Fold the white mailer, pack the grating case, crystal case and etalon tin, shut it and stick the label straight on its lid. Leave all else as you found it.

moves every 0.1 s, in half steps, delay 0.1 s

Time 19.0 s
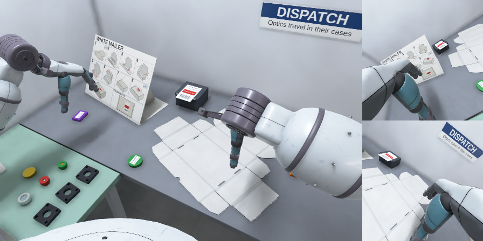C541 R539639379500600500548500588119t521486652i530630654m506630655e618605287 L404629433500600500451500413119t521513652i530370654m506370654e328642345

hold
R500496500e500506502 L500496500
R500486500e497518508 L500486500e498486498
R500476500e495522511 L500474498e497472496
R500464498e491512511 L500462498e495460495
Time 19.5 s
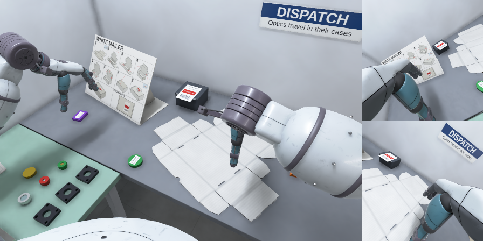C541 R539636379500600500548500588119t521486652i530630654m506630655e618607288 L404627433501600500451500413119t521513652i530370654m506370654e327640345

R500456498e489506511 L500456498e493450493
R500448500e487498512 L500448500e493438493
R500450500e489486508 L500448500502500500500e493440493
R500460500e490482503 L500460500e495452493
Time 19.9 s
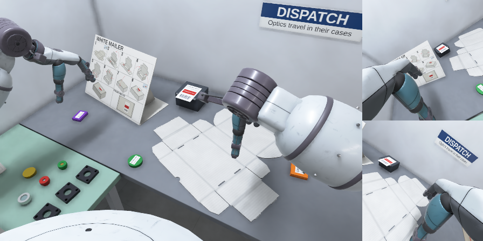C541 R539626379500600500548500588119t521486652i530630654m506630655e616608290 L404616433500600500451500413119t521513652i530370654m506370654e326629344

R498460500e490482503 L500462500e495454495
R498452500502500500500e491478505 L500452502e497446494
R500456500e492476503 L500454500e497446494
R502460500e492478503 L500458498e495450493
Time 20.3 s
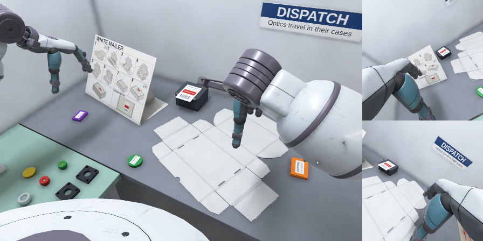C541 R539616379500600501548500588119t521486652i530630654m506630655e614604291 L404607433500600500451501413119t521513652i530370654m506370654e325617342

R500464500e492480503 L500464500e495458495
R500468500e492480503 L500468502e497464496
R500470500500500498500e492480501 L500470502e497466496
R500462500e490478503 L500462500e495452493
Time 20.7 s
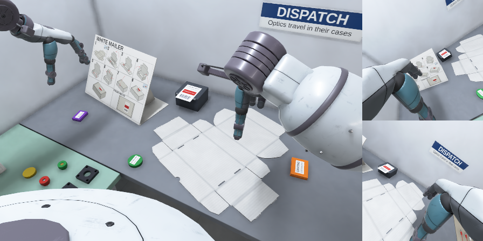C541 R539609378500600501548500588119t521486652i530630654m506630655e612599291 L404599433500600501451501413119t521513652i530370654m506370654e324607341

R500458500e490476501 L500458498e495450493
R498456498e490474501 L500454498e493442491
R500458500e490474499 L500458500e493444491
R500460500e490476499 L498456500e492440489
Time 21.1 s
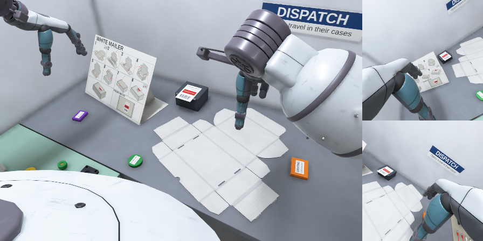C541 R539599378500600501548499588119t521486652i530630654m506630655e610594291 L404590433500600501451501413119t521513652i530370654m506370654e323596340

R500462500e488478500 L500460502e492440487
R500462500e486480500 L500462502e490432485
R500468502e486486498 L500468500e490434483
R500482502e485496496 L500480502e492448487
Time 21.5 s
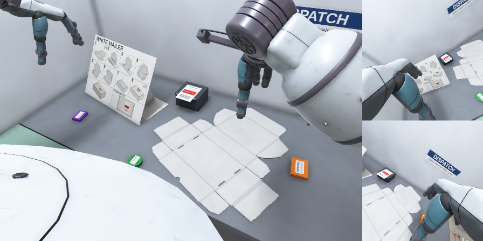C541 R539591378500600500548499588119t521486652i530630654m506630655e608589291 L403582433500600500451500413119t521513652i530370654m506370654e321581337

R500496502498500500500e488512500 L502494502498500500500e495466493
Re491520505 L503502504e497488496
R500504502 L501504504e500498498
Le498498498
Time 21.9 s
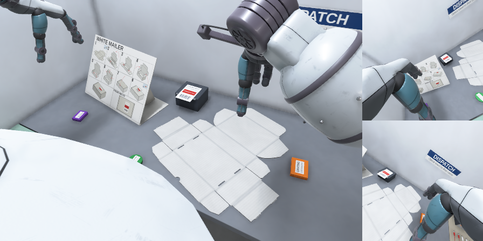C541 R539591379500600499548501588119t521486652i530630654m506630655e605591291 L404581433500600499451499413119t521513652i530370654m506370654e320573335

Le498498498
Le498498498
hold
hold
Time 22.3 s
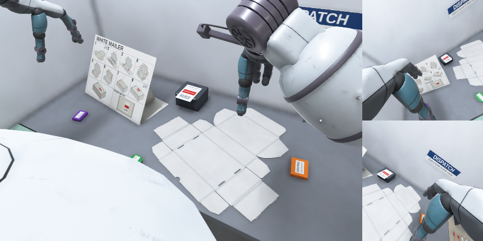C541 R539590379500600500548500588119t521486652i530630654m506630655e605591292 L404581433500600500451500413119t521513652i530370654m506370654e320573335

B501502502
B505508509
B510517519
R495500505500500500500 B514524528
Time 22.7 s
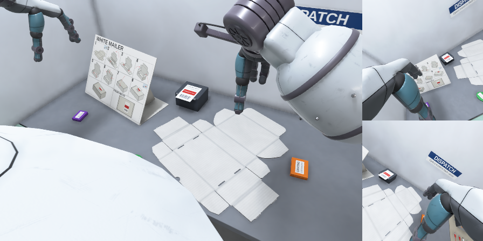C541 R536590381500600500547500588119t521486652i530630654m506630655e604591294 L400580434500600500452500412119t521513652i530370654m506370654e318573335

B516529533
B516530534
B515528531
B512522524
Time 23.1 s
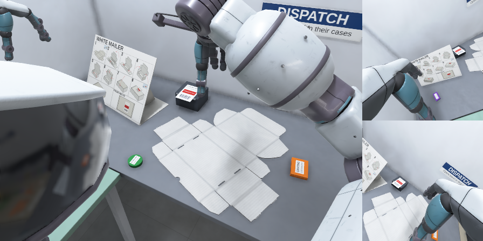C541 R512590401500600500538500593119t521486652i530630654m506630655e590591318 L371581441500600499461499408119t521513652i530370654m506370654e302573333

B508514516
hold
hold
hold
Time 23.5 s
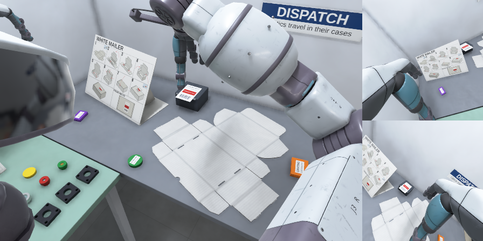C541 R502590408500600499534500594119t521486652i530630654m506630655e581591332 L360581442501600499464500407119t521514652i530370654m506370654e293573331

hold
hold
hold
hold
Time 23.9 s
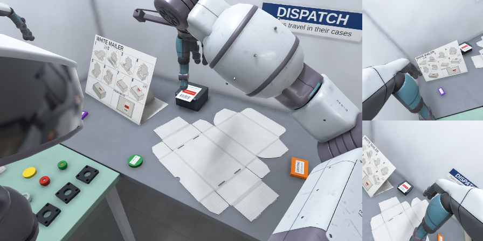C541 R503590407500600500534500594119t521486652i530630654m506630655e582591331 L361580441500600500464500407119t521514652i530370654m506370654e293573331

hold
hold
E497501
E478509
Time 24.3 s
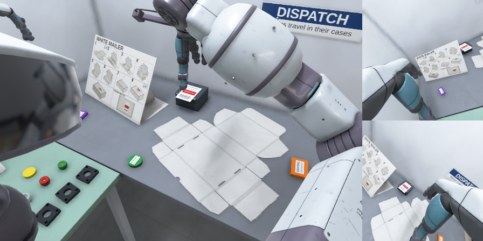C541 R503590407500600500534500594119t521486652i530630654m506630655e581591331 L361580441500600500464500407119t521514652i530370654m506370654e293573331

E448523
E416537
E396546
E397545
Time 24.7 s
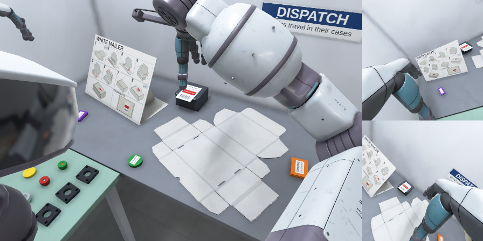C541 R503590407500600500534500594119t521486652i530630654m506630655e581591331 L361581441500600500464500407119t521514652i530370654m506370654e293573331

E418536
hold
hold
hold
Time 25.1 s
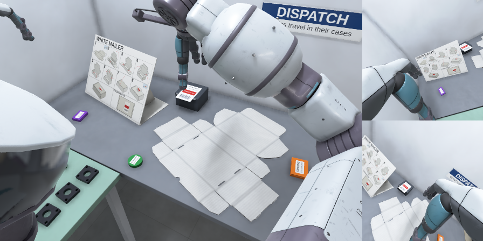C541 R503590407500600500534500594119t521486652i530630654m506630655e581591331 L361581441500600500464500407119t521514652i530370654m506370654e293573331

hold
hold
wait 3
Ri498500500m500484500
Ri495500500m500452488
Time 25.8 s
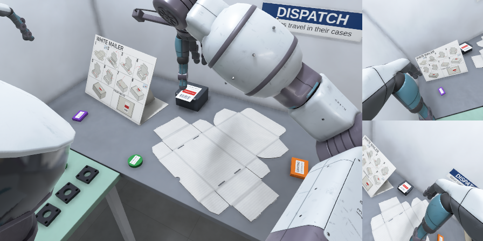C541 R503590407500600500534500594119t521486652i530630654m506630655e581591331 L361581441500600500464500407119t521514652i530370654m506370654e293573331

Ri493500499m502432459
Ri494500499m503446442
Rm503475454
hold
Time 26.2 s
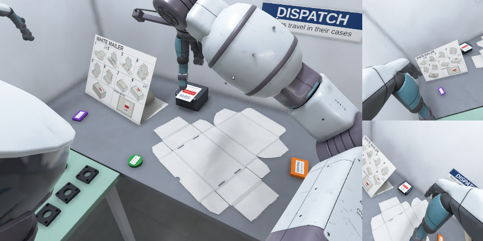C541 R503590407500600500534500594086t521486652i522629653m508557605e581591331 L361580441500600500464500407119t521514652i530370654m506370654e293573331

Rm500499494
hold
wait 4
Li499500500m500503500
Li497500500m500524497
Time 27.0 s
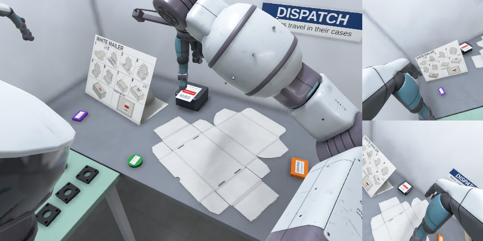C541 R503590407500600500534500594086t521486652i522629653m508555593e581591331 L361580441500600500464500407119t521514652i530370654m506370654e293573331

Li494500500m501558479
Li493500499m502567450
Lm502546446
Lm502517463
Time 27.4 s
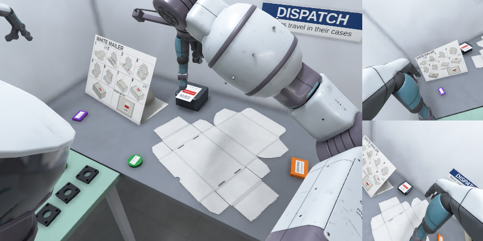C541 R503590407500600500534500594086t521486652i522629653m508555593e581591331 L361580441500600500464500407088t521514652i523373654m507438618e293573331

hold
Lm500501495
Lm500500498
hold
hold
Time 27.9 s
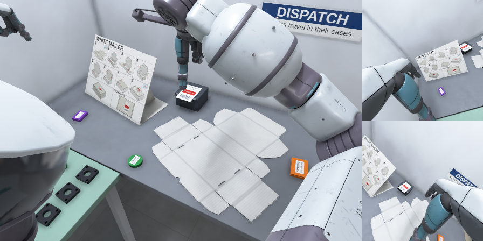C541 R503590407500600500534500594086t521486652i522629653m508555593e581591331 L361580441500600500464500407083t521514652i522374654m508446593e293573331

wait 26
R508526479503474501500t500501500i500492502e542512458 L542528493499522498500t500499500i499502500
R516554457507448500500t500505501i500488502e573538417 L587554484501542497500t500496501i500505500
R529576440508444502500t500508501i500486501e582564393 L609566479501550497500t500492501i500507500
R534584430507450503500t500509501i500488500 L608560480500550496500t500490501i500506499
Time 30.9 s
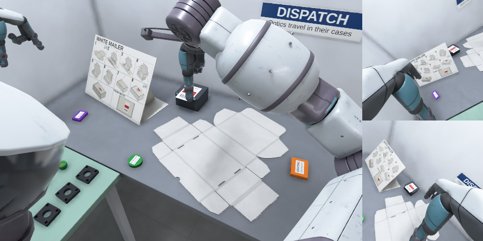C541 R504597402500600503511497599077t522489653i522619655m508555593e589594323 L372588439501600500447500415077t522511652i522382656m508446593e294577333

R532592426505456504500t500510500i500490500 L604566482500552496500t500489500i500506498
R527592429505462504500t500510500i500490499 L601566484500552496500t500490500i500506499
R527592429504466502500t500511500i500490493 L600566483499552494500t500490500i500508500
R527594427504468502500t500511500i501491490 L602564482499550494500t500490500i500510496
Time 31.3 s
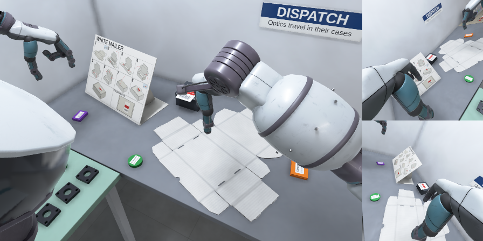C541 R511616387497600507481492598057t522502653i522605654m508555593e603608298 L395602435504600499419503442060t522497653i522390654m508446593e302594344

R528594428504470502500t500510497e541524369 L604564482500550496500t500490497i501511490
R529596433503470501500t501510491i501497493e536512372 L606564481501550497500t501489491i501506492
R528600438503472501500t502509489i500500499e527508380 L604564482500550496500t502490486i501503492
R524604443502474503500t501509501i501493498m500500498e519506390 L600564483500550496500t500498495i501502494
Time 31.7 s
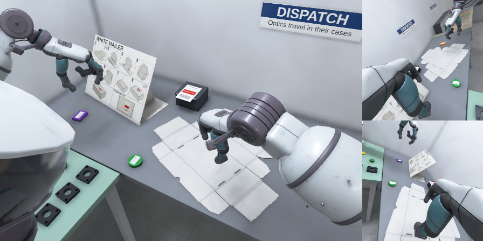C541 R516636372495599510459489591039t523516648i523596642m508555593e611614271 L418615430507600498403506476039t523483647i523402646m508446593e316611356

R521608450502476503500t499497503i500499498m500499500e513504403 L600570483500550496500t500500497
R519608455503476501500t499500496e508502418 L598570484500550496500t498499497
R518610456503478501500t499504495i500499500m500500499e503500430 L595576483500552496500t501498496
R515604460501480502500t500514494i501490499m500500496 L590580486501550497500
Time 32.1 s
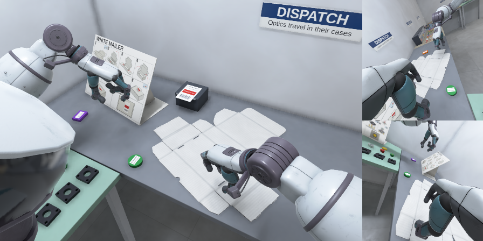C541 R520659362493599511444487582035t523519645i523595641m508554593e614616250 L439630426509599495401510514035t522480641i524404640m508446593e333624366

R510564475501486502500t500500496i500501500m500501500 L586588487501550497500
R505522492t500499499i500500499m500500501 L580592488501550497500
Rt501503499i501496498m500500498 L575596489500550496500
Rt500497500i500502500m500500501 L573598488500550496500
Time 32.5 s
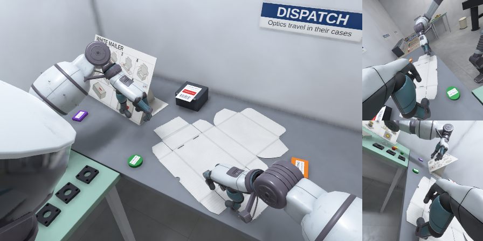C541 R522671357491599511438486577029t523524641i524592640m508554592e614615242 L457649423509599492414512549035t524480639i524404640m508446593e353634373

Rt500496497i499506500 L574598487502550496500
Rt500494498i499507501 L568590488502546496500
L542556493502530499500
L514518496
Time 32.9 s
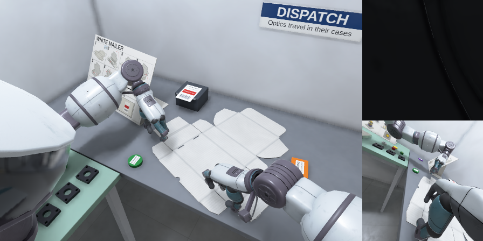C541 R522671357491599511438486577034t523521639i523595640m508554593e614616243 L472669420509599489437515576035t524480639i524404640m508446593e372641376

hold
hold
hold
hold
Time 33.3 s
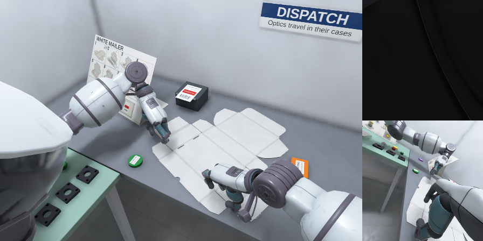C541 R522670357491599511438486577034t523521639i523595640m508555593e614616243 L472669420509599489438514577035t524480639i524404640m508446593e375642377

hold
hold
R500500500
hold
hold
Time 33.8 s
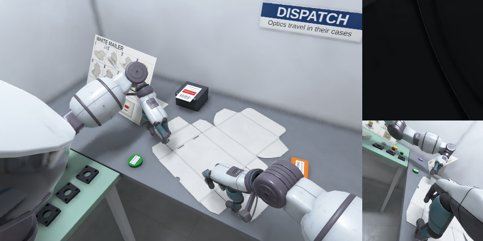C541 R522670357491599511438486577034t523520639i523595640m508555593e614616243 L473669420509599489438514577035t524480639i524404640m508446593e375642377

Le495492503
Le482474513
Le470454521
Le467446523
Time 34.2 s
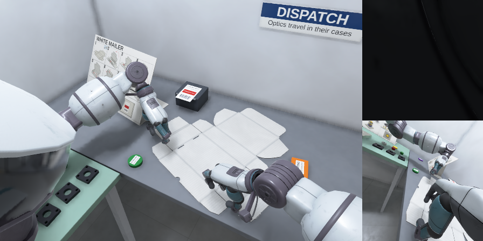C541 R522671357491599511438486577034t523520639i523595640m508555593e614615243 L473669420508599489438513577035t524480639i524404640m508446593e373639378

Le472444522
L500500500e473444521
Le476442522
Le479444520
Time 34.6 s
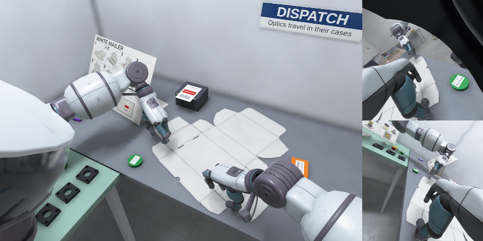C541 R522671357491599511438486577034t523520639i523595640m508555593e614615243 L473669420508599490438513577035t524480639i524404640m508446593e367627383

Le483444518
Le487444517
Le489444516
L500500500499500498500e492444517
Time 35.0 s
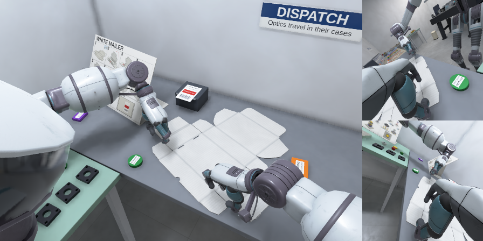C541 R522670357491599511438486577034t523520639i523595640m508555593e614615243 L473669420508599490438513577035t524480639i524404640m508446593e363615387

Le495444515
Le497444514
Le502444515
Le502458511
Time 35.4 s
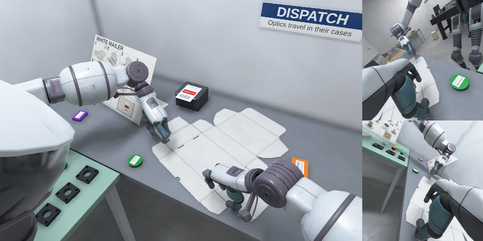C541 R522670357491599511438486577034t523520639i523595640m508555593e614615243 L472669420509599489438514577035t524480639i524404640m508446593e362603390

hold
hold
hold
hold
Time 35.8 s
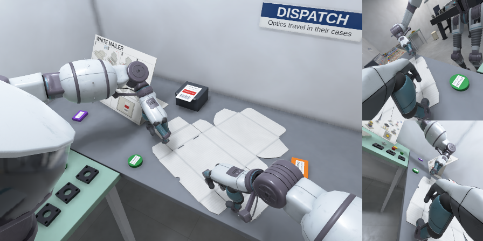C541 R522671357491599511438486577034t523520639i523595640m508555593e614615243 L472669420509599489438514577035t524480639i524404640m508446593e362598392

R502526499 L499528503
R505550497500502500500 L497554507e512522500
R505554497 L497560507e512522500
R504538500 L497540507
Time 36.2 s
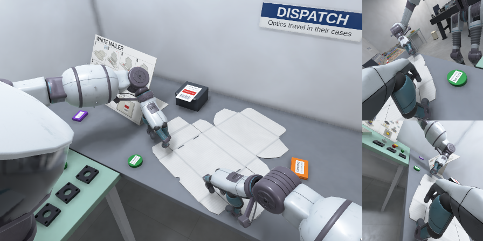C541 R523677357491599511438486577034t523520639i523595640m508555593e614617242 L472677421509599489438514577035t524480639i524404640m508446593e364600391

R501520497 L497522502
R499506498
hold
hold
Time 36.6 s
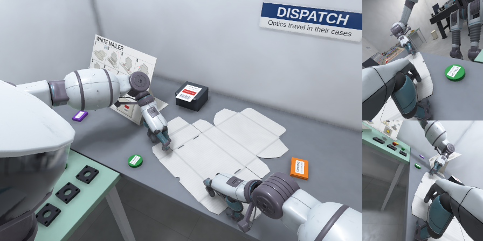C541 R523681357491599511438486578034t523520639i523595640m508555593e613619241 L472681421509599489438514577035t524480639i524404640m508446593e365602391

hold
R500502500 L500502500
L500502500
R500502500 L502504499
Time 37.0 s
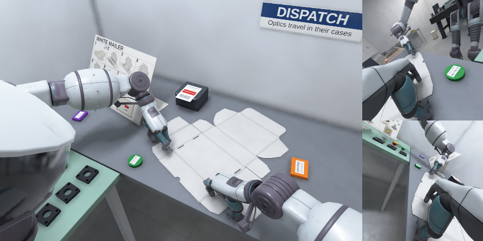C541 R523681357491599511438486578034t523520639i523595640m508555593e613619241 L472681421509599489438514577035t524480639i524404640m508446593e365602391

hold
R500502500 L500504500
R500502500 L500502500
R500504500 L500502500
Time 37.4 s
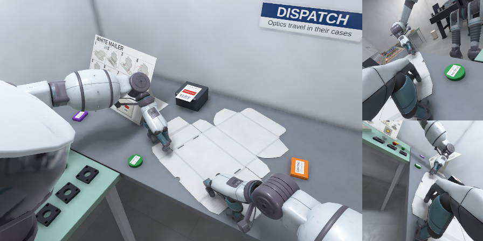C541 R523682357491599511438486578034t523520639i523595640m508555593e613619241 L472682421509599489438514577035t524480639i524404640m508446593e365603391

L500502500
hold
hold
R494500506 L504502495500502500500
R490500511 L510502489t500499499
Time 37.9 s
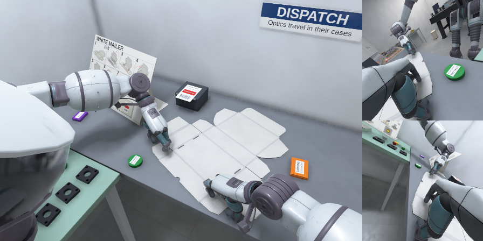C541 R523682357491599511438486578034t523520639i523595640m508555593e613619241 L472682421509599489438514577035t524480639i524404640m508446593e365603391

R490500514 L510502486
R491500512 L509500488
R494500506 L506500494
R497500502
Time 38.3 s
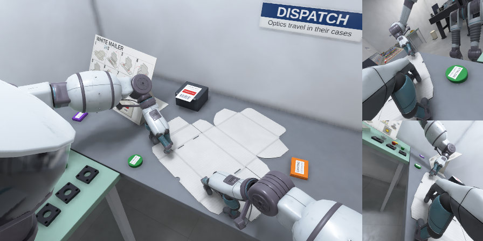C541 R521682359491599511438486578035t523520639i523595640m508555593e612622244 L474682419508599489438514578034t524479638i524404640m508446593e365603391

Lt499500500
Rt500502499
Lt499499500
R497502502t500503499 L502500496
R496500505 L504500495
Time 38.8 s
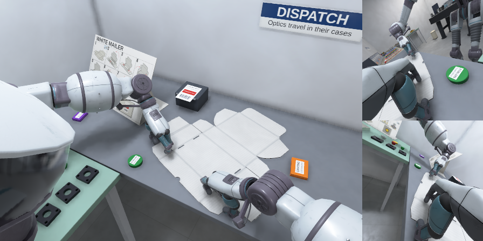C541 R521682359491599511438486578035t523519639i523595640m508555593e612622244 L474682419508599489438514578035t523480639i524404640m508446593e365603391

R496500505 L504502495
Rt500503499 Lt500497499
hold
Rt500504499
R497502502 L503502493t500496498
R508502495503494501500 L506502480499496498500t499496498
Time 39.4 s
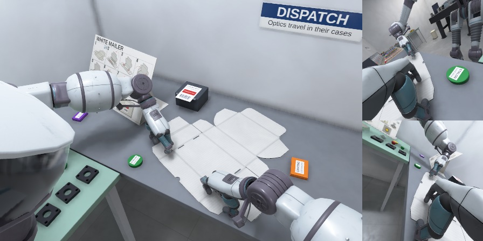C541 R521682360492599510438487578036t523519639i523595640m508555593e612622245 L474682418508599490438513578036t523481640i524404640m508446593e365603391

R520502487503490501500t500505498 L508502464499492498500
R527500483501488502500 L509502454500488500500t499495498
R527500483501486502500 L512502450497488499500e473496491
R528500485501486502500 L513502452497488499500
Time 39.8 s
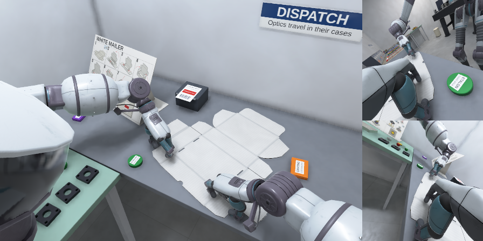C541 R525682356491599510433486573035t524520639i523595640m508555593e613618241 L475682412509599491433513573036t523481639i524404640m508446593e361604390

R527500486500488500500t499505498 L511502453499488498500t500494498
R527500486500488500500 L511502453499490498500
R524500485501488502500 L511502453499490498500
R524500485501488502500 L514502454499488498500t499494497
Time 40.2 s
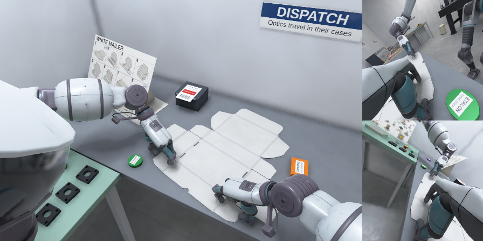C541 R532682353491599510427487567035t524520639i523595640m508555593e615612237 L476682403510599492427513567036t523481639i524404640m508446593e356603388

R523500488498488501500t499505498 L513502457497488499500e484498493
R515500493498492501500t498506498 L510502470t499493497e492496498
hold
L506500494
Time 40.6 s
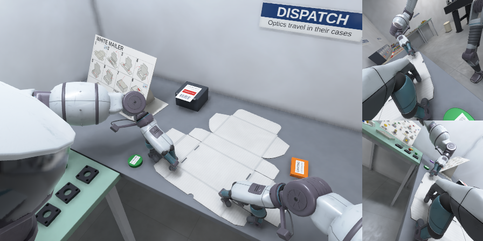C541 R536682350490599508423487562035t523520639i523595640m508555593e616609234 L478682397510599492423513562035t523480639i524404640m508446593e352602387

hold
hold
R493496504 L506496494
R492490505500500500500t499507498 L507490493500500500500
R488480507494498490500 L511480491508500509500t500493497
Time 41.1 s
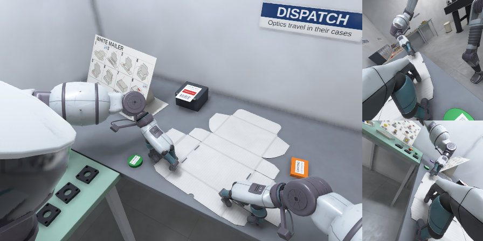C541 R536682350490599508423487562035t523520639i523595640m508555593e616609234 L478682397510599492423513562035t523480639i524404640m508446593e352602387

R483472511485498479500 L515472486517502520500
R476468518475500471500t500508497 L525468480523502530500
R468470524471500464500e487530623 L533472473528500537500e575426538
R461474531467500459500 L541478467531500542500
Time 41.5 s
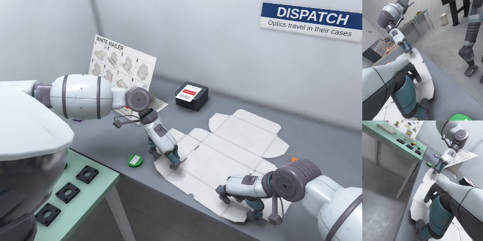C541 R535677351503600497422504562036t522519639i523595640m508555593e616611243 L479676396497600503422495563035t523480639i524404640m508446593e357594390

R456480535470500462500t501509496 L544484465529500539500
R457486534483500480500 L543488466
R461488531501500502500t501509496 L538490470499502498500t499492498
R469492522518500522500 L527494476481502477500t498492498
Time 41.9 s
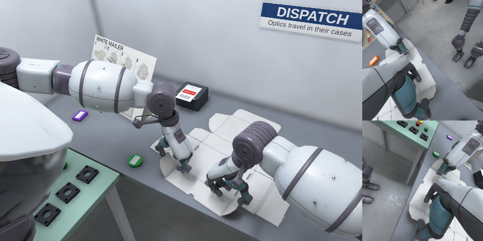C541 R529670356528594478427535559035t523520638i523595640m508555593e610616271 L486670391472593522427464558035t524480638i524404640m508446593e375580397

R477494516528498537500t500506499 L518496484470500462500e442550482
R486496511535498544500 L512496493464500457500t499496501e430560475
R490496511536500546500t502500503 L510498494464500457500t500499502
R489502509535500544500t502497503 L512504493464500457500t500502502
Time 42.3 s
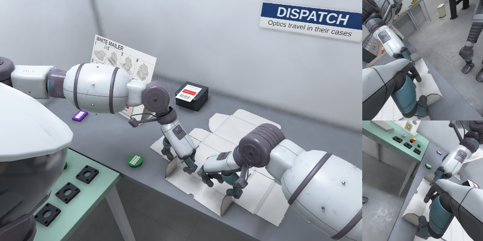C541 R522667360507600495422509562027t522528635i523596640m508555593e612617262 L491667386493600506423491563027t522472635i524404640m508446593e367587395

R487512510535500544500t502495504 L512514493465500456500t499504502
R487524510535500544500t502494503 L511524495465498456500t499506503
R491530508534504543500t502492503 L510532496466496457500t500509504e469598458
R496528512532520537500t500494502 L512528497471482461500t498506502e464584454
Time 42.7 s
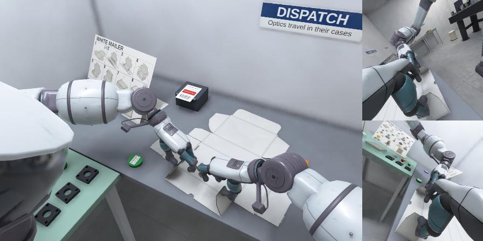C541 R518668363476595519425470559030t524525638i523596640m508555593e613619245 L495668383524595481426530560029t522475638i524404640m508446593e358606388

R498528513527534528500 L513526499477468467500e455574450
R498524508522532520500t499497501e493512462 L507526500485468476500t498503501
R499520503517524513500t499498500 L503524501491476482500t500502500
R502520503515520509500t499499499 L500520504494480483500t502501500
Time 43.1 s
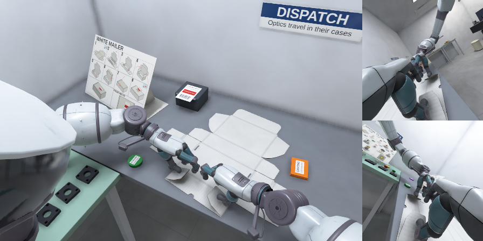C541 R517673367463583541445444562035t523520640i523595640m508555593e611623234 L499673382549583472427556540035t520480640i524404640m508446593e350621379

R501524502512518509500 L501524502493482485500t503501499
R500514500509510506500t499500499 L501514502496488490500
R501506497 Lt503500500
R505496497497496499500t501499500 L495496503499504503500
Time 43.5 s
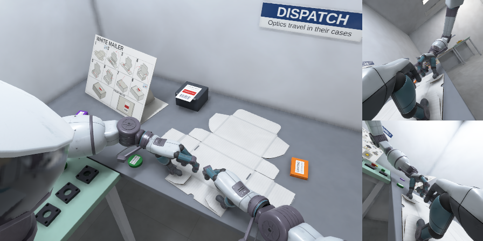C541 R517675367464577552456436563034t521520639i523595640m508555593e607629228 L499675383559577476429564530035t522480639i524404640m508446593e346628373

R511484491493492497500t501499500 L488484507503510508500t503500500
R514472489494490494500 L484472512504512510500
R512468485491488494500t501499500 L483470511503512508500
R512466485491486494500 L483468511505512508500e503462520
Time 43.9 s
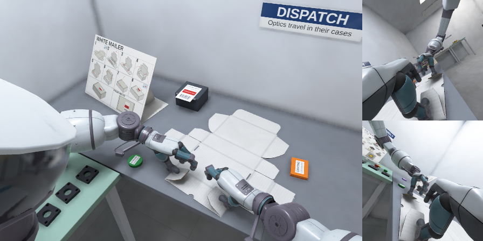C541 R520672366464580548451440563035t523520639i523595640m508555593e612618231 L497672384554580474428560534035t524480639i524404640m508446593e346623375

R518466479486478490500t501500500 L475468513509520515500t499500500e511448529
R527466471479470482500t500501500 L466466521514530522500e521436538
R549470472477472479500 L463472542514528527500
R571478482480482479500 L467480565513518525500
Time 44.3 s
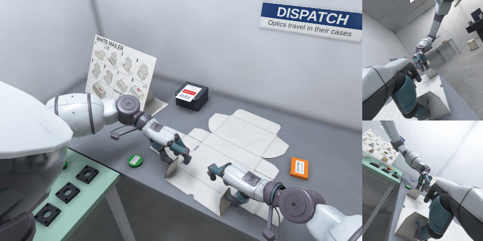C541 R524665360465587535437451560035t523520639i523595640m508555593e615612230 L491665387542587473428550549035t524480639i524404640m508446593e348613380

R584486495485490483500 L477486580513510520500
R591492507486496485500 L487492588513504518500e537464529
R586500529487500487500 L511500590511500514500e555472532
R575508557491500489500 L538508587507500512500e575486534
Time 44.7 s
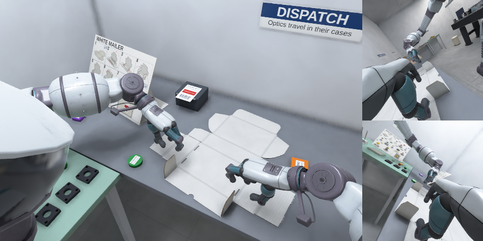C541 R541662358474594521426467558034t523521639i523595640m508555593e617605230 L485662403526594479427534560035t524480639i524404640m508446593e354605387

R570516574493500493500 L557514585506500510500e591496533
R569518577493502493500 L562518584507500507500e596498530
R568512575495502492500 L561514582507500507500e598496526
R564514573495500492500e492520571 L558514579507500507500e604496523
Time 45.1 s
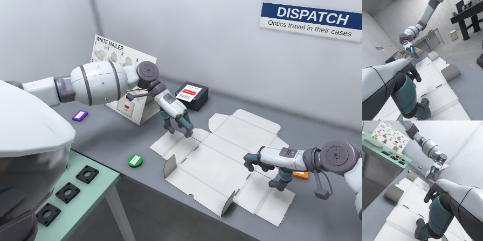C541 R557665372480597515424475560034t523521639i523595640m508555593e616611241 L495665422520597483425526561035t524480639i524404640m508446593e372603393

R557530568494500490500 L555532570509498511500e602500517
R549552564492502486500 L550554561513498513500e598504510
R531550542493502488500 L534550540511500510500e569506504
L517524516
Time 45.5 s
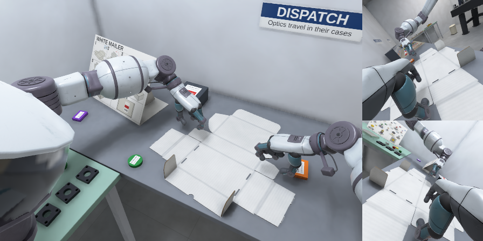C541 R569671386486599510423483561034t523521639i523595640m508555593e613616257 L506671437512599488423517562035t524480639i524404640m508446593e394603397

R500500500
hold
L499500498
hold
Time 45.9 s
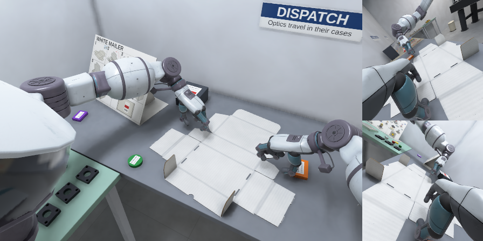C541 R571674388489599509423486562034t523521639i523595640m508555593e613617259 L508674439511599491423514562035t524480639i524404640m508446593e398604397

R502506503
R501504502
hold
R499500498
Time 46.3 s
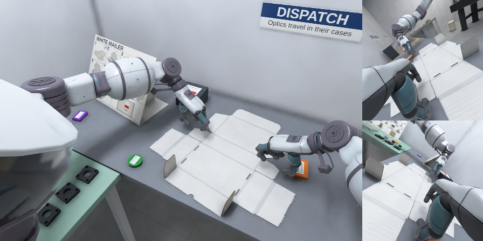C541 R571675388489599509423486562034t523521639i523595640m508555593e613617259 L508675439511599491423514562035t524480639i524404640m508446593e398604397

hold
hold
R499530503 L503530498
R497554507 L508554495
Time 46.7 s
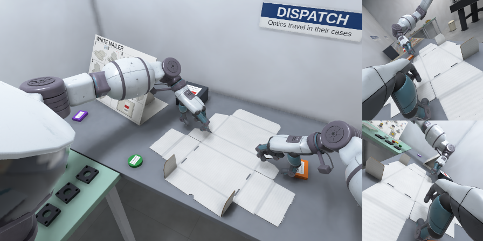C541 R571675388489599509423486562034t523521639i523595640m508555593e613617259 L508674439511599491423514562035t524480639i524404640m508446593e398604397

R489546512 L514548489
R486514516 L519514488
R489500509 L511500491
R494500501 Lt500499500
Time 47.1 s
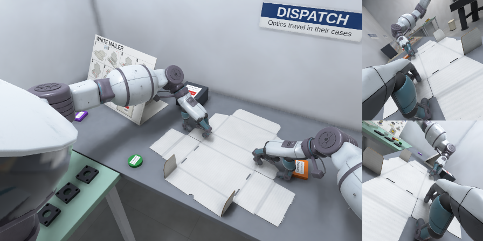C541 R569682391489599509423486562035t523520639i523596640m508555593e611621262 L511682437511599491423514562035t524480639i524404640m508446593e401608396

hold
L503502498
Rt500502500 Lt500498499
R495498503 L506498494
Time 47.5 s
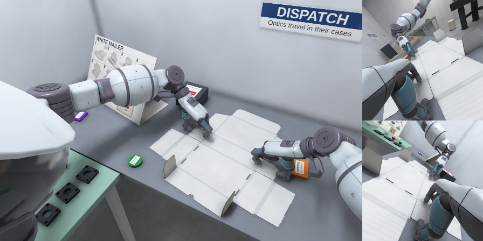C541 R569682391489599509423486562036t523519639i523595640m508555593e611621262 L511682437511599492423514562036t524481639i524404640m508446593e401608396

R490492506499500498500t500503499 L509492492501500502500t499497499e502486503
R486482508492500491500 L514480492508500509500
R486472511483500480500t500505498 L517470489516502518500t499495498
R477466516477500470500 L524468478523502530500
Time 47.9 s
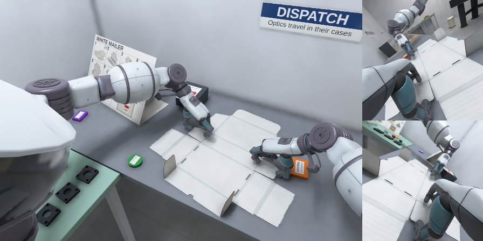C541 R568680391495600504422493563037t524517640i523595640m508555593e611620264 L511679437506600496422507563037t524483640i524404640m508446593e401605397

R468468524470500462500t499506497 L533468473529500539500t499494497
R461472531467500459500t499507497 L541474467533500541500t499493497e566414511
R456480535470500462500t499507496 L544484465530502538500
R456486535t499508496e473484582 L544488465t499492497
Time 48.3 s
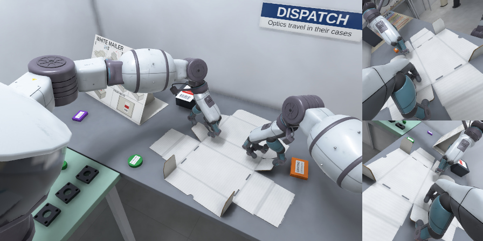C541 R564673394522596483425528560037t524518640i523595640m508555593e608614281 L516672433478596518425471560037t524482640i524404640m508446593e409589399

R461490531501500502500t499508496 L539490469497500499500
R471494525516500523500 L528494478480500479500t498492497
R478496518528498537500 L521496485468500463500
R490498514534500543500 L512498493464500457500e446566496
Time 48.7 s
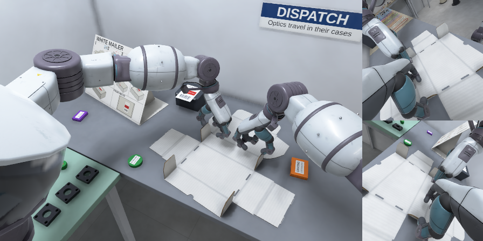C541 R556668400519597485424524561030t522525635i523596640m508555593e605612291 L523667427481597515425476561030t522476636i524404640m508446593e415585399

R490498511536500546500t501499502 L511498495464500457500t501500501e454570491
R490504511536500546500t501498503 L513506494464500457500t501502502e467582485
R490514511535500544500t500496503 L514514492464500457500t500504502e477590481
R492524510535500544500t499494503 L510524494465498456500t499506503e485594476
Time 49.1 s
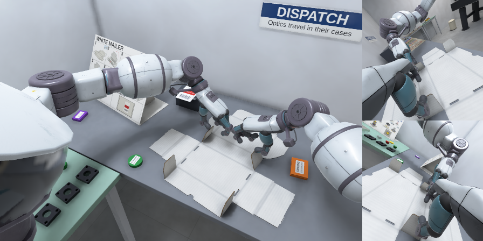C541 R552667403488599510423484562027t523528636i523595640m508555593e607620277 L527666423512599490424516563027t523472635i524404640m508446593e406599398

R495532510535504542500t499492503 L510532496466496457500t500508503e488596470
R495526515534520536500t499495502 L512528497471482461500t500505502e472588470
R496530512528534530500 L512530497477468467500t500504501e451582467
R497530507526538524500 L507530500483460468500t500503501e441580461
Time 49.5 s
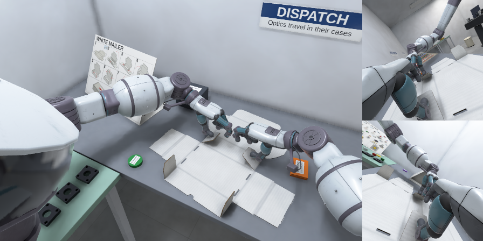C541 R550672407464587535438450560034t522521639i523595640m508555593e604634266 L531672422541587472428550549034t522479639i524404640m508446593e402618393

R499530503523536519500 L504530502488464472500e448584454
R503526501515522512500t501499500 L499526503491476482500
R504506500505506504500 L496508505497492495500t501500500
R517476489494490494500t503499500 L483476515504512507500e505480511
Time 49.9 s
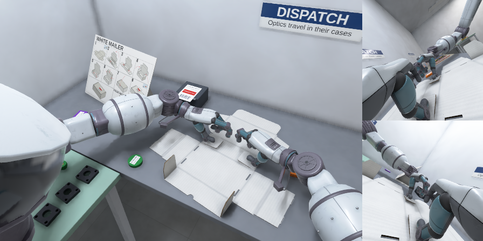C541 R550675408464577552456437564034t521520639i523595640m508555593e599644255 L532675422559577476429563530035t521480639i524404640m508446593e392633386

R531444474484476486500 L468444524509526518500e517440532
R539436464478466480500 L459436528513534525500t501500500e530416540
R538452455476464477500t500501500 L450452526518536529500t500499500e535414537
R541472444477474479500 L437472527517526527500e510430527
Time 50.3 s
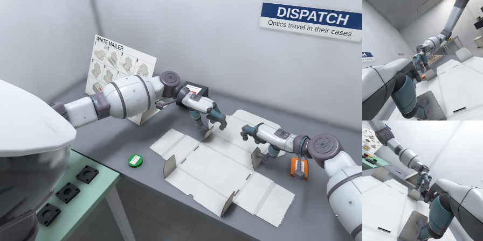C541 R556666402465586536438450560035t524519639i523595640m508555593e606633257 L525666427543586473428551548035t523480639i524404640m508446593e395622391

R545478432478486480500 L425480530515514524500e476442518
R543490417482492483500 L410490525514506522500e450456510
R538494410486496485500 L403494518512504519500e436468502
R533506404488500489500 L400504510508502514500e427480496
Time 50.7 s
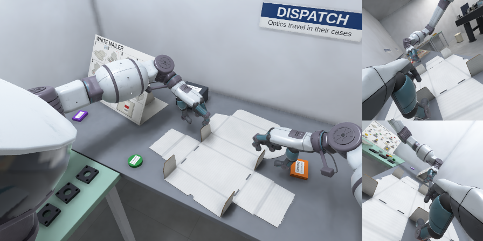C541 R565663386475594521426467559034t523520639i523595640m508555593e612620253 L507663433525595480426532560035t523480639i524404640m508446593e391610395

R527514403489500490500 L402514505506500510500e421488490
R525516404492500491500 L403516503505500508500e423490486
R521520409492500491500 L405520502508500509500e427490484
R506542426489498490500 L425540490509500511500e441496485
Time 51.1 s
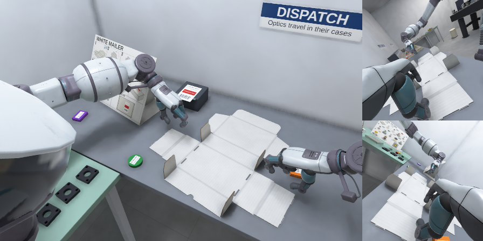C541 R571666365483597515424477561034t523520639i523595640m508555593e616609235 L486665434518597486424523561034t523480639i524404640m508446593e374607393

R491560447488498489500 L450558477508502514500
R489544474492500491500 L478546483506502510500
R497516492 L495516496
hold
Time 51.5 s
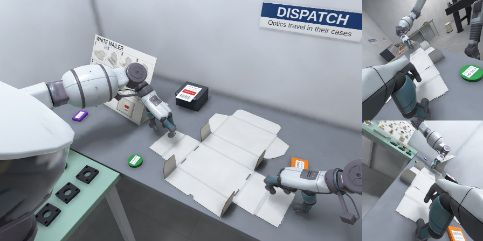C541 R570675356489599510423486562034t523520639i523595640m508555593e617604228 L476674432511599492423514563035t523480639i524404640m508446593e365607390

hold
L500500500
hold
R500498500
R498496501
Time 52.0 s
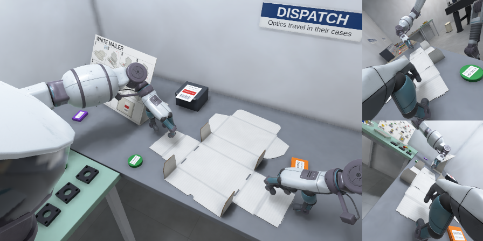C541 R570675355489599509423486562034t523520639i523595640m508555593e617604228 L476674431511599491423514563035t523480639i524404640m508446593e365607390

hold
R499500498
hold
hold
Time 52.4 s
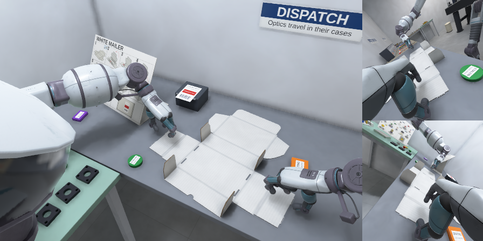C541 R570674355489599509423486562034t523520639i523595640m508555593e617604228 L476674432511599491423514563035t523480639i524404640m508446593e365607390

R499522498 L497524499
R497542495 L496544498
R496542498 L500542496
R495522503 L505520497
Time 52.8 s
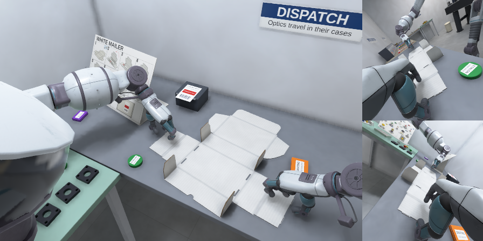C541 R570679355489599509423486562034t523520639i523595640m508555593e616606228 L476679431511599491424514563035t523480639i524404640m508446593e365609390

R488510507 L511508491
R484504512 L515504486e507496503
R487500510 L510500489
hold
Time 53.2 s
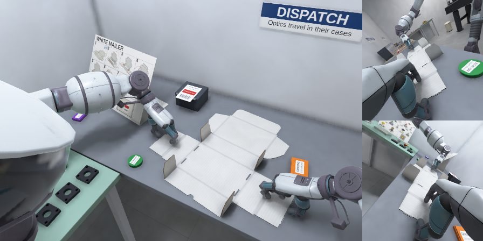C541 R568682356489599509423486562034t523520639i523595640m508555593e616608230 L478682429511599491424514563035t523480639i524404640m508446593e366611389

Rt500500499 L500502500
hold
Rt500501499 Lt500500499
R497500502 L503500498
R495500503 L505500497
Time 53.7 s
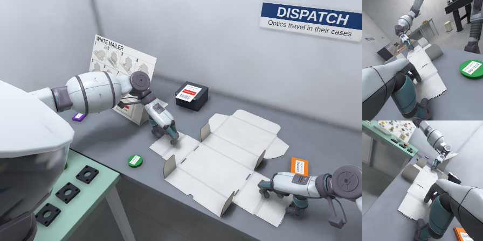C541 R567682357489599509423486562035t523520639i523595640m508555593e616609230 L478682429511599492423514563035t523480639i524404640m508446593e366610390

Lt500499500
R497500502 Lt500498499
Rt499502499 Lt500497499
Rt499503499
L503500498
R494494506 L506496494t499496499
R491488508497500499500 L509490492501500502500
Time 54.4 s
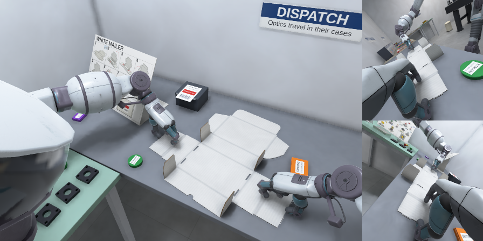C541 R567682357490599509423486562035t523519639i523595640m508555593e616609230 L478682429511599492423514563036t524481639i524404640m508446593e366610390

R486480508493500493500t499504499 L513480490506500510500
R483474511485498483500t499505498 L516474488513500518500t499495498
R477468516478498472500t499506497 L523468481521502527500t499494497
R470468523471500464500t499507497 L531468474529502536500t499493497e535436526
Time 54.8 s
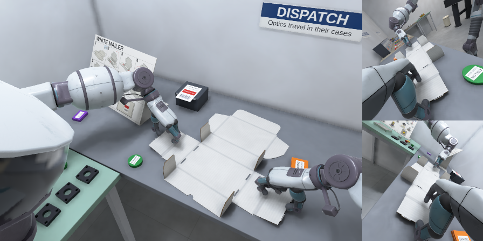C541 R566678358499600501422498563037t523518640i523595640m508555593e616609234 L479678428501600499422502563037t524482640i524404640m508446593e367606391

R462472530469502461500t499507497 L539470469531502539500t499493497e551430529
R458478535470500462500t500508497e484524625 L544478465528500537500t499492497e565440528
R457482536480500475500t500508496 L544486465519500526500
R463486532 L539490471t499492496
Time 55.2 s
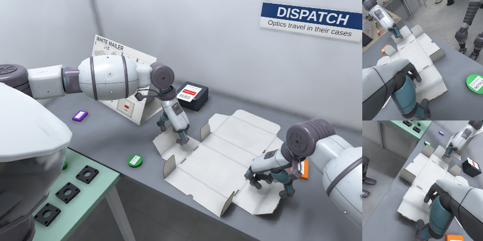C541 R560671362526594480427533559036t523519639i523595640m508555593e614613256 L485670423475594521427467560036t524481639i524404640m508446593e376592396

R494494506504500507500 L506496494494502494500t498493497
R525494480513500518500 L475496520486500481500t498495498
R538482470521500527500 L462484530479500473500
R533466473526500531500t500498502 L466466526474500469500t500502501
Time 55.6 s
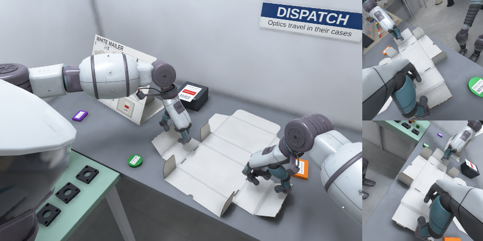C541 R560669362520597484425526561029t523526636i523595640m508555593e614613257 L485669424480597516425474561029t522474636i524404640m508446593e376592396

R530458477527500533500t500495503 L470458523473500467500t501505502e452520483
R528458478527500535500 L472460522472500466500t501505502e456522482
R528460478527498535500 L472462522472500466500t501503502e463526483
R530464479526500534500 L472466522474500469500
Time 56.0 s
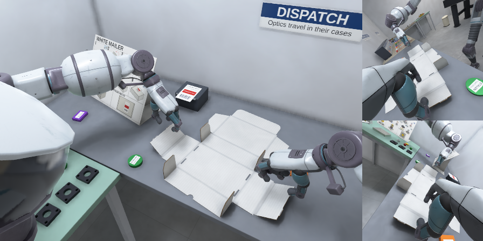C541 R565660358496600503422495563033t523521639i523595640m508555593e617604236 L480660427505600497423506563033t523478638i524404640m508446593e366597393

R520478487515500521500 L481480514484500482500
R508494495507500507500
R501500502501500502500 L503502501
R501502502 L503502501500500500500
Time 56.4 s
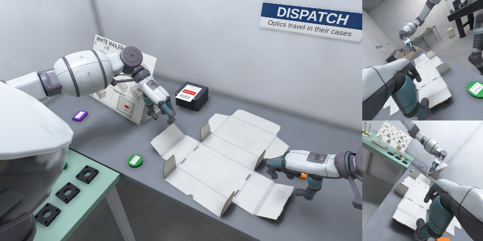C541 R568656356484598513424479561034t523521639i523595640m508555593e618598226 L477656429516598487424521562034t524479639i524404640m508446593e362601391

hold
Rt501497503i500504505m500500505
Rt501487511i501515512m499504525
Rt502476514i503526513m497530551
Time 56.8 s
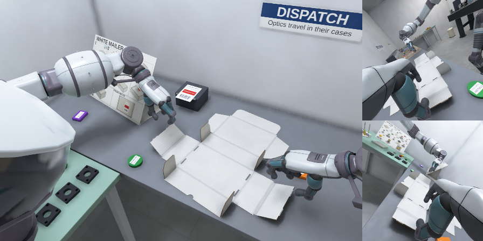C541 R568656356484598513424479561037t523519641i523599644m508554596e618598226 L477656430516598487424521562034t524479639i524404640m508446593e362601391

Rt495472509i505526507m497558552
Rt498479502i506514502m499568533
Rt498491499i504507499
Rt501496499m501523500
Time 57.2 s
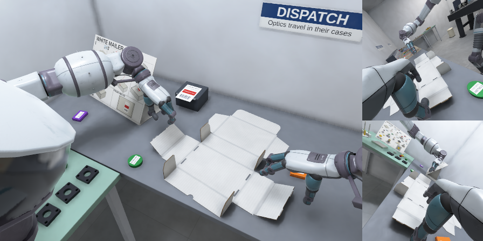C541 R568656356484598513424479561114t521488652i529627654m506617655e618598226 L478656430516598487424521562034t524479639i524404640m508446593e362601391

Rm500507499
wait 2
Lt500503503i500496505m500500505
Lt500512511i501485512m499494527
Lt501524513i503474513m497465552
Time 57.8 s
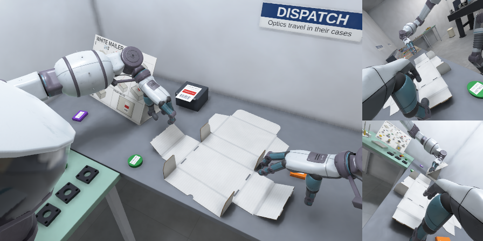C541 R568656356484598513424479561119t522487652i530630653m506630654e618598226 L478656430516598487424521562035t524480640i524403642m509446594e362601391

Lt495528508i505474507m497435552
Lt499520503i505487502m497440531
Lt501511499i504494499m501463509
Lt501504499m501481500
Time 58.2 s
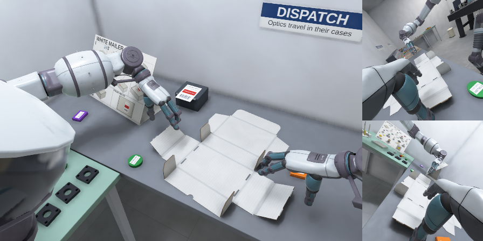C541 R568656356484598513424479561119t522487652i530630653m506630654e618598226 L478656430516598487424521562109t521510652i528372654m505389654e362601391

hold
hold
hold
hold
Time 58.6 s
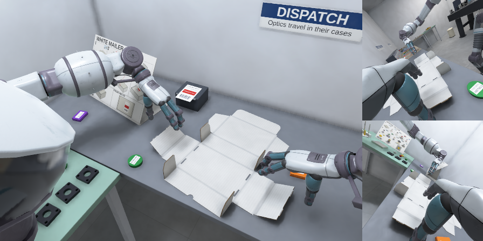C541 R568656356484598513424479561119t522487652i530630653m506630654e618598226 L477656430516598487424521562119t522514651i530371653m506370654e362601391

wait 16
R474486526496514498500t499507501i500497501m500496500 L491490459516498492500t500490502i500507501m500504500
R447472552492530495500t499511501i500493501m500493500 L482480417534496483500t500486502i500511501m500507500e386486453
R432460561491536494500t500513501i500490501m500490500 L472472398543494478500t500485501i500512501m500510500e367480437
R431458559490534492500t500511500i500490500m500489500 L471470396544494475500t499487500i500510500m500510500e378482432
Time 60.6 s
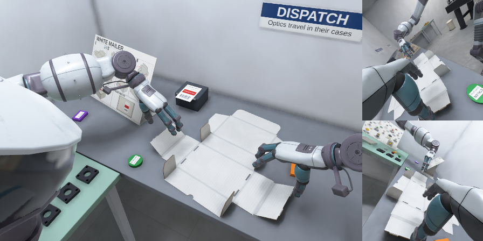C541 R562653363487599511433484572108t521495653i530624655m506624654e618600230 L476654420523597503424516563105t522503653i530380655m506375654e351600386

R435462562490534492500t500511500i500491500m500489500 L476474397542496476500t499489500i500510500m500511500e389482430
R439468564490536492500t500505500i500490500m500489500 L480478399543496478500t500489500i500511500m500511500e399482428
R440466566493536493500t500505500i500491500m500495500 L482478398543496478500t500489500i500511500m500511500e408480428
R437466562493534493500i500496500m500495500 L479480398540496477500t500489500i500511500m500511500e418482429
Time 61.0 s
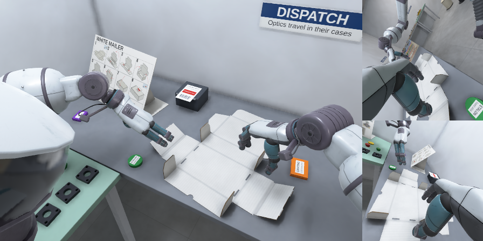C541 R548645376495600505453493588084t522506653i530611655m506610654e617607248 L471648400537586535423507564077t521488653i530393655m506389654e327595372

R440478556493530493500t500501500i500501500m500499500 L482486407537498480500t500490500i500511500m500511500
R448500549494526494500t500507500i500497500m500497500 L489498422531498481500t500491500i500511500m500511500
R464542534497516495500t500501500i500499500m500499500e479528553 L505524452517500489500t500492500i500511500m500511500
R480578522t500503500i500498500m500498500e483532518 L518546479t500494500i500505500m500511500
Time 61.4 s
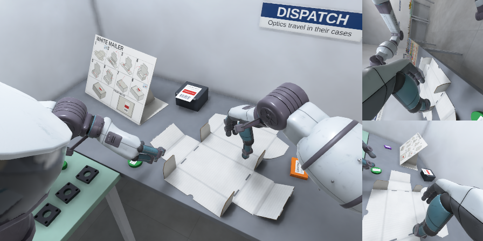C541 R536643387499600500472500596076t522511653i530607655m506608654e612614270 L468646382546569556422502563050t521476653i530407655m506403654e313593359

R486598516t500498500m500499500e484540501 L525556491t500498500i500504500m500505500
R485598514t500498500 L524558492t500498500m500505500
R484596512 L521558492t501495499i500506499m500502499
R483588511 L517550494t500500499i500501500m500501500
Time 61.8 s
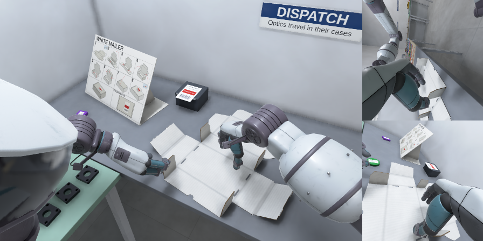C541 R533663390500600500473500596077t521510653i530607655m506607654e608622273 L473657380547569556423501563039t521472653i530413655m506412654e317600361

R490556506 L511532495t499500500m500501500
R498520501 L503512498t500501501
Li500499500
R499500498 L499500498
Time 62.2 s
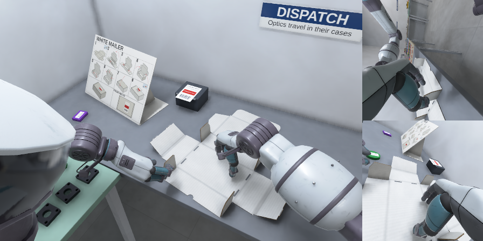C541 R532672391501600500473500596077t521510653i530607655m506607654e605628273 L475663380547568556423502563037t521471653i530414655m506413654e319605362

hold
hold
R500510500 L507512507t500496500i500504500m500503500
R500520500 L514522515t500494500i500505500m500504500
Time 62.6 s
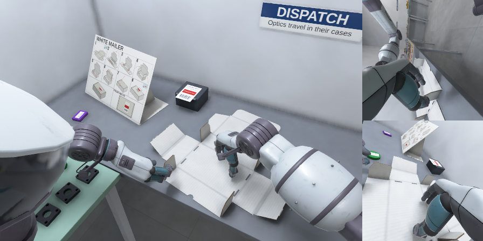C541 R531672391501600500473500596077t521510653i530607655m506607654e605628273 L475663380547568556423502563037t522470654i530414655m506413654e319605362

R498526501 L516526518t500494500i500505500m500505500
R498524501500498500500 L516524518i500504500m500505500
R500524500 L515526517t500496499m500501500
R500522500 L514524515t500489497i500507498m500503499
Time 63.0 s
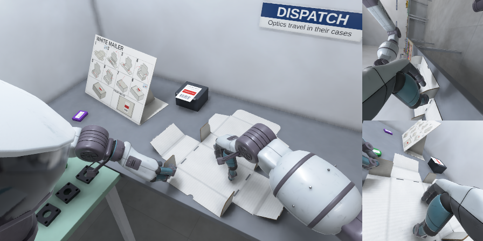C541 R531678391500600500472500596077t521510653i530607655m506607654e604630272 L479669384547568556423502563024t522464654i530420655m506419654e323608364

R500514500 L510514508t500498500i500501500m500501500
R499508498 Lt499503501
Li500497501
Lt500503500
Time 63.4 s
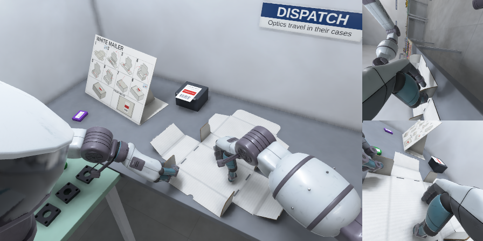C541 R531679392500600501472499596076t521510653i529606655m506606654e604630272 L480671385547568556423502563020t521462653i530422654m506421654e325611366

hold
hold
Lt500496500i500504500m500503500
Ri501501500m500501500 Li500505500m500504500
Lt500496500i500505500m500505500
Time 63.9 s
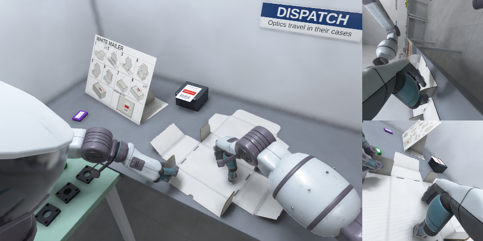C541 R531679392500600501472499596076t521510653i529606655m506606654e604631272 L480671385547568556423502563019t521461653i530423655m506422654e325611366

Rt500499500 Lt500496500i500505500m500505500
Lt500496500i500505500m500505500
Rm499500501 Li500506500m500505500
Lt500496500i500506500m500505500
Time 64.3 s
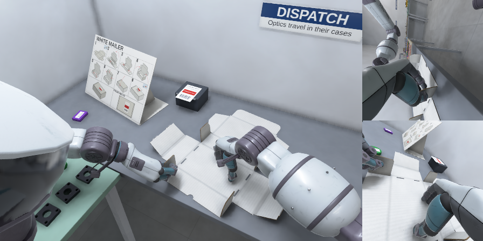C541 R531679392500600501472499596077t521510653i530607655m506607654e604631272 L480671385547568556423502563008t522457653i530429655m506428654e325611365

Lt500496500i500506500m500505500
Rt501499500 Lt500496500m500505500
L501502502t500496498i500504498m500501499
Rm500501500 Lt501486495i499510496m500503498
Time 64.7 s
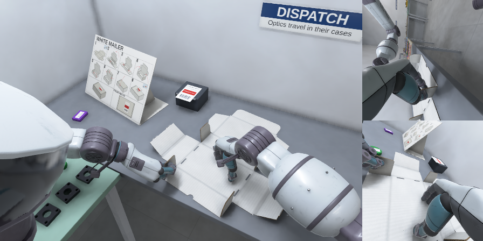C541 R531679392500600501472499596077t521509653i530607655m505606655e604631272 L480671385547568556423502563000t521454654i530434655m506434655e325611365

Ri500499500 Lt503476490i499516492m500506496
Rm501501500 Lt503474489i499518492m500507496
Li499518492m501508496
Ri499499500 L503496505492498505500t503475490
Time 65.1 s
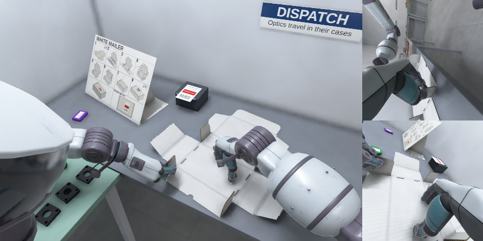C541 R531679392500600501472499596077t521509653i530607655m506606654e604631272 L481671385547568556423502563000t521452652i530435654m505434653e325611366

L509488515480498517500
L516482523469500526500
L521480527464500529500e561462561
R502508499498500501500t501499500 L523482526464500529500e566468558
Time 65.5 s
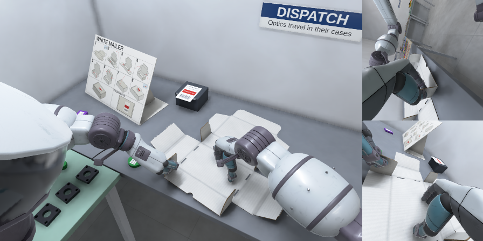C541 R531679392501600501472499596078t521509653i529607655m506607654e604631272 L482669387537582544422501563000t521452652i528435654m506434653e331607372

Rt501499500 L524486527464500529500
L524490527463498528500
L524492527463498528500
Ri501498500 L525496529464500529500
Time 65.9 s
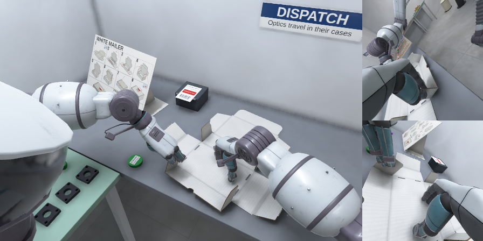C541 R531679392500600501472499596078t522509653i529607655m506607654e604631272 L485667391519596521422502562000t521452652i528435654m507434653e345602382

L526502531464500529500
L526506531462498530500e591496537
Rm500499501 L523512530462498530500e594498534
L523516530465500531500
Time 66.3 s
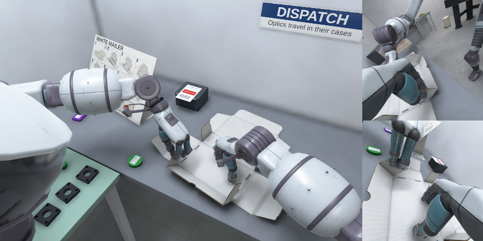C541 R531679392500600501472499596077t522509653i530606655m506608654e604630272 L489665396498600495422502562000t521452652i528435654m507434653e362601391

Rt500499500 L524522527465500531500
Ri500501500 L523526526464500529500
L520530525462500530500
L518534524463500532500e604520508
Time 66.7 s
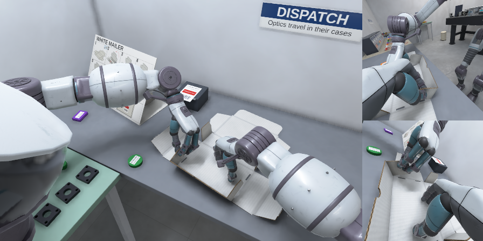C541 R531679392500600501472499596077t522509653i530606655m506608655e604630272 L493666401478593470422502562000t521452652i528435654m507434653e382602396

Rm500498500 L515538521465500531500e605522503
L511536514473500524500
L502530503487500513500
Rt499500500 L495522496497500507500
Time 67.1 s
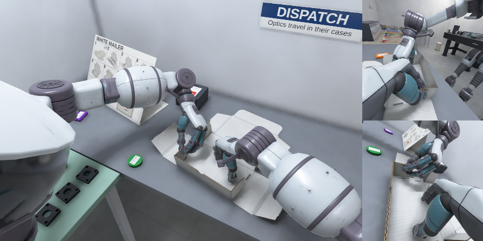C541 R531679392500600501472499596078t522508653i530606655m506607654e604631272 L497669405463579451421501562000t521452652i528435654m507434653e403606396

hold
Rt499501500
hold
hold
Rt500504500i500496500m500496500 L489512490510500494500t502487496i501509497m500504499
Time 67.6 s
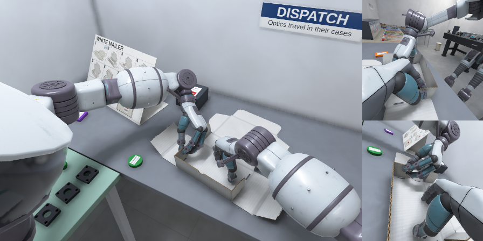C541 R531679392500600501472499596078t521508653i530606655m506607654e604631272 L497669405462578451421500562000t521452652i528435654m507433653e405606396

Rt500508500i500493500m500493500 L483504484521500485500t501500500i500501500m500501500
Rt500511500i500490500m500490500 L480500479525500480500t500501500i500499500m500500499
Rt499513500i500488500m500488500 L481498481523500481500m500499500
Rt500512500i500488500m500488500 L489488490518500484500t499500500i500499500e442482498
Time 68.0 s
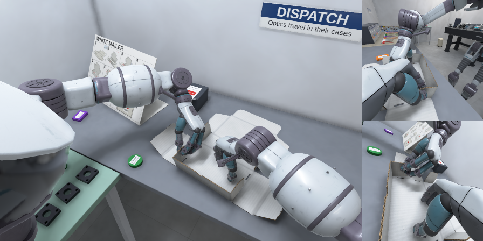C541 R531679392500600501472499596069t522512653i530602655m506601654e604631272 L495669402469587461421500562000t521454653i528434655m506433654e394605397

Rt500511500i500488500m500490500 L497480495515500486500t499500499m500498500
Rt500510500i500495500m500495500 L500476496513500487500t499504499i499495499m500495499
R502502499i500494500m500497500 L497474495513500490500t500510500i500487499m500491500
R502472499t501511498i499490498m500496499e508482505 L494460494513500490500t500513501i501485500m500488501
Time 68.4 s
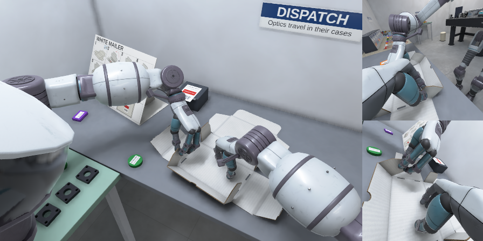C541 R531679392500600500472500596047t521522654i530591655m506588654e604630272 L493665401479594472422500562004t521455652i528432654m506430653e384601396

R500434500t502523494i499480495m500491497e512468511 L491446494513500487500t501513501i502486501m500488501
R500404500t503529491i500479494m500489496e513462518 L491434489517500485500t501511501i501489501m499488501
R499406498498500501500t499494502i500507502m500503501e512464519 L490436487516498488500t501511500i501490500m499489500
R502442499 L495462492509498492500t500511500i500490500m500489500
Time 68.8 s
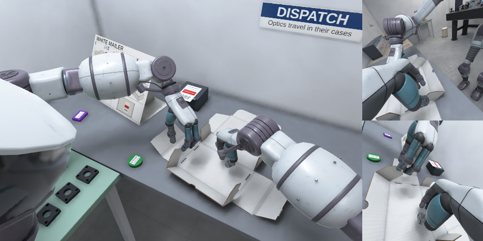C541 R531667392500600500472500596009t523546648i529572651m506580652e606625274 L492654400487598483422501562035t521470653i529414655m506415654e375596395

R504482502498498501500 L500488500t500512500i500489500m500489500
Lt500512500i500489500m500489500
Lt500511500i500489500m500489500
R500500500 Lm500492500
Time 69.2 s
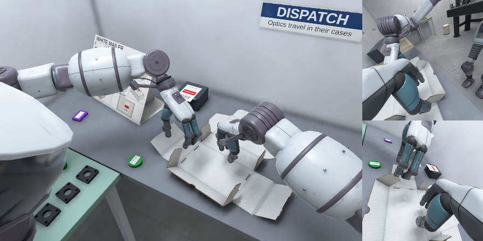C541 R531659392499600500471500596036t521530653i529587655m506586654e607622275 L492649399491599487421501561063t521484653i530401655m506401655e371593395

Lt500503500
L499498498
R506498501498498504500 L501498502502498499500
R523484502491490512500 L506490501505488497500
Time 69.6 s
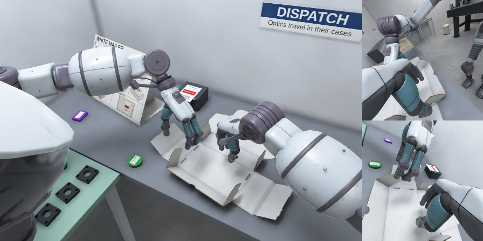C541 R531659391499600500471500596037t521530653i529587655m506586654e607622275 L492649399491599487421501561077t521491653i530394655m506393654e371593395

R541474505485482521500 L508486502508480497500
R555476508480476532500 L515488505508474497500
R562486513477472538500 L519496507508470497500
R565492518477470538500 L521500511507468496500
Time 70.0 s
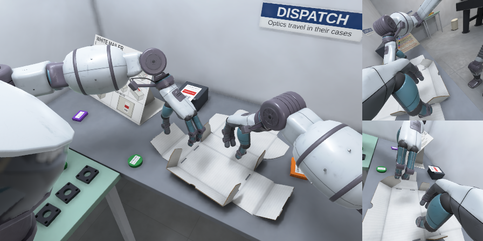C541 R538655392486598489459504591037t521530653i529587655m506586654e609618275 L494647400494599491414500551077t521491653i530394655m506393654e368592394

R562494520477470538500 L522502512507468496500e485484498
R561494519474470537500 L521502511507468496500
R560494517474468537500 L521498511508468497500
R560494517476468536500 L520498509508468497500
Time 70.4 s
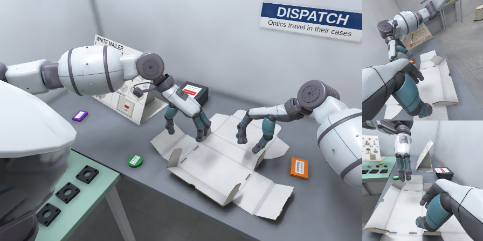C541 R551653395464587467439505579037t521530653i529587655m506587654e605620284 L499647403498600495404499529077t521491653i530394655m506393654e365589394

R555500517476472534500 L523506507508472497500
R545512519483478525500 L527532495505480497500
R534528521490486514500 L532558483503488498500e521520503
R525540522 L537578472e529528505
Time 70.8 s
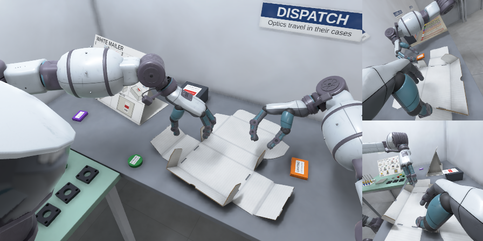C541 R562652398453570447424498565037t521529653i529587655m506587654e596621301 L504649404499600499400500509077t521491653i530394655m506393654e366588394

R521544522 L542586469
R519550523499498498500 L540594466
R516542523499498498500 L536580471
R508524514 L519546486
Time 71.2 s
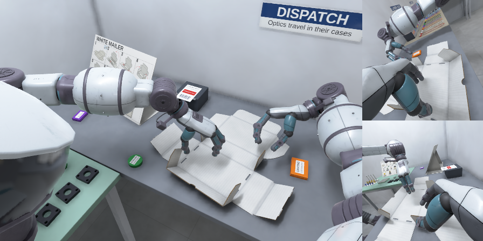C541 R567661402452568444422497563037t521529653i529587655m506587654e589621311 L512667397500600500400500507077t521491653i530394655m506393654e374596395

L504514495
R499498498
hold
hold
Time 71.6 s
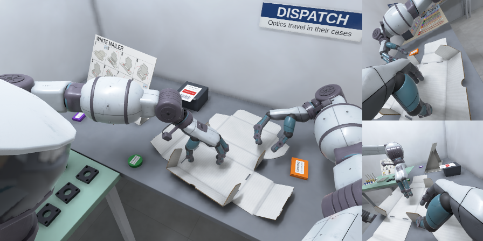C541 R568664404453568444422498563037t521529653i529587655m506587654e587620314 L515673395500600500400500507077t521491653i530394655m506393654e376599395

L501502502
R501502502 L502502503
R503502501
L500500500
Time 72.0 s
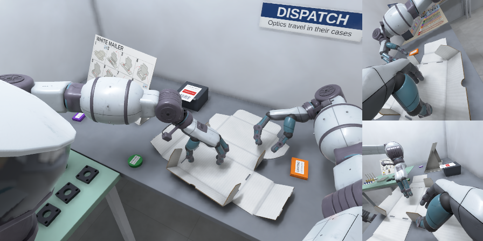C541 R568664404453568444422498563037t521529653i529587655m506587654e587621314 L515673395500600500400500507077t521491653i530394655m506393654e377600395

R500500500
hold
Rt500503500i500499500
R497506495t500507500i500495500m500496500 L501508502
R490514487i500494500 L501516502
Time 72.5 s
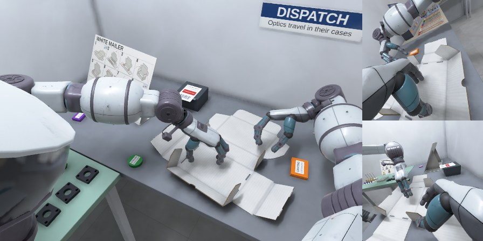C541 R568664404453568444422498563036t521530653i529587655m506587654e587620315 L515673395500600500400500507077t521491653i530394655m506393654e377600395

R487522482500502500500i500494500m500496500 L501522502e506504501
R488522481t500500499i500499500m500499500e514516470 L504524502500502500500
R488522481t501507498i500495498m500498499e514512473 L504524502
R487518482500502500500t500501500i500499500m500499500e510514475 L502522503
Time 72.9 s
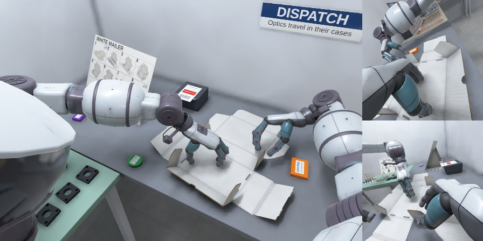C541 R566668401453568444422498563025t521536653i529580655m506582654e589624310 L515677396500600500400500507077t521491653i530394655m506393654e378601395

R489516486i500498500e506514480 L499518503
Rt500507498i500494498m500497499
Rt500498500i501501500m500501500 Li500499500
Rm500499501
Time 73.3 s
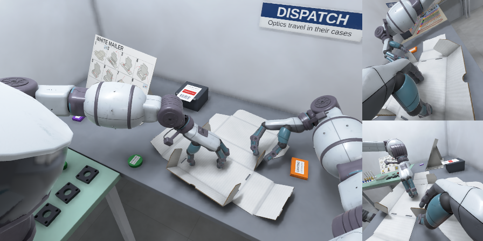C541 R564671398453569445423498564019t522539653i529577654m506581654e590626306 L516679396501600500400501508077t521491653i530394655m506394654e378602395

R501502502m500502501
Rt500502501i500498501m500497501
Ri500496500m500495500 Li500498500
Rt500504500i500495500 Lt500499500m500499501
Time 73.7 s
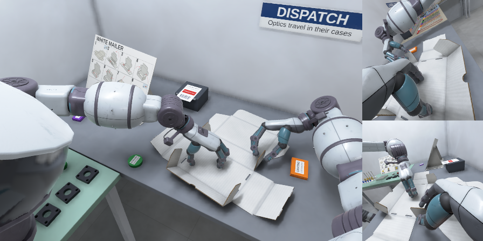C541 R564671398453568445423498564023t522537653i530579655m506581655e590626306 L516679396500600500400501508077t521491653i530394655m506394654e378602395

Rt500505500i500494500m500494500
Rm500495500
Rt500504500i500494500m500495500
Rt500504500i500494500m500494500 Lm499498501
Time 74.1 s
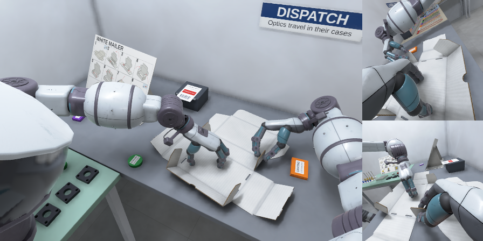C541 R564671398453568445423498564010t522543653i530572655m506573655e590626306 L516679396501600500400501508078t522491653i530393655m506394654e378602395

Rt499504500i500494500m499495500 Li500501500
Rt499504500i500495500m499494500
Rt500502499i500497499m500499499
Rt502513495i499491496m501496497
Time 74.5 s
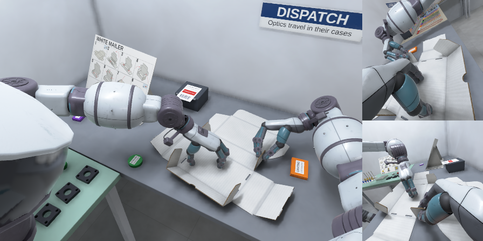C541 R564671398453568445423498564001t521546654i530566655m505568655e590626306 L516679396501600500400501508077t522491653i530393655m506394654e378602395

Rt503525490i499485493m501493495 Lt499499501
Rt504529487i499481491m501491495
hold
Rt503528488m500491496 L498512501t499501500
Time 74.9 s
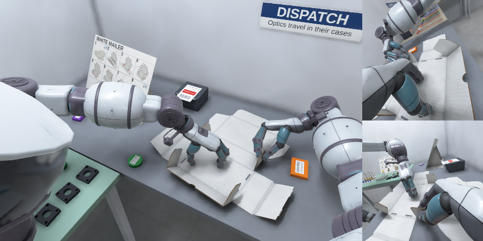C541 R564671398453568445423498564000t522548653i532565654m506567654e590626306 L516679396500600500400500508077t521491654i530393655m506394655e378602395

Lt500498500i500502500m500501500
R495494496509500492500 Lt500493500i500505500m500502500
R490486487523500481500 Lt501487500i500508500m500504500
R485480479532498476500 Lt500488499
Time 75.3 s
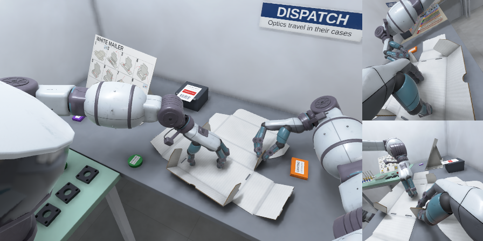C541 R564671398454571446423499564000t523547653i536563654m506566654e592626304 L516679396500600500400500508076t522491654i530395655m506394654e379602395

R481480477534498474500 Lt500491499i500503500m500502500
R479482478534500474500 Lt500497500i500499500
R479484478534500474500e539486426 Lt500501500i500498500m500499500
R478488476534500474500t504529488i493482491 Lt500503500i500497500m500498500
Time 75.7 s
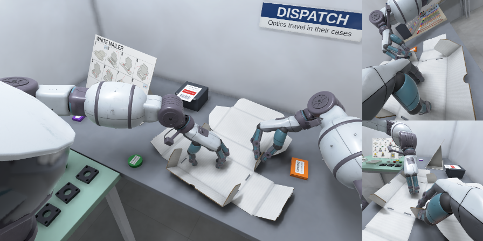C541 R561668394470589466423499564000t522547653i536563654m505566654e601625288 L516679396500600500400500508065t522484653i530399655m506397654e378602395

R478490476534498474500 Lt500504500i500496500
R480494475533498473500 L497512502501500502500t500504500
R480496475534500472500t508530488i503483493 L497512502t499505500m500498500
R478498476535500473500
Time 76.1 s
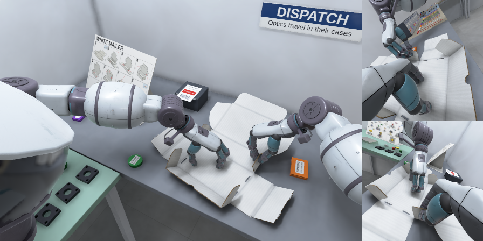C541 R557667390490599488422499563000t519547653i525564654m505565653e607622273 L516679396500600500400500508068t522484653i530397655m506395654e379602395

R478502476535498473500 Li499498500
R479506473533498473500t505529487i500481491m501494497 Lt499503500
R479510473533500473500
R478516476534500472500 Li500497500
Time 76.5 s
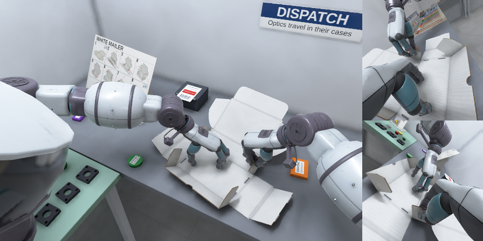C541 R554666386510599514422499563000t521548653i528565654m506564653e611620260 L516679396500600500400500508071t522487653i530397655m506394654e379602395

R481518477534498472500
R481524477533498473500
R483528480533500473500
R486532481529500475500
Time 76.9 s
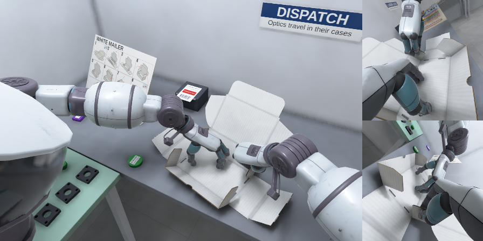C541 R550668381529588537422499562000t520548652i525565654m506565653e612621249 L516679396500600500400500508072t522487653i530396654m506394654e379602395

R491534485526500477500
R495538492517500485500
R500540496e494514487
R508536502t505528489
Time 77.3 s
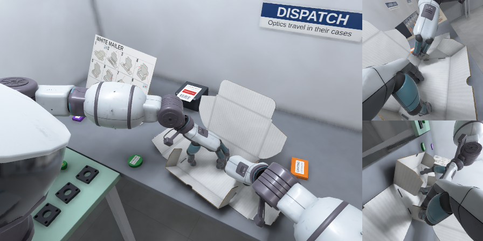C541 R546671378541574553422499562000t520548652i525565654m506565653e610626241 L516679396500600500400500508072t522487653i530396654m506394654e379602395

Lt500503500
hold
R511522507
L499510503
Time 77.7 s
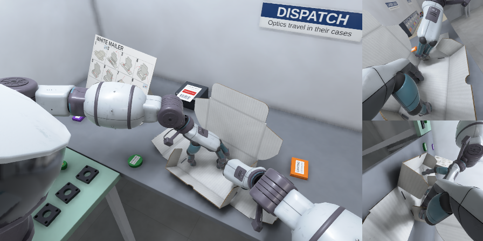C541 R546672377542573554422499562000t520549652i525566654m506565653e610627241 L516679396500600500400500508073t522487653i530394654m506394654e379602395

L499482503
L499442503
L502408503t500502500
L501402502e493450507
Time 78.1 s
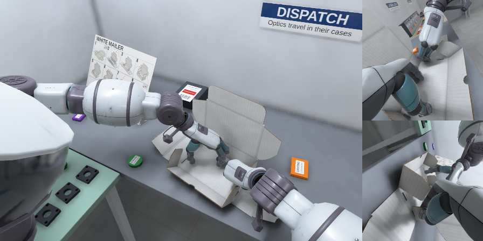C541 R546673378542573554422500562000t520549652i525566654m506565653e610627241 L515674396500600500400500508075t522489653i530394655m506394654e378600395

L477428505500510493500e463468497
L444460516501522483500e422498480
L413490526501530476500e397530463
L402498532501536471500e393540453
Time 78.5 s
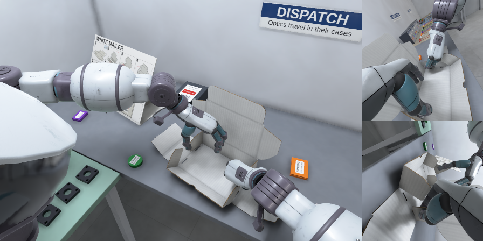C541 R547674378542573554422499562000t520549652i525566654m506565653e610627241 L511658397506600501401505516076t522490653i530394655m506394654e369594394

L400504532501538471500e400546449
L401506531501538471500e413550448
L403506530501538471500e428548448
L404506531501536471500e443540453
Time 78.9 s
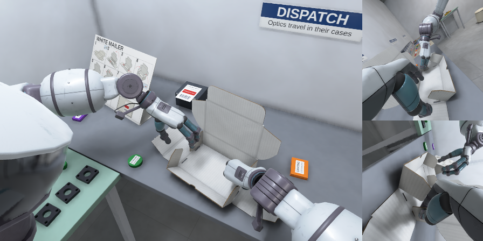C541 R546674378542573554422499562000t520549652i525566654m506565653e610627241 L490657403527596498413525541076t522490653i530394655m506394654e348603384

L429506523501526478500
L469506510
hold
hold
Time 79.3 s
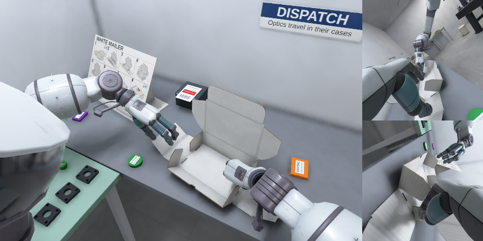C541 R546673378542573554422500562000t520549652i525566654m506565653e609627241 L477657407541591493427538556076t522490653i530394655m506394654e339609377

L501504502
hold
hold
L499504503
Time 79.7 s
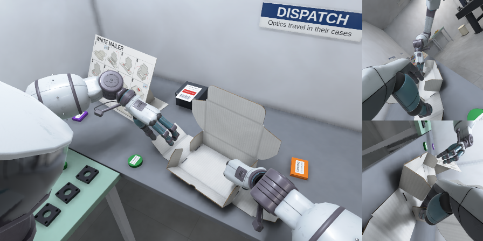C541 R547673378542573554422499562000t520549652i525566654m506565653e609627241 L477657407541591493426537556076t522490653i530394655m506394654e339608377

L499504503
hold
hold
Lt501500500i500498500
Lt525490501i501486499m500491502
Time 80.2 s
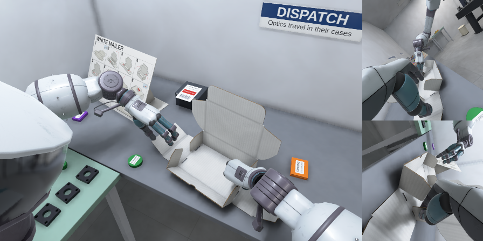C541 R547673378542573554422499562000t520549652i525566654m506565653e609627241 L477657408541591493426537556076t522490653i530394655m506394654e339609377

Lt557458491i503468493m500476502
Lt566428470i505447478m500446493
Lt539411449i506449471m500430472
Lt493418446i504467476m500453477
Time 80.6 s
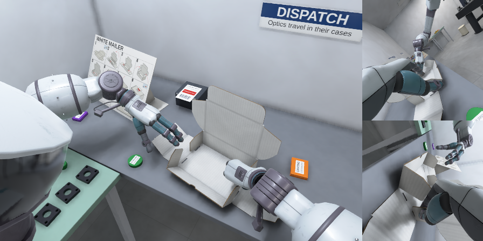C541 R547673378542573554422499562000t520549652i525566654m506565653e609627241 L477657408541591493426537556068t589438636i534349641m506351653e339609377

Lt479449464i502484486
Lt484480486i501492492m500491491
Lt491495499i501496496m500492492
Lt503502500
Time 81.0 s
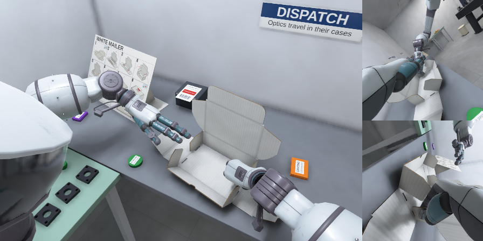C541 R547673378542573554422499562000t520549652i525566654m506565653e609627241 L477657408541591493426537556034t576373591i537323620m506314629e339609377

Lt503502499
Lt504503499
Lt503504500
Lt502504500
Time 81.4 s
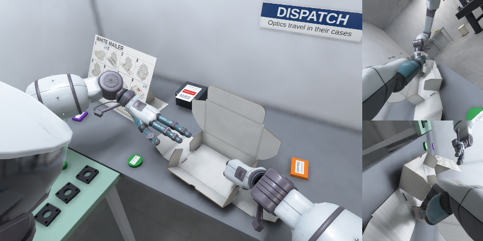C541 R547673378542573554422499562000t520549652i525566654m506565653e609627241 L477657408541591493426537556039t578376591i538323620m506310626e339609377

Lt502504499
Lt502504498
Lt502505498
Lt502505498
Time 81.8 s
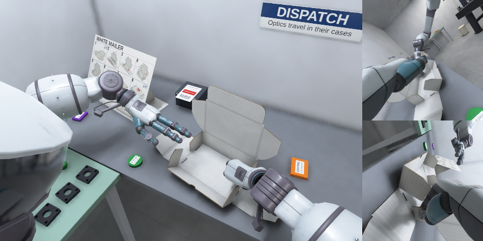C541 R547673378542573554422499562000t520549652i525566654m506565653e609627241 L477658408541591493426537556044t580380590i538323620m506310626e339609377

Lt501505498
Lt501505497
Lt498504498
hold
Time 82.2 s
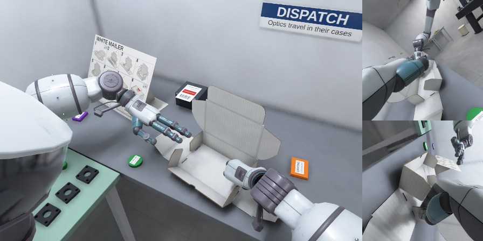C541 R547673378542573554422499562000t520549652i525566654m506565653e609627241 L477658408541591493426537556050t581387587i538323620m506310626e339609377

hold
Lt501500500
L503500501
hold
L503500501
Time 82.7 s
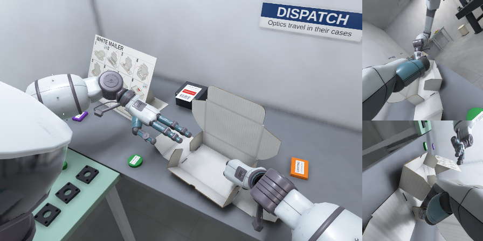C541 R547673378542573554422499562000t520549652i525566654m506565653e609627241 L477657408541591493426537556051t580388587i538323620m506310626e339609377

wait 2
L498542504500502500500
L497582507500504500500e513532499
L496596505498504501500e515536498
L500580507e515530498
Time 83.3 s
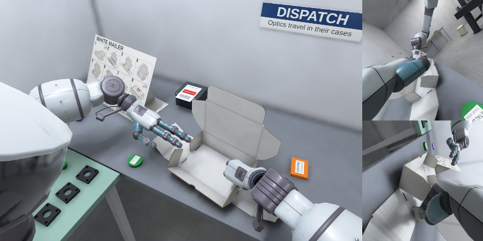C541 R546674378542573554422499562000t520549652i525566654m506565653e609627241 L476666408541591492427537557051t581388587i538323620m506310625e341612377

L505562508
L512544511499500503500
L516530518
L518524522499500503500
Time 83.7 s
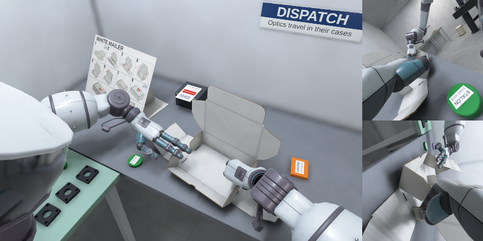C541 R547674378542573554422500562000t520549652i525566654m506565653e610627241 L477679410540591491427537558051t581388587i538323620m506310625e345618377

L523518521498500504500
L523520521496500505500
L526524519495500508500
L524526520497498507500
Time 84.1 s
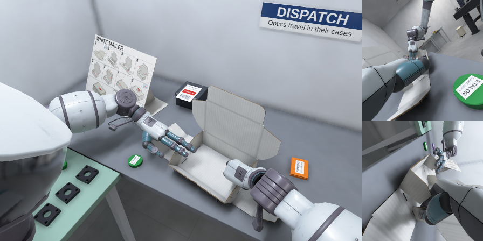C541 R547674378542573554422500562000t520549652i525566654m506565653e609627241 L482682414539591488427538557053t581388587i538320615m506310625e352621380

L523530519498498508500e536502516
L521534515500500507500e535502514
L519534512501500506500
L516534507501500506500
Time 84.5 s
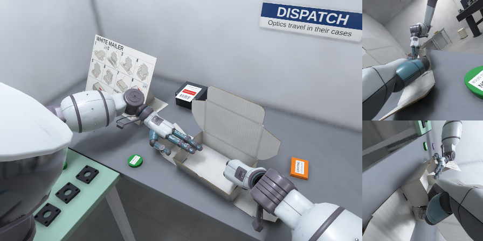C541 R547674378542573554422500562000t520549652i525566654m506565653e609627241 L487686417536592484426539555054t581388587i535318613m506310625e360622383

L511534507501502506500
L510534505i503504506
L507524503506502506500
L503520501i502505506
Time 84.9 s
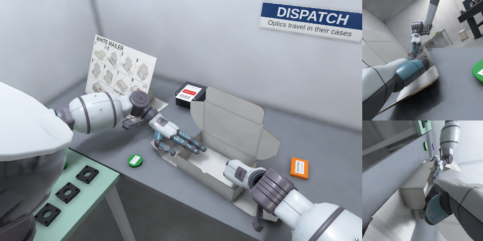C541 R546674378542573554422500562000t520549652i525566654m506565653e609627241 L490690419535592481425540553055t581388587i535317612m508309624e366625384

hold
hold
Li502504505m498503503
Li503503505
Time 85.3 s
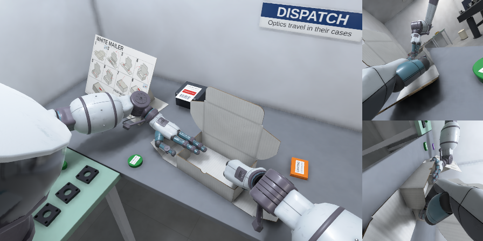C541 R546674378542573554422499562000t520549652i525566654m506565653e609627241 L490690419535592482426539554055t581388587i535318613m508308623e366625384

Rt504521492i504484494m500494497
R508508502t501507498i502495498m500498499 Lm498501502
R508504502t500499500i499500500m500501500 Li502506509m498500500
R508500502i498501500 Lm498501502
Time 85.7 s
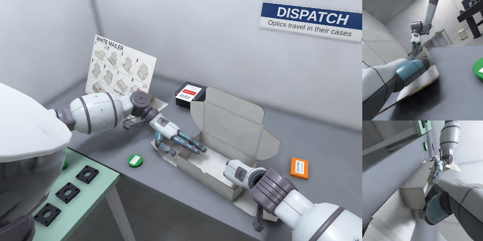C541 R547674378542573554422500562000t520548653i528566655m506566654e610627241 L490690419535592482426539554055t581388587i535315610m508309624e366625384

R508498502
R506494501500502500500t500500499i499501500m500501500 Li502506507
R502488499t500498499i499503499m500503499
R493470488t501493500i500508500m500508500 L497522499504500507500i502504505
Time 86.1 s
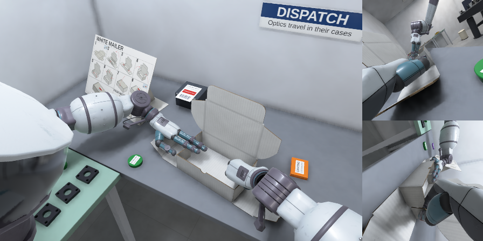C541 R548672377542574553422500563002t520546653i525568655m506568654e610626240 L490690419535592482426539554056t581388587i535317612m508307622e366625384

R485448476t501489500i502511500m500512500 Li502502503
R494434464t501488501i503512501m500512501 Lm497503504
R510430456498500501500t501490501i503511500m500510501 Li503504505
R527444457495500510500i503507500
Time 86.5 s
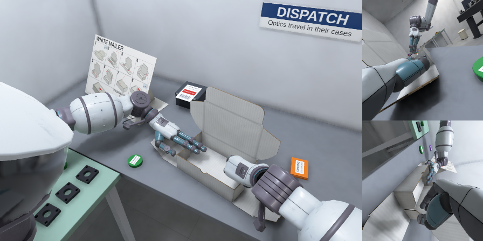C541 R546662372543573553422500563023t521536653i527579655m506580654e612620238 L490690419536592482426539554056t581388587i534317612m509307622e366625384

R537464465490500522500 Lm496503504
R543488471484502536500t500499500
R545504477481502545500 Li503504504
R545512481482502547500 L500518500m497504505
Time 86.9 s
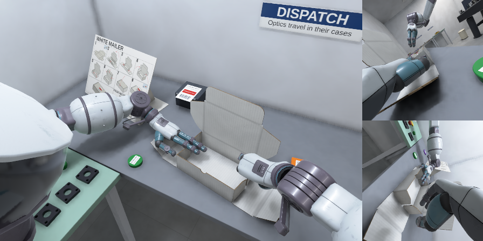C541 R552654363531582548423492563035t521530653i530586655m506585655e617603227 L490690419535592482426539554055t581388587i534318613m509307621e366625384

R543512483482504544500
R542512484483504541500 Li504503504
R542512484485502540500 Li504503504
R541516482484502538500 Li504504504m496503504
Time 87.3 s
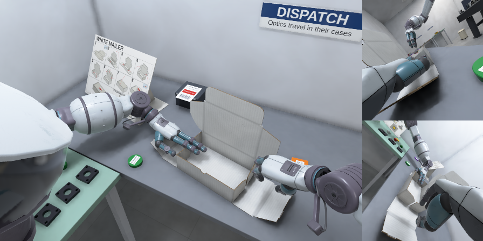C541 R559656358504593536429477567035t521530653i530586655m506585655e617592219 L490690419535592482426539554054t581388587i534320614m508307622e366625384

R541526479484502536500
R542540476488502531500
R542562474494502518500 Li504503503
R536572475497500507500 Lm497504505
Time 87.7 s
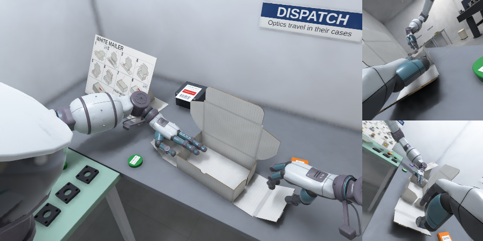C541 R567661353480594527437466570035t521530653i530586655m506585655e617589215 L490690419535592482426539554054t581388587i535321614m508307621e366625384

R521548485 Li504503503
R507516496
Li504504503
hold
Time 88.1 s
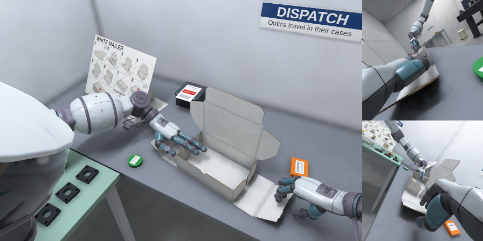C541 R572671349477594526438465571035t521530653i530586655m506585655e617590214 L490690419535592482426539554053t581388587i537321614m508307622e366625384

Li504503503
Li504503503m497504505
R498506504
R485514514 Li504504503
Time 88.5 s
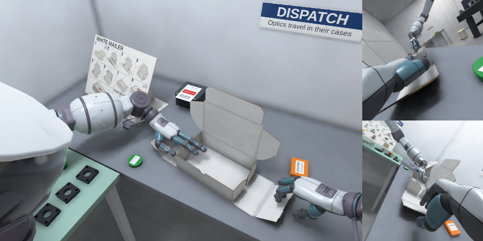C541 R572671349477594526438465571035t521530653i530586655m506585655e617590214 L490690419535592482426539554053t581388587i538322614m508308622e366625384

R474522523
R470526528 Lm498504505
R473524524e495544519 Li504503502
R483516515
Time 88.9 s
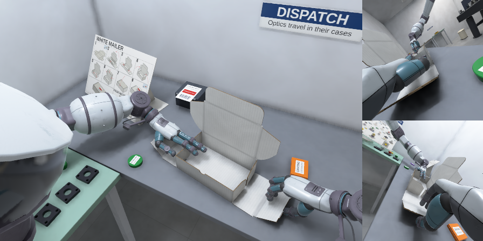C541 R566675353477594526438466571035t521530653i530586655m506585655e616597218 L490690419535592482426539554052t581388587i540324614m509308623e366625384

Li504503502
Li503504503
Li503504503m498505505
Lm498505506
R499500503t500503500i500498500m500497500 L500516500i503503502
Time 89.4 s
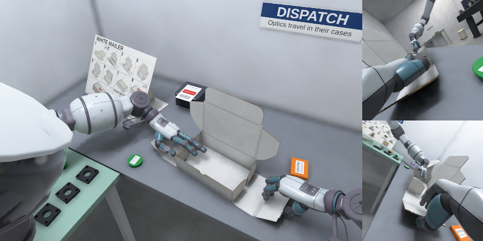C541 R565677354477594526438466571035t521530653i530586655m506585655e616600219 L490690419535592482426539554050t581388587i542325613m509310624e366625384

R498496504500498500500t500506500i500495500m500495500 Li503504503
R499490506m500494500 Li503503502
R499488506501498502500t500499500i500495500m500494500 Li503503502
R499488506t500498500i500495500m500494500 Li502503502m498504505
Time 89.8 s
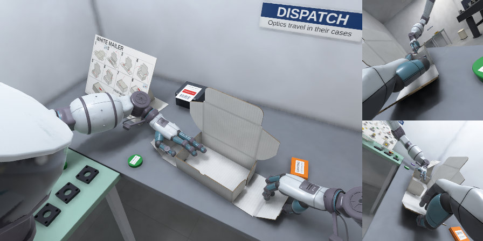C541 R564675354477594526438465570026t521535653i530581655m506580655e616600219 L490690419535592482426539555050t581388587i543326613m510309624e366625384

R498490504501498502500i500495500m500494500
R496488505i500495500m500494500
R496490505501498502500i500495500m500494500 Lt498500499
R497488507501498502500i500495500m500494500 Lt494500498m498504505
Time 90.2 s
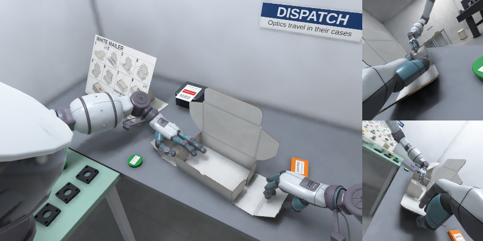C541 R563672355476593527437464569021t521532653i530575655m506572655e616600219 L490690419535592482426539555049t580388586i543327613m510310625e366625384

R498490504501498502500i500495500m500494500 Lt494501498m498505505
R498490504501498502500i500494500m500495500 Lt496501499
R499494503i500494500 Li502502503
Rt500504500i500498500 Lt501500500i502503504
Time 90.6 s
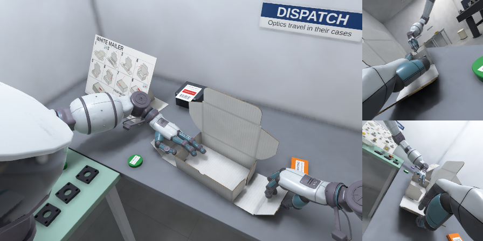C541 R563670356474593527436463568015t521532654i530568655m506565655e616600219 L490690419535592482426539555049t574389585i543327612m511312627e366625384

Rt501510498i500497498m500498498 Lt502500501
Rt501517496i500493496m500496497 Lt503499501
Rt502523493i500488494m500493496 Lm497503504
Rt502519494 Lt498500500
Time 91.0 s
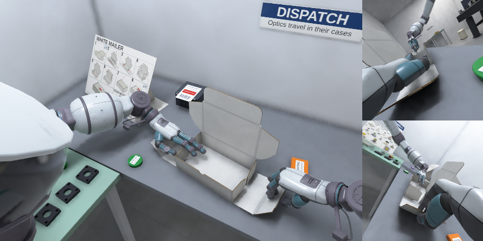C541 R563669356474593527436462567001t522541652i530562652m506563653e616600219 L490690419535592482426539555048t577388586i543327613m511312627e366625384

Ri499492497m501492496
Rt502517494m501491496 Lt499500499i502502503
Rt502518494i499491497 Lt501500500
Rm501490496 Lt502500500
Lt503500501
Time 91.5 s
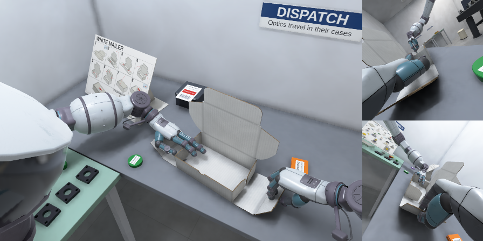C541 R563669356474593527436462567000t522542652i529560652m505563654e616600219 L490690419535592482426539555048t575388585i544327613m511312626e366625384

Li501503503
Lt498500500
hold
Lt498500499
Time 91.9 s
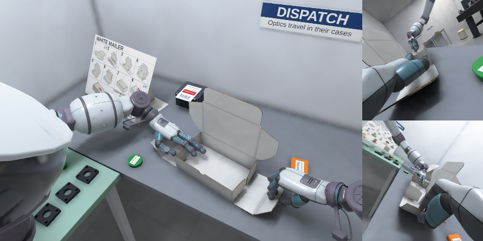C541 R563669356474593528436462567000t522542652i529560652m506562654e616600219 L490690419535592482426539555048t577388586i543327614m511312626e366625384

Lt501500500m496503504
Lt502500500
Lt503500501
Lt504500501
R497496507495500496500 Lm497504505
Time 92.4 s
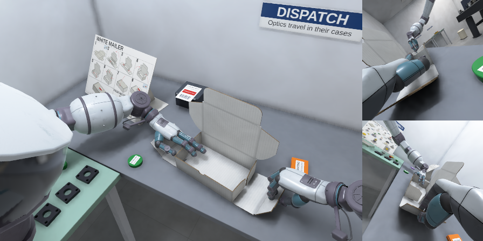C541 R563669356474593528436462567000t522542652i529560652m506562654e616600219 L490690419535592482426539555048t578388586i543328614m510311626e366625384

R490482511488500489500 Lt502500500
R483468518479500482500 Lt501500500
R477458524474502476500 Lm498504505
R470456531473502475500
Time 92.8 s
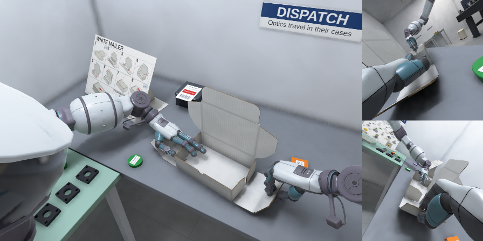C541 R560665357483597518433475570000t522542652i529559652m506562654e617600223 L490690419535592482426539555048t581388586i543328614m510310626e366625384

R466458536473502475500 Li500502502
R462464538473500475500e498532607
R459470540473500475500
R455476542473502475500 Lt498500500
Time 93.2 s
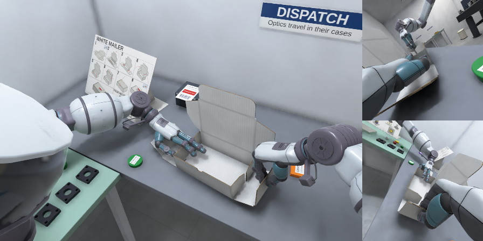C541 R554656363502600498431503572000t522542652i529560652m506562654e617606241 L490690419535592482426539555048t581388586i543329615m510310625e366625384

R452482544474502476500 Lt494500499m499505505
R451486547474500476500 Lt493501499i501502502m498505505
R449492546474500476500 Lt496501499m498504504
R459496537478500480500 Li501503503
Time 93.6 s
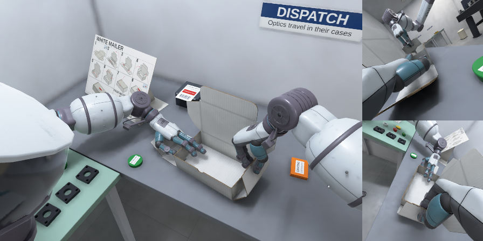C541 R545652371520596479434528570000t521542652i529560652m506562654e613612268 L490691419535592482426539555048t575388585i543328614m510313628e366625384

R478500518 Lt501500500m497502503
Lt502500500
Lt503499501i501502502
hold
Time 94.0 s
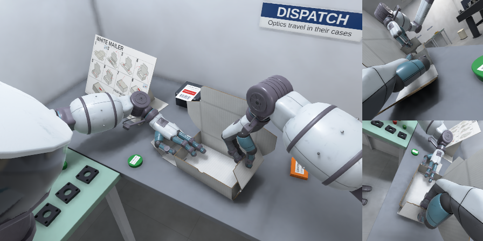C541 R541651374526593473437538568000t521542652i529560652m506562654e608612282 L490690419535592482426539555048t576388585i543329615m510311626e366625384

Lt498500499
R498502504
R496504505 Lt498500499
Lt501500500
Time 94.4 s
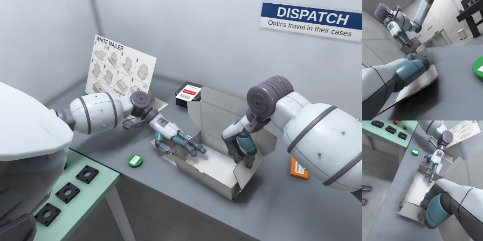C541 R541652374526593473436537567000t521542652i529560652m506562654e608613282 L490690419535592482426539555048t574388585i543329615m510311627e366625384

Lt502500501
hold
Lt499500500
Lt498500499
Rt502518495i500491496m501490495e493518500 Lt499500500
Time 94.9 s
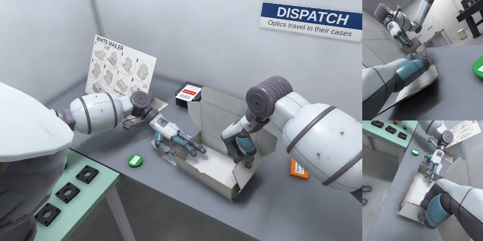C541 R541652374526593473436537567000t521542652i529560652m506562654e608613283 L490690419535592482426539555048t576388585i543329615m510311627e366625384

Re483540503 Lt501500500
Re477554505 Lt502500501
Re473558505 Lt503500501
Re471556506
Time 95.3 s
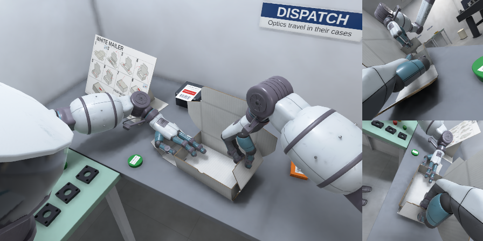C541 R541652374526593473436537568000t521542652i529560652m507562654e606620283 L490690419535592482426539555048t576388585i543329615m510311627e366625384

Re468556508 Lt498500499
Re465558508
Re468548508
Lt501500500m497503503
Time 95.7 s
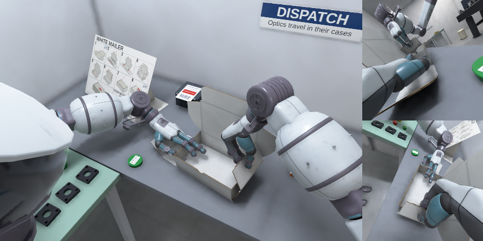C541 R541652374525593473436537568000t522542652i529560653m507562654e599632284 L490690419535592482426539555047t575388585i543329615m510311627e366625384

Lt502500501
Li502502503m497503503
Lt498500500
hold
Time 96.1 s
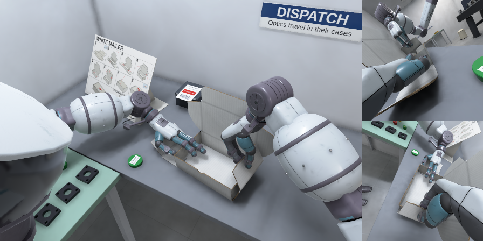C541 R541652374526593473436537568000t522543652i529560653m507562654e597635284 L490691419535592482426539555047t577388586i543329614m509312627e366625384

Rt502513496i500493497m500492496 Lt499500499i501502503
R506500499502500503500t501504499i500498499m500497499 Lt501500500
R512498493506500506500t500499500i500501500m500501500 Lt503500500
R517496489506502506500 Lt504500501
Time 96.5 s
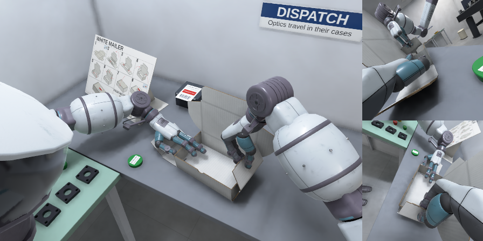C541 R541652374525593474436536568000t522542652i530560653m507562654e597635283 L490691419535592482426539555047t575388585i543328614m509312627e366625384

R520494487508500509500i500501500 Lt502500501m498502503
R538480486521498522500t500500499i500501500m500501500 Lt498500500
R558466480534498533500t500498500i500503500m500503500 Lt496501499i501502502
R565474469533504531500t500493500i500510501m500510500 Lt498501499
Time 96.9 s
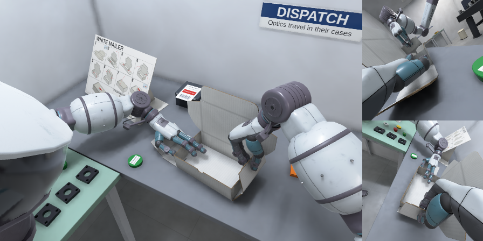C541 R545650372516597483433524570002t522540652i530562653m507564655e601635273 L490691419535592482426539554048t578388586i543328615m510311626e366625384

R557492460527508525500t500490501i500516502m500515500e528482363
R549504458523510521500t500489501i500518502m499515500e522476364 Lt502500501
R546506460521510518500t500492501i500514501m499512500 Li500501502
R542510462519510516500t500496500m499507500 Lt498500500
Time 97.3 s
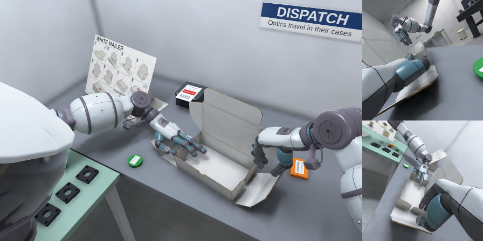C541 R557646364497600505434495575027t522531653i530577654m507578655e607631244 L490690419535592482426539555049t576389585i543328615m510311626e366625384

R540514466516508514500t500499500
R537516468515508512500t500502500 Lt499500499m498503503
R536514471515508512500e483502419 Lt501500500
R533518470517508513500t500503500e459544427 Lt502500500
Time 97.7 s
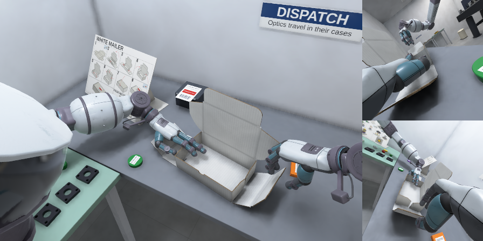C541 R565648357487597518441478578037t522527653i530585655m506585655e607627222 L490690419535592482426539555049t574388585i542327614m509311627e366625384

R533530470518510514500e430590433 Lt503500501i501503502
R533542470521512515500e412604437
R531546471521512515500 Lt498500500i502502502
R507554489524510516500 Lt497500499
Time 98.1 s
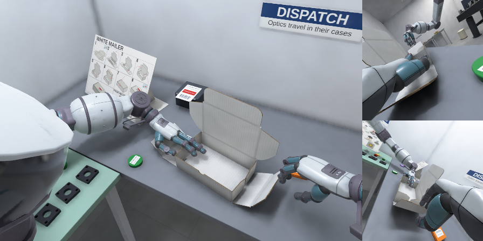C541 R572653351479592533450460577035t522530653i530585655m506585655e594642207 L490691419535592482426539554048t578388586i542328614m509312627e366625384

R478562514529506517500 Lt498500499m498503503
R455548537526500515500
R445518551519496512500 Lt502500501i501502502m498502503
R443498556515492509500
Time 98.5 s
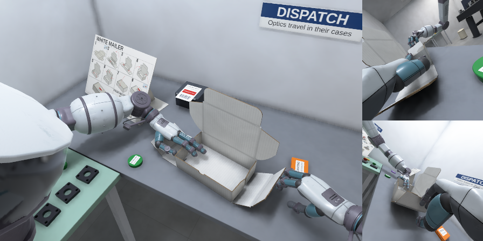C541 R568663353470580551460441570035t522530653i530585655m506585655e575661203 L490691419535592482425538554048t575388585i542328614m509313627e366625384

R444496554515490509500i500501500 Lt499500500
R446492550512488509500 Li501501501
R448492549510488508500
R449496543506484506500 Lt501500500
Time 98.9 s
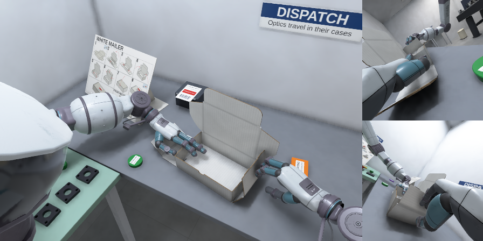C541 R556661364461572558460431560035t522530653i530585655m506585655e569670214 L490691419535592482426538555049t575388585i542328614m509311626e366625384

R448504534501478502500 Lt502500500m499503504
R454510528487478487500 Lt504500501i500501502
R465516527471482473500i500502500 Lt502500500
R483512518474488476500 Lt498500499
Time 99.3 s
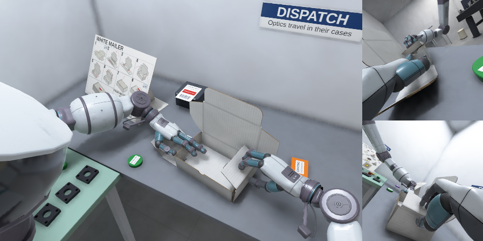C541 R545662371454573551451432554035t522530653i530585654m506585655e572671226 L490690419535592482426539555049t577388586i542327614m510310625e366625384

R495508508
Ri500499500
R498504501500500500500 Lt500500501
Rm500501500 Lt502500501
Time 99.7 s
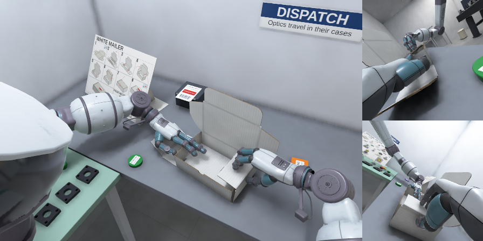C541 R543663373460583540441444558036t521529653i530587654m506585654e581664232 L490690419535592482426539555049t575388585i542327614m510310626e366625384

R499504503499500498500 Lt503500501m499504504
R494508506489498490500t500502500m500501501
R490512511476496477500 Lt498500499m499504504
R491518512470494471500
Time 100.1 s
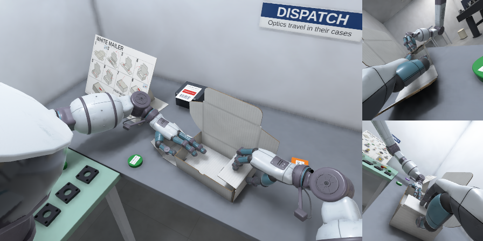C541 R542664373462585537439447559036t521530653i530586654m506586654e583663233 L490691419535592482426539555049t578388586i542327614m510312627e366625384

R493524511472496470500
R495532510472498470500 Lt501500500
R496536509473500472500m501499500 Lt502500501
R497540511474500474500 Lt503500501
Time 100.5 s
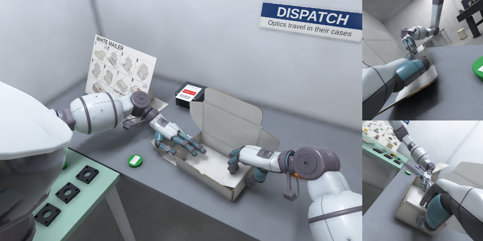C541 R541669374482597517428475565035t521531653i530586654m506587655e591654245 L490691419535592482426538554048t575388585i541327614m510312627e366625384

R497540511476500473500t500499499 Lm498502503
R499528510484500482500t500499500m500498499 Lt498500499
R500512504493500493500 Li501501501
hold
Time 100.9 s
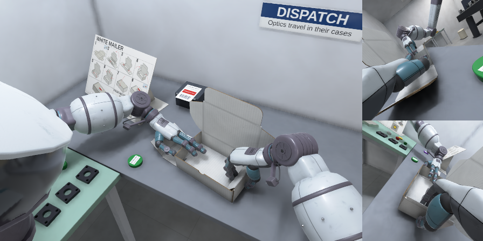C541 R541676375499600501426499567035t521530653i530586655m507586655e593652256 L490691419535592482426539554049t577388586i541327614m510310626e366625384

Rm499499500 Lt500500501
Rm499498500 Lt502500501m499504504
Lt503500501
Rt500502500m500499500
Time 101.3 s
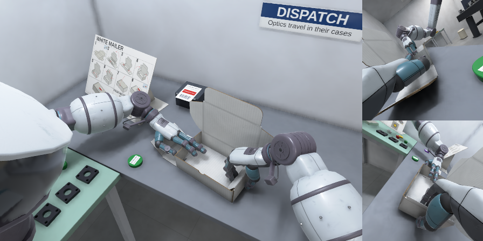C541 R541676375500600500426500567036t521530653i530586655m506587654e593652257 L490691419535592482426539555049t576388586i541327614m510311626e366625384

R504502500502500503500t500505500m501500500 Lt498500499
R506502499503500505500t500505500i501500500m501500500
R505502497506500506500t500503499i500497499m500498499
R505500497507500507500t501515496i500488497m500492498 Lt501500500
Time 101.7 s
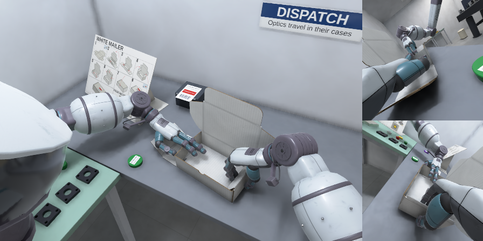C541 R541676375499600501426498567034t521533654i530587655m506588655e593652255 L490691419535592482425538554049t576388585i541327613m510312627e366625384

R505500497507500507500t503527491i499479494m500487496
R506500499507500507500t504532488i499477493m500486495 Lt503500501m498503503
R505500497505500508500m500490496
R503500498504500507500t503528489i500482494m500491497 Lt498500500m498502503
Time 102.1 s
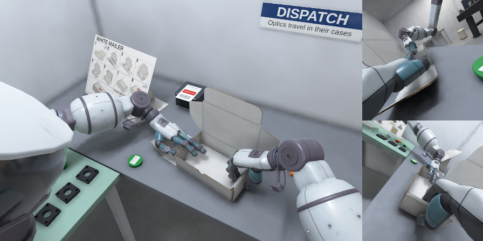C541 R542676374494600506426492567019t522540651i529579653m506581653e593653251 L490691419535592482425538555048t577388585i541327613m510312627e366625384

R503500501505500504500t502520493i500484495m500493499
R503500501505500504500i500483494m500492498
R502500499503500505500t502520493i500482494m500491498 Lt501500500
R503502498503500505500t502521492i500481493m500490497 Lt502500500
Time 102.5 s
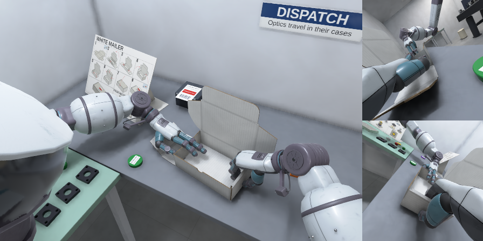C541 R543676374491599509427487567007t522549649i529575653m506577652e592653248 L490691419534592482425538554049t575388585i541327613m510310625e366625384

R503502498505500504500t502521492m501489496 Lt503500501i500501501
R503502498505500504500t502521492i499480493m501489496 Lt504500501
R503502498503500505500 Li501501501
R505502497503500505500 Lt502500500
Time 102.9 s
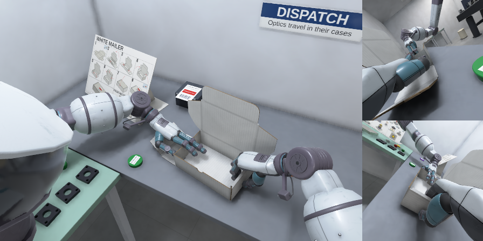C541 R543676373488598512427483566004t522550650i530574653m506576653e592653245 L490691419535592483425538555049t579388586i541327613m510310625e366625384

R504504500499500498500 Lt501500500
R503506501492500491500i500479491m500488495
R500510504482500483500
R497514507478500476500
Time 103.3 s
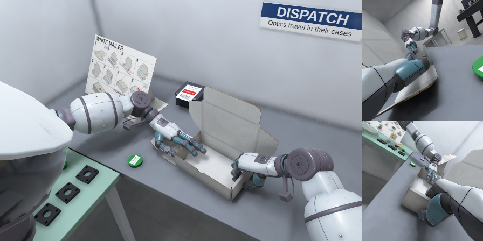C541 R544677373489599511427485566003t522551650i529574654m506575653e592653246 L490691419535592482425538554049t581388586i541327613m510310625e366625384

R497518507476500473500 Lm499504504
R497524507474500474500
R500524504481502481500
R503524501t503525489i499484494m500494498
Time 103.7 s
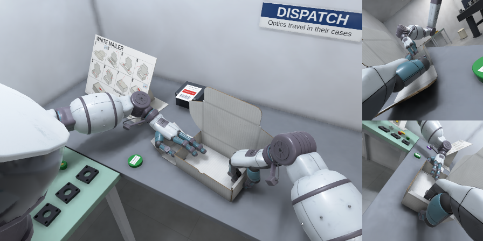C541 R543678373507600495426508567003t522549650i530572653m506573652e594650258 L490691419534592482425538554048t581388586i541327613m509312627e366625384

R506524499496500498500
R506524499
Lm499502503
hold
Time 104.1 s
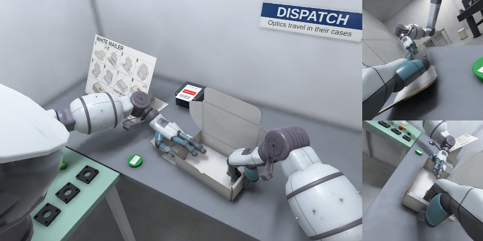C541 R543678373510599492426513567004t522548651i529571652m506573652e594650261 L490691419534592482425538554048t581388586i541327613m509312627e366625384

Le500510496
Le502528487
Le503538482
Le506540480
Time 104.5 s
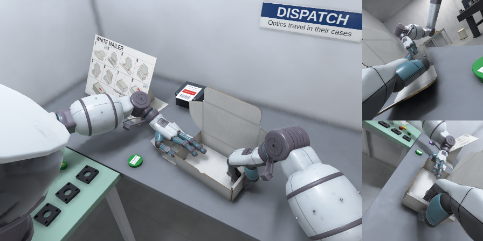C541 R543678373510599492426513567004t522548651i529571652m506573652e594650261 L490691419534592482425538554049t581388586i541327613m509311626e367628382

Le508542479
Le510542478
hold
hold
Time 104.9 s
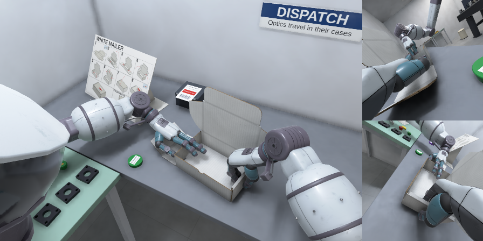C541 R543678373510599492426513567004t522548651i529571652m506573652e594650261 L490691419535592482425539554049t581388586i541327613m509311626e368637378

hold
hold
L491492508
L484472512504498502500
L485456509504494500500i501505504m498498498
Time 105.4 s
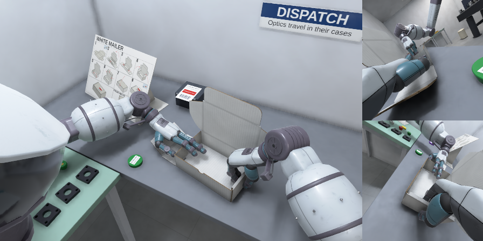C541 R543678373510599492426513567004t522548651i529571652m506573652e594650261 L489690419534592482425538554048t581388586i541327614m509312628e368637378

L493448497502490499500
L516444469496474498500
L537442442491458494500
L543442426489452493500
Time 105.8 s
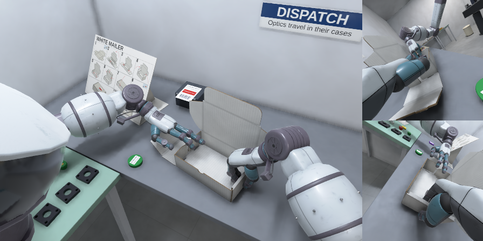C541 R543678373510599492426513567004t522548651i529571652m506573652e594650261 L488679418536592487420538546046t581388586i542332617m507311626e360634376

L543440426490452492500
L541448433490456492500e446476484
L536454440492462491500e460474492
L533458444492466491500e472484494
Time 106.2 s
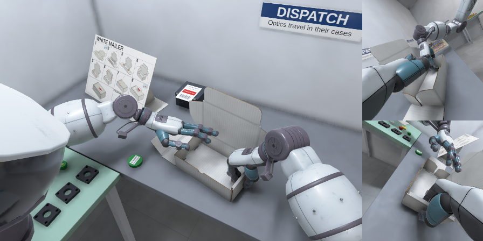C541 R543678373510599492426513567004t522548651i529571652m506573652e594650261 L497666403543590494411543513046t581388586i542332618m507310626e346631371

L535460446492468491500e489514483
L533462447493470493500e506556468
L533462447493468493500e523588453
L536460445491464494500e541602449
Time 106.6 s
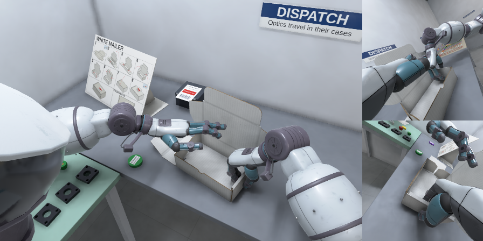C541 R543678373510599492426513567004t522548651i529571652m506573652e594650261 L504657391548588500413548489046t581388586i542332618m507310626e344633368

L540452442491460494500
L529464459495470496500
L514486484499486498500
hold
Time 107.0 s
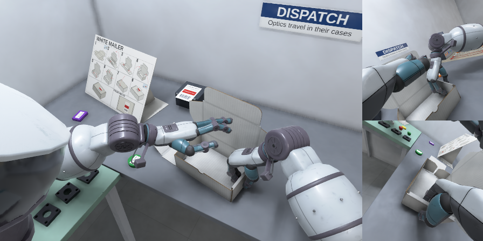C541 R543678373510599492426513567004t522548651i529572653m506573652e594650261 L510647380551586507421550465046t581388586i542332618m507310626e354653358

hold
hold
hold
hold
L505504504
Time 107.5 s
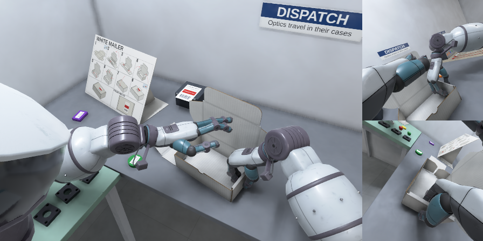C541 R543678373510599492426513567004t522548651i529571653m506573652e594650261 L511647379551586508421550464046t581388586i542332618m507310626e355654358

hold
L504504502
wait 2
Lt501500501i499502502
Lt498509506i493519519m499516514
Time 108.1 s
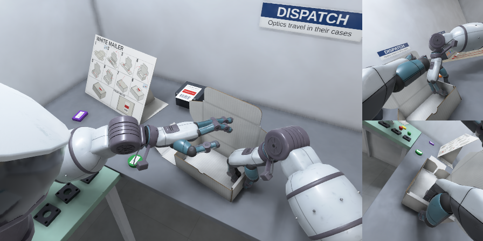C541 R543678373510599492426513567004t522548651i529571653m506573652e594650261 L511647379551586508421550464046t581388586i542332618m507310626e355654358

Lt490522513i486543535m498569530
Lt478534515i484572535m500618502
Lt466539510i491589516m502608457
Lt463534501i498566502m504561440
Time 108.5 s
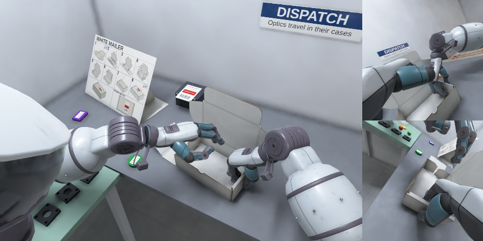C541 R543678373510599492426513567004t522548651i529571653m506573652e594650261 L511647379551586508421550464000t564415602i525389657m506410646e355654358

Li502537495m502517462
Lt485511496i501509498
Lt494502498i501506498m500501496
Lt497501499e497494507
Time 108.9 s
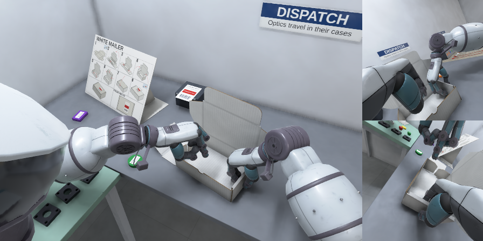C541 R543678373510599492426513567004t522548651i529571653m506573652e594650261 L511647379551586508421550464000t532444600i525437655m508445594e355654358

Lt498501500e488474519
Le482454532
Le480444536
Li500499500e482446535
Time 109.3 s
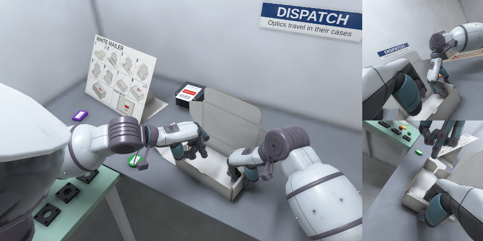C541 R543678373510599492426513567004t522548651i529571652m506573652e594650261 L511647379551586509421550464000t530446600i526441654m508446593e353649362

L502502503e483446534
Le487446532
Le488446531
Le490446530
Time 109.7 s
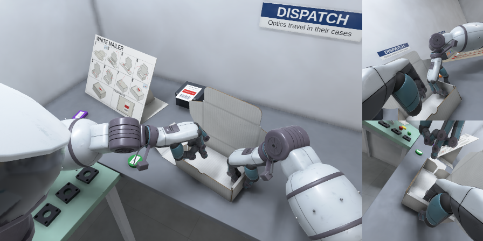C541 R543678373510599492426513567004t522548651i529571653m506573652e594650261 L511647379551586509421550464000t530446600i526441653m508446593e349638369

L502502503e492448529
Le495448526
Le495454522
hold
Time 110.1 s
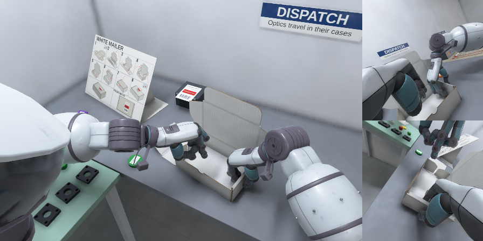C541 R543678373510599492426513567004t522548651i529571653m506573652e594650261 L511647379551586509421550464000t530446600i526441653m508446593e348627375

hold
hold
hold
L536514475e536526506
L569526448e574556509
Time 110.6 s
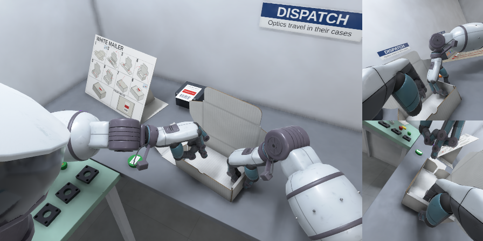C541 R543678373510599492426513567004t522548651i529571652m506573652e594650261 L511647379551586508421550464000t530446600i526441653m508446593e348623376

L585532436500502500500e591570507
L580532439e589566499
L559536454e565556490
L537542472e540544485
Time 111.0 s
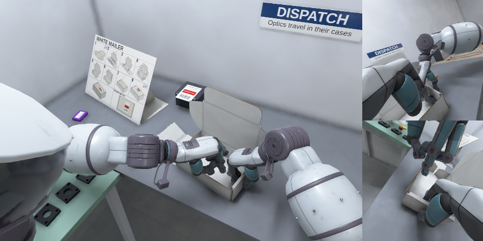C541 R543678373510599492426513567004t522548651i529572653m506573652e594650261 L526653367551586508421550465000t530446600i526441653m508446593e365636377

L520542487
L513536494
L506530499
L503528501
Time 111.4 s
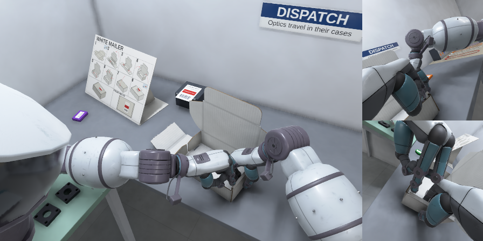C541 R543678373510599492426513567004t522548651i529571652m506573652e594650261 L531661362551586508421550465000t530446600i526441653m508446593e370644374

L501528502
L502534503i499498501
L505534504i500501500
hold
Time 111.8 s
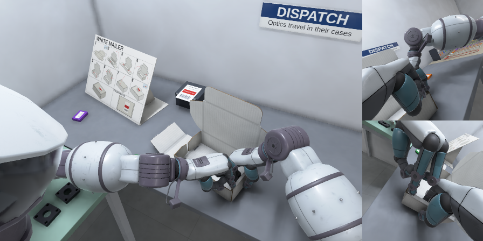C541 R543678373510599492427513567004t522548650i529572653m505573652e594650261 L531663362552585508422552465000t530446600i526439654m508446593e369645372

hold
Li500503499
Li500504499
hold
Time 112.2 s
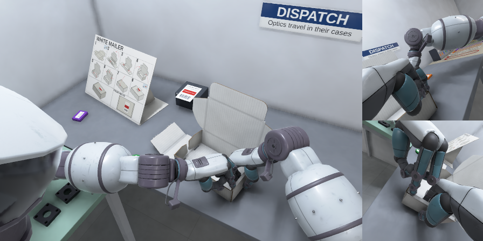C541 R543678373510599492427513567004t522548650i529572653m505574652e594650261 L531663362553585508422552465000t530446600i525438654m508446593e369646372

L508532505i501505498
R501524497497502499500 L508540505
R499526494 L508546505i500504499
L507548503i500504499
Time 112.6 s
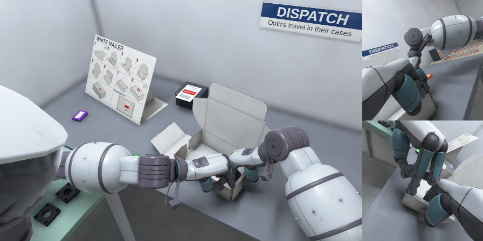C541 R543678373510599492427513567004t521548650i529572653m505574652e594650261 L531663362553584508422552465000t530446600i526439654m508446593e369646372

hold
L509546506
Li501508497
Li501509497
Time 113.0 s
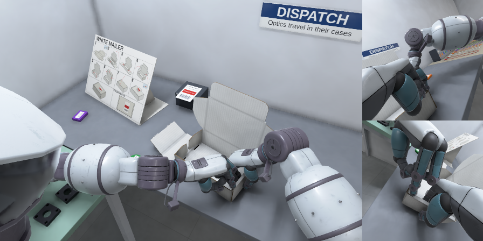C541 R543678373511599492428513568004t521549650i529572653m505574653e594650260 L531663361554584508422553466000t530446600i525436655m508446593e368647371

R498524497
Le509500504
Li502510496e509480518
Li502510496e512462530
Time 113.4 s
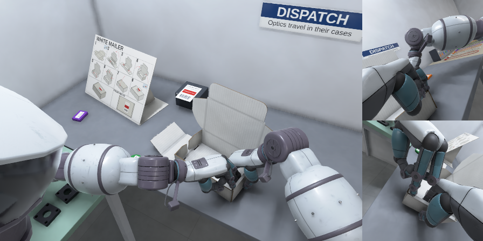C541 R543679373511599492428513568004t520549650i529572653m505574653e594650260 L531663362554584508423553466000t530446600i525437655m508446593e369646371

Li502511496e513454537
Li502510496e516452537
Li502511496e519450538
Le520448537
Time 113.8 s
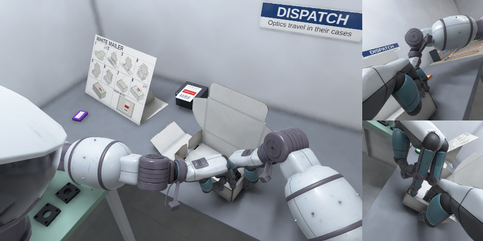C541 R543679373511599492428513568004t520549650i529572653m505574653e594650260 L531663362554584509423553466000t530446600i526437655m508446593e369636379

Li501510497e522448536
L509544506i501512496e526448534
Li502513495e529448531
Le530448529
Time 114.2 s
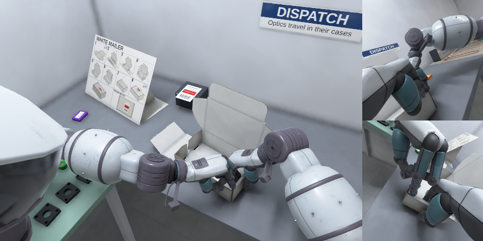C541 R543679373511599492428513568004t520549650i529572653m505574653e594650260 L531664362554584509423553466000t530446600i525438654m508446593e372624386

Li502512495e531448528
Le534448528
L506544506i502513495e537448526
Le539446525
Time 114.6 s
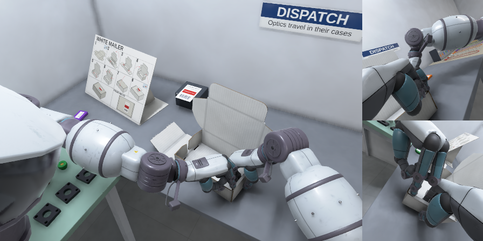C541 R543679373511599492428513568004t520549650i529572653m505574653e594650260 L531663362554584509423553466000t530446600i526439654m508446593e376611392

L508542505e543444523
Li502513495e546444521
Le548444520
L505542504497500507500e551444518
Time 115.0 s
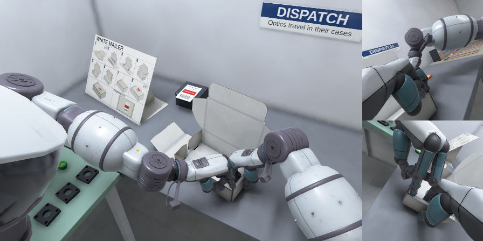C541 R543679373511599492428513568004t520549650i529572653m505574653e594650260 L531664362553584509422553465000t530446600i526440654m508446593e382598396

Le552446515
hold
Le528492504
hold
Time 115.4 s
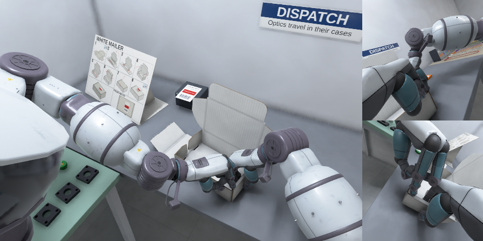C541 R543679373511599492428513568004t520549650i529572653m505574653e594650260 L531664362554584508422553466000t530446600i526440654m508446593e388587399

hold
R504516502 L507514503i502511495
R507510507 L505484504e511466503
L495460510i502512495e494444501
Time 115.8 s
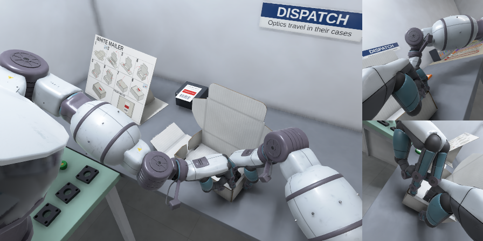C541 R543679373510599492427513568004t521549650i529572653m505574653e594650260 L531663362553585508422552465000t530446600i526441654m508446593e389585399

R507510503 L476442522i500500501e467434497
L453444538501502502500i499493503e434436489
L439456557501508502500i499494502e408442481
L437478577502522503500
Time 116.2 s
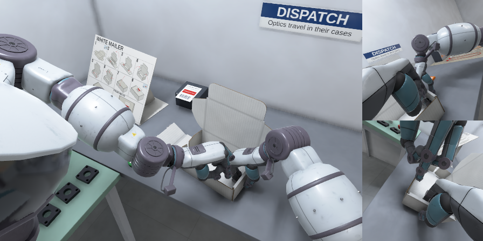C541 R544678374510599491427513567004t521549650i529572653m505574653e594650261 L526653367551586508421550466000t530447600i526443653m508446593e382573399

L436504587503534508500i499498501
R500510500 L438512593505542508500
L438512593506544510500i500499500
L437514591506544510500
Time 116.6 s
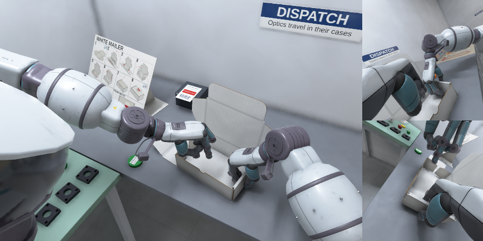C541 R544678374510599491427513567004t521549650i529572653m505574653e594650261 L513651384549587500414548486000t530446600i526440654m508446593e361567393

L438514593505544508500
L438516593504544510500i500501500e485534495
L438516593505544511500i500502500
L439514592506544510500i500501500
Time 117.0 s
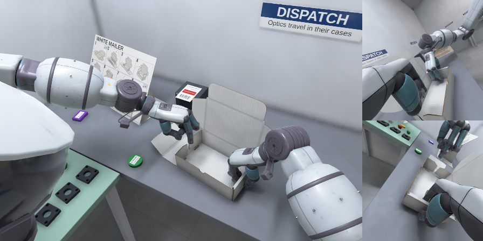C541 R544678374510599491427513567004t521549650i529572653m505574653e594650261 L499653403541590490411543517000t530446600i526440653m508446593e354571390

L440516589506542510500
L440522585505536508500i500499500
L436530579503526508500
L432540573501514506500
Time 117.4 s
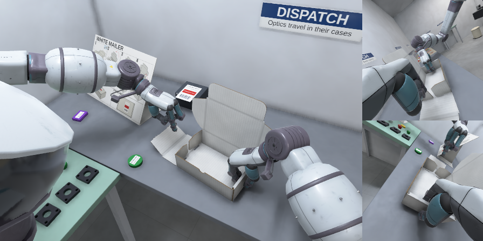C541 R544678374510599491427513567004t521549650i529572653m505574653e594650261 L486655421532593484418536544000t530446600i526440654m508446593e359575392

L435544562
L458534538i500499501
L485516514
Li500499500
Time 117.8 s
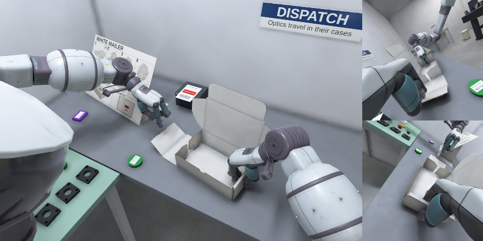C541 R544678374510599491427513567004t521549650i529572653m505574653e594650261 L473663434530594482420535549000t530446600i526441653m508446593e360580393

hold
Li500501500
Li500502500
L498502501i500501500
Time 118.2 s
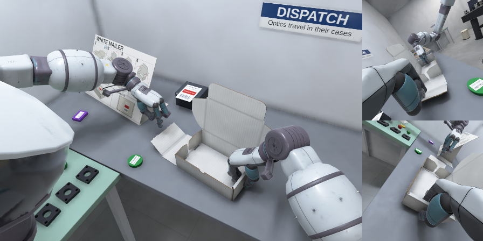C541 R544678374510599491427513567004t521549650i529572653m505574653e594650261 L473663434529594482420534550000t530446600i526440654m508446593e360580393

L497502499
hold
hold
hold
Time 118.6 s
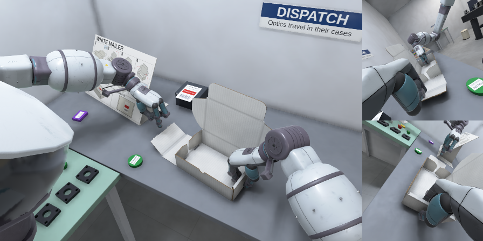C541 R544678374510599491427513567004t521549650i529572653m505574653e594650261 L472663433529594482420534550000t530446600i526440654m508446593e360580393

Lt500499503i499497501m500500501
Lt499502521i499482504m499499514
Lt495523546i497458505m498486539
Lt493551549i504441500m498451555
Lt493563529i504448496m498435545
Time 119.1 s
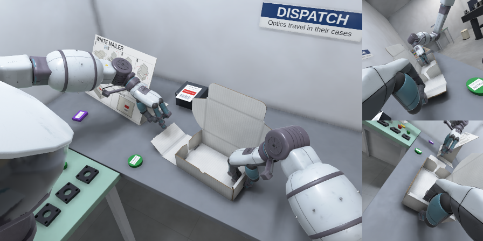C541 R544678374510599491427513567004t521549650i529572653m505574653e594650261 L473663433529594482420534550010t527456635i524412659m507440622e360580393

Lt497543508i506470495m499448520
Lt499521498i503488497m500473503
Lt500508498m500485499
hold
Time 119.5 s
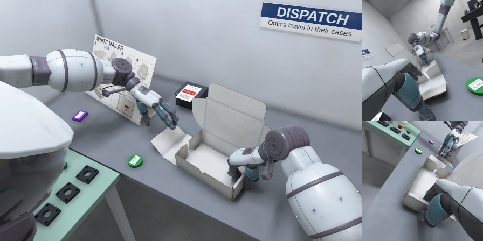C541 R544678374510599491427513567004t521549650i529572653m505574653e594650261 L473663433529594482420534550116t522511653i530372654m506377655e360580393

hold
hold
L501506502t500495501i500504501m500504500
Rt503525489i500483493m501492497 L501510502t500492501i500507500m500508500
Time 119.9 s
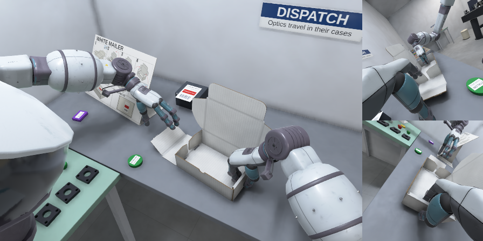C541 R544678374510599491427513567004t521549650i529572653m505574653e594650261 L473663433529594482420534550119t522513652i530372654m505370655e360580393

L500514500t500490501i500509500m500510500
L500514500t500490500i500508499m500511500
L501514502t499489500i500508499m500511500
L501512502t499489500i500509500m500511500
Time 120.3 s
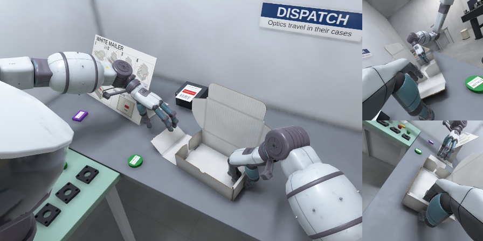C541 R544678374510599491427513567004t521549650i529572653m506574653e594650261 L473666433529594482420534550097t522501653i530384655m506383654e360581393

L500512500t500489500i500509500m500511500
L500512500t500489500i500510500m500511500
L501512502t500489500i500511500m500511500e507500503
L501512502t500490500i500511500m500510500
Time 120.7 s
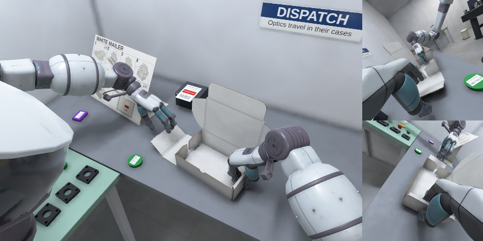C541 R544678374510599491427513567004t521549650i529572653m506574653e594650261 L473668433529594482420534549070t521487653i530396654m506397655e361583393

L501512502t500491500i500511500m500510500
L500512500t500491500i500511500m500511500
L501508502t500491500i500505500m500505500
Lt500497500i500505500m500505500
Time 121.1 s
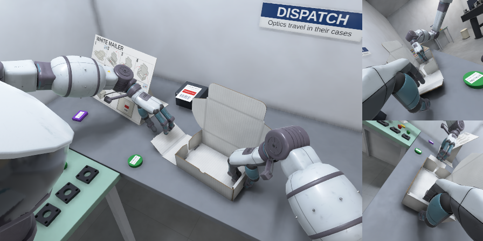C541 R544678374510599491427513567004t521549650i529572653m506574653e594650261 L472670433529594482420534550045t521475653i530410655m506410655e361583393

Lt500497500i500504500m500503500
Lt500501500i500501500m500501500
Lt501492499i500504499m500502499
Lt500499500i500501500m500501500
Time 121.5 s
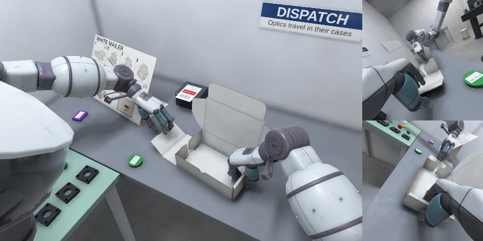C541 R544678374510599491427513567004t521549650i529572653m506574653e594650261 L473670434529594482420534550039t521472653i530414655m506413655e362583393

L500500500t500498500i500501500m500501500
Lt500492498i500506499m500504499
Lt499500500i500499500m500500501
Lt500502500m500499500
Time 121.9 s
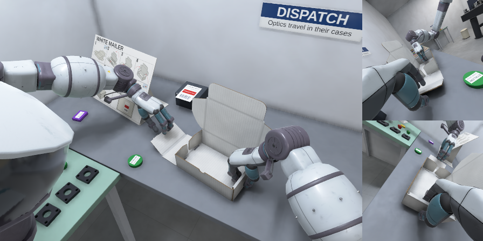C541 R544678374510599491427513567004t521549650i529572653m506574653e594650261 L473670433529594482420534550028t522465652i530418654m506416654e361583393

Li500496501
hold
Le497510499
Le489526493
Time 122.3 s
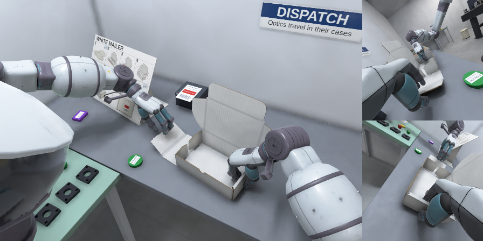C541 R544678374510599491427513567004t521549650i529572653m506574653e594650261 L473670433529594482420534550035t521469653i530414655m506414654e361583393

L500500500e488540491
Le486544490
Le489546490
Le491546489
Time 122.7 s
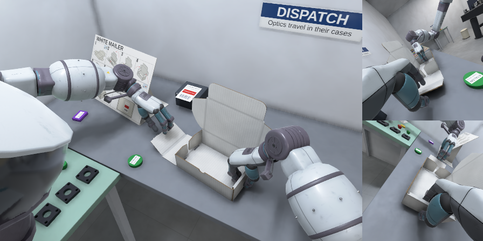C541 R544678374510599491427513567004t521549650i529572653m506574653e594649261 L473670433529594482420534550035t521470653i530414655m506414654e359590391

Le490544487
Le495546489
Le495544489
Le497532492
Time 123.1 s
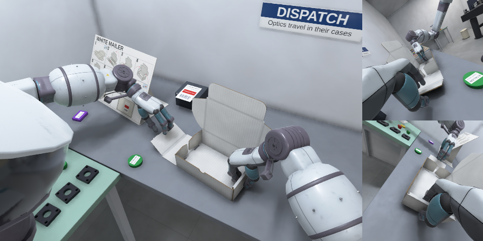C541 R544678374510599491427513567004t521549650i529572653m506574653e594650261 L473670433529594482420534550035t521470653i530414655m506414654e357600389

L500504500
hold
hold
L502502499
L511512491
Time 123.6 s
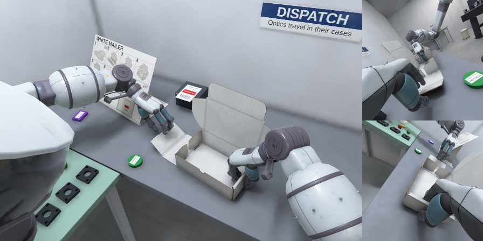C541 R544678374510599491427513567004t521549650i529572653m506574653e594650261 L473670433529594482420534550035t521470653i530414655m506414654e357604388

L522524482
L527530476500498500500
L526528477
L517516485
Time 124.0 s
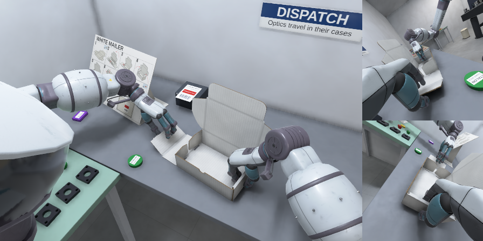C541 R544678374510599491427513567004t521549650i529572653m506574653e594650261 L476674430529594483420534549035t521470653i530414655m506414654e358606388

hold
hold
L500502500
hold
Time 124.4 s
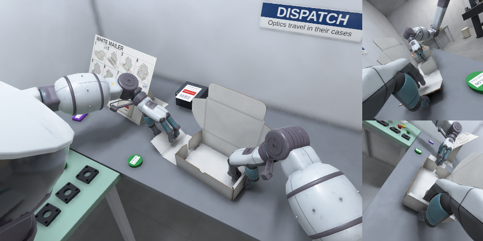C541 R544678374510599491427513567004t521549650i529572653m506574653e594650261 L478676428529594483420534549035t521470653i530414655m506414654e358607388

hold
L503494501t500497501i500504500m500503501
L503490498499500498500t500496501i500505500m500504501
L503486498499502498500t500495500i500506500m500505500
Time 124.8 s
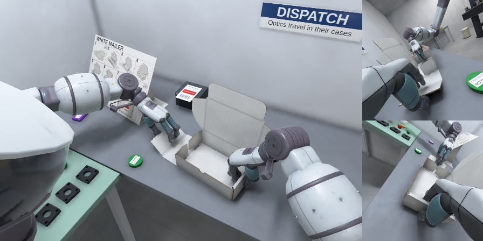C541 R544678374510599491427513567004t521549650i529572653m506574653e594650261 L478676428529594483420534549034t521469653i530415655m506415654e358607388

L503488498499502498500t500494500i500506500m500506500
L506486499499502498500t500494500i500506500m500506500
L505488497497502499500t500501500i500506500m500506500
L506488499499502498500t500502500i500506500m500506500
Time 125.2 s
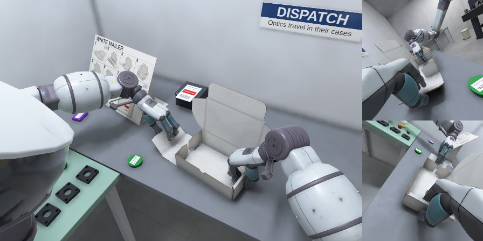C541 R544678374510599491427513567004t521549650i529572653m506574653e594650261 L479673427530594482421535549021t522463654i530423655m506422655e358606388

L504488500499502498500i500506500m500506500
L503488498499502498500i500506500m500506500
L503488498499502498500i500506500m500506500
Li500506499m500506499
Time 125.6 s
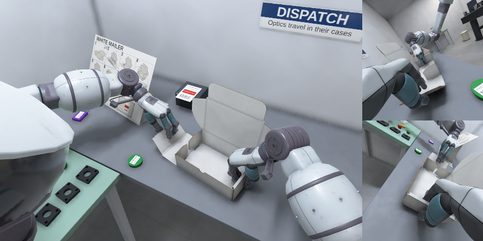C541 R544678374510599491427513567004t521549650i529572653m506574653e594650261 L480670427531593480422537550016t521466654i530430655m506429655e358606388

Lt500494499i500503499m500501499
Lt501486497i500505497m500501498
Lt502479494i500509496m500503498
Lt502478493i500511495m501505497
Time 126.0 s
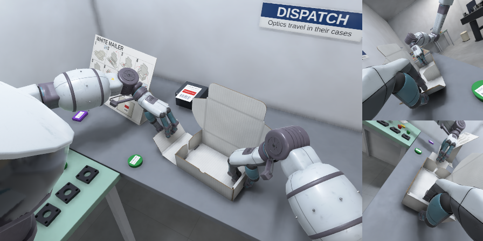C541 R544678374510599491427513567004t521549650i529572653m506574653e594650261 L480669426532593480422537551006t522461653i530436654m506433654e358606388

hold
Lt502482494i499512495m500506497
Lm500507498
hold
Lt502481494i499512495
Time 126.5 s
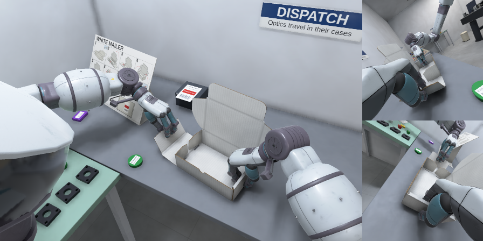C541 R544678374510599491427513567004t521549650i529572653m506574653e594650261 L480669426532593480422537551000t522456652i530438653m506435653e358606388

hold
hold
hold
hold
L508488495506500510500
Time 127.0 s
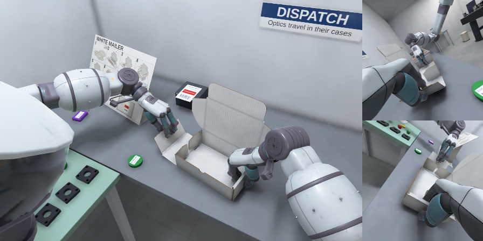C541 R544678374510599491427513567004t521549650i529572653m506574653e594650261 L480669426532593480422537551000t522456652i530438653m506435654e358606388

L516472488513500520500
L526458481517500527500
L531454478519500531500
L538454474519500531500
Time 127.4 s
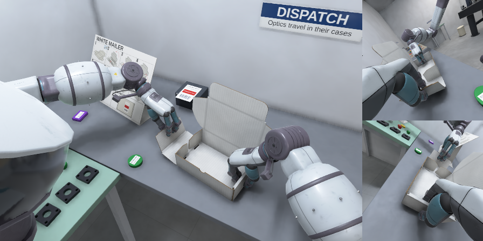C541 R544678374510599491427513567004t521548650i529572653m506574653e594650261 L482664424520597487419524553000t522455652i530438653m506435654e360598390

L540458470519500531500
L544466465519500531500
L548470463519500531500
L550478462518500529500i498513494m500507496e575432522
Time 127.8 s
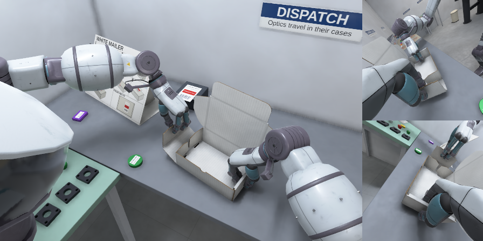C541 R544678374510599491427513567004t521548651i529572653m506574653e594650261 L489656418497600502416497555000t522455652i530438653m506435654e368583395

L551484464518500529500
L551490461518498529500
L549492465517498527500
L533496477511500517500
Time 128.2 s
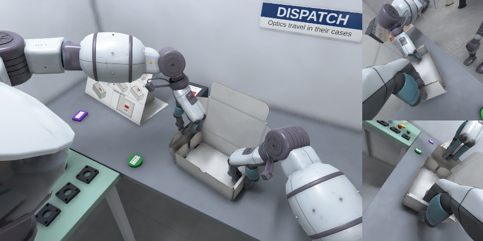C541 R544678374510599491427513567004t521548651i529572653m506574653e594650261 L499652411476596516420471552000t521455652i528438653m505435654e385570399

hold
hold
hold
hold
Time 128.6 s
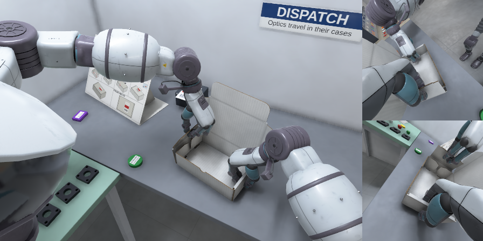C541 R544678374510599491427513567004t521548651i529572653m506574653e594650261 L502651408469593521422462551000t521455652i527438653m505435653e392566400

hold
L496500505498498497500t502486496i501510496m501505498
L487498510494498494500t501495499i501503499m500502499
L483496515493500493500t500501500i500499500m500499500
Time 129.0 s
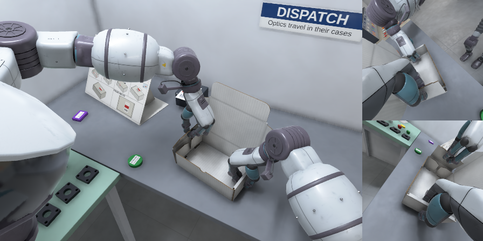C541 R544678374510599491427513567004t521548651i529572653m506574653e594650261 L502651408470593521422463551000t521455652i528438653m505435654e391567400

L483494518494500490500
L479478534484502475500i499499500
L465464554472500459500t500500499m500499500
L434476572469492451500t500502500i499497500m500497500
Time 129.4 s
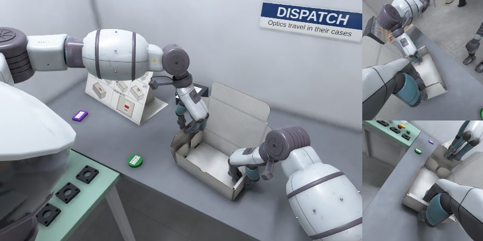C541 R544678374510599492427513567004t521548651i529572653m506574653e594650261 L499649412480597514419476553002t521457653i528436654m505434654e382571399

L409498577472484451500t500507500i500490500m500490500
L398516578473480453500t500510501i501485501m500487501
L402528573477480455500t500512501i502484501m500486501
L413550561479480454500i502488501m500490501
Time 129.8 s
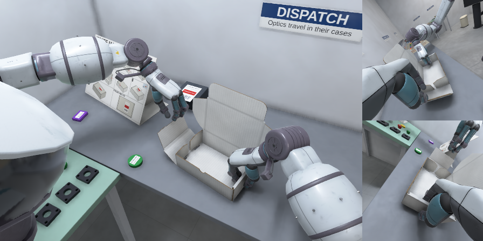C541 R544678374510599491427513567004t521548651i529572653m506574653e594650261 L484646427515599493413517546017t521463653i527427654m505424654e358587392

L431568548479480454500m501494500
L472578515482484459500t501501500i501497500
L516570483487492463500t501499500e495576473
L548542461490500473500e513558487
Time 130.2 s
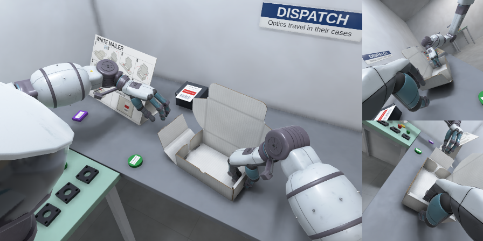C541 R544678374510599491427514567004t521548651i529572653m506574653e594650261 L471658436547587483419550530036t521471653i529416655m506414655e346605382

L561512455492504479500i500499500e523544495
L564500451494508483500t500499500e526536500
L561494455495510484500
L560494456493512485500
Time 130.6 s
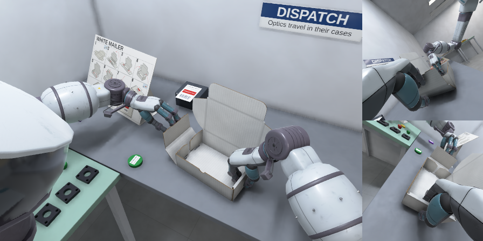C541 R544679374510599491427513567004t521548650i529572653m506574653e594650261 L483662426561576476429565528035t521470653i530415654m506414655e350616380

L557492460494514487500
L549500458496518493500
L541506456501520502500
L535512462513520520500
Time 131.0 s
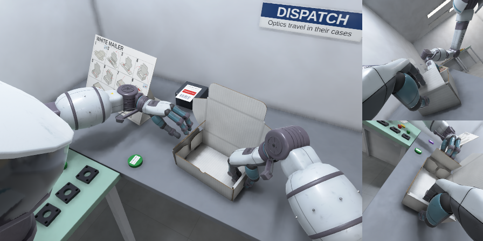C541 R544678374510599491427514567004t521548651i529572653m506574653e594650261 L495660416564569467439572532035t522470653i529415654m506414655e358621382

L530512469521518534500i501499501
L518506487517512527500
L505506497
Li500501499
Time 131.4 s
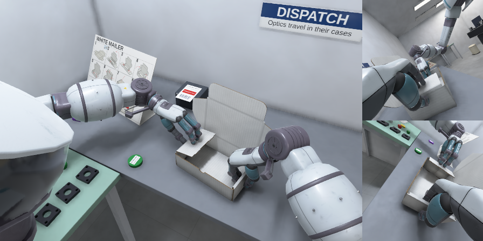C541 R544678374510599491427513567004t521549650i529572653m506574653e594650261 L500662410547582468433557547035t522470653i530414655m506415654e365613388

hold
hold
L510506496509504515500
L515510493521508530500m499501500
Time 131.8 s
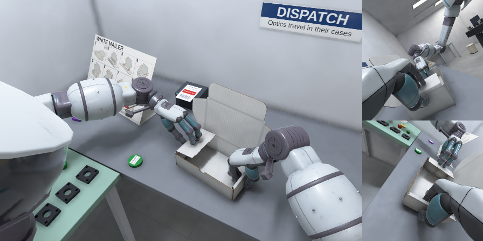C541 R544678374510599491427513567004t521548650i529572653m506574653e594650261 L500663410546583468432556548035t522470653i530415654m506413655e365613388

L517514494527508535500m499502500
L512526497526506534500
L512532497523504533500
L511538498522500531500
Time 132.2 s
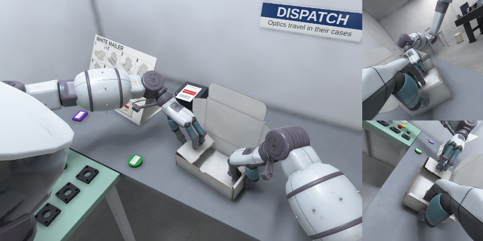C541 R544678374510599491427513567004t521548650i529572653m506574653e594650261 L502667409525595482425531559035t522470653i530415654m505415654e372602393

L511540498523500530500m501500500
L511538498522500528500
L507522500513500518500
L501508502506500506500
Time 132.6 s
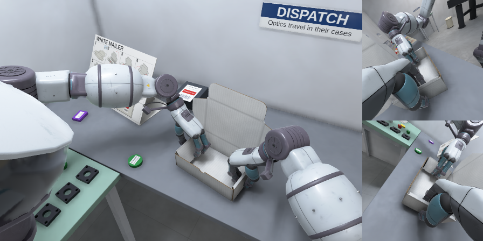C541 R544678374510599491427513567004t521548650i529572653m506574653e594650261 L503675409503600498422503562035t522470653i530415654m506414654e381593397

Lm500501500
L499502503500500500500
Li499500501
hold
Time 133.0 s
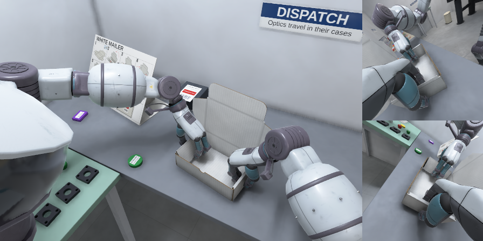C541 R544678374510599491427513567004t521548651i529572653m506574653e594650261 L503676409500600500422500562035t522470653i530414654m506414655e382592398

L500500500t500498500i500501500
L498500501498500497500t500494500i500505500m499500500
L498500504496500493500i500507500m499500500
L494502506494500494500t500499500i500502500m500501500
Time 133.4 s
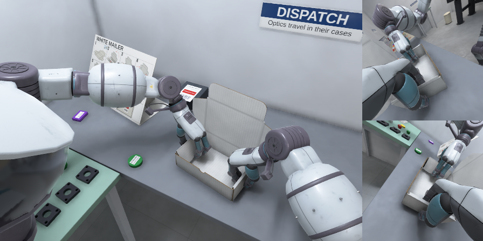C541 R544678374510599491427513567004t521548650i529572653m506574653e594650261 L503676409501600500422501562033t522468653i530415655m506414655e381592397

L494500506494500494500t501488497i500510497m501505499
L497500507494500494500t502475492i500519494m501509497
L496500505495500492500t503467487i500524491m501512495
L496500505496500493500t503470488m500510496
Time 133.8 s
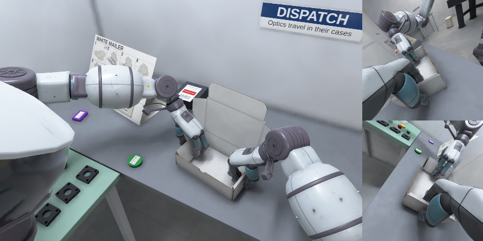C541 R544678374510599491427513567004t521548651i529572653m506574653e594650261 L502676410506600495422507562024t522462653i530419655m506417654e379595397

L498500504495500496500t503471489i499520493m500509498
L501500502495500496500t503475491i499519493m500508498
L500502500497500495500i499519493m500508497
L498500501497500495500m500508497
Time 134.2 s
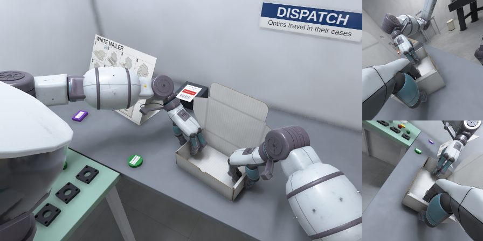C541 R544679374510599491427513567004t521548651i529572653m506574653e594650261 L501676411509599492422512562012t522455650i530423653m506422653e377598396

L499500503495500496500
L499502503495500496500
L498502504497500495500
L498500504496500493500
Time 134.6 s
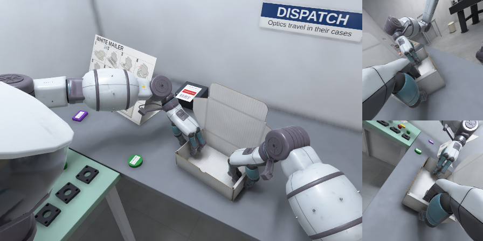C541 R544679374510599491427513567004t521548651i529572653m506574653e594650261 L501676411512599490423516561011t522454650i530423654m506421653e376600395

L498500504t503477491i500522492m501512496
L499504503502500503500
L500508500510500513500e512470509
L505510497515500521500
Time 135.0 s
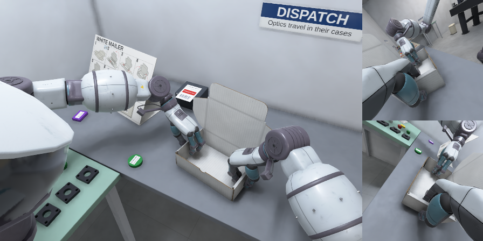C541 R544678374510599491427513567004t521548651i529572653m506574653e594650261 L501676412514598489423517561008t522452650i531424654m506423654e376601395

L507512496519500526500
L508518495521500527500t502477491i498521492m500510496
L507522496521500527500
L505522497513500518500
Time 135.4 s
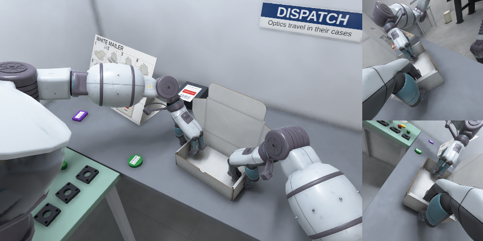C541 R544678374510599491427513567004t521548650i529572653m506574653e594649261 L501677412497600503422496562004t523451650i531428653m506427652e382590398

Lt503474489i499517493m500506498
hold
hold
R502502503500500500500
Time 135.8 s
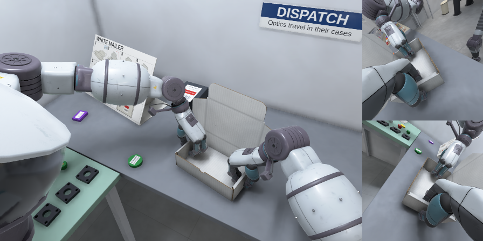C541 R544678374510599492427513567004t521548650i529572653m506574653e594650261 L501678411490599509422487561004t522453651i529430652m506428652e386586399

hold
hold
hold
R501504502t502516494i500490497m500495498
R503508501t500503499i500498499m500499499
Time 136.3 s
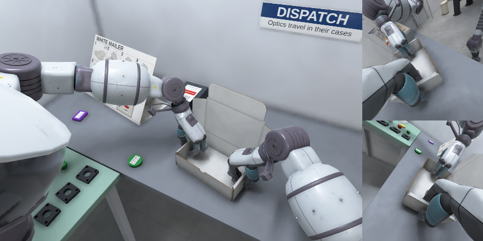C541 R544678374510599492427513567004t521548651i529572653m506574653e594650261 L501678411490599509422487561004t522453651i529430652m506428652e385586399

R502510499497500499500t500499500i500501500m500501500
hold
Rt500499500m500501500
Ri500501500
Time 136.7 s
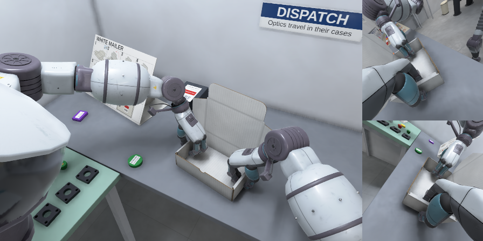C541 R544679374511599491427514567008t521546651i529574653m506576653e594650261 L501678411490599509422487561004t522453651i529430652m506428652e385586399

Rt501496500i500504500m500504500
Rt501487501i500511501m500510501
Rt500483502i500518501m500512501
Rt500483502i500524502m500514501
Rt500486501i501528501m500517501
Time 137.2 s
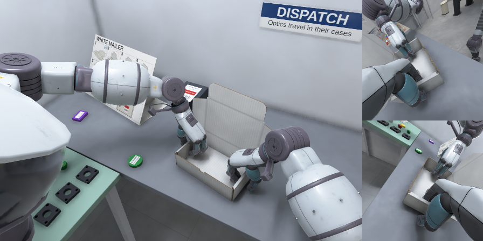C541 R544679373511599491427514567031t521532652i529582653m506585653e594650261 L501678411490599509422487561004t522453651i529430652m506428652e385586399

R500508504t500488500i501529500m500519500
Rt500491500i501527499m500517500
Ri500522499m500512500
hold
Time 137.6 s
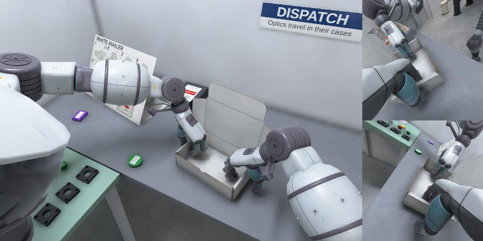C541 R544678373510599492427513567067t521518653i530606653m506605653e594649261 L501678411490599509422487561004t522453651i529430652m506428652e386586399

Ri500510500m500503501
Ri500506501m499500501
Ri500503501m499499501
R500512504i500501501m499498501
R502506503i500499501m500497501
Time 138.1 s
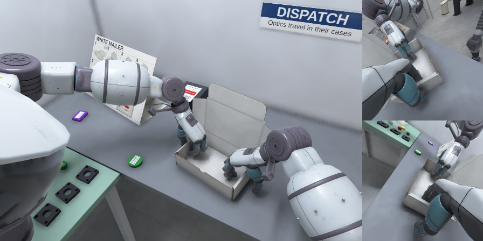C541 R544678373509599492427512567072t521517653i530611654m505607654e594649260 L501678411490599509422487561004t522453651i529430652m506428652e385586399

R501486502i500497502m500496501
R498446501i500495501m500496500
R497410502499502498500i500492500m500496499
R489400502501504502500i500492499m500497499
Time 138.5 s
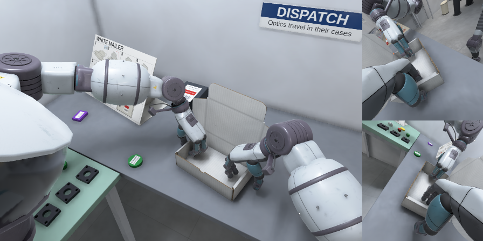C541 R544670373510599491427513567068t521517653i530607655m505602655e595648262 L501678411490599509422487561004t522453651i529430652m506428652e385586399

R474418507506508506500i500494500
R442448517516518511500
R414474525527528516500i500498500
R402484528530532519500
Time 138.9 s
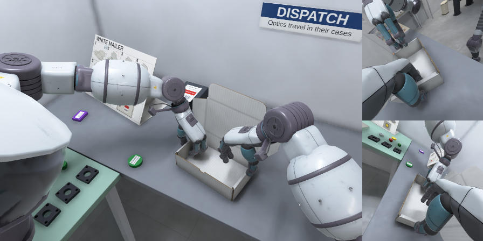C541 R534654375504600499434503575063t521517653i530600655m505600654e595646267 L501678411490599509422487561004t522453651i529430652m506428652e385586399

R400484529532534520500e439570493
R400486529533534519500e427578496
R416490524528528515500e430570497
R455496514515514509500e456540497
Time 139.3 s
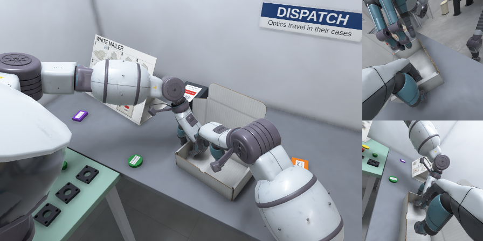C541 R513650382493597522456477587062t521517653i530599655m505600654e584659266 L501678411490599509422487561004t522453651i529430652m506428652e385586399

R488500507
hold
hold
hold
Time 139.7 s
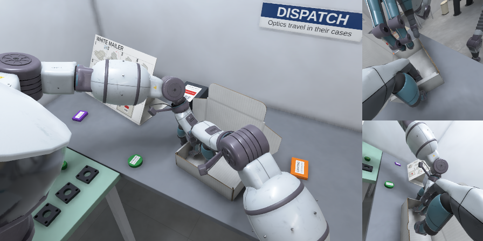C541 R509649383492596526460473587062t521517653i530599655m505600654e578664266 L501678411490599509422487561004t522453651i529430652m506428652e385586399

hold
R504502502
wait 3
Rt503501501i500503500
Rt528513501i501515500m500510502
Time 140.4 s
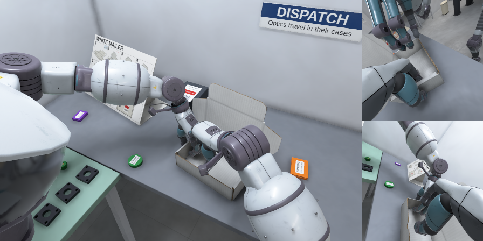C541 R510649383492596526459473587062t521517653i530599655m505600654e578664266 L501678411490599509422487561004t522453651i529430652m506428652e385586399

Rt558542488i503541492m500533503
Rt563569467i506560478m501561493
Rt535583448i506554472m501573473
Rt494573449i505535474m501552471
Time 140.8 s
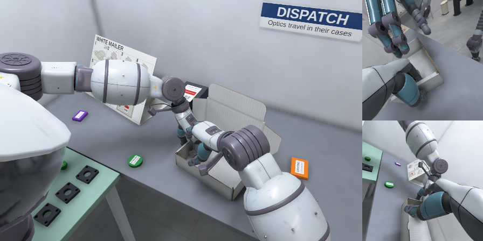C541 R510649383492596526459473587063t579554643i533640647m505636657e578664266 L501678411490599509422487561004t522453651i529430652m506428652e385586399

Rt482543468i502516485
R502504503t491514488i500504496
Rt496496505i493480518m499483513
Rt493478515i488440535m499423526
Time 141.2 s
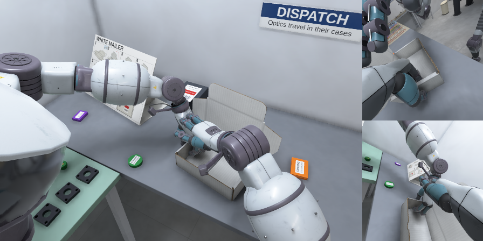C541 R510649383492596526459473587037t579624593i537675622m506687629e578664266 L501678411490599509422487561004t522453651i529430652m506428652e385586399

Rt479461516i490405530m501380493
Rt465449504i495414513m503395448
Rt464455493i500447499m502447442
Rt476471491m501488468
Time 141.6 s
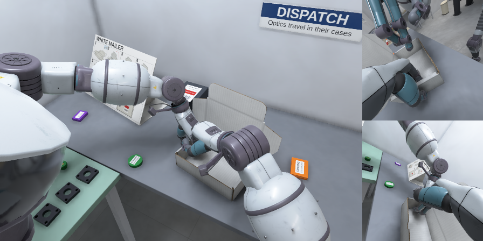C541 R510649383492596526459473587000t557588609i524585659m507566626e578664266 L501678411490599509422487561004t522453651i529430652m506428652e385586399

Rt488486495i500496499m501499490
Rt494497496i500497499
Rt498498498e510492501
Rt498498498e535470499
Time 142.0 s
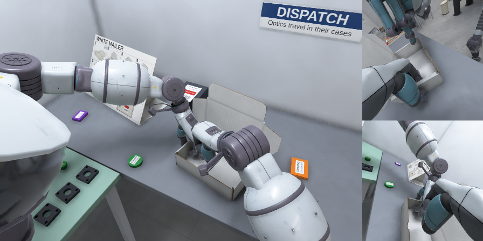C541 R510649383492596526459473587000t533557602i525566656m509555593e578664266 L501678411490599509422487561004t522453651i529430652m506428652e385586399

Rt497498498i501495499e554450500
R502502503500500500500i501495499e558440499
R502502503e556438498
Re551438499
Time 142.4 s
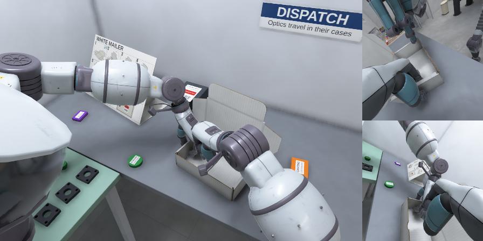C541 R509649383492596526459473587000t530555600i526561654m509555593e588655266 L501678411490599509422487561004t522453651i529430652m506428652e385586399

Re548440501
Re543442501
Re529460501
hold
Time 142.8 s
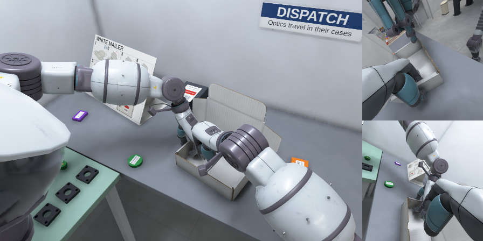C541 R509649383492596527459473587000t529554600i526560654m509555593e598643266 L501678411490599509422487561004t522453651i529430652m506428652e386586399

hold
R473514529509512506500
R445524555519522512500
R431532564522524512500
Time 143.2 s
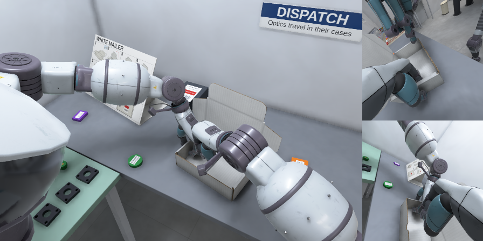C541 R508650385491595529463470588000t529554600i526560654m509555593e597643267 L501678411490599509422486561004t522453651i529430652m506428652e385586399

R436532561520520509500
R452538544513514506500
R470542528
R486538516
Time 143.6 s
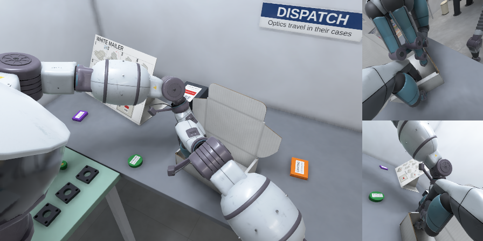C541 R494656397489590542478457587000t529554600i526560654m509555593e579661273 L501678411490599509422487561004t522453651i529430652m506428652e386586399

R496534509m500500501e494508494
R500530507
R502526503
R502532503
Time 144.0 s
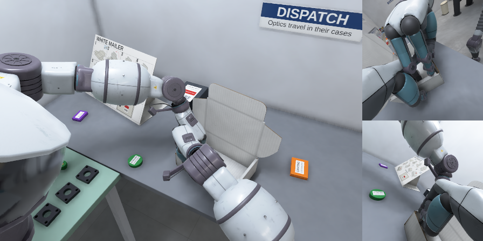C541 R492662399490589543479455587000t529554600i526560654m509554593e577664272 L501678411490599509422487561004t522453651i529430652m506428652e386586399

R501538506
R501540506
Rm499500500
hold
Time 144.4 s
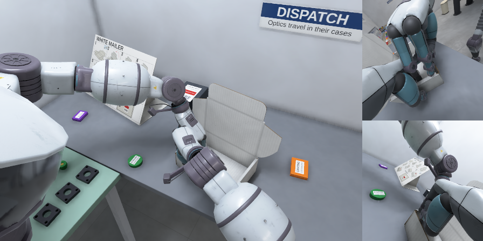C541 R493662398489589545479454586000t529554600i526562654m509554593e577665270 L501678411490599509422486561004t521453651i529430653m506428652e386586399

hold
R499508510i500497499m501500500 L499510503t503479492i500513495m500504498
R503480508m501500500 L499506506t501493498i500504499m500502500
R516458495i500497499 L499504506t500501500i500500499m501500500
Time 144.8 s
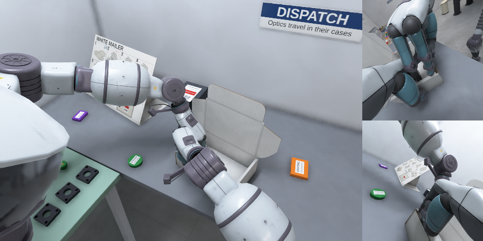C541 R493663398489589544479454586000t529554600i526561654m508554593e577665270 L501678411490599509422486561004t521453651i529429653m506427652e385586399

R535442473 L497504502i500500499m500499500
R555444456498498501500i500501500 Lt500501500i500500499
R569456448497498499500e572440449 Li500499501m500499500
R580474450494496499500 Lt500502500i500497501m500497500
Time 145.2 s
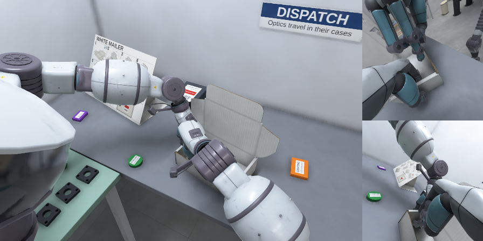C541 R499653394489590543478456587000t529554600i526559654m509554593e584659269 L500678412489599509422486561008t521455651i529428652m506426653e385586399

R587488455492494498500 Lt501509500i500491501m500493500
R591494457492494498500 Lt501516501i501486501m500489501
R591494457493494500500 Lt500516502i501485501m500487502
R590492456493494500500 Lt500513502i501488501m500488502
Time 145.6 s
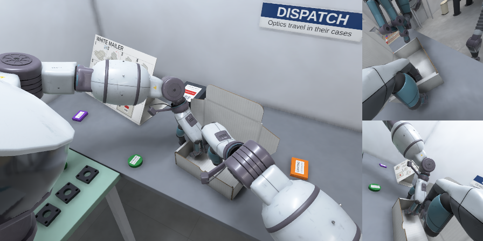C541 R517648383490592539475460588000t529554600i526559653m509554593e600643254 L501678412489599509422486561025t521464652i529419654m506419653e385586399

R592492455492494498500 Lt500507501i501490501m500493501
R590494456492492498500 L500504500i500491500
R591494457492492498500 Li500492500
R591494457492494498500 Lt500501500m500499500
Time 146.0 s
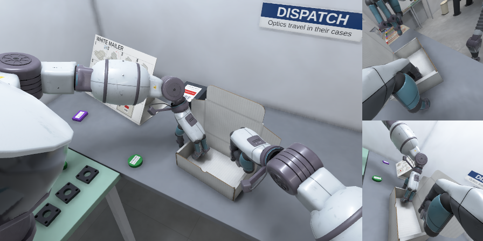C541 R537647373489593534470465588000t529554600i526559653m509554593e611622236 L500678412490599509422486561048t521476653i530408654m506408655e385586399

R591492457493494497500
R590492456493494497500 Li500496501
R591492457492494498500
R590494459492494498500
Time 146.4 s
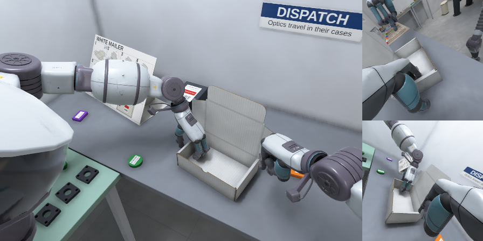C541 R556645364490595529465469588000t529554600i526559653m509554593e617598220 L500678412490599509422487561051t521477653i530405654m506407655e385586399

R583494460493494500500
R552496475496496500500 Li500498501
hold
hold
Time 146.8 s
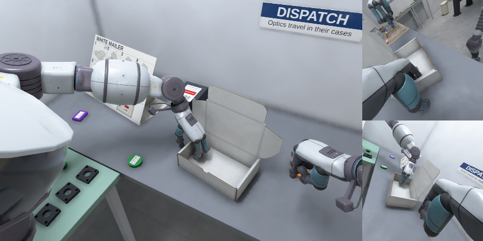C541 R573643356489596525461473588000t529554600i526559653m509554593e617581211 L501678412490599509422487561051t521477653i530404655m506407655e385586399

Li500499500
hold
Li501500500
R499500498 Li500501500
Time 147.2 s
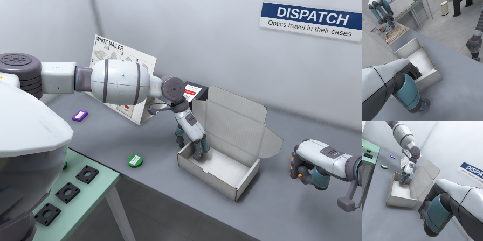C541 R573644356489596524461474588000t529554600i526559653m509554593e617581211 L501678412490599508422487561051t521477653i530404655m506407655e385586399

hold
Li500501500
R500502500 Li500501500
Li500502500
hold
Rt500501502i499505501
Rt499500519i498521505m499501514 Li500502500
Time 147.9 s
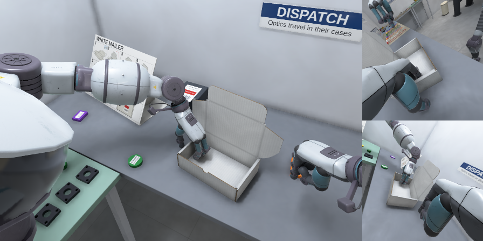C541 R572643355489596524461474588000t529554600i526559653m509554593e617580211 L501678412490599508422487561051t521477653i530405655m506407655e385586399

Rt496480545i498545505m498515539 Li500503500
Rt492446550i500555501m497550556 Li500503499
Rt494439531i504547496m498565544
Rt497455508i506531495m499552520
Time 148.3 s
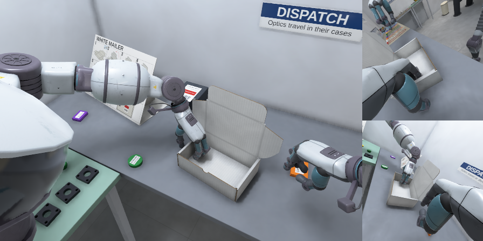C541 R572644355489596524461474588030t525535645i524599659m507570635e617580211 L501678412490599508422487561050t521477653i530406655m506407655e385586399

Rt499478497m500528502
R500500500m500515500
Rt500496499m500509500
Li500500501
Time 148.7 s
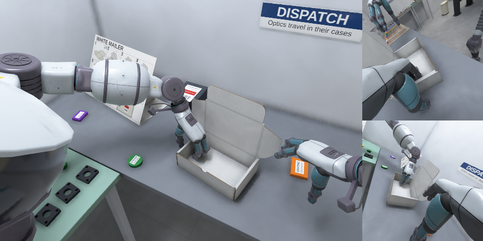C541 R572643355489596524461474588119t521488652i530629654m506626654e617580211 L501678412490599509422487561049t521477653i530407654m506407655e385586399

hold
Li500499501
hold
Li500498500
Li500498500
Li500497500
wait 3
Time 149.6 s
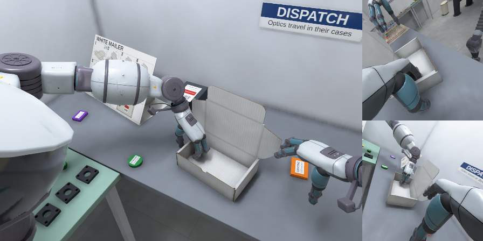C541 R572643355489596524461474588119t522486652i530629654m505630655e617580211 L501678412490599508422487561050t521477653i530407654m506407655e385586399

Li500498501
Li500498501
hold
Li500497500
R501500497499498498500t500505501i500495501m500499499 L500502500t500501500i500496500m500499500
R501500467495486496500t500509501i500492501m500495499 L499468498t500503500i500494500m500498500
R504500439491472494500t500511501i500490501m500492500 L498426497m500498500
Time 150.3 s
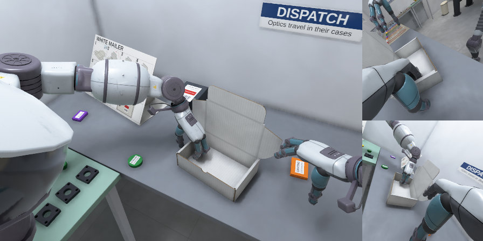C541 R572644355490597524460474588119t522488652i530628654m505630655e617580211 L501678412490599508422487561051t521477653i530406655m506407655e385586399

R528498473492466491500t500511500i500490500m500490500 L496400498i500500499
R556498533493466493500t500510500i500490500m500490500 L492404495i500503500
R571502576491468494500t499511500i500490500m500489500e511646594 L475428516495490492500
R575504590489470493500t499506500i500495500m500489500e504638617 L446452538487478480500
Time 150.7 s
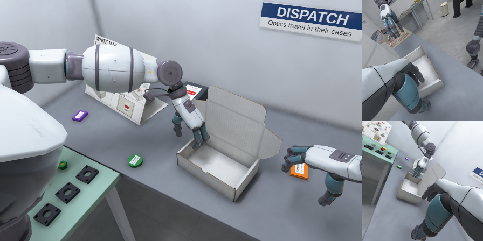C541 R578643350491598517441481578094t522502653i530614655m506619654e617583213 L499659411490599509422486561056t521480653i530403654m506405655e381577399

R570502593490468492500t500506500i500496500m500489500e497618639 L418464551483470473500
R562500593491468489500i500496500m500495500e489592653 L407460551483466468500
R549512594491468489500i500498500m500499500e481568660 L406460549484466467500
R530534597491466489500t500513500i500492500m500497500e475550661 L410462549484466467500
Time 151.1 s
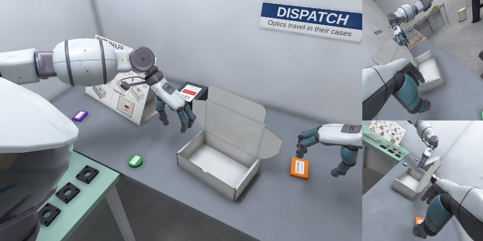C541 R594644369492599509423488563076t522510653i530607655m506606654e617608240 L486649419507600499411506545055t521480653i530404655m506405655e359579392

R507562587490466487500t499500500i500500499m500499500 L433472539487474475500
R490588567490466487500t500498500i500500499 L467490523492486486500
R488576541494474490500i500502500 L493498507
R493542516
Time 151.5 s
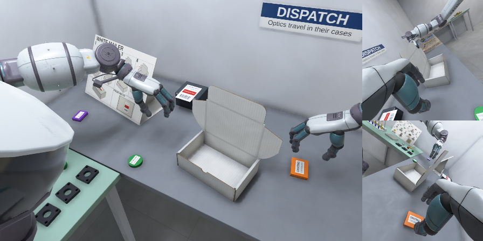C541 R596656386497600502409497542071t521513653i530604654m506605654e610618269 L473643427525597493407526527055t521480653i530404655m506405655e341584383

hold
R499498498499500498500
hold
hold
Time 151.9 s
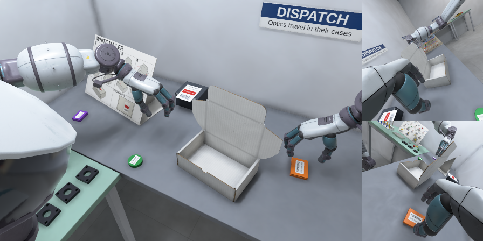C541 R596661388500600500407500537073t521511653i530604655m506605654e609619274 L473643427525597493407526527055t521480653i530404655m506405655e341584383

hold
hold
R502500499
R502500499
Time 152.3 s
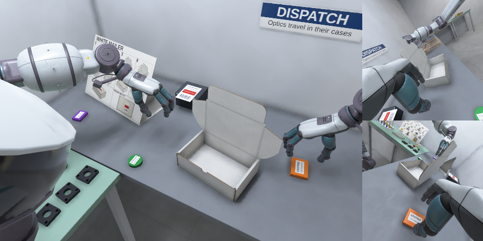C541 R595661389500600500407500537073t521511653i530604655m506605654e609619274 L473643427525597493407526527055t521480653i530404655m506405655e341584383

hold
hold
Re505486497
Re513468494
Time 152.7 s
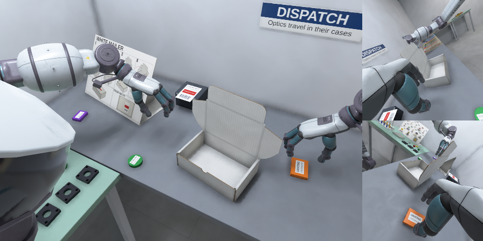C541 R596661389500600500407500537073t521511653i530604655m506605654e609619274 L473643427525597493407526527055t521480653i530404655m506405655e341584383

Re518456491
Re517454494
Re516454495
Re514456496
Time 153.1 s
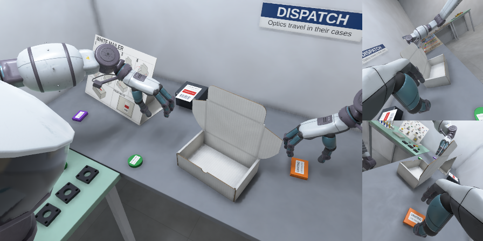C541 R596661389500600500407500537073t521511653i530604655m506605654e612611273 L473643427525597493407526527055t521480653i530404655m506405655e341584383

Re512458497
Re511458498
Re511456498
Re509458499
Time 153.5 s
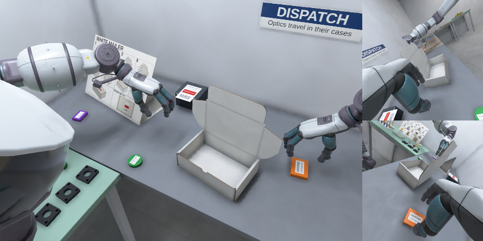C541 R596661389500600500407500537073t521511653i530604655m506605654e614602272 L473643427525597493407526527055t521480653i530404655m506405655e341584383

Re507460500
Re506458501
Re505460504
Re504460502
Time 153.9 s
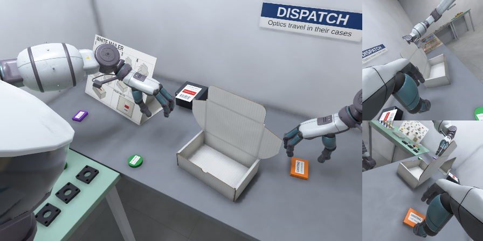C541 R596661389500600500407500537073t521511653i530604655m506605654e616593273 L473643427525597493407526527055t521480653i530404655m506405655e341584383

Re503462505
hold
hold
hold
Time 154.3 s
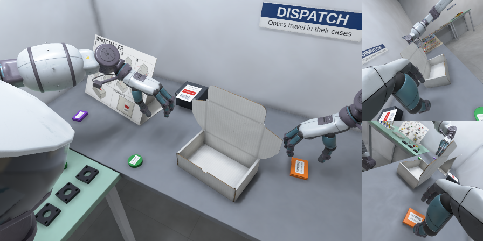C541 R596661389500600500407500537073t521511653i530604655m506605654e617586274 L473643427525597493407526527055t521480653i530404655m506405655e341584383

R503502501501522502500e506492475
R503506501501546502500
R502506499502554499500
R499506498502554499500
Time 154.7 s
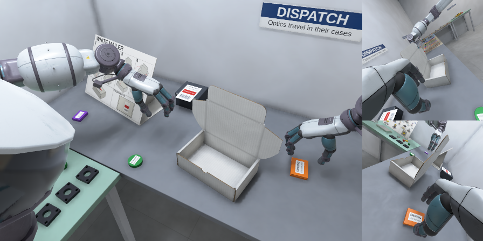C541 R596662389500600499417500556073t521511653i530604655m506605654e618585270 L473643427525597493407526527055t521480653i530404655m506405655e341584383

R500506500503556501500e509484454
R501506502503556501500
R501508502500556500500
R501508502500554500500
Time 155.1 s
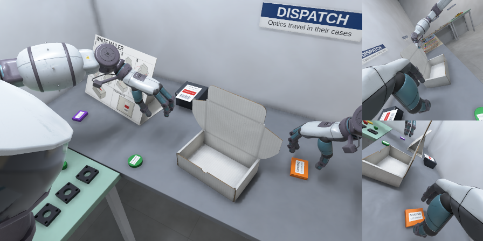C541 R596664389500600500446500584073t521511653i530604655m506605654e620582260 L473643427525597493407526527055t521480653i530404655m506405655e341584383

R501506502502554499500
R498506501502554499500
R498506501502554499500e502488492
R501506502502554499500
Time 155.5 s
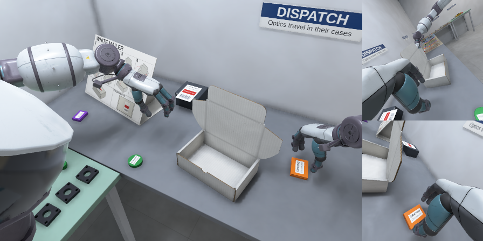C541 R596665389500600499484501599073t521511653i530604655m506605654e620579256 L473643427525597493407526527055t521480653i530404655m506405655e341584383

R501506502502556499500
R501506502502556499500
R501506502502554499500
R501506502501554497500e496508524
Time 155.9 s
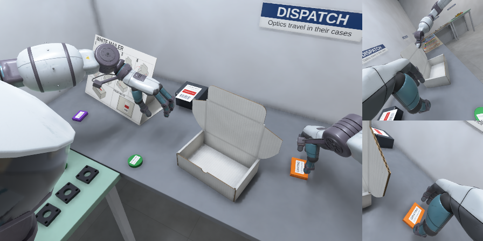C541 R597667389499600500524500597073t521511653i530604655m506605654e620580256 L473643427525597493407526527055t521480653i530404655m506405655e341584383

R501506502501556497500
R499506503499554498500
R501510502499554498500e493510542
R502508503499556498500e492506547
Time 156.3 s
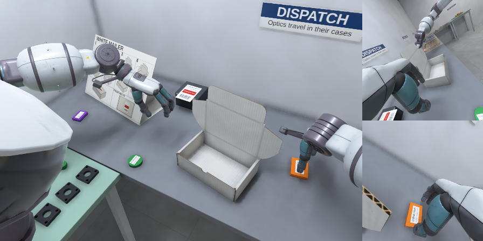C541 R597668389499600500561500580073t521511653i530604655m506605654e619582261 L473643427525597493407526527055t521480653i530404655m506405655e341584383

R501508502499556498500e489508551
R500508500499554498500e488510552
R501506502499554498500e485510556
R501508502497554499500
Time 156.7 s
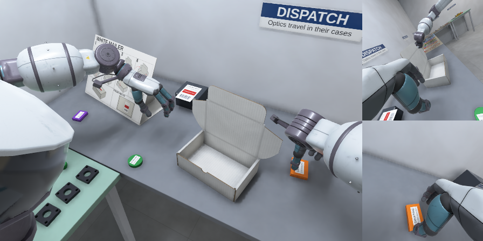C541 R597670390499600501587500549073t521511653i530604655m506605654e618583271 L473643427525597493407526527055t521480653i530404655m506405655e341584383

R499508503497554499500
R498508501497556499500
R500508500497556499500e479512558
R500508500497554499500e478510556
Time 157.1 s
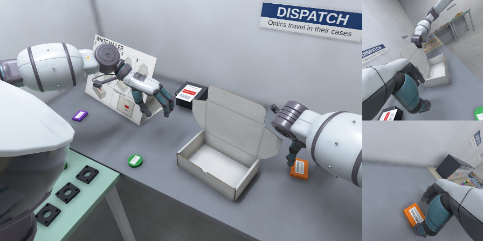C541 R597671390499600501599501510073t521511653i530604655m506605654e614587282 L473643427525597493407526527055t521480653i530404655m506405655e341584383

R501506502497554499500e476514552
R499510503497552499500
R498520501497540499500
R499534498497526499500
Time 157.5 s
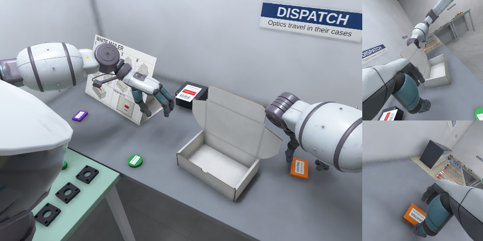C541 R598673391500600501596501472073t521511653i530604655m506605654e610590292 L473643427525597493407526527055t521480653i530404655m506405655e341584383

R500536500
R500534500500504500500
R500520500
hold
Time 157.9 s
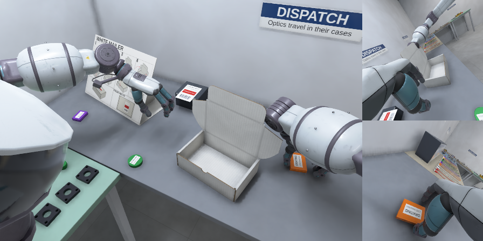C541 R598680390500600500593501464074t521511653i530604655m506605654e607594296 L473643427525597493407526527055t521480653i530404655m506405655e341584383

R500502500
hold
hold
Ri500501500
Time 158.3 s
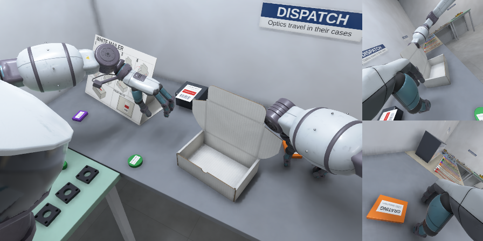C541 R598680390500600500593500464074t522511653i530604655m506605654e607595296 L473643427525597493407526527055t521480653i530404655m506405655e341584383

hold
R500496500m500499501
R500464500e504478500
R499434506500498500500e507464500
R498438534500490500500e496470517
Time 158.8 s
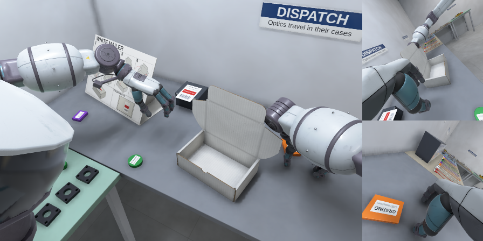C541 R598678390500600500593500464074t522511653i530605655m506605655e608593295 L473643427525597493407526527055t521480653i530404655m506405655e341584383

R495466564500480500500m500500499e482484539
R496480585500476500500e475488551
R497486589500474500500m500501500e472490550
R497484589500474500500e471492548
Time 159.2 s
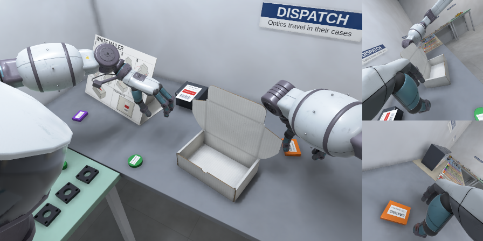C541 R597668402500600500597500475073t522511653i530605655m506604654e605588302 L473643427525597493407526527055t521480653i530404655m506405655e341584383

R496482580502476499500e472490546
R497492549502484499500
hold
hold
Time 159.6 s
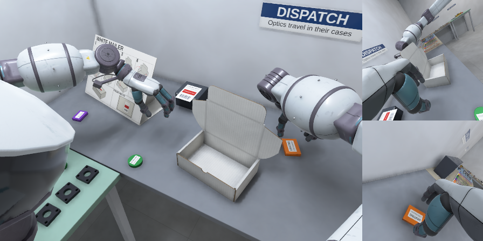C541 R596665418499600499600500491074t522511653i530605655m506605655e599587311 L473643427525597493407526527055t521480653i530404655m506405655e341584383

R502502499502500499500
R500506500
R499532503
R499558503
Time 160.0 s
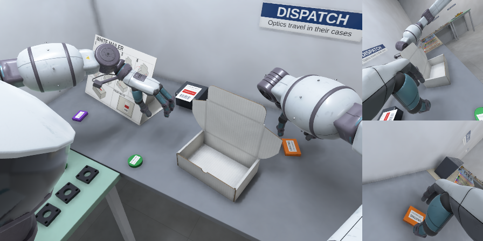C541 R596666418500600500600500492074t522511653i530605655m506605655e599587311 L473643427525597493407526527055t521480653i530404655m506405655e341584383

R499562503
R501548502
R500532500e495510503
R499524498e497504502
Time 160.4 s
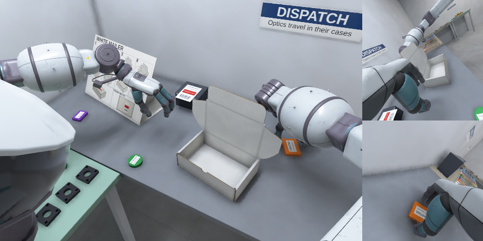C541 R596677419500600500600500492074t522511653i530605655m506605655e598593312 L473643427525597493407526527055t521480653i530404655m506405655e341584383

R498512501
L500502500
hold
Rm500499500
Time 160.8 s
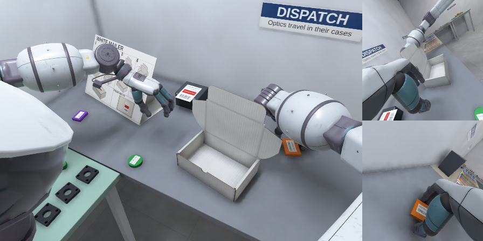C541 R596680418500600500600500492074t522511653i530605655m506605655e597594313 L473643427525597493407526527055t521480653i530404655m506405655e341584383

Rt500502500i500498500m500498500
Rt500505500i500495500m500495500
Ri500495500
Rt500505500i500495500m500495500
Rt500504500i500495500m500495500
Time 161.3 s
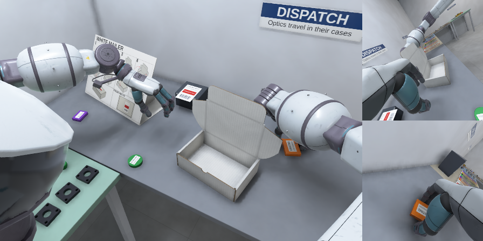C541 R596680418500600500600500492066t522514653i530600655m506601655e597594313 L473643427525597493407526527055t521480653i530404655m506405655e341584383

Rt500504500i500495500m500495500
Rt500504500i500495500m500495500
Rt500504500i500495500m500495500
Rt500504500i500495500m500495500
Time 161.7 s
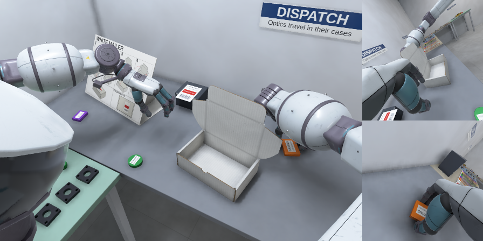C541 R596680418500600500600500492057t522518653i530595655m506595655e597594313 L473643427525597493407526527055t521480653i530404655m506405655e341584383

Rt500504500i500495500m500495500
Rt500501500i500499500m500499500
Rt500506499i500498499m500499499
Rt500511499i500495499m500498499
Rt500513499i500493499m500497499
hold
R502502499t501513498i500492499m500495499
hold
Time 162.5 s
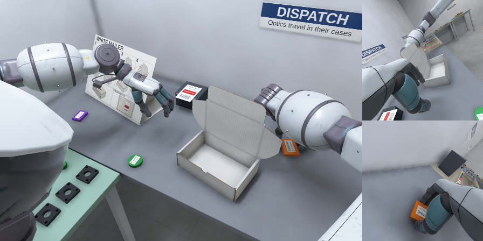C541 R596680418500600500600500492052t522520653i530591654m506593654e597594313 L473643427525597493407526527055t521480653i530404655m506405655e341584383

hold
hold
R500488500
R500472500500498500500
R501440497500490500500
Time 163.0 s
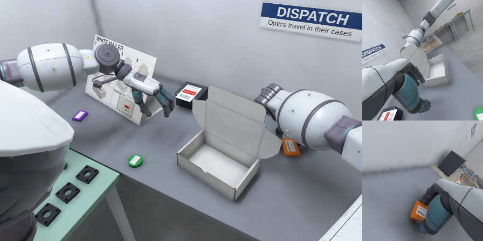C541 R596679418500600500600500492051t522520653i530591654m506592654e597593313 L473643427525597493407526527055t521480653i530404655m506405655e341584383

R503416489500478500500e529454468
R510398475500466500500e544440442
R514398458498456501500e554442417
R524418436498450501500e561454389
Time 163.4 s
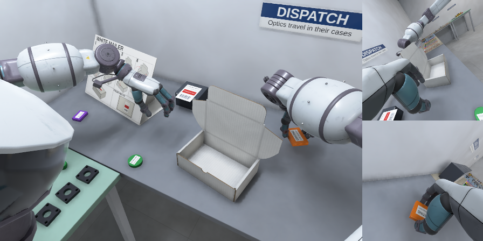C541 R597660415501600500599499511051t522520653i530591654m506592654e603585305 L473643427525596493407526527055t521480653i530404655m506405655e341584383

R531444413498448501500e562468365
R533470397501450502500e558482346
R526492387501450502500e547492341
R505502384499450503500e533500345
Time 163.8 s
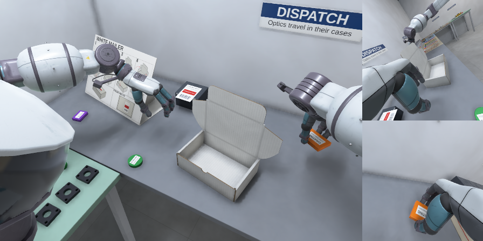C541 R603650396501600500588499547051t522520653i530591654m506592654e616577278 L473643427525597493407526527055t521480653i530404655m506405655e341584383

R481502387499450503500e521498353
R458500394499450503500
R439504399498450501500
R429502405498450501500
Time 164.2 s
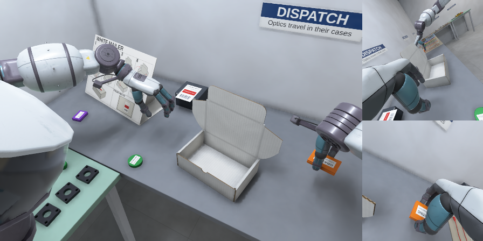C541 R598650373501600500565499576051t522520653i530591654m506592654e621577247 L473643427525597493407526527055t521480653i530404655m506405655e341584383

R426504407499450503500
R422502412499450503500
R415502421498450504500
R405504446497448502500
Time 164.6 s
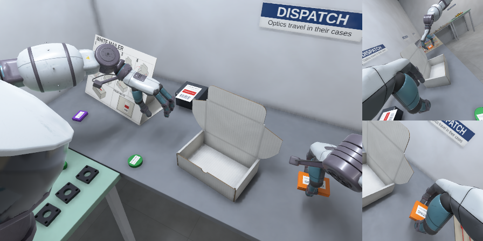C541 R582650353501600501533499594051t522520653i530591654m506592654e620577225 L473643427525597493407526527055t521480653i530404655m506405655e341584383

R394506477498448501500
R394506519499448503500e508500554
R399508553498450504500e514496595
R406506572498450504500e511494620
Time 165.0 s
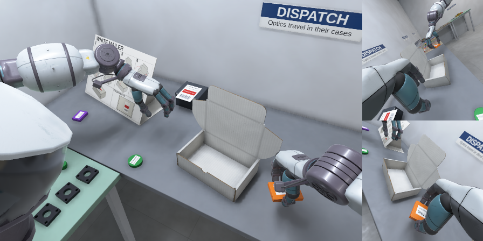C541 R560650351501600501495499600051t522520653i530591654m506592654e619578224 L473643427525597493407526527055t521480653i530404655m506405655e341584383

R409508577498450501500e507496625
R413508580500450500500e498498630
R413508580501450502500e490500631
R415512583501450502500e484496630
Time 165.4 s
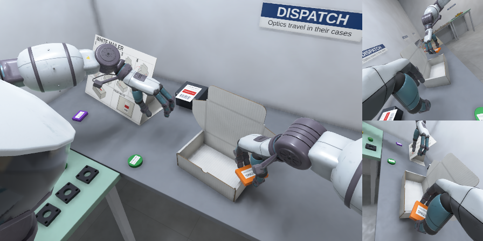C541 R541652367501600500459501591051t522520653i530591654m506592654e621577251 L473643427525597493407526527055t521480653i530404655m506405655e341584383

R422518586501450502500
R431528590498452501500
R441532586500456500500
R464524555501472502500
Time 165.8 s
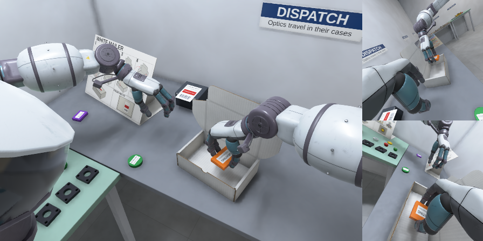C541 R525657386501600499429501571051t522520653i530591654m506592654e615577279 L473643427525597493407526527055t521480653i530404655m506405655e341584383

hold
R503498498503498501500
hold
hold
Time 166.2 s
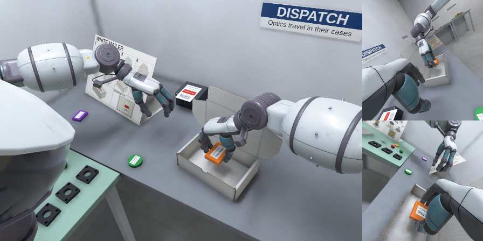C541 R522659390500600500423500564051t522520653i530591654m506592654e612580289 L473643427525597493407526527055t521480653i530404655m506405655e341584383

R500536507e497510507
R503570512e490526518
R504580510e491532515
R504568507e493530511
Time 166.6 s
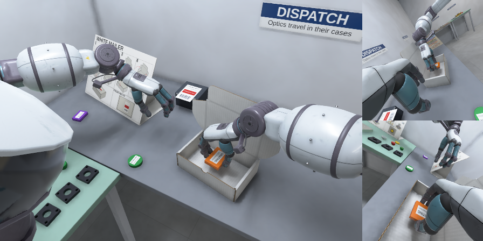C541 R522668392500600500423500564051t522520653i530591654m506592654e611582290 L473644427525597493407526526055t521480653i530404655m506405655e341584383

R503552501
R501538497
R500516500
hold
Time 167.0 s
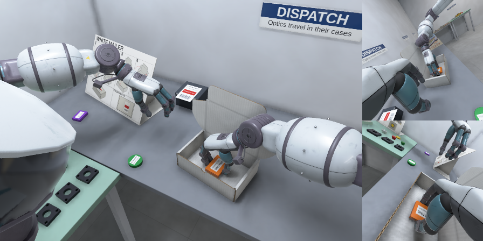C541 R522678392500600500423500564051t522520653i530591654m506592654e610588292 L473643427525597493407526527055t521480653i530404655m506405655e341584383

hold
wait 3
R499498498
hold
hold
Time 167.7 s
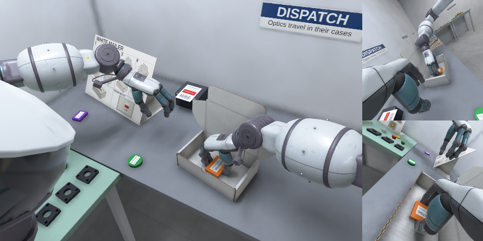C541 R522678392500600500423500564051t522520653i530591654m506592654e610588292 L473643427525597493407526527055t521480653i530404655m506405655e341584383

hold
Rt500506500i500496500m500497500 L458506519500500504500t500503500i500497500m500497500
R500498500t499500500i500499500m500499500 L414514537501498506500
Rt500499500i500501500m500501500 L394516545503498508500m500497500e457492473
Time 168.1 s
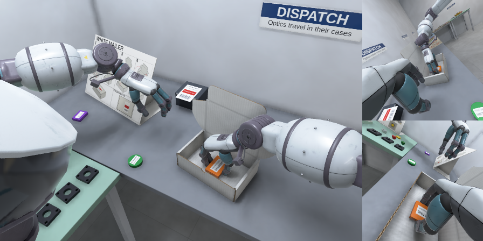C541 R523678392500600500423500564052t522519653i530592655m506592655e610588292 L467644430523597493407524526058t521481653i530403655m506403655e340584383

L394516542503498508500e464490475
R500494500t501500500i500501500m500502500 L398512544501498509500e466492476
R502486499t500499500i500501500 L400514543501498509500e470496478
R499462498t500495500i500506500m500505500 L398514544501498509500e474496481
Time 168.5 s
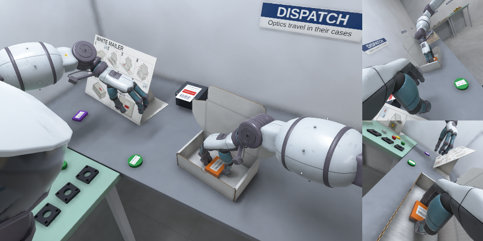C541 R522677392500600500423500564056t522518653i530593655m505594655e610588292 L445648439518598495405519525061t521482653i530402655m506401655e331583377

R497432499t500493500i500510500m500508500 L398508544503498508500
R496412498t500496500i500508500e506458491 L395506544503498508500
R499408491500502500500t500499500e510456482 L397506543502498511500
R523428472502508503500e521468450 L398504544502498511500
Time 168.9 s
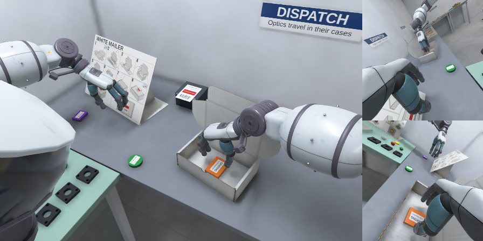C541 R522662391500600501423500564069t522512653i530602655m505602655e611582290 L422650449513599497404514524061t521482653i530402655m506401655e326582373

R549456451506514506500e531486413 L398504544501498509500
R568474435507518507500e536494384 L400504543501498509500
R572476430510518508500e531498372 L401504542504498510500
R571478428510518508500e526500364 L401514542504498510500
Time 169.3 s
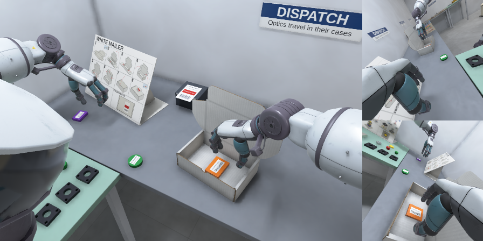C541 R532653381496600505431494572069t522513653i530602655m505602655e617578273 L400651459508600498403508523061t521483653i530402655m506401655e324582371

R569480429507520507500e517502367 L402526542502498511500
R570480431507520507500e508498368 L408544541502498511500
R570480431509520506500 L419554536503498508500
R571482428509520506500 L452542521501498506500
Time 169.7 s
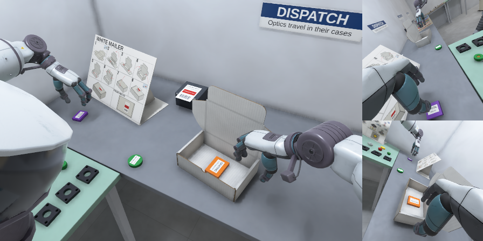C541 R547648366492599513443485580069t522513653i530602655m505602655e621577244 L379657468502600500402502521061t521483653i530402655m506401655e325583372

R571480428510518508500
R571480428510518508500 L503500501
R567482433507518507500
R541488460505512504500
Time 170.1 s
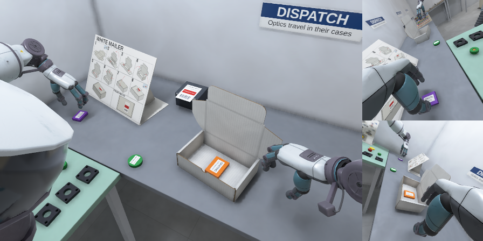C541 R562643351490597522456475586069t522513653i530602655m505602655e618577215 L375661469500600500402500521061t521483653i530402655m506401655e327584373

R513498487
hold
hold
hold
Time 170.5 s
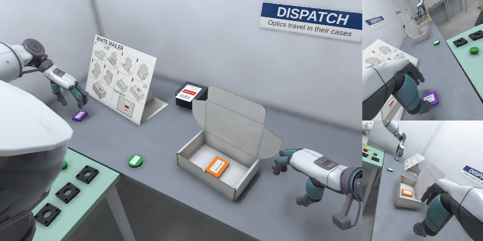C541 R565643348489596524459474587069t522513653i530602655m505602655e615577205 L375661470500600500402500521061t521483653i530402655m506401655e327584373

hold
L501496497
R500500500 L501498497
R500500500 L499500498
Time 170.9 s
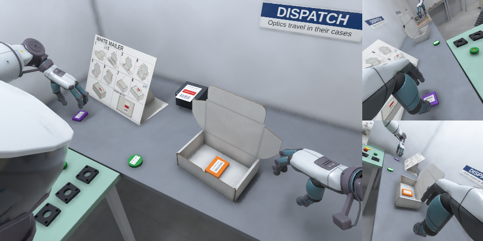C541 R566643347489596524459474587069t522513653i530602655m505602655e615577205 L375661469500600500402500521061t521483653i530402655m506401655e327584373

hold
hold
L500498500
L500516504500506500500
L498552513500516500500
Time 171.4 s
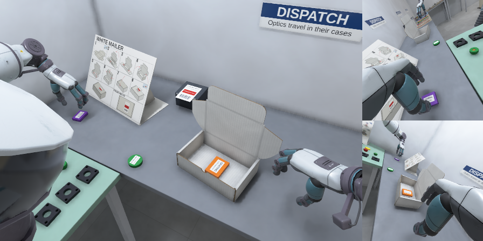C541 R566643347489597524459474587069t522513653i530602655m505602655e615577205 L375661469500600500402500521061t521483653i530402655m506401655e326584373

L499578517500522500500
L498574513500514500500
L499554506501506502500
L497536499
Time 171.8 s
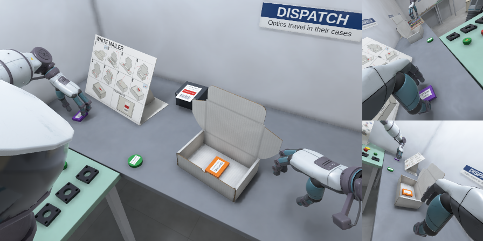C541 R566643348489597524459474587069t522513653i530602655m505602655e615577205 L375674472501600500405501532061t521483653i530402655m506401655e335591379

L502522499
hold
L500504500
hold
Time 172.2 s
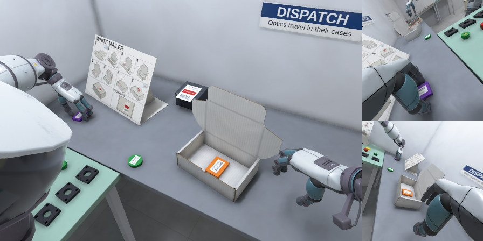C541 R566642347489597524459474587069t522513653i530602655m505602655e615577205 L375679472500600501405500533061t521483653i530402655m506401655e337594380

hold
hold
hold
L499500503
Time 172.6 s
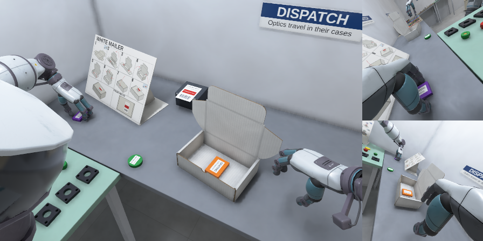C541 R566643347489597524459474587069t522513653i530602655m505602655e615577205 L375679472500600501405500533061t521483653i530402655m506401655e337594380

hold
hold
hold
L499504498t500498500i500502500m500502500
L500506500t500494500i500505500m500505500
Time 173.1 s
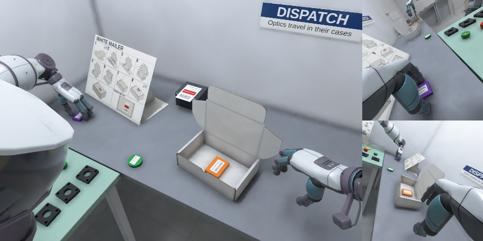C541 R566643347489597524459474587069t522513653i530602655m505602655e615577205 L375679472500600501405500533061t521483653i530402655m506401655e338594380

Li500505500m500506500
Lt500495500i500505500m500506500
Lt500496500i500506500m500506500
Lt500496500m500506500
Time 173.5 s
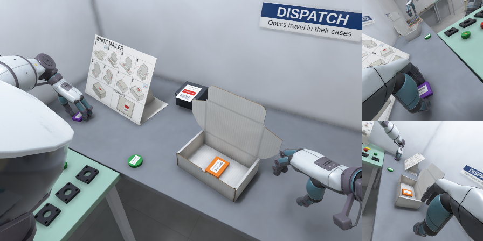C541 R566643347489597524459474587069t522513653i530602655m505602655e615577205 L375680472500600500405500533051t521477653i530405655m506407655e338594380

Lt500496500i500506500m500506500
Lt500496500i500506500m500506500
Lt500500499i500506500m500501500
Li500507499
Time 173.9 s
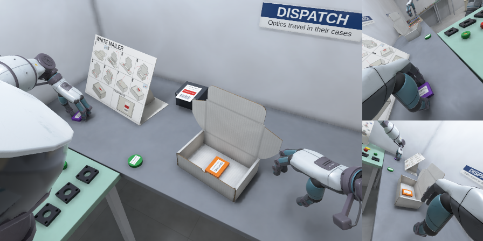C541 R566643347489597524459474587069t522513653i530602655m505602655e615577205 L375680472500600500405500533043t521475654i530410655m506413655e338594380

Li500507499
Li500502499m500502499
Lt501494500i500502500m500503499
Lt501489499i500505499m500504499
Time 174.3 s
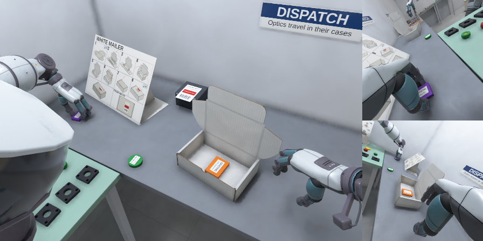C541 R566643347489597524459474587069t522513653i530602655m505602655e615577205 L375680472500600500405500533042t521476653i530414655m506414655e338594380

Lt501487499i500508499m500504499
Lt501488498
Li500509498m501506498
hold
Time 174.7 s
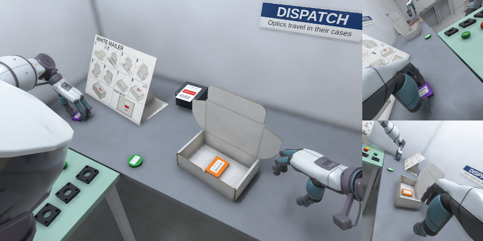C541 R566643347489597524459474587069t522513653i530602655m505602655e615577205 L375680472500600500405500533040t522474653i530414655m505414655e338594380

hold
L497490499
L499472498499500498500
L515444491496494490500
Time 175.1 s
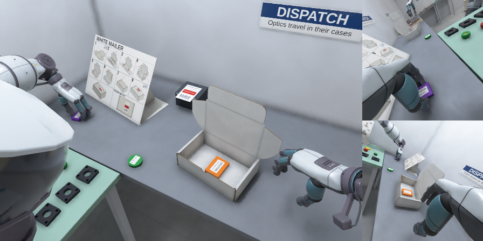C541 R566643347489597524459474587069t522513653i530602655m505602655e615577205 L375679472500600500405500533039t522474653i530414654m506415654e337594380

L535424481494490483500
L551412468492484472500
L565414460492480465500e439480455
R500500500 L575426451493478462500
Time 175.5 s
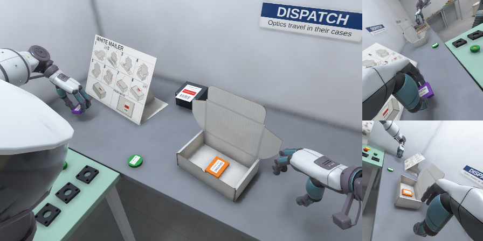C541 R566643348489596524459474587069t522513653i530602655m505602655e615577205 L382664468512599497404512526039t522474653i530415654m506415654e330589375

L585438447495478461500
L592460440495478461500
L600478438497478464500
L603494434499478468500
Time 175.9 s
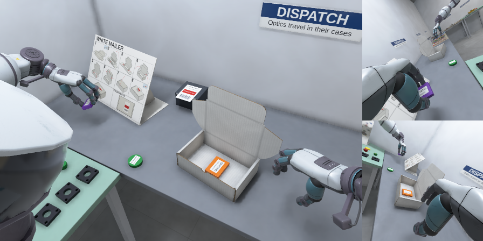C541 R566643347489596524459474587069t522513653i530602655m505602655e615577205 L400651457538593497408538509039t522474653i530415654m506415654e317588364

L604500433500478469500
L604504433500478474500
L604506433501478478500e479506473
L606504432503478482500
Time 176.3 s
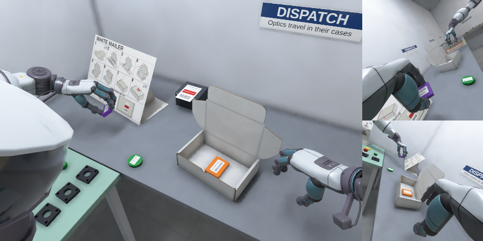C541 R566643347489597524459474587069t522513653i530602655m505602655e615577205 L423650443555583504417555495039t522474653i530415654m506415654e309590355

L608504431503478486500
L610502431502476492500
L610506431501476494500
L610504431500478500500t501487498i500507499m500504499
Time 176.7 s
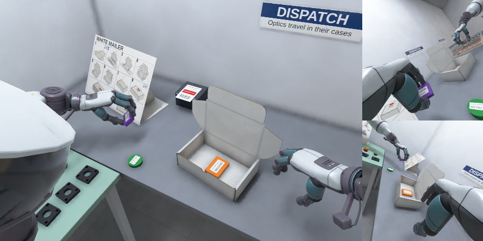C541 R566642347489597524459474587069t522513653i530602655m505602655e615577205 L446650429561578515424563482039t522474653i530415654m506415654e307592352

L610504431498478504500
L613496435497478507500e547504553
L612500433496478512500
L613502432492478517500
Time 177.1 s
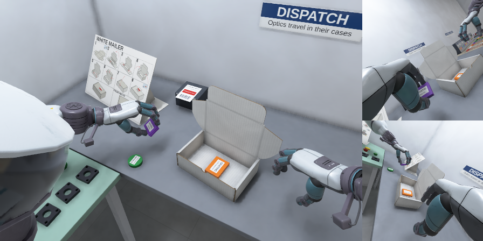C541 R566642347489597524459474587069t522513653i530602655m505602655e615577205 L469651415556579524427561468039t522474653i530414655m506415654e314595360

L614504434491478520500
L614500437488478522500e627506595
L614500437484478524500e647500597
L612500438483478525500e663516585
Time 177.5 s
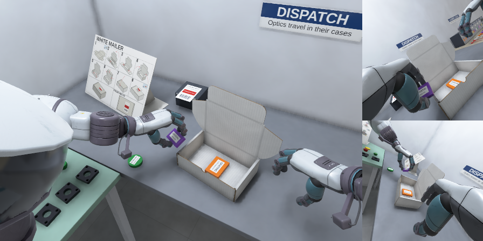C541 R566643348489597524459474587069t522513653i530602655m505602655e615577205 L492652401541588525426548452039t522474653i530414655m506415654e336596378

L611502440481480526500e674528571
L610506446479480527500e681516560
L609510451479480527500e687500547
L613516458476480526500e685498529
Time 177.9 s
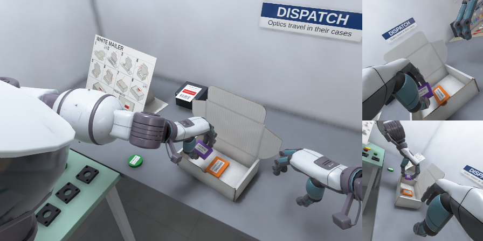C541 R566643347489597524459474587069t522513653i530602655m505602655e615577205 L514653388519597516428525436039t522474653i530414655m506415654e372600394

L614530464474478526500e680506513
L584526476481484519500e629506503
L537512491491494508500
L503498501
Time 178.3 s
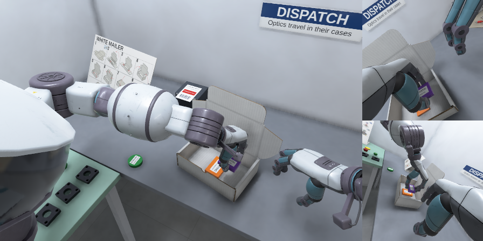C541 R566643347489597524459474587069t522513653i530602655m505602655e615577205 L536658380500600501435501424039t522474653i530414655m506415654e407601398

hold
hold
hold
L506502501
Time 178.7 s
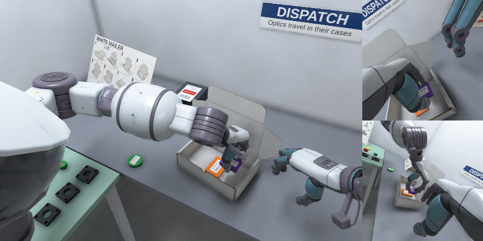C541 R565642348489597524459474587069t522513653i530602655m505602655e615577205 L535658380500600500436500423039t522474653i530414655m506415654e408600397

L504504502
L502502503
hold
hold
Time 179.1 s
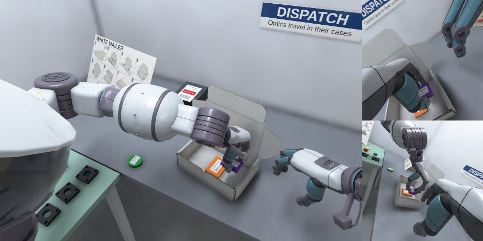C541 R566643347489597524459474587069t522513653i530602655m505602655e615577205 L536659380500600500436500423039t522474653i530414655m506415654e408601397

hold
L509538499
L516572499500502500500e513536490
L513584502e510540489
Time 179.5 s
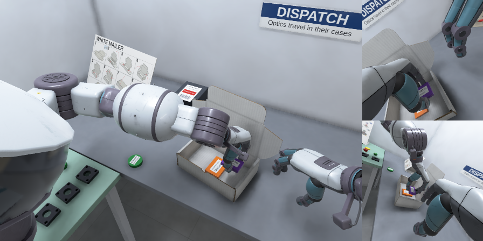C541 R566642347489596524459474587069t522513653i530602655m505602655e615577205 L537661380500600500436500423039t522474653i530414655m506415654e409602397

L508570505e504534491
L501558502e499532491
L499540498e499522494
L500518500
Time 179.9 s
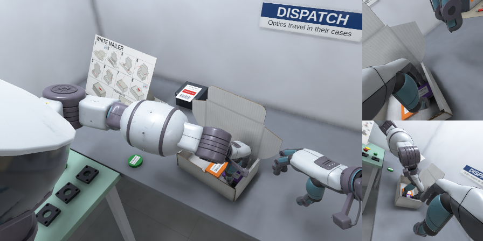C541 R566643348489597524459474587069t522513653i530602655m505602655e615577205 L539677381500600500435499424039t522474653i530414655m506415654e410610395

hold
L500502500
hold
Lt501491499i500506499m500504499
Lt500497500i500502500m500501500
Lt500501500i500499500m500499500
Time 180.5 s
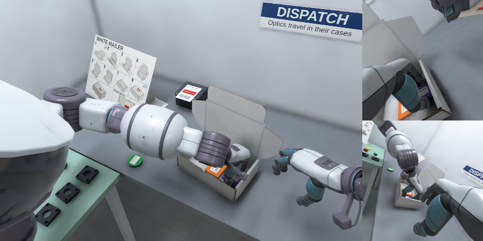C541 R566643347489597524459474587069t522513653i530602655m505602655e615577205 L539679381500600500435500424040t522474653i530414655m506415655e410611395

hold
Li500499500m500499500
Lt500501500i500498500m500499500
Lt500503500i500496500m500497500
Lt500507500i500490500m500492500
Lt500511500i500486500m500489500
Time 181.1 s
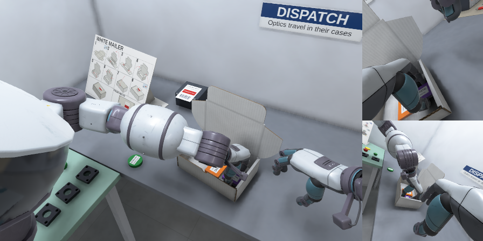C541 R566643347489597524459474587069t522513653i530602655m505602655e615577205 L539679381500600500435500424044t521477653i530412655m506412655e410611395

Lt500514499i499482499m500488500
Lt500509500i499482499m500488500
Lt500503500i499490499m500490500
L500500500t500499500i500501500m500492499
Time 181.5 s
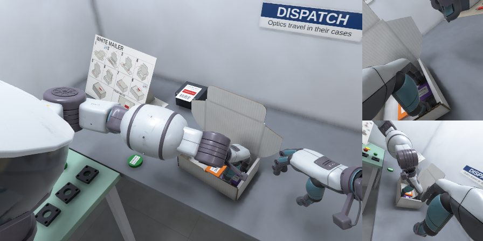C541 R566643347489597524459474587069t522513653i530602655m505602655e615577205 L539679381500600500435500424074t521490653i530393654m506400654e410611395

Lt500499500i500506501m500494500
hold
hold
L500498500
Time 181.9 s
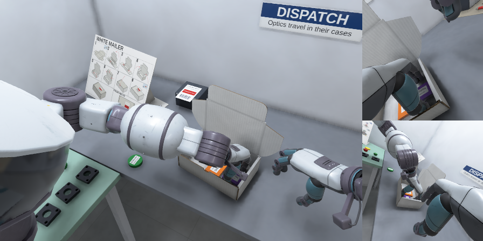C541 R566643348489597524459474587069t522513653i530602655m505602655e615577205 L539679381500600500435500424074t521488653i529394655m506393654e410611395

L500494500
L500482500m499499500
L499448498m499500500
L498414497t501502500m500501500e498454513
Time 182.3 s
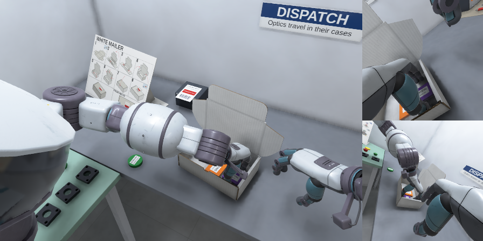C541 R566643348489597524459474587069t522513653i530602655m505602655e615577205 L539676380500600500435500424074t521488653i529395655m506392654e410611395

L489400497m500502500e493442516
L474408500500502500500t500501500e476446515
L439432507500508500500m500502500e434458511
L403454518500510500500e392466504
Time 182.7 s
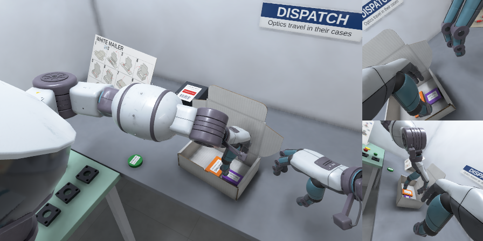C541 R566643347489596524459474587069t522513653i530602655m505602655e615577205 L535657380501600500434501425075t522489653i529395655m505394654e408601398

L382472526498512501500e368472495
L378480531498512501500e362476487
L380488530498512501500e359478477
L380494530498512501500e357480466
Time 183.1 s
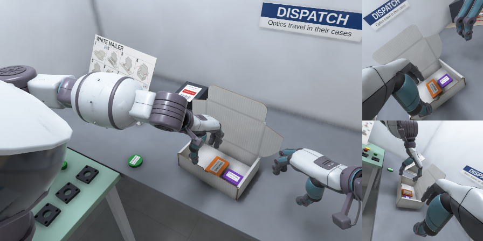C541 R565643348489597524459474587069t522513653i530602655m505602655e615577205 L510650386501600501428501431074t522489653i529395655m505395655e382594397

L380498530498512501500e360478457
L380502530498512501500e364480448
L380504530500512500500e369482437
L379506528500512500500e376482429
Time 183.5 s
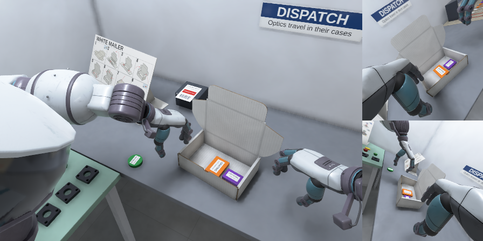C541 R566642348489596524459474587069t522513653i530602655m505602655e615577205 L485650392501600500422501438074t522489653i529395655m505395655e351590388

L380514527498512501500e383482425
L385524527498512501500e395484422
L393544524498512501500e411492426
L408558522498510501500e433496438
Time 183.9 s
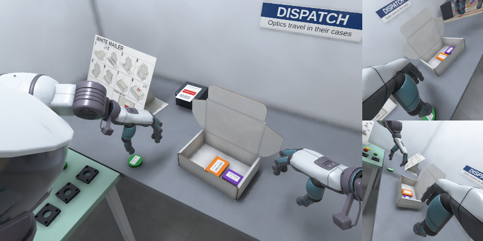C541 R566642347489596524459474587069t522513653i530602655m505602655e615577205 L460654398501600500416501446074t522489653i529395655m505395655e325586372

L444546511498506501500e462504462
L483514506
L501502502501500502500
L504500500
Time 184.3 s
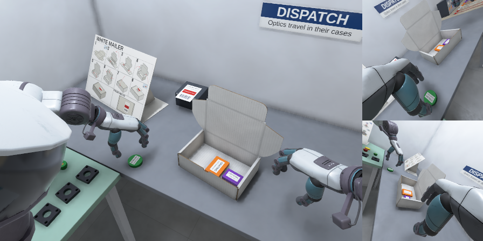C541 R565642348489597524459474587069t522513653i530602655m505602655e615577205 L450661401501600500414500449074t522489653i529395655m505395655e316586363

L502500499
L500506500
L499540503
L501572506
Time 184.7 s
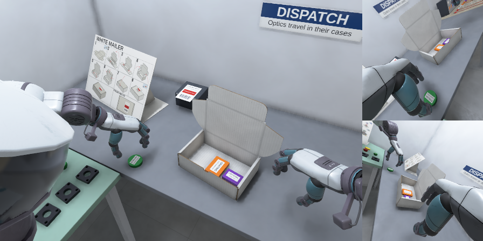C541 R566642347489597524459474587069t522513653i530602655m505602655e615577205 L450662401500600501414500449074t522489653i529395655m505395655e316587363

L501576506
L500560504
L500542500e508510505
L499530498
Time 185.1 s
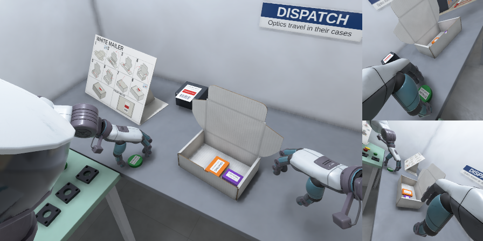C541 R566643348489597524459474587069t522513653i530602655m505602655e615577205 L450677402500600500414500449074t522489653i529395655m505395655e318592365

L500514500
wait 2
Lt500498500i501501500m500502500
Lt500495500i500504500m500505500
hold
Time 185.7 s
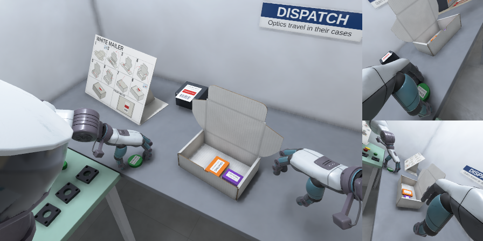C541 R566643347489597524459474587069t522513653i530602655m505602655e615577205 L450680401500600500414500449073t522489653i530395655m505395654e319593365

Lt500495500i500504500m500505500
Lt500496500i500505500m500505500
Lt500496500i500505500m500505500
Lt500496500i500505500m500505500
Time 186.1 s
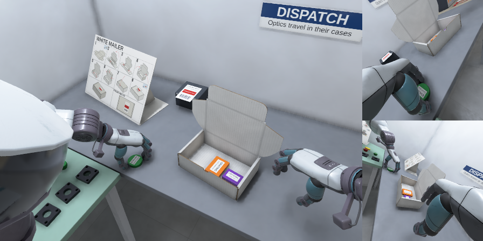C541 R566643347489597524459474587069t522513653i530602655m505602655e615577205 L450680401500600500414500449063t522484653i530400655m506402654e319593365

Lt500496500i500505500m500505500
Lt500496500i500505500m500505500
Lt500496500i500506500m500505500
Lt500501500i500506500m501500500
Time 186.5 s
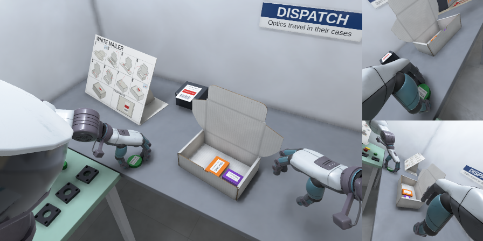C541 R566643347489597524459474587069t522513653i530602655m505602655e615577205 L450680401500600500414500449053t522480653i530405655m506408655e319593365

Li500506500m500499500
Li500506500
Li500506500
Lt500496499i500502499m500502499
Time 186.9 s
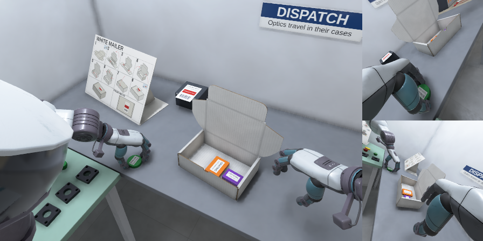C541 R566643347489597524459474587069t522513653i530602655m505602655e615577205 L450680401500600500414500449052t522481653i529411655m506407655e319593365

Lt500490499i500504499m500503499
Lt500486498i500506498m500504499
Li500507499m500504499
Lt501489499i500508498m500506499
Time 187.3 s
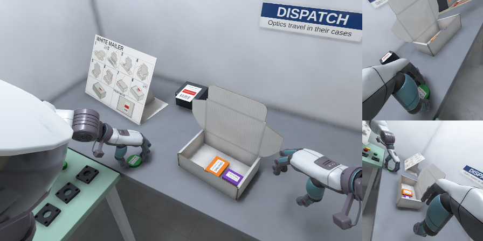C541 R566643347489597524459474587069t522513653i530602655m505602655e615577205 L450680401500600500414500449047t522478653i530412654m505408654e319593365

hold
hold
Li500507499m501505499
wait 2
L500486500
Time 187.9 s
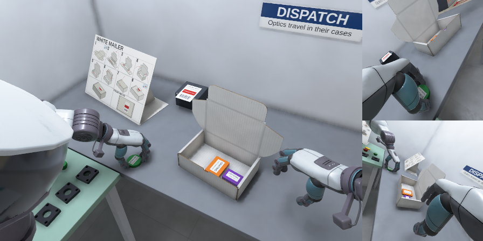C541 R566643347489597524459474587069t522513653i530602655m505602655e615577205 L450680401500600500414500449047t522478653i530414654m506409654e319593365

L502468499
L510436501500496500500
L522410501500492500500
L540396501500486500500e520472525
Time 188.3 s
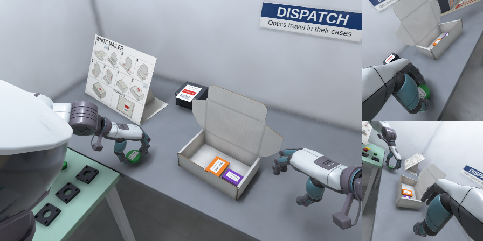C541 R566642348489597524459474587069t522513653i530602655m505602655e615577205 L451670402500600500415500447047t522478653i530414654m506409654e318591365

L559402501498484501500e545474545
L586428503498482501500e573490565
L610458502500482500500e600506577
L623484504500482500500e621516581
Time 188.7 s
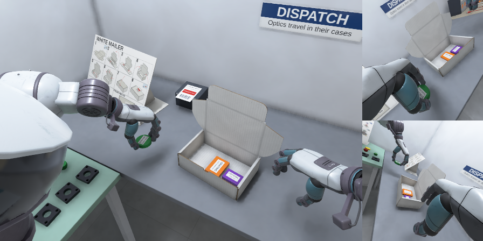C541 R566642347489597524459474587069t522513653i530602655m505602655e615577205 L466652401500600500422500437047t522478653i530414654m506409654e327587374

L624502503500482500500e631522574
L626514502502482499500e634528565
L623518501503482501500e637530554
L620530501503482501500e635534543
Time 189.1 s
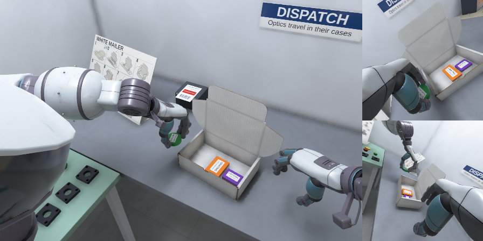C541 R566643348489597524459474587069t522513653i530602655m505602655e615577205 L493653402500600499432500427047t522478653i530414654m506409654e354591389

L612538501502484499500e624534529
L569530502
L524510501502496499500
hold
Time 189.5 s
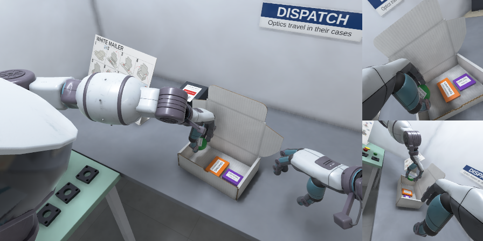C541 R566643348489597524459474587069t522513653i530602655m505602655e615577205 L512658402499600500439499421047t522478653i530414654m506409654e379597396

hold
hold
hold
hold
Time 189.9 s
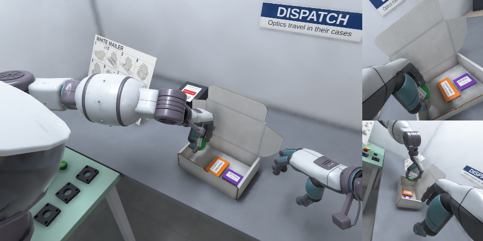C541 R565642347489597524459474587069t522513653i530602655m505602655e615577205 L511658402500600500439500421047t522478653i530414654m506409654e379597396

L498500501
hold
L497500499
hold
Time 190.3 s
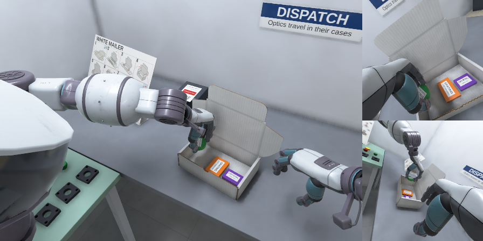C541 R566643347489597524459474587069t522513653i530602655m505602655e615577205 L511658402500600500439500421047t522478653i530414654m506409654e379597396

hold
L508536502500502500500
L515572505500504500500t502488499i499506499e514536496
L512586504e513540494
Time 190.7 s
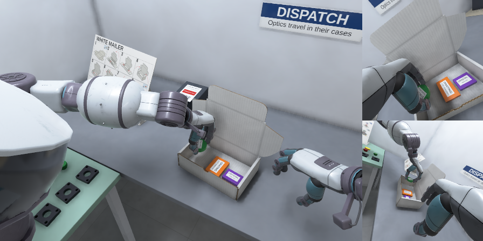C541 R566642347489597524459474587069t522513653i530602655m505602655e615577205 L512663402500600500438500421047t522478653i530414654m506409654e379599396

L506572506e507536493
L502554503e503528493
L500540500
L502518499
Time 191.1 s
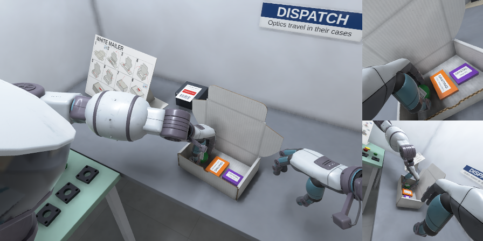C541 R566643348489597524459474587069t522513653i530602655m505602655e615577205 L513678403500600500438500422047t523478653i530413655m506409654e381606394

hold
hold
Lt500488498
R501500502500498500500t500503500i500499500m500498500 Lt500491499i500505499m500504499
R506494513503482498500t500506500i500495500m500495500 Lt500497500i500502500m500501500
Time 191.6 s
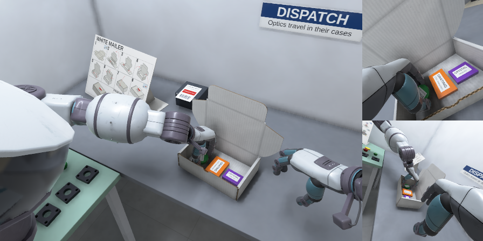C541 R566643347489597524459474587069t522513653i530602655m505602655e615577205 L514679403500600500438500422047t523478653i530413655m506409654e382608394

R510488527507464493500m500495500 Lt500501500i500499500m500499500
R513486537511454491500t500505500i500495500m500495500
R515486540511448491500t500504500m500498500 Lt500501500i500499500m500499500
R516482542513444490500t500499500i500499500 L498500501t500501500i500499500m500499500
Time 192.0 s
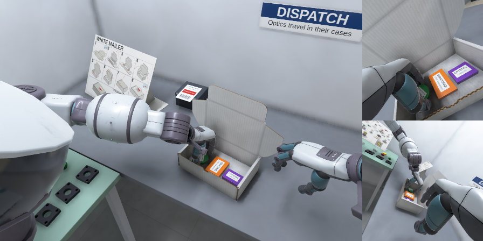C541 R568640353487596527436472572057t522519653i530597655m506596655e617577212 L514679403500600500438500422050t523480654i530412655m506408655e382608394

R517480546515440491500t500499500i500499500m500499500e517496584 L498494501t500503500i500496500m500497500
R519480549515436491500t499500500e515492597 L500486500t500506500i500490500m500493500
R520478551516434488500 L500452500t499505500i500489500
R520480551515434486500 L499416498500502500500t499502500i500493500m500494500e492454510
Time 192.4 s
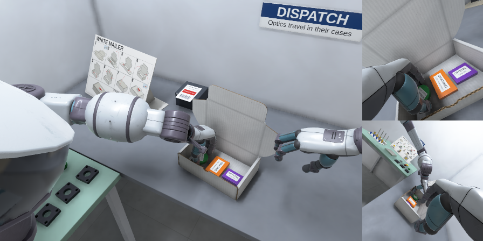C541 R571636363481593531410471532056t521519653i530596655m506595655e620577229 L513677403500600500438500422060t523484654i530405655m506403655e381607394

R519478549515434486500t500501500 L494398499502508499500t499499500e483440511
R518480548513436487500 L486408500501514497500m500499500e470446505
R511488533508456490500 L471436506504534495500m500501500e437460494
R503494517 L458458519508554490500e408464481
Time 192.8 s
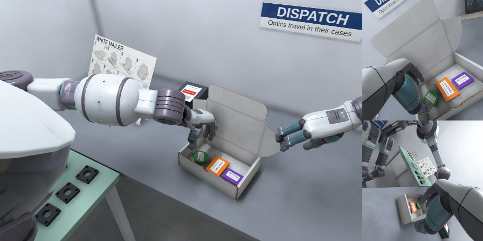C541 R575631373474591531404478485055t521520653i530596655m506595655e621576252 L511657403501600501431502427064t522484654i530400655m506399655e378597396

L447476521508566490500
L447474521507570489500e406450474
L454478521507562489500e427448477
R502502499500500500500 L462484521505550490500e448462481
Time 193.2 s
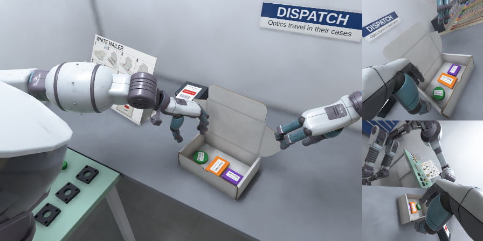C541 R575631374474592531404479482055t521520653i530596655m506595655e620576257 L501651408510599506406511468063t522484654i530400655m506400655e359588392

L468488520505544492500
L468486520505544492500
L468486520505544492500e475524487
L469486519505542492500e483546487
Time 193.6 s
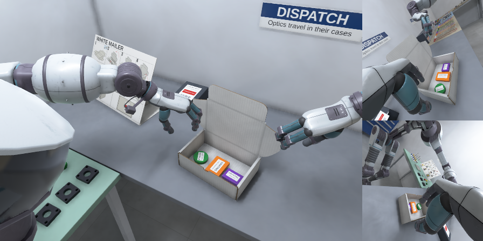C541 R575631374474592531404479481055t521520653i530596655m506595655e620575257 L495648412518598506402518501063t522484654i530400655m506400655e350583388

L470486523505546492500
R501498502 L471478532506554491500
L475478536508560490500
L484476543508564490500
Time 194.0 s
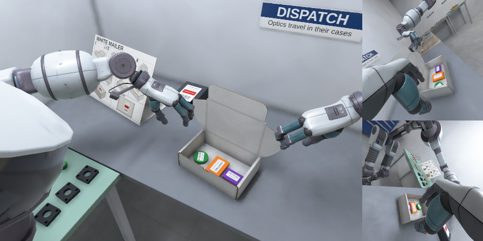C541 R575631374474592531404479481055t521520653i530596655m506595655e620576257 L488643417526597503410523537063t522484654i530400655m506400655e348592386

L496472547508568490500e576514531
L512474549508570490500e600504539
L525476548511570491500e621498543
L533482545509568492500e636492541
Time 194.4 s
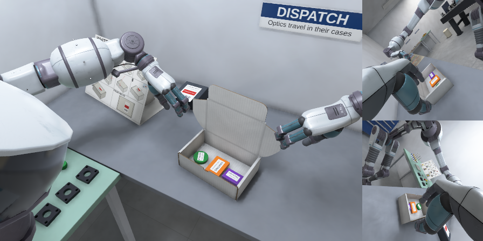C541 R575631374475592531404480481055t521520653i530596655m506595655e620575257 L489637426534594495442526577063t522484654i530400655m506400655e362596391

L537478545509568492500e646480534
L537480545512568493500e653472527
L533484538510560494500e643470517
L520488521506536499500
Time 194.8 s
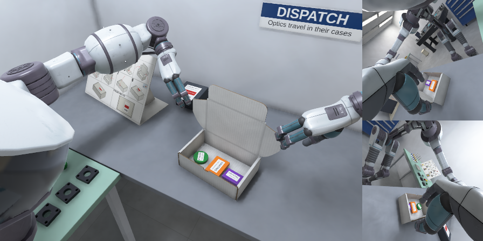C541 R575631374474592530404479481055t521520653i530596655m506595655e620576257 L496633435537591483488522597063t522484654i530400655m506400655e391593399

L506498506
hold
hold
hold
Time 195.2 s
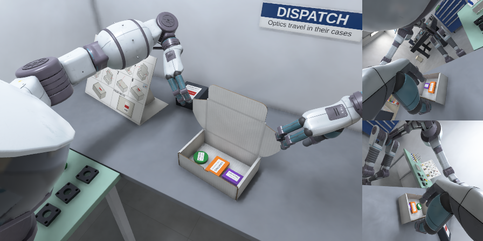C541 R575631374474592531404479481055t521520653i530596655m506595655e620576257 L497632437535592481498521598063t522484654i530400655m506400655e402590399

hold
R504502502
R502502503
hold
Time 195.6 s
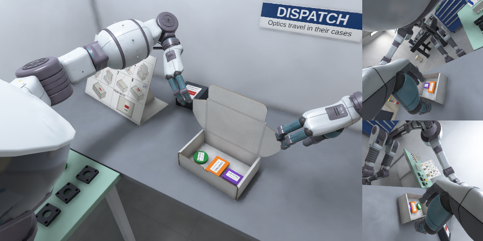C541 R576631374474592531404479482055t521520653i530596655m506595655e620576257 L498632437535592482498520598063t522484654i530400655m506400655e402590399

hold
hold
hold
Re500512500
Re500526500
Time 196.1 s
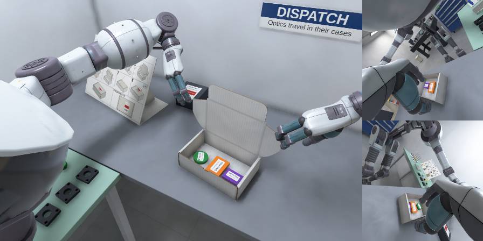C541 R575631375474592531404479481055t521520653i530596655m506595655e620576257 L498632437535592482498520598063t522484654i530400655m506400655e402590399

Re499534498
Re499534498
Re498530501
Re497536499 L500502500
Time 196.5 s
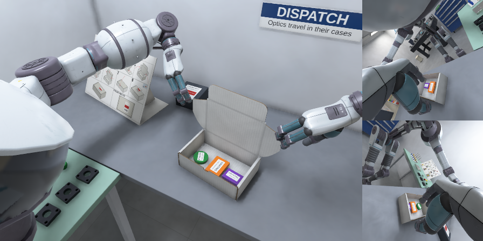C541 R575631375474592531404479481055t521520653i530596655m506595655e620582257 L498632437535592482498520598063t522484654i530400655m506400655e402590399

Re497534502
Re497536502
Re496534505
Re495536503
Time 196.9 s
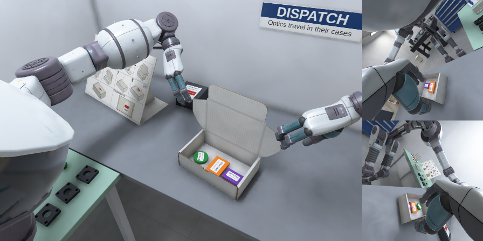C541 R575631375474592531404479481055t521520653i530596655m506595655e619589257 L498632437535592482498521598063t522484654i530400655m506400655e402590399

Re493536504
Re492542503
Re492538505
Re491540508
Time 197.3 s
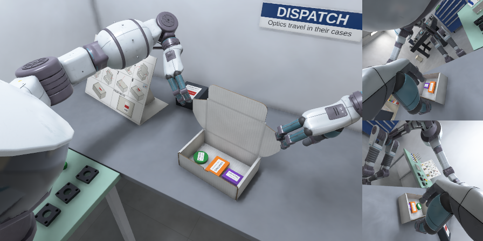C541 R576631375474592531404479482055t521520653i530596655m506595655e618597257 L498632437535592482498520598063t522484654i530400655m506400655e402590399

Re489540509
Re487544510
Re487544510
R500502500499500498500e487544513
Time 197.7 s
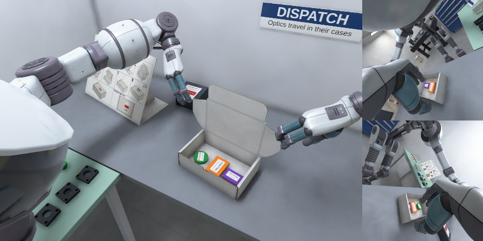C541 R575631375474592531404479481055t521520653i530596655m506595655e616606259 L498632437535592482498520598063t522484654i530400655m506400655e402590399

Re487540513
hold
hold
hold
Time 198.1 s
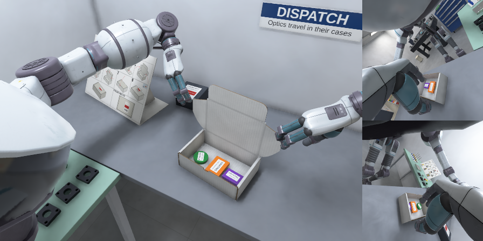C541 R576631375475592530404480482055t521520653i530596655m506595655e614614261 L498632437535592482498520598063t522484654i530400655m506400655e402590400

hold
hold
R474512530 L534510486t500498500i500502500m500502500
R450524559 L562520471t500499500i500501500m500501500
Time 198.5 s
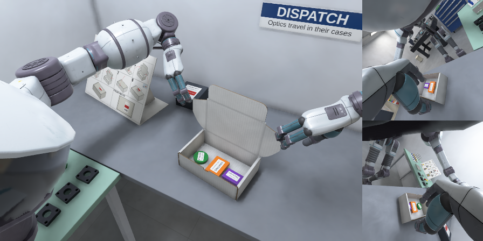C541 R575631375475592531404480482055t521520653i530596655m506595655e614613261 L498632437535592482498520598063t522484654i530400655m506400655e402590400

R444532561 L568526465t500491499i500506499m500503499e533512496
R455526545500502500500 L549524469502498499500t500499500i500501500m500502500e512508497
R465514524504516500500 L530512472502484496500t500497500i500502500e475514497
R475504509506532499500 L514504477501466494500t500487498i500509499m500506499e437520497
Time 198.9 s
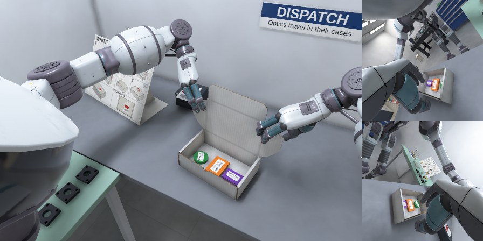C541 R565637387475592530404479483055t521520653i530596655m506595655e609619272 L511637430535592483496520598056t522479653i530404654m506403654e408593399

R483500499508544497500 L502500485503454493500t499500500i500501500m500501500e412522495
R488500496509550499500 L498500489503450493500t500503500e400520491
R489502493507554500500 L495500489502448492500t500508501e397516489
R485502491504554500500 L494502483501448494500e398512483
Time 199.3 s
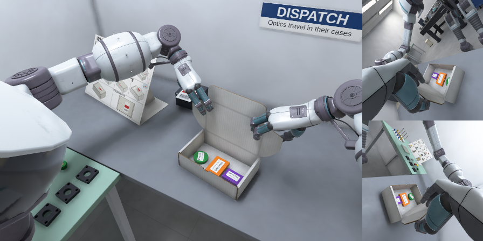C541 R561638387489591540403481515055t521520653i530596655m506595655e612618261 L512637427541591498465518592052t521478653i530405654m506405654e393596398

R480500491503552501500 L493500478501448497500e407502483
R478500490503552501500 L496498474499446498500e416494482
R472500494501552502500 L499500472496446498500e427486484
R468498498499552503500t502502500m500501500 L505498471496448498500t502499500
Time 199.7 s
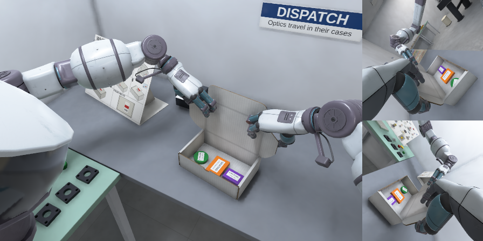C541 R558638386505591542416482550056t520519653i530596655m506595655e615614249 L512638423539591514432518571056t520481653i530405655m506404654e374597395

R464500506499552506500 L515500467497448499500
R459498514499550506500t503503500 L522498463494450499500t502498500
R457498522500538504500 L531496459494464499500e495462503
R459500525501520502500t503504500 L533498466496480498500t503496500e511470507
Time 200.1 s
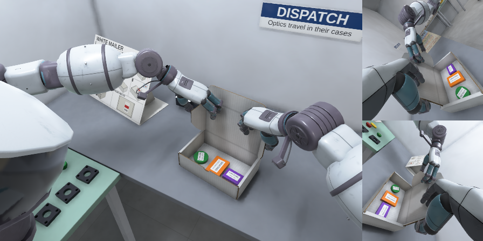C541 R551638387516592536440480577057t521518653i530596655m506596655e614616251 L514637416532592524411520542057t520482653i530405655m506405654e365590394

R480500510500492500500 L512500485499508498500
R504502488502466499500t502504500 L486502504502534499500t502495499
R520500476503454498500t501504500 L474502511503546498500
R522502475503452498500 L473502514505548497500
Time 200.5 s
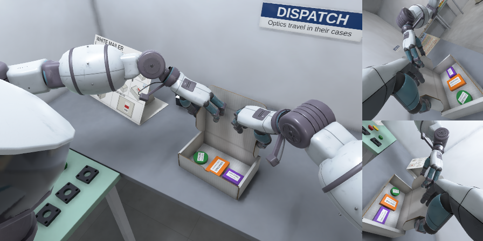C541 R548638388513591539432480570055t523521653i530596655m506596655e613618254 L515637414535591521417520551055t523480653i530405655m506404654e366589394

R522502479502452496500 L475500516503548498500e519530500
R521498477502454496500 L473496514503548498500t500498500e524516504
R520480468502462499500t499501500 L463480513502540499500
R520460457500470500500t499500500 L452462511501530502500t499499500
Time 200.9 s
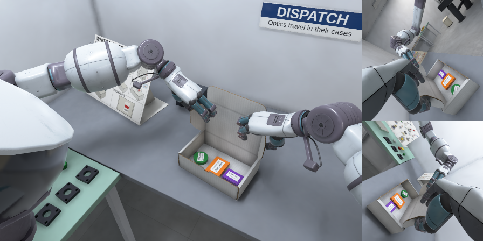C541 R552637383502590544412481543053t523523653i530596655m506596655e615612248 L510637416543590510440520577053t523478653i530405655m506404654e369596394

R517442445500478500500t499498500 L442442505501522502500t499501500
R516438443498484501500 L441436504500516500500t499502500e475472497
R512460462 L462458503
R504486488 L485484502
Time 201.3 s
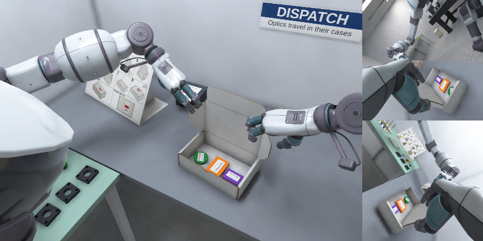C541 R555625372495590544407480530054t522521653i530596655m506596655e617605241 L499625417544590505451520585054t522478653i530405655m506404654e366593393

R503502501
hold
hold
L499498498
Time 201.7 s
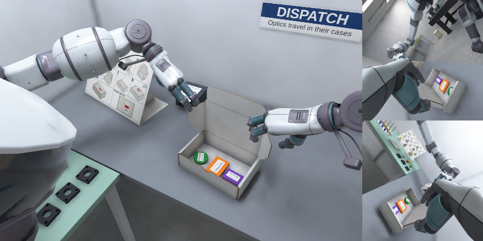C541 R555625372495590543406480529054t522521653i530596655m506596655e617604240 L498625418544590504451520585054t522479653i530405655m506404654e365592393

R498496497 L499498498
R498496497 L499496498
hold
hold
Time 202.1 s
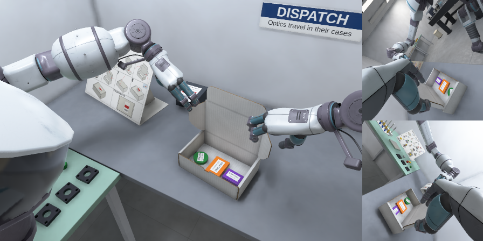C541 R555625371495590543406480530054t522521653i530596655m506596655e617604240 L498624417544590504451520585054t522479653i530405655m506404654e365592393

R503496498498502501500 L496498500498496501500
R518476484489522512500 L479480511489476502500t500497501i500504500m500504500
R541460475477542524500 L464458522480454503500t500493501i500507500m500507500
R557468490473552529500 L473440524476442503500t500490500i500510500m500510500e441466480
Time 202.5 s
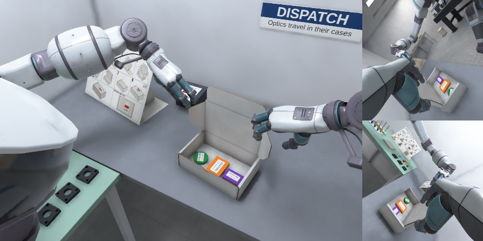C541 R558622369494592538412477541054t522521653i530596655m506596655e618602238 L495622419542591505441523577051t522478653i530407655m506406654e362591392

R567494517471554530500 L494436525475438501500t500497500i500502500m500501500e456456485
R570518544471554530500 L520440525475438501500t500487497i500509498m500504499e474454492
R569532558471554530500 L540446522473440502500t499499500i500502500m500502500e490450499
R564536561471554530500 L553450514475440501500t499498500i500503500m500505500e505442504
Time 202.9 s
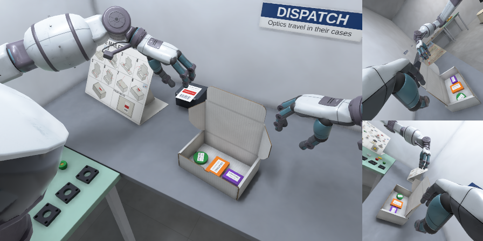C541 R571621373484596521441473576054t522521653i530596655m506596655e619597234 L495609424537593505413532538032t522466652i530416654m506413654e352582389

R559532553475552527500 L558450506477440500500t500499500m500501500e513432506
R535518530484532517500 L556460496479444501500t501484496i500510497m500505498e520426506
R510508508496512505500 L555474487479450501500t500500501i500501500m500501500e525428506
L555482482481452500500t500495499i500504499m500503499
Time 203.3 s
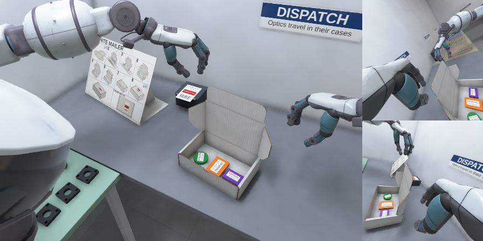C541 R581627382472595512470480593054t522521653i530596655m506596655e618601241 L507600425533594503406533493020t522459651i530422653m506417653e355569391

R497502499501500497500 L552496477482454502500t499508502i500495502m500499501
L551502476483456503500
L552506475483454503500e550492516
L555508471480450503500e560532524
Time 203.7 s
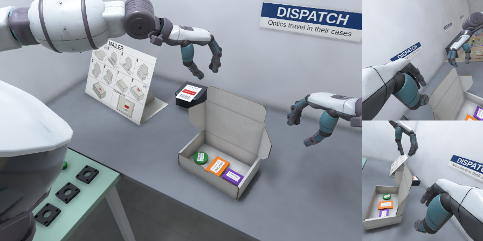C541 R580627382474596512470480593054t522521653i530596655m506596655e618601241 L517598420531595500414528458028t521465653i530418655m506417654e363555392

L555514468479446504500e574526525
L558516464479442504500e584500521
R502500499 L549516465482452502500e575490515
L527512479491474501500
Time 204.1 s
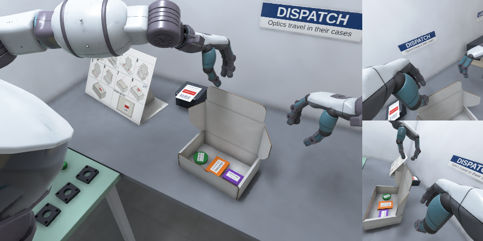C541 R580627382474596512470480593054t522521653i530596655m506596655e618601241 L529601413529595496437516424029t521466653i530417655m506417654e377558397

hold
hold
L497502502501500502500
hold
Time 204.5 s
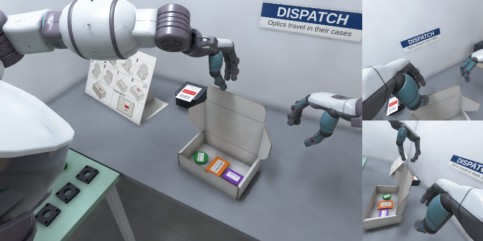C541 R580627382474596513470480593054t522521653i530596655m506596655e618601241 L531602412529595496442514420029t521466653i530417655m506417654e382558397

hold
hold
hold
R499500503 L501502502
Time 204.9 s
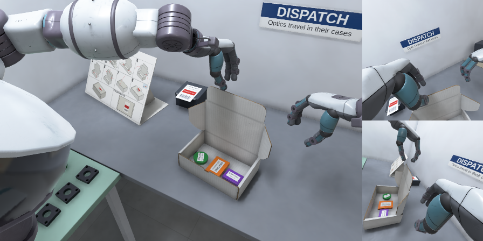C541 R581627381474596513470480593054t522521653i530596655m506596655e618601241 L531602412529596496442514420029t521466653i530417655m506417654e383557397

hold
R501502502
hold
hold
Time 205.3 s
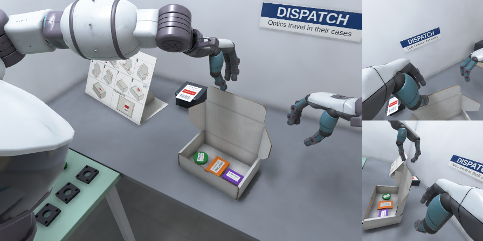C541 R581627382474596513470480593054t522521653i530596655m506596655e618601241 L531602412529596496442514420029t521466653i530417655m506417654e383558398

L505532490t501498500i500502500m500501500
L512560481i500501500m500500501
L516568483t501492499i500505499m500502500e516532507
L515548493t500499500i500501500m500502500
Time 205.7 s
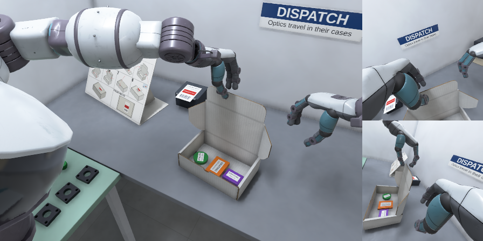C541 R581627382474596513470480593054t522521653i530596655m506596655e618601241 L533610409529596496442514420027t521465653i530418655m506417655e384561398

L510526496t500495499i500504499m500502499
Lt500503500i500499500m500501500
hold
Lt500504501
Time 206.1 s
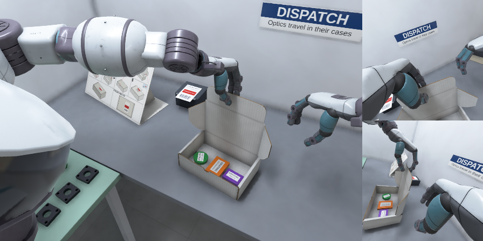C541 R581627382474596513470480593054t522521653i530596655m506596655e618601241 L534615409529596496442514420022t522462652i530421654m506419654e386564399

hold
hold
Lt500497500i500502500m500503500
Lt500494500i500503500m500505500
Li500503500m500505500
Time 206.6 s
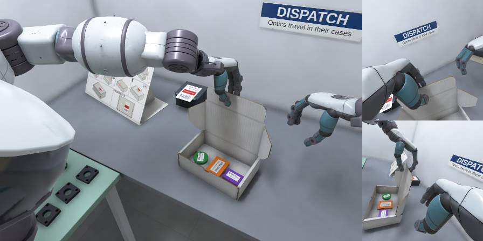C541 R581627382474596513470480593054t522521653i530596655m506596655e618601241 L534615409529596496442514420024t522464653i530420654m506420654e386564399

Lt500495500i500504500m500505500
Lt500496500m500505500
Lt500496500i500504500m500505500
Lt500496500i500504500m500505500
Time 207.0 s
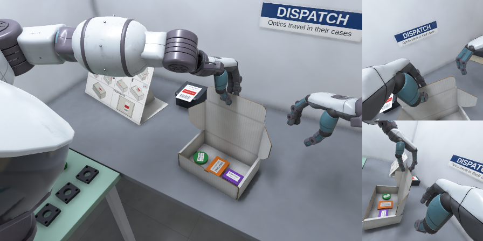C541 R581627382474596513470480593054t522521653i530596655m506596655e618601241 L534615409529596496442514420012t522458653i530425654m506426655e386564399

Lt499496500i500504500m500505500
Lt499496500i500504500m500505500
Lt500495500i500504500m500505500
Lt500500499i500504500m500500499
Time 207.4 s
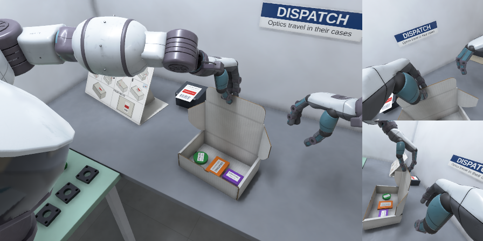C541 R581627382474596513470480593054t522521653i530596655m506596655e618601241 L534615409529596496442514420003t521454653i530429654m506432655e386564399

Lt500500499i500504500
L500502500t500497499i500499500m500503499
Lt501485496i500506497m500507498
Lt503474491i499513494m501510496
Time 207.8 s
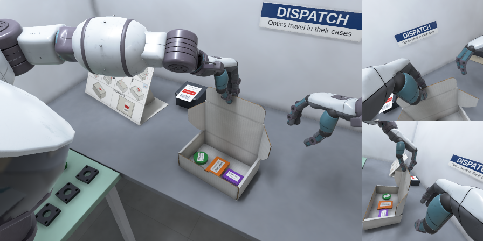C541 R581627382474596513470480593054t522521653i530596655m506596655e618601241 L534615409529596496442514420001t521454653i530432655m506432655e386564399

Lt504467486i499519491m501513494
hold
hold
L500502500502498499500
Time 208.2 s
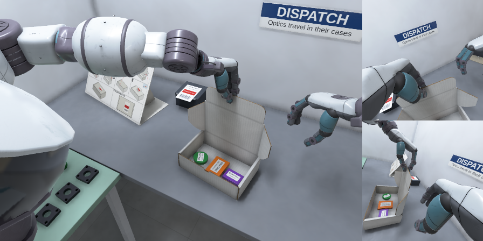C541 R581627382474596513470480593054t522521653i530596655m506596655e618601241 L534615409529596496442514420000t521450653i528433654m505433655e386564399

L499504498504498495500
L498506497506500494500
L498508497507500496500
L498512497515500491500
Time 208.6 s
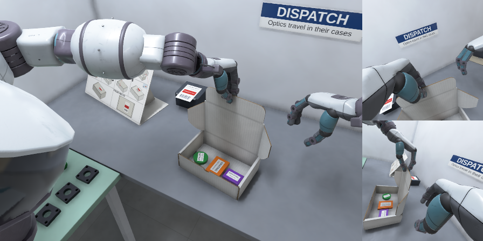C541 R581627382474596513470480593054t522521653i530596655m506596655e618601241 L534615409531595499443518420000t521450653i528433654m505433655e385566399

L495518496528500480500
L494522494535500473500e472566496
L493526493537498472500e474580495
L494532494539498471500e476594491
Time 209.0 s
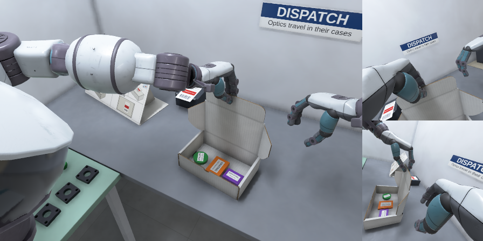C541 R581627382474596513470479593054t522521653i530596655m506596655e618601241 L534616408543589516446539425000t521449653i528432654m505433655e381573398

L495536496540500473500
L496542498540500473500
L497550499537500472500e486612481
L497554499534500474500e491604477
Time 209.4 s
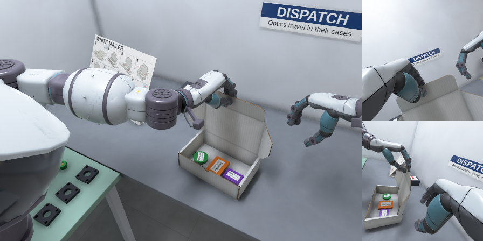C541 R581627381474596513470479593054t522521653i530596655m506596655e618601241 L533618407559570539457569441000t522446651i528428655m505431656e376592396

L499554498530498479500e494594475
L499548498524498482500e497578476
L497546499521500485500e498566478
L497546499518500487500e500556481
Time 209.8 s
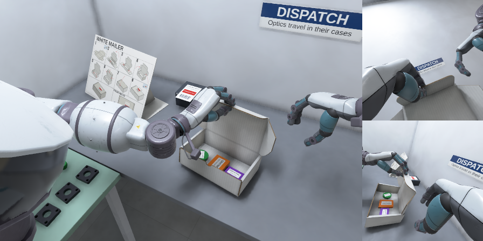C541 R581627382474596513470479593054t522521653i530596655m506596655e618601241 L533624407569549553470586459000t521447652i528430654m505429657e374610392

L497546499514500489500e501548483
L498538501509500492500t504470486i501520492
hold
L501518502
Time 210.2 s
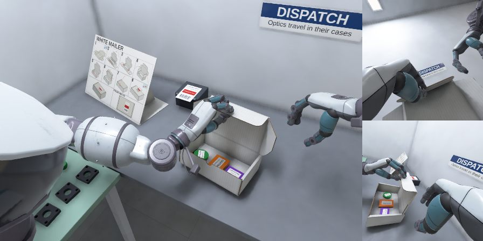C541 R581627382474596513470480593054t522521653i530596655m506596655e618601241 L532630406573535558478593471000t521449653i528431654m505428657e374619388

hold
hold
hold
L496502498489500505500t502484494i501510497m501509497
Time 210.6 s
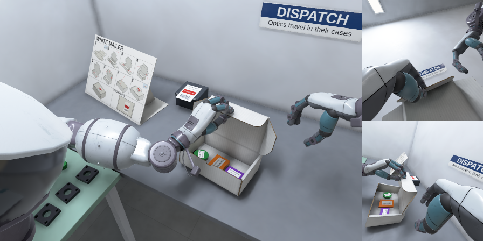C541 R581627382474596513470480593054t522521653i530596655m506596655e618601241 L532630406573534559479594472000t521449653i528431654m505428657e374620388

L493488493485500509500t501500500i500501500m500501500
L492476491485500509500t500501500i500499500m500499500e487464510
L492472491485500509500
L492474491486500508500t500500499i500499500m500498500
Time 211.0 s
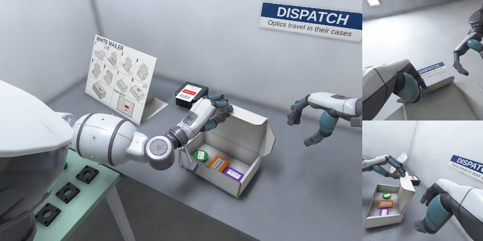C541 R581627382474596513470480593054t522521653i530596655m506596655e618601241 L531626404572542556475590465002t521451653i528430655m505427657e372617389

L491478489486500508500i500499500m500498500
L489478490488500507500t500505500i499495500m500495500
L487476487488500507500t500510500i500491499m500494498
L471466476489500509500t500512501i501489500m501493498e478454507
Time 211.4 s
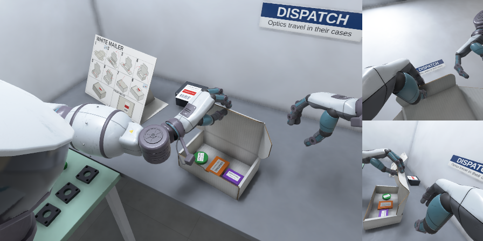C541 R581627382474596513470480593054t522521653i530596655m506596655e618601241 L528622402569551552470585457008t521453653i528426655m505424657e371610391

L453454470489502509500t500513500i502489500m501493498e457442503
L432458488494510506500t500512500i501489500m501492499e415446484
L416474517504520502500t500512500i501489500m500491500e376458459
L404486546508530497500t500512500i500489500m500490500e351466435
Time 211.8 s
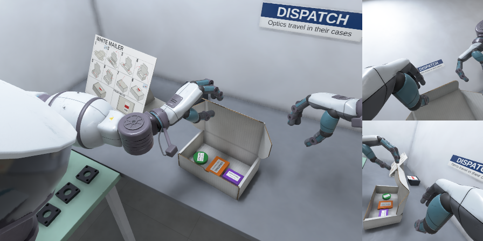C541 R581627382474596513470479593054t522521653i530596655m506596655e618601241 L517614398568557546463581454035t521469653i530412654m506414654e361600390

L398496563508536497500t500509500m500492500e352478420
L402504570504538502500i500497500m500495500e378490421
L412504571500538507500i500501500e407500430
L428504578495538515500i500501500e444512452
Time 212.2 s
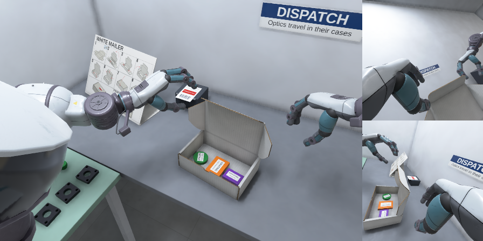C541 R580627382474596513470479593054t522521653i530596655m506596655e618602241 L497612410578555530454583469054t521479653i530403654m506405654e331595375

L444514589491536524500
L467514598488536531500
L502514605487540539500e573486561
L533520599486540549500e616466588
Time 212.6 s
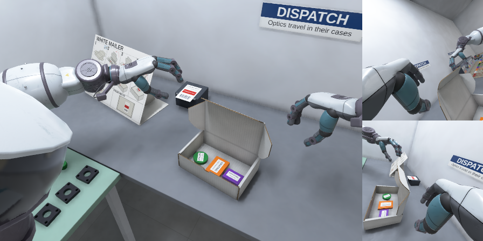C541 R580627382474596513470480593054t522521653i530596655m506596655e618601241 L487615428571570505432571480055t521480653i530404654m506405654e327597371

L557532577487538555500e642450596
L571536550490536556500e656440589
L578546520494536558500e664438575
L567536501497530549500
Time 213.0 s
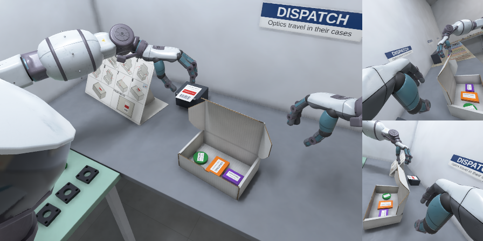C541 R581627382474596512470480593054t522521653i530596655m506596655e618601241 L498623441538591482408538499055t521480653i530404654m506405655e355589390

L535520495499516529500
L508506497
hold
L496500498502500499500
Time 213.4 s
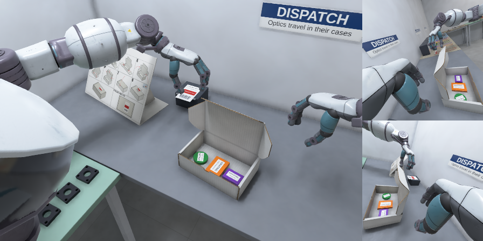C541 R581627382474596512470480593054t522521653i530596655m506596655e618601241 L504627441519596477403521509055t521480653i530404654m506405655e375582397

R488500507 L506502494
R460502530502498499500 L523502481
R433510544503496498500 L536508466500498500500
R424530540 L540530454
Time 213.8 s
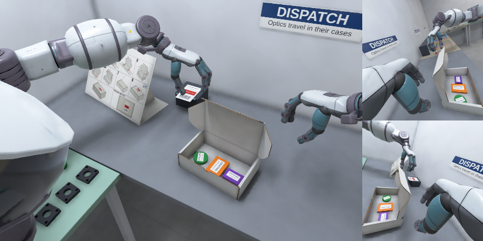C541 R575627386474596513469479593054t522521653i530596655m506596655e618603244 L507627438519596478403522509055t521480653i530404654m506405655e375582397

R428540528502498499500 L536544447
R440532516502496499500e493518523 L528534447501502497500
R453518508503504501500 L521514454502496496500
R464506499504522500500 L510506463502478496500
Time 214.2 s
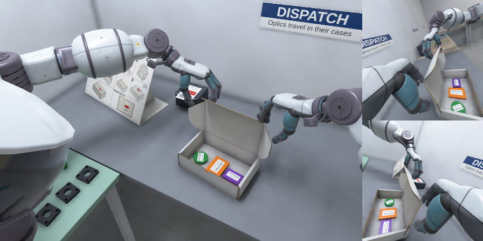C541 R561634392475596513467478592054t522521653i530596655m506596655e616609253 L514634427520596479403522509055t521480653i530404654m506405655e376584397

R468502494504536500500 L503502467501464497500
R466498495506534499500 L503498467501466494500
R470500497506526499500 L505498471503476493500
R484502501 L507502484502488496500
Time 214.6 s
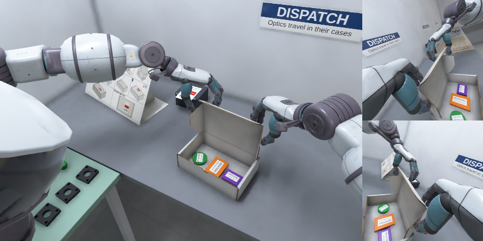C541 R554634391479595522488476596056t520519653i530596655m506596655e616610251 L516634421526595485404525487056t520481653i530404654m506405655e369579396

R497500502503504501500 Lt502498500
L503502501t503497500
Rt502502500
Lt503496501
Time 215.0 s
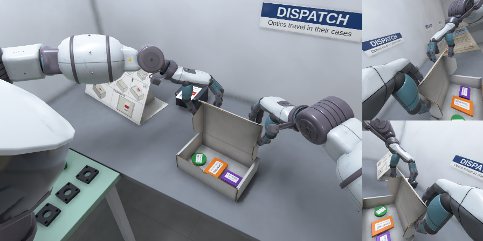C541 R553634391480595524491474596056t520519653i530596655m506596655e615611251 L516634420528595487405526485057t520481653i530404654m506405655e367576395

R496504498503500498500 L497506495502500496500
R489514486513498494500t503503500 L488514484509502488500
R479522473521496489500 L477522474514502482500
R474524469526496489500 L471524469518504479500
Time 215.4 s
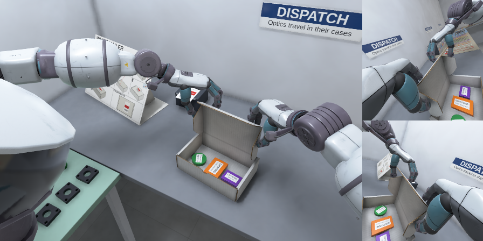C541 R552636390482594529490469594055t521520653i530596655m506596655e615611249 L515636418533594490406532487054t521479654i530404654m506405655e364578394

R473524467526496489500 L473524467518504479500t502498499
R476528468524496490500 L475528471517504478500
R478528472526496489500 L478530472517504478500
R480532475528494488500 L479534473519506477500t502500500
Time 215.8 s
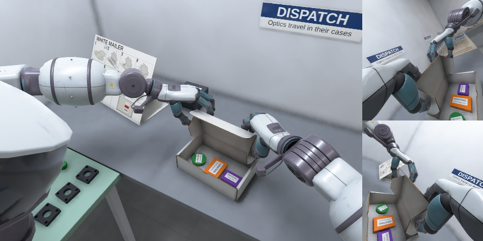C541 R547640383489588546484453587055t521521653i530596655m506596655e615613238 L510641412547588501412547494053t522478653i530404654m506405655e353585389

R482534478527492486500 L482536478520506478500e460584466
R485534483523492488500t502501499 L485536483516506481500e471592464
R488530489521494489500 L491532489516506483500t501500500i500502500e479598462
R492530491520494490500 L493530493516506483500e484606456
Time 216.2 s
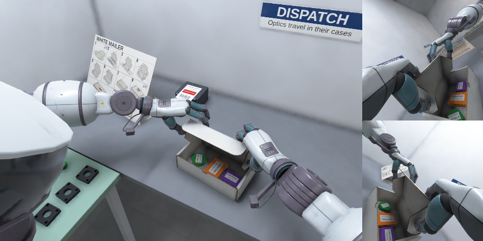C541 R543646379494579561474440576055t522521653i530596655m506596655e612619228 L507646408560579510420560505054t522479653i530403654m506405655e344600382

R495532492518494491500 L493534493514508484500t500501500e489610452
R496530493520494490500 L494532494514508484500i501502500e496608448
R499530494517494489500t501501501 L495530496513506487500e500594451
R505526492510496494500t500501501 L497518499509504492500e502556468
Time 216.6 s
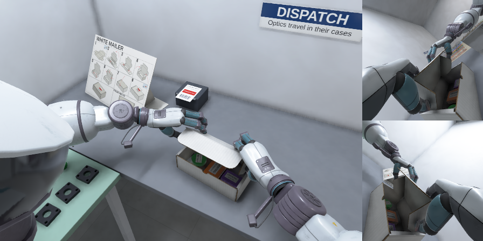C541 R542652378496570571466432565055t523521652i530596655m506596655e607628221 L505652406569571515428568516056t522480653i530404655m506405655e341622373

R508524495 Lt500499500i500503500e500522488
R508514497
R504506500i500497499
Rt499499500i500496499 Lt499498500i500501500
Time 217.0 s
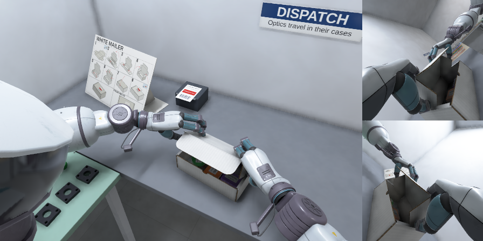C541 R544655377497568573465431563055t522522653i530598655m506596655e604632218 L505653406571569516430569518055t522481653i530406655m506405655e341629369

L500500500
Ri500496500 Li500500501
R500502500 Lt500499501i500499501
Ri500496500 Li500499500e499496503
Le497478511
Ri500495500 Lt500499500e496464517
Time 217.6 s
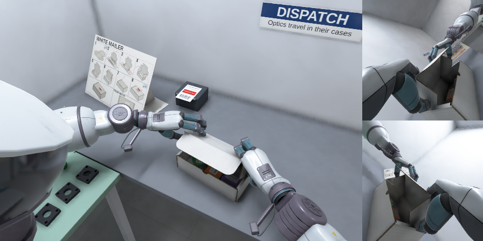C541 R544655377497568573465431563055t522521653i530597654m506596655e604632217 L505653406571569516430569518054t521479654i530405655m506405655e341628369

Le497460518
Le497464518
Le499466517
Lt500500499e500468514
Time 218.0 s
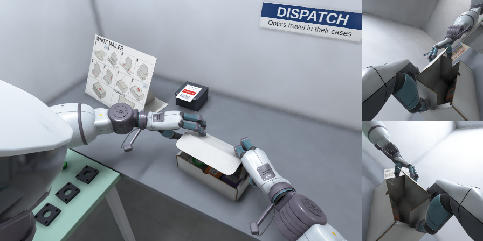C541 R544655377497568573465431563055t522521653i529596655m506596655e603632217 L505653406571568516430569518054t521479654i530405655m506405655e341621373

Ri501495500 Lt501500499e501470513
Le501472513
Le501472513
Le502472511
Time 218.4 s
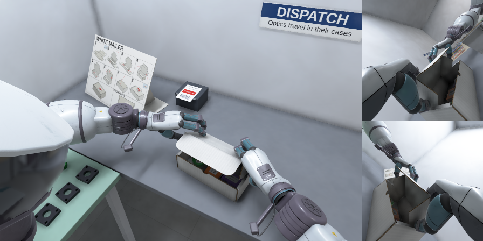C541 R544655377497568573465431563055t522521653i530595655m506596655e603632217 L505653406571569516430569518054t521479653i530405655m506405655e341614376

Ri500496499 Le502474511
Le502474511
Le503474512
Lt500501500e505472511
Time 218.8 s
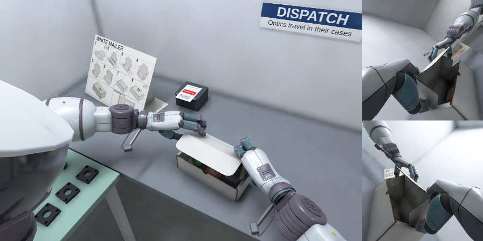C541 R544655377497568573465431563054t521521653i530595654m506596655e603632217 L505654406571569516430569518054t521479653i530405655m506405655e341609378

Ri500497500 L502500499e505474511
L502498499499500498500e505472511
Le505472511
hold
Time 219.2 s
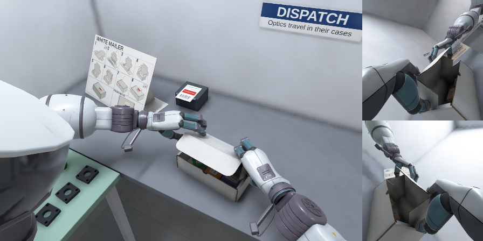C541 R544655377497568573465431563054t521521653i530595655m506596655e604632217 L505653406571568516430569518055t521480653i530405655m506405655e342603381

Ri500497500
hold
Lt500499501
Ri500498500
L499496503
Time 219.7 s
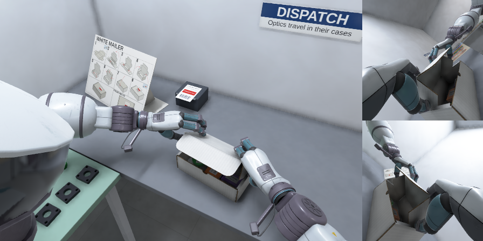C541 R544655377497568573465431563054t521521653i530595655m506596655e604632217 L505653406571568515430569518055t521480653i530405655m506405655e343601381

R500502500 L482472513499498503500
R500504500 L467446523498496504500
Ri500498499 L470444512490484511500
L483462492482470521500
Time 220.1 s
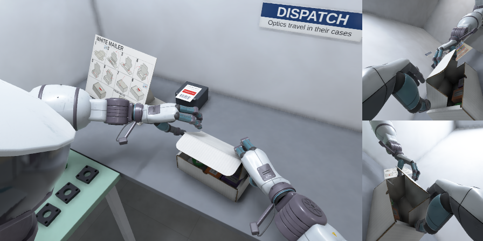C541 R544655377497568573465431563054t521521653i530595655m506596655e604632217 L501646410569570517428568515054t521479654i530405655m506405655e340595381

L494472478478464525500
Rt501499500 L495472477477462528500
Rt501498500 L495472480477462528500
Ri500497500 L496472479479462527500
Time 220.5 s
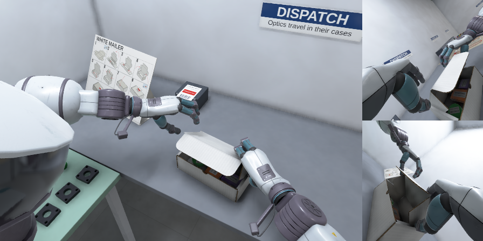C541 R544655377497568573465431563054t521522653i530596654m506596655e603632217 L498640406550585520416553484054t521479654i530405655m506405655e336589380

L506478472479462527500
L520486464479462527500
Rt501498500 L538494455477464528500
L550500448477462528500
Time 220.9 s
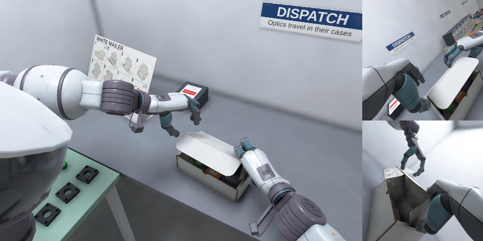C541 R543655377497568573465431563054t521521653i529595654m506596655e603632218 L499637399527595516417531454054t521479654i530405655m506405655e344585385

L555502445479462527500e635480555
Ri501498501 L555504445479462527500e641474549
Rt501497501 L555504445477462528500e649474539
L552506447479464527500e643480529
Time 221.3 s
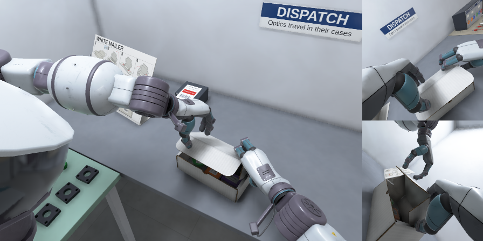C541 R544655377497568573465431563054t521521653i530595655m506596655e603632218 L509637387505600504430506429054t521479654i530405655m506405655e371581396

L536502466487478520500
L516502488
Ri500497499
Rt500496500
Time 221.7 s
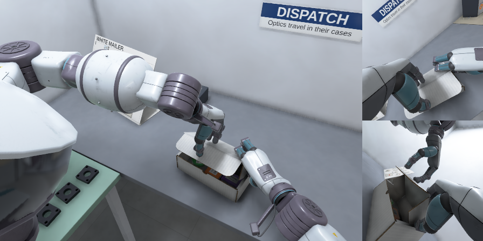C541 R544655377497568573465431563054t522522654i530596655m506596655e603632217 L514638380493600496441492420054t521479654i530405655m506405655e391579400

Rt500496500
hold
hold
Ri500498500 L503500501
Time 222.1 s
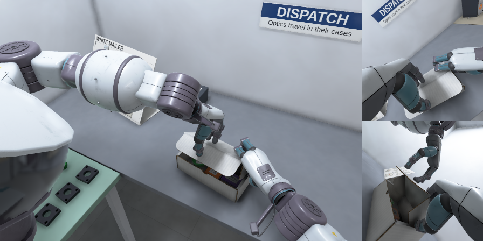C541 R544655377497568573465431563054t522521653i530595655m506596655e604632218 L514638380493600496440492420054t521479654i530405655m506405655e391579400

Rt500496500
Rt500496500
hold
Ri500499499
Rt500496500 L502504499502500499500
R500506500 L507508493504500495500
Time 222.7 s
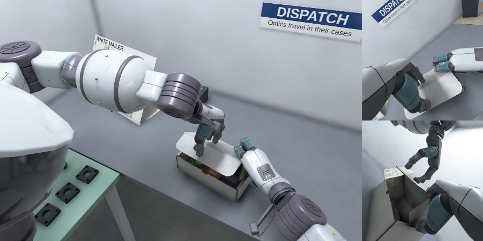C541 R544655377497568573465431563054t521521653i530595654m506596655e604632218 L514638380493600496440493420054t521479654i530405655m506405655e391579400

L511512488506500494500
R500506500t500495501 L511512488506500494500
R501506502 L509514492513500490500
Ri501498501 L502520492526502477500
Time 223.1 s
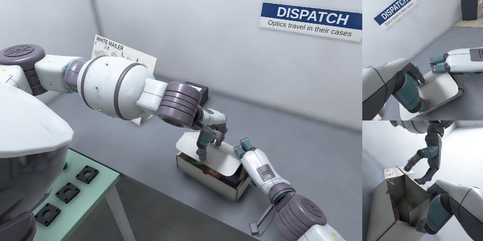C541 R544655377497568573465431563054t521522653i529596654m506596655e603632217 L517640379498600500440499420054t521479654i530405655m506405655e393581400

L496528493536502466500e470546493
Rt501493501 L494534499539500464500t500501499
L503536505531500471500
Rt501493500i500498500 L513536518518502484500t500500499
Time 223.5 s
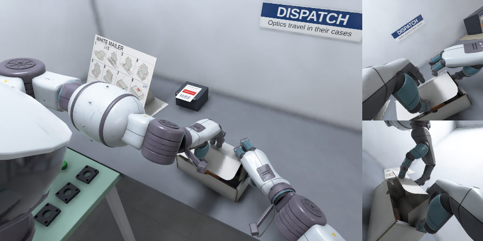C541 R543655377497569573465431563053t521522653i530595655m506596655e604632217 L517646378520595524443531424055t521480653i530405655m506405655e388590399

Rt502492500i500500499 L522532528503500498500e506514499
Ri500501500 L528526537487500510500e521488503
L527516535483500515500e522478505
R501506502 L517508520489500509500t501497501
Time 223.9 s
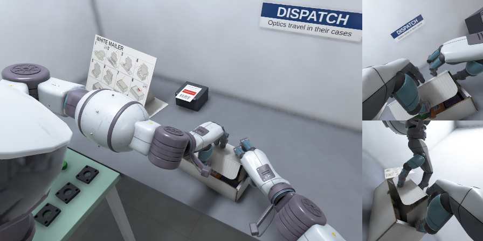C541 R543656377497568573464431563053t520522653i530595655m506596655e604632218 L521651384519595523443530424057t521482653i530405655m506405655e389594398

Rt502491501 Lt501496501
Rt503491501
Ri499500500 L499502503t502495500
L502508503500502500500t502495500
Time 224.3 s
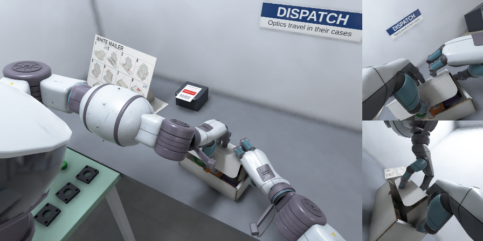C541 R543655377497568573464431563054t520521653i530595655m506596655e604632218 L522652385517597520442526423057t520482654i530405655m506404655e391592399

Rt504491501 L505522504498506504500
L503532501497508502500t502494500
Rt505491501 L498536497502506496500t503494499
Rt505490500 L494534494504502495500t503493499e490524495
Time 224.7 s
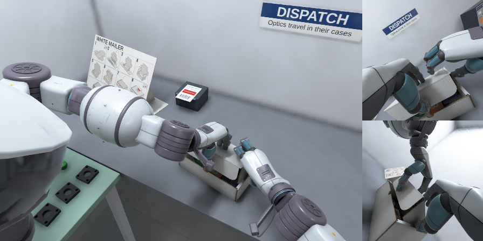C541 R543655377497568573464431563054t520521653i529595655m506596655e603632218 L523655385517597519438526426059t521482654i530405655m506402654e390593398

L498524497502500496500t502492499m500503500e496512498
Rt506490500 Lt500494499m500501500e500504500
Lt500493499i500504499
Lt500492499m500502500
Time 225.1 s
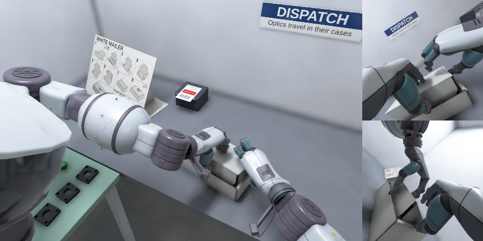C541 R543655377497568573464431563054t520521653i529595655m506596655e604632218 L522658384520595522439530427058t522482653i530405655m505402654e389596398

Rt506490501 L496504500493506504500
Rt506490501 L482500494489516512500t500495500i500501500m500501501
L473498491486524516500t499499500i500498500m501501500
R502502499t506489501 L469496488484526517500t499501500i500498500
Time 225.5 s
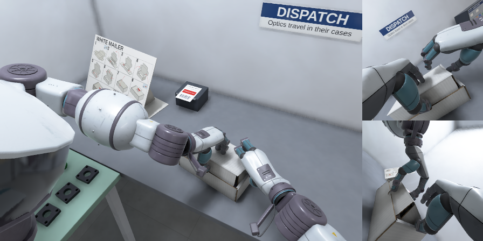C541 R544655377497568573464431563054t521521653i529595655m506596655e604632218 L520657383516597517432524430057t522480653i530404654m505401655e386594398

R506494494 L474500488485520514500
R516478488 L486506492489510512500i499500500
R526464481t500492501 L495512496492504510500
R530454479t496503500 L501514497494500509500e509490504
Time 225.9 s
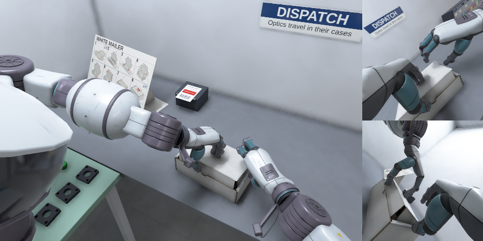C541 R546652375497569573464431563064t527512654i529595655m506596655e605629216 L515657381509599508423512438060t521482653i530401654m506402654e381587398

R525456480t495508500 L499516498493500507500m499502500e513492502
R518460484t496508499 L500518500493500507500e511494503
R515466486t498505499 L500520500494500509500i500502500
R518468487 L500520500494500509500
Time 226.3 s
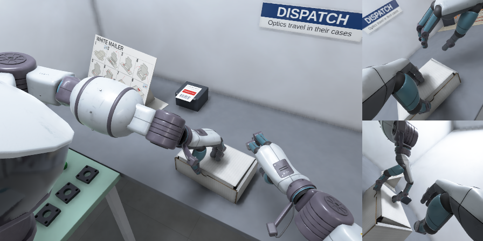C541 R551643371497568573465431563057t522519654i529595655m506596655e608618211 L515660380504600503422505437060t521482653i529401654m505402654e383585398

R514474489 L500516500494500509500i501502501m500501501
R506486494
L497506499i501502500m501499500
Li501503500
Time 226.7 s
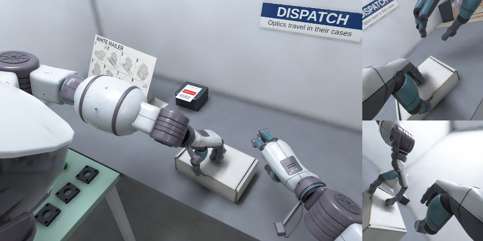C541 R553639369497568573465431563055t521520653i529595655m506596655e610612209 L515662380500600501422501437059t521482653i530401655m505403655e385585399

hold
Li500504500
Rt500501500i501498500m500498500 Lt500499500i500503500m500501500
R500502500497498499500m500499500 L499500498500498500500t500495500i500505499m500505500
R503502501492496498500t500509499i500493499m500496499 L497494499t500492500i500509499m500508500
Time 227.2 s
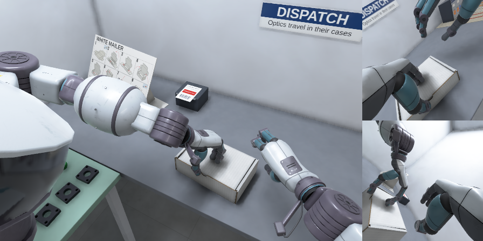C541 R553639369497569573465431563054t522520653i530594655m506595655e610612209 L515662380501600501422501437059t521481653i530402655m506403654e384585399

R506502501489494497500t500502500i500499500m500498500 L498486504502500499500t500489500i500510500m500510500
R506502501489494497500t500505500i500496500m500497500 L499480506502500499500t500496500i500504500m500505500
R503502501489494497500t500498500i500502500m500500501 L499480503502498499500t500497500i500504500m500504500
R506500499488496496500t500498500i500502500m500501500 L498480501502498499500t500502500i500501500m499500500
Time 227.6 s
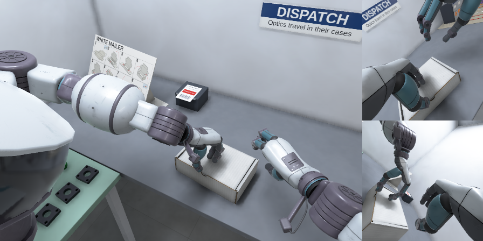C541 R553639369495574567461437567046t522525653i530590655m506592654e614601212 L514659381502600502423502436040t522472653i530411654m506413654e383584399

R509502499488496496500m500501500 L498482501502500499500t500493498i500505499m500502499e497486499
R506504499489496497500 L499482503503500498500t500499500i500500501m500501500e496486500
R506502499489496497500 L498482504503498498500t500499500i499500500m500500501e496490500
R507504500488494496500 L492488510506496494500t501491499i500506499m500504500e485500498
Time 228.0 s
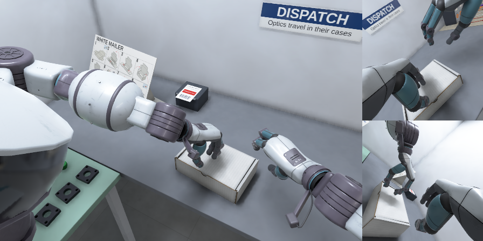C541 R555640368495579561457443570050t521523653i530593655m506593655e617592215 L514655381503600504423505436036t521470653i530414655m506414654e383582399

R507500500486494497500 L490492518511494491500t500501500i500501500m500501500
R506502501485494498500 L486498523514494489500t500498500i500502500m500501499
R504504500483492496500 L486498523514494489500t499504501i500497501m500498500
R506504501485492495500 L485498521514494489500
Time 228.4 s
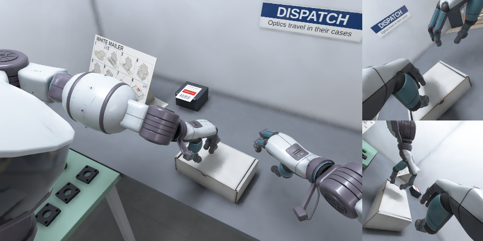C541 R556641368495585552452452573050t521523653i530593655m506593655e618588218 L512653386509599512427515434031t522468653i530416654m506416654e379583398

R506502501485492495500 L485496521514494489500
R508504502478490495500 L476494541518490484500
R513508502464484492500 L461490569524488478500e434526477
R514512503455480488500 L448488594527486476500e418524471
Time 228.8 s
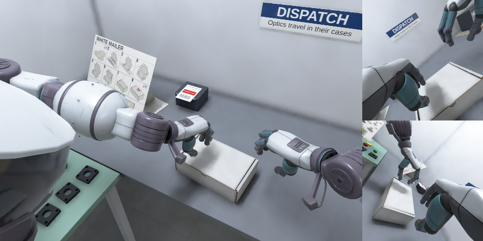C541 R558642368495592539445465576050t521523653i530593655m506593655e618589222 L508652393519595525433531432034t521469653i530415655m506414654e371588396

R513510506452478487500 L444486603528486478500e419526468
R516512507451476486500 L447490604527488479500e428528467
R518512506451476486500e498524607 L452496605525490480500e438528468
R514508503460484489500 L459502608523490481500e453528473
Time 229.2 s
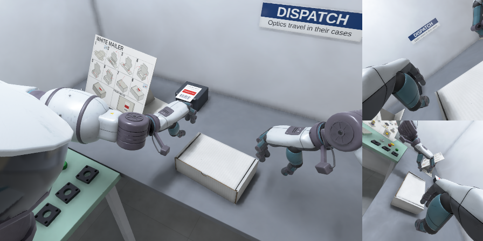C541 R561645367501600506430497571050t521523653i530593655m506593655e619595239 L498648416530584545447554435035t521469653i530414655m506414654e355593389

R507504503480494494500 L463512610522490482500e467532478
L469522609520490483500e482540483
R499500498499500498500 L475528607520490483500e497544488
L478534608519490486500e506546491
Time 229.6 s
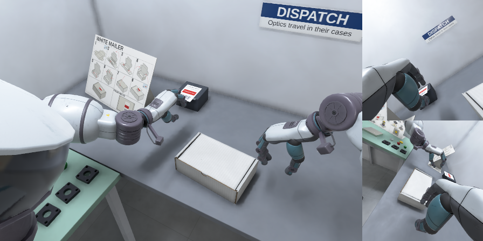C541 R563646367505600492426508567050t521523653i530593655m506593655e619597250 L491650440537572559459569440035t521469653i530414655m506414654e348599385

L481540610519492486500e516548495
R501502502 L487532588514494489500e518538498
L493518542
hold
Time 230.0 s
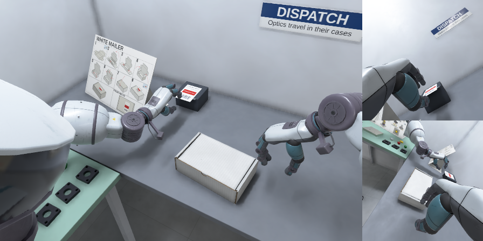C541 R563646367505600492426509567050t521523653i530593655m506593655e619597250 L488657460539562568468578446035t521469653i530414655m506414654e350608384

L501498497
hold
hold
hold
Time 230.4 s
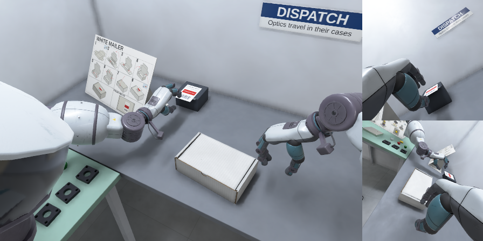C541 R563646367505600492426509567050t521523653i530593655m506593655e619597250 L488657460539562568469579447035t521469653i530414655m506414654e350608383

R499502503 L499500503
hold
L498500501
hold
hold
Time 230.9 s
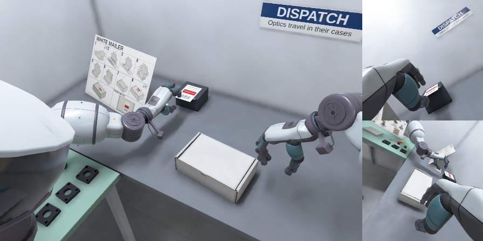C541 R563646367505600492426509567050t521523653i530593655m506593655e619597251 L487657460539562568469579447035t521469653i530414655m506414654e350608383

L509518515510500494500t500498500i500503500m500501500
L517538532520500487500t500499500i500502500m500499500
L522548536520500487500t501492499i500506499m500502500e545556500
L522536536517500489500t500499500i500502500m500501500e544540503
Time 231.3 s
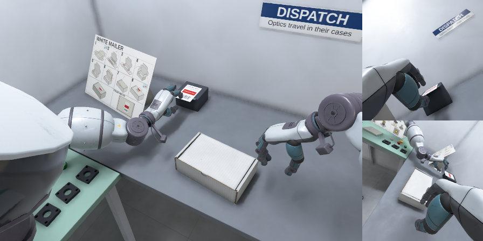C541 R563646367505600492426509567050t521523653i530593655m506593655e619597250 L490662465542553573473585454032t521468653i530417655m506414654e354614383

L519522531510500494500t500499500i500502500m500501500e538524505
L517510527t500492498i500506498m500503499
L517500527502500499500t499500500i500499500m500501500
L515502524t499500500i500499500
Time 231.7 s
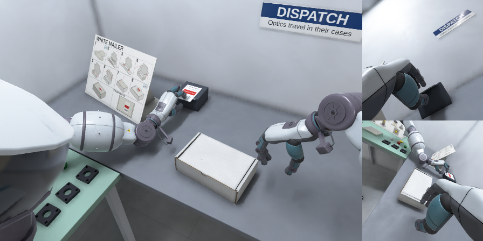C541 R563646367505600492426509567050t521523653i530593655m506593655e619597251 L494665472545547576477588459022t522462652i530422654m506417654e362620384

L509504515t500505501i500496501m500501501
L504500507
hold
hold
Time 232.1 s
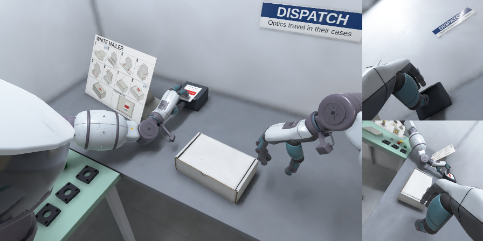C541 R563646367505600492426509567050t521523653i530593655m506593655e619597250 L496665475545547576476588459027t521466653i530419654m506418655e365621385

hold
hold
L499500498
hold
hold
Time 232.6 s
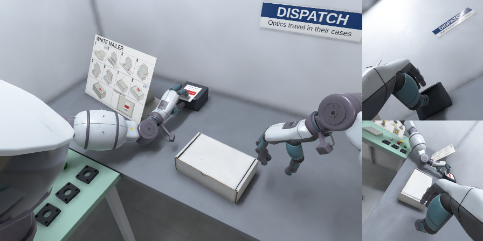C541 R563646367505600492426509567050t521523653i530593655m506593655e619597250 L496665474545547576476588459027t522466653i530418654m506418655e365621385

hold
Lt500497500i500503500m500504500
Lt500495500i500504500m500505500
Li500505500m500506500
Lt500496500i500505500m500506500
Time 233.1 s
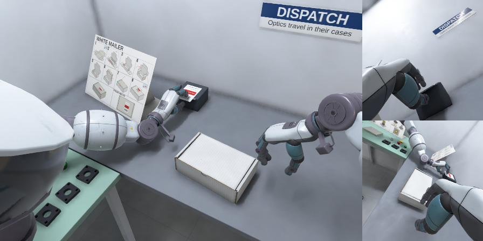C541 R563646367505600492426509567050t521523653i530593655m506593655e619597250 L496665474545547576476588459021t522463653i530421655m506422655e365621385

Lt500497500i500505500m500506500
Lt500497500i500505500m500506500
Lt500497500i500505500m500506499
Lt499496500i500505500m500506499
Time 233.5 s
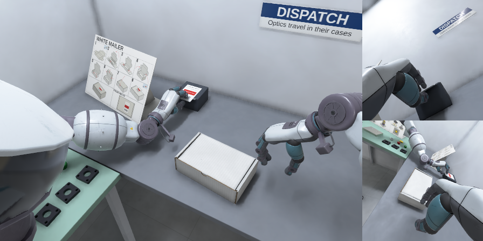C541 R563646367505600492426509567050t521523653i530593655m506593655e619597250 L496665474545547576476588459010t522459653i530428655m506429655e365621385

Lt499496500i500505500m500501500
Lt500496500i500505500
Lt500496500i500503500
Lt500496500i500500499
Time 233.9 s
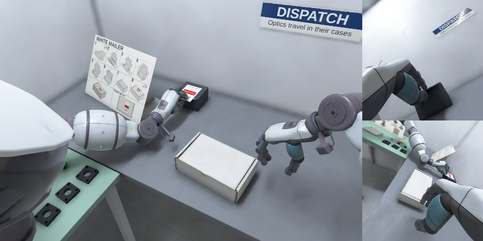C541 R563646367505600492426509567050t521523653i530593655m506593655e619597250 L496665474545547576477588460003t521455653i530432655m506431655e365621385

Lt500495500i500500499
Lt500494499
Lt500497499i500505499m500503499
Lt501494498i500508498m500504498
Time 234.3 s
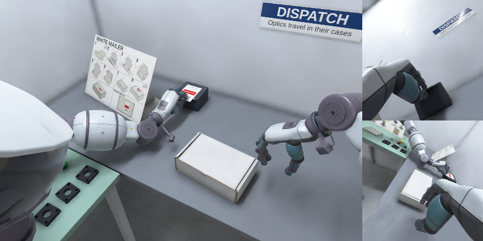C541 R563646367505600492426509567050t521523653i530593655m506593655e619597250 L496665474545547576477588460002t521452654i530431655m506430655e365621385

Lt501491497i500510497m500505498
Li500508497
Li499507498
hold
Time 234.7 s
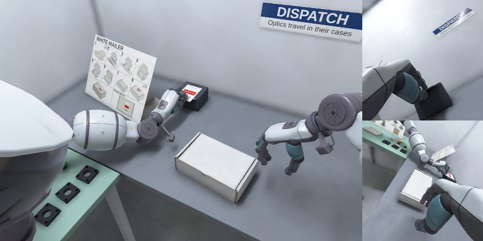C541 R563646367505600492426509567050t521523653i530593655m506593655e619597250 L496665474545547576477588460000t521453653i530433655m506432655e365621385

Lt501491497
hold
L500496500
L500486500
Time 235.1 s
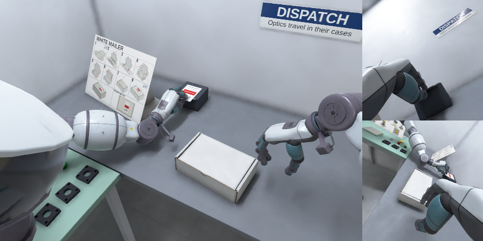C541 R563646367505600492426509567050t521523653i530593655m506593655e619597250 L496665474545547576477589460000t521452653i529433655m506432654e365621385

L499474498e492482505
L497462495e487476506
L493452488e478474502
L491448485e474474500
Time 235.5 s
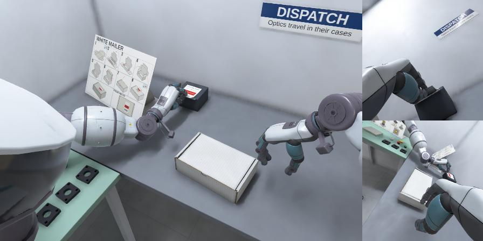C541 R563646367505600492426509567050t521523653i530593655m506593655e619597250 L495659474545547576477588459000t521451653i529435655m506433654e363618386

L489438479e468470498
L488428465500502500500e460464496
L492430449500504500500e459466495
L503442432500504500500e470476493
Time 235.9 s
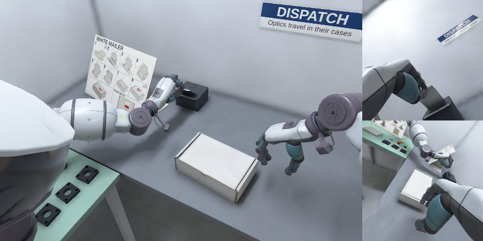C541 R563646367505600492426509567050t521523653i530593655m506593655e619597250 L493645468545547576476588460000t521451653i529435655m506433654e356611385

L516464419500504500500e485490495
L527480415e499502498
L535496412500504500500e510512501
L538498413e515516502
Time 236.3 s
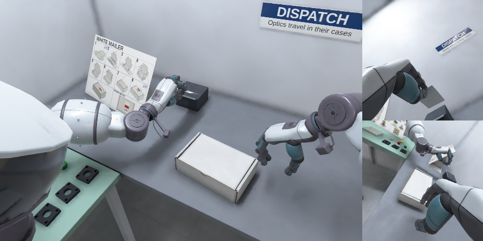C541 R563646367505600492426509567050t521523653i530593655m506593655e619597250 L497638450547547575475588460000t521451653i529435655m506433654e352609384

L537502411500504500500e521518503
L536504410e524522504
L536502410500504500500e528522504
L537502411e531524504
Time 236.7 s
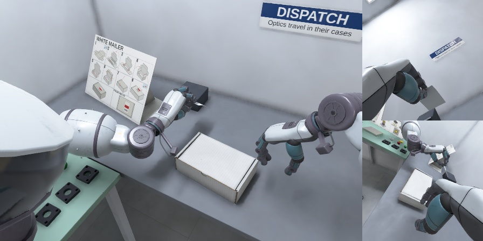C541 R563646367505600492426509567050t521523653i530593655m506593655e619597251 L504638430549547574474588461000t521451653i529435655m506433654e356612385

L538500413e536526506
L537504411500504500500e540528504
L537502411e542530502
L537502411500504500500e546532502
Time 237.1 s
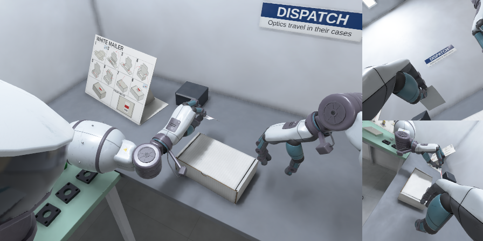C541 R563646367505600492426509567050t521523653i530593655m506593655e619597251 L512638411550547572473588461000t521451653i529435655m506433654e363618386

L537504411e550534502
L536504410500504500500e557536500
L537504411e557538497
L537508411500504500500e562540494
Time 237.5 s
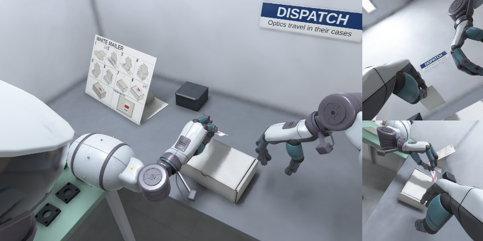C541 R563646367505600492426509567050t521523653i530593655m506593655e619597251 L519639392552547571472588462000t521451653i529435655m506433654e374625386

L528504431e551530494
L514504465t500493498m500502499
L503500493
hold
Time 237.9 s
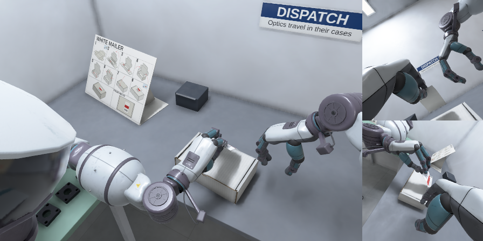C541 R563646367505600492426509567050t521523653i530593655m506593655e619597251 L524640380553547571472588463000t521451653i529435655m506433654e384631385

hold
R487506510 L498514497497500502500
R472512520 L496528493494500506500
R465514524 L495536496491500508500e497508495
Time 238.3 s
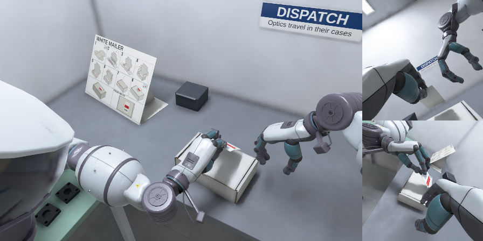C541 R561647368505600492426509567050t521523653i530593655m506593655e619597252 L524642379552549570471587461000t521451653i529435655m506433654e384632385

R465512527 L498534501486500508500
R466512526 L499534498483500511500
R469512522 L497532495482500513500e500498500
R482508513 L496532493482500513500e501496502
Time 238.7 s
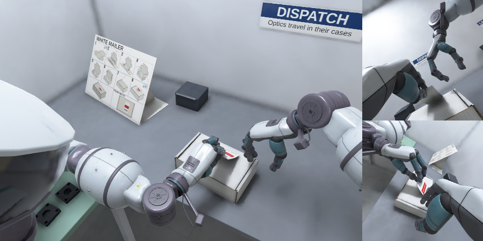C541 R554650374505600492426509567050t521523653i530593655m506593655e617601259 L523650379548559565465581453000t521451653i529435655m506433654e383634384

L496532493482500513500e501496502
L496534493482500513500e500498500
L497528495482500513500
R500500500 L498518497
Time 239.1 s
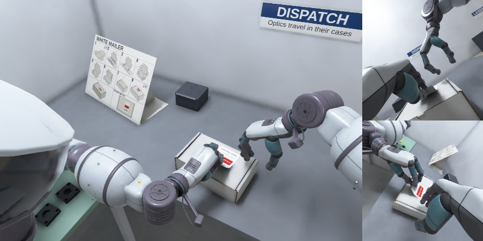C541 R552650375505600492426509567050t521523653i530593655m506593655e617602262 L522657377542571556457570443000t521451653i529435655m506433654e383633384

L499506498495500503500
hold
hold
hold
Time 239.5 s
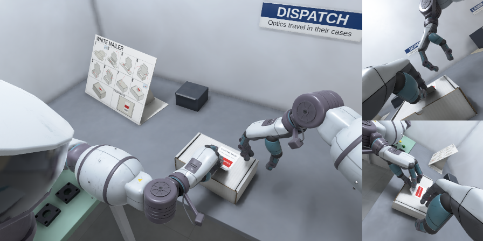C541 R552650375505600492426509567050t521523653i530593655m506593655e617602262 L522659377540574554456567440000t521451653i529435655m506433654e383633384

hold
hold
R499498498
hold
hold
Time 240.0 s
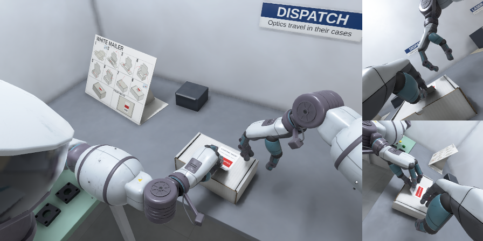C541 R552650375505600492426509567050t521523653i530593655m506593655e617602261 L522659377540574554456567440000t521451653i529435655m506433654e383633384

hold
L500498500
L498494501500498500500
L497492499
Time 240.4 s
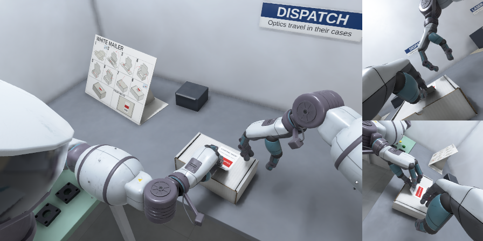C541 R552650375505600492426509567050t521523653i530593655m506593655e617602261 L522659377540574554456567440000t521451653i529435655m506433654e383633384

L499492498500498500500
L499498498500496500500
L498504501
L498510501500498500500t499493498
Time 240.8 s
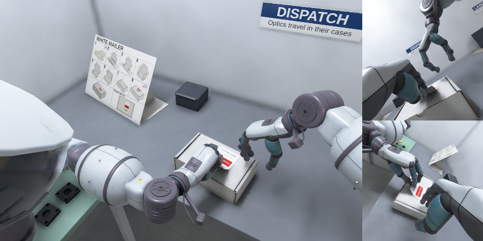C541 R552650375505600492426509567050t521523653i530593655m506593655e617602261 L521658377539574554457567439000t521451653i529435655m506433654e384633384

L498508501500498500500
L499506498
hold
L500500500
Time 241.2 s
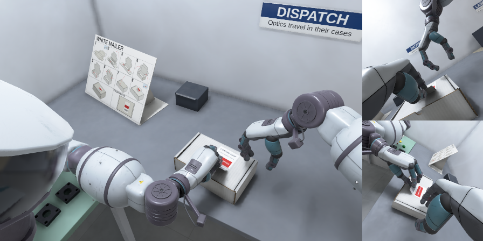C541 R552650375505600492426509567050t521523653i530593655m506593655e617602261 L521659377538574555458567439000t521451653i529435655m505432654e384635383

hold
hold
hold
L500496500500498500500
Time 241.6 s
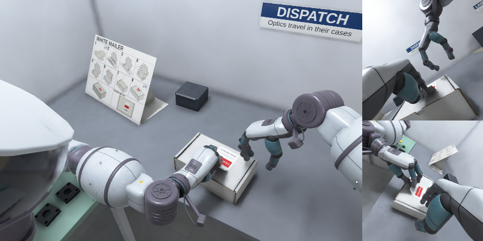C541 R552650375505600492426509567050t521523653i530593655m506593655e617602261 L521659377538574555458567439000t521451653i529435655m506432654e384635383

L500494500e508496505
L500492500500498500500e509494506
L501492502501496502500
L501498502
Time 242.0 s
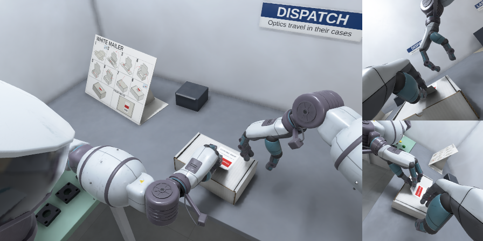C541 R552650375505600492426509567050t521523653i530593655m506593655e617602261 L521658377538574555459567438000t521451653i529435655m505432654e385634384

L498506501500498500500
L498510501500498500500
L498508501500496500500
L500504500
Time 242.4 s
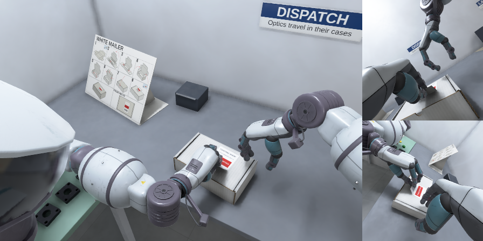C541 R552650375505600492426509567050t521523653i530593655m506593655e617602261 L521659377536574556459567438000t521451653i529435655m505432655e386635383

hold
hold
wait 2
L503502501
hold
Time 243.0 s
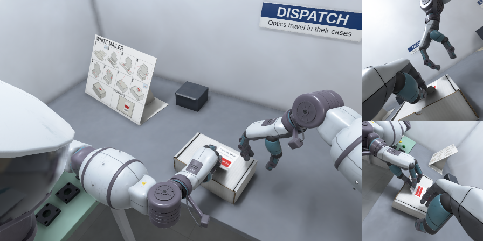C541 R552650375505600492426509567050t521523653i530593655m506593655e617602261 L521659377536574557460567437000t520451653i529435655m505432655e387636383

hold
hold
R472508515
R444518530e486516549
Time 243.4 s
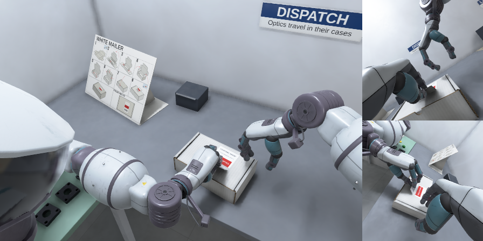C541 R552650375505600492426509567050t521523653i530593655m506593655e617602261 L521659377536574557460567437000t520451653i529435655m505432655e387636383

R433524537e484520557
R443522533500502500500e483520548
R467530518e488520526
R490530506
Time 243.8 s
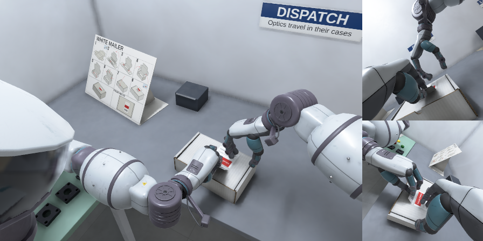C541 R540655381505600492426509567050t521523653i530593655m506593655e613607272 L521659377536574557460567437000t520451653i529435655m505432655e387636383

R501530497 Lt501493498
R501522497
R500520500
R498518501
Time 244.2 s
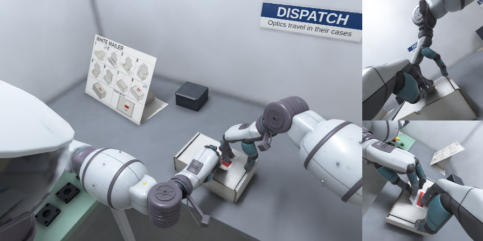C541 R538660382505600492427509567050t521523653i530593655m506593655e612609273 L521659377536574557460567437000t520451653i529435655m505432655e387636383

R500516500
hold
Rm500503501
Rm500504501
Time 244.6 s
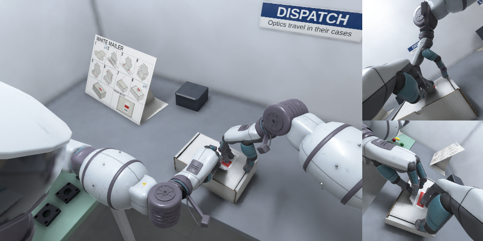C541 R538661382504600493427507567048t521523653i530592654m506591654e612610272 L521659377536574557460567437000t521451653i529435655m505432655e387636383

Ri500502500 Lt501495498i500504498m500502499
Rm500505502 Lt500498500i500501500m500501500
Ri500503500 L501498502t500501500i500499500m500499500
Ri500503501m499506502
Lt500501500i500499500m500499500
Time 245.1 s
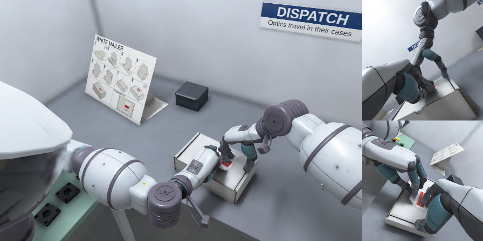C541 R538661382504600493427507568048t521523653i530592654m506591653e612610272 L521659377536574557460567437000t521452653i529434655m505432655e387636383

Rm499506503 Lt500501500i500498500m500498500
Rm500507503 Lt500503500i500497500m500496500
Ri500503501 Lt500508500i500492500m500493500
Lt501508499i500492500m500495500
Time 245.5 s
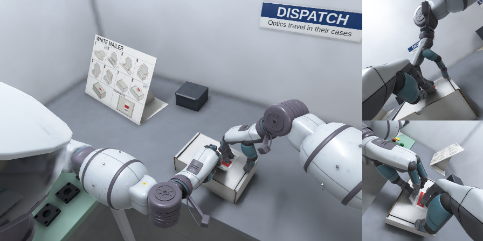C541 R538661382504600494427507568049t521523653i530592655m506592654e612610272 L521659377536574557460567437003t520454653i529432655m505430655e387636383

Rm500507503 Lt501507499
Rm500508503
Lt501502500
Ri500504500
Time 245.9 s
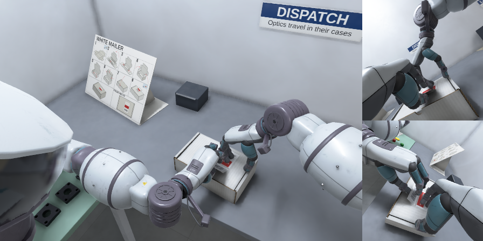C541 R538661382504600494427507567049t521523653i530592655m506591654e612610272 L521659377536574557460567437018t521463653i529425655m505425655e387636383

Rm500509503 Lt502500500
L501498502t502498500
hold
Rm499510503 Lt502498500
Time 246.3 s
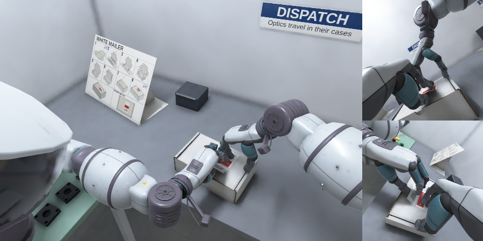C541 R538661382504600494427507568049t521523653i530594655m506592654e612610272 L521659377536574557460567437018t521463653i529424655m505425655e387635383

Lt501498500
L502500503
Rm500511503 Lt501498501
L502500503
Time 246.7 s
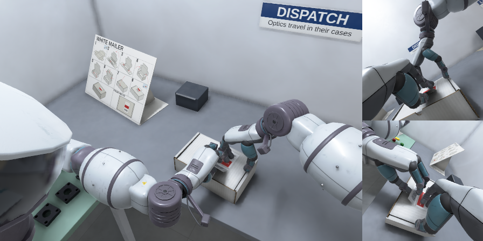C541 R538661382504600494427507568050t521523653i530594655m506592654e612610272 L521658377536574557460567437016t522461653i529424655m505425655e387635383

Ri500501500
Rm500511503
L502502503
L502500503t499500500
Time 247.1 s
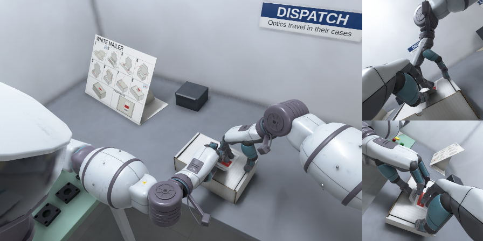C541 R538661382504600494427507568050t521523653i530594655m506592654e612610272 L521658378536574557460567437015t522459654i529424655m505425655e387635383

Rm500512503 L498496501
Ri500500501 L496496498
hold
L500500500
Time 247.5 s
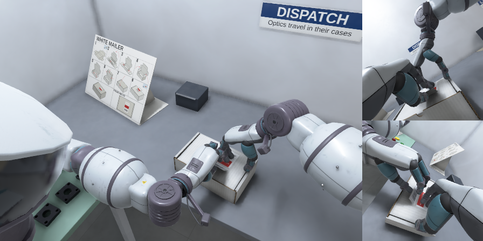C541 R538661382504600494427507568050t521523653i530594655m506592654e612610272 L521657377536574557460567437015t521459654i529424655m505425655e387635383

Ri499500500
hold
Ri500499499
hold
L500502504
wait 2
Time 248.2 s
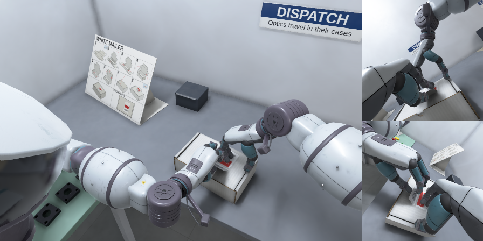C541 R538661382504600494427507568050t521523653i530593654m506593654e612610272 L521657377536574557460567437015t521459654i529424655m505425655e387635383

hold
L494498494
L488492484e497496502
L479486478e492496503
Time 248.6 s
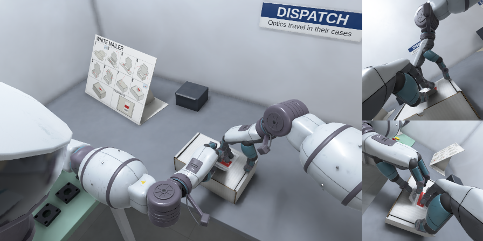C541 R538661382504600494427507568050t521523653i530593654m506593654e612610272 L520657377536574557460567437015t521459654i529424655m505425655e387635383

R500512500m499511503 L470478481e482492502
R500498500 L452464511e452474506
R500484500m499511503 L441450549e422448511
R487478494497498499500m500507502 L440454575e408436508
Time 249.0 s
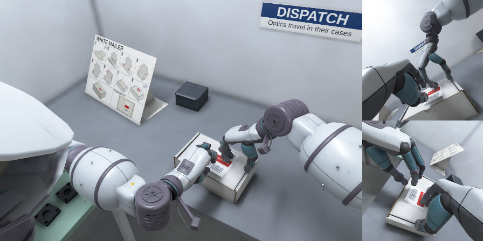C541 R538660382504600494427508568052t521523653i530593654m505597655e613609272 L514652374536574557460567438015t521459654i529424655m505425655e382633384

R475478483m500496499 L448460587e411434504
R468488475m501491498 L454468590e414440497
R468496475m501491497 L456470593e419442494
R467500478 L459472596e424444491
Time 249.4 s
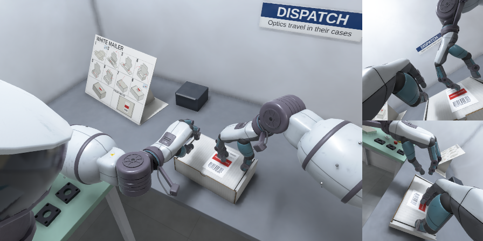C541 R534657379505600493426508567053t521523653i530593654m505599656e613608272 L502643392536574557460567437015t521459654i529424655m505425655e363619385

R468508480 L457476597e431448487
R478514488m500499500 L457472597e436450483
R491522494 L459474589e445458483
R499524498 L475484555e468474490
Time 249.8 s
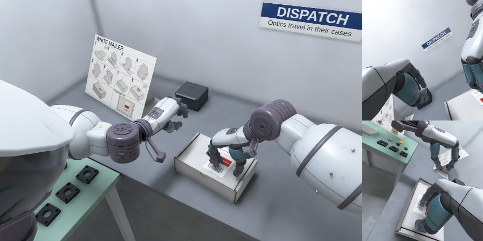C541 R528658375505600493426509567050t521523653i530593654m506594654e613609272 L493637412535574557460567437015t521459654i529424655m505425655e348608382

R502526499 L493496519
R502518499
hold
hold
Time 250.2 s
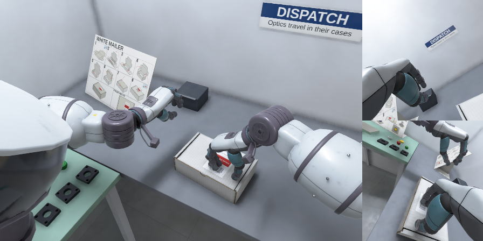C541 R527661375504600493426508567050t521523653i530592654m506593654e612611271 L490635420536574557460567437015t521459654i529424655m505425655e344604381

L500502500
Rm499501501
Ri500501501m499501502
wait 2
R506484499 Lt500503500i500498500m500497500
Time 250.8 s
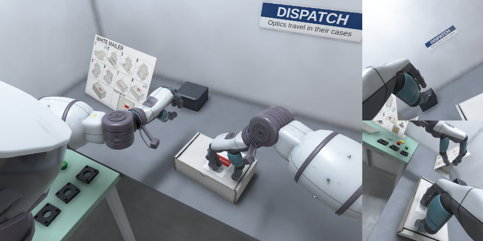C541 R527661374504600494426507567049t521523653i530592655m505593654e612611271 L490635419536574557460567437015t521459654i529424655m505425655e344604381

R510460496 Lt500506500i500494500m500494500
R520446490497504499500 Lt500509500i500491500m500491500
R531448478497506499500m501500499 Lt500511500i500489500m500490500
R551454468500510500500 Lt500511500i500489500m500489500
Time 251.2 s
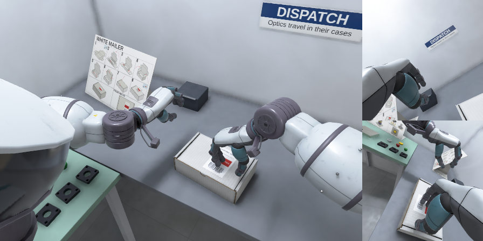C541 R530653373504600492427509568050t521523653i530593655m505594655e613608270 L490635420536574557460567437029t521466654i529417655m505417655e344604381

R567460461500514500500e524458429
R574464456500516500500e524452417
R574464456500516500500
R572464457500516500500
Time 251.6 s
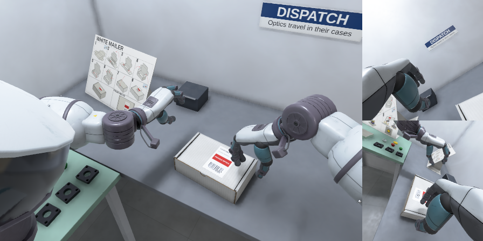C541 R544645364504600492434508575050t521523653i530593655m506594654e618599256 L490635419536574557460567437047t521475654i529408655m505408655e344604381

R572466457498516501500
R574464456498516501500
R569466460497514499500
R542480474499508498500
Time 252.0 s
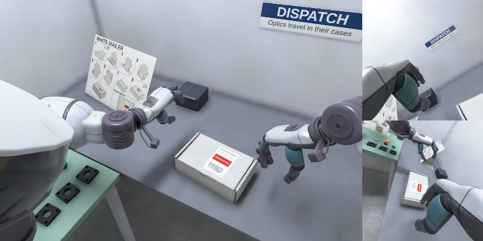C541 R560637355502600492444508582050t521523653i530593655m506594654e620590238 L490635419536574557460567437047t521475654i529408655m505408655e343604381

R514494492
hold
hold
hold
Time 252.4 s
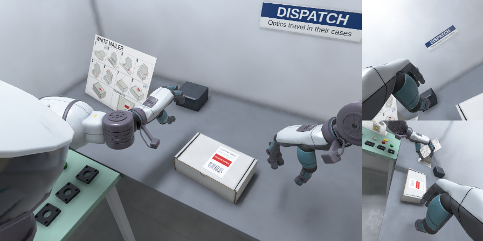C541 R564635353503600491446509584050t521523653i530593655m506594654e620587232 L490635419536574557460567437047t521476654i529408655m505408655e344604381

hold
L501498497
L500498496
hold
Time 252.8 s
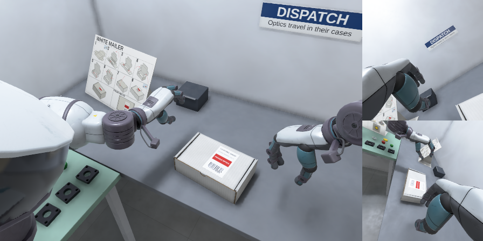C541 R564635353503600491446509584050t521523653i530593655m506594654e620587232 L490635419536574557460567437047t521476654i529408655m505408655e344604381

hold
hold
hold
hold
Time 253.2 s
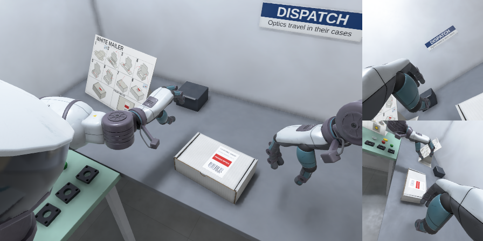C541 R564635353503600491446509583050t521523653i530593655m506594654e620587232 L490635419536574557460567437047t521476654i529408655m505408655e344604381

hold
hold
hold
hold
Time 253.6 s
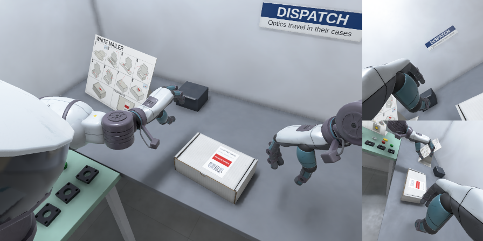C541 R564635353503600491446509583050t521523653i530593655m506594654e620587232 L490635419536574557460567437047t521476654i529408655m505408655e344604381

done
